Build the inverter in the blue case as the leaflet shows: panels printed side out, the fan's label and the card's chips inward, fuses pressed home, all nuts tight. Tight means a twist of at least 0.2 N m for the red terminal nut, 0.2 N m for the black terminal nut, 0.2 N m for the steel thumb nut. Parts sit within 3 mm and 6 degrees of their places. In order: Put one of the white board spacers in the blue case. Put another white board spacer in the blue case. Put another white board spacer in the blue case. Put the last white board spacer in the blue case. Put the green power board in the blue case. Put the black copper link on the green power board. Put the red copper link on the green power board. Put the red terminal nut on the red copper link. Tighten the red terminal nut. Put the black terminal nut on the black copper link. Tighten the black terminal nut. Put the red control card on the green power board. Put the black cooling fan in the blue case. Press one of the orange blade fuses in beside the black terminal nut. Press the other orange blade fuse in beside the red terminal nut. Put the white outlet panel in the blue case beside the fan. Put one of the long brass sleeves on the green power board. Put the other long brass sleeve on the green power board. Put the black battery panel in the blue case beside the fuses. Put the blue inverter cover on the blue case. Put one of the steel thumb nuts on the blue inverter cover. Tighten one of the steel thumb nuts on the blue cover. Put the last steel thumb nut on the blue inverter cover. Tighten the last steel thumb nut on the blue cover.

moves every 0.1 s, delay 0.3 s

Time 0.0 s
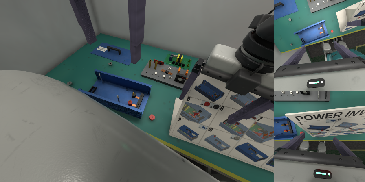C555 R553573287500600500583500444128e609515239 L487539310500600500583500444128e413475300 E534554

hold
R500498500 L500498500
R500492500e500492500 L500492500e500492500
R500483500e500483500 L500483500e500483500
R500477500e500478500 L500477500e500478500
R500474500e499476500 L500474500e501477499
R500475500e499477500 L500475500e501478499
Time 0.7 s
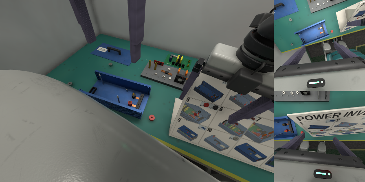C555 R553573287500600500583500444128e609516238 L487539310500600500583500444128e413477300 E534554

R500479500e500480500 L500479500e500480500
R500481500e500481500 L500481500e500480500
R500481500e500480500 L500481500e500480500
R500481500e500480500 L500482500e500480500
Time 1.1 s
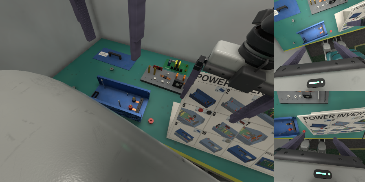C555 R553571287500600500583500444128e609515239 L487537310500600500583500444128e413476299 E534554

R500484500e500482500 L500484500e500481501
R500490500e501487500 L500490500e499485502
hold
hold
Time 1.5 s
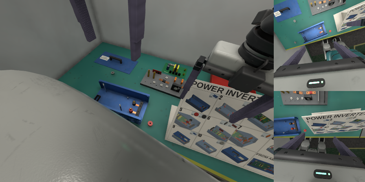C555 R552572287500600500583500444128e609516239 L487538310500600500583500444128e413476299 E534554

hold
hold
hold
hold
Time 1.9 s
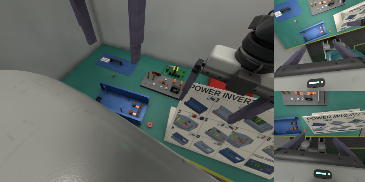C555 R553574287500600500583500444128e609515239 L487540310500600500583500444128e413476300 E534554

L499499501
L496499503501499500500
L493499506502497500500e494500495
L489499508502496500500e492500492
L487499510502496500500e490502491
L484499512502495500500e488503491
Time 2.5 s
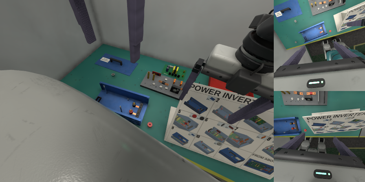C555 R553573287500600500583500444128e609515239 L486539310500600501583500444128e412476300 E534554

L480499514503494500500e485504489
L477499514503494500500e483505487
L475500514503493500500e482507486
L472501514503492500500e481509486
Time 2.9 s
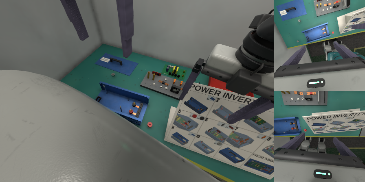C555 R552573287500600500583500444128e609515239 L481539315500600504587502450128e408477296 E534554

L471502513503492499500e480511485
L469503513502493499500e479513485
L468506511501493499500e480516486
L468509509501493499500e480518486
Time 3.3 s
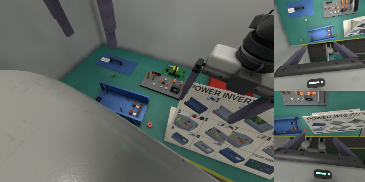C555 R552573287500600500583500444128e609515239 L470539321501600508591503460128e399480291 E534554

L469511508501493499500e480520487
L471513506500494498500e481522488
L473516504499495498500
L476519502498496498500
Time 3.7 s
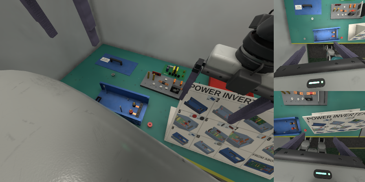C555 R552573287500600500583500444128e609515239 L456541326503599510595500470128e389488284 E534554

L480522501498497498500e486527496
L483523500497499498500e487531500
L487524499497500498500e490530502
L491525499497501499500e491530503
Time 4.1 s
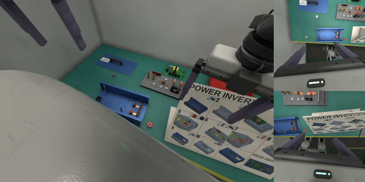C555 R553573287500600500583500444128e609515239 L444548328506599509597496478128e381499280 E534554

L495525499497503499500e494528506
L499524498497504499500e496526507
L502523498498505500500e498526510
L504522499498506501500e499524512
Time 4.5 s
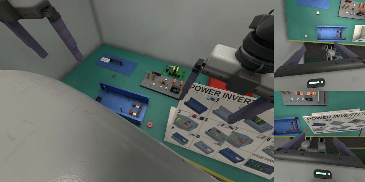C555 R553573287500600500583500444128e609515239 L439559328510599504597491478128e376513280 E534554

L505520499498507501500e501522513
L506518499499507501500e503519513
L508516500500507501500e503517513
L508514500500507502500e504514514
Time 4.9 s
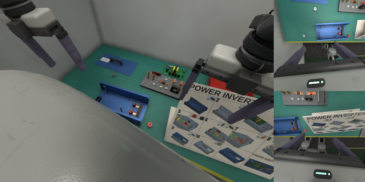C555 R553573287500600500583500444128e609515239 L439570328511599500595489471128e375524284 E534554

Re500500500 L507512500500507502500e505512513
Re500499500 L506510501500507502500e505511512
L506509501501507502500e506508511
L506508501501506503500e506506511
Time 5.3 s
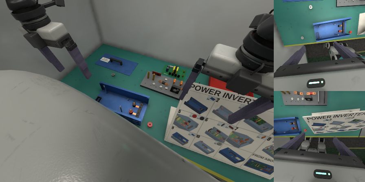C555 R553573287500600500583500444128e609515239 L442576328509600498592491461128e376531289 E534554

L505506501501505503500e505504510
L504505501501505502500e505503508
L502504501501505502500e502503505
R500500500 L502503502501504502500e504501506
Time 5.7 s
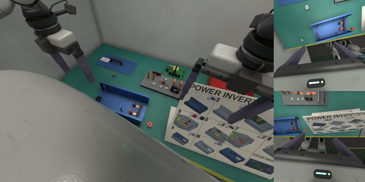C555 R552573287500600500583500444128e609515239 L445581328505600498587495452128e379535295 E534554

L502502501501502502500
L501501501501502501500
L501501500
hold
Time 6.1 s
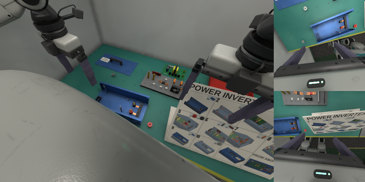C555 R553573287500600500583500444128e609515239 L446583328501600499584498445128e380536298 E534554

hold
hold
B500500505
B500500516
B500500529
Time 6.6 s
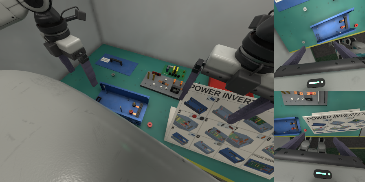C555 R553573287500600500583500444128e609515239 L447583329500600500583500444128e381536298 E534554

L499501500 B500500540
R499500501 L498501500 B500500550
B500500558
R499500500 B500500565
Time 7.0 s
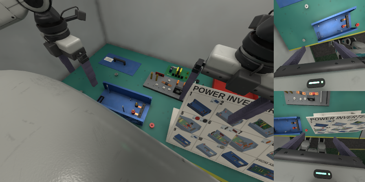C555 R552573287500600500583500444128e609515240 L447583329500600500583500444128e379536297 E533554

B500500571
B500500575
B500500576
B500500575
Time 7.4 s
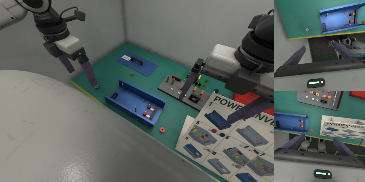C555 R552573287500600500583500444128e609515239 L446584329500600500583500444128e380536298 E534554

B500500572
L500499500500500501500 B500500567
B500500561
B500500553
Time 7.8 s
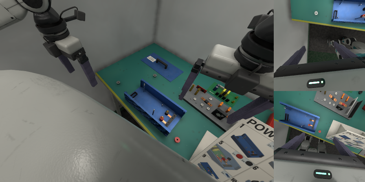C555 R552573287500600500583500444128e609515239 L446584329501600500583499444128e380536298 E534554

B500500543
B500500532
L501500500 B500500521
R501500500
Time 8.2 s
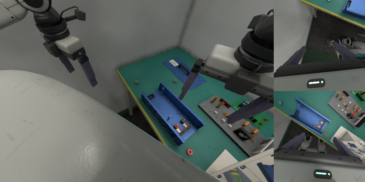C555 R552573287500600500583500444128e608515241 L446583329500600500583500444128e379536296 E534554

R501500499 L501500500 B509500501
L501500500 B523500499
B535500500
B536500500
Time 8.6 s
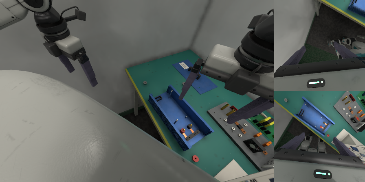C555 R552573287500600500583500444128e609515239 L447583329500600500583500444128e381536298 E534554

B526500500
R499499498
hold
hold
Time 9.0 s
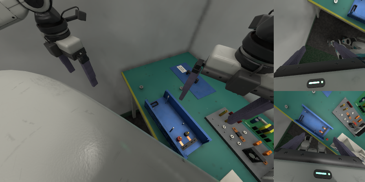C555 R552574287500600500583500444128e609515238 L447584329500600500583500444128e380536298 E533554

hold
hold
hold
hold
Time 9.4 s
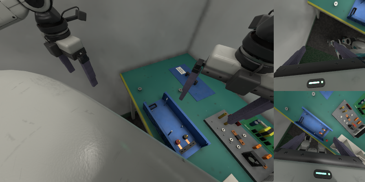C554 R553573287500600500583500444128e609515239 L447583329500600500583500444128e381536299 E534554

E496499
E477497
E446493
E413489
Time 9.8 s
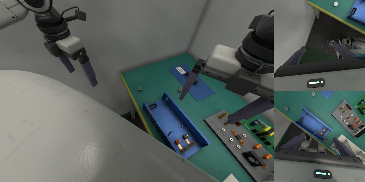C555 R553573287500600500583500444128e609515239 L447583329500600500583500444128e381536299 E534554

E389486
E381485
E391486
E419489
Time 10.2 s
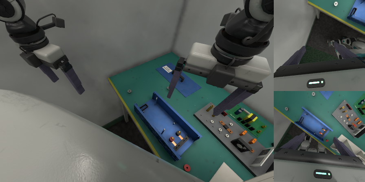C553 R541574295500600500592500460128e606516258 L429584316500600500592500460128e370536275 E523553

hold
hold
hold
hold
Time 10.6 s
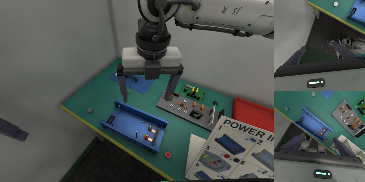C550 R507575305500600500600500507128e582517302 L398585273500600500600500507128e365538209 E496549

hold
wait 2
R505496503500500500460
R511494507500501500460
R521503513500502500460
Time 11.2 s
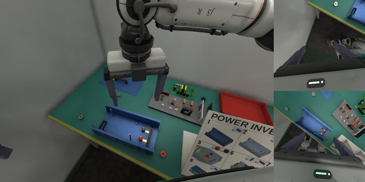C549 R502575306500600500599500514128e577517307 L395585266500600500599500514128e367538199 E492549

R529515518500504500500
R535526522500506500460
R539532525500507500460
R541535526500507500460
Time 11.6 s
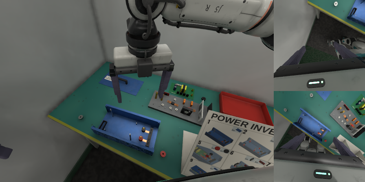C549 R507575309500600500599500512126e582518306 L395585266500600500599500514128e367538200 E492549

R541536526500507499460
R540536526500507499478
R540536525501507500500e525513485
R538538524501507500500
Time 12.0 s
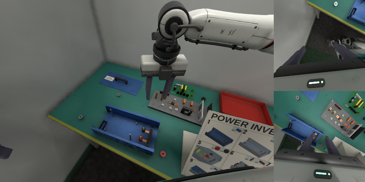C549 R524588319499600500600501502046e597527302 L395585266500600500599500514128e367538199 E492549

R535541522500507500500
R529542519500507499500
R521539514501506499500
R512531507
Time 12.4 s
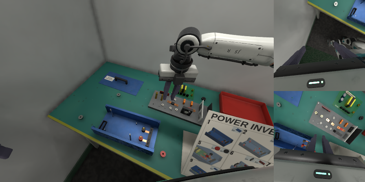C549 R539602329500600500600500493024e608534295 L395585266500600500599500514128e367538199 E492549

R505522503501501500500
R501512501
hold
hold
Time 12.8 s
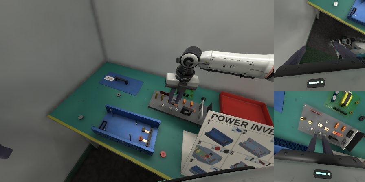C549 R551621336500600500599500484024e611541293 L395585266500600500599500514128e367538199 E492549

R500499500
hold
hold
R500507500
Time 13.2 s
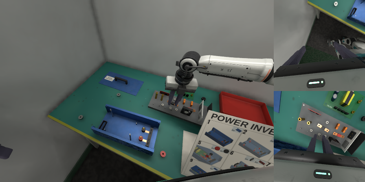C549 R551624336500600500599500483024e611542293 L395585266500600500599500514128e367538199 E492549

R500516500
R499522500
R499523500
R500518500
R501512500
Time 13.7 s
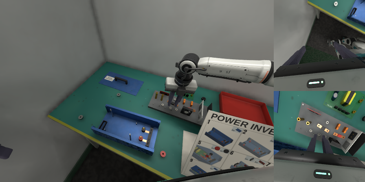C549 R552627336500600500599500483024e610543293 L395585266500600500599500514128e367538199 E492549

R500506501
hold
hold
R500500499500500500476
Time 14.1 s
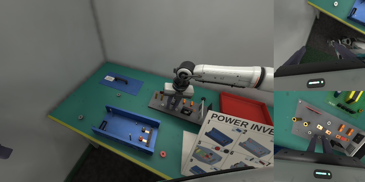C549 R551635336500600500599500483024e609547293 L395585266500600500599500514128e367538199 E492549

hold
hold
hold
hold
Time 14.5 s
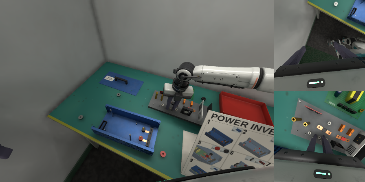C549 R551636336500600500599500483024e609547293 L395585266500600500599500514128e367538199 E492549

hold
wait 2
R497488500
R494476499
R484469494500502500500
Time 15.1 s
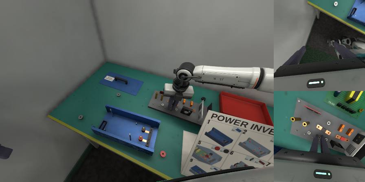C549 R552636336501600500599499483011e609547293 L395585266500600500599500514128e367538199 E492549

R474468487500503500500e492487508
R462470481500504500500e484488513
R455475478499504500500e476490517
R451479477499504500500
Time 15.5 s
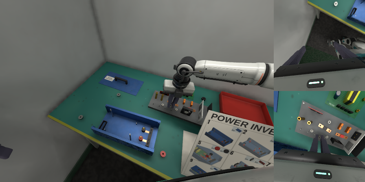C549 R548628335500600500598500482011e609544294 L395585266500600500599500514128e367538199 E492549

R451483476500505500500
R451488475500505501500
R452494476499504501500
R458507480499504500500
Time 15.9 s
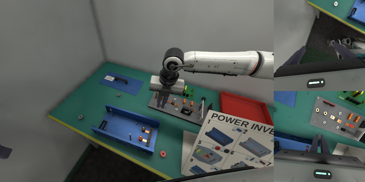C549 R530616326501600500597500476011e599539301 L395585266500600500599500514128e367538200 E492549

R467521484500504500500
R478532489500503501500
R486537494500502501500
R494532497
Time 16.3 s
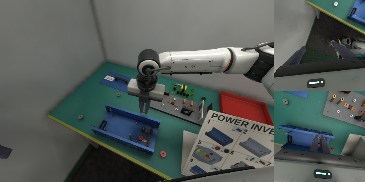C549 R509614316501600500595499470011e583539308 L395585266500600500599500514128e367538200 E492549

R498522499501501501500
R500511500
hold
R500500500
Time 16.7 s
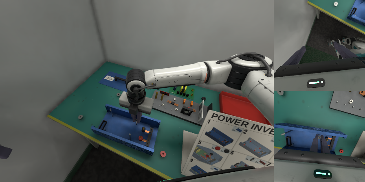C549 R502628313501600499594499466011e575547308 L395585266500600500599500514128e367538200 E492549

hold
hold
R499501501
R499503501
R500505500
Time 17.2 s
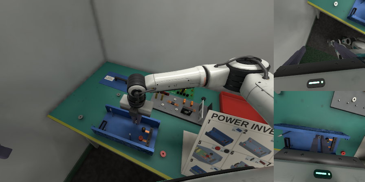C549 R502631313500600500594500466011e576549308 L395585266500600500599500514128e367538200 E492549

R500505500
R500505500
R500506500
R500506500
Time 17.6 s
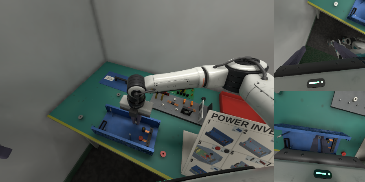C549 R502632313500600500594500466011e575550308 L395585266500600500599500514128e367538200 E492549

R500505500
R500505500
R500506500
R500506500
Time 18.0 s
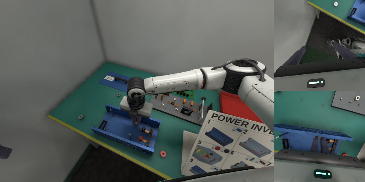C549 R502635313500600500594500466011e575551308 L395585266500600500599500514128e367538200 E492549

R500505500
R500504500
hold
hold
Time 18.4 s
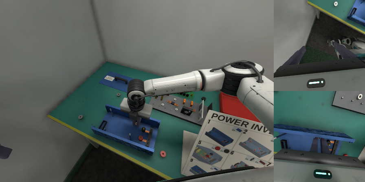C549 R502637313500600500594500466011e575552307 L395585266500600500599500514128e367538200 E492549

R500500500500500500510
hold
hold
hold
hold
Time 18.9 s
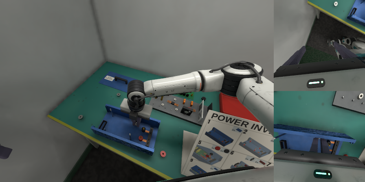C549 R502638313500600500594500466011e575553307 L395585266500600500599500514128e367538200 E492549

R500499500
R500498500
R500491500
R500481500500500500503
R501468502
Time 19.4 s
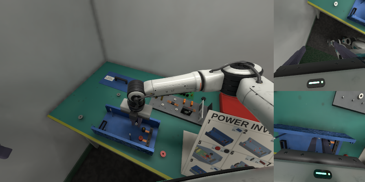C549 R502638313500600500594500466021e575553307 L395585266500600500599500514128e367538200 E492549

R503458502499501500500
R508453506
R515452511500502499500
R523461518500502499500
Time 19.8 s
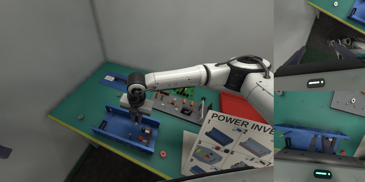C549 R502627313500600500594500466024e576548308 L395585266500600500599500514128e367538200 E492549

R531476524500502500500
R538492529500502500500
R542504533500502500500
R543513534500502500500e526500489
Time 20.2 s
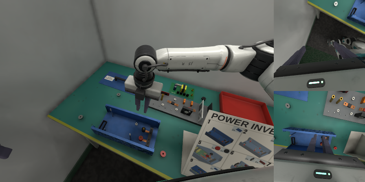C549 R510609319500600500593500463024e583538308 L395585266500600500599500514128e367538200 E492549

R543518533500502499500e523502489
R539521529500502499500
R532524524
R522524517
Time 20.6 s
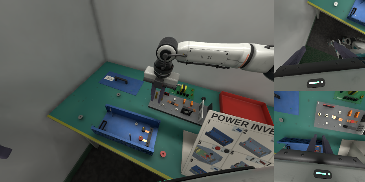C549 R529611333500600500592500460024e596537303 L395585266500600500599500514128e367538199 E492549

R511521509501501500500
R504514503
hold
hold
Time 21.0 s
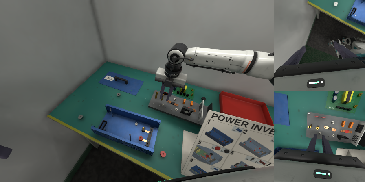C549 R541621342500600499591500459024e601541300 L395585266500600500599500514128e367538199 E492549

hold
hold
R500508500
R500517500
R500522500
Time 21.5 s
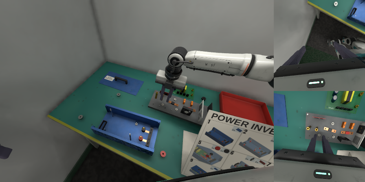C549 R541624343500600500591500458024e601543299 L395585266500600500599500514128e367538200 E492549

R499523500
R499519500
R500513500
R500506500500500500500
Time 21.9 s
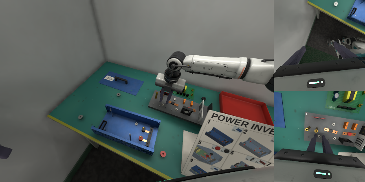C549 R542630343500600500591500458024e601545299 L395585266500600500599500514128e367538200 E492549

hold
hold
R500500500500500500476
hold
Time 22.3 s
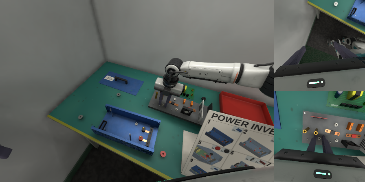C549 R541636343500600500591500458024e599548300 L395585266500600500599500514128e367538200 E492549

hold
hold
hold
hold
hold
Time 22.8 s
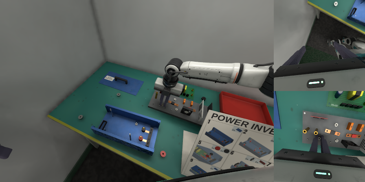C549 R541636343500600500591500458012e599548300 L395585266500600500599500514128e367538200 E492549

hold
R500490499
R497480497
R489476489500499500500
R481477480
R473480470500499500500
R467483464499498500500
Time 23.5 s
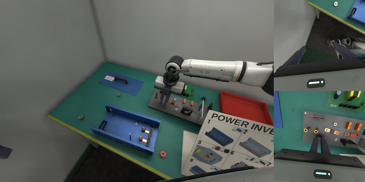C549 R541632342500600500591500458011e600546299 L395585266500600500599500514128e367538200 E492549

R464485461499498500500
R462486461499498500500
R462487461500498500500
R463488460500498500500e472495511
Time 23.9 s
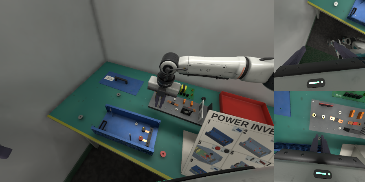C549 R529623330500600500592500460011e598543301 L395585266500600500599500514128e367538200 E492549

R463489460499498500500e468494511
R464490461499498500500
R467493465499498501500
R472498470499498501500
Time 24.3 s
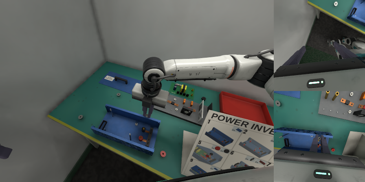C549 R515617315500600501593500462011e587542306 L395585266500600500599500514128e367538200 E492549

R480504478
R488508487
R495506495
hold
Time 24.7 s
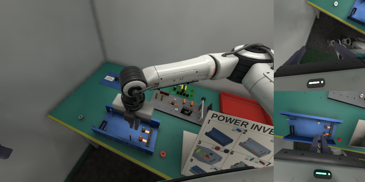C549 R500614299500600500594500465011e572542310 L395585266500600500599500514128e367538200 E492549

hold
R500501500
R500502500
R500503501
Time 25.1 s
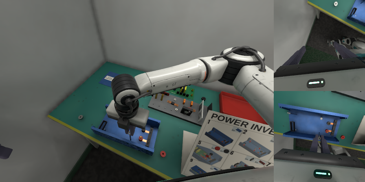C549 R495616294500600500594500466011e568543310 L395585266500600500599500514128e367538199 E492549

R500504501
R500505500
R500505500
R500505500
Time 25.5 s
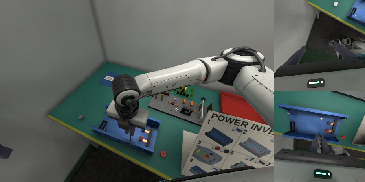C549 R495617295500600500594500466011e568544310 L395585266500600500599500514128e367538199 E492549

R500504500
R500504500
R500503500
hold
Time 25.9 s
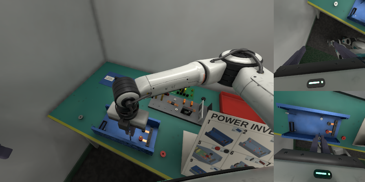C549 R495619295500600499594500466011e568545310 L395585266500600500599500514128e367538199 E492549

hold
R500512500
R500524500
R500532500
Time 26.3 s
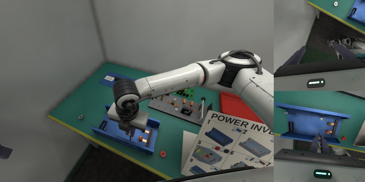C549 R495620294500600500594500466011e568546310 L395585266500600500599500514128e367538199 E492549

R500533500501500500500
R500528500
R500519500
R500509500
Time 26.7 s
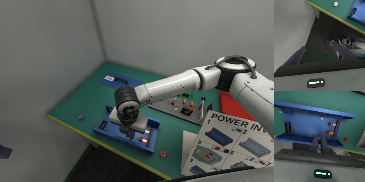C549 R495627295500600499594500466011e568550309 L395585266500600500599500514128e367538199 E492549

hold
hold
R501500500500500500510
hold
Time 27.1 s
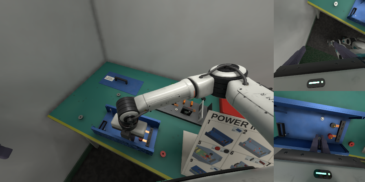C549 R495638294500600500594500466011e567555308 L395585266500600500599500514128e367538199 E492549

R500500500
hold
hold
R500499500
R500496500
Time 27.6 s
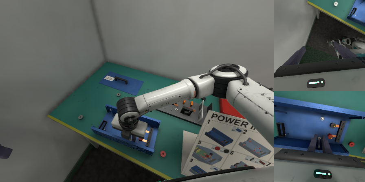C549 R495638294500600500594500466021e567555308 L395585266500600500599500514128e367538199 E492549

R500486500
R500476500
R500465500
R500459501
R502463502
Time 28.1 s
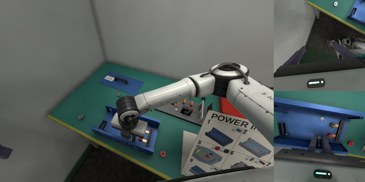C549 R495635294500600500594500466021e567553308 L395585266500600500599500514128e367538199 E492549

R505471504499500500503
R515480513
R526488523
R536495532500499500500
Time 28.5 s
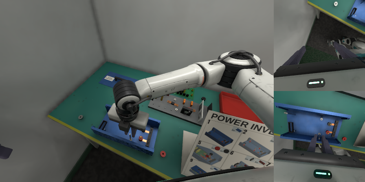C549 R495619295500600501594500466021e569545310 L395585266500600500599500514128e367538199 E492549

R542500537
R544503538500499499500
R544505538
R544505539501499499500
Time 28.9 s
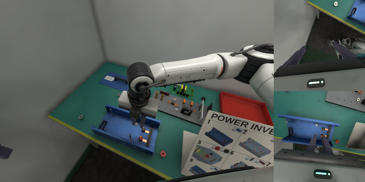C549 R506613304499600500594500466024e581541308 L395585266500600500599500514128e367538199 E492549

R544505539501499500500
R544505539500499500500
R544505538
R544506538501499499500
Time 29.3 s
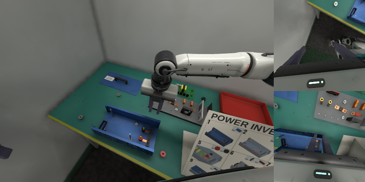C549 R526615321500600500595500468024e598540301 L395585266500600500599500514128e367538199 E492549

R543507538501498500500
R539509535e506499496
R533511530
R522512520
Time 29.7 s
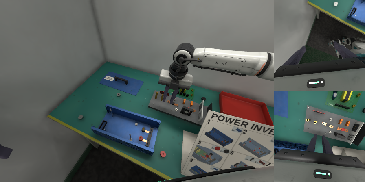C549 R543617335500600499595500469024e607541296 L395585266500600500599500514128e367538199 E492549

R513513511
R505508505
R501503501
hold
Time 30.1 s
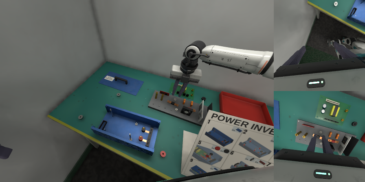C549 R560622350499600499595501470024e609541294 L395585266500600500599500514128e367538199 E492549

R500500500
R500501500
R499508500
R499516499
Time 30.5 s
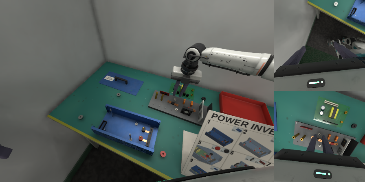C549 R561624351500600500595500470024e609542294 L395585266500600500599500514128e367538199 E492549

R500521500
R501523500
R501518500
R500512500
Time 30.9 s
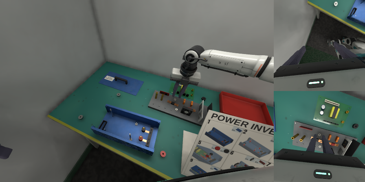C549 R561627351500600500595500470024e608543295 L395585266500600500599500514128e367538200 E492549

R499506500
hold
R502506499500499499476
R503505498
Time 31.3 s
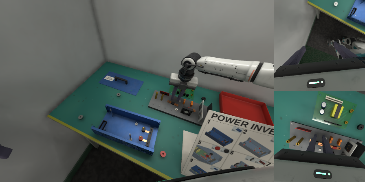C549 R561634351500600500595500470024e607547295 L395585266500600500599500514128e367538200 E492549

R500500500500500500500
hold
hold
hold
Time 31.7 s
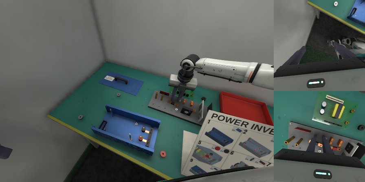C549 R561636351501600500596499471024e606547295 L395585266500600500599500514128e366538199 E492549

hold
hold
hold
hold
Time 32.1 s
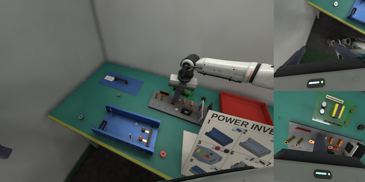C549 R561636351500600500596500471000e606547295 L395585266500600500599500514128e367538199 E492549

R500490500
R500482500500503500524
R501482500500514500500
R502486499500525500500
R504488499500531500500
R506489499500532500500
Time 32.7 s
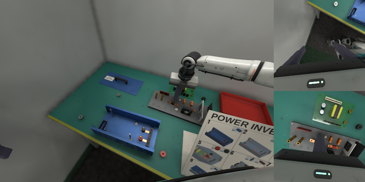C549 R561632351501600500595500469000e607546295 L395585266500600500599500514128e367538199 E492549

R506489498500532501500
R507491498500532500500
R508495499500529500500
R506498499500523500500e504496497
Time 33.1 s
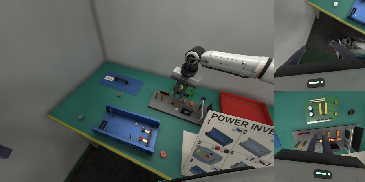C549 R563626351501600500573500432024e609544294 L395585266500600500599500514128e367538199 E492549

R504500498500513500500
R501500499500504500500
R501501500
hold
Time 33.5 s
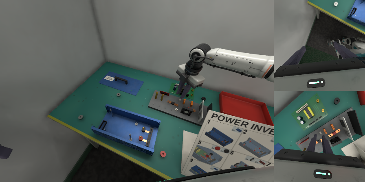C549 R566624350500600500538500408024e612543292 L395585266500600500599500514128e367538199 E492549

R500502500
R500508499
R500516498
R500521498
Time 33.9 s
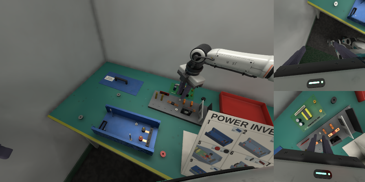C549 R567624350500600500535500406024e612542292 L395585266500600500599500514128e367538199 E492549

R500523500
R500519500
R500512500
R500506500
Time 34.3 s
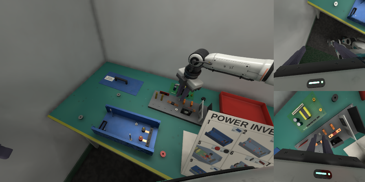C549 R566630349500600500535500406024e611545292 L395585266500600500599500514128e367538199 E492549

hold
hold
R500500500500500500476
hold
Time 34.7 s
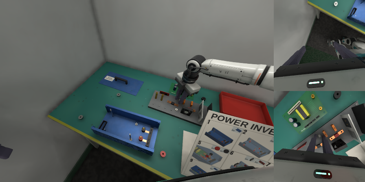C549 R567636349500600500535500406024e610547292 L395585266500600500599500514128e367538199 E492549

hold
hold
hold
hold
R500488500
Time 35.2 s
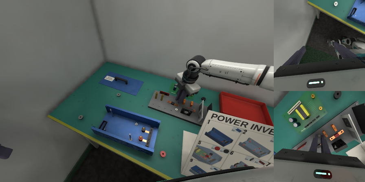C549 R567636349500600500535500406013e610547292 L395585266500600500599500514128e367538199 E492549

R498476500
R489472498500499500500
R478476494499498500500
R462480489499494500500
R449485486500491500500
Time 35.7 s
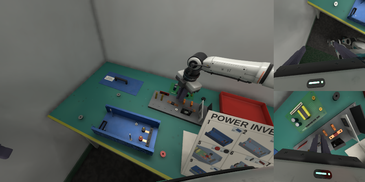C549 R566631349500600500535500406013e611545292 L395585266500600500599500514128e367538199 E492549

R443488484500489500500e474496518
R441491484500489500500e468495520
R440493484500489500500
R440493483500488501500
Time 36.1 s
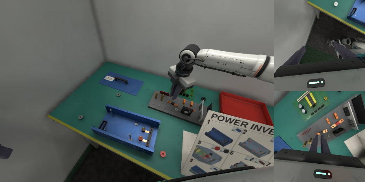C549 R554623346500600500541500409013e606543296 L395585266500600500599500514128e367538199 E492549

R440492483500488501500
R440492483499489500500
R439493484500489500500
R439493484500489501500
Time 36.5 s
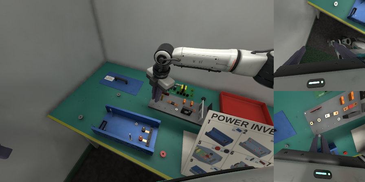C549 R524618338501600500558500419013e591541305 L395585266500600500599500514128e367538200 E492549

R440493484500488501500
R441493484500489501500
R445497485501490501500
R452501486501492501500
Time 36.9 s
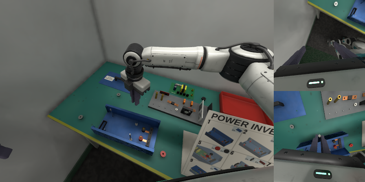C549 R497615331501600500571499430013e569541310 L395585266500600500599500514128e367538200 E492549

R466507490
R480510495500498501500
R491508498
R497503500500500500500
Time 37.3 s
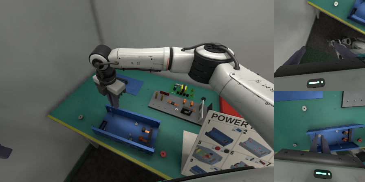C549 R473613325501600500581500441013e546541309 L395585266500600500599500514128e367538200 E492549

hold
hold
hold
R501501500
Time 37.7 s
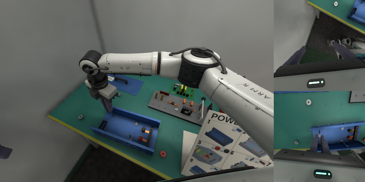C549 R468616323500600500582500443013e541543307 L395585266500600500599500514128e367538199 E492549

R501502500
R501504501
R500505501
R500505500
R500505499
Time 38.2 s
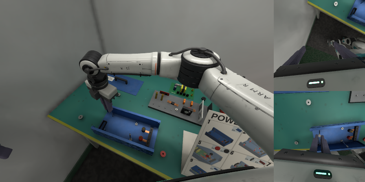C549 R468617323500600500582500443013e541543307 L395585266500600500599500514128e367538199 E492549

R500505499
R500506500
R500500500
hold
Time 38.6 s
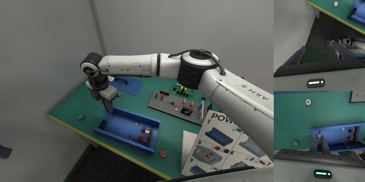C549 R468619324500600500582500443013e541544307 L395585266500600500599500514128e367538199 E492549

hold
hold
hold
hold
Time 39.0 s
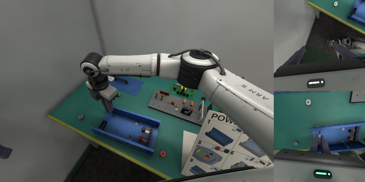C549 R468618324500600500582500443013e541544307 L395585266500600500599500514128e367538199 E492549

R500501500
R500502499
R500504499
R500506499
R500507499
hold
R500501500500500500500
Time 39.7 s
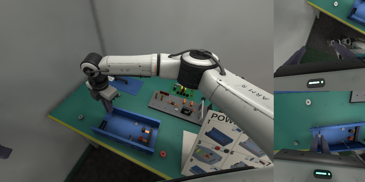C549 R468619324500600500582500443013e541544307 L395585266500600500599500514128e366538200 E492549

hold
hold
hold
hold
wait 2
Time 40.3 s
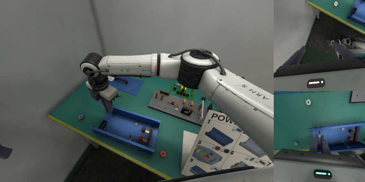C549 R468619324500600501582500443013e541544307 L395585266500600500599500514128e367538200 E492549

R500500499499500500500
R500499499
R500499500
hold
R500501500
R500503500
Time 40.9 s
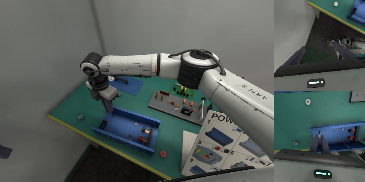C549 R468618323500600500582500442013e541544307 L395585266500600500599500514128e367538199 E492549

R500505500
R500507500
hold
R500501501500500500500
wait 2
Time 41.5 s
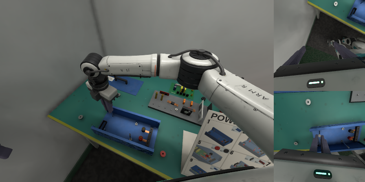C549 R468619324500600500582500442013e540544307 L395585266500600500599500514128e366538200 E492549

hold
hold
hold
hold
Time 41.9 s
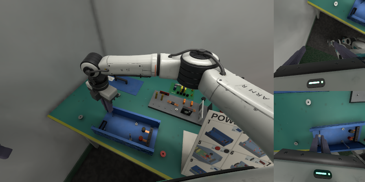C549 R468619324500600500582500442013e541544307 L395585266500600500599500514128e367538200 E492549

R500500499
hold
R500499500
hold
R500500500
R500503500
R500505500
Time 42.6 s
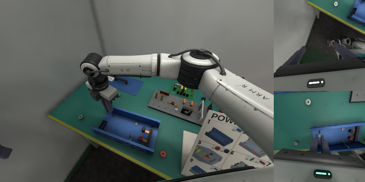C549 R468618324500600500582500442013e541544307 L395585266500600500599500514128e367538199 E492549

R500506500
R500507500
hold
R500501500
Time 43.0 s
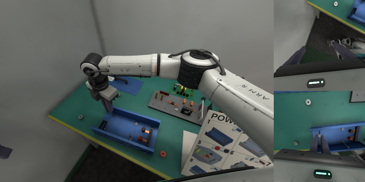C549 R468619324500600500582500442013e541544307 L395585266500600500599500514128e367538200 E492549

hold
hold
hold
hold
hold
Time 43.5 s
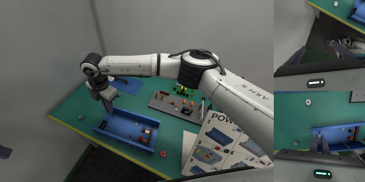C549 R468618323500600500582500442013e541544307 L395585266500600500599500514128e367538199 E492549

Re500496500
Re498483501
Re495475501
Re494472499 Le500502501
Re493470497
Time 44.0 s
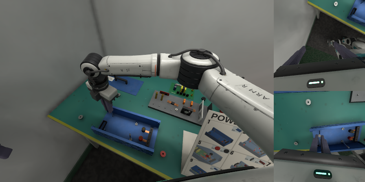C549 R468619324500600500582500442013e541543307 L395585266500600500599500514128e367538199 E492549

Re491471495
R500501499e491474494
Re489477493
R500501500e490484494
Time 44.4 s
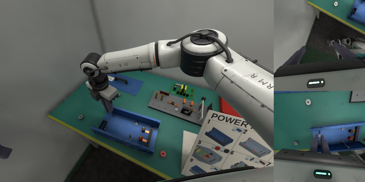C549 R468619324500600500582500442013e538531307 L395585266500600500599500514128e367538200 E492549

Re494494497
hold
hold
R501491502500501502500
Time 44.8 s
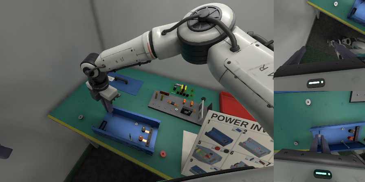C549 R468619324500600500582500442013e534521304 L395585266500600500599500514128e367538200 E492549

R502484505499504505500
R505488512497512513500
R508498519494519521500
R510506523491522526500
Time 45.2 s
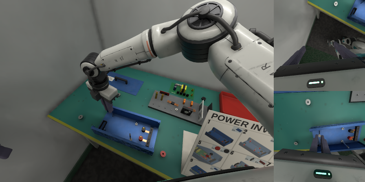C549 R468617324499600500581501442013e535519304 L395585266500600500599500514128e367538200 E492549

R509510522489523527500
R509513521486523527500
R509513521484522526500
R509515521482520526500
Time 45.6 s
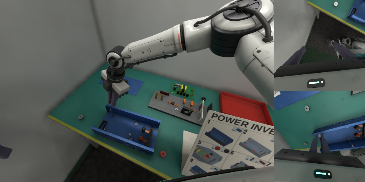C549 R471615331471596496562516423013e555522309 L395585266500600500599500514128e367538199 E492549

R508516519481518525500
R508517515485513519500
R505516509490508512500
R501510504495504505500
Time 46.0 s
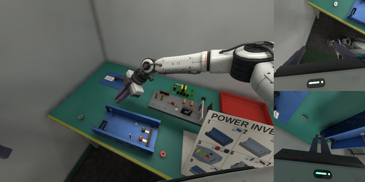C549 R475621340434575491526512404013e579543308 L395585266500600500599500514128e367538199 E492549

R499503501499501501500
hold
R500500499
Re500496501
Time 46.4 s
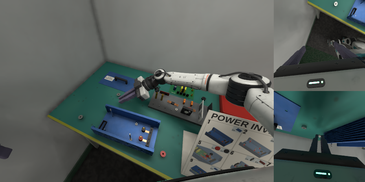C549 R478627344419558490511500401013e583560303 L395585266500600500599500514128e367538199 E492549

Re498492503
Re497488505
Re497486505
Re496487505
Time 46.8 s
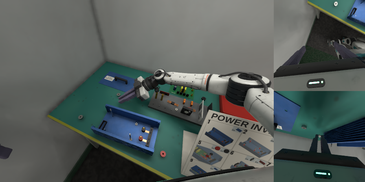C549 R478628345419558491511500401013e583559303 L395585266500600500599500514128e367538200 E492549

hold
hold
hold
R503507499500507501500
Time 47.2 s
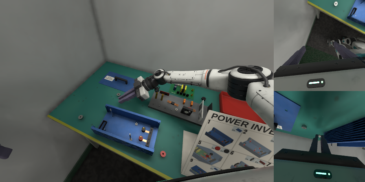C549 R478627345419558491511500401013e581554305 L395585266500600500599500514128e367538199 E492549

R506513498500512503500
R507517498500511503500
R504519499500506501500
R501517500500503500500
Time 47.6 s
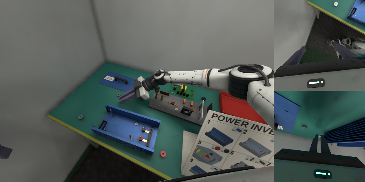C549 R478629344419558494507500400013e583554305 L395585266500600500599500514128e367538199 E492549

R500513500
hold
R501502499500500500517
hold
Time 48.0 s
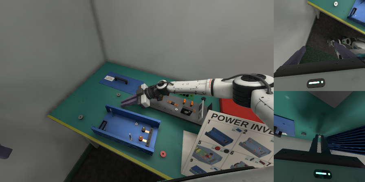C549 R480636344417556503496500400013e587560302 L395585266500600500599500514128e367538199 E492549

hold
R500501500
hold
hold
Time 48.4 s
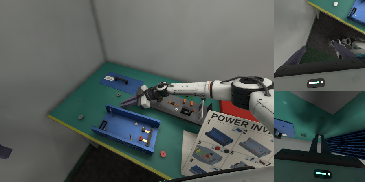C549 R480638344417555504496500400013e587561301 L395585266500600500599500514128e367538200 E492549

hold
hold
R500490500
R500478500
R500471500e506476506
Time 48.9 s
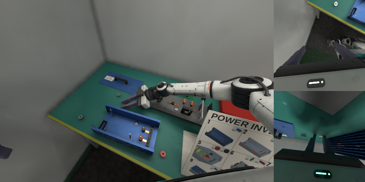C549 R480638344417556503496500400030e586561301 L395585266500600500599500514128e367538200 E492549

R499469499501499499500e504470507
R500477499503496492500
R501487499506494483494
R500495499508491476500
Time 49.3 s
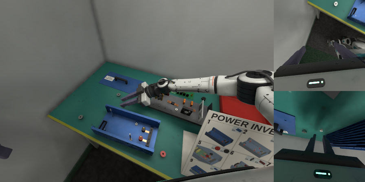C549 R480630344417556504496500400030e589555303 L395585266500600500599500514128e367538200 E492549

R500500498509489472500
R501503498508488471500e438451503
R501505498507487470500e442473498
R501507498506485470500e446492496
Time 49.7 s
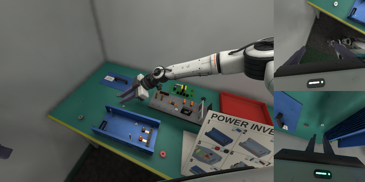C549 R480623343431572502506508400024e579533309 L395585266500600500599500514128e366538199 E492549

R501508498504485471500e449507495
R502508498502487474500e455516494
R503509498501489479500e462521494
R503505499500494488500e479515496
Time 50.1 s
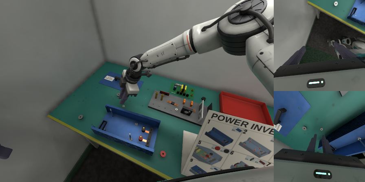C549 R481625342469595501530511405024e554519309 L395585266500600500599500514128e367538200 E492549

R501502499500498496500e493507499
hold
hold
R501508500e502509502
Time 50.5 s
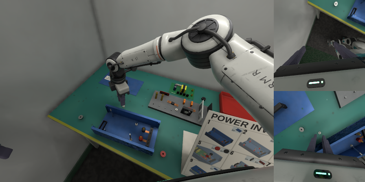C549 R481628342499600500547500411024e539527307 L395585266500600500599500514128e367538200 E492549

R501517501e502517502
R501522500e503522502
R500523500e501522500
R500519500e499519500
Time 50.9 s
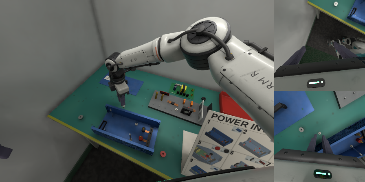C549 R482629342500600500547500412024e539528307 L395585266500600500599500514128e367538200 E492549

R499512500
R500506500
R500502500
hold
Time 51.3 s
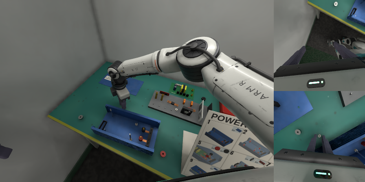C549 R482639342500600500547500412024e539538307 L395585266500600500599500514128e367538199 E492549

R500500500500500500476
hold
hold
hold
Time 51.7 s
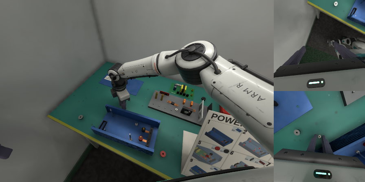C549 R482640342500600500547500412024e539539307 L395585266500600500599500514128e367538199 E492549

hold
hold
R500490500
R499478499500498500500
R497466495500492500500
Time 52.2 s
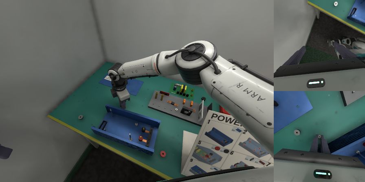C549 R482640342500600500547500412011e539539307 L395585266500600500599500514128e367538199 E492549

R493460489500486500500
R488457483500483500500
R483459476499482499500
R480467473499483499500
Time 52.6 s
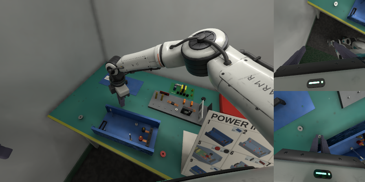C549 R481629340499600500554501416011e541533308 L395585266500600500599500514128e367538199 E492549

R481477474500485500500
R484491478500488500500
R488503484500491500500
R493512490499494500500
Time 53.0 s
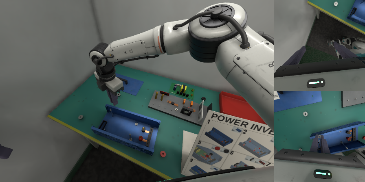C549 R473613330500600500574500433011e540522307 L395585266500600500599500514128e367538200 E492549

R497515496
R499510499500499501500
hold
R500500500
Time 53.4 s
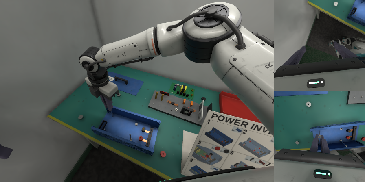C549 R469615324500600500582500442011e537521305 L395585266500600500599500514128e367538200 E492549

Re497498499
hold
hold
hold
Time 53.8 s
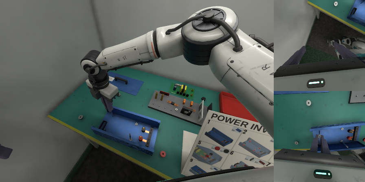C549 R468617324499600500582500443011e537523306 L395585266500600500599500514128e367538200 E492549

R500501501
R500503501
R500505500
R500505499
R500505500
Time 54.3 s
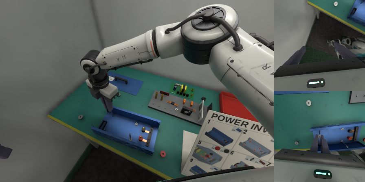C549 R468617324499600500582500443011e536522305 L395585266500600500599500514128e367538200 E492549

R500505500
R500505500
R500504500
hold
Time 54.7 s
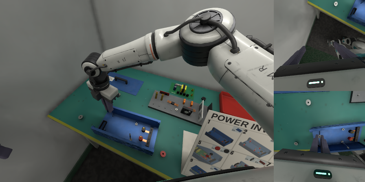C549 R468619324499600500582500443011e536523305 L395585266500600500599500514128e367538200 E492549

hold
hold
R500512500
R500525500
R500533500
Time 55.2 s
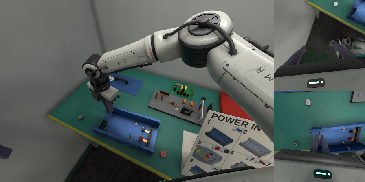C549 R468620324499600500582500443011e536524305 L395585266500600500599500514128e367538200 E492549

R500533500
R500527500
R500519500e499520500
R499510500
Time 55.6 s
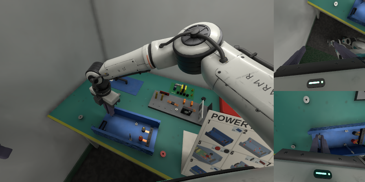C549 R468627324500600500582500443011e534530305 L395585266500600500599500514128e367538200 E492549

hold
hold
R500500500500500500510
hold
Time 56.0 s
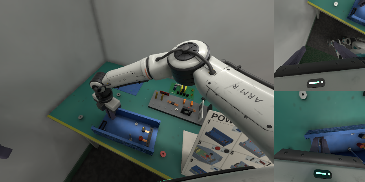C549 R468638324500600500582500443011e533538305 L395585266500600500599500514128e367538199 E492549

hold
hold
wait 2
R500499500
R500498500
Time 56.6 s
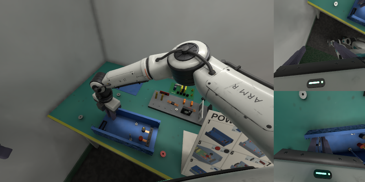C549 R468638324499600500582500443021e533538305 L395585266500600500599500514128e367538200 E492549

R500496500
R500486500
R500475500
R500464500
R501458500
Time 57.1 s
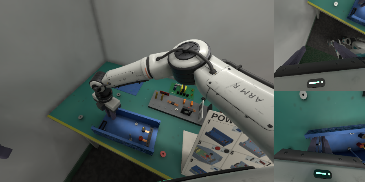C549 R468637324500600500582500443021e533537305 L395585266500600500599500514128e367538200 E492549

R503462500500501499500
R509472501500503499497
R524482503499508500500
R539488505499514500500
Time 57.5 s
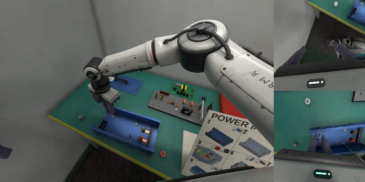C549 R468621324499600500582501442021e536528306 L395585266500600500599500514128e367538200 E492549

R551495506500521500500e544483506
R557501506500526500500e548484503
R560504506499528500500e549487500
R560505507499528499500
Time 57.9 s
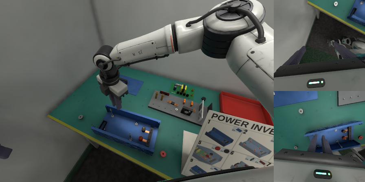C549 R478613325500600500574500433021e547520308 L395585266500600500599500514128e367538199 E492549

R560505507499528499500
R560505506499529499500
R560505506500529500500e550503488
R560505507500528500500e551509485
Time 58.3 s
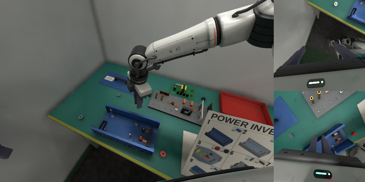C549 R507615328500600500536500407018e569514308 L395585266500600500599500514128e367538199 E492549

R560505507500528499500e553516481
R559506507500528499500e548518479
R554509506499524499500e540517479
R547511505499519499500e531515481
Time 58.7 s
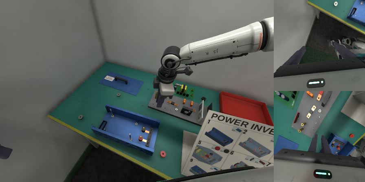C549 R531617330499600500498500400018e592515302 L395585266500600500599500514128e367538199 E492549

R532514504500511499500e518510488
R518514503501505499500
R508508501
R502502500500500500500
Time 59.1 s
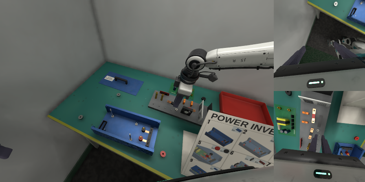C549 R556621333499600500460499408018e610523292 L395585266500600500599500514128e367538199 E492549

hold
hold
hold
R500500500
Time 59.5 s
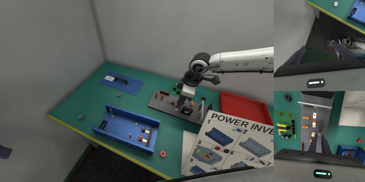C549 R559624333500600500458500409018e613525291 L395585266500600500599500514128e367538200 E492549

R500504500
R500512500e498511503
R500519500e500516502
R500523500
R500521501
R500516500
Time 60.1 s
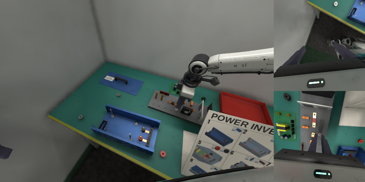C549 R559626333500600500458500409018e612526291 L395585266500600500599500514128e367538200 E492549

R500509500
hold
hold
R500500500500500500482
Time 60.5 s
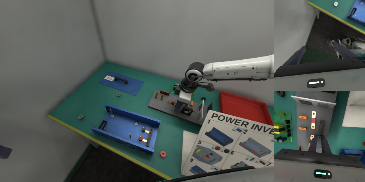C549 R559635333500600500458500409018e611531293 L395585266500600500599500514128e367538200 E492549

hold
hold
hold
hold
hold
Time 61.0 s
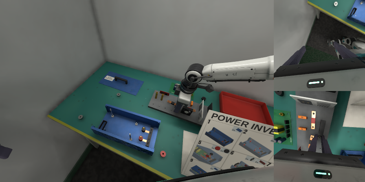C549 R559636333500600500458500409018e611532293 L395585266500600500599500514128e367538200 E492549

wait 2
R497488499
R493477498
R479473494499499500500
R464476489
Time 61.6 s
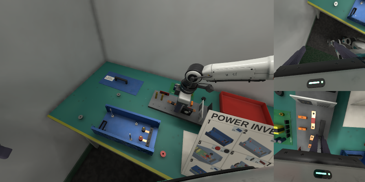C549 R559635333500600500458500409011e611532293 L395585266500600500599500514128e367538200 E492549

R451481486498499500500
R444487483498499501500e464493522
R441491482498498501500e459492522
R441493482498498501500
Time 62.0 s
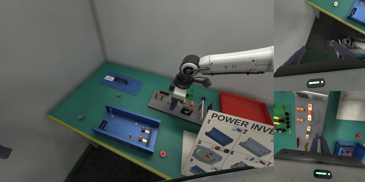C549 R547624330500600499459499409011e608527295 L395585266500600500599500514128e367538200 E492549

R441494482498499501500
R441494482498499502500
R442493483498498502500
R442493483
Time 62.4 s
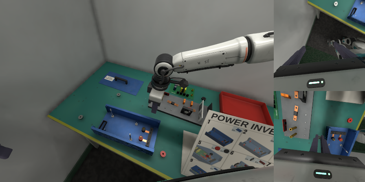C549 R521621322499600496461496408011e591525304 L395585266500600500599500514128e367538200 E492549

R441494483498499501500
R441494482498499501500e448503501
R442495482498498502500e449502497
R443498483
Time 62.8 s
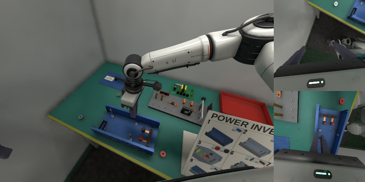C549 R499618316498600494463493407011e570526310 L395585266500600500599500514128e367538200 E492549

R451505486499499502500
R462513489
R478523494
R492530498
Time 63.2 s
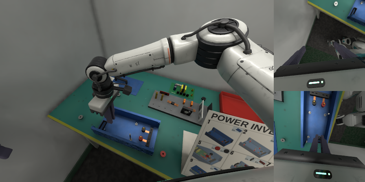C549 R470616308497599490465490407011e547528309 L395585266500600500599500514128e367538200 E492549

R499528500
R500522500
R500513500
hold
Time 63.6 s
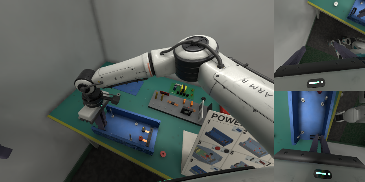C549 R462627305496599490466489407011e535535306 L395585266500600500599500514128e367538200 E492549

hold
hold
hold
R500501501
R500502501
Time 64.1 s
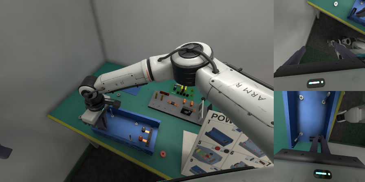C549 R462632305496599490466489407011e535539306 L395585266500600500599500514128e367538200 E492549

R500504500
R500505500
R500506500
R500505500
R500505500
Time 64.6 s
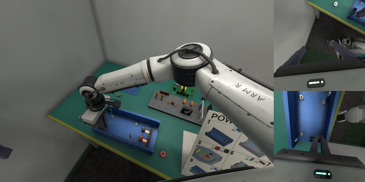C549 R462632305496599490466489407011e535539306 L395585266500600500599500514128e367538200 E492549

R500505500
R500506500
R500505500
R500505500
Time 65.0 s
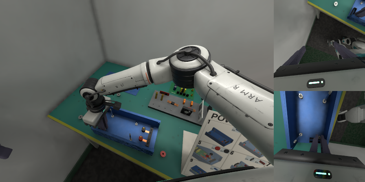C549 R462635305496599490466489407011e534541305 L395585266500600500599500514128e367538200 E492549

R500505500
hold
R500501500
hold
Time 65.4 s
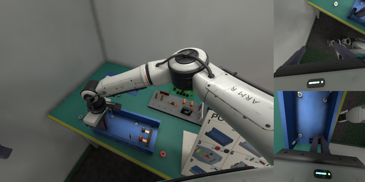C549 R462637305496599490466489407011e534542305 L395585266500600500599500514128e367538200 E492549

hold
R500500500500500500510
R500500500500500500503
hold
R500499500
R499496498
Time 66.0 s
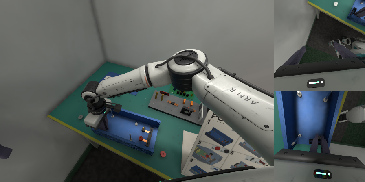C549 R462638305496599490466489407011e534543305 L395585266500600500599500514128e367538200 E492549

R500486499
R500476500
R500467500
R501463500499500500533
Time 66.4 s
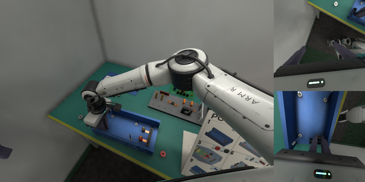C549 R462637305496599490466489407014e534542305 L395585266500600500599500514128e367538200 E492549

R507468504500499499500
R514476509500497500500
R527484516500493501500
R541490524501488501500
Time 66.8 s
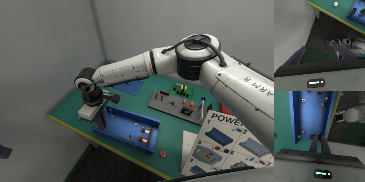C549 R462622306496599490466489407014e536535306 L395585266500600500599500514128e367538200 E492549

R549497528501484501500
R552500530502481501500
R552502531502479500500
R552502531502479500500e540497499
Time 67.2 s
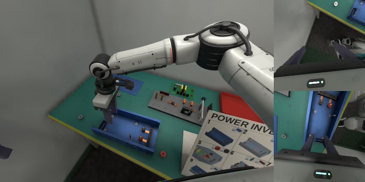C549 R476616314496599491479490403047e548529309 L395585266500600500599500514128e367538199 E492549

R553503530502479500500e539498497
R553502531502479501500e539501495
R553503531501479501500e537503493
R552503531502479500500e532501492
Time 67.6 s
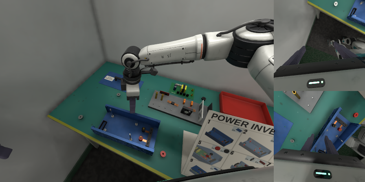C549 R500616327497600493510493401047e568529310 L395585266500600500599500514128e367538199 E492549

R552502531502479500500
R552501531502479500500
R553503531502479500500
R552503531502479500500
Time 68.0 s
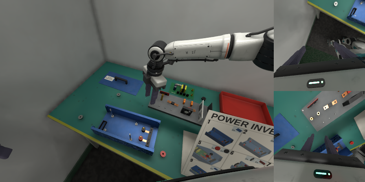C549 R520617339497600494537496407047e585529307 L395585266500600500599500514128e367538199 E492549

R552502531502479499500
R552502531502479499500
R552503531502479500500
R552503530502479500500
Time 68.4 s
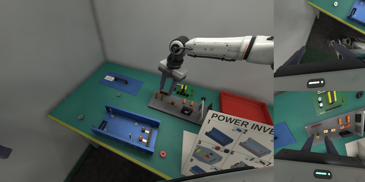C549 R546618354498600497567499426047e596531303 L395585266500600500599500514128e367538200 E492549

R548506528502483499500
R541508525502488499500
R529512517501492499500
R517513511
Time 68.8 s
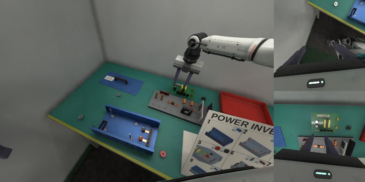C549 R570620367499600498587500450047e600535301 L395585266500600500599500514128e367538200 E492549

R507509505
hold
hold
hold
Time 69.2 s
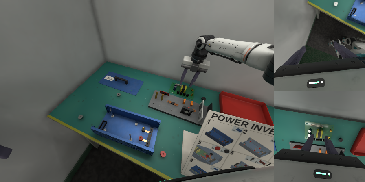C549 R581625373500600499591500458047e596539302 L395585266500600500599500514128e367538199 E492549

R499508501
R499516501
R499522501
R500523500
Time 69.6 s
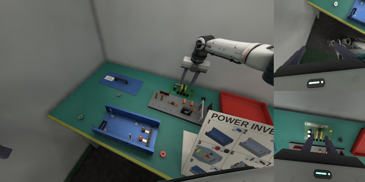C549 R581625374500600500591500458047e596540302 L395585266500600500599500514128e367538200 E492549

R500519500
R500512500
R500506500501499500500
R500502500
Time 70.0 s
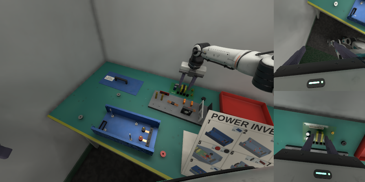C549 R581635374500600499591500458047e593544303 L395585266500600500599500514128e367538200 E492549

hold
R500499500500500500460
R500499500500500500460
R500500500500501500460
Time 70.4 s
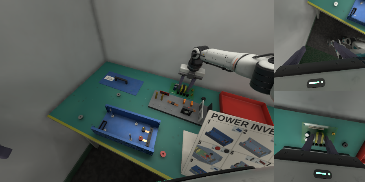C549 R581637374500600500591500459047e593546303 L395585266500600500599500514128e367538200 E492549

R500500500500500500461
R500500500500500500500
hold
hold
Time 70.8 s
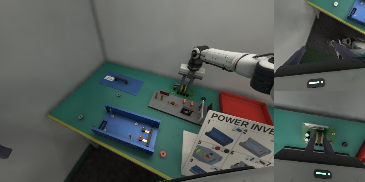C549 R581637374500600500591500459031e593546303 L395585266500600500599500514128e367538200 E492549

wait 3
R499488500
R497474498e509482499
R487462492e515473496
R475458483500499500500
R462465475
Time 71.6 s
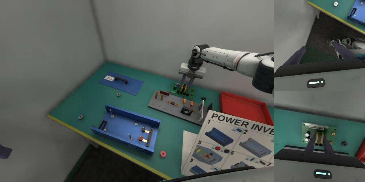C549 R581633373500600500591500459031e593545303 L395585266500600500599500514128e366538199 E492549

R454475469499499501500
R449484465499499501500
R448489465
R447491465499498500500
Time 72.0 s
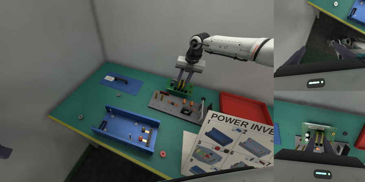C549 R568619365501600501591500460031e600534300 L395585266500600500599500514128e367538200 E492549

R447490465e487490506
R447490464500499501500e483491508
R448491464500499501500e479492509
R448491465e475493510
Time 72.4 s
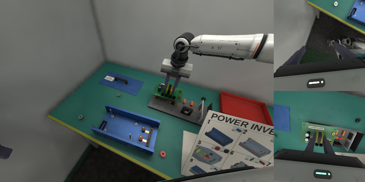C549 R545614350501600500592499462031e600530300 L395585266500600500599500514128e367538199 E492549

R448491465499498501500e469493511
R448491465
R448491465500499500500
R448491465500499500500
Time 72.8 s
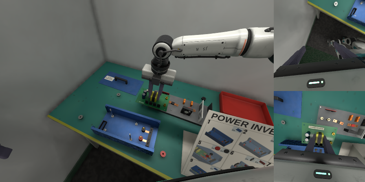C549 R522610335500600500593500463031e590526305 L395585266500600500599500514128e367538199 E492549

R448493466
R452499468500499501500
R459506472
R473511481500499501500e474505500
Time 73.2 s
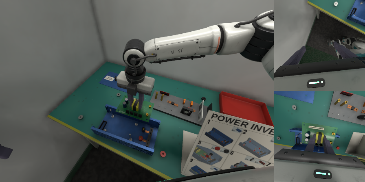C549 R499607319501600500594499465031e573524309 L395585266500600500599500514128e367538199 E492549

R486514491e486506500
R495510497e495505500
Re500502500
hold
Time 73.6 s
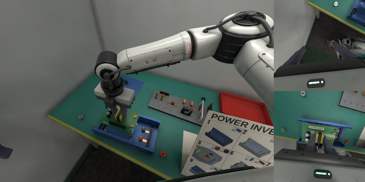C549 R483611309501600500594500466031e557525310 L395586266500600500599500514128e367538199 E492549

hold
hold
R500501500
R500504499
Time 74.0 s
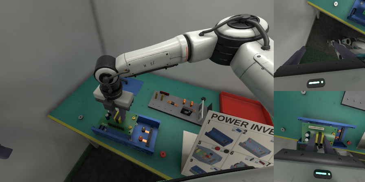C549 R482612309500600500594500466031e555527310 L395585266500600500599500514128e367538199 E492549

R500505499
R500504500
R500504500
R500504500
R500504500
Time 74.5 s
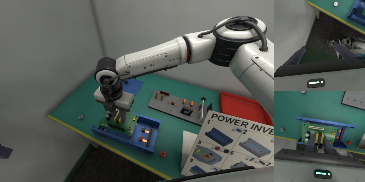C549 R483614309500600500594500466031e555527310 L395585266500600500599500514128e367538199 E492549

R500504500
R500503500
hold
hold
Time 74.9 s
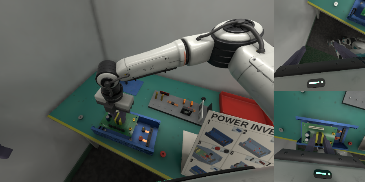C549 R483616309500600500594500466031e555529310 L395585266500600500599500514128e367538199 E492549

R500507500
R500516500
R500522500
R500522500
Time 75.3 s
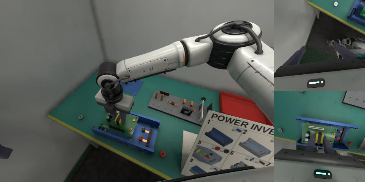C549 R483617309500600500594500466031e555529310 L395585266500600500599500514128e367538199 E492549

R500518500
R500512500
R500505500
hold
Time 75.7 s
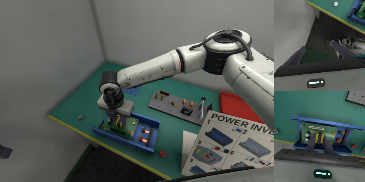C549 R483625309500600500594500466031e554534310 L395585266500600500599500514128e367538199 E492549

hold
hold
R500501500
R500503500
R500505500
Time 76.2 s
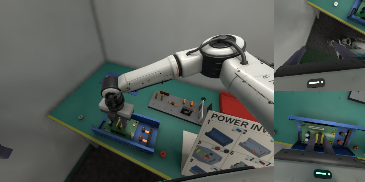C549 R483630309500600500594500466031e553536310 L395585266500600500599500514128e367538199 E492549

R500505500
R500505500
R500504500
R500502500
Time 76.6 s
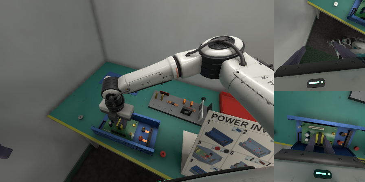C549 R483631309500600500594500466031e553537310 L395585266500600500599500514128e367538199 E492549

hold
hold
R500500500500500500516
hold
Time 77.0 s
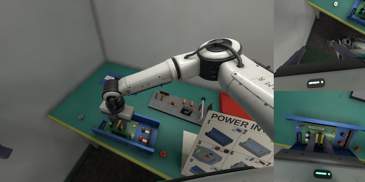C549 R483633309500600500594500466031e553538310 L395585266500600500599500514128e367538199 E492549

hold
hold
hold
R500499500
R500497500
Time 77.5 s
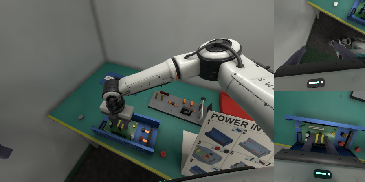C549 R483633309500600500594500466047e553539310 L395585266500600500599500514128e367538199 E492549

R500489500
R500479500
R504475501500501500500e506481500
R509476504500503500479
R520481510500512500500
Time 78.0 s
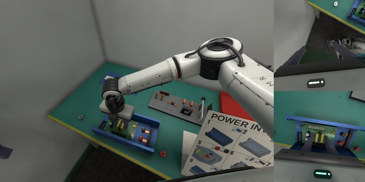C549 R483631309500600500594500466047e553537310 L395585266500600500599500514128e367538199 E492549

R533486517500522500500
R542492521500528500500
R545497522499532499500
R546500523499534499500
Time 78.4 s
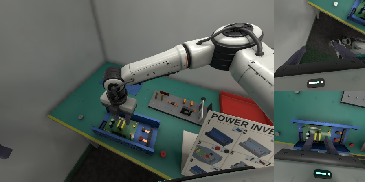C549 R487621311500600501591501458047e559530311 L395585266500600500599500514128e367538200 E492549

R547500523500535500500
R547500523500535500500
R546500523500535499500
R546500524500535499500e531497488
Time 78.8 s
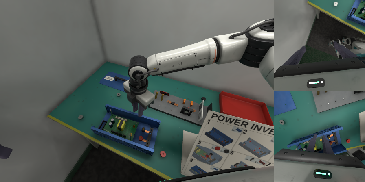C549 R506619320500600500561500421026e577528309 L395585266500600500599500514128e367538199 E492549

R546500524500534500500e529497487
R546501523500534500500e528499486
R546502523500534500500
R544504521500531499500
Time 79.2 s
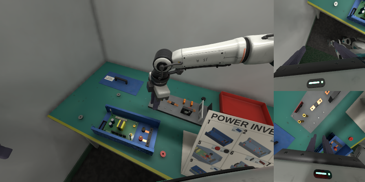C549 R527619330500600500512500401026e593527304 L395585266500600500599500514128e367538199 E492549

R540507519500526499500
R529510515500517500500
R517512509500508500500
R508509504
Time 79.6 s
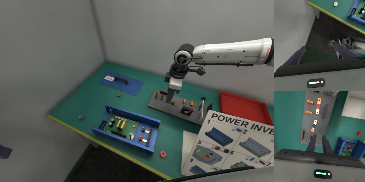C549 R547619340500600500462500408026e604528297 L395585266500600500599500514128e367538199 E492549

hold
hold
R500508500
R500517500
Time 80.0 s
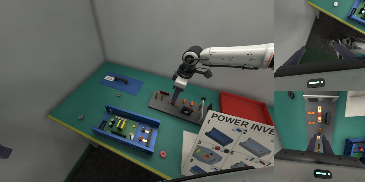C549 R556624344499600499447499415026e607530296 L395585266500600500599500514128e367538199 E492549

R500523500
R500524500
R500519500
R500513499
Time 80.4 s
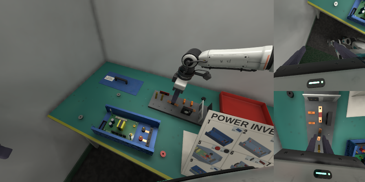C549 R557626345500600500447500415026e607532296 L395585266500600500599500514128e367538200 E492549

R500506500
R500502500
hold
R500500500500500500474
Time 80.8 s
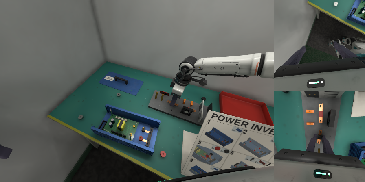C549 R557635344500600500447499415026e605536297 L395585266500600500599500514128e367538199 E492549

hold
hold
hold
hold
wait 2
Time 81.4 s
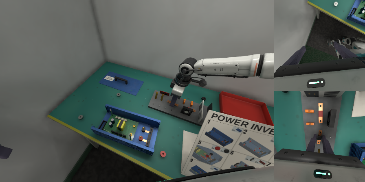C549 R557636344500600500447500415026e605536297 L395585266500600500599500514128e367538200 E492549

hold
R497488498e501491500
R493476495
R480473485500498500500
R467476475500496500500
R457481468500494499500
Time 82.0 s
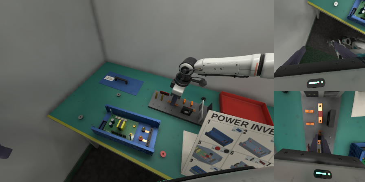C549 R557636344500600500447500415014e605535297 L395585266500600500599500514128e367538199 E492549

R451486464499494500500
R450489463499494500500e473491514
R450490463500494500500e468492515
R449493462500494501500e466495514
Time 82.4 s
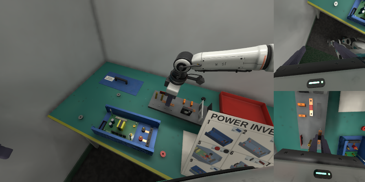C549 R543624335500600501452501412014e603530299 L395585266500600500599500514128e367538199 E492549

R450497463499495501500e460499514
R458506468499495500500e461504512
R466515474500496500500e467508509
R480521484500498501500
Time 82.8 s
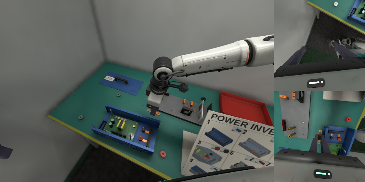C549 R520620318500600501460501408014e590526305 L395585266500600500599500514128e367538200 E492549

R491520494
R498512499
R500504500
R500500500500499500500
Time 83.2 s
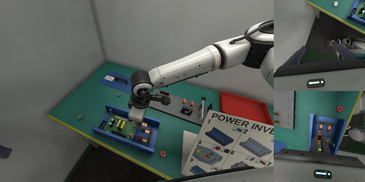C549 R506625307501600500466501406014e575529309 L395585266500600500599500514128e367538200 E492549

hold
hold
hold
R500501501500501500500
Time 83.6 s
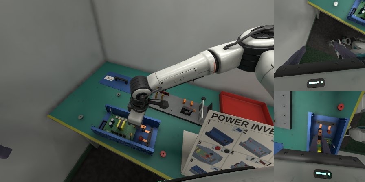C549 R505628307500600500466500406014e574531310 L395585266500600500599500514128e367538200 E492549

R499503501
R499504500
R500505500
R500505500
R500505500
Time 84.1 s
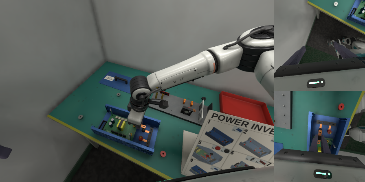C549 R505629307500600500466500406014e574532310 L395585266500600500599500514128e367538200 E492549

R500504500
R500504500
R500505500
R500505500
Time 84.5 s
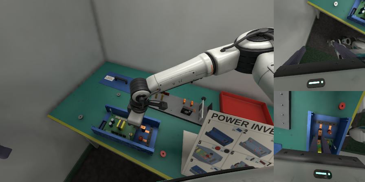C549 R505630307500600500466500406014e573533310 L395585266500600500599500514128e367538200 E492549

R500504500
R500504500
hold
hold
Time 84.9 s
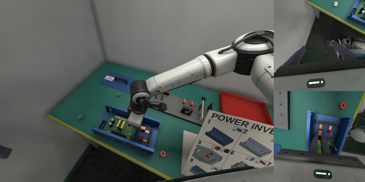C549 R505633307500600500466500406014e573534310 L395585266500600500599500514128e367538200 E492549

R500500500
hold
R501500500500500500510
R500500500500500500509
R500500500
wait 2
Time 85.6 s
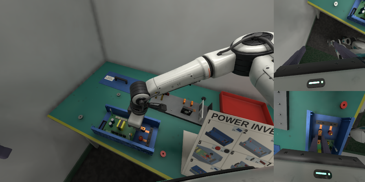C549 R505634307500600500466500406014e573535310 L395585266500600500599500514128e367538200 E492549

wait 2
R500499500
R500496500
R500486500
R502476502500500500497
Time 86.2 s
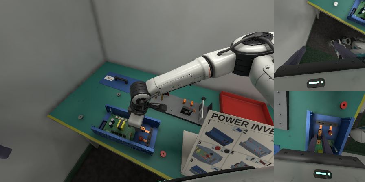C549 R505634307500600500466500406023e573535310 L395585266500600500599500514128e367538200 E492549

R509469507
R518467513
R530474521499501500500e532483491
R540484528e537488488
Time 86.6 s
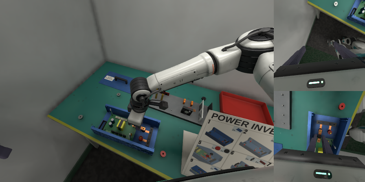C549 R505630307500600500466500406023e574532310 L395585266500600500599500514128e367538200 E492549

R546493532
R549499532500501500500
R551501528
R553502524
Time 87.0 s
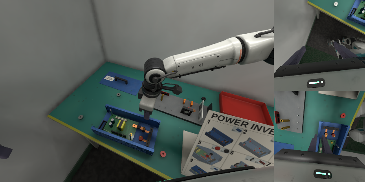C549 R515618314500600500465500406020e588525306 L395585266500600500599500514128e367538200 E492549

R555502519500501499500
R556502514e532500476
R557502510501501499500
R557503507
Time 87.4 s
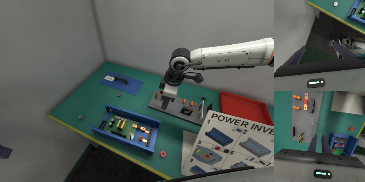C549 R540617328499600500464499407020e605526297 L395585266500600500599500514128e367538199 E492549

R552507504
R544510503
R529513502500501499500
R516514501
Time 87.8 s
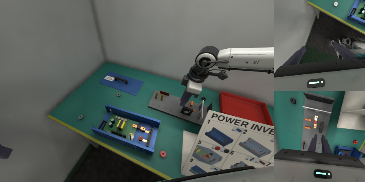C549 R565618333500600500463500407020e619528285 L395585266500600500599500514128e367538199 E492549

R506509501
hold
R499500500500500500500
hold
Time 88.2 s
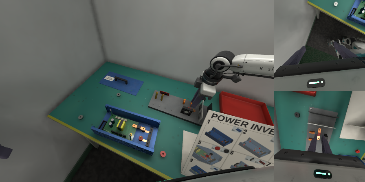C549 R578623333500600500462500408020e624531279 L395585266500600500599500514128e367538199 E492549

R500501500
R499508500
R499516501
R499519501e496503505
R500519500e496502505
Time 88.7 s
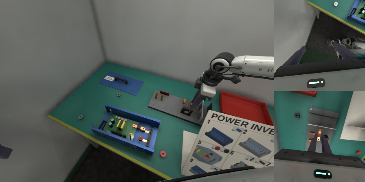C549 R579624334500600500462500408020e624531279 L395585266500600500599500514128e367538199 E492549

R500517500
R500515500
R500508500
hold
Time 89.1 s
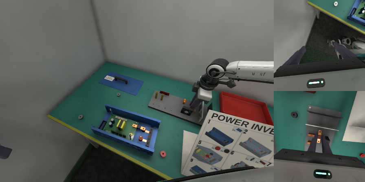C549 R579631334500600500462500408020e622532281 L395585266500600500599500514128e367538200 E492549

R500500500
R500500500500500500480
hold
R500500500
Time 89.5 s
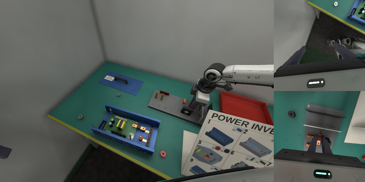C549 R579635334500600500462500408020e622533282 L395585266500600500599500514128e367538200 E492549

hold
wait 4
R500488500
R499475500
R493467500
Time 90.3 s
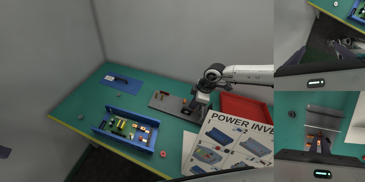C549 R579636334500600500462500408014e622533282 L395585266500600500599500514128e367538200 E492549

R485465499
R469471498
R455480497
R446490497500499500500e472489528
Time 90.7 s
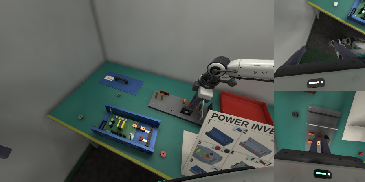C549 R578626334500600500462500408014e623531280 L395585266500600500599500514128e366538200 E492549

R442497496
R441501491500499500500
R442502486
R445502480500499501500
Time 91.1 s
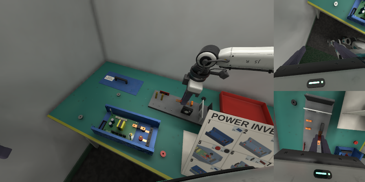C549 R560617333500600500462500407014e616526288 L395585266500600500599500514128e367538200 E492549

R448502473
R452502466500499501500e468497515
R456503460
R460503457
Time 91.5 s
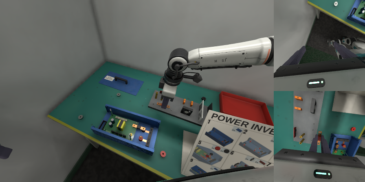C549 R538618328501600500463501407014e600526300 L395585266500600500599500514128e367538200 E492549

R463505456499499501500
R467511460
R473515468
R483517479
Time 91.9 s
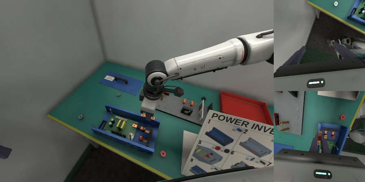C549 R517619313501600501464501407014e585525307 L395585266500600500599500514128e367538200 E492549

R492517490
R497511497
hold
hold
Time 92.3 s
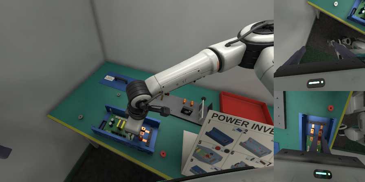C549 R503625296500600500465500406014e571530310 L395585266500600500599500514128e367538200 E492549

hold
R501501500
R500502501
R500503500
R500504500
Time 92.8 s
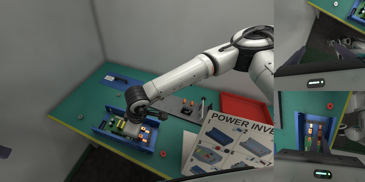C549 R502628296500600500465500406014e570532310 L395585266500600500599500514128e367538200 E492549

R500505500
R500505500
R500505500
R500505500
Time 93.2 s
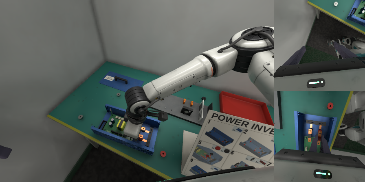C549 R502629296500600500465500406014e570532310 L395585266500600500599500514128e367538200 E492549

R500504500
R500504500
R500505500
R500505500
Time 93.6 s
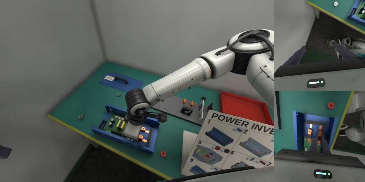C549 R502631296500600500465500406014e570534310 L395585266500600500599500514128e367538200 E492549

R500503500
hold
hold
R500500500500500500510
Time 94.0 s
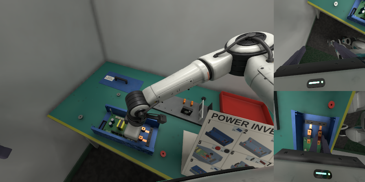C549 R502633296500600500465499406014e569535310 L395585266500600500599500514128e367538200 E492549

R500500500500500500509
hold
hold
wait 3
R500499500
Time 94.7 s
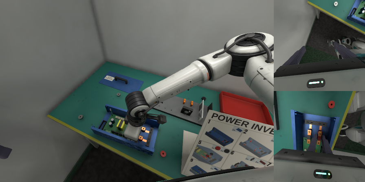C549 R502634296500600500465500406021e569535310 L395585266500600500599500514128e367538200 E492549

R500497500
R500489500e500488500
R501480500500498500513e501484499
R506473496500494500500 Le500500500
R513470492500489499500
R523475486500484500500
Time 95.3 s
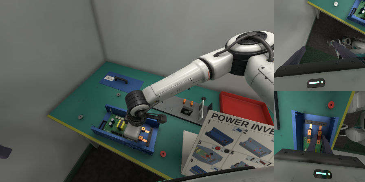C549 R502632296500600500465500406023e569534310 L395585266500600500599500514128e367538199 E492549

R535486479500481500500
R542495475500480500500
R544504473500479499500
R539512476500480499500
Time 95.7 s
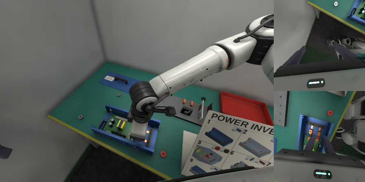C549 R508620292500600500481500402036e576525309 L395585266500600500599500514128e367538200 E492549

R531517481499483499500
R520518488499489499500
R510516494500495500500
R503510497
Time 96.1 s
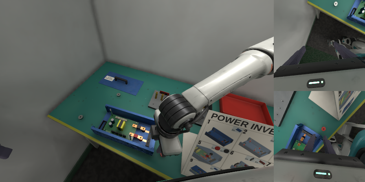C549 R524620282500600501508501400036e591525304 L395585266500600500599500514128e367538199 E492549

hold
hold
R500500501
R500501501
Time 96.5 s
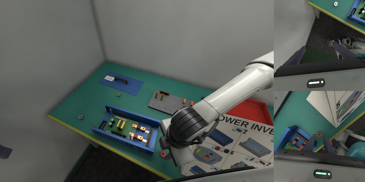C549 R531627277499600500522501403036e595529303 L395585266500600500599500514128e367538199 E492549

R500507501
R499515500
R499521500
R500523500
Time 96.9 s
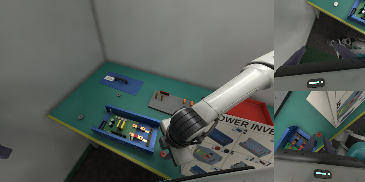C549 R531628278500600500522500402036e595529303 L395585266500600500599500514128e367538199 E492549

R500519500e494511502
R499513500
R500506500
hold
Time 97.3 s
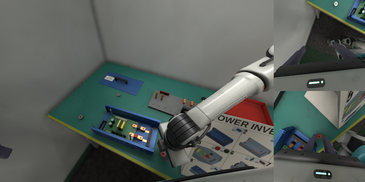C549 R531635278500600500522500402036e593535304 L395585266500600500599500514128e367538199 E492549

R500500500
R500500500500500500464
hold
hold
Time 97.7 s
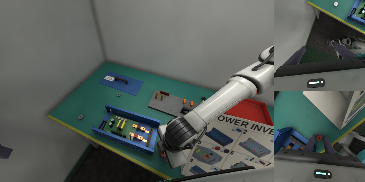C549 R531640278500600500522500402036e592537304 L395585266500600500599500514128e367538199 E492549

hold
hold
hold
hold
hold
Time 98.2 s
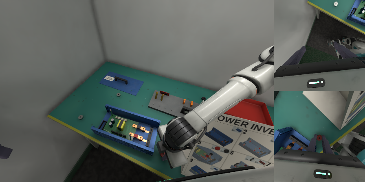C549 R531640278500600500522500402024e592537304 L395585266500600500599500514128e367538199 E492549

R499488500500496500500
R499476501500491500500
R497471503500480500500
R494471504500470499500
R490472506500465499500
R487475508499464500500e487471499
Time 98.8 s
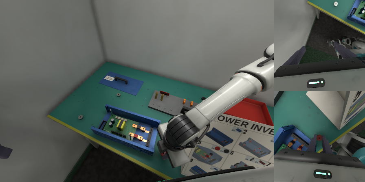C549 R531634278499600500528501404023e593533304 L395585266500600500599500514128e367538199 E492549

R483480511499464500500
R480484514500464500500
R477489516500464500500
R476493516500464500500
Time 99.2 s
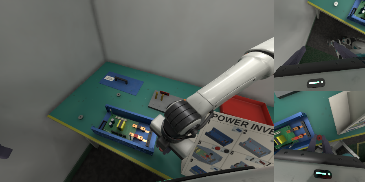C549 R528623280500600500566500425023e589520304 L395585266500600500599500514128e367538200 E492549

R475498516500464501500e480499505
R476504516500464501500e479502505
R479512514501464501500e478508505
R483518511501466501500
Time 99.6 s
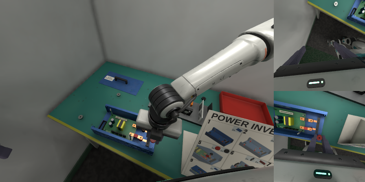C549 R517617287501600500597499477023e581515306 L395585266500600500599500514128e367538200 E492549

R490521507500475500500
R495520504500486500500
R498511501500494500500
R500503500
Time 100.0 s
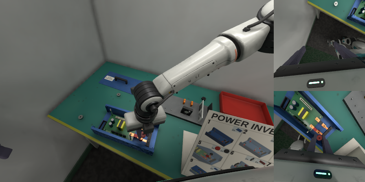C549 R508621293500600500596500530023e573518308 L395585266500600500599500514128e367538200 E492549

hold
R501500500500500500500
hold
hold
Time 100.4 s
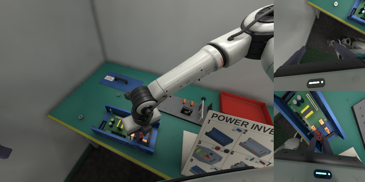C549 R507627294500600500591500542023e570522309 L395585266500600500599500514128e367538200 E492549

R500501500
R501503500
R501505500
R500506500
R499505500
R500505500
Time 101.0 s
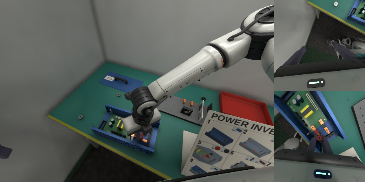C549 R507627294500600500591500542023e570522309 L395585266500600500599500514128e367538200 E492549

R500505500
R500505500
R500504500
hold
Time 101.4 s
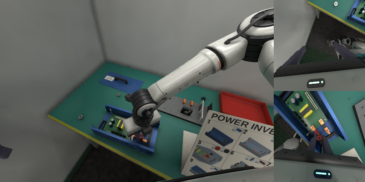C549 R507630294500600500591500542023e570524310 L395585266500600500599500514128e367538200 E492549

R500500500
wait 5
R501500500500522500500
R501500500500544500500
R501500500500552500500
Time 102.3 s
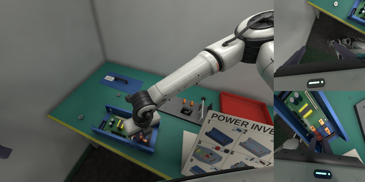C549 R507631294500600500591500542023e569525310 L395585266500600500599500514128e367538200 E492549

R501500500500553500500
R501500500500553500500e503503500
R501500500500552499500
R501500500500552499500
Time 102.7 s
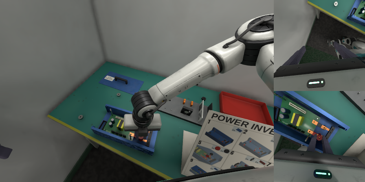C549 R507631294500600500600500491023e571527310 L395585266500600500599500514128e367538199 E492549

R501500500500553500500
R501500500500553500500
R501500500500553499500e501506500
R501500500500553499500
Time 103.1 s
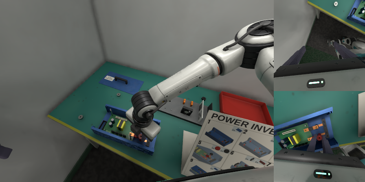C549 R507631294500600500563500422023e572529310 L395585266500600500599500514128e367538200 E492549

R501500500500553500500
R501500499500552500500e503506500
R501500499500552499500
R501500499499553499500
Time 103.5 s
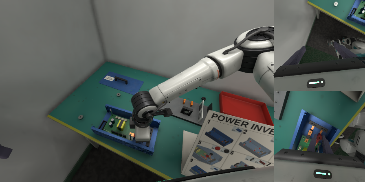C549 R507631294500600500488500401023e574533310 L395585266500600500599500514128e367538199 E492549

R501500499499553500500e502507499
R501500499500553500500
R501500499500553500500
R501500499499552500500e504507499
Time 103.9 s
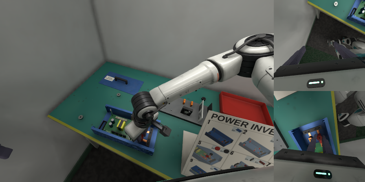C549 R507631294500600500427500432023e575536309 L395585266500600500599500514128e367538199 E492549

R501500499499552500500
R501500499500553500500
R501500499500550500500
R501500499499535500500
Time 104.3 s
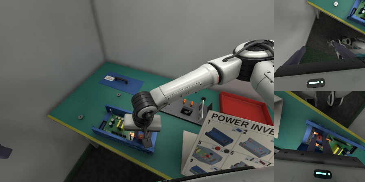C549 R507631294500600500401500515023e576539309 L395585266500600500599500514128e367538199 E492549

R501500499499519500510e501500500
R501500499500508500507
hold
R500500499500500500500
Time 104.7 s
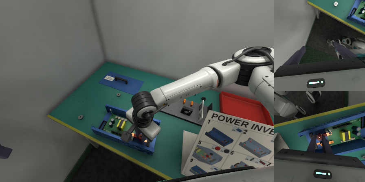C549 R507631294500600500433500574023e578543308 L395585266500600500599500514128e367538199 E492549

R499500500
hold
hold
hold
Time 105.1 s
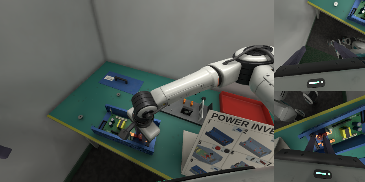C549 R507631294500600500439500579030e577542309 L395585266500600500599500514128e366538200 E492549

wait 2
R500500500500477500500
R500500500500453500500
R500500500500445500500
R500500501500445500500e496490501
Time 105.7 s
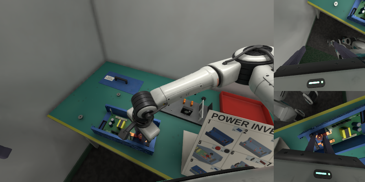C549 R507631294500600500435500576030e577542309 L395585266500600500599500514128e367538200 E492549

R500500500500444500500
R500499500500444500500
R500500500500445500500
R500500500500445500500e497489501 Le499500500
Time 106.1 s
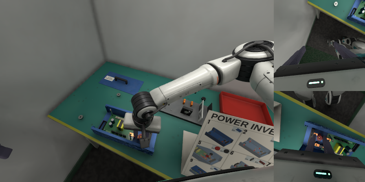C549 R507632294500600500400500504030e576540309 L395586266500600500599500514128e367538199 E492549

R501500500500444500500
R500499500500444500500
R500499500499444500500
R500500500499445500500e495492500
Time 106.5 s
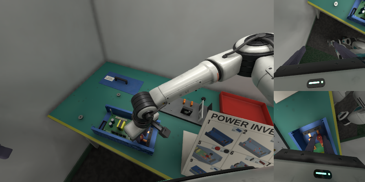C549 R507631294500600500431500428030e574535310 L395585266500600500599500514128e367537199 E492549

R500500500500445500500
R500500500500444500500
R500500500500444500500e495493500
R500500500500445500500
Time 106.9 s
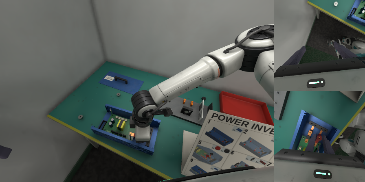C549 R507631294500600500508500400030e573531310 L395585266500600500599500514128e367537199 E492549

R500500500500445500500
R500500500500444500500e497493500
R500500500500444500500
R500500500500444500500
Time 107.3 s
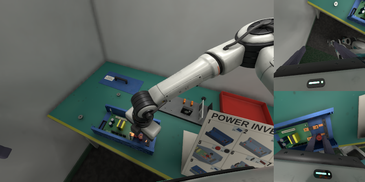C549 R507631294500600500580500440030e571528310 L395585266500600500599500514128e367537199 E492549

R500500500500445500500
R500500500500445500500e497493500
R500500500500444500500 Le501502502
R500500500500444500500
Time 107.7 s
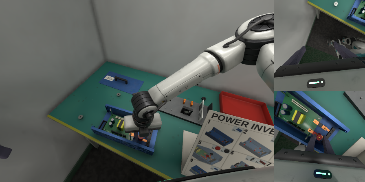C549 R507631294500600500599500510030e570526310 L395585266500600500599500514128e367537199 E492549

R500500500500445500500
R500499500500448500469
R500500500500467500500
hold
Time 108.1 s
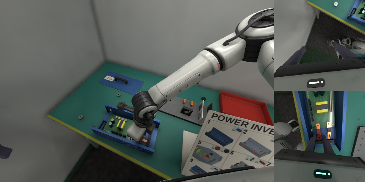C549 R507631294500600500550500587030e569524310 L395585266500600500599500514128e367538200 E492549

hold
hold
hold
R500500500500522499500e497499500
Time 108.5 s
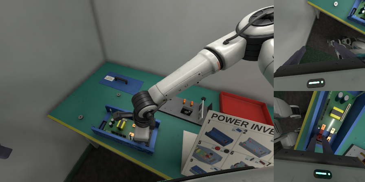C549 R507631294500600500512500599024e569523310 L395585266500600500599500514128e367538200 E492549

R500500500500544499500
R500500500500552500500
R500500500500553500500
R500500500500553500500e500503500
R500500500500553500500
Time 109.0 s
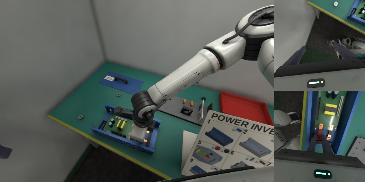C549 R507631294500600500544500590023e568523310 L395585266500600500599500514128e367538200 E492549

R500500500500552500500
R501500500500552500500
R501500500500553500500
R501500500500553500500e502504500
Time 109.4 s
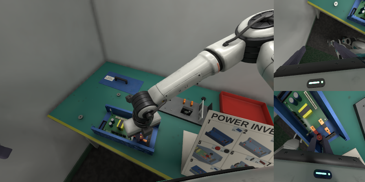C549 R507631294500600500595500531023e570525310 L395585266500600500599500514128e367538200 E492549

R501500500500553500500
R501501500500553500500
R501501500500553500500e503506500
R501501500499552500500
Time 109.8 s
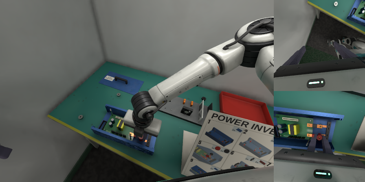C549 R507631294500600500589500454023e571528310 L395585266500600500599500514128e367538200 E492549

R502501500499552500500
R502501500500553500500
R502501500500553500500e504504500
R502501499499553500500
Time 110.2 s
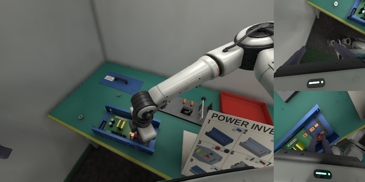C549 R507631294500600500529500404023e572530310 L395585266500600500599500514128e367538200 E492549

R502501499499553499500
R502501499499553499500
R501501499499552500500e502508499
R501501499499552500500
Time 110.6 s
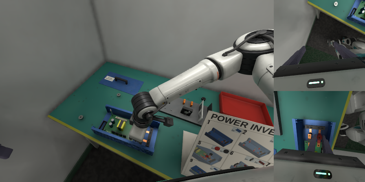C549 R507632294500600500451500413023e574534310 L395586266500600500599500514128e367538199 E492549

R501501499499553500500
R501501499499553500500
R501501499500553500500e503508499
R501501499500551500500
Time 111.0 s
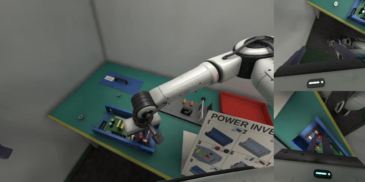C549 R507631294500600500403500474023e575537309 L395585266500600500599500514128e367538199 E492549

R501501499499546500500
R500501499500539500510e501506499
R500501499500523500507
hold
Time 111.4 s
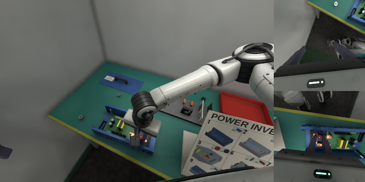C549 R507631294500600500414500551023e577541309 L395585266500600500599500514128e367538199 E492549

hold
hold
hold
hold
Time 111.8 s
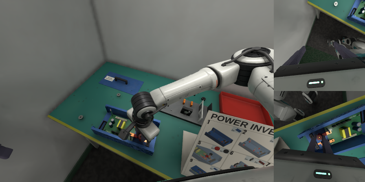C549 R507632294500600500438500579025e577543309 L395586266500600500599500514128e367538199 E492549

hold
R500499500500477500500
R500499500500453500500
R500500500500445500500e497489502
R500500500500445500500
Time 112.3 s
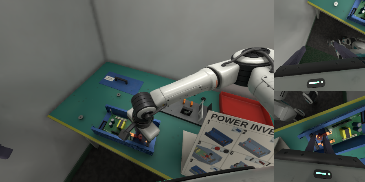C549 R507632294500600500438500578030e577543309 L395586266500600500599500514128e367538199 E492549

R500499500500444500500
R500499500500444500500e497491501
R500500500499445500500
R500500500499445500500e496490501
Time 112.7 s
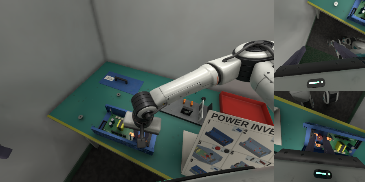C549 R507631294500600500401500514030e576539309 L395585266500600500599500514128e367538200 E492549

R500500500500444500500
R500500500500444501500
R500500500500444501500
R500500500500445500500e495492500
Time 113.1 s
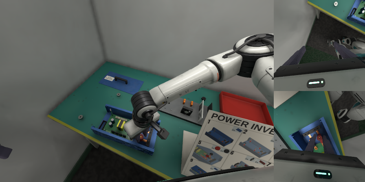C549 R507631294500600500424500435030e574535310 L395585266500600500599500514128e367538200 E492549

R500500500500445500500 Le500500500
R500500500500444500500
R500499501500444500500
R500501500500445500500
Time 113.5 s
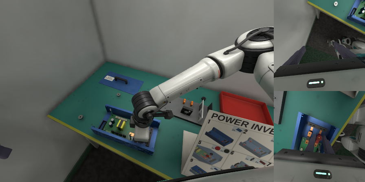C549 R507630294500600500498500400030e573531310 L395584266500600500599500514128e366538200 E492549

R500500500500445500500
R500500500500444500500e496491500
R500500500500444500500
R500500500500444500500
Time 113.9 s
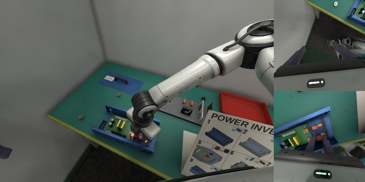C549 R507631294500600500574500432030e572529310 L395585266500600500599500514128e367538200 E492549

R500500500500445500500
R500500500500445500500
R500500500500444500500e494493499
R500500500500444500500
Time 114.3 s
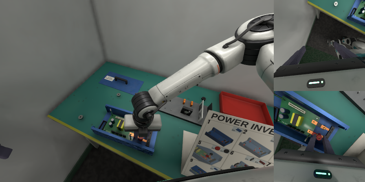C549 R507631294500600500599500511030e570526310 L395585266500600500599500514128e367538200 E492549

R500499500500444500500
R500499500500448500469
R500500500500468500500
hold
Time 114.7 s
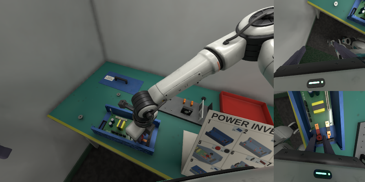C549 R507631294500600500558500582030e569523310 L395585266500600500599500514128e367538200 E492549

hold
R500500500500500500500
hold
hold
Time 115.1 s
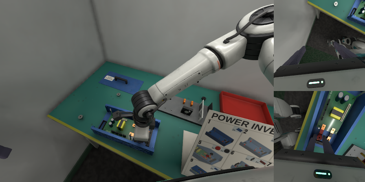C549 R507631294500600500512500599024e568522309 L395585266500600500599500514128e367538200 E492549

hold
R500501500500522500500
R500501500500544500500e499501500
R500501500500552500500
R500501500500553499500
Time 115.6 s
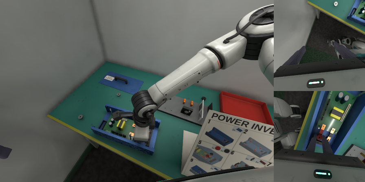C549 R507631294500600500516500599023e568522309 L395585266500600500599500514128e367538200 E492549

R500501500500553500500
R500501500500553500500
R500501500500553499500
R501501500500553500500e501505500
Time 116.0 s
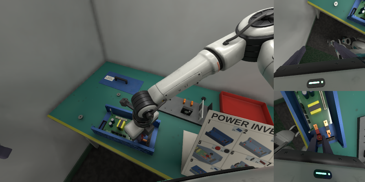C549 R507631294500600500575500566023e569524310 L395585266500600500599500514128e367538200 E492549

R501501500500553500500
R501501500500552499500
R501501500500552500500
R501501500500553500500e502505500
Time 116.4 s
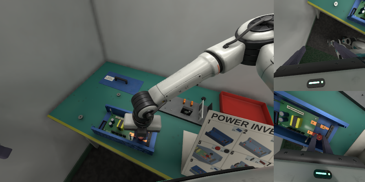C549 R507631294500600500598500482023e570527310 L395585266500600500599500514128e367538200 E492549

R501501500499553500500
R501501500499553500500
R501501500500553500500
R501501500500553500500e503504500
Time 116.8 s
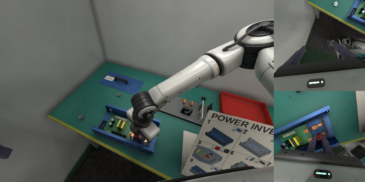C549 R507631294500600500556500417023e572529310 L395585266500600500599500514128e367538200 E492549

R501501500499553500500
R501501500499552500500
R501501499499552500500
R501501499499553500500
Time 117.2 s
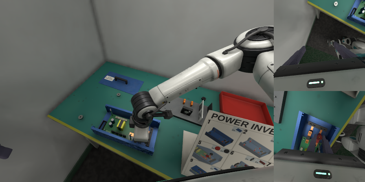C549 R507631294500600501479500402023e573532310 L395585266500600500599500514128e367538199 E492549

R501501499499553500500e503507499
R501501499499553500500 Le500500500
R501501499499553500500
R501501499500553500500e504509499
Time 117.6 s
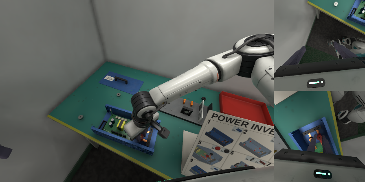C549 R507631294500600501416500446023e575536310 L395585266500600500599500514128e367538199 E492549

R501501499500552500500
R501501499500551500500
R501501499500547500500e504507499
R501501499500540500510
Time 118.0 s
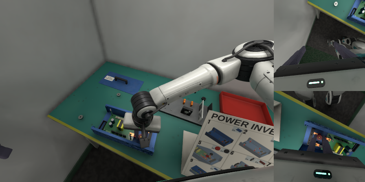C549 R507631294500600500401500514023e576539309 L395585266500600500599500514128e367538199 E492549

R500501499500524500507
hold
R500501499500501501500
hold
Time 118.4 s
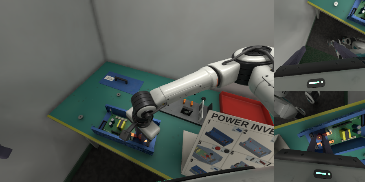C549 R507631294501600500436500577023e577542309 L395585266500600500599500514128e367538199 E492549

hold
hold
hold
hold
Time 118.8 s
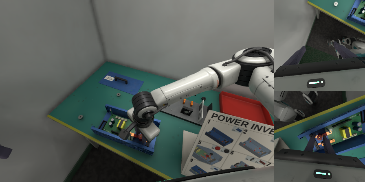C549 R507632294500600500439500579033e578543308 L395585266500600500599500514128e367538200 E492549

hold
R500500500500476500500
R500500500500453500500e496489502
R500500500500445500500
R500499501500445500500
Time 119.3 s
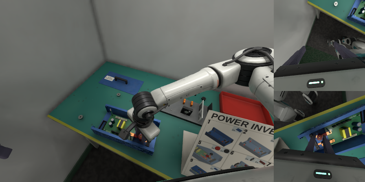C549 R507631294500600500439500579030e578543308 L395585266500600500599500514128e367538200 E492549

R500499500500445500500
R500500500500444500500e495491501
R500500500500444500500
R500499501500445500500
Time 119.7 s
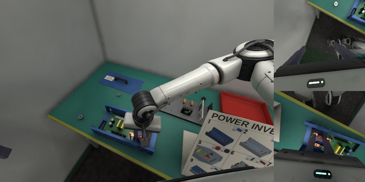C549 R507631294500600500400500504030e576539309 L395585266500600500599500514128e367538200 E492549

R500500500500445500500e497491501
R500500500500444501500
R500500500500444500500
R500500499500444500500e494492500
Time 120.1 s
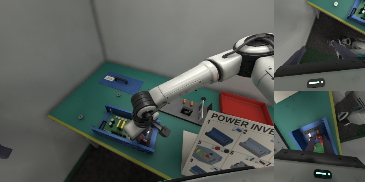C549 R507631294500600500431500428030e575536310 L395585266500600500599500514128e367538200 E492549

R500500500500444500500
R500500500500445500500
R500499500500445500500e495492500
R500500500500444500500
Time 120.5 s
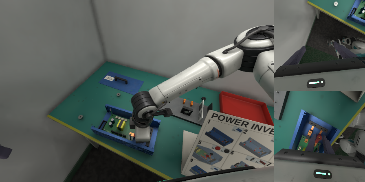C549 R507631294500600500509500400030e573531310 L395585266500600500599500514128e367537200 E492549

R500500500500444500500
R500500500500445500500
R500500500500445500500e497492500
R500500500500444500500
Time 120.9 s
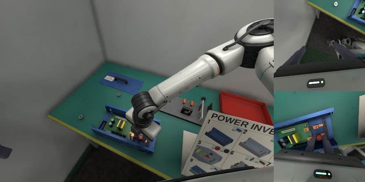C549 R507631294500600500580500440030e571528310 L395585266500600500599500514128e367538200 E492549

R500500500500444499500
R500500500500445499500
R500500500500445500500
R500500500500444500500e496493499
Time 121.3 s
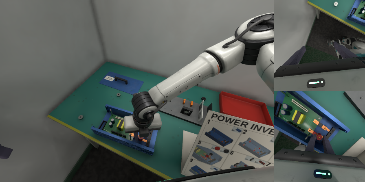C549 R507632294500600500598500521030e570526310 L395585266500600500599500514128e367538200 E492549

R500500500500444500500
R500500500500448500469
R501500500500468500500
R500500500500489500500
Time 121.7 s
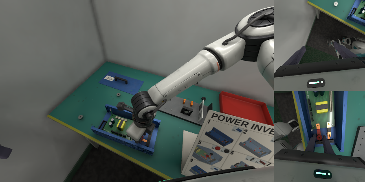C549 R507631294500600500550500587030e568523310 L395585266500600500599500514128e367538200 E492549

hold
hold
hold
hold
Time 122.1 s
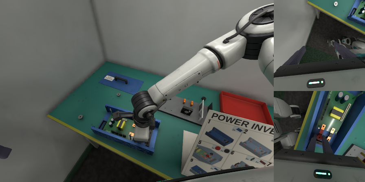C549 R507631294500600500512500599024e568522309 L395585266500600500599500514128e367538200 E492549

hold
R500500500500522500500
R500500500500544500500e500502500
R500500500500552500500
R500500500500553500500
R500500500500553500500
R500500500500552500500e503503501
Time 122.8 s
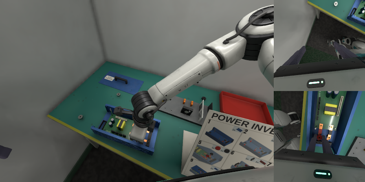C549 R507631294500600500544500590023e568523310 L395585266500600500599500514128e367538200 E492549

R500500501500552500500
R500500501500553500500
R501500501500553500500e505504500
R501500501500553500500
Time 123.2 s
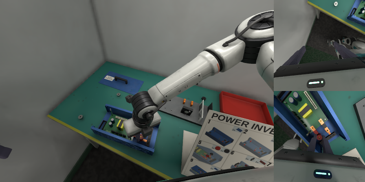C549 R507631294500600500595500531023e569525310 L395585266500600500599500514128e367538199 E492549

R501500501500553500500
R501500501500553500500
R501500501500552500500e504505500
R502500500500552500500
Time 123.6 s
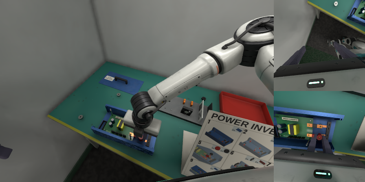C549 R507631294500600500593500463023e571528310 L395585266500600500599500514128e367538200 E492549

R502500500500553500500
R502500500500553500500e505504500
R502500500500553500500 Le500500500
R502500500500553500500
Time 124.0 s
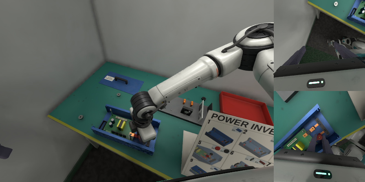C549 R507631294500600500538500408023e572531310 L395585266500600500599500514128e367538200 E492549

R502500499500553500500
R502501499500552500500e503505500
R502501499500552500500
R502501499500553500500
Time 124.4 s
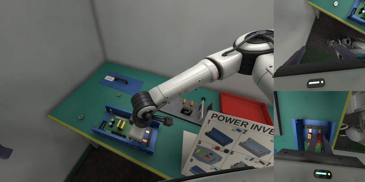C549 R507631294500600500451500413023e574534310 L395585266500600500599500514128e367538199 E492549

R501501499499553500500
R501501499499552500500
R501501499499552500500e504506499
R501501499499552500500
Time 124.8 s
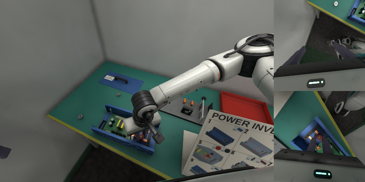C549 R507630294500600501403500475023e576536309 L395584266500600500599500514128e367538200 E492549

R501501499500546500500
R500501499500538500510
R500501499499522500507
R500501499500507500500
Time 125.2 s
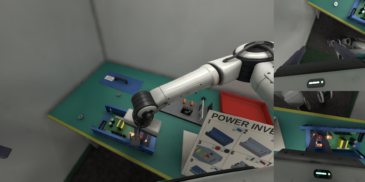C549 R507631294500600500409500542023e577540309 L395585266500600500599500514128e367538200 E492549

R500500499500501500500
hold
hold
hold
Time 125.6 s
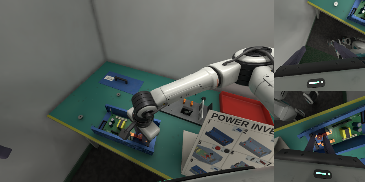C549 R507631294500600500438500578033e578543309 L395585266500600500599500514128e367538200 E492549

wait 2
R500500500500478500500
R500500500500456500500e497489502
R500500500500449500500
R500499500500449500500
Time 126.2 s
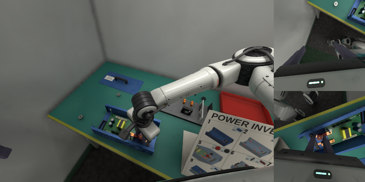C549 R507631294500600500438500578030e578543309 L395585266500600500599500514128e367538200 E492549

R500499500500449500500
R500500500500448500500e497491501
R500500500500448500500
R500500501500449500500
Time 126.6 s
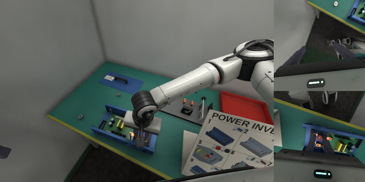C549 R507631294500600500402500518030e576538309 L395584266500600500599500514128e367538200 E492549

R500501500500449500500e497492501
R500500500500448500500
R500499500500448500500
R500500500499448500500
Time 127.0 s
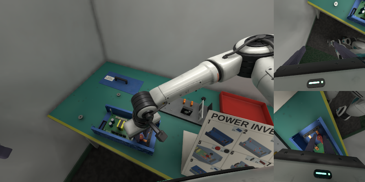C549 R507631294500600500412500452030e575536310 L395585266500600500599500514128e367538200 E492549

R500500500499449500500e495492500
R500500500500449500500
R500500499500448501500
R500499500500452500469
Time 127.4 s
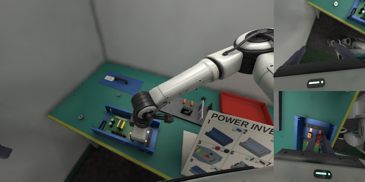C549 R507631294500600500482500402030e573533310 L395585266500600500599500514128e367538200 E492549

R500500501500470500500
Re497496500
hold
hold
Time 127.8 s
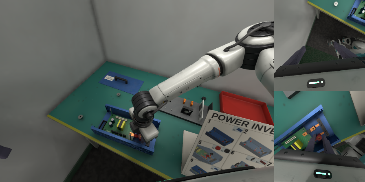C549 R507631294500600500555500416030e572529310 L395584266500600500599500514128e366538200 E492549

hold
hold
hold
R500500499500521500500
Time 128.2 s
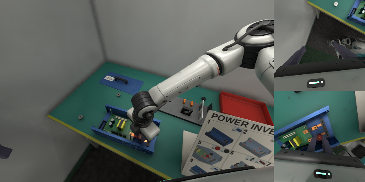C549 R507631294500600500562500422023e572529310 L395585266500600500599500514128e367538200 E492549

R500500499500543500500
R500500499500551500500
R500500500500551500500
R500500500500551500500e503504500
R500500500500551500500
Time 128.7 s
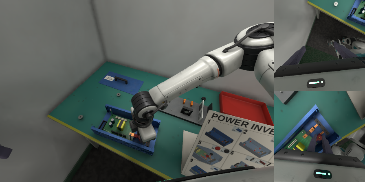C549 R507631294500600500525500403023e572530310 L395585266500600500599500514128e367538199 E492549

R500500500500552500500
R500500500500552500500
R500500500500551500500e504505500
R500500500500551500500
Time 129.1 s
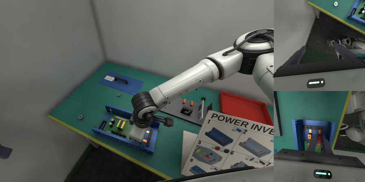C549 R507632294500600500450500413023e574533310 L395585266500600500599500514128e367538200 E492549

R500500500500551500500
R501500500500551500500
R501500500500552500500e504507499
R501500500500550500500
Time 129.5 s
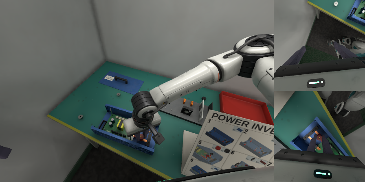C549 R507631294500600500404500474023e575536309 L395585266500600500599500514128e367538200 E492549

R501500500500541500500
R501500500500533500500
R501500500500529500500e501504499
R501500500500526500510
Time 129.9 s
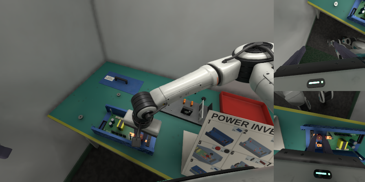C549 R507631294500600500411500546023e576540309 L395585266500600500599500514128e367538200 E492549

R501500500500516500507
hold
R501500500500501500500
hold
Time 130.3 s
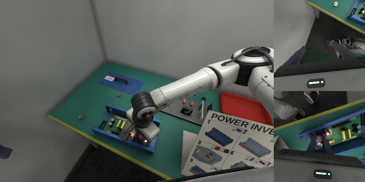C549 R507632294500600500437500578023e577543309 L395585266500600500599500514128e367538200 E492549

hold
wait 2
R500500500500478500500
R500500500500456500500e498489502
R500500500500449500500
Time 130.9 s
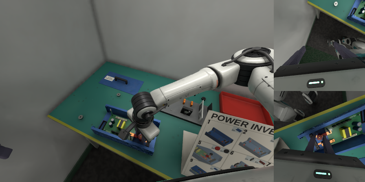C549 R507632294500600500439500579030e577543309 L395585266500600500599500514128e367538199 E492549

R500499500500449500500
R500499500499448500500
R500500500500448500500e496491501
R500500500500448500500
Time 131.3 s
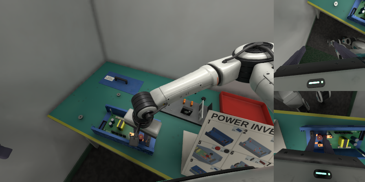C549 R507632294500600500408500539030e576540309 L395585266500600500599500514128e367538200 E492549

R500500500500448500500
R500500500500449500500
R500500500500449500500e497492500
R500500500500448500500
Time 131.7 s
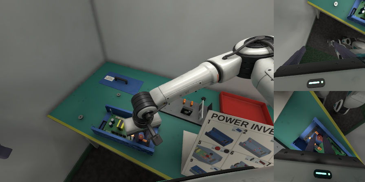C549 R507632294500600500404500471030e575536309 L395585266500600500599500514128e367538200 E492549

R500500500499448500500
R500500500499449500500e495492500
R500500500500449500500
R500500500500448500500
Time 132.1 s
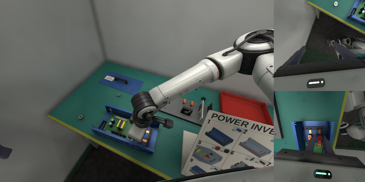C549 R507631294500600501462501408030e574533310 L395585266500600500599500514128e367538200 E492549

R500499500500452500469
R500500500500470500500e497495500
hold
hold
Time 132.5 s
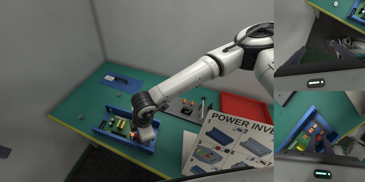C549 R507631294500600500538500408030e572530310 L395585266500600500599500514128e367538200 E492549

hold
hold
hold
hold
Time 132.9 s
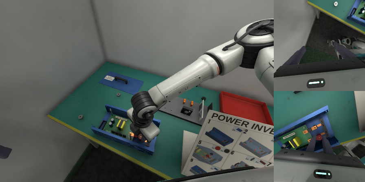C549 R507631294500600500561500421027e571529310 L395585266500600500599500514128e367538200 E492549

R500500500499516500500
R500500500499531500500
R500500500500537500500
R500500500500538500500
R500500500500537500500e501502500
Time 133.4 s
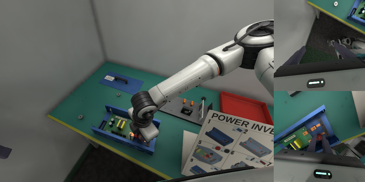C549 R507631294500600500547500412023e572529310 L395585266500600500599500514128e367538200 E492549

R500500500500537500500
R500500500500537500500
R500500500500537500500
R500500500500538500500
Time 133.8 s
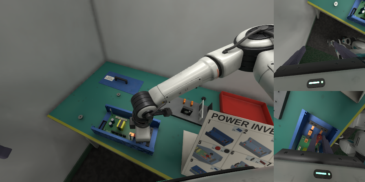C549 R507631294500600500500500400023e573531310 L395585266500600500599500514128e367538200 E492549

R500500500500538500500
R500500500500538500500e503502500
R501500500500539500500
R500500500500538500500
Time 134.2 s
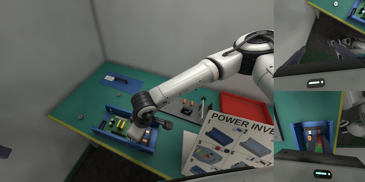C549 R507631294500600500441500420024e574534310 L395585266500600500599500514128e367538200 E492549

R500500501500537500500
R500500500500497500500
hold
hold
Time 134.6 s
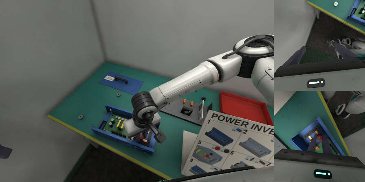C549 R507632294500600500407500463022e575536309 L395585266500600500599500514128e367538200 E492549

hold
hold
R500500500500498500511
hold
hold
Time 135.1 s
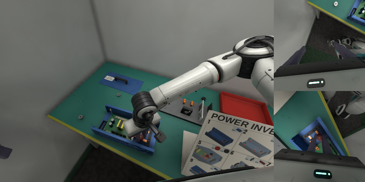C549 R507632294500600500410500456022e575537309 L395585266500600500599500514128e367538200 E492549

hold
hold
R500499500
R500497500
R501489501
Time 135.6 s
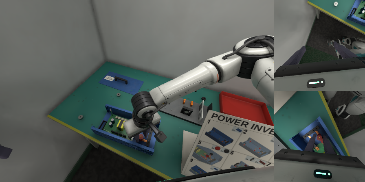C549 R507632294500600500411500455033e575537309 L395585266500600500599500514128e367538200 E492549

R503479503500499500503
R512476512500495500500
R523478524500489500500e529480492
R533485535500481500500
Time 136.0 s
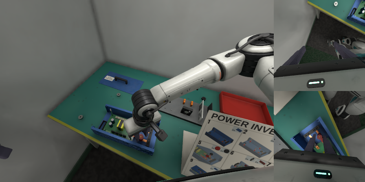C549 R507628294500600500411500454033e576535309 L395585266500600500599500514128e367538200 E492549

R540492542500475500500
R544498545500471500500
R544501545500469499500
R545501543500469499500e528500485
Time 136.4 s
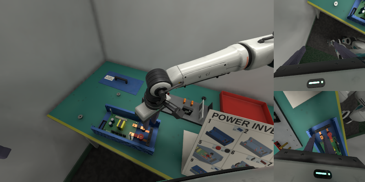C549 R519619306500600500423500436036e588527306 L395584266500600500599500514128e367538200 E492549

R547500541500470500500e526499484
R550501538501470500500e522500485
R552501536501469499500
R554500533501469499500
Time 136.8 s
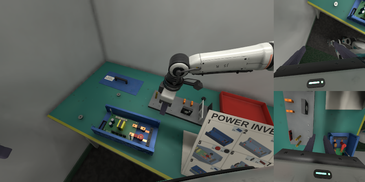C549 R539620325500600499459499409036e603528298 L395585266500600500599500514128e367538200 E492549

R555501529500469500500
R557501526500469500500
R558501522501469499500
R559502521501470499500
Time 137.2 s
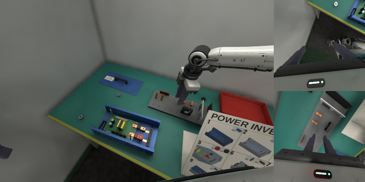C549 R562620340500600500503500400036e613529291 L395585266500600500599500514128e367538199 E492549

R559502520501470500500e508503492
R555506518500474500500e504503495
R549511516501479499500e500507501
R534515512501487499500e497507503
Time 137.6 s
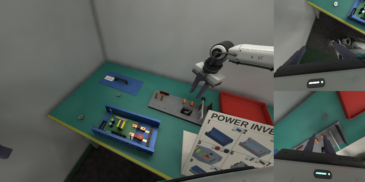C549 R588621350499600500547500412036e619532285 L395585266500600500599500514128e367538200 E492549

R519516507500494499500e495507504
R508511503500497499500
hold
hold
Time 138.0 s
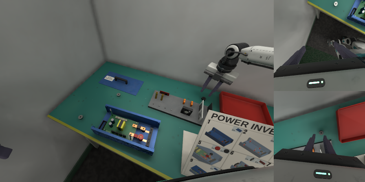C549 R607626355499600500568500427036e619534285 L395585266500600500599500514128e367538199 E492549

R500500500
hold
R500503499500501500500
R501510497500502500500
R503517495
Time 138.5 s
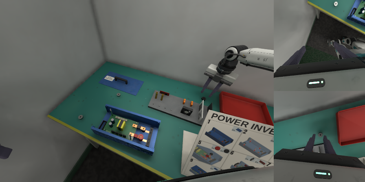C549 R608628356500600500569500428036e619535286 L395585266500600500599500514128e367538200 E492549

R502523497
R501523499
R500517500
R499510500
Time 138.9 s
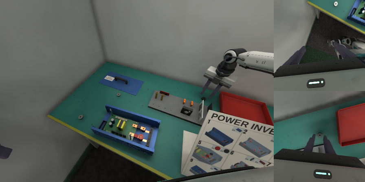C549 R609632355500600500568500427036e619537286 L395585266500600500599500514128e367538200 E492549

R499504501
hold
hold
R500500500500500500464
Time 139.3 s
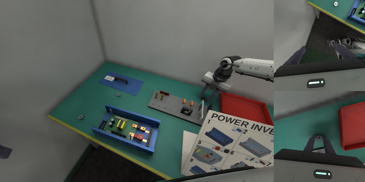C549 R609639354500600500568500427036e617540287 L395585266500600500599500514128e367538199 E492549

hold
hold
hold
hold
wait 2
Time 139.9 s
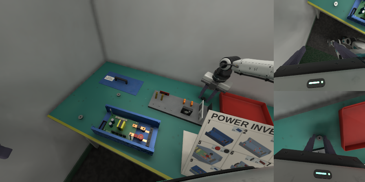C549 R609640355500600500568500427034e617541287 L395585266500600500599500514128e367538200 E492549

hold
R499488499
R496475498500498500500
R485467496500491500500
R471467492500483500500
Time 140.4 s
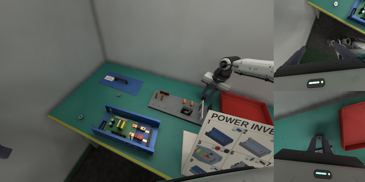C549 R609640355500600500568500427022e617541287 L395585266500600500599500514128e367538200 E492549

R457474488500476500500
R448482485499471500500e497488502
R443490484499468500500
R442494483499467500500
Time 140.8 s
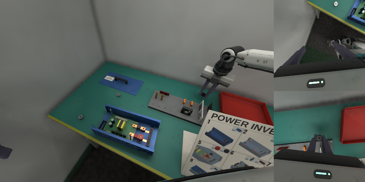C549 R599626352500600501580500440022e620535284 L395585266500600500599500514128e367538200 E492549

R443496480500468500500
R443496478500468501500
R444495476499468501500e483495515
R446496473499468500500e481495516
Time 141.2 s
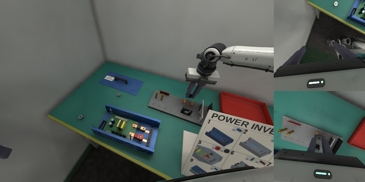C549 R574621345501600500599499485022e618531287 L395585266500600500599500514128e367538200 E492549

R447496471500468500500e479495516
R449496468500468501500e477497516
R451495465499468501500e477496515
R452496464499467501500e473497516
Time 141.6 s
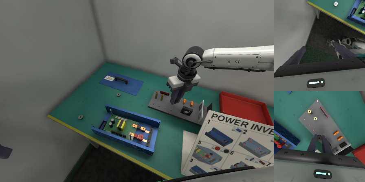C549 R550620334501600501594499534022e611530293 L395585266500600500599500514128e367538200 E492549

R452499463500468500500e468497517
R454502463500469500500
R460510468499474500500
R468518474499482501500
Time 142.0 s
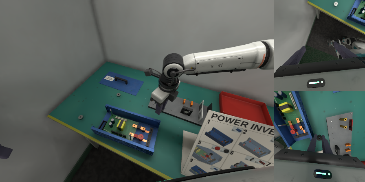C549 R528618319500600501566499575022e599528301 L395585266500600500599500514128e367538200 E492549

R480521484500490501500
R492519493500495501500
R498512498
hold
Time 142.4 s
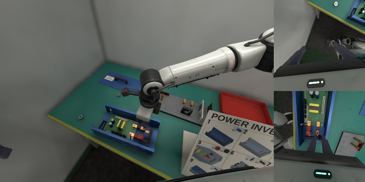C549 R512623306500600500536500593022e584530307 L395585266500600500599500514128e367538200 E492549

hold
hold
hold
R501501500
R501503499
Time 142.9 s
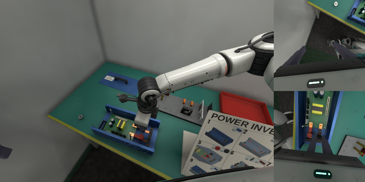C549 R511627305500600500534500594022e581533308 L395585266500600500599500514128e367538200 E492549

R501505499
R500505500
R499505500
R499505500
R500505500
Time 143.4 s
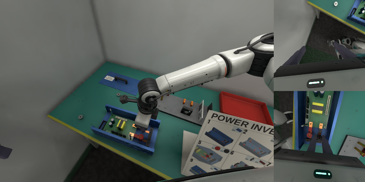C549 R511629305500600500534500594022e581534308 L395585266500600500599500514128e367538200 E492549

R500504500
hold
hold
R500500500500522500500
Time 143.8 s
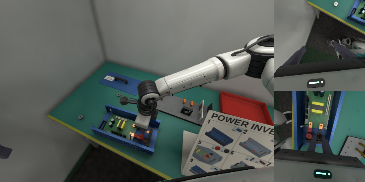C549 R511631305500600500534500594022e581535308 L395585266500600500599500514128e367538200 E492549

R500500500499544500500
R500500500499552500500
R500500500499552500500e501504499
R500500500499553500500 Le500500500
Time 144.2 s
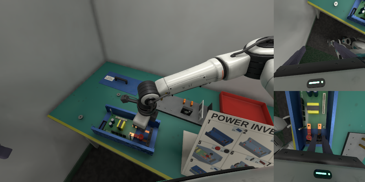C549 R511631305500600500555500584022e581536308 L395585266500600500599500514128e367538200 E492549

R500500500499553500500e500503500
R500500500499553500500 Le500503501
R500500500499550500500e502505499
R500500500499538500500
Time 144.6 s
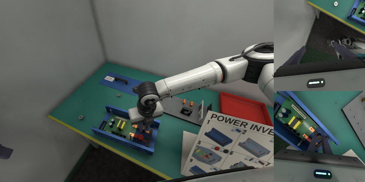C549 R511631305500600500598500519022e582539308 L395585266500600500599500514128e367537200 E492549

R501500500499525500500
R501500500499519500500
R501500500500517500500
R500500500500517500500
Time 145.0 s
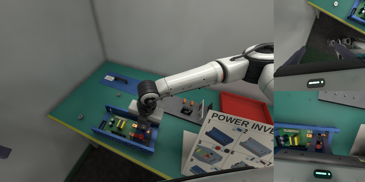C549 R511631305500600500590500456022e582540308 L395585266500600500599500514128e367538200 E492549

R500500500500520500500
R501500500500532500500
R501500500500545500500
R501500500500551499500
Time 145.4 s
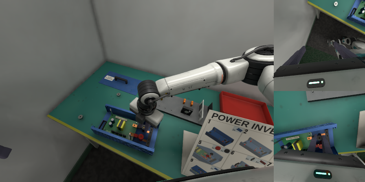C549 R511631305500600500577500437022e583541307 L395585266500600500599500514128e367538200 E492549

R501500500499550499500
R501500500500538500500
R501500500500525500500
R501500500499519500500
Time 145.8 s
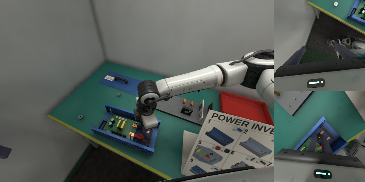C549 R511631305500600500517500401022e583544307 L395585266500600500599500514128e367538200 E492549

R501500500499517500500
R501500500500517500500
R501500500500520500500
R501500500499532499500e500503499
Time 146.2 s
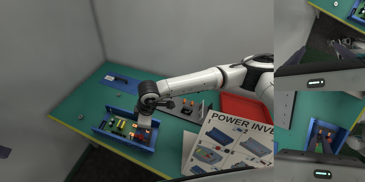C549 R511631305500600500478500402022e584546306 L395585266500600500599500514128e367538200 E492549

R501500500499545499500
R501500500500551500500
R501500500500552500500
R501500500499553499500e500506499
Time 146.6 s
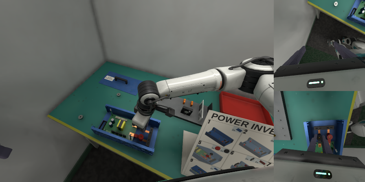C549 R511632305500600500440500420022e584549306 L395585266500600500599500514128e367538200 E492549

R501500500499553499500
R501500500500552500500
R501500500500552500500
R500500500499553499500
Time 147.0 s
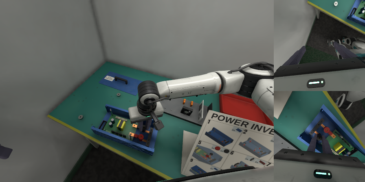C549 R511631305500600500401500487022e585552305 L395585266500600500599500514128e367538200 E492549

R500500500499552499500
R500500500500545500500e501505498
R501500500500536500510
R501500500500521500509
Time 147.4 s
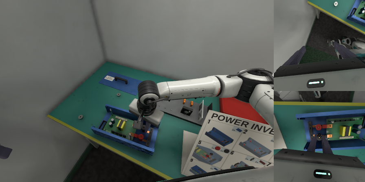C549 R511631305500600500421500561022e586556304 L395585266500600500599500514128e367538200 E492549

hold
R500500500500501500500
hold
hold
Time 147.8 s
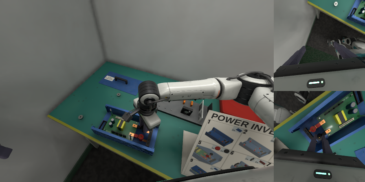C549 R511632305500600500455500589022e586558303 L395585266500600500599500514128e367538200 E492549

hold
R500500500
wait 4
R500500500500477500500
R500500500500453500500
R500499500500445500500
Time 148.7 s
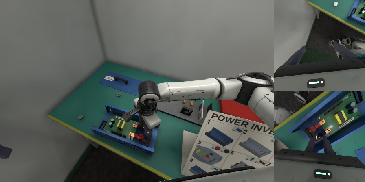C549 R511632305500600500455500589031e586558303 L395585266500600500599500514128e367538200 E492549

R500499500500445500500
R499499500500444500500
R500499500500444500500e498487504
R500499500500444500500
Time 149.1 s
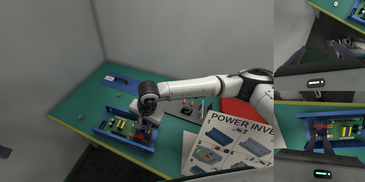C549 R511631305500600500415500552031e586556304 L395585266500600500599500514128e367538200 E492549

R500499500500444500500
R500500499500445500500
R500500500500445501500
R500500500499444501500
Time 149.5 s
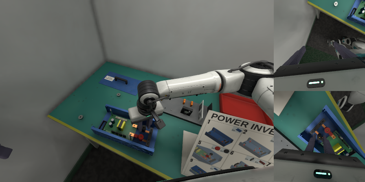C549 R511631305500600500408500460031e585551305 L395585266500600500599500514128e367538200 E492549

R500500501500444500500e498488503
R500500500500445500500
R500499500500445500500
R500500500500444500500
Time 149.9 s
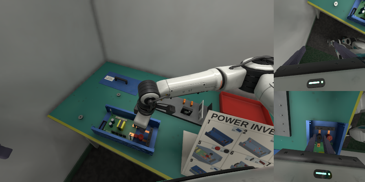C549 R511631305500600500459500409031e585548306 L395585266500600500599500514128e367538200 E492549

R500500500500444500500
R500500500500445500500
R500500500500445500500
R500500500500444500500
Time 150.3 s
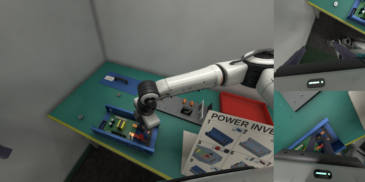C549 R511631305500600500551500414031e583544307 L395585266500600500599500514128e367538200 E492549

R500500500500444500500e496489502
R500500500500444500500
R500500500499445500500
R500500500499445500500
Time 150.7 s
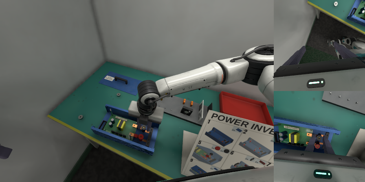C549 R511631305500600500595500470031e583541307 L395585266500600500599500514128e367538200 E492549

R500500500500444500500
R500500500500444500500
R500500500500448500469
R500500500500468500500
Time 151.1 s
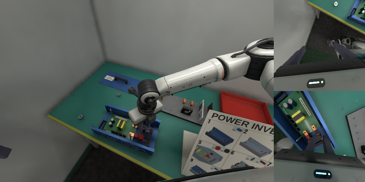C549 R511630305500600499580500560031e581537308 L395584266500600500599500514128e367538200 E492549

hold
hold
hold
hold
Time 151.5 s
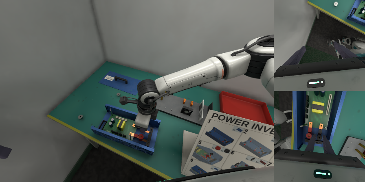C549 R511630305500600500533500595031e581536308 L395585266500600500599500514128e367538200 E492549

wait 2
R500500500500522500500e499499500
R500500500500544500500
R500500500500552500500
R500500501500552500500
R500500501500552500500
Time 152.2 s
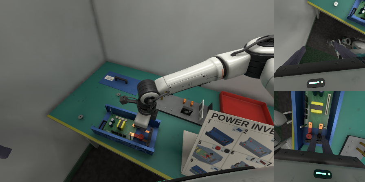C549 R511631305500600499544500590022e581536308 L395585266500600500599500514128e367538200 E492549

R500500501500553500500
R500500501500553499500
R500500501500553499500e500502500
R500500501500553499500
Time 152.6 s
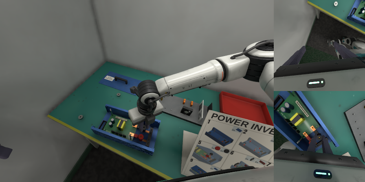C549 R511631305500600499591500541022e582539308 L395585266500600500599500514128e367538200 E492549

R501500501500552499500
R501500501500552499500
R501500501500553499500
R501500501500553499500
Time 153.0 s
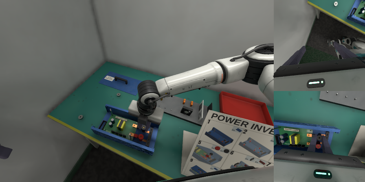C549 R511631305500600500593500463022e582541308 L395585266500600500599500514128e367538200 E492549

R501500500500553499500
R501500500500553499500
R501500500499553499500e501505499
R501500500499552499500
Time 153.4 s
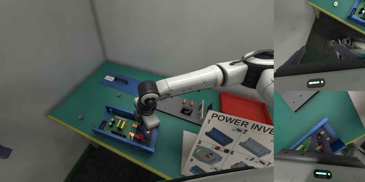C549 R511631305500600500529500404022e584544307 L395585266500600500599500514128e367538200 E492549

R501500500500552499500
R501500500500553500500
R501500500499553500500
R501500500499553499500
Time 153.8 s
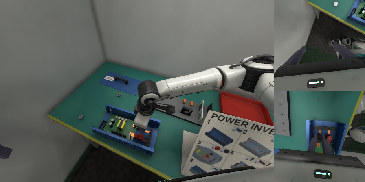C549 R511631305500600500452500412022e584548306 L395585266500600500599500514128e367538200 E492549

R501500500500552500500e501506498
R501500500500552500500
R501500500499553500500
R500500500500553500500
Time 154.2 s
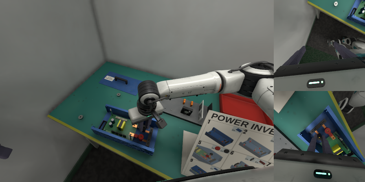C549 R511631305500600500403500474022e585552305 L395585266500600500599500514128e367538200 E492549

R500500500500552499500
R500500500499547500500
R500500500500540500510e499504499
R500500500500523500509
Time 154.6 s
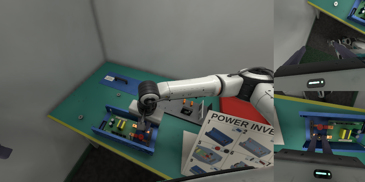C549 R511631305500600500414500551022e586556304 L395585266500600500599500514128e367538200 E492549

R500500500499508500500
hold
hold
hold
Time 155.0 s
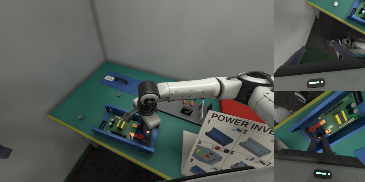C549 R511631305500600500453500588022e586558303 L395585266500600500599500514128e367538200 E492549

hold
hold
R500500500500476500500
R500500500500453500500
R500500500500445500500
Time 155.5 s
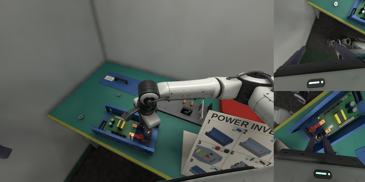C549 R511631305500600500456500590031e586558303 L395585266500600500599500514128e367538200 E492549

R500500500500444500500
R500499500500444501500
R500499500500445501500e500488503
R500500500500445500500
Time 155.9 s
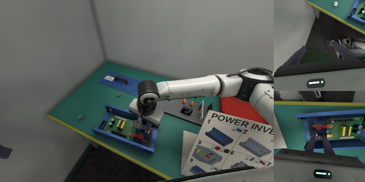C549 R511631305500600500410501543031e585556304 L395585266500600500599500514128e367538200 E492549

R500500500500444500500
R500500500500444500500
R500499500500444501500
R500500500500444501500e500490502
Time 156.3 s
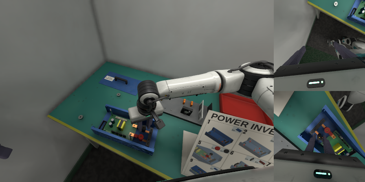C549 R511631305500600500408500461031e585551305 L395585266500600500599500514128e367538200 E492549

R500500500500445500500
R500500499500445500500
R500500500500445500500
R501500501500444500500
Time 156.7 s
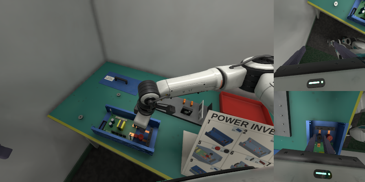C549 R511631305500600500468500405031e584547306 L395585266500600500599500514128e367538200 E492549

R500500501500444500500e497490502
R500500500500445500500
R500500500500445500500
R500500499499444500500
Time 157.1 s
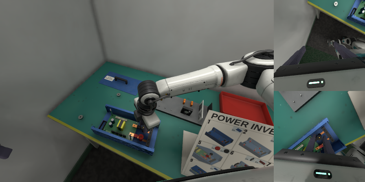C549 R511631305500600500550500413031e583544307 L395585266500600500599500514128e367538200 E492549

R500500500500444500500
R500500500500444500500
R499500500500444500500
R500500500500445500500e497492501
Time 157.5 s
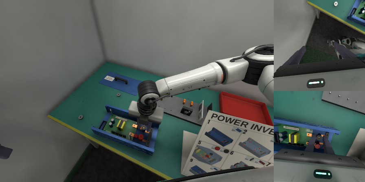C549 R511631305500600500598500480031e582541308 L395585266500600500599500514128e367538200 E492549

R500500500500445500500 Le500500501
R500500500500444500500
R501500500500448500469e496493501
R500499500500468500500
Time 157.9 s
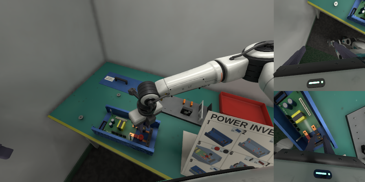C549 R511632305500600500580500560031e581539308 L395586266500600500599500514128e367539199 E492549

R499500500500489500500
R500500500
hold
hold
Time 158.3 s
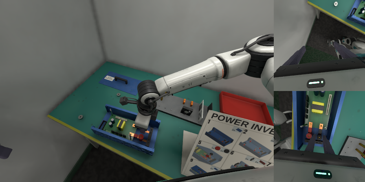C549 R511631305500600500532500595031e580535308 L395585266500600500599500514128e367538200 E492549

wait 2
R501500500500522500500
R501500500500545500500
R501500500500552500500
R500500500500553500500
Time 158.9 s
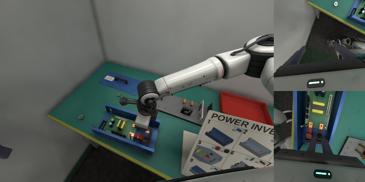C549 R511631305500600500532500595022e580535308 L395585266500600500599500514128e367538200 E492549

R500500500500553500500
R501500500500553500500e502505499
R501500500500553500500
R501500500500553500500
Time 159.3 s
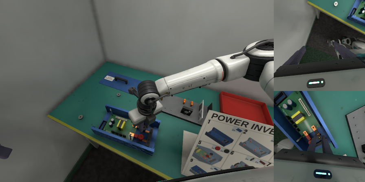C549 R511631305500600500592500540022e581538308 L395585266500600500599500514128e367538200 E492549

R500500500500552500500
R500500500500552500500e502505499
R500500500500553500500
R500500500499553500500
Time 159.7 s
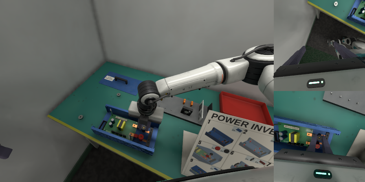C549 R511631305500600500593500462022e583541307 L395585266500600500599500514128e367538200 E492549

R500500500499552500500
R500500500500552500500e501506499
R500500500500553500500
R500500500499553500500
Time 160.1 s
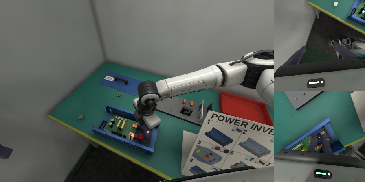C549 R511631305500600500538500407022e583544307 L395585266500600500599500514128e367538200 E492549

R500500500499553500500
R500500500499553500500e501507498
R500500500499553500500
R500500500499552500500
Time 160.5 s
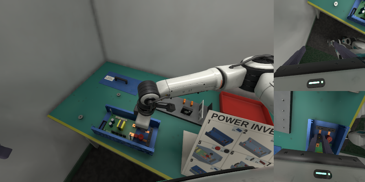C549 R511631305500600500460500408022e584547306 L395585266500600500599500514128e367538200 E492549

R500500500500552500500
R500500500500553500500e502507498
R500500500500553500500
R500500500500552500500
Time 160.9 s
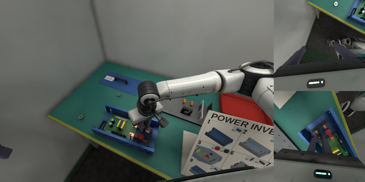C549 R511631305500600500406500465022e585551305 L395585266500600500599500514128e367538200 E492549

R501500500500552500500
R501500500500552500500e502508497
R501500500500547500500
R501500500500539500510
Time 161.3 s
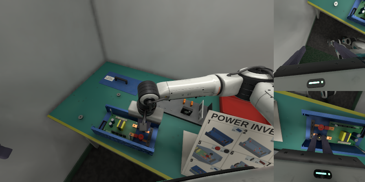C549 R511631305500600500410500543022e585555304 L395585266500600500599500514128e367538200 E492549

R501500500500523500509
hold
hold
R500500500
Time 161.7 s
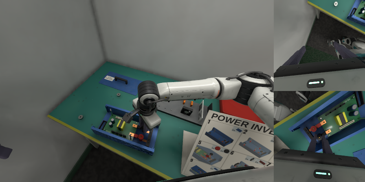C549 R511631305500600500453500588022e586558303 L395585266500600500599500514128e367538200 E492549

hold
hold
hold
R500500500500477500500
R500500500500453500500
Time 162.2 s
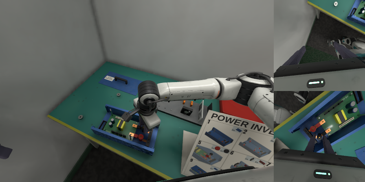C549 R511631305500600500455500589031e586559303 L395585266500600500599500514128e367538200 E492549

R500500500500445500500e498486505
R500500500499445500500
R499499500499444500500
R500500500500444501500
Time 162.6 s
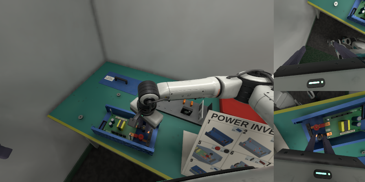C549 R511631305500600500421500561031e586557303 L395585266500600500599500514128e367538200 E492549

R500500500500444501500
R500500500500445500500
R500500500500445500500
R500499500500444500500e498488503
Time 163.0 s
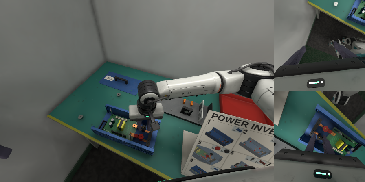C549 R511631305500600500402500481031e585552305 L395585266500600500599500514128e367538200 E492549

R500500500500444500500
R500500500500445501500
R500500500500445501500
R500500500500444500500
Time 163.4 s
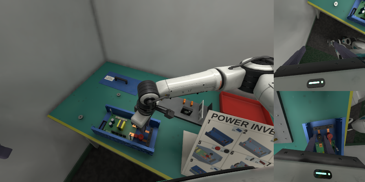C549 R511631305500600500440500420031e584548306 L395585266500600500599500514128e367538200 E492549

R500500500500444500500
R500499500500445500500e497490502
R500500500500445500500
R500500500500444500500
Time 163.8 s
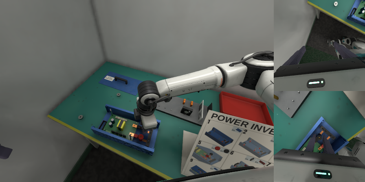C549 R511631305500600500531500405031e584545307 L395585266500600500599500514128e367538200 E492549

R500500500500444500500
R500500500500444500500
R500500500500445500500
R500500500500445500500e495490502
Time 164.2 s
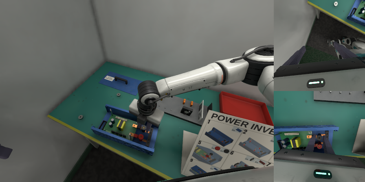C549 R511631305500600500587500450031e583541307 L395585266500600500599500514128e367538200 E492549

R500500500500444500500 Le500500500
R500499500500444500500
R500500500500445500500
R500501500500448500469
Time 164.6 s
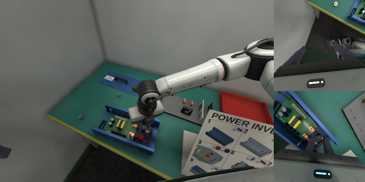C549 R511630305500600500591500542031e581537308 L395584266500600500599500514128e367537200 E492549

R500500500500468500500
R500500500500489500500
hold
hold
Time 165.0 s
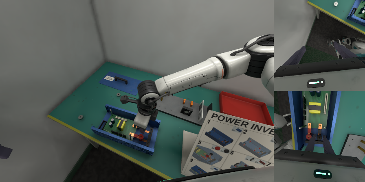C549 R511631305500600500535500594031e580535308 L395585266500600500599500514128e367538199 E492549

hold
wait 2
R500500500500522500500
R500500500500544500500
R500500500500552499500
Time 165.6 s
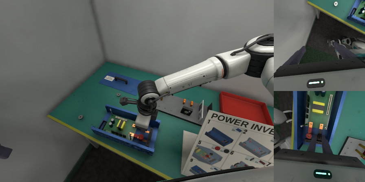C549 R511631305500600500532500595022e580535308 L395585266500600500599500514128e367538200 E492549

R500500500500553499500
R500500500500553500500
R500500501500550500500
R500500501500538499500
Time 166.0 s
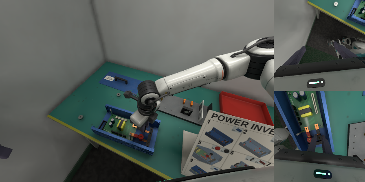C549 R511631305500600500575500566022e581537308 L395585266500600500599500514128e367538200 E492549

R500500501500525499500
R500500501500518500500
R501500501500517500500
R501500501500517500500e499499500
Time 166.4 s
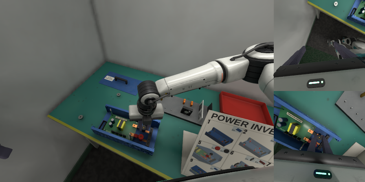C549 R511631305500600500600500506022e582540308 L395585266500600500599500514128e367538200 E492549

R500500501500520500500
R500500501500532499500
R501500501500545499500
R501500501500551500500
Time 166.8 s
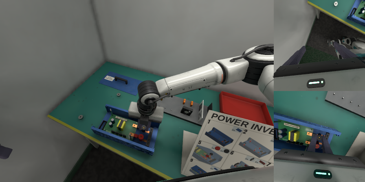C549 R511631305500600500597500474022e582541308 L395585266500600500599500514128e367538200 E492549

R501500500500550499500
R501500500500538499500
R501500500500525500500
R501500500500519500500e500499500
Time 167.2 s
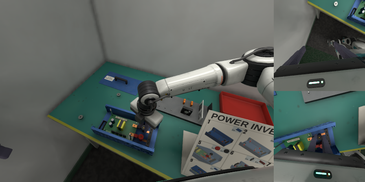C549 R511631305500600500564500423022e583543307 L395585266500600500599500514128e367538200 E492549

R501500500500518500500
R501500500499517500500
R501500500499519500500
R501500500500532500500
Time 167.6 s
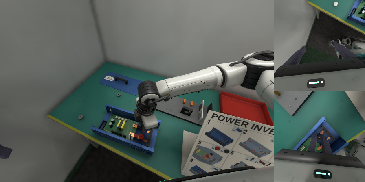C549 R511631305500600500524500403022e584544307 L395585266500600500599500514128e367538200 E492549

R501500500500545499500
R501500500499551499500
R501500500499553500500
R501500500500553500500e501507498
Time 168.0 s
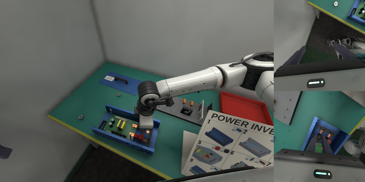C549 R511631305500600500488500401022e584546306 L395585266500600500599500514128e367538200 E492549

R501500500500552500500
R501500500499552500500
R501500500499550500500
R501500500500538500500
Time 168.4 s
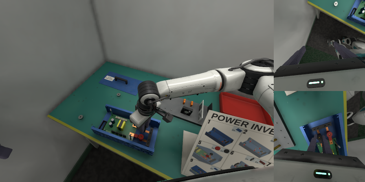C549 R511631305500600500421500439022e585550306 L395585266500600500599500514128e367538200 E492549

R500500500500525500500e500501500
R500500500500519500500
R500500500500517500500
R501500500500517500500
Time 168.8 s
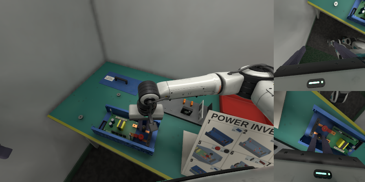C549 R511631305500600500400500499022e585553304 L395585266500600500599500514128e367538200 E492549

R501500500500520500500
R500500500500532500500
R500500500500544500500
R500500500500546500500
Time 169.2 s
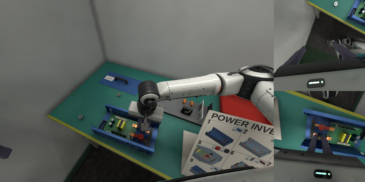C549 R511631305500600500405500532022e585554304 L395585266500600500599500514128e367538200 E492549

R500500500499539500510e500505498
R500500500499523500509
R500500500500508500500
hold
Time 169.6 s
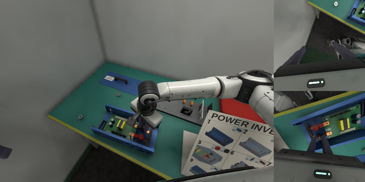C549 R511631305500600500432500573022e586558303 L395585266500600500599500514128e367538200 E492549

hold
hold
hold
R500500500
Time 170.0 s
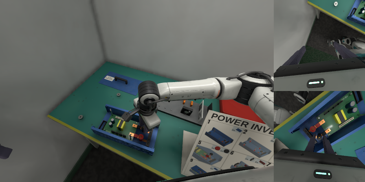C549 R511631305500600500456500590031e586558303 L395585266500600500599500514128e367538200 E492549

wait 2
R500500500500477500500
R500500500500453500500
R500500500500444500500
R500500500500443500500
R500499500500444500500e498488504
R500499500500444500500
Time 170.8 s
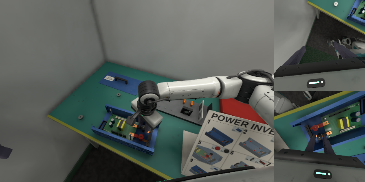C549 R511631305500600500428500569031e586557303 L395585266500600500599500514128e367538200 E492549

R500500499500443500500
R500500500500443500500
R500500500500444501500
R500500500499444500500e498489503
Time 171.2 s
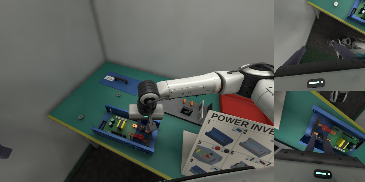C549 R511631305500600500400500491031e585552305 L395585266500600500599500514128e367538200 E492549

R500500500500444500500
R500500500500444500500
R500500500500444500500
R500500500500444500500
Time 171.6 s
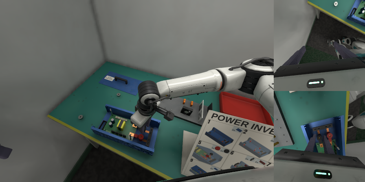C549 R511631305500600500442500418031e584548306 L395585266500600500599500514128e367538200 E492549

R500499500500443500500e497490502
R500500500499443500500
R500500500499444500500
R500500500500444501500
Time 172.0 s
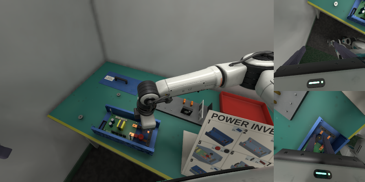C549 R511631305500600500523500403031e583545307 L395585266500600500599500514128e367538200 E492549

R500500500500444501500
R500500500500444500500e496490502
R499500500500443500500
R500500500500447500469
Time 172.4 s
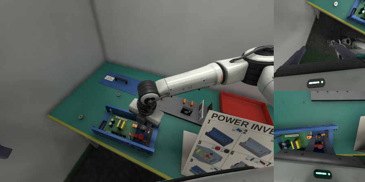C549 R511631305500600500589500454031e583541307 L395585266500600500599500514128e367538200 E492549

R500500500500468500500
R500500500500489500500
hold
hold
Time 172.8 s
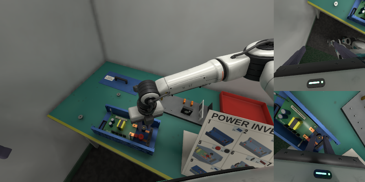C549 R511631305500600500594500535031e582538308 L395585266500600500599500514128e367538200 E492549

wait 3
R500500500500521500500
R500500500500542500500
R500500500500549500500
R500500500500549499500
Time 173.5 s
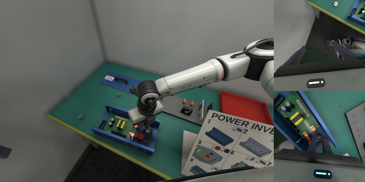C549 R511631305500600500590500544022e581537308 L395585266500600500599500514128e367538200 E492549

R500500501500549499500e501502500
R501500500500549499500
R501500500500549499500
R501500500500549499500
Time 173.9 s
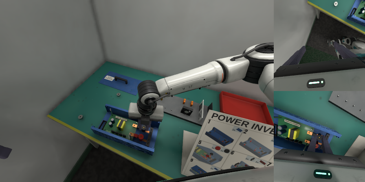C549 R511631305500600500597500478022e582540308 L395585266500600500599500514128e367538200 E492549

R501500500500549499500
R501500500500548500500
R501500500500544500500
R501500500499540499500
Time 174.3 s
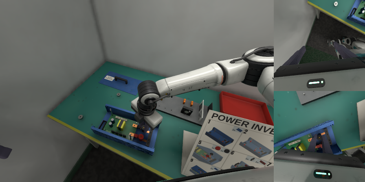C549 R511631305500600500556500417022e583543307 L395585266500600500599500514128e367538200 E492549

R501500500499538500500e500503499
R501500500500538500500
R501500500500538500500
R501500500500537500500
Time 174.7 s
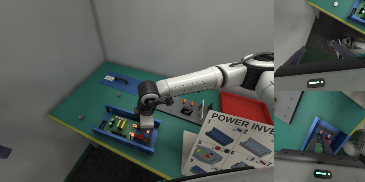C549 R511631305500600500500500400022e584546306 L395585266500600500599500514128e367538200 E492549

R501500500500537500500
R501500500499537500500
R501500500499537500500
R501500500500537500500e500503499
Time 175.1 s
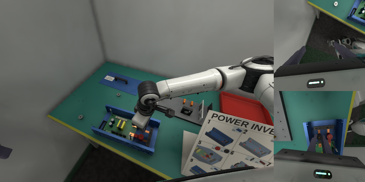C549 R511631305500600500445500416022e584548306 L395585266500600500599500514128e367538200 E492549

R501500500500538500500
R501500500500538500500
R501500500500538500500
R500500500499537500500
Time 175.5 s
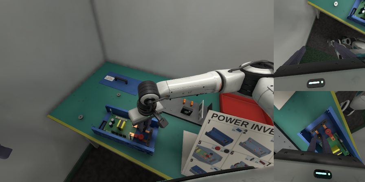C549 R511631305500600500409500458022e585551305 L395585266500600500599500514128e367538200 E492549

R500500500499529500500
R500500500501488500500
R500500500501479500500
hold
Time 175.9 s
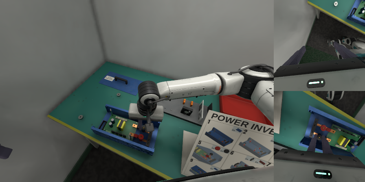C549 R511632305500600500402500518022e585554304 L395585266500600500599500514128e367538200 E492549

hold
hold
R500500500500498500511
hold
hold
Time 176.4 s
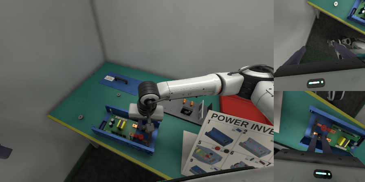C549 R511632305500600500400500510022e585554304 L395585266500600500599500514128e367538200 E492549

hold
R500499500
R500498500
R500493500
R500484500500499500500
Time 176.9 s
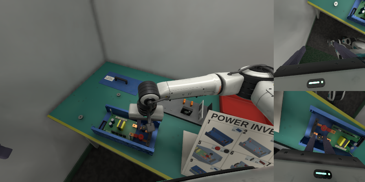C549 R511632305500600500400500509033e585553304 L395585266500600500599500514128e367538200 E492549

R503476506500495500481
R508472516500489500500
R514474529500482500500
R520481540500475500500
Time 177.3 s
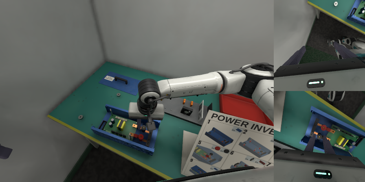C549 R511628305500600501400500508033e586552305 L395585266500600500599500514128e367538200 E492549

R524489547500471499500
R525494550500469499500
R525496551500469500500
R525497550500470500500
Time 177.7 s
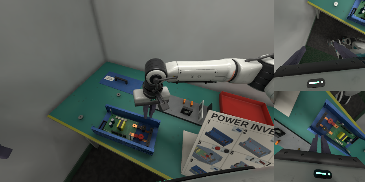C549 R517617317499600500402500481014e591544304 L395585266500600500599500514128e367538200 E492549

R525498550501469500500
R525499550501469500500
R524501548501471500500
R521504542501475500500
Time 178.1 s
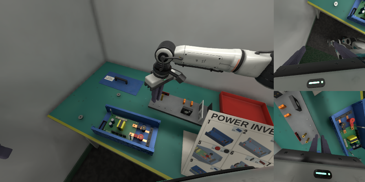C549 R528615339500600499420499440014e594542303 L395585266500600500599500514128e367538200 E492549

R516508533501482499500
R509512521501490499500
R504511511
R502506504501499500500
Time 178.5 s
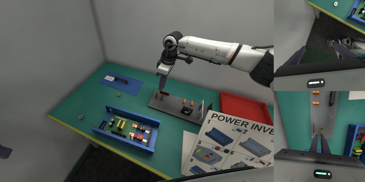C549 R539615359499600499452499412014e590541305 L395585266500600500599500514128e367538199 E492549

hold
hold
hold
R502508499500501500500
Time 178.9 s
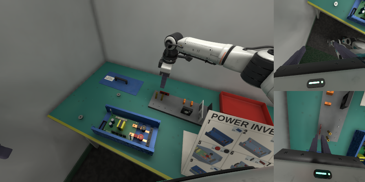C549 R542619365500600500460500408014e587543306 L395585266500600500599500514128e367538199 E492549

R504517498500502500500
R503523498
R501523499
R500519500
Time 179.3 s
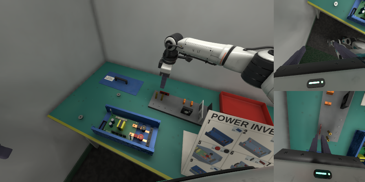C549 R542621365500600500460500408014e588544306 L395585266500600500599500514128e367538200 E492549

R500513500
R500506500
R500502500
hold
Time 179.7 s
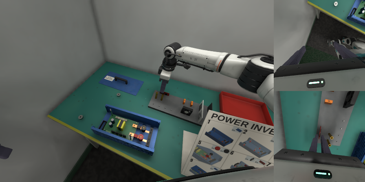C549 R543629364500600500459500409014e587548305 L395585266500600500599500514128e367538200 E492549

R500500500500500500496
hold
R500500500500500500496
R500500500500500500497
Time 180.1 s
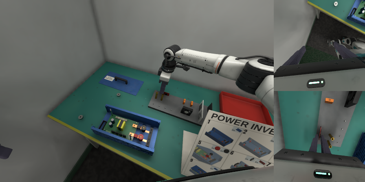C549 R543632364500600500459500409014e587549305 L395585266500600500599500514128e367538200 E492549

hold
R500500500500500500497
hold
hold
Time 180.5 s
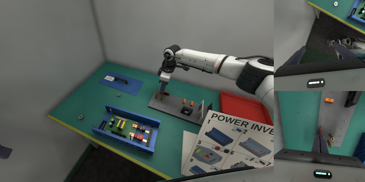C549 R543632364500600500459500409004e587549305 L395585266500600500599500514128e367538200 E492549

R499487500
R498473499
R492463494
R484461488e501479503
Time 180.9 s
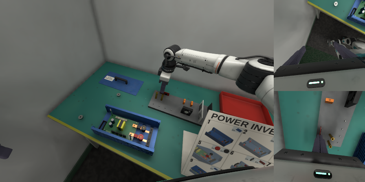C549 R543632364500600500459500409001e587549305 L395585266500600500599500514128e367538200 E492549

R470467480500499500500
R458477472500498500500
R452487467
R450493466499499500500
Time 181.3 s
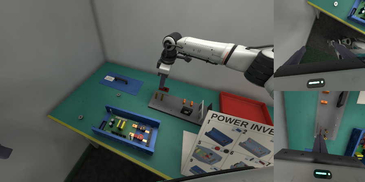C549 R538616361500600501459501409001e588542305 L395585266500600500599500514128e367538200 E492549

R449496465499498500500
R449497465
R449498465500498500500
R449499465
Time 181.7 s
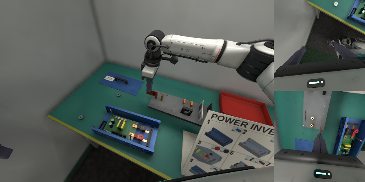C549 R516611347500600500461500408001e582539308 L395586266500600500599500514128e367538199 E492549

R450504466500498500500
R453511468
R462521474499499501500
R473529481
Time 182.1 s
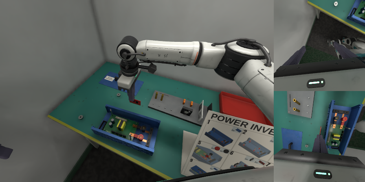C549 R496610333501600501463501407001e567539310 L395586266500600500599500514128e367538199 E492549

R485529490500499501500
R494523496
R499512499
R500504500
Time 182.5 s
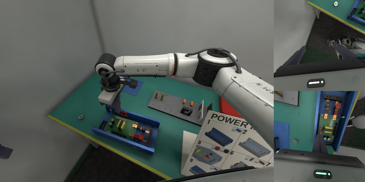C549 R478620321501600500465500406001e553544309 L395586266500600500599500514128e367538199 E492549

hold
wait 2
R499500500
R498502501
R498504501
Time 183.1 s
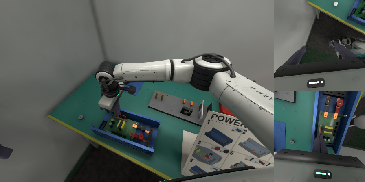C549 R478625321500600500466500406001e551548309 L395586266500600500599500514128e367538199 E492549

R500505500
R500505500
R500506500
R500506500
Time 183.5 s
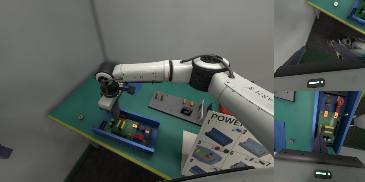C549 R477626321500600500466500406001e551548309 L395586266500600500599500514128e367538199 E492549

R501507500
R500500500
hold
hold
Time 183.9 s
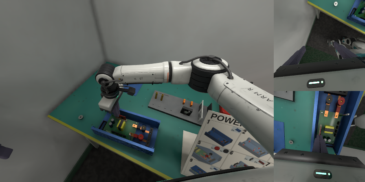C549 R477627321500600501466500406001e550549309 L395586266500600500599500514128e367538200 E492549

hold
hold
hold
hold
R501499500
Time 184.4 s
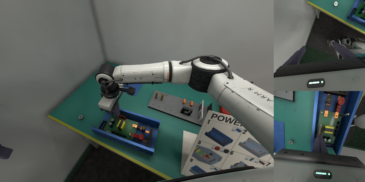C549 R477627321500600500466500406001e550549308 L395586266500600500599500514128e367538199 E492549

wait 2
R500501500
R500503500
R500505500
R500506500
R500506500
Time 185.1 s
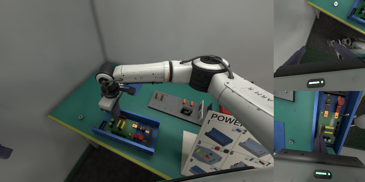C549 R477627321500600500466500406001e551549308 L395586266500600500599500514128e367538199 E492549

hold
hold
R500500500500500500513
hold
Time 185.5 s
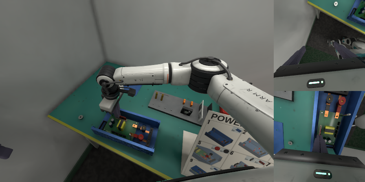C549 R477629321500600500466500406001e550550308 L395586266500600500599500514128e367538199 E492549

hold
hold
hold
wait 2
R500499500
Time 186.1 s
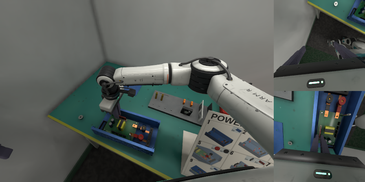C549 R477629321500600500466500406013e550550308 L395586266500600500599500514128e367538199 E492549

R500496500
R500487500
R501479500500500500512
R507476504
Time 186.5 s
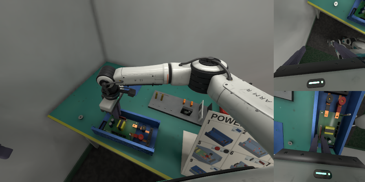C549 R477629321500600500466500406013e550550308 L395586266500600500599500514128e367538199 E492549

R516477509
R531483516499501500500
R544488522499502500500
R552493525500502500500
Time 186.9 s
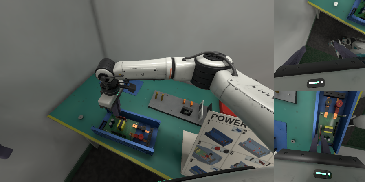C549 R478622321500600500466500406013e552546309 L395586266500600500599500514128e367538199 E492549

R554495525500502500500
R556497522500502499500
R558498518500502499500
R559498512500503499500
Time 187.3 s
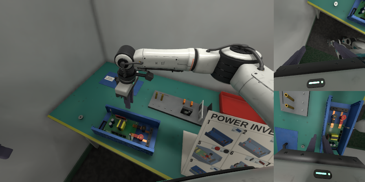C549 R496615330499600500464500407025e569542310 L395586266500600500599500514128e367538199 E492549

R560497506
R560497498499502500500
R560498492499503500500
R559499487
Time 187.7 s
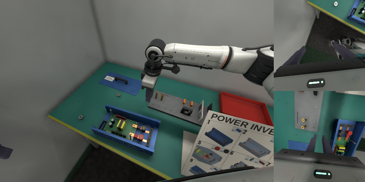C549 R522614338500600500460500408025e589541305 L395586266500600500599500514128e367538199 E492549

R558499484500502499500
R553501484500502499500
R546505485
R533509490499501500500
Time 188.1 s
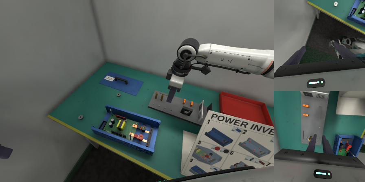C549 R545613336499600500457500410025e611540293 L395586266500600500599500514128e367538199 E492549

R520512494
R509509497
hold
R500500500
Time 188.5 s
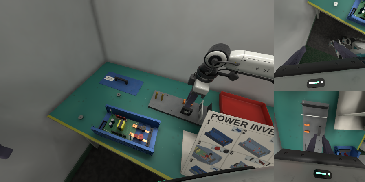C549 R568615329499600500455500411025e624539279 L395586266500600500599500514128e367538199 E492549

hold
R500501500
R500507500
R499515500e498500503
R499520501e497501504
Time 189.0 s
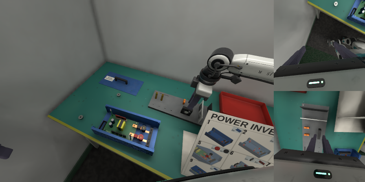C549 R570617328500600500455500411025e625540277 L395586266500600500599500514128e367538199 E492549

R500522501e498505502
R500519500e498508501
R500513500e499504501
R500506500e499502501
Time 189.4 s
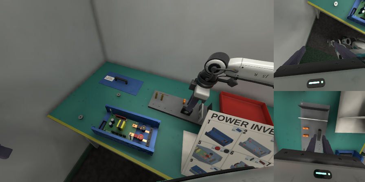C549 R570622328500600500455499411025e625540278 L395585266500600500599500514128e367538199 E492549

hold
hold
R500500500500500500496
hold
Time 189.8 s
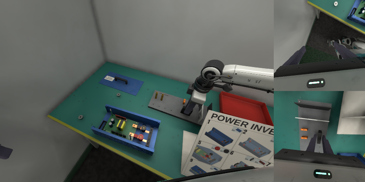C549 R570628328500600500455499411025e624542279 L395585266500600500599500514128e367538199 E492549

hold
hold
hold
R500500500500500500496
hold
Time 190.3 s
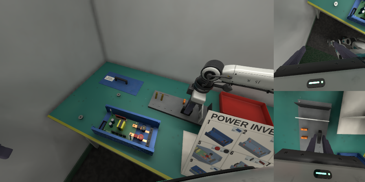C549 R570629328500600500455499411021e624542279 L395585266500600500599500514128e367538199 E492549

R500500500500500500496
hold
R500500500500500500496
hold
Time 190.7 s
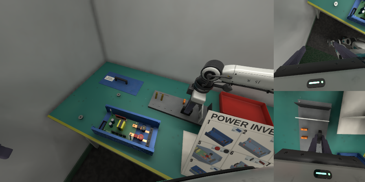C549 R570629328500600500455499411014e624542279 L395585266500600500599500514128e367538199 E492549

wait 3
R499488500
R495477500500498500500
R482471501500494500500
R468472503500489499500
R454479505500483499500
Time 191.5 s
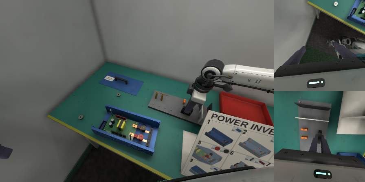C549 R570627328500600500455500411014e624542279 L395585266500600500599500514128e367538199 E492549

R446487506500478500500
R442492505500476500500e461498534
R441495505500475501500e457498532
R441496503500475501500e456498528
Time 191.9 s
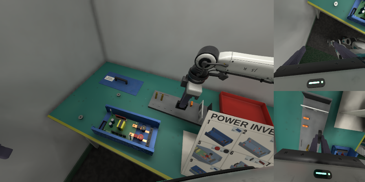C549 R557615329500600500470500404014e618540286 L395585266500600500599500514128e367538200 E492549

R441497500500476501500e454501524
R441496497501476501500e451501521
R442496493501476501500
R442495490500476501500
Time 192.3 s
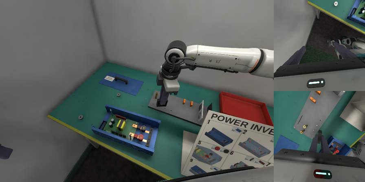C549 R531613331501600499508499400014e599539301 L395585266500600500599500514128e367538199 E492549

R443495487500476500500
R444496483500476500500
R445497480500475501500
R445497478500475501500
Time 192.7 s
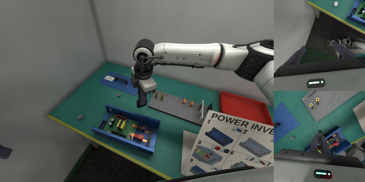C549 R505610329500600500544499410014e577539309 L395585266500600500599500514128e367538200 E492549

R446498477501476501500
R449506477501477501500
R453516479500478501500
R465526484500482501500
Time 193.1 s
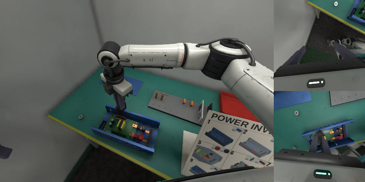C549 R480609321501600499574499433014e554539310 L395585266500600500599500514128e367538200 E492549

R477532490500488501500
R489530495500493501500
R496522499
R499512500
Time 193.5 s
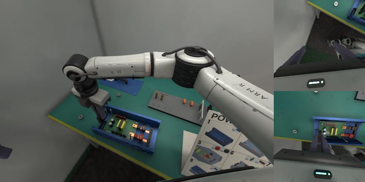C549 R461615312501600500592499460014e535542305 L395585266500600500599500514128e367538200 E492549

hold
hold
hold
hold
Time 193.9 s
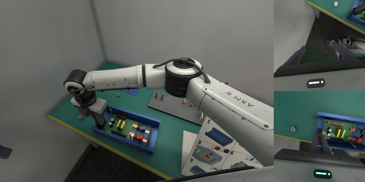C549 R457625311500600500594500466014e531547303 L395585266500600500599500514128e367538200 E492549

hold
R500500500
R500501500
R500503500
R500505499
R500506499
R500506500
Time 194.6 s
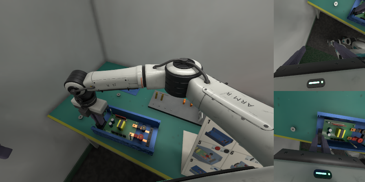C549 R457626311500600500594500466014e531547303 L395585266500600500599500514128e367538200 E492549

R500505500
R500505500
R500505500
R500505500
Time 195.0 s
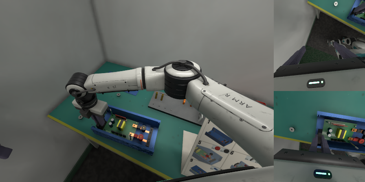C549 R457628311500600500594500466014e531548303 L395585266500600500599500514128e367538200 E492549

R500504500
hold
hold
R500500500500500500510
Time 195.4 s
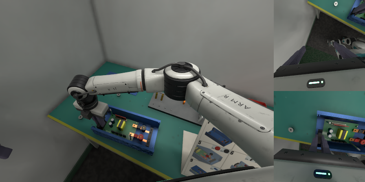C549 R457630311500600500594500466014e531550303 L395585266500600500599500514128e367538200 E492549

R500500500500500500509
hold
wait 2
R500499500
R500497500
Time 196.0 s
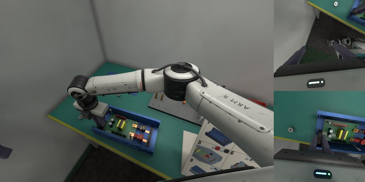C549 R457631311500600500594500466023e531550303 L395585266500600500599500514128e367538200 E492549

R500488500
R501479501500500500496
R507476503
R516478505
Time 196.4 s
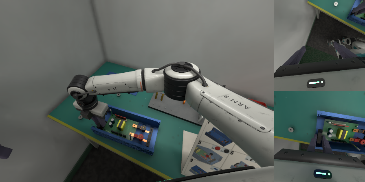C549 R457629310500600500594500466023e531549303 L395585266500600500599500514128e367538200 E492549

R531484509
R544490514
R553495517499501500500
R556498518500502500500
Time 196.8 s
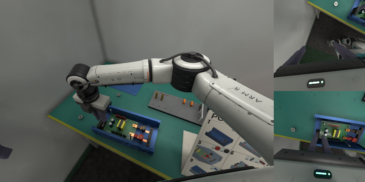C549 R461620312500600500594500466019e535544305 L395585266500600500599500514128e367538200 E492549

R557500518
R557501518499501499500
R557501518499501499500
R556501518500501499500
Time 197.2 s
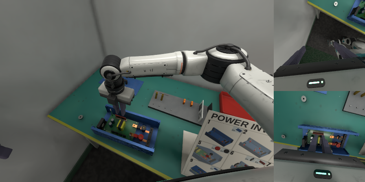C549 R486617319499600501593501464019e558542310 L395585266500600500599500514128e367538199 E492549

R556501518500502499500
R557500518
R557500518499501499500
R557501518500501499500
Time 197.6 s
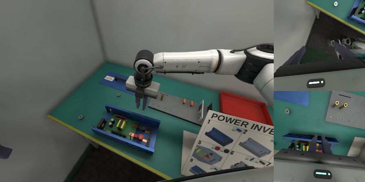C549 R511618327499600501593501463019e581541308 L395585266500600500599500514128e367538199 E492549

R557501519500502499500
R557500518
R556501518500501500500
R556502519500501500500e524495481
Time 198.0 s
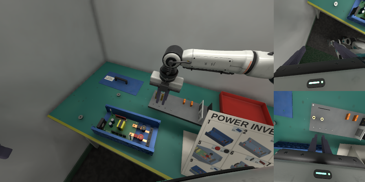C549 R536618335500600500592500461019e600540300 L395585266500600500599500514128e367538199 E492549

R551504517500501499500
R545507514500501499500
R532511510
R518512507
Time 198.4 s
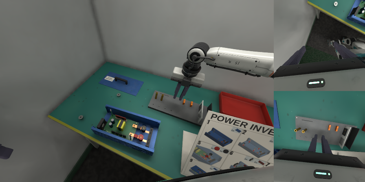C549 R561620343499600500591501459019e613540291 L395586266500600500599500514128e367539199 E492549

R508509503
hold
hold
hold
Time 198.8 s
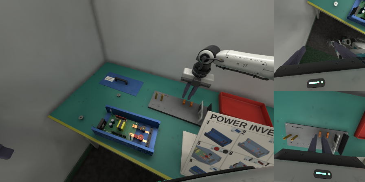C549 R573625346500600499591500459019e617541287 L395587266500600500599500514128e367538199 E492549

R500508499
R500516499
R500522499500499500500
R500523500
R500519500
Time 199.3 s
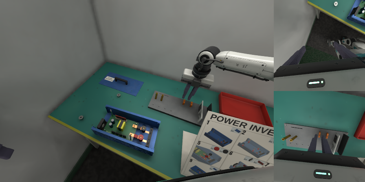C549 R574625347500600500591500459019e617542287 L395587266500600500599500514128e367538199 E492549

R500512500
R500506500
hold
R500500500
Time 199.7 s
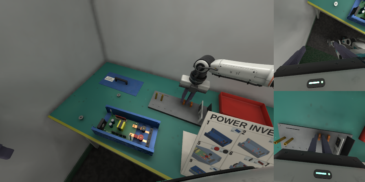C549 R574635346500600500591500459019e615545288 L395587266500600500599500514128e367538199 E492549

R500500500501500500481
hold
hold
hold
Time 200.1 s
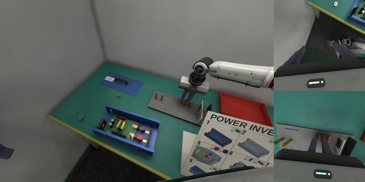C549 R574637346500600500591500459019e615546288 L395587266500600500599500514128e367538199 E492549

hold
hold
hold
hold
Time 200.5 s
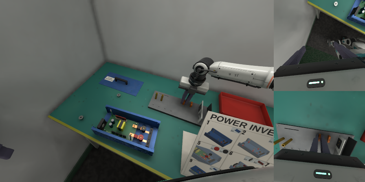C549 R574637346500600500591500460008e615546288 L395587266500600500599500514128e367538199 E492549

R500488500
R499476499
R492471494
R482472488
R469476480499499500500
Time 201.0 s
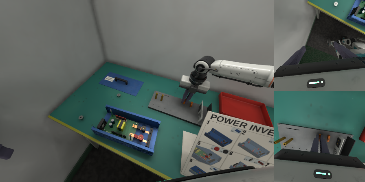C549 R574633346500600501591500459007e616545287 L395587266500600500599500514128e367538199 E492549

R459482473499498500500e493493508
R454488468e489495511
R453490467499499500500e486497513
R454491465499498501500
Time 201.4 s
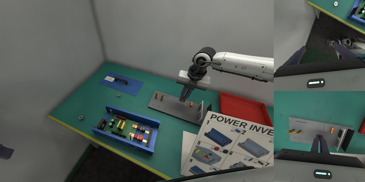C549 R563622340500600501592500460007e617541287 L395586266500600500599500514128e367538199 E492549

R456492463499498501500
R457492461
R459494461500498500500
R462501463
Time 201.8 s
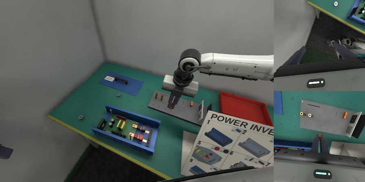C549 R543617325500600500593500463007e611539293 L395586266500600500599500514128e367538199 E492549

R467511466499499500500
R476523475499499501500e479511510
R485531484
R492529492500499501500
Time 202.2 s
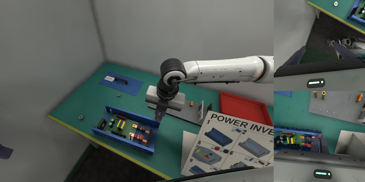C549 R527615310501600501593500465007e601540300 L395586266500600500599500514128e367538199 E492549

R497521497
R500511500
hold
R500501500
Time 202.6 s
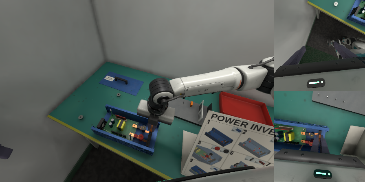C549 R519628302500600500594500466007e593546303 L395586266500600500599500514128e367538199 E492549

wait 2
R501501499
R501502499
R501504499
R501505500
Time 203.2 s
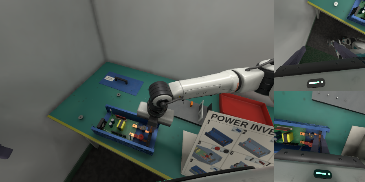C549 R519629302500600500594500466007e593547303 L395586266500600500599500514128e367538199 E492549

R500506500
R500505500
R500503500
hold
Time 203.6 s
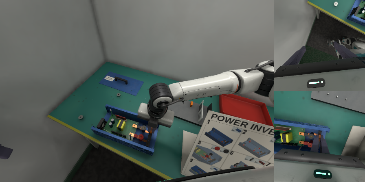C549 R520631302500600500594500466007e593548303 L395586266500600500599500514128e367538199 E492549

hold
R500502500
R500504500
R500506500
R500507500
R500509500
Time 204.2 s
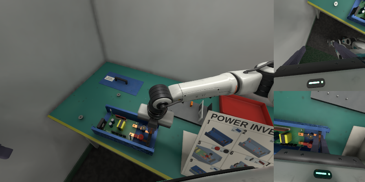C549 R520632302500600500594500466007e593549303 L395586266500600500599500514128e367538199 E492549

R500511500
R500511500
R500513500
R500515500
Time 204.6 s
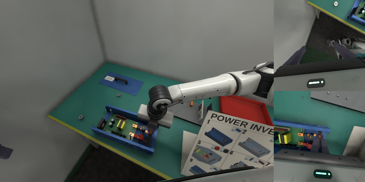C549 R520633302500600501594500466007e593549303 L395586266500600500599500514128e367538200 E492549

R500517500
R500518500
R500517500
hold
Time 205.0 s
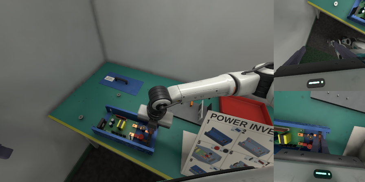C549 R520634302500600501594500466007e593550303 L395586266500600500599500514128e367538200 E492549

hold
R500511500
R500507500
R500503500
R500500500499500500510
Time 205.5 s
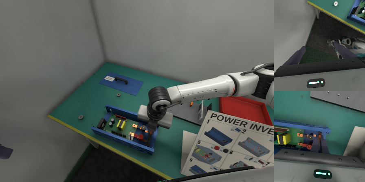C549 R520635303500600501594500466007e593550303 L395586266500600500599500514128e367538200 E492549

R500499500499500500509
hold
hold
hold
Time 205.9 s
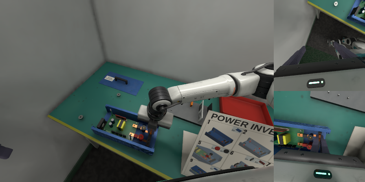C549 R520635302500600500594500466007e593550302 L395585266500600500599500514128e367538199 E492549

R499499500
R499496500
R500487500
R501478501500500500503
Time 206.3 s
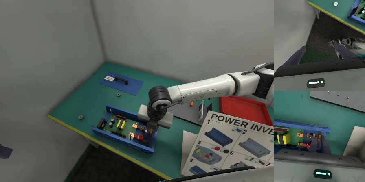C549 R520634302500600500594500466016e593550302 L395585266500600500599500514128e367538199 E492549

R506472506
R512471513
R521477525500501500500
R530485535500502500500
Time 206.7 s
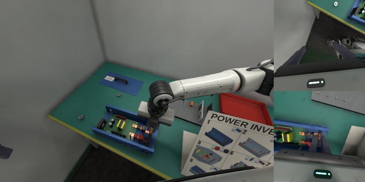C549 R520627302500600500594500466016e594547303 L395586266500600500599500514128e367538199 E492549

R536493540
R538498541500502500500
R541500538
R545500534500502499500
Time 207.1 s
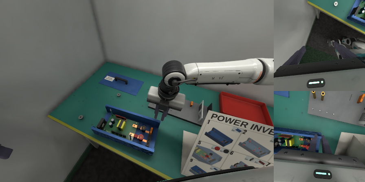C549 R531618314500600500593500464019e602541299 L395586266500600500599500514128e367538199 E492549

R548501530e520493484
R551501525501502500500
R553501521501502500500
R553502517500502499500
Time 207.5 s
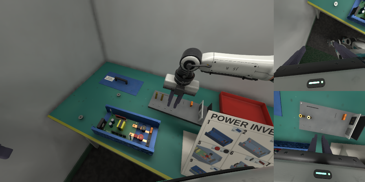C549 R550618330500600499592500462019e612540292 L395586266500600500599500514128e367538199 E492549

R547505514
R540508512500501500500
R527512508501501500500
R515513504
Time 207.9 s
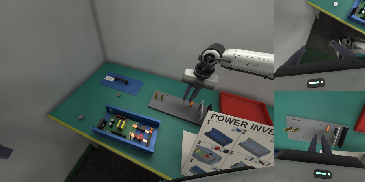C549 R573619339500600499591500459019e620538284 L395586266500600500599500514128e367538199 E492549

R506509502
R502503501
hold
hold
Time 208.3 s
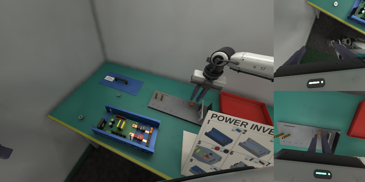C549 R583623342499600500591500459019e623539280 L395586266500600500599500514128e367538199 E492549

R499508500
R499516500
R499522500
R500523500
R500519500
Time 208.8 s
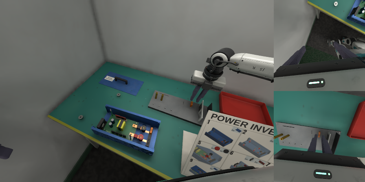C549 R584625342500600500591500459019e623540280 L395586266500600500599500514128e367538199 E492549

R500512500
R500506500
hold
hold
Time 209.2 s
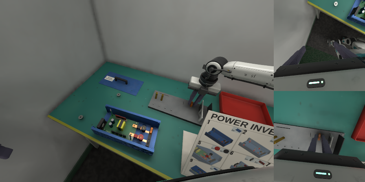C549 R583633342500600500591500459019e622543281 L395586266500600500599500514128e367538199 E492549

R500500500500500500480
hold
hold
hold
hold
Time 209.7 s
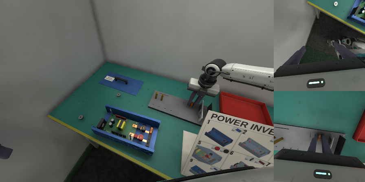C549 R583636342500600500591500459019e622544282 L395586266500600500599500514128e367538199 E492549

hold
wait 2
R500488500
R498476500
R490469497
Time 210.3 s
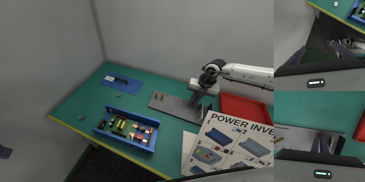C549 R583636342500600500591500459007e622544282 L395586266500600500599500514128e367538199 E492549

R479469493499499500500e499487503
R465475488
R452482484500498500500
R446490481500498500500
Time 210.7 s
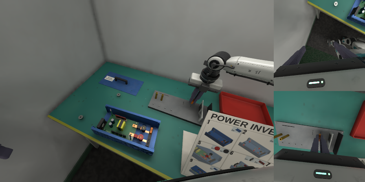C549 R580625341500600500591500459007e623541281 L395586266500600500599500514128e367538199 E492549

R446494479
R447496475499499500500
R449496470499498500500
R453496465500498501500e478500517
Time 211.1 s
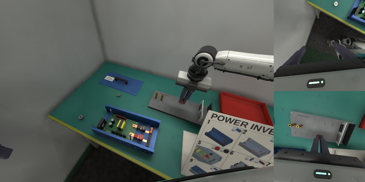C549 R559618334500600500592500461007e618538286 L395585266500600500599500514128e367538200 E492549

R457496461e480497515
R461496457500499501500e477499515
R464497454499498500500
R468503452
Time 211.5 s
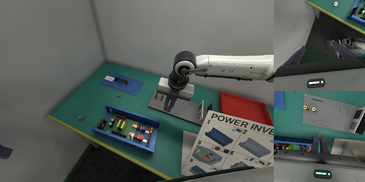C549 R538617320501600501593500463007e609539295 L395585266500600500599500514128e367538199 E492549

R470510454499499501500
R477520463
R484527474499499500500
R491526486
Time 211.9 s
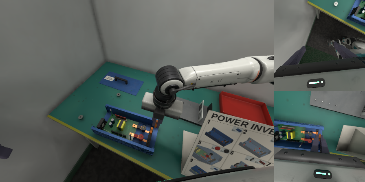C549 R524616302501600500594499465007e598539302 L395585266500600500599500514128e367538200 E492549

R496521495
R499512499
hold
hold
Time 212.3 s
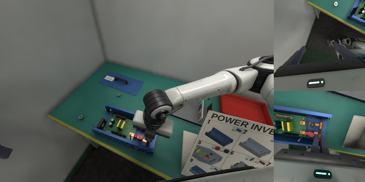C549 R516626290501600500594499466007e588547305 L395585266500600500599500514128e367538200 E492549

hold
R500500500
R500502500
R500503500
R500504500
R500506500
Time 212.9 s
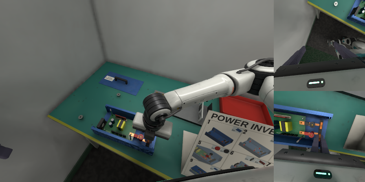C549 R515629290500600500594499466007e588549305 L395585266500600500599500514128e367538200 E492549

R500506500
R500505500
hold
hold
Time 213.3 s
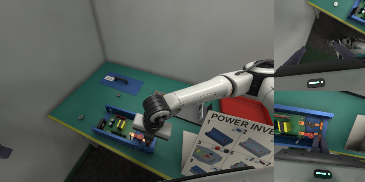C549 R515631290500600500594499466007e588550305 L395585266500600500599500514128e367538199 E492549

R500501500
R500503500
R500505500
R500506500
R500507500
R500508500
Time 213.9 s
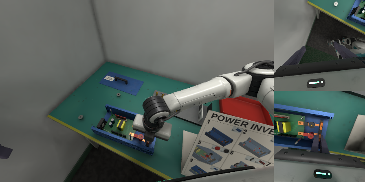C549 R515632290501600500594499466007e587550305 L395585266500600500599500514128e367538200 E492549

R500510500
R500511500500500501500
R500513500
R500512500
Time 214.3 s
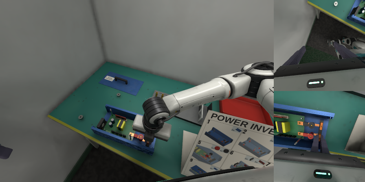C549 R515633290501600500594499466007e587551305 L395585266500600500599500514128e367538200 E492549

R500514500
R500515500
hold
hold
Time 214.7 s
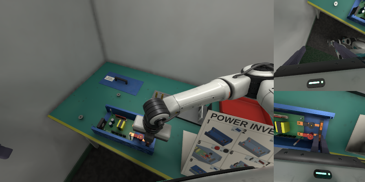C549 R515635291500600500594500466007e588552305 L395585266500600500599500514128e367538200 E492549

R500511500
R500507500500500500500
R500504500
R500500500500500500510
R500500500500500500509
hold
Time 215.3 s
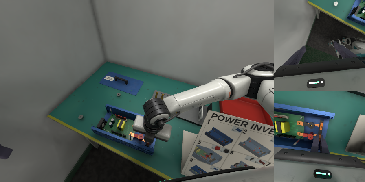C549 R515634290500600500594500466007e588552304 L395585266500600500599500514128e367538200 E492549

hold
hold
hold
R500499500
R500498500
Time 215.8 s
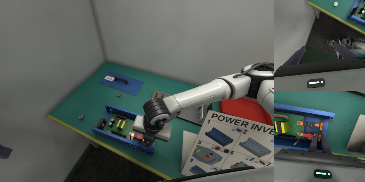C549 R516634290500600500594500466017e588552304 L395585266500600500599500514128e367538200 E492549

R500496500
R500487500
R501478502500500500497
R505475511
R510477522
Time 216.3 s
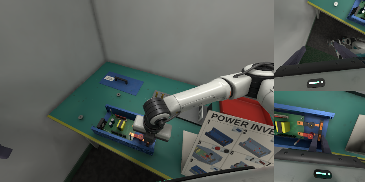C549 R516633290500600500594500466016e588551304 L395585266500600500599500514128e367538200 E492549

R518482536500501500500
R524487547500502500500
R527491552
R528494553500501499500
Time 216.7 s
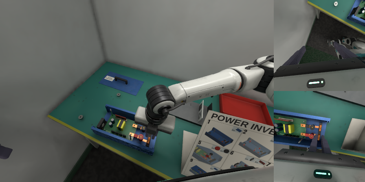C549 R518623295500600500594500466013e592545304 L395585266500600500599500514128e367538200 E492549

R533495550500502499500e517489491
R539494545e520492488
R547494536501501500500e525495483
R553495526501502500500e528495479
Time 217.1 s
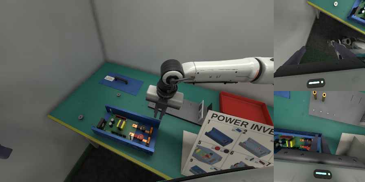C549 R529619317500600500593500464013e602540299 L395585266500600500599500514128e367538199 E492549

R557495516
R559495507500501500500
R560495500500502499500
R559496496500502499500
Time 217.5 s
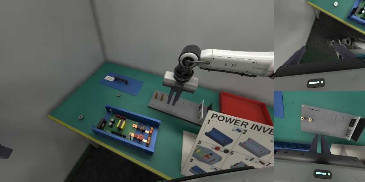C549 R550616333500600500592500462013e612537292 L395585266500600500599500514128e367538199 E492549

R554500495
R548504495500501499500
R534509496
R519511498
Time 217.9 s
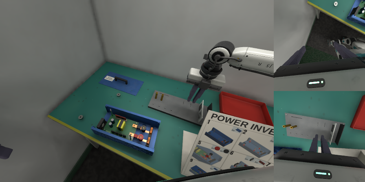C549 R576614333500600500591500460013e625536277 L395585266500600500599500514128e367538199 E492549

R508508500
R502503500
hold
hold
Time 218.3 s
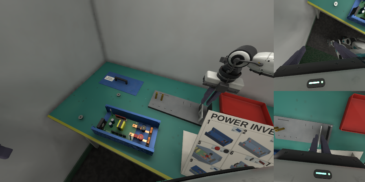C549 R591617331500600500591500459013e631537269 L395585266500600500599500514128e367538199 E492549

R499508500
R499516500
R500522500
R500523500
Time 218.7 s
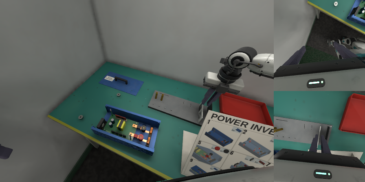C549 R592618331500600500591500459013e631537269 L395585266500600500599500514128e367538199 E492549

R500518500e499501502
R500512500
hold
R500502500
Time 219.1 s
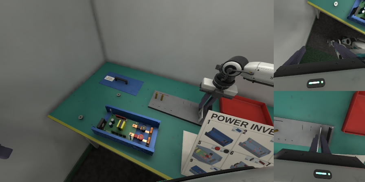C549 R592628331500600500591499459013e630539270 L395585266500600500599500514128e367538199 E492549

R500500500500500501496
hold
R500500500500500500496
R500500500500500500497
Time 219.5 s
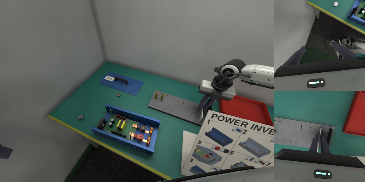C549 R592630331500600500591500459013e629539271 L395585266500600500599500514128e367538199 E492549

hold
hold
hold
R500500500500500500497
hold
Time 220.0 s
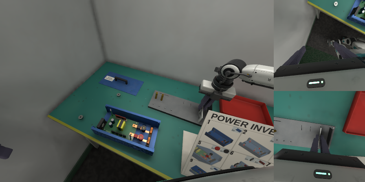C549 R592630331500600500591500459009e629539271 L395585266500600500599500514128e367538199 E492549

hold
R500500500500500499504
hold
hold
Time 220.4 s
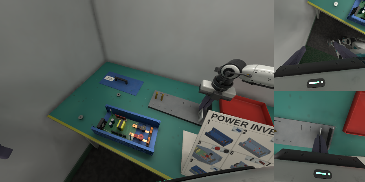C549 R592630331500600500591500459002e629539271 L395585266500600500599500514128e367538199 E492549

hold
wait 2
R500489500
R498477500
R489470500
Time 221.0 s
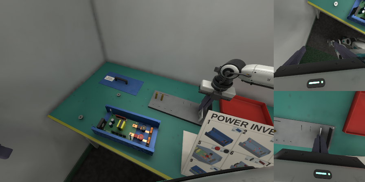C549 R592630331500600500591499459002e629539271 L395585266500600500599500514128e367538199 E492549

R477472500500500500500
R461477502
R449483502
R443489502500499500500e477497532
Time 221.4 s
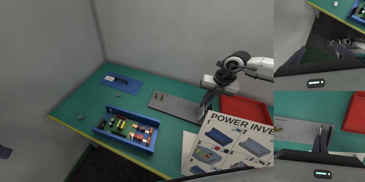C549 R588620331500600500591500459002e630538270 L395585266500600500599500514128e367538200 E492549

R441493501500498501500e472497534
R440494501e468498534
R441495501500499501500e466499532
R441495500
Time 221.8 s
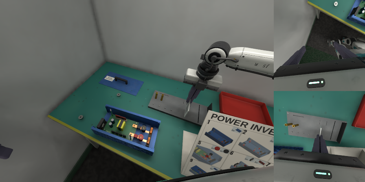C549 R566614332501600500592499460002e623537281 L395586266500600500599500514128e367538199 E492549

R441495499500499500500
R441495497500498500500
R440495496
R441495495500499501500
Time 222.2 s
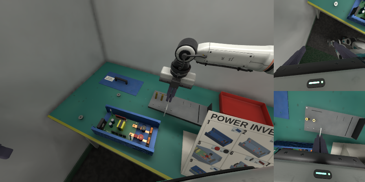C549 R540611333500600500592500461002e607536296 L395586266500600500599500514128e367538199 E492549

R442495494500499501500
R442494492
R441494491501499501500
R441494490501498501500e447494505
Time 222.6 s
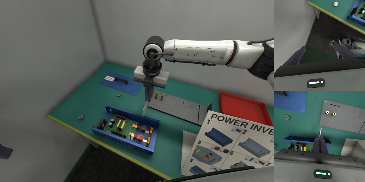C549 R513609331501600499593499463002e587536306 L395586266500600500599500514128e367538199 E492549

R442495490
R442495489500499501500
R443497489500499501500
R448502490
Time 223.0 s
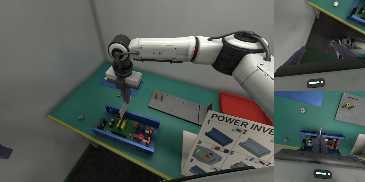C549 R487606327501600500594499465002e563535311 L395585266500600500599500514128e367538199 E492549

R455508491501499501500
R470513494
R485514498
R495510500
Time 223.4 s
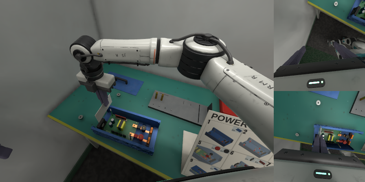C549 R464606323500600499594499466002e539535307 L395585266500600500599500514128e367538200 E492549

R500504500500500500500
R500500500
hold
hold
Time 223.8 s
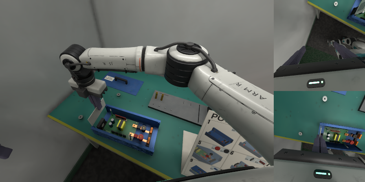C549 R457611322500600500594500466002e530538304 L395585266500600500599500514128e367538199 E492549

R500501501
R500502501
R500504500
R500505500
R500505500
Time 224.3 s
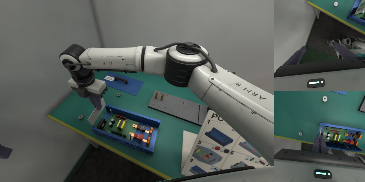C549 R457611322500600500594500466002e530538304 L395585266500600500599500514128e367538200 E492549

R500505500
R500505500
R500504500
R499503500
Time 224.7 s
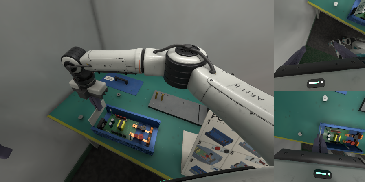C549 R457613322500600500594500466002e530539304 L395585266500600500599500514128e367538200 E492549

hold
hold
R500509500
R500519500
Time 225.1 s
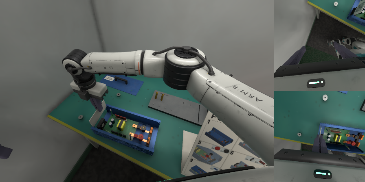C549 R457615322500600500594500466002e529540303 L395585266500600500599500514128e367538200 E492549

R500526501
R499526500
R499521500
R499514500
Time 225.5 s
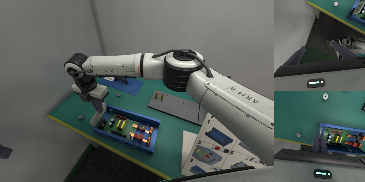C549 R457618322500600500594500466002e529542303 L395585266500600500599500514128e367538200 E492549

R499507500
hold
hold
R499500500500500500512
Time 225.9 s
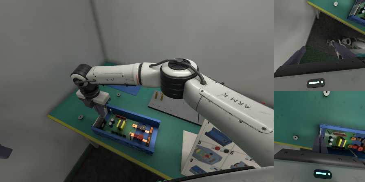C549 R457628322500600500594500466002e528547302 L395585266500600500599500514128e367538200 E492549

hold
hold
hold
hold
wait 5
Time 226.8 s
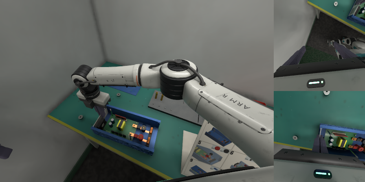C549 R457629322500600500594500466002e528547302 L395585266500600500599500514128e366538200 E492549

R501499500
R501498500
R500492500
R500481500
R504474502500500500509
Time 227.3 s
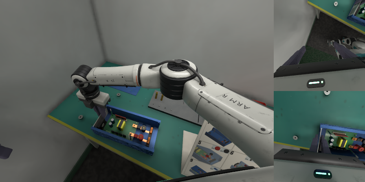C549 R457629322500600500594500466014e528547302 L395585266500600500599500514128e367538200 E492549

R511473505
R523477511
R538483517
R548490522499499500500
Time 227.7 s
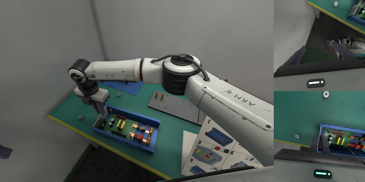C549 R457623322500600500594500466014e530543303 L395585266500600500599500514128e367538200 E492549

R553496524
R555499525500499500500
R555501525
R555501525500499499500
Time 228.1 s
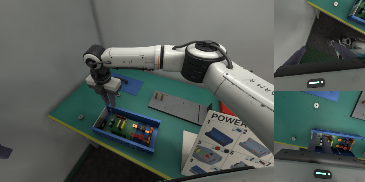C549 R473614329500600500594500467023e545538309 L395585266500600500599500514128e367538199 E492549

R555501525500498499500
R554500524
R554501524
R552503523499499499500
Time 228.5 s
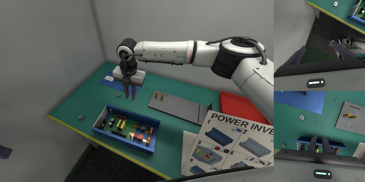C549 R497614340499600500595501468023e566538310 L395585266500600500599500514128e367538199 E492549

R547507521
R536510517
R523512511
R512510505501500500500
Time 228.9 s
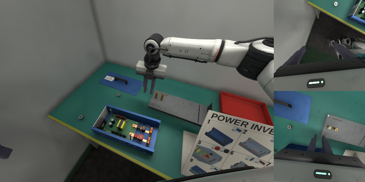C549 R521614350500600500595500470023e583538308 L395585266500600500599500514128e367538199 E492549

R504505502
hold
hold
R499508500
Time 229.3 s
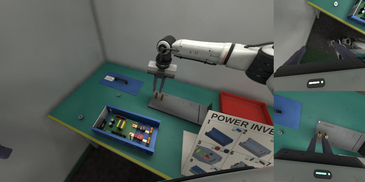C549 R532618355500600499595500470023e588540306 L395585266500600500599500514128e367538199 E492549

R500517500
R500522500
R500522500
R500518500
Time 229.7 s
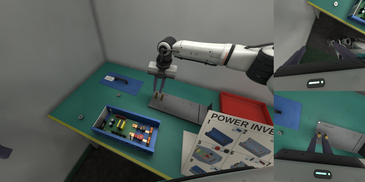C549 R533620355500600500595500470023e588541306 L395585266500600500599500514128e367538200 E492549

R499513500
R499506500
R500502500
hold
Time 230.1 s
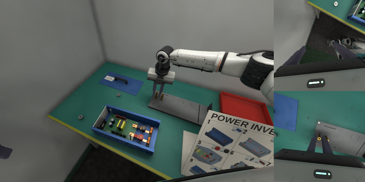C549 R533629355500600500595500470023e587545306 L395585266500600500599500514128e367538199 E492549

R501500500500500500477
R500500500
hold
hold
hold
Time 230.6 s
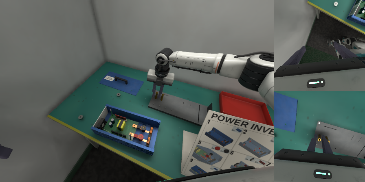C549 R533631355500600500595500470023e586546306 L395585266500600500599500514128e367538200 E492549

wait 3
R500489500
R498478499
R490473495
R479474490
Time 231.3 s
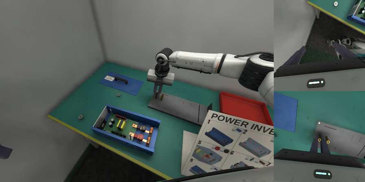C549 R533631355500600500596500470010e586546306 L395585266500600500599500514128e367538199 E492549

R466478483
R455482478499501500500
R449486475
R447488474500502500500
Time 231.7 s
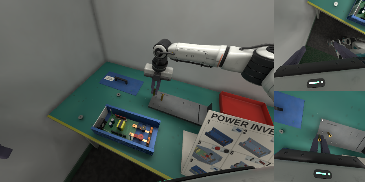C549 R526619352500600501595500470010e586541306 L395585266500600500599500514128e367538200 E492549

R446489474
R447489474
R447489474500501500500e457491501
R447490475e455492498
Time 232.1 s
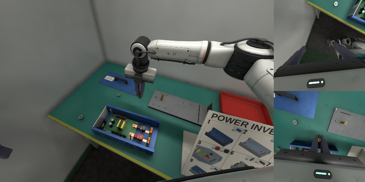C549 R504613342500600500595500468010e573539310 L395585266500600500599500514128e367538200 E492549

R451494477500501501500
R458498479
R471505485
R483509492
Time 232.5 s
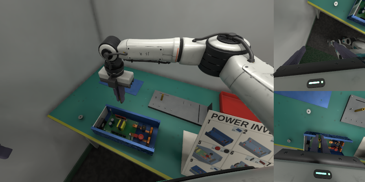C549 R480609331501600500594499467010e554536310 L395585266500600500599500514128e367538200 E492549

R492507497
hold
hold
hold
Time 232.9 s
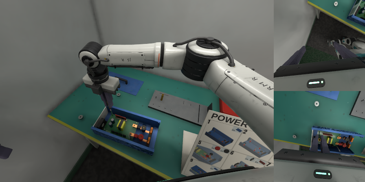C549 R469611325500600500594500467010e542537308 L395585266500600500599500514128e367538200 E492549

R500501500
R500502500
R500503500
R500505500
R501505500
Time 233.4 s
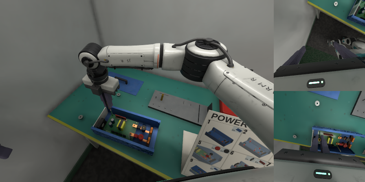C549 R468611325500600500594500466010e542537308 L395585266500600500599500514128e367538200 E492549

R501505500
R500505500
R500505500
R500504500
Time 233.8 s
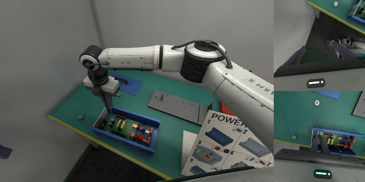C549 R469613325500600500594500467010e542538308 L395585266500600500599500514128e367538199 E492549

hold
hold
hold
R500510500
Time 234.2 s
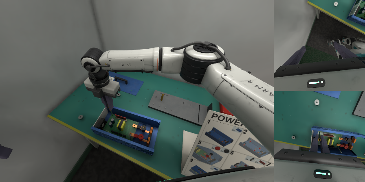C549 R469615325500600500594500467010e542539308 L395585266500600500599500514128e367538200 E492549

R500521500
R499528500
R499529500
R500523500
R500516500
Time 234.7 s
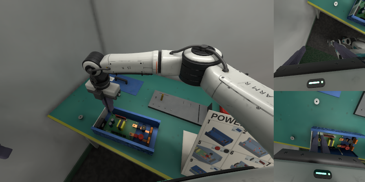C549 R469620325500600500594500466010e541542308 L395585266500600500599500514128e367538200 E492549

R500508501
hold
hold
hold
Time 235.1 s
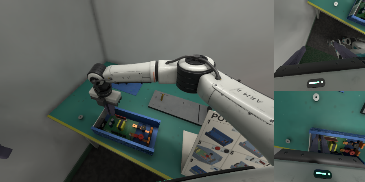C549 R469630325500600500594500467010e540547306 L395585266500600500599500514128e367538200 E492549

hold
hold
R499499501
hold
hold
R500500500
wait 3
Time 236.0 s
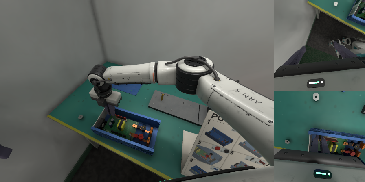C549 R469631325500600500594500467010e540548306 L395585266500600500599500514128e367538200 E492549

R500500500500500500510
hold
hold
hold
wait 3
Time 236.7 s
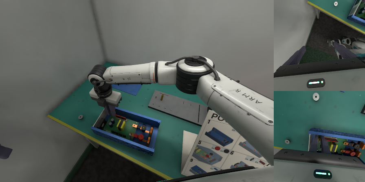C549 R469631325500600500594500466020e540548306 L395585266500600500599500514128e367538200 E492549

R500498500
R499492501
R499482501
R500473500
R501467500
R507469502500500500503
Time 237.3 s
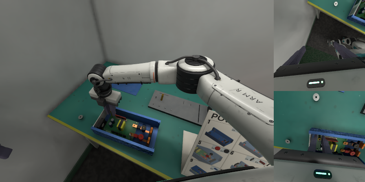C549 R469629325500600500594500466020e540547306 L395585266500600500599500514128e367538200 E492549

R519476507
R533484513
R546492518
R554497521499499499500
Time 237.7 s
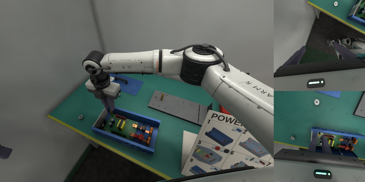C549 R469618325500600500594501467020e543540308 L395585266500600500599500514128e367538200 E492549

R558500522
R558502522500499500500
R558503522500498500500
R558503522
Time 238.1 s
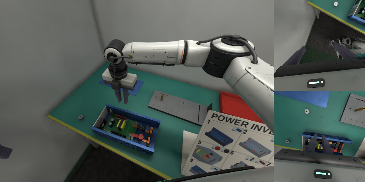C549 R485612331499600501594501467023e560537311 L395585266500600500599500514128e367538199 E492549

R558503522
R556505521500499499500
R552507520
R543510516500499499500
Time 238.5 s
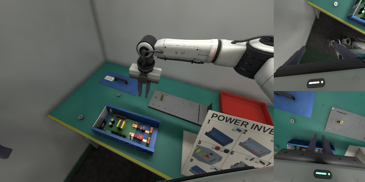C549 R514612342499600500595501469023e581537308 L395585266500600500599500514128e367538199 E492549

R528513511
R515512506
R505507502
hold
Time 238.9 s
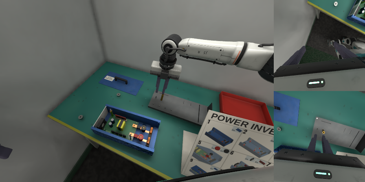C549 R535615350500600500595500470023e595538303 L395585266500600500599500514128e367538199 E492549

hold
R500499500
R500502500
R500510500
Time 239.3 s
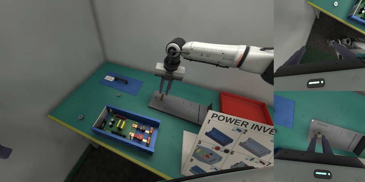C549 R541619352500600500596500471023e596540302 L395585266500600500599500514128e367538200 E492549

R500518500
R500523500
R500522500
R500517500
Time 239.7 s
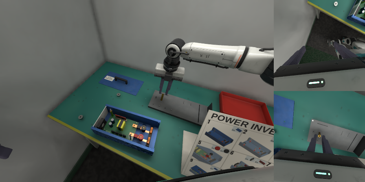C549 R541621352500600500596500470023e596540303 L395585266500600500599500514128e367538200 E492549

R500510500
R500504500
R500501500
R500500500500500500477
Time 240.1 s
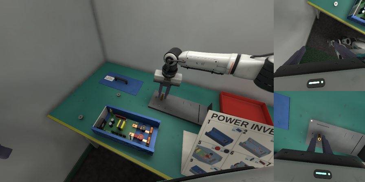C549 R541630352500600500596500470023e595545303 L395585266500600500599500514128e367538200 E492549

hold
hold
hold
hold
hold
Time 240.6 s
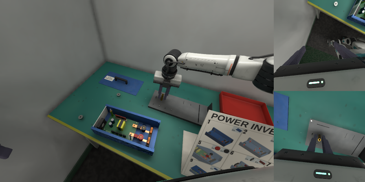C549 R541631352500600500596500470023e594545303 L395585266500600500599500514128e367538200 E492549

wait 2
R500489500
R499477498
R492473490
R484474480e503484500
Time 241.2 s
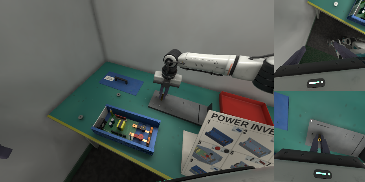C549 R541630352500600500596500470010e594545303 L395585266500600500599500514128e367538200 E492549

R475478468500501500500
R467482458
R463486453499501500500
R462488452
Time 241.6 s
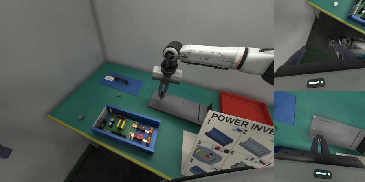C549 R536619346500600501595500470010e596539302 L395585266500600500599500514128e367538200 E492549

R462489452499501500500
R463489452499502501500
R463489451
R463490452499501500500
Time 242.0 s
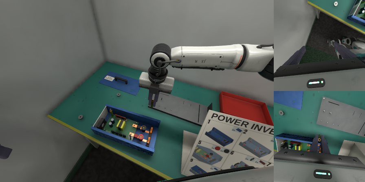C549 R520613325501600501595500469010e592536304 L395585266500600500599500514128e367538200 E492549

R465494456
R469498461
R478504472500501501500
R487509483
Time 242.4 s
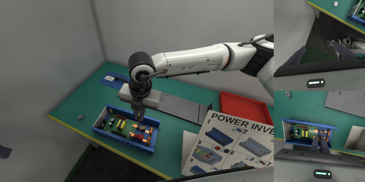C549 R505609307500600500594500467010e580535309 L395585266500600500599500514128e366538200 E492549

R494507492
R498503498499500500500
hold
hold
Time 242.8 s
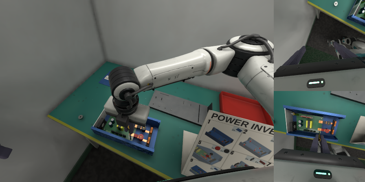C549 R494610294500600501594500466010e568536310 L395585266500600500599500514128e367538200 E492549

hold
hold
R501500500
hold
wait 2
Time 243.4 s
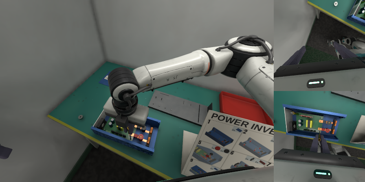C549 R494611294500600500594500466010e567537310 L395585266500600500599500514128e367538200 E492549

R500501499
R500502499
R500503499
R500504499
R500505500
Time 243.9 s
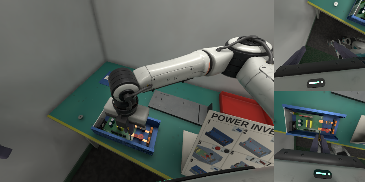C549 R494611293500600500594500466010e567537310 L395585266500600500599500514128e367538200 E492549

R500505500
R500505500
R500505500
R500503500
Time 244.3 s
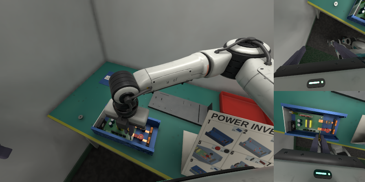C549 R494613293500600500594500466010e567538310 L395585266500600500599500514128e367538200 E492549

R500501500
hold
hold
R500510500
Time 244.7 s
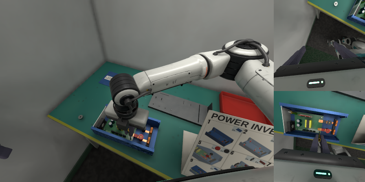C549 R494615293500600500594500466010e567539310 L395585266500600500599500514128e367538200 E492549

R500521500
R500528500
R500529500
R500524500
R500516500
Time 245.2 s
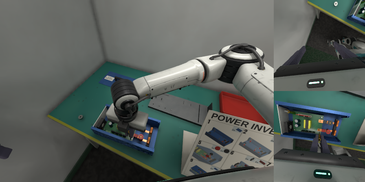C549 R494621293500600500594500466010e567542310 L395585266500600500599500514128e367538200 E492549

R500507500
hold
hold
R500500500500500500510
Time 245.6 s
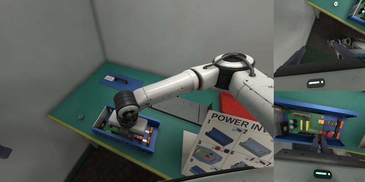C549 R495630293500600500594500466010e566547309 L395585266500600500599500514128e367538200 E492549

R500500500500500500509
hold
hold
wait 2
R500499500
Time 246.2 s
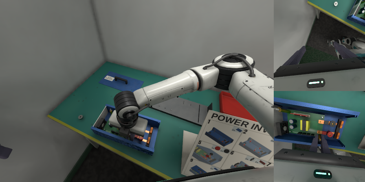C549 R495630293500600500594500466020e566548309 L395585266500600500599500514128e367538200 E492549

R500498500
R500492500
R500482500e500486502
R500473500
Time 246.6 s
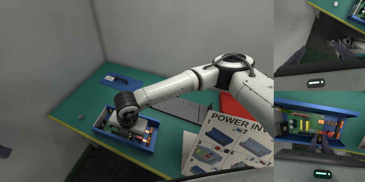C549 R495630293500600500594500466019e566548309 L395585266500600500599500514128e367538200 E492549

R500468500
R505471506500500500495
R513478515
R523485525
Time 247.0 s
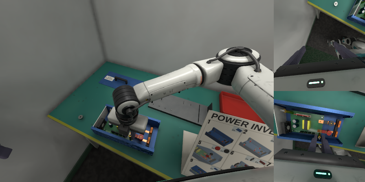C549 R494623293500600500594500466019e567543310 L395585266500600500599500514128e367538200 E492549

R532491535500501500500
R537496541
R539499543500501499500
R540500543500502499500
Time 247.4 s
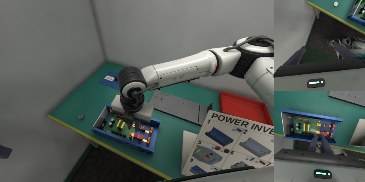C549 R500612299500600500594500466015e575537310 L395585266500600500599500514128e367538200 E492549

R542500541
R545501537
R548501532501501500500
R552501525500502500500
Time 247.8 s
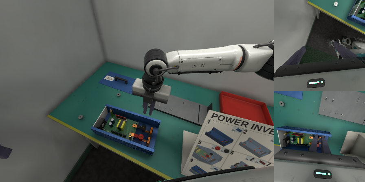C549 R517611318500600500593500464014e591536305 L395585266500600500599500514128e367538200 E492549

R555501518
R557501510501501499500e534497474
R558501502501501499500e534494471
R558500495500502499500e533496467
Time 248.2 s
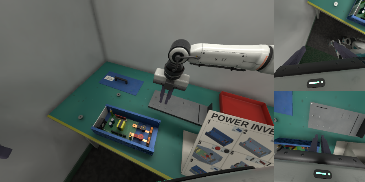C549 R539612332499600500593501462014e606536297 L395585266500600500599500514128e367538199 E492549

R557500489
R556501486
R556502485500501500500
R554504486
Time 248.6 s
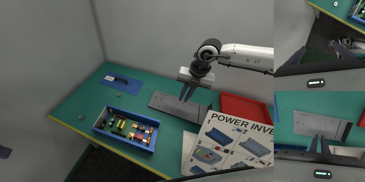C549 R564612333500600500592500460014e621534284 L395585266500600500599500514128e367538199 E492549

R548506487500501499500
R536509490
R523512494
R512511497
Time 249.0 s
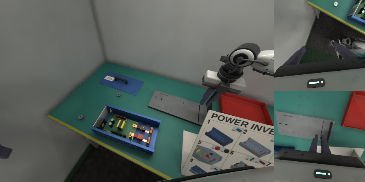C549 R586613327499600500591501459014e632535265 L395585266500600500599500514128e367538200 E492549

hold
hold
hold
R500500500
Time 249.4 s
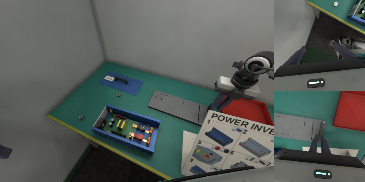C549 R600617323500600500591500459014e635536258 L395585266500600500599500514128e367538200 E492549

R500501500
R500508500500501500500
R500516500
R500521500
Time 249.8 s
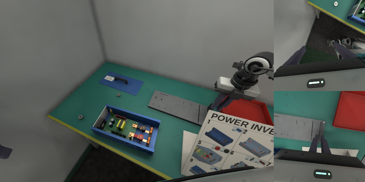C549 R600618323500600500591500459014e635536258 L395585266500600500599500514128e367538200 E492549

R500523500
R500519500
R500512500
R500506500
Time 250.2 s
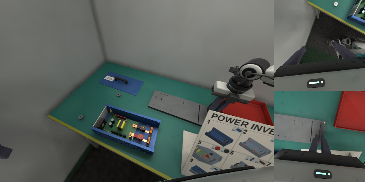C549 R600625323500600500591500458014e635537259 L395585266500600500599500514128e367538200 E492549

R500502500
hold
R500500500500500500495
hold
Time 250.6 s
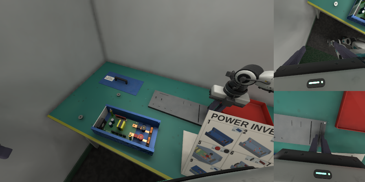C549 R600630323500600500591500458014e634538260 L395585266500600500599500514128e367538200 E492549

hold
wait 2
R500500500500500500497
hold
R500500500500500500497
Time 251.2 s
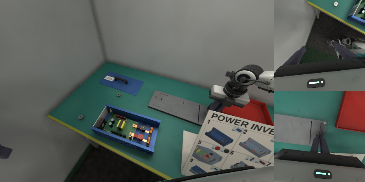C549 R600630323500600500591500458009e634538260 L395585266500600500599500514128e367538200 E492549

hold
hold
R500500500500500500504
hold
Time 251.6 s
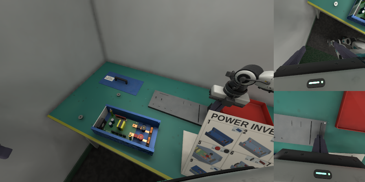C549 R600630323500600500591500458002e634538260 L395585266500600500599500514128e367538200 E492549

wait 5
R500489500
R499479501
R491475504
R481477508
R468481514499499500500e489496524
R457486519e483496536
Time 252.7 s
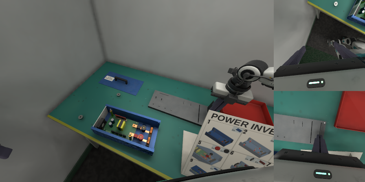C549 R600624323500600500591500458002e635537259 L395585266500600500599500514128e367538200 E492549

R450490522500499500500e477497541
R447492522501498500500
R446493520
R445493515500498501500
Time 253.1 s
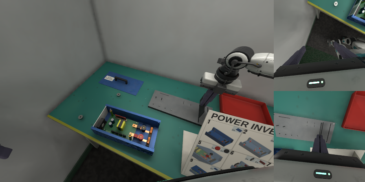C549 R584616330500600499591499459002e630535269 L395585266500600500599500514128e367538200 E492549

R445492505
R446492493500499500500
R450492478501498500500
R456492466e485495512
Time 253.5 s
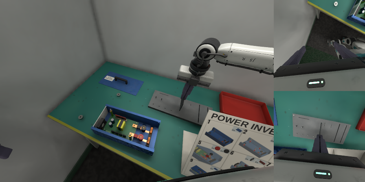C549 R560613338500600500592500461002e618535287 L395585266500600500599500514128e367538200 E492549

R465493456500499501500e490494506
R472493450499498501500
R476494448
R478496448499499500500
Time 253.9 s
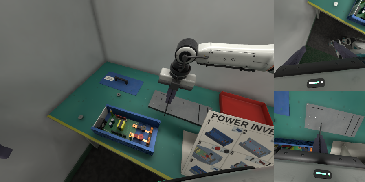C549 R539610327501600501593500463002e608535295 L395585266500600500599500514128e367538200 E492549

R480499452499499500500
R483503459
R488507472
R493510484
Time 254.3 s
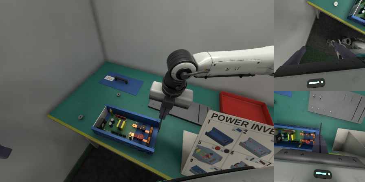C549 R529607305500600501594500465002e604533298 L395585266500600500599500514128e367538200 E492549

R497507493
hold
R500500499500499500500
R500500500
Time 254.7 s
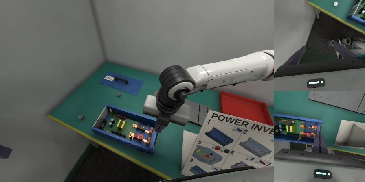C549 R524610294500600500594500466002e598535301 L395585266500600500599500514128e367538200 E492549

hold
hold
R500501500
R500503500
R500504500
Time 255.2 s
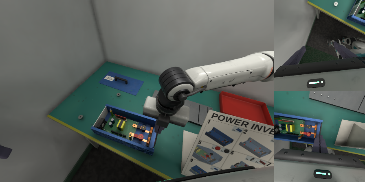C549 R524611294500600500594500466002e598536302 L395585266500600500599500514128e367538200 E492549

R500505500
R500505500e500500500
R500505500e499499500 Le500499500
R500505500
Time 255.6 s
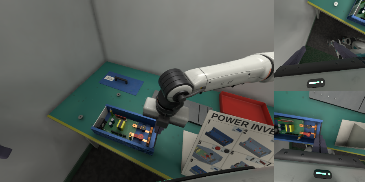C549 R524612294500600500594500466002e598536302 L395585266500600500599500514128e367538200 E492549

R500504500
hold
R500501500
hold
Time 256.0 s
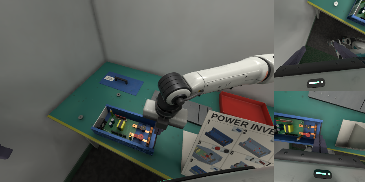C549 R524615294500600500594500466002e598537302 L395585266500600500599500514128e367538199 E492549

hold
R500509500
R500519500
R500525500
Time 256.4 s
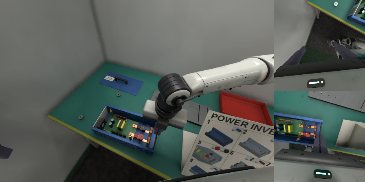C549 R524615294500600500594500466002e598537302 L395585266500600500599500514128e367538199 E492549

R500526499
R500521500
R500514500
R500507500
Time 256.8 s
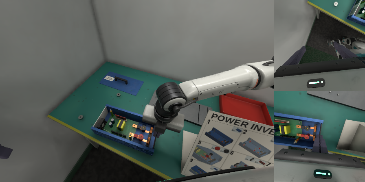C549 R524624294500600500594500466002e597541302 L395585266500600500599500514128e367538199 E492549

hold
hold
R500500500500500500512
hold
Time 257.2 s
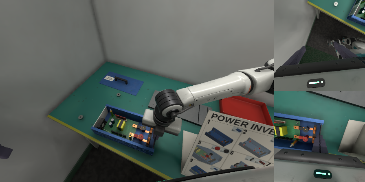C549 R524629294500600500594500466002e597545302 L395585266500600500599500514128e367538200 E492549

hold
hold
hold
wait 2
R500499500
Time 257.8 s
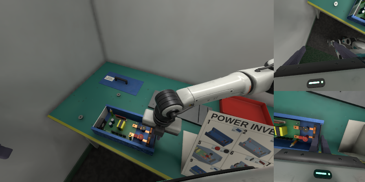C549 R524629294500600500594500466014e597545302 L395585266500600500599500514128e367538200 E492549

R500496500
R500487500
R500478500
R501472500
R503468500
R506459500
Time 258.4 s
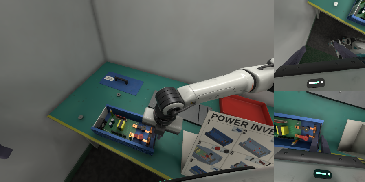C549 R524625294500600500594500466014e597544302 L395585266500600500599500514128e367538199 E492549

R508451500e509470495
R509446500 Le500501501
R509444500
R509444499
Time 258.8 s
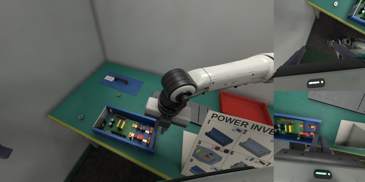C549 R526609294500600501594500466014e600536301 L395585266500600500599500514128e367538199 E492549

R509444500e508471490
R509450500
R507457500
R506468500
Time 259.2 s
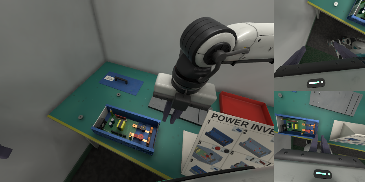C549 R530584293500600501594501466014e604523297 L395585266500600500599500514128e367538200 E492549

R504478500
R502489500
hold
hold
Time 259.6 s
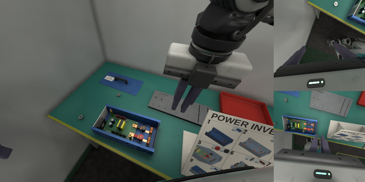C549 R533567293500600501594500466014e606515293 L395585266500600500599500514128e367538200 E492549

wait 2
B501500496
B502500486
B504500471
L501500501 B506500456
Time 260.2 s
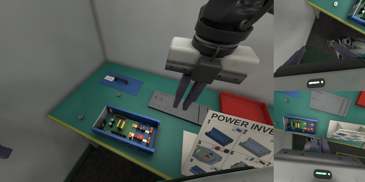C549 R533565293500600500594500466014e606513293 L395585266500600500599500514128e367538200 E492549

B508500444
R501500500 B510499436
R501500500 L500500501 B510499431
B510499430
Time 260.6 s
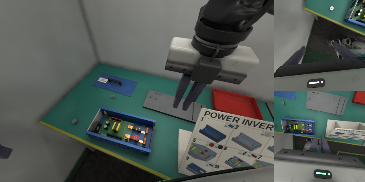C549 R533565293500600500594500466014e606514293 L396585266500600500599500514128e367538200 E492549

B510500433
B509500440
B507500450
B505499462
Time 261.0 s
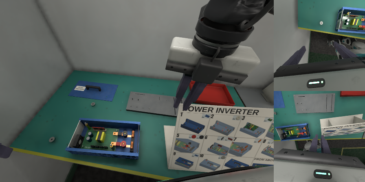C549 R533565293500600500594500466014e607514293 L396585266500600500599500514128e366538200 E492549

B503499476
L500500499
R499500500 L499500498
hold
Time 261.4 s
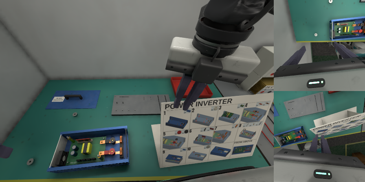C549 R533565293500600500594500466014e608514292 L396585266500600499599500514128e366538202 E492549

hold
hold
E503500
E521500
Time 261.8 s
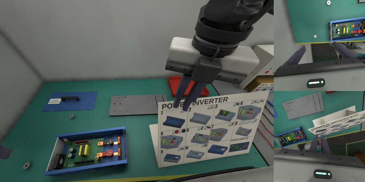C549 R533565293500600500594500466014e606514293 L395585266500600500599500514128e367538200 E492549

E550500
E577500
E589500
E578500
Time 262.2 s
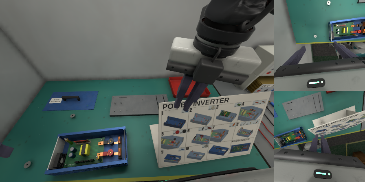C549 R534565293500600500593500464014e608514291 L396585268500600500599500512128e366538203 E493549

E550500
hold
hold
hold
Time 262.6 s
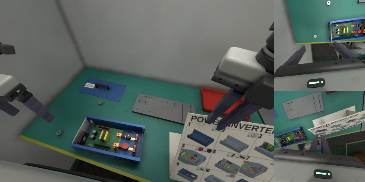C549 R553565278500600500576500435014e622514252 L415585301500600500597500478128e365538249 E512549

hold
hold
hold
L505505510500498500460
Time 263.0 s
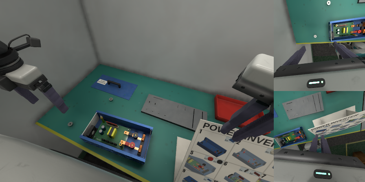C549 R557565273500600500570500429014e623514241 L421585308500600500595500470128e367538261 E517549

L511510521500495500460
L517514532500488500460
L521517540500480500500
L524520546501475500460
L525521549501472500460
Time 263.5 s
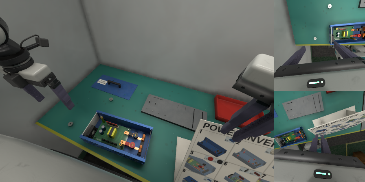C549 R557565273500600500570500429014e623514241 L425588314500600499597500475120e368536265 E517549

L525521550501471500460e527489543
L526522550502471500500e531490541
L526521550502471500500
L526520551502471499500
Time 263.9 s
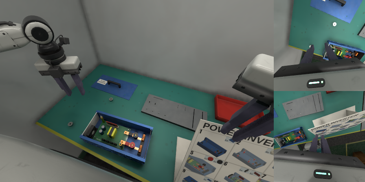C549 R557565273500600500570500429014e623514241 L435597334499600498599501514038e377530284 E517549

L526521551502471499500
L526522550501471500500
L526522550501471500500
L525522549502471500500e551511526
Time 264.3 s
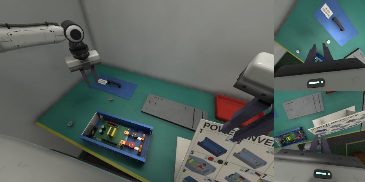C549 R557564273500600500570500429014e623513241 L447606356500600499584501555029e392527302 E517549

L523523544502475500500
L519523537502481500500
L512521525502489499500
L507517515501495499500
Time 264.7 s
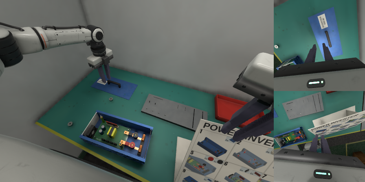C549 R557565273500600500570500429014e623513241 L458616377499600499553501585029e414532316 E517549

L502509507501498500500
hold
hold
hold
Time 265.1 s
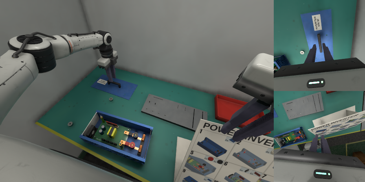C549 R557565273500600500570500429014e623513241 L463625386500600499540501592029e432540320 E517549

hold
L501508500
L502517500
L501522501
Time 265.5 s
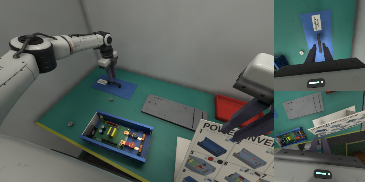C549 R557565273500600500570500429014e623513241 L463625386500600500540500592029e432540320 E517549

L500523501
L500518500
L500512500
L500506500
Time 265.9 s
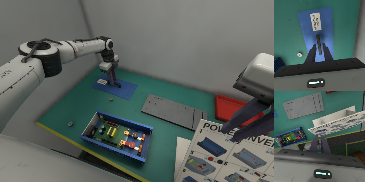C549 R557565273500600500570500429014e623513241 L463632386500600500540500592029e434544320 E517549

hold
L500500500
L500500500500501500471
hold
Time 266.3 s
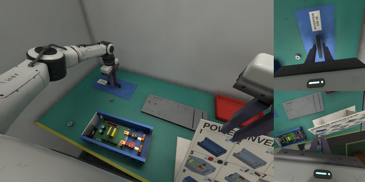C549 R557565273500600500570500429014e623513241 L464637386500600500540500592029e437547320 E517549

L500500500500500500500
hold
hold
hold
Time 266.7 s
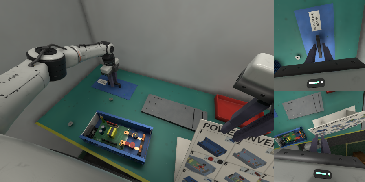C549 R557565273500600500570500429014e623513241 L464637386500600500541500591027e437547320 E517549

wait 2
L500488499500502500500
L500475497500506500500e486481501
L502467491500517500500e478474499
L504466483500528500500
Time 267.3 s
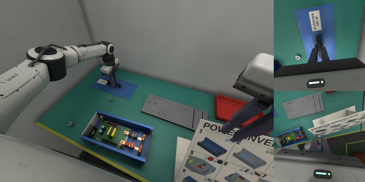C549 R557565273500600500570500429014e623513241 L464636386500600500541500591013e436547320 E517549

L506471478500533500500
L506477475499535499500
L506483472499535500500
L506486472499535500500e481488493
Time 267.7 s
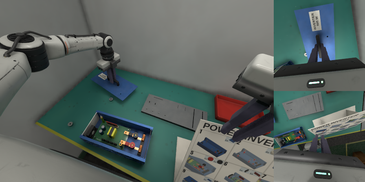C549 R557565273500600500570500429014e623514241 L464625382499600501562500578013e427538319 E517549

L507488471499535500500e483488493
L507489470499535500500
L507490469500536500500
L507491469499536500500
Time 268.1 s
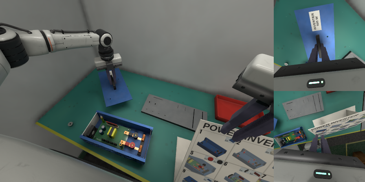C549 R557565273500600500570500429014e624514241 L467617369500600500596500528013e417533317 E517549

L507491470499535500500
L508490470499535500500e491494495
L507490470500535500500e491494495
L506491469500535500500e492493495
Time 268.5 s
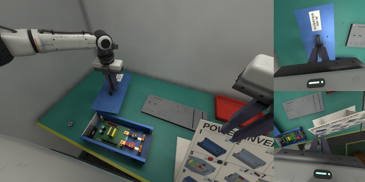C549 R557565273500600500570500429014e624514241 L470613355500600500596500473013e410531314 E517549

L507491469499535500500
L507491469499535500500
L507491470500535500500
L507492470500535500500
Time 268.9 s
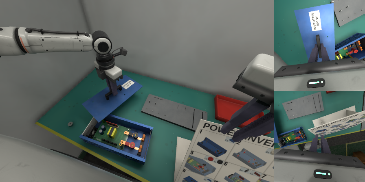C549 R557565273500600500570500429014e623514241 L473609343500600501573500432013e406528311 E517549

L507494469499536500500
L507497469499535500500e501496500
L507503469500533500500e502497501
L507508470500529500500
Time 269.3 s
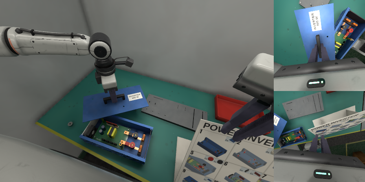C549 R557565273500600500570500429014e623513241 L476606328500600501520501402013e404527310 E517549

L505513479499519500500
L503515490499509500500
L501510496500503500500
hold
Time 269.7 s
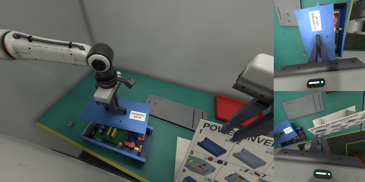C549 R557565273500600500570500429014e623514241 L479608315500600500473500404013e404527311 E517549

L500499500
hold
L500499499
L500499489
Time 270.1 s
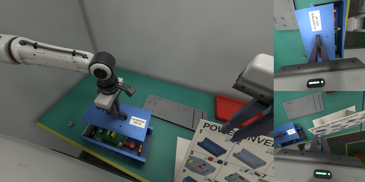C549 R557565273500600500570500429014e623514241 L479612313500600500468500405013e406529312 E517549

L501500479
L502501471500501500500
L502502467
L502503473
L501503483e507498503
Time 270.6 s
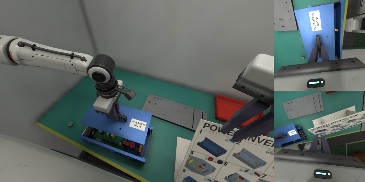C549 R557565273500600500570500429014e623514241 L479612309500600500468500405013e406529312 E517549

L500502492e502499501
L500500498
hold
hold
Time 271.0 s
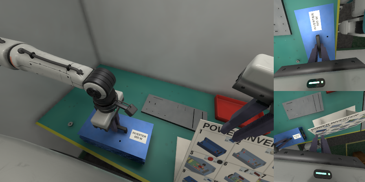C549 R557565273500600500570500429014e623513241 L480614298500600501467501406013e408530313 E517549

hold
L500501500
L501503500
L501504500
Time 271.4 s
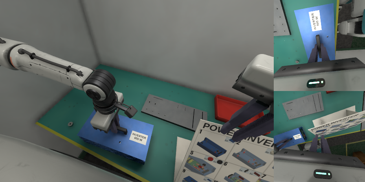C549 R557565273500600500570500429014e623514241 L480615297500600500467500405013e408530313 E517549

L500504500
L500504500
L500504500
L500503500
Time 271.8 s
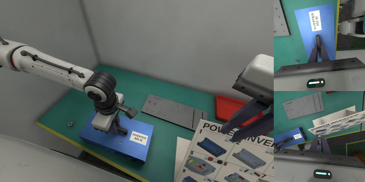C549 R557565273500600500570500429014e623514241 L480616297500600500467500405013e409531313 E517549

L500503500
L500504500
L500503500
L500501500
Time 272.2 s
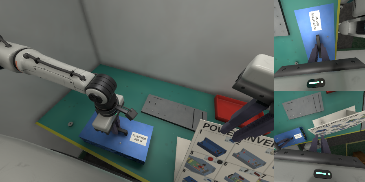C549 R557565273500600500570500429014e623514241 L480618297500600500467500406013e409532313 E517549

hold
hold
L500501500500500500515
hold
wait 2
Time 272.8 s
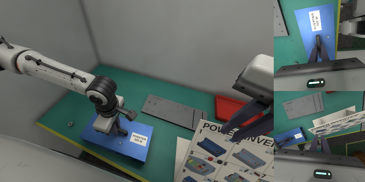C549 R557565273500600500570500429014e623514241 L480620297500600500467500405013e409533313 E517549

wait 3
L500499500
L500492500
L500482500
L499477503500499500500
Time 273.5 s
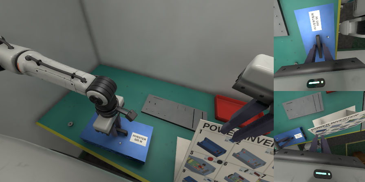C549 R557565273500600500570500429014e623514241 L480620297500600500467500405028e409533314 E517549

L497479507500497500500
L494486518500492500507e492490494
L490495531500483501500
L487503542500475500500
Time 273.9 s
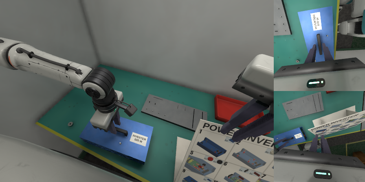C549 R557565273500600500570500429014e623514241 L480612298501600500468500405028e407530313 E517549

L484510549500469500500
L483513552500466500500
L483514553500466500500
L484516553501466500500
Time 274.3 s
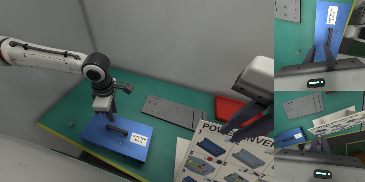C549 R557566273500600500570500429014e623514241 L476611310500600500491500400035e402529310 E517549

L484517553501465500500e505504503
L485517549501468500500
L487517543501472501500
L490518532501480501500
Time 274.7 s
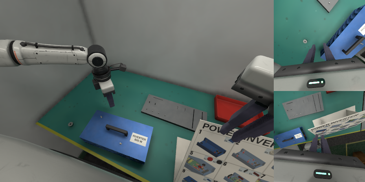C549 R557566273500600500570500429014e624514241 L469617334500600499542499409035e400533309 E517549

L494518520501490500500
L498513510501496500500
hold
L500501500
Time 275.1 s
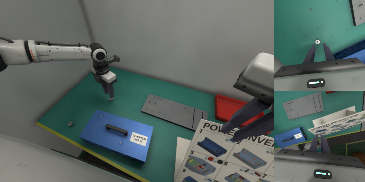C549 R557565273500600500570500429014e623513241 L463624352500600499576500435035e405535311 E517549

hold
L500500500
L500504500
L500511500
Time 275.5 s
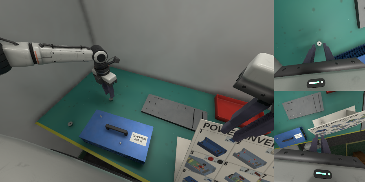C549 R557565273500600500570500429014e623513241 L462627355500600500578500438035e406536312 E517549

L500519500
L500523500
L500521500
L500516500
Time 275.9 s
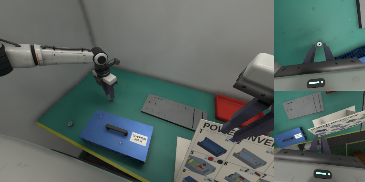C549 R557565273500600500570500429014e623513241 L462631355500600500578500437035e406537312 E517549

L500509500e501501500
L500503500e502499501
Le500498500
hold
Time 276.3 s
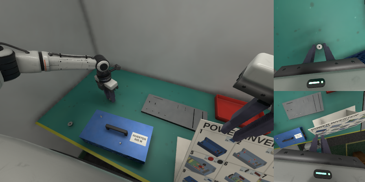C549 R557565273500600500570500429014e623513241 L462639355500600500578500437035e408542313 E517549

L500500500500500500465
hold
hold
hold
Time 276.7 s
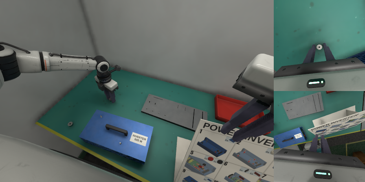C549 R557565273500600500570500429014e623514241 L462639355500600500578500437035e408541313 E517549

hold
hold
hold
hold
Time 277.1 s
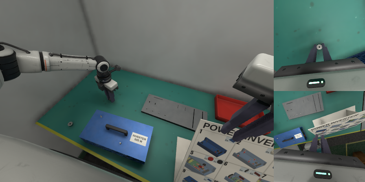C549 R557565273500600500570500429014e623513241 L462639355500600500578500437022e408541313 E517549

L500490499500499500500
L499480495500496500500
L498473485500487500500
L497470474500478500500
L496469466500472500500
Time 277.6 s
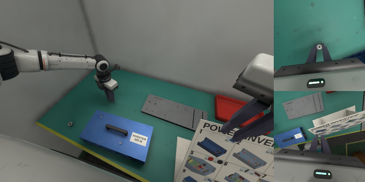C549 R557565273500600500570500429014e623513241 L462636354500600500579500438022e408541313 E517549

L496471460499470500500e476486483
L496474456499469500500e479488484
L495478456499469500500e478492482
L495483461499474500500
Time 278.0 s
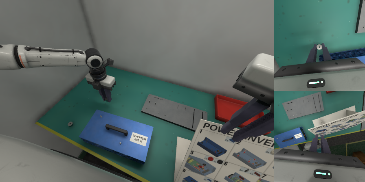C549 R557565273500600500570500429014e623513241 L461624342500600501595500469022e399535308 E517549

L496490467498480500500
L498498477499487500500
L499504487499494500500
L499504494499498500500
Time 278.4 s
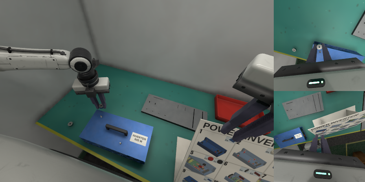C549 R557565273500600500570500429014e624514241 L458615324500600501599500510022e390532301 E517549

L500502498
hold
hold
L501501496
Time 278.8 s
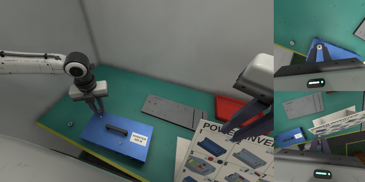C549 R557565273500600500570500429014e623513241 L458615319500600500598500519022e388532298 E517549

L502502492
L502502491
L502502494
L501502497
hold
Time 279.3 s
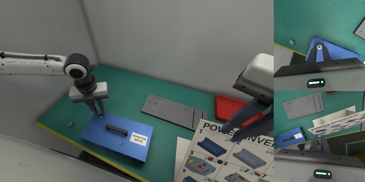C549 R557565273500600500570500429014e623513241 L458616317500600500598500519022e388532298 E517549

hold
hold
L500500500
L500503500
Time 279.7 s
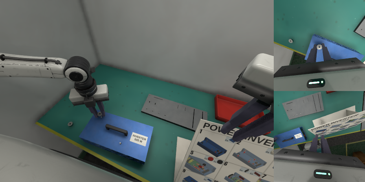C549 R557565273500600500570500429014e623513241 L459617316500600500598500519022e388533299 E517549

L500505500
L500505500
L500505500
L500506500
L500505500
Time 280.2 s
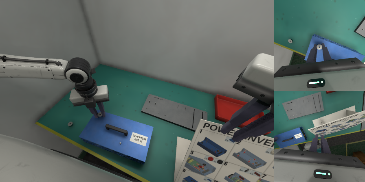C549 R557565273500600500570500429014e623513241 L459618316500600500598500519022e388533299 E517549

hold
L500500500
hold
hold
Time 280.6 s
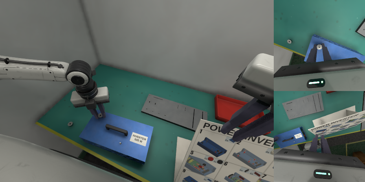C549 R557565273500600500570500429014e623513241 L459620316500600500598500519022e388534299 E517549

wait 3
L501500500500522500500
L501500500500544500500
L501500500500552500500
L500500500500553500500e500498500
L500500500500553500500
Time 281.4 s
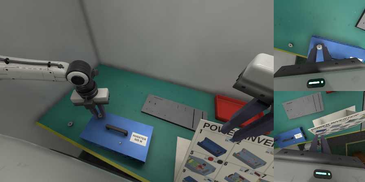C549 R557565273500600500570500429014e623513241 L459620316500600500600500496022e388534299 E517549

L501500500500552500500
L501500500500552500500e501497500
L501500500500553500500
L501500500500553500500
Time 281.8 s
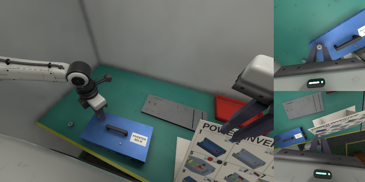C549 R557566273500600500570500429014e623514241 L459621316500600500567500426022e388534299 E517549

L501500500500553500500
L501500500500553500500e501497500
L501500500500553500500
L501500500500552500500
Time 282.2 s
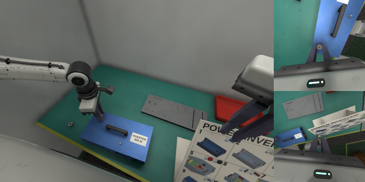C549 R557566273500600500570500429014e624514241 L459621316500600500504500400022e388534299 E517549

L501500500500552500500e499497500
L501500500500553500500
L501500500499553500500
L501500500499553500500e501498501
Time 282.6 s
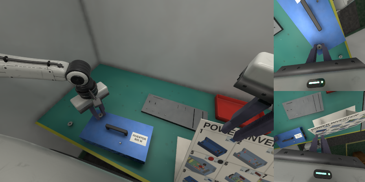C549 R557564273500600500570500429014e623513241 L459620316500600500424500435022e388532299 E517549

L500500500500553500500
L500500500500552500500
L501500500500552500500e501496501
L501500500500553500500
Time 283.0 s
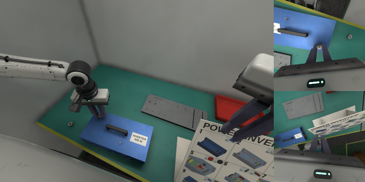C549 R557565273500600500570500429014e624513241 L459620316500600500400500509022e389531299 E517549

L501500500500549500510
L500500500500530500509
L500500500500511500500
hold
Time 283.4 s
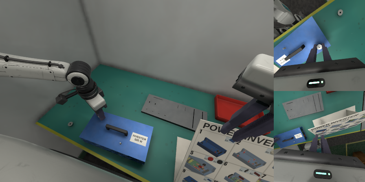C549 R557565273500600500570500429014e624514241 L459621316500600500430500571022e389531300 E517549

hold
hold
hold
hold
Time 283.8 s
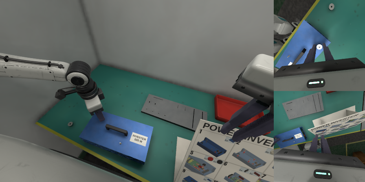C549 R557565273500600500570500429014e623514241 L459621316500600500452500588031e389531299 E517549

L500500500500476500500
L500500500500453500500e500500500
L500500500500445500500
L501499500500444500500
L500499500500444500500e500499500
L500500500500444500500
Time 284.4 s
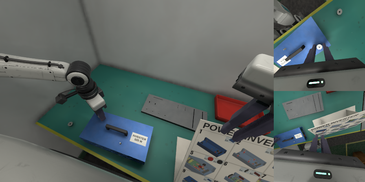C549 R557565273500600500570500429014e623514241 L459621316500600500425500566031e389531299 E517549

L500500500500445500500
L500499500500445500500
L500499500500444500500
L500500500500444500500e500499500
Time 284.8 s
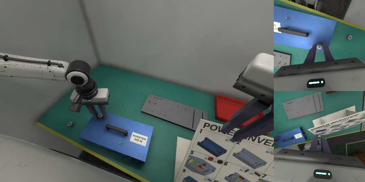C549 R557565273500600500570500429014e623513241 L459620316500600500400500497031e389531299 E517549

L500500500500444500500
L500500500500445500500
L499500500500445500500
L500500500500444500500e501501500
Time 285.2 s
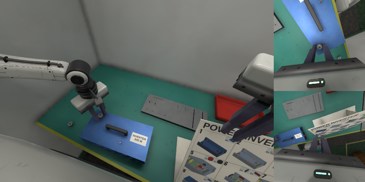C549 R557565273500600500570500429014e623513241 L459620316500600500444500417031e388532299 E517549

L500500500500444500500
L500500500500445500500
L500500500499445500500e499501500
L500500500500444500500
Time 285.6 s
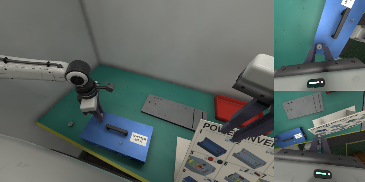C549 R557565273500600500570500429014e624513241 L459620316500600500525500403031e388533299 E517549

L500501500500444500500
L500500500500444500500e500501501
L500500500500444500500
L500500500500445500500
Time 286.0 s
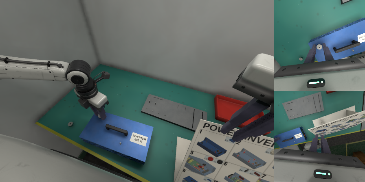C549 R557565273500600500570500429014e623514241 L459620316500600500589500454031e388534299 E517549

L500500500500445500500e499501500
L500500501500444500500
L500500500500444500500
L500500500500448500469e499500500
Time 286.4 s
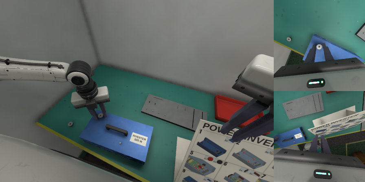C549 R557565273500600500570500429014e623514241 L459620316500600500593500536031e388535299 E517549

L500500500500468500500
hold
hold
hold
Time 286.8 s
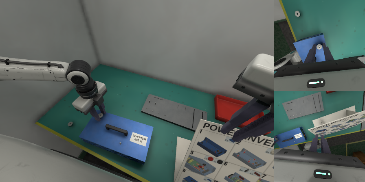C549 R557565273500600500570500429014e623514241 L459620316500600500545500589031e388535299 E517549

hold
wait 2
L500500500501522499500
L500500500500544499500
L500500500500552500500
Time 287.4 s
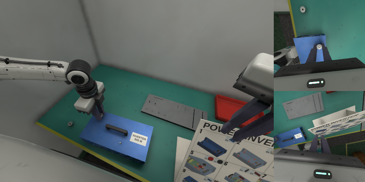C549 R557565273500600500570500429014e623513241 L459620316500600500528501596022e388535299 E517549

L500500500500552500500e501497502
L500500500500552500500
L500500500500553500500
L500500500500553500500e500498501
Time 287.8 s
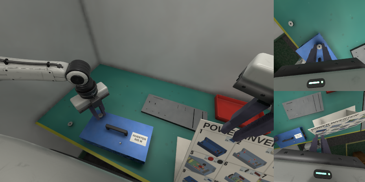C549 R557565273500600500570500429014e623513241 L459620316500600500579500562022e388535298 E517549

L500500500500553500500
L501500501500553500500
Re499500500 L501500501500552500500e501497501
L501500500500552500500
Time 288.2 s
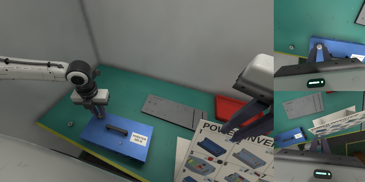C549 R557565273500600500570500429014e623514241 L459620316500600500599500487022e388535299 E517549

L501500500500553500500
L501500500500553499500
L501500500500553499500e501496500
L501500500500553500500
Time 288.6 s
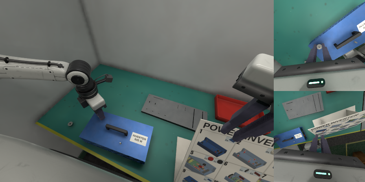C549 R557565273500600500570500429014e623513241 L459620316500600500560500420022e388533299 E517549

L501500500500552500500
L501500500500552500500
L501500500500553500500
L501500500500553500500e500497500
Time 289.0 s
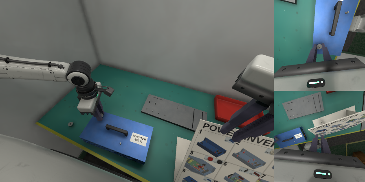C549 R557565273500600500570500429014e624513241 L459621316500600500484500401022e388533299 E517549

L501500500500553500500
L501500500500553500500
L501500500500552500500e501496501
L501500500500552500500
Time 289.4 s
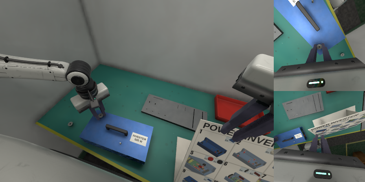C549 R557565273500600500570500429014e624513241 L459620316500600500418500443022e388532299 E517549

L501500500500553500500
L500500500500553500500
L500500500500552500500e501498500
L500500500500546500500
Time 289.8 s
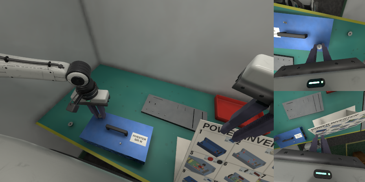C549 R557565273500600500570500429014e624513241 L459621316500600500402500519022e389531299 E517549

L500500500500538500510
L500500500500523500509
hold
hold
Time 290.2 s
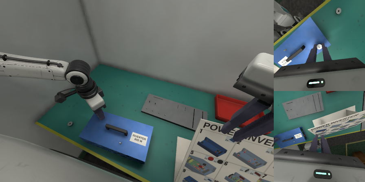C549 R557565273500600500570500429014e623513241 L459620316500600500439500580022e389530299 E517549

hold
hold
L500500500500477500500
L500500500500453500500e502500501
L500500500500445500500
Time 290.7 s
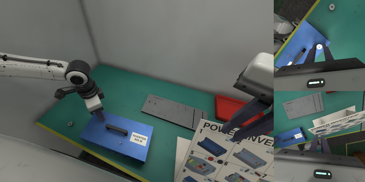C549 R557565273500600500570500429014e623513241 L459620316500600500451500587031e389530299 E517549

L500500500500445500500
L500500500500444500500e500501500
L500500500500444500500
L500500500500444500500
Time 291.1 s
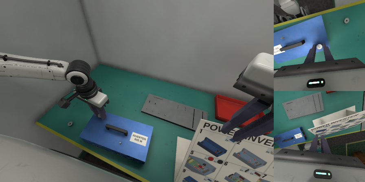C549 R557565273500600500570500429014e623513241 L459620316500600500408500538031e389531299 E517549

L500500500500444500500e500501500
L500500500500445500500
L500500500500445500500
L500500500500444500500e500500500
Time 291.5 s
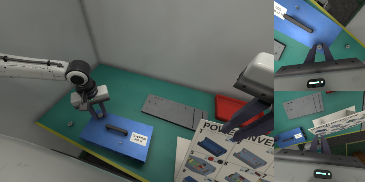C549 R557565273500600500570500429014e623513241 L459620316500600500410500456031e388532299 E517549

L500500500500444500500
L500500500500445500500
L500500500500444500500
L500500500500444500500e501501500
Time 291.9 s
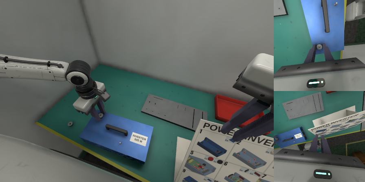C549 R557565273500600500570500429014e623513241 L459620316500600500473500404031e388532299 E517549

L500500500500445500500
L500499500500445500500
L500500500500444500500e500500500
L500500500500444500500
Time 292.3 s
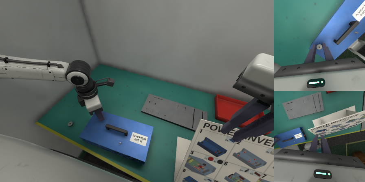C549 R557565273500600500570500429014e623513241 L459620316500600500554500416031e388533299 E517549

L500500500500444500500
L500500500500444499500
L500500500500445499500e499501499
L500500500500445500500
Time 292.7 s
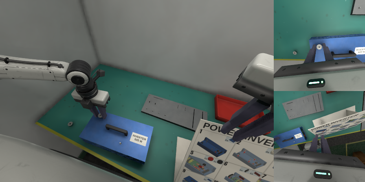C549 R557565273500600500570500429014e623513241 L459620316500600500599500485031e388534299 E517549

L500500500500444500500
L500501500500444500500e500500501
L500500500500449500469
L500499500500468500500
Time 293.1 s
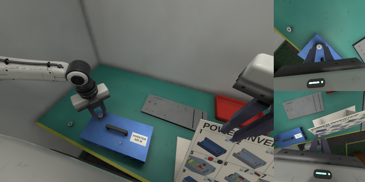C549 R557565273500600500570500429014e623513241 L459620316500600500577500564031e388535299 E517549

hold
hold
L500500500500500500500
hold
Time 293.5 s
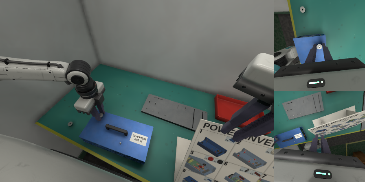C549 R557565273500600500570500429014e623513241 L459620316500600500527500596023e388535299 E517549

hold
L500500500500522500500
L500500500500545500500
L500500500500552500500e500497501
L500500500500552500500
L500500500500553500500
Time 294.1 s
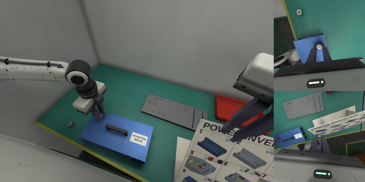C549 R557565273500600500570500429014e623513241 L459620316500600500548500588022e388535299 E517549

L500500500500553500500
L500500500500553500500e501496500
L500500500500552500500
L501500500500552500500
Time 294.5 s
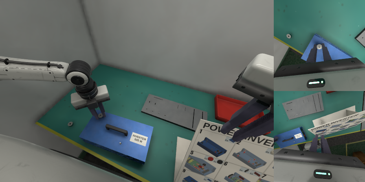C549 R557565273500600500570500429014e623513241 L459620316500600500596500527022e388535299 E517549

L501500500500553500500
L501500500500553500500e500497500
L501500500500553500500
L501501500500553500500
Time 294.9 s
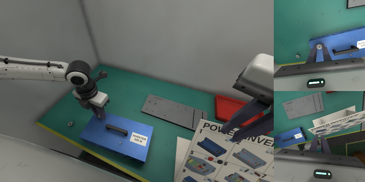C549 R557565273500600500570500429014e624513241 L459620316500600500587500450022e388534299 E517549

L501501500500552500500
L501501500500552500500e502496501
L501501500500553500500
L501501500500553500500
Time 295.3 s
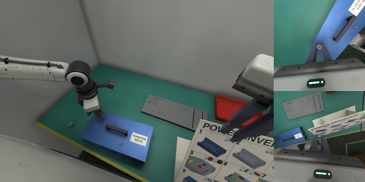C549 R557565273500600500570500429014e624513241 L459620316500600500524500403022e388533299 E517549

L501501500500553500500
L501501500500553500500
L501501500500552500500e501496501
L501501500500552500500
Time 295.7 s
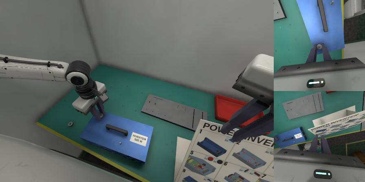C549 R557565273500600500570500429014e624513241 L459620316500600500447500415022e388532299 E517549

L501501500500553500500
L501501500500553500500
L501501500500553500500
L500501500500553500500e502497501
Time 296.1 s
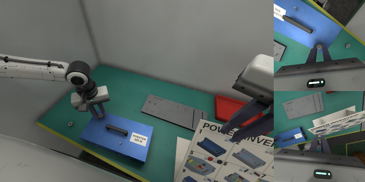C549 R557565273500600500570500429014e624513241 L459621316500600500402500479022e388532299 E517549

L500501500500551500500
L500501500500547500500
L500501500500540500510
L500501500500524500509
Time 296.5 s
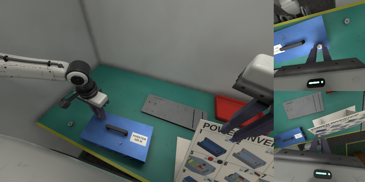C549 R557565273500600500570500429014e623513241 L459620316500600500417500555022e389531299 E517549

hold
hold
hold
hold
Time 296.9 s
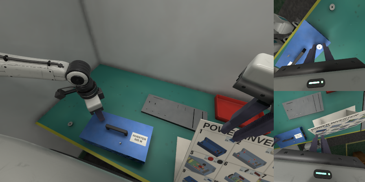C549 R557565273500600500570500429014e623513241 L459620316500600500451500587032e389531299 E517549

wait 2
L500499500500477500500e500497500
L500499500500453500500
L500500500500445500500
L500501500500445500500
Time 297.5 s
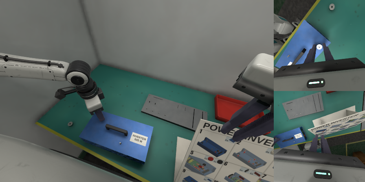C549 R557565273500600500570500429014e623513241 L459620316500600500447500585031e389531299 E517549

L500500500500444500500e500500500
L500500500500444500500
L501500500500445500500
L500500500500445500500
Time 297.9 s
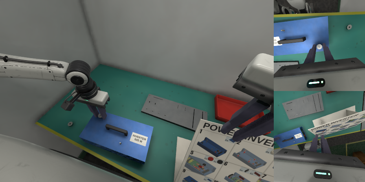C549 R557565273500600500570500429014e623513241 L459620316500600500402500519031e388531299 E517549

L500499500500444500500e501500500
L500500500500444500500
L500500500500444500500
L500500500499444500500
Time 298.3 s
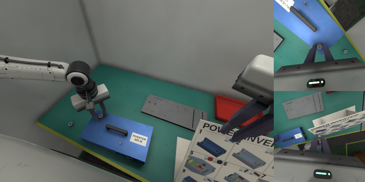C549 R557565273500600500570500429014e623513241 L459621316500600500421501439031e388533299 E517549

L500500500499445500500e502500501
L500500500500445500500
L500500500500444500500
L499500499500444500500
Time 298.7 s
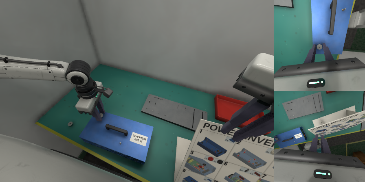C549 R557565273500600500570500429014e623513241 L459620316500600500483500401031e388533299 E517549

L500500500500444500500e501499500
L500500500500445500500
L500500500500445500500
L500500500499444500500
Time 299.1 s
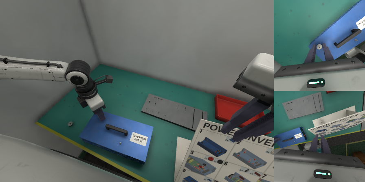C549 R557565273500600500570500429014e623513241 L459620316500600500570500429031e388534299 E517549

L500500500500444500500e500500500
L500500500500445500500
L500500500500445500500
L500500500500444500500
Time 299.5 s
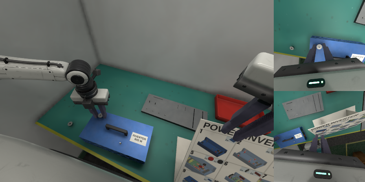C549 R557565273500600500570500429014e623513241 L459620316500600500600500495031e388534299 E517549

L500500500500444500500e499500500
L500500500500448500469
L500500500500468500500
L500500500500489500500
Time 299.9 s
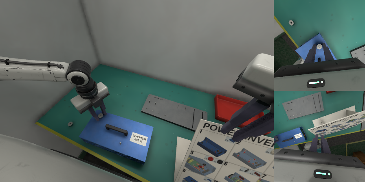C549 R557565273500600500570500429014e623513241 L459620316500600500562500578031e388535299 E517549

hold
hold
hold
hold
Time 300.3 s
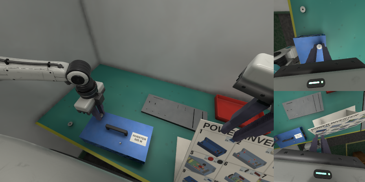C549 R557565273500600500570500429014e623513241 L459620316500600500527500596022e388535299 E517549

hold
L500500500500522500500
L500500500500544500500
L500500500500552500500e500496500
L500500500500553499500
L500500500500553499500
L500500500500552500500
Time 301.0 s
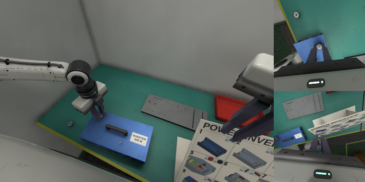C549 R557565273500600500570500429014e623513241 L459620316500600500557500582022e388535299 E517549

L500500500500552500500e501498502
L501500500500553500500
L501500500500553500500
L501500500500553500500e501497500
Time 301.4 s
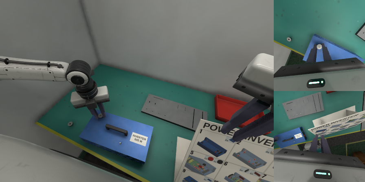C549 R557565273500600500570500429014e623513241 L459620316500600500599500517022e388535299 E517549

L501500500500553500500
L501500500500553500500
L501500500500552500500e500497500
L501500500500552500500
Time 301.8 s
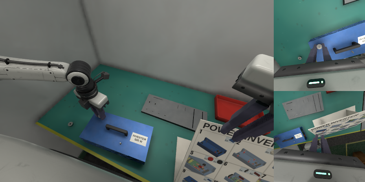C549 R557565273500600500570500429014e624513241 L459620316500600500581500441022e388534299 E517549

L501501500500553500500
L501501500500553500500
L501501500500553500500e500497500
L501501500499553500500
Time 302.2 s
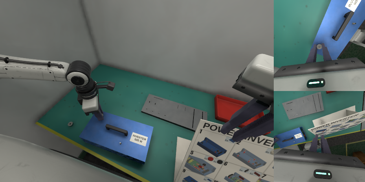C549 R557565273500600500570500429014e624513241 L459620316500600500514500401022e388533299 E517549

L501501500499552500500
L501501500500552500500e501498501
L501501500500553500500
L501501500500553500500
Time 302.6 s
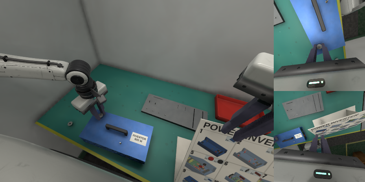C549 R557564273500600500570500429014e623513241 L459620316500600500438500421022e388531299 E517549

L501501500500553500500e501496501
L501501500500553500500
L500501500500552500500
L500501500500551500500
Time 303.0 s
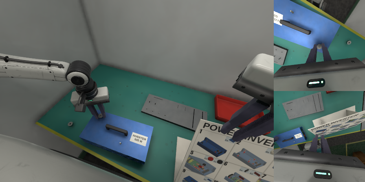C549 R557565273500600500570500429014e623513241 L459620316500600500401500489022e389532299 E517549

L500501500500547500500
L500501500500539500510
L500501500500523500509
hold
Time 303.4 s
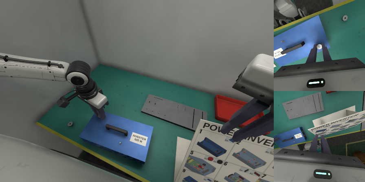C549 R557565273500600500570500429014e623513241 L459620316500600500422500563022e389531299 E517549

L500501500500501500500
hold
L500500500
hold
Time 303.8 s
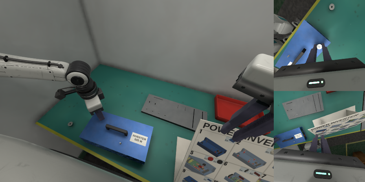C549 R557565273500600500570500429014e623513241 L459620316500600500451500587022e389531299 E517549

hold
L500500500500476500500e502498501
L500500500500453500500
L500499500500445500500
L500500500500444500500e500502500
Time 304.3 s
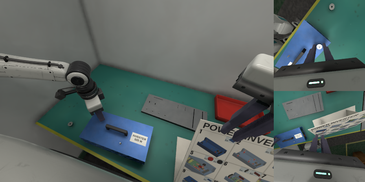C549 R557565273500600500570500429014e623513241 L459621316500600500451500587031e389531299 E517549

L500500500500444500500
L500500500500445500500
L500500500500445500500e500501500
L500500500500444500500
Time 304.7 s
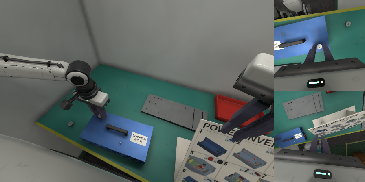C549 R557565273500600500570500429014e623513241 L459620316500600500408500538031e389531299 E517549

L500500500500444500500e500499500
L500500500500444500500
L500499500500445500500
L500500500500445500500
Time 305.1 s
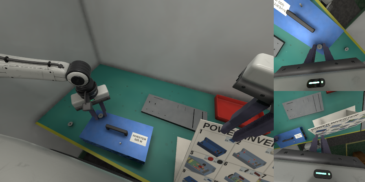C549 R557565273500600500570500429014e623513241 L459620316500600500410500457031e388532299 E517549

L500500500500444500500e500500500
L500500500500444500500
L500500500500445500500
L499501500500445500500
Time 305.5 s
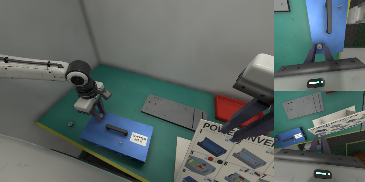C549 R557565273500600500570500429014e623513241 L459620316500600500483500401031e388533299 E517549

L500500500500444500500e500500499
L500500500500444500500
L501500500500444500500
L500500500500444500500e499502500
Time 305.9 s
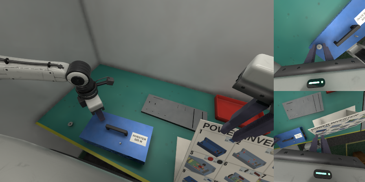C549 R557565273500600500570500429014e623513241 L459621316500600500562500422031e388534299 E517549

L500500500500445500500
L500500500500445500500e499501500
L500500500500444500500
L500500500500444499500
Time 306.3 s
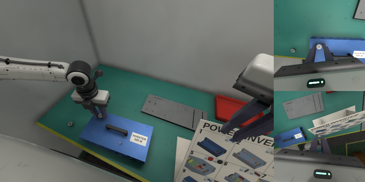C549 R557565273500600500570500429014e623513241 L459620316500600500600500495031e388534299 E517549

L499500500500445499500e499500499
L500500500500449500469
L501500500500468500500
L500500500500488500500
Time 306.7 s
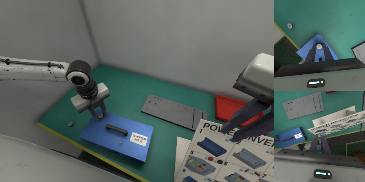C549 R557565273500600500570500429014e623513241 L459620316500600500570500572031e388535299 E517549

hold
hold
hold
hold
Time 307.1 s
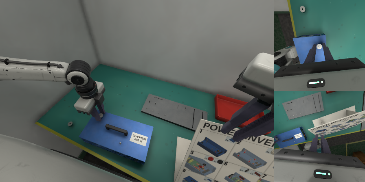C549 R557565273500600500570500429014e623513241 L459620316500600500527500596023e388535298 E517549

hold
L500500500500521500500
L500500500500542500500
L500500500500550500500e500496502
L500500501500550500500
L500500501500549500500
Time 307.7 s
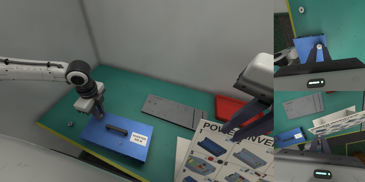C549 R557565273500600500570500429014e623513241 L459620316500600500539500592022e388535299 E517549

L500500501500549500500
L500500501500550500500
L500500501500550500500e500497501
L500500501500550500500
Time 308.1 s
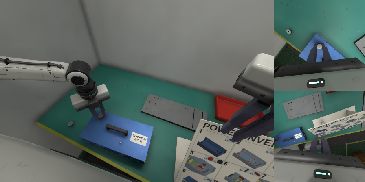C549 R557565273500600500570500429014e623513241 L459620316500600500587500549022e388534299 E517549

L501500501500550500500
L501500501500550500500e500497500
L501500501500550500500
L501500501500549500500
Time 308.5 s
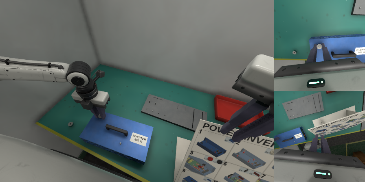C549 R557565273500600500570500429014e624513241 L459621316500600500597500476022e388534299 E517549

L501500501500548500500
L501500501500545500500e501497500
L501500500500540500500
L501500500500538500500
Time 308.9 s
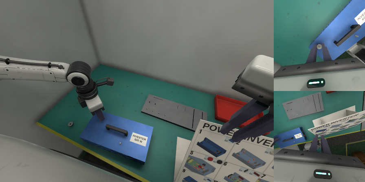C549 R557566273500600500570500429014e624514241 L459621316500600500546500411022e388534299 E517549

L501500500500538500500
L501500500500538500500
L501500500500537500500e501496501
L501500500500537500500
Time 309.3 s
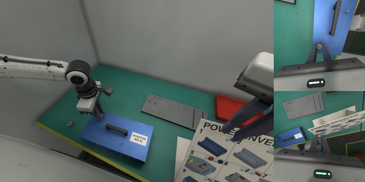C549 R557564273500600500570500429014e623513241 L458620316500600500484500401022e388532299 E517549

L501500500500537500500
L501500500500538500500
L501500500500538500500
L501500500500537500500
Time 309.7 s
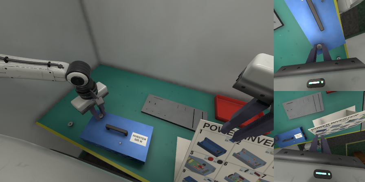C549 R557565273500600500570500429014e623513241 L459621316500600500433500425022e388532299 E517549

L501500500500537500500e501495501
L501500500500537500500
L501500500500536500500
L500500499500528500500
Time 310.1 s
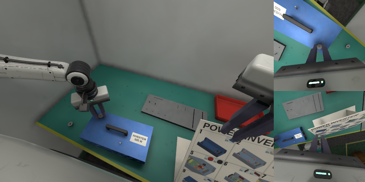C549 R557565273500600500570500429014e624513241 L459621316500600500404500473022e388532299 E517549

L500500499500519500500
L500500500500499500500
hold
hold
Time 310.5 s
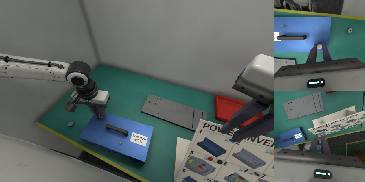C549 R557565273500600500570500429014e624513241 L459621316500600500402500522022e389531299 E517549

hold
hold
L500500500500498500511
hold
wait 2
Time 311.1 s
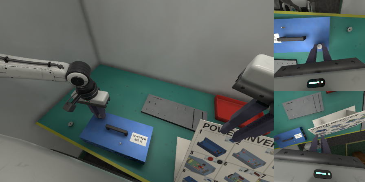C549 R557565273500600500570500429014e623513241 L459621316500600501402500522022e388531299 E517549

hold
hold
hold
L500499500
L500497500
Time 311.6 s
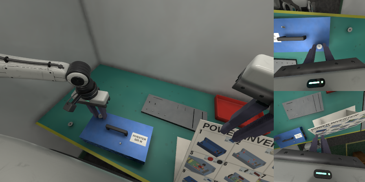C549 R557565273500600500570500429014e623513241 L459621316500600501402500521033e388531299 E517549

L499490500500499500500
L497483500500498500503
L486484499500492500500
L472490498500484500500
L459499497500476500500
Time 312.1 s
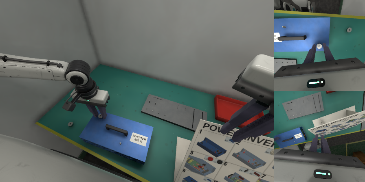C549 R557565273500600500570500429014e623513241 L458619316500600500402500520033e388531299 E517549

L450507496500469500500
L446512496499465500500
L446515497499464501500
L449518496499466501500
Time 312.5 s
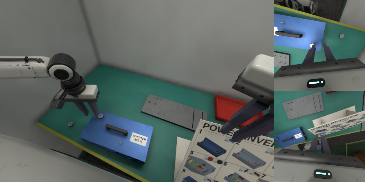C549 R557565273500600500570500429014e623513241 L447614315501600501400501497036e378532288 E517549

L455519497500469501500
L468518498500478501500e495506476
L481517499500489501500
L491511500
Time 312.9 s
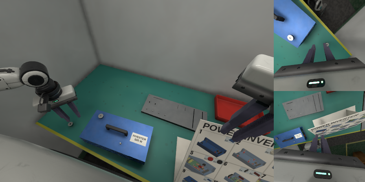C549 R557565273500600500570500429014e624513241 L424621314501600500415500447036e368536266 E517549

L497504499500499501500
hold
hold
L501508502500502499500
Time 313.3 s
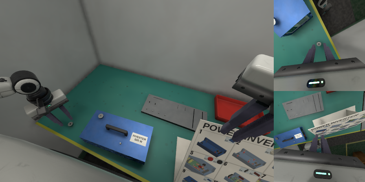C549 R557565273500600500570500429014e624513241 L414628313500600500429500430036e367538260 E517549

L502516504500503499500
L501521503
L500523501
L500519500
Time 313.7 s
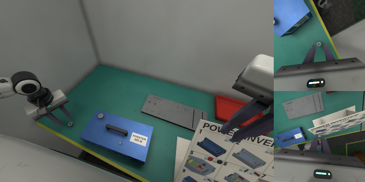C549 R557565273500600500570500429014e623513241 L414629314500600500429500430036e367538260 E517549

L501512500
L500506500
hold
hold
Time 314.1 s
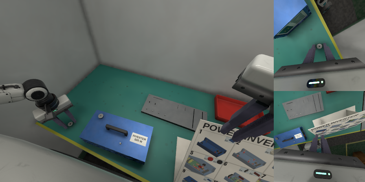C549 R557565273500600500570500429014e623513241 L414638314500600500428500431036e368537266 E517549

L500500500501501500464
hold
L500500500500500500500
hold
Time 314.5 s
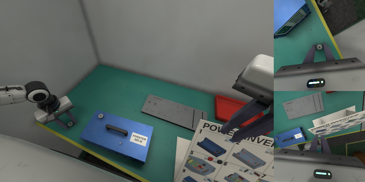C549 R557565273500600500570500429014e623513241 L414640314500600500428500431036e368537267 E517549

hold
hold
hold
hold
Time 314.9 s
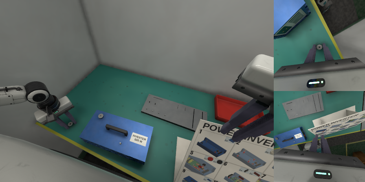C549 R557565273500600500570500429014e623513241 L414640314500600500427500431030e368537266 E517549

L502487499500498500500
L506473498500494500500
L517464495500484500500
L530461492499474500500
L542467489499467500500
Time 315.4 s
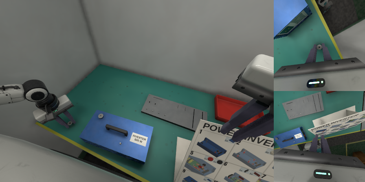C549 R557565273500600500570500429014e624513241 L415638314500600500428501431024e368537265 E517549

L551475487499463500500
L555480485499462500500
L556482483499462499500
L555483481500462499500
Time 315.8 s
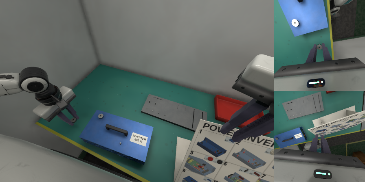C549 R557565273500600500570500429014e624513241 L430621310500600501463501407024e368536267 E517549

L554483480500461499500e536487551
L554483478499461499500
L553484477499461499500
L552488476499463499500
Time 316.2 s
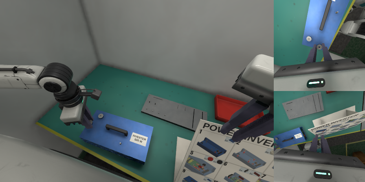C549 R557565273500600500570500429014e623513241 L454613302500600501519501402024e379533288 E517549

L550494477499466499500e562490536
L540506482499474499500e550499526
L527517488500483499500e536511516
L513523494e519515508
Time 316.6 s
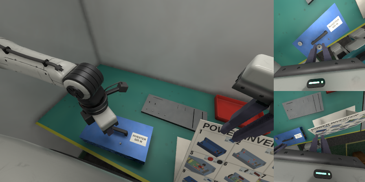C549 R557565273500600500570500429014e623513241 L477606292499600500569501427024e402527310 E517549

L504522498500497499500e507512503
L501513500
hold
hold
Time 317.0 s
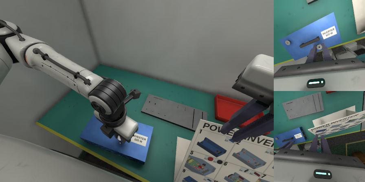C549 R557565273500600500570500429014e623513241 L487614287500600500582500443024e420530318 E517549

hold
L497502495
L494503491
L495502493
L498501498
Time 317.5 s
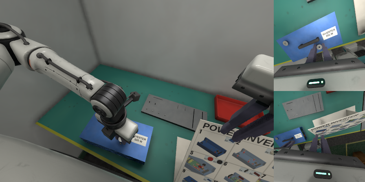C549 R557565273500600500570500429014e623513241 L487616287500600500583500444024e420532318 E517549

L499500500499500500500
hold
hold
hold
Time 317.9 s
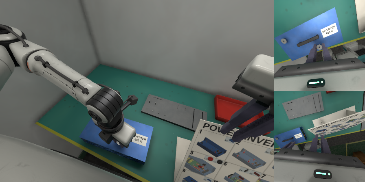C549 R557565273500600500570500429014e624513241 L485617284500600500583500444024e420533318 E517549

L501503500
L501505500
L500506500
L500505500
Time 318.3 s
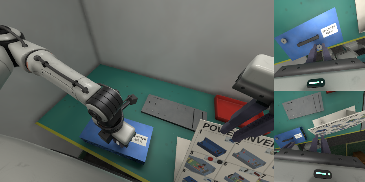C549 R557565273500600500570500429014e623513241 L485617284500600500583500444024e419533318 E517549

L500505500
L500505500
L500504500
hold
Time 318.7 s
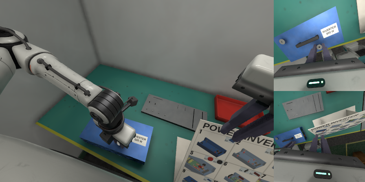C549 R557565273500600500570500429014e624513241 L485620284500600500583500444024e420534318 E517549

L500500500
hold
L500500500501502500500
L500500500501520500500
L500500500500541500500
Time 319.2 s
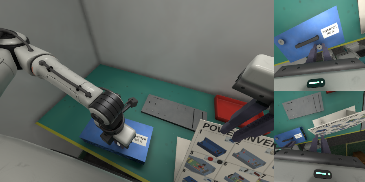C549 R557565273500600500570500429014e623513241 L485621284500600500583500444024e420535318 E517549

L500500500500550500500e503489501
L500500500500552500500
L500500500500553500500
L500500500500552500500
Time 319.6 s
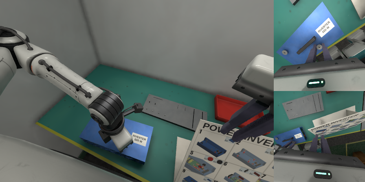C549 R557565273500600500570500429014e623513241 L485621284500600500554500416024e420534318 E517549

L500500500500552500500e504489501
L500500500500553500500
L500500500501553500500
L500500500500552500500
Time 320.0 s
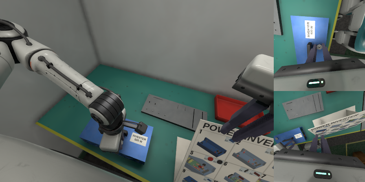C549 R557565273500600500570500429014e623514241 L485621284500600500478500403024e422530318 E517549

L500500500500552500500
L500500500501553500500e505490500
L500500500500553500500
L500500500500553500500
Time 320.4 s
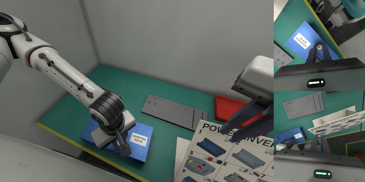C549 R557566273500600500570500429014e624514241 L485621284500600500415500448024e424527318 E517549

L500501500500553500500e506490500
L500501500500552500500
L500501500500552500500
L500501500500553500500
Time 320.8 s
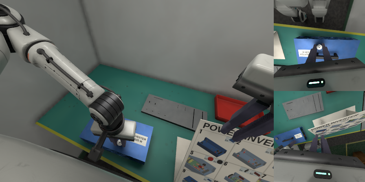C549 R557565273500600500570500429014e623513241 L485621284500600500403500526024e425522318 E517549

L500501500500553500500
L500501500500552500500e505490499
L500501500500548500500
L500501500500542500510
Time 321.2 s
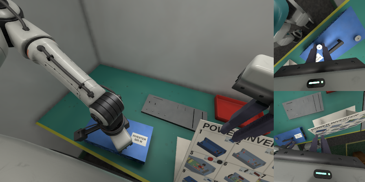C549 R557565273500600500570500429014e623513241 L485621284500600500451500587024e428518318 E517549

L500501500500526500508
L500501500500510500500
hold
hold
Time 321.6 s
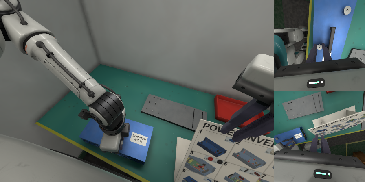C549 R557565273500600500570500429014e623513241 L485621284500600500516500599024e429515318 E517549

hold
hold
hold
hold
hold
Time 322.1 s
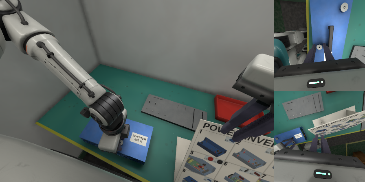C549 R557565273500600500570500429014e623513241 L485621284500600500520500598034e430514318 E517549

hold
L500499500500476500500
L500499500500452500500
L500499500500444500500e495507501
L500499500500444500500
L500499500500444500500
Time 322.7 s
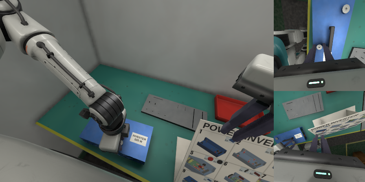C549 R557565273500600500570500429014e623513241 L485621284500600500505500600032e429515318 E517549

L500499500500444500500
L500500500500444500500e495506501
L500500500500443500500
L500500500500443500500
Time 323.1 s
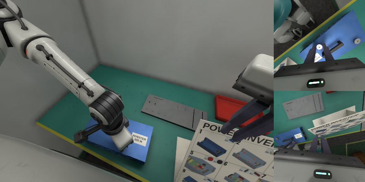C549 R557565273500600500570500429014e623513241 L485620284500600500428500570032e427519318 E517549

L500500500500444500500
L500500500500444500500e498507500
L500500500500444500500
L500500500500444500500
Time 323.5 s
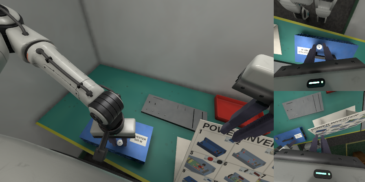C549 R557565273500600500570500429014e623513241 L485620284500600500400500491032e424523318 E517549

L500500500500443501500
L500500500500443500500e498506500
L500500500500444500500
L500500500500444500500
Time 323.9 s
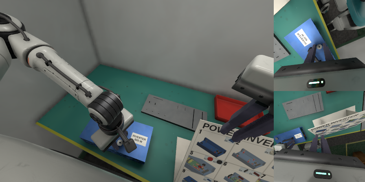C549 R557566273500600500570500429014e623514241 L485621284501600500441500419032e422527318 E517549

L500500500500444500500
L500500500500444500500e496508500
L500500500500444500500
L500500500500443500500
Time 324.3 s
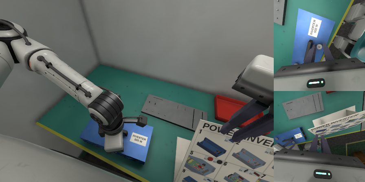C549 R557565273500600500570500429014e623514241 L485620284500600500523500403032e421531318 E517549

L500501500500447500469e497507500
L500500500500468500500
L500500500500489500500
hold
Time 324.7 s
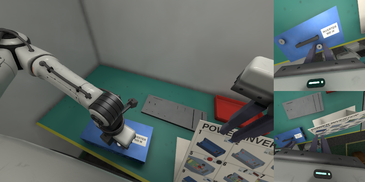C549 R557566273500600500570500429014e624514241 L485621284500600500583500444032e420536318 E517549

L500500500
hold
hold
hold
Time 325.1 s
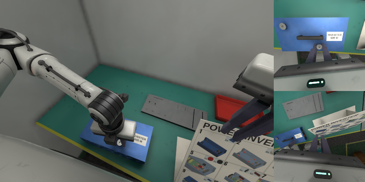C549 R557565273500600500570500429014e623513241 L485620285500600500598500481024e420535318 E517549

L500500500500522500500
L500500500500545500500
L500500500500552500500
L500500500500552500500e502490501
L500500500500553500500
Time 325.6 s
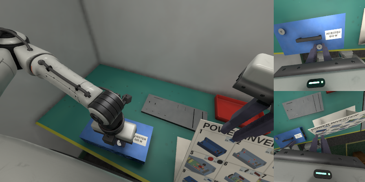C549 R557565273500600500570500429014e623513241 L485620284500600500591500459023e420535318 E517549

L500500500500553500500
L499500500500552500500e503489500
L499500500500552500500
L499500500500553501500
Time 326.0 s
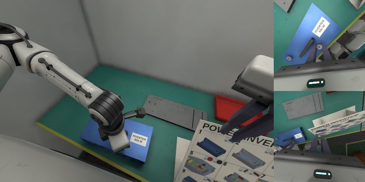C549 R557566273500600500570500429014e623514241 L485621284500600500543500410023e421532318 E517549

L499500500500553501500
L499501500500553500500
L499501500500552500500e504489500
L500501500500552500500
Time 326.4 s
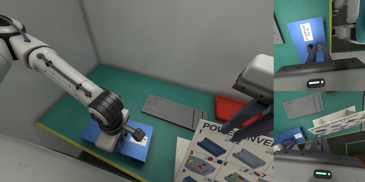C549 R557565273500600500570500429014e623513241 L485620284500600500456500410023e422528318 E517549

L500501500500553500500
L500501500500553500500
L500501500500553500500
L500501500500552500500e505490500
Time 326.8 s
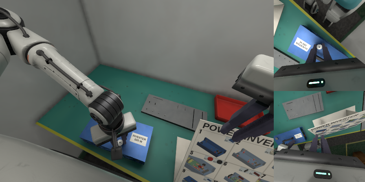C549 R557565273500600500570500429014e623513241 L485620284500600500405500468023e424524318 E517549

L500501500500552500500
L500501500501553500500
L500501500500553500500
L500501500500553500500
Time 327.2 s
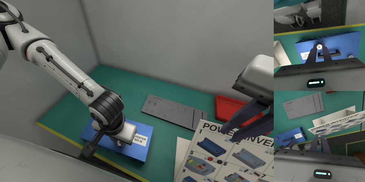C549 R557565273500600500570500429014e623514241 L485620284500600500411500546023e426520318 E517549

L500501500500552500500e506490499
L500501500500548500500
L500501500500542500510
L500501500500525500508
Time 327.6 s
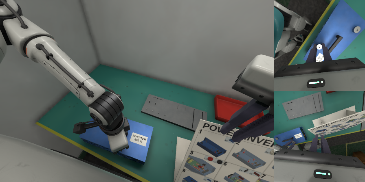C549 R557565273500600500570500429014e623513241 L485621284500600500471500596023e428517318 E517549

L500501500500508500500
hold
L500500500500500500500
hold
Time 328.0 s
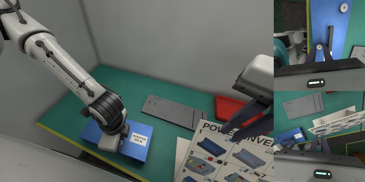C549 R557565273500600500570500429014e623513241 L485621284500600500520500598033e430514317 E517549

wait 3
L501500500500476500500
L500500500500452500500
L500500500500444500500
L500500500500444500500e496507501
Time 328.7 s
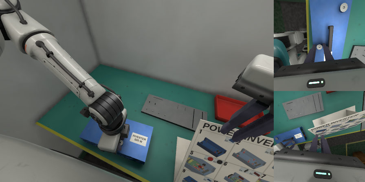C549 R557565273500600500570500429014e623513241 L485621284500600500520500598031e430514317 E517549

L500500500500444500500
L500500500500444500500
L500500500500444500500
L500500500500444500500e497507500
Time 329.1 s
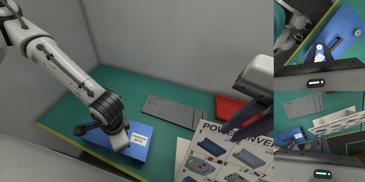C549 R557565273500600500570500429014e624513241 L485621284500600500445500584031e428518318 E517549

L500500500500443500500
L500500500500443500500
L500500500500444500500
L500500500500444500500e498507500
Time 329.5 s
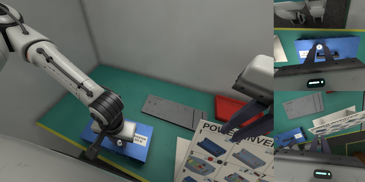C549 R557565273500600500570500429014e624513241 L485621284500600500401500514031e425522318 E517549

L500500500500444500500
L500500500500444501500
L500500500500444500500
L500500500500443500500e496507500
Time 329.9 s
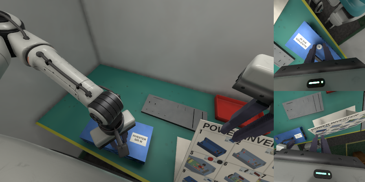C549 R557565273500600500570500429014e624513241 L485620284501600500418500443031e423525318 E517549

L500500500500443500500
L500500500500444500500
L500500500500444500500
L500500500499444500500e496508499
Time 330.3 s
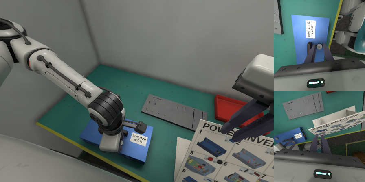C549 R557565273500600500570500429014e624513241 L485620284500600500501500400031e422530318 E517549

L500500500500444500500
L500501500500447500469
L500500500500467500500
L500500500500489500500
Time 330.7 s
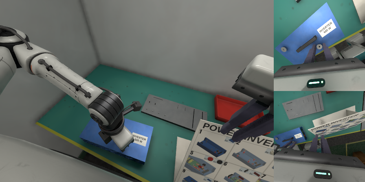C549 R557565273500600500570500429014e624513241 L485620284500600500576500435031e420534318 E517549

hold
hold
L500500500500500500500
hold
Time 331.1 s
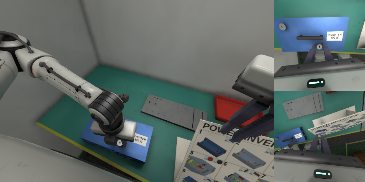C549 R557565273500600500570500429014e624513241 L485621284500600500598500480031e419537318 E517549

hold
L500500500500522500500e502493501
L500500500500545500500
L500500500500552500500
L500500500500552500500e502492501
L500500500500553500500
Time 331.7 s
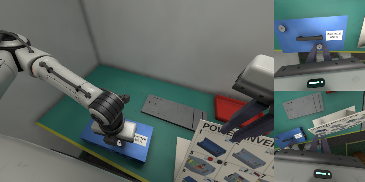C549 R557565273500600500570500429014e624513241 L485621284500600500594500467023e420536318 E517549

L500500500500553500500e503489501
L500500500500552500500
L500500500500552500500
L500500500500553500500
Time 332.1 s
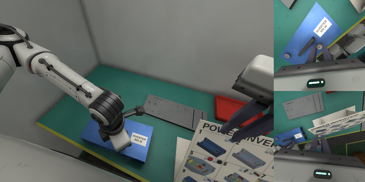C549 R557566273500600500570500429014e623514241 L485621284500600500551500414023e421532318 E517549

L500500500500553500500e505491500
L500500500500553500500
L500500500500552500500e504491500
L500500500500552500500
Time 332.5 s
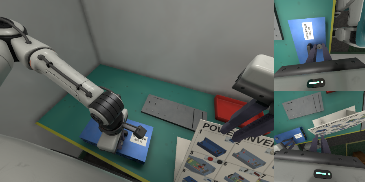C549 R557565273500600500570500429014e623513241 L485621284500600500465500406023e423528318 E517549

L500500500500553500500e504490500
L500500500500553500500
L500501500500553500500
L500501500500553500500e505490500
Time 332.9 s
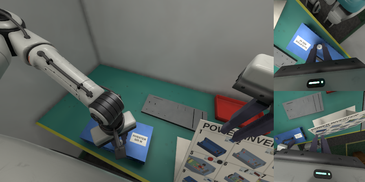C549 R557565273500600500570500429014e623513241 L485621284500600500408500460023e424524318 E517549

L500501500500552500500
L500501500500552500500
L500501500500553500500
L500501500500553500500
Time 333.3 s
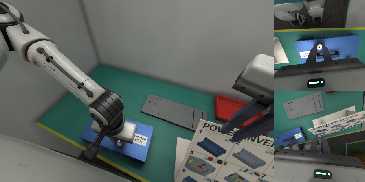C549 R557565273500600500570500429014e624513241 L485621284500600500408500538023e426520318 E517549

L500501500500552500500e506490499
L500501500500547500500
L500501500500539500510
L500501500500523500508
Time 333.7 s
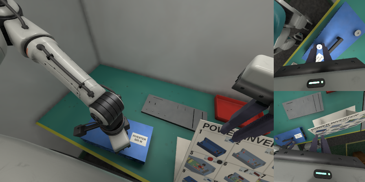C549 R557566273500600500570500429014e623514241 L485621284500600500463500593023e428517318 E517549

L500501500500508500500
hold
L500500500500500500500
hold
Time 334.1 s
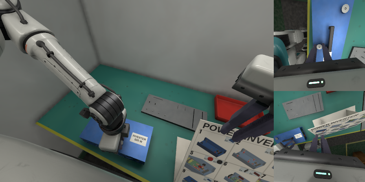C549 R557565273500600500570500429014e623513241 L485621284500600500516500599023e430514317 E517549

hold
hold
hold
hold
hold
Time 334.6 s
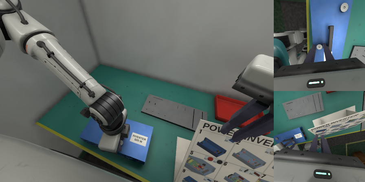C549 R557565273500600500570500429014e623513241 L485621284500600500519500598031e430514317 E517549

L500500500500476500500
L500499500500452500500
L500500500500444500500
L500500500500444500500e496507501
L500500500500444500500
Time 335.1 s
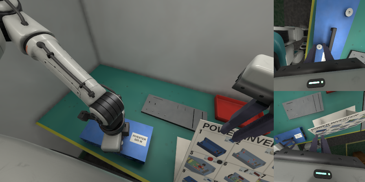C549 R557565273500600500570500429014e623513241 L485621284500600500495500600031e430515318 E517549

L500500500500444500500
L500500500500444500500
L500500500500444500500e497507500
L500500500501444500500
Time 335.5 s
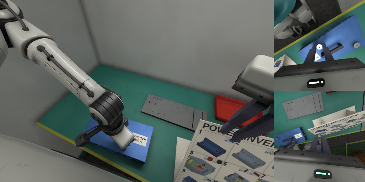C549 R557566273500600500570500429014e623514241 L485621284500600500421500562031e427519318 E517549

L500500500500443500500
L500500500500443500500
L500500500500444500500e498508500
L500500500500444500500
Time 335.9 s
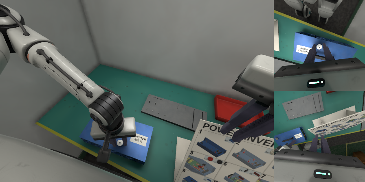C549 R557565273500600500570500429014e623514241 L485621284500600500400500492031e425522318 E517549

L500500500500444500500
L500500500500444500500e497508500
L500500500500444500500
L500500500500443500500
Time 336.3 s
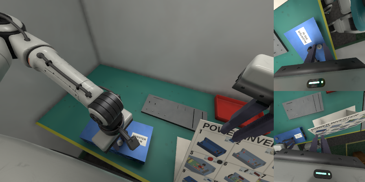C549 R557565273500600500570500429014e623513241 L485621284500600500450500413031e423526318 E517549

L500500500499443500500e496509499
L500500500499444500500
L500500500500444500500
L500500500500444500500e498508499
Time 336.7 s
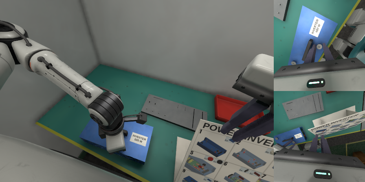C549 R557565273500600500570500429014e623513241 L485620284500600500533500406031e421531318 E517549

L500500500500448500469
L500500500500467500500
hold
hold
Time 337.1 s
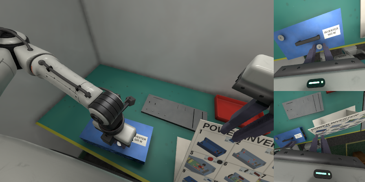C549 R557565273500600500570500429014e623513241 L485621284500600500588500453031e420535318 E517549

L500500500500500500500
hold
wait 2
L500500500500522500500
L500500500500544500500
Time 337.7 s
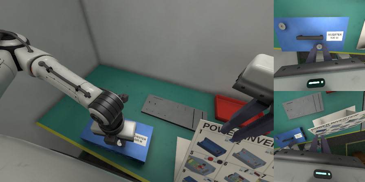C549 R557565273500600500570500429014e623513241 L485620284500600500598500481023e419536318 E517549

L500500500500552500500e504490501
L500500500500553500500
L500500500500553500500
L500500500500552500500e504489501
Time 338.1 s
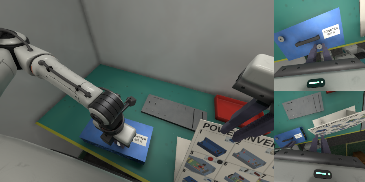C549 R557565273500600500570500429014e623513241 L485620284500600500581500442023e420535318 E517549

L500500500500552500500
L500500500500553500500
L500500500500553500500
L500500500500553500500e503490501
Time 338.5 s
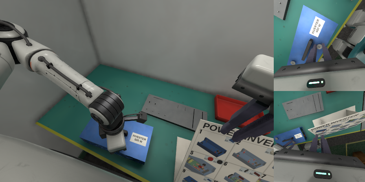C549 R557565273500600500570500429014e623513241 L485620284500600500515500401023e422530318 E517549

L500500500500553500500
L500500500500552500500
L500500500500552500500e504490500
L500501500500553500500
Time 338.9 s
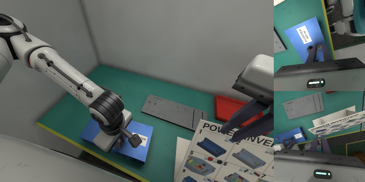C549 R557565273500600500570500429014e623513241 L485621284500600500447500415023e423527318 E517549

L500501500500553500500
L500501500500553500500
L500501500500552500500e504490500
L500501500500552500500
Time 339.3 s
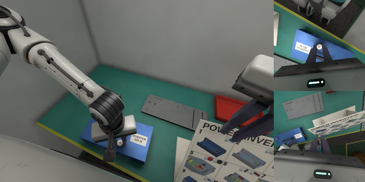C549 R557565273500600500570500429014e623514241 L485621285500600500401500488023e425523318 E517549

L500501500500553500500
L500501500500553500500
L500501500500553500500e505490499
L500501500500552500500
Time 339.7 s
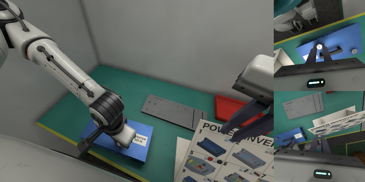C549 R557565273500600500570500429014e623513241 L485621284500600500422500563023e427519318 E517549

L500501500500547500500
L500501500500540500510
L500501500500524500508
L500501500500509500500
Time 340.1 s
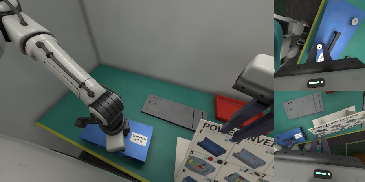C549 R557565273500600500570500429014e623513241 L485621284500600500490500599023e429515318 E517549

hold
hold
L500500500500499500500
hold
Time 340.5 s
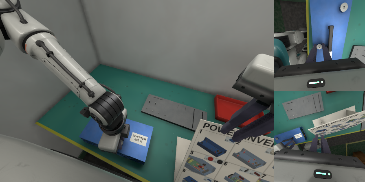C549 R557565273500600500570500429014e623513241 L485621284500600500520500598031e430514317 E517549

hold
L500500500500476500500
L500500500500452500500e497506501
L500500500500444500500
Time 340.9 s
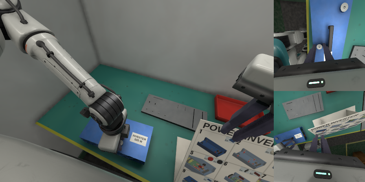C549 R557565273500600500570500429014e623513241 L485621284500600500520500598031e430514317 E517549

L500500500500444500500
L500500500500444500500
L500499500500444500500
L500499501500443500500e495506500
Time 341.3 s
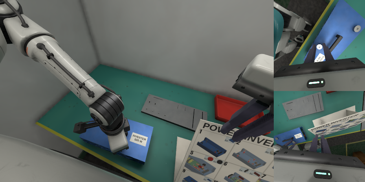C549 R557565273500600500570500429014e623513241 L485621284500600500454500589031e429516318 E517549

L500500500500444500500
L500500500500444500500
L500500500500444500500
L500501500500444500500
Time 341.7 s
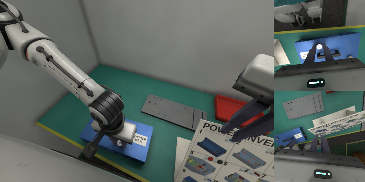C549 R557565273500600500570500429014e624513241 L485620284500600500406500533031e426520318 E517549

L500501500500443500500e498508500
L500500500500443500500
L500500500500444500500
L500500500500444500500e497508500
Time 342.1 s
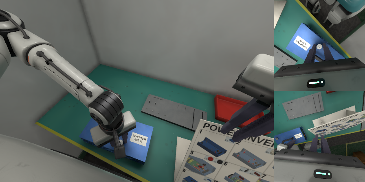C549 R557565273500600500570500429014e623513241 L485621284500600500413500451031e424525318 E517549

L500500500500444500500
L500500500500444500500
L500500499500443500500e498509500
L500500500500443500500
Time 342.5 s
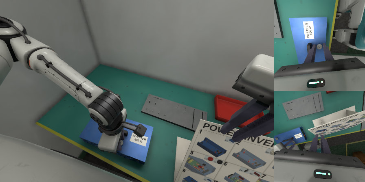C549 R557565273500600500570500429014e624513241 L485621284501600500480500402031e422528318 E517549

L500500500499444500500
L500500501499444500500e495507499
L500500500500448500469
L500500500500467500500
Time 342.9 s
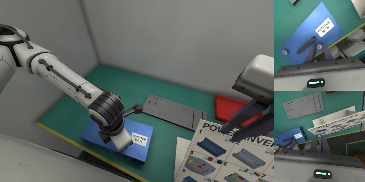C549 R557565273500600500570500429014e623513241 L485621284500600500569500428031e421533318 E517549

hold
hold
hold
hold
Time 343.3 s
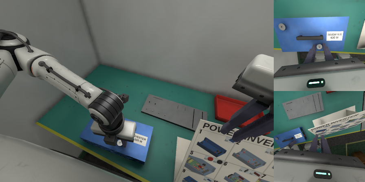C549 R557565273500600500570500429014e623513241 L485621284500600500598500481031e419536318 E517549

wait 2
L500500500500522500500
L500500500501544500500
L500500500501552500500e505491501
L500500500500553500500
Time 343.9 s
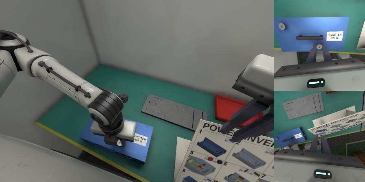C549 R557565273500600500570500429014e623513241 L485621284500600500598500481023e419536318 E517549

L500500500500553501500e505489502
L500500500500552500500
L500500500500552500500
L500500500500553500500e504489501
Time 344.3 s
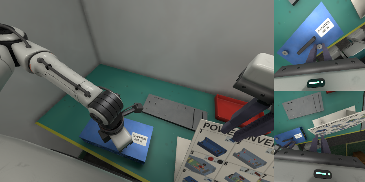C549 R557565273500600500570500429014e623513241 L485620284500600500552500415023e420532318 E517549

L500500500500553500500
L500500500500553500500
L500500500500552500500
L500500500500552500500
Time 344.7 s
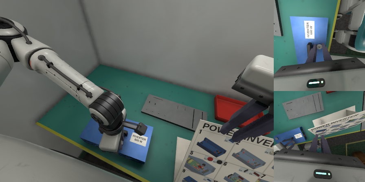C549 R557566273500600500570500429014e623514241 L485621284500600500475500403023e422529318 E517549

L500500500500553500500e504490500
L500500500500553500500
L500500500500553500500
L500500500500552500500e505490500
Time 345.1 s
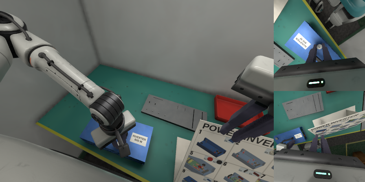C549 R557566273500600500570500429014e624514241 L485621284500600500419500442023e424526318 E517549

L500500500500552500500
L500500500500553500500
L500500500500553500500e503490500
L500500500500553499500
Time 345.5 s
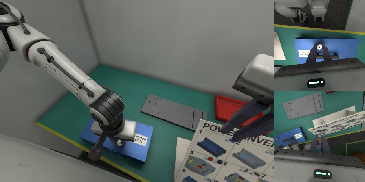C549 R557565273500600500570500429014e623513241 L485621284500600500404500527023e426521318 E517549

L500500500500553500500
L500500500500552500500e505490499
L500500500500547500500
L500500500500540500510
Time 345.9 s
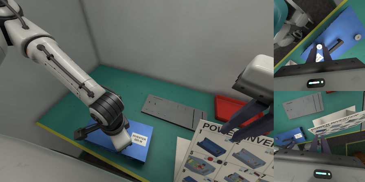C549 R557565273500600500570500429014e623513241 L485621284500600500453500588023e428517318 E517549

L500500500500524500508
hold
hold
hold
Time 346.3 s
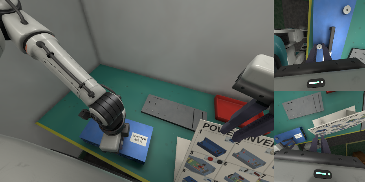C549 R557565273500600500570500429014e623513241 L485621284500600500516500599023e430514317 E517549

hold
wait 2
L500500500500478500500
L500500500500456500500
L500500500500449500500e496506501
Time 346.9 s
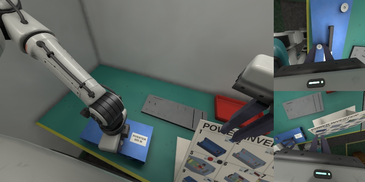C549 R557565273500600500570500429014e623513241 L485621284500600500519500598031e430514317 E517549

L500500500500449500500
L500500500500449500500
L500500500500448500500
L500500500500448500500
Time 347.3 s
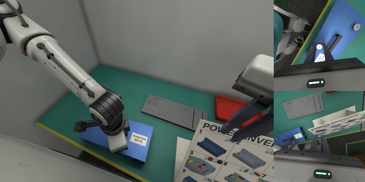C549 R557565273500600500570500429014e624513241 L485621284500600500459500591031e429516318 E517549

L500500500500449500500e497507500
L500500500500449500500
L500500500500448500500
L500500500500448500500
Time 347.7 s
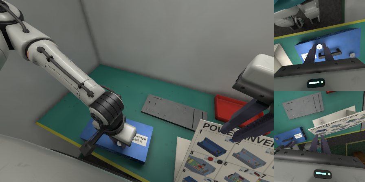C549 R557565273500600500570500429014e623513241 L485621284500600500406500535031e426520318 E517549

L500500500500449500500e498506500
L500500500500449500500
L500500500500448500500
L500500500500448500500
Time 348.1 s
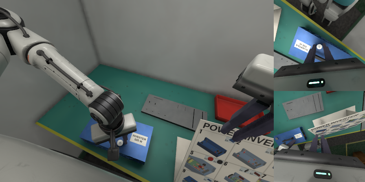C549 R557565273500600500570500429014e623513241 L485621284500600500409500459031e424524318 E517549

L500500500500448500500
L500500500500449500500e498505500
L500500500500449500500
L500500500500448500500
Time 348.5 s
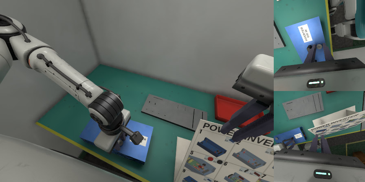C549 R557565273500600500570500429014e623513241 L485621284501600500465500406031e423527318 E517549

L500501500499452500469
L500500500500470500500
hold
L500500500500499500500
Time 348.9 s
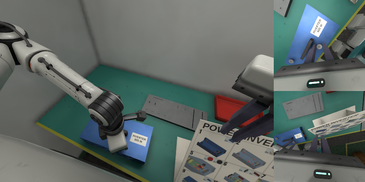C549 R557565273500600500570500429014e623513241 L485621284500600500541500409031e421531318 E517549

hold
hold
hold
hold
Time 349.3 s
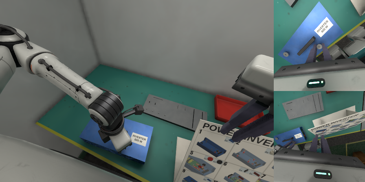C549 R557565273500600500570500429014e623513241 L485621284500600500556500417023e421533318 E517549

L500500500500521500500e504494500
L500500500500541500500
L500500500500548500500
L500500500500547500500
L500500500500534500500e505492500
L500500500500520500500
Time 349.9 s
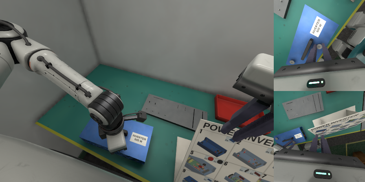C549 R557565273500600500570500429014e623513241 L485620284500600500520500402023e421530318 E517549

L500500500500514500500
L500500500500513500500
L500500500500512500500
L500500500500514500500
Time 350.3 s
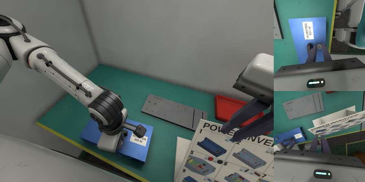C549 R557565273500600500570500429014e623513241 L485620284500600500474500403023e422528318 E517549

L500500500500523500500
L500500500500533500500
L500500500500537500500
L500500500500536500500e505492500
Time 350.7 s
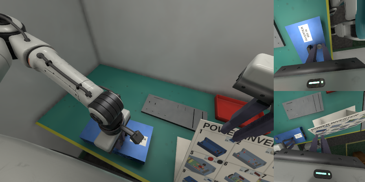C549 R557565273500600500570500429014e623513241 L485620284500600500453500412023e423527318 E517549

L500500500500527500500
L500500500500518500500
L500500500500514500500
L500500500500513500500
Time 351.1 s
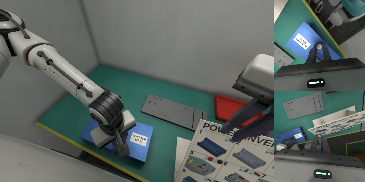C549 R557565273500600500570500429014e623514241 L485621284500600500415500447023e424525318 E517549

L500500500500512500500
L500500500500512500500
L500500500500513500500
L500500500500513500500
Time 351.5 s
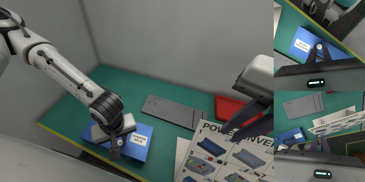C549 R557565273500600500570500429014e623513241 L485621284500600500406500467023e424524318 E517549

L500500500500512500500
L500500500500512500500
L500500500500513500500
L500500500500514500500
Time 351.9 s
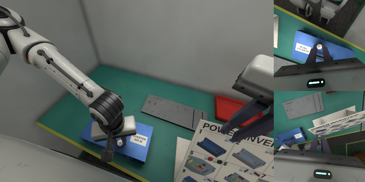C549 R557565273500600500570500429014e623513241 L485621284500600500401500485023e425523318 E517549

L500500500500523500500e503492500
L500500500500531500500
L500500500500527500500
L500500500500519500500
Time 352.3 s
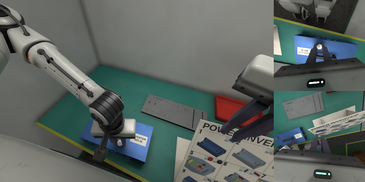C549 R557565273500600500570500429014e623513241 L485621284500600500400500507022e425522318 E517549

L500500500500500500500
hold
hold
hold
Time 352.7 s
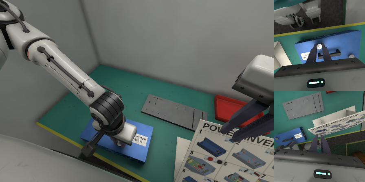C549 R557566273500600500570500429014e623514241 L485621284500600500408500539022e427520318 E517549

hold
L500500500500499500511
hold
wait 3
L500499500
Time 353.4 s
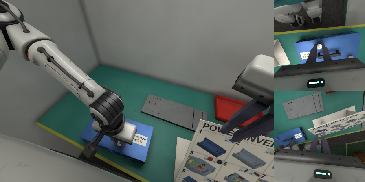C549 R557565273500600500570500429014e623514241 L485621284500600500406500535022e426520318 E517549

L500498500
L499491501
L498481502
L489472508
L477466517
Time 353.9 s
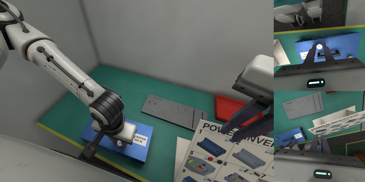C549 R557565273500600500570500429014e623514241 L485621284500600500406500534033e426520318 E517549

L467465523
L461467528
L458469531
L457470532e451509459
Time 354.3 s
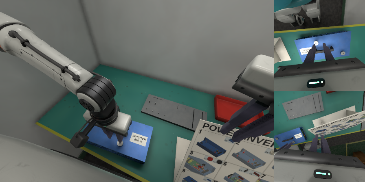C549 R557566273500600500570500429014e623514241 L480609289500600500406500534033e414513313 E517549

L459474530e463511464
L463481527
L471491521
L480500515
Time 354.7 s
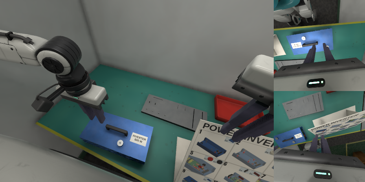C549 R557566273500600500570500429014e624514241 L462595302501600500406501534033e388515295 E517549

L489504509
hold
hold
hold
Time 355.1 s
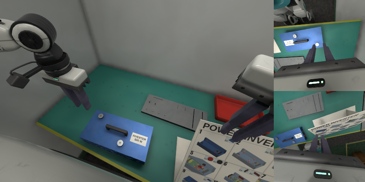C549 R557565273500600500570500429014e624514241 L450590311501600499406501534033e379521286 E517549

hold
hold
hold
hold
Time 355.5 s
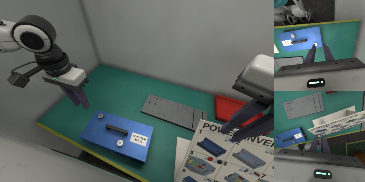C549 R557565273500600500570500429014e623513241 L449590312500600500406500534033e378522286 E517549

hold
hold
hold
hold
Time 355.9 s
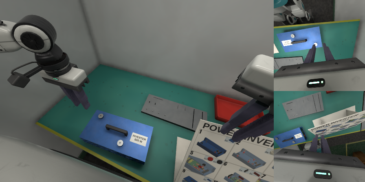C549 R557565273500600500570500429014e623513241 L449591312500600500406500534033e378521286 E517549

hold
hold
hold
hold
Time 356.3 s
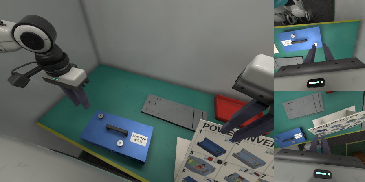C549 R557565273500600500570500429014e623513241 L449591312500600500406500534033e378521286 E517549

done
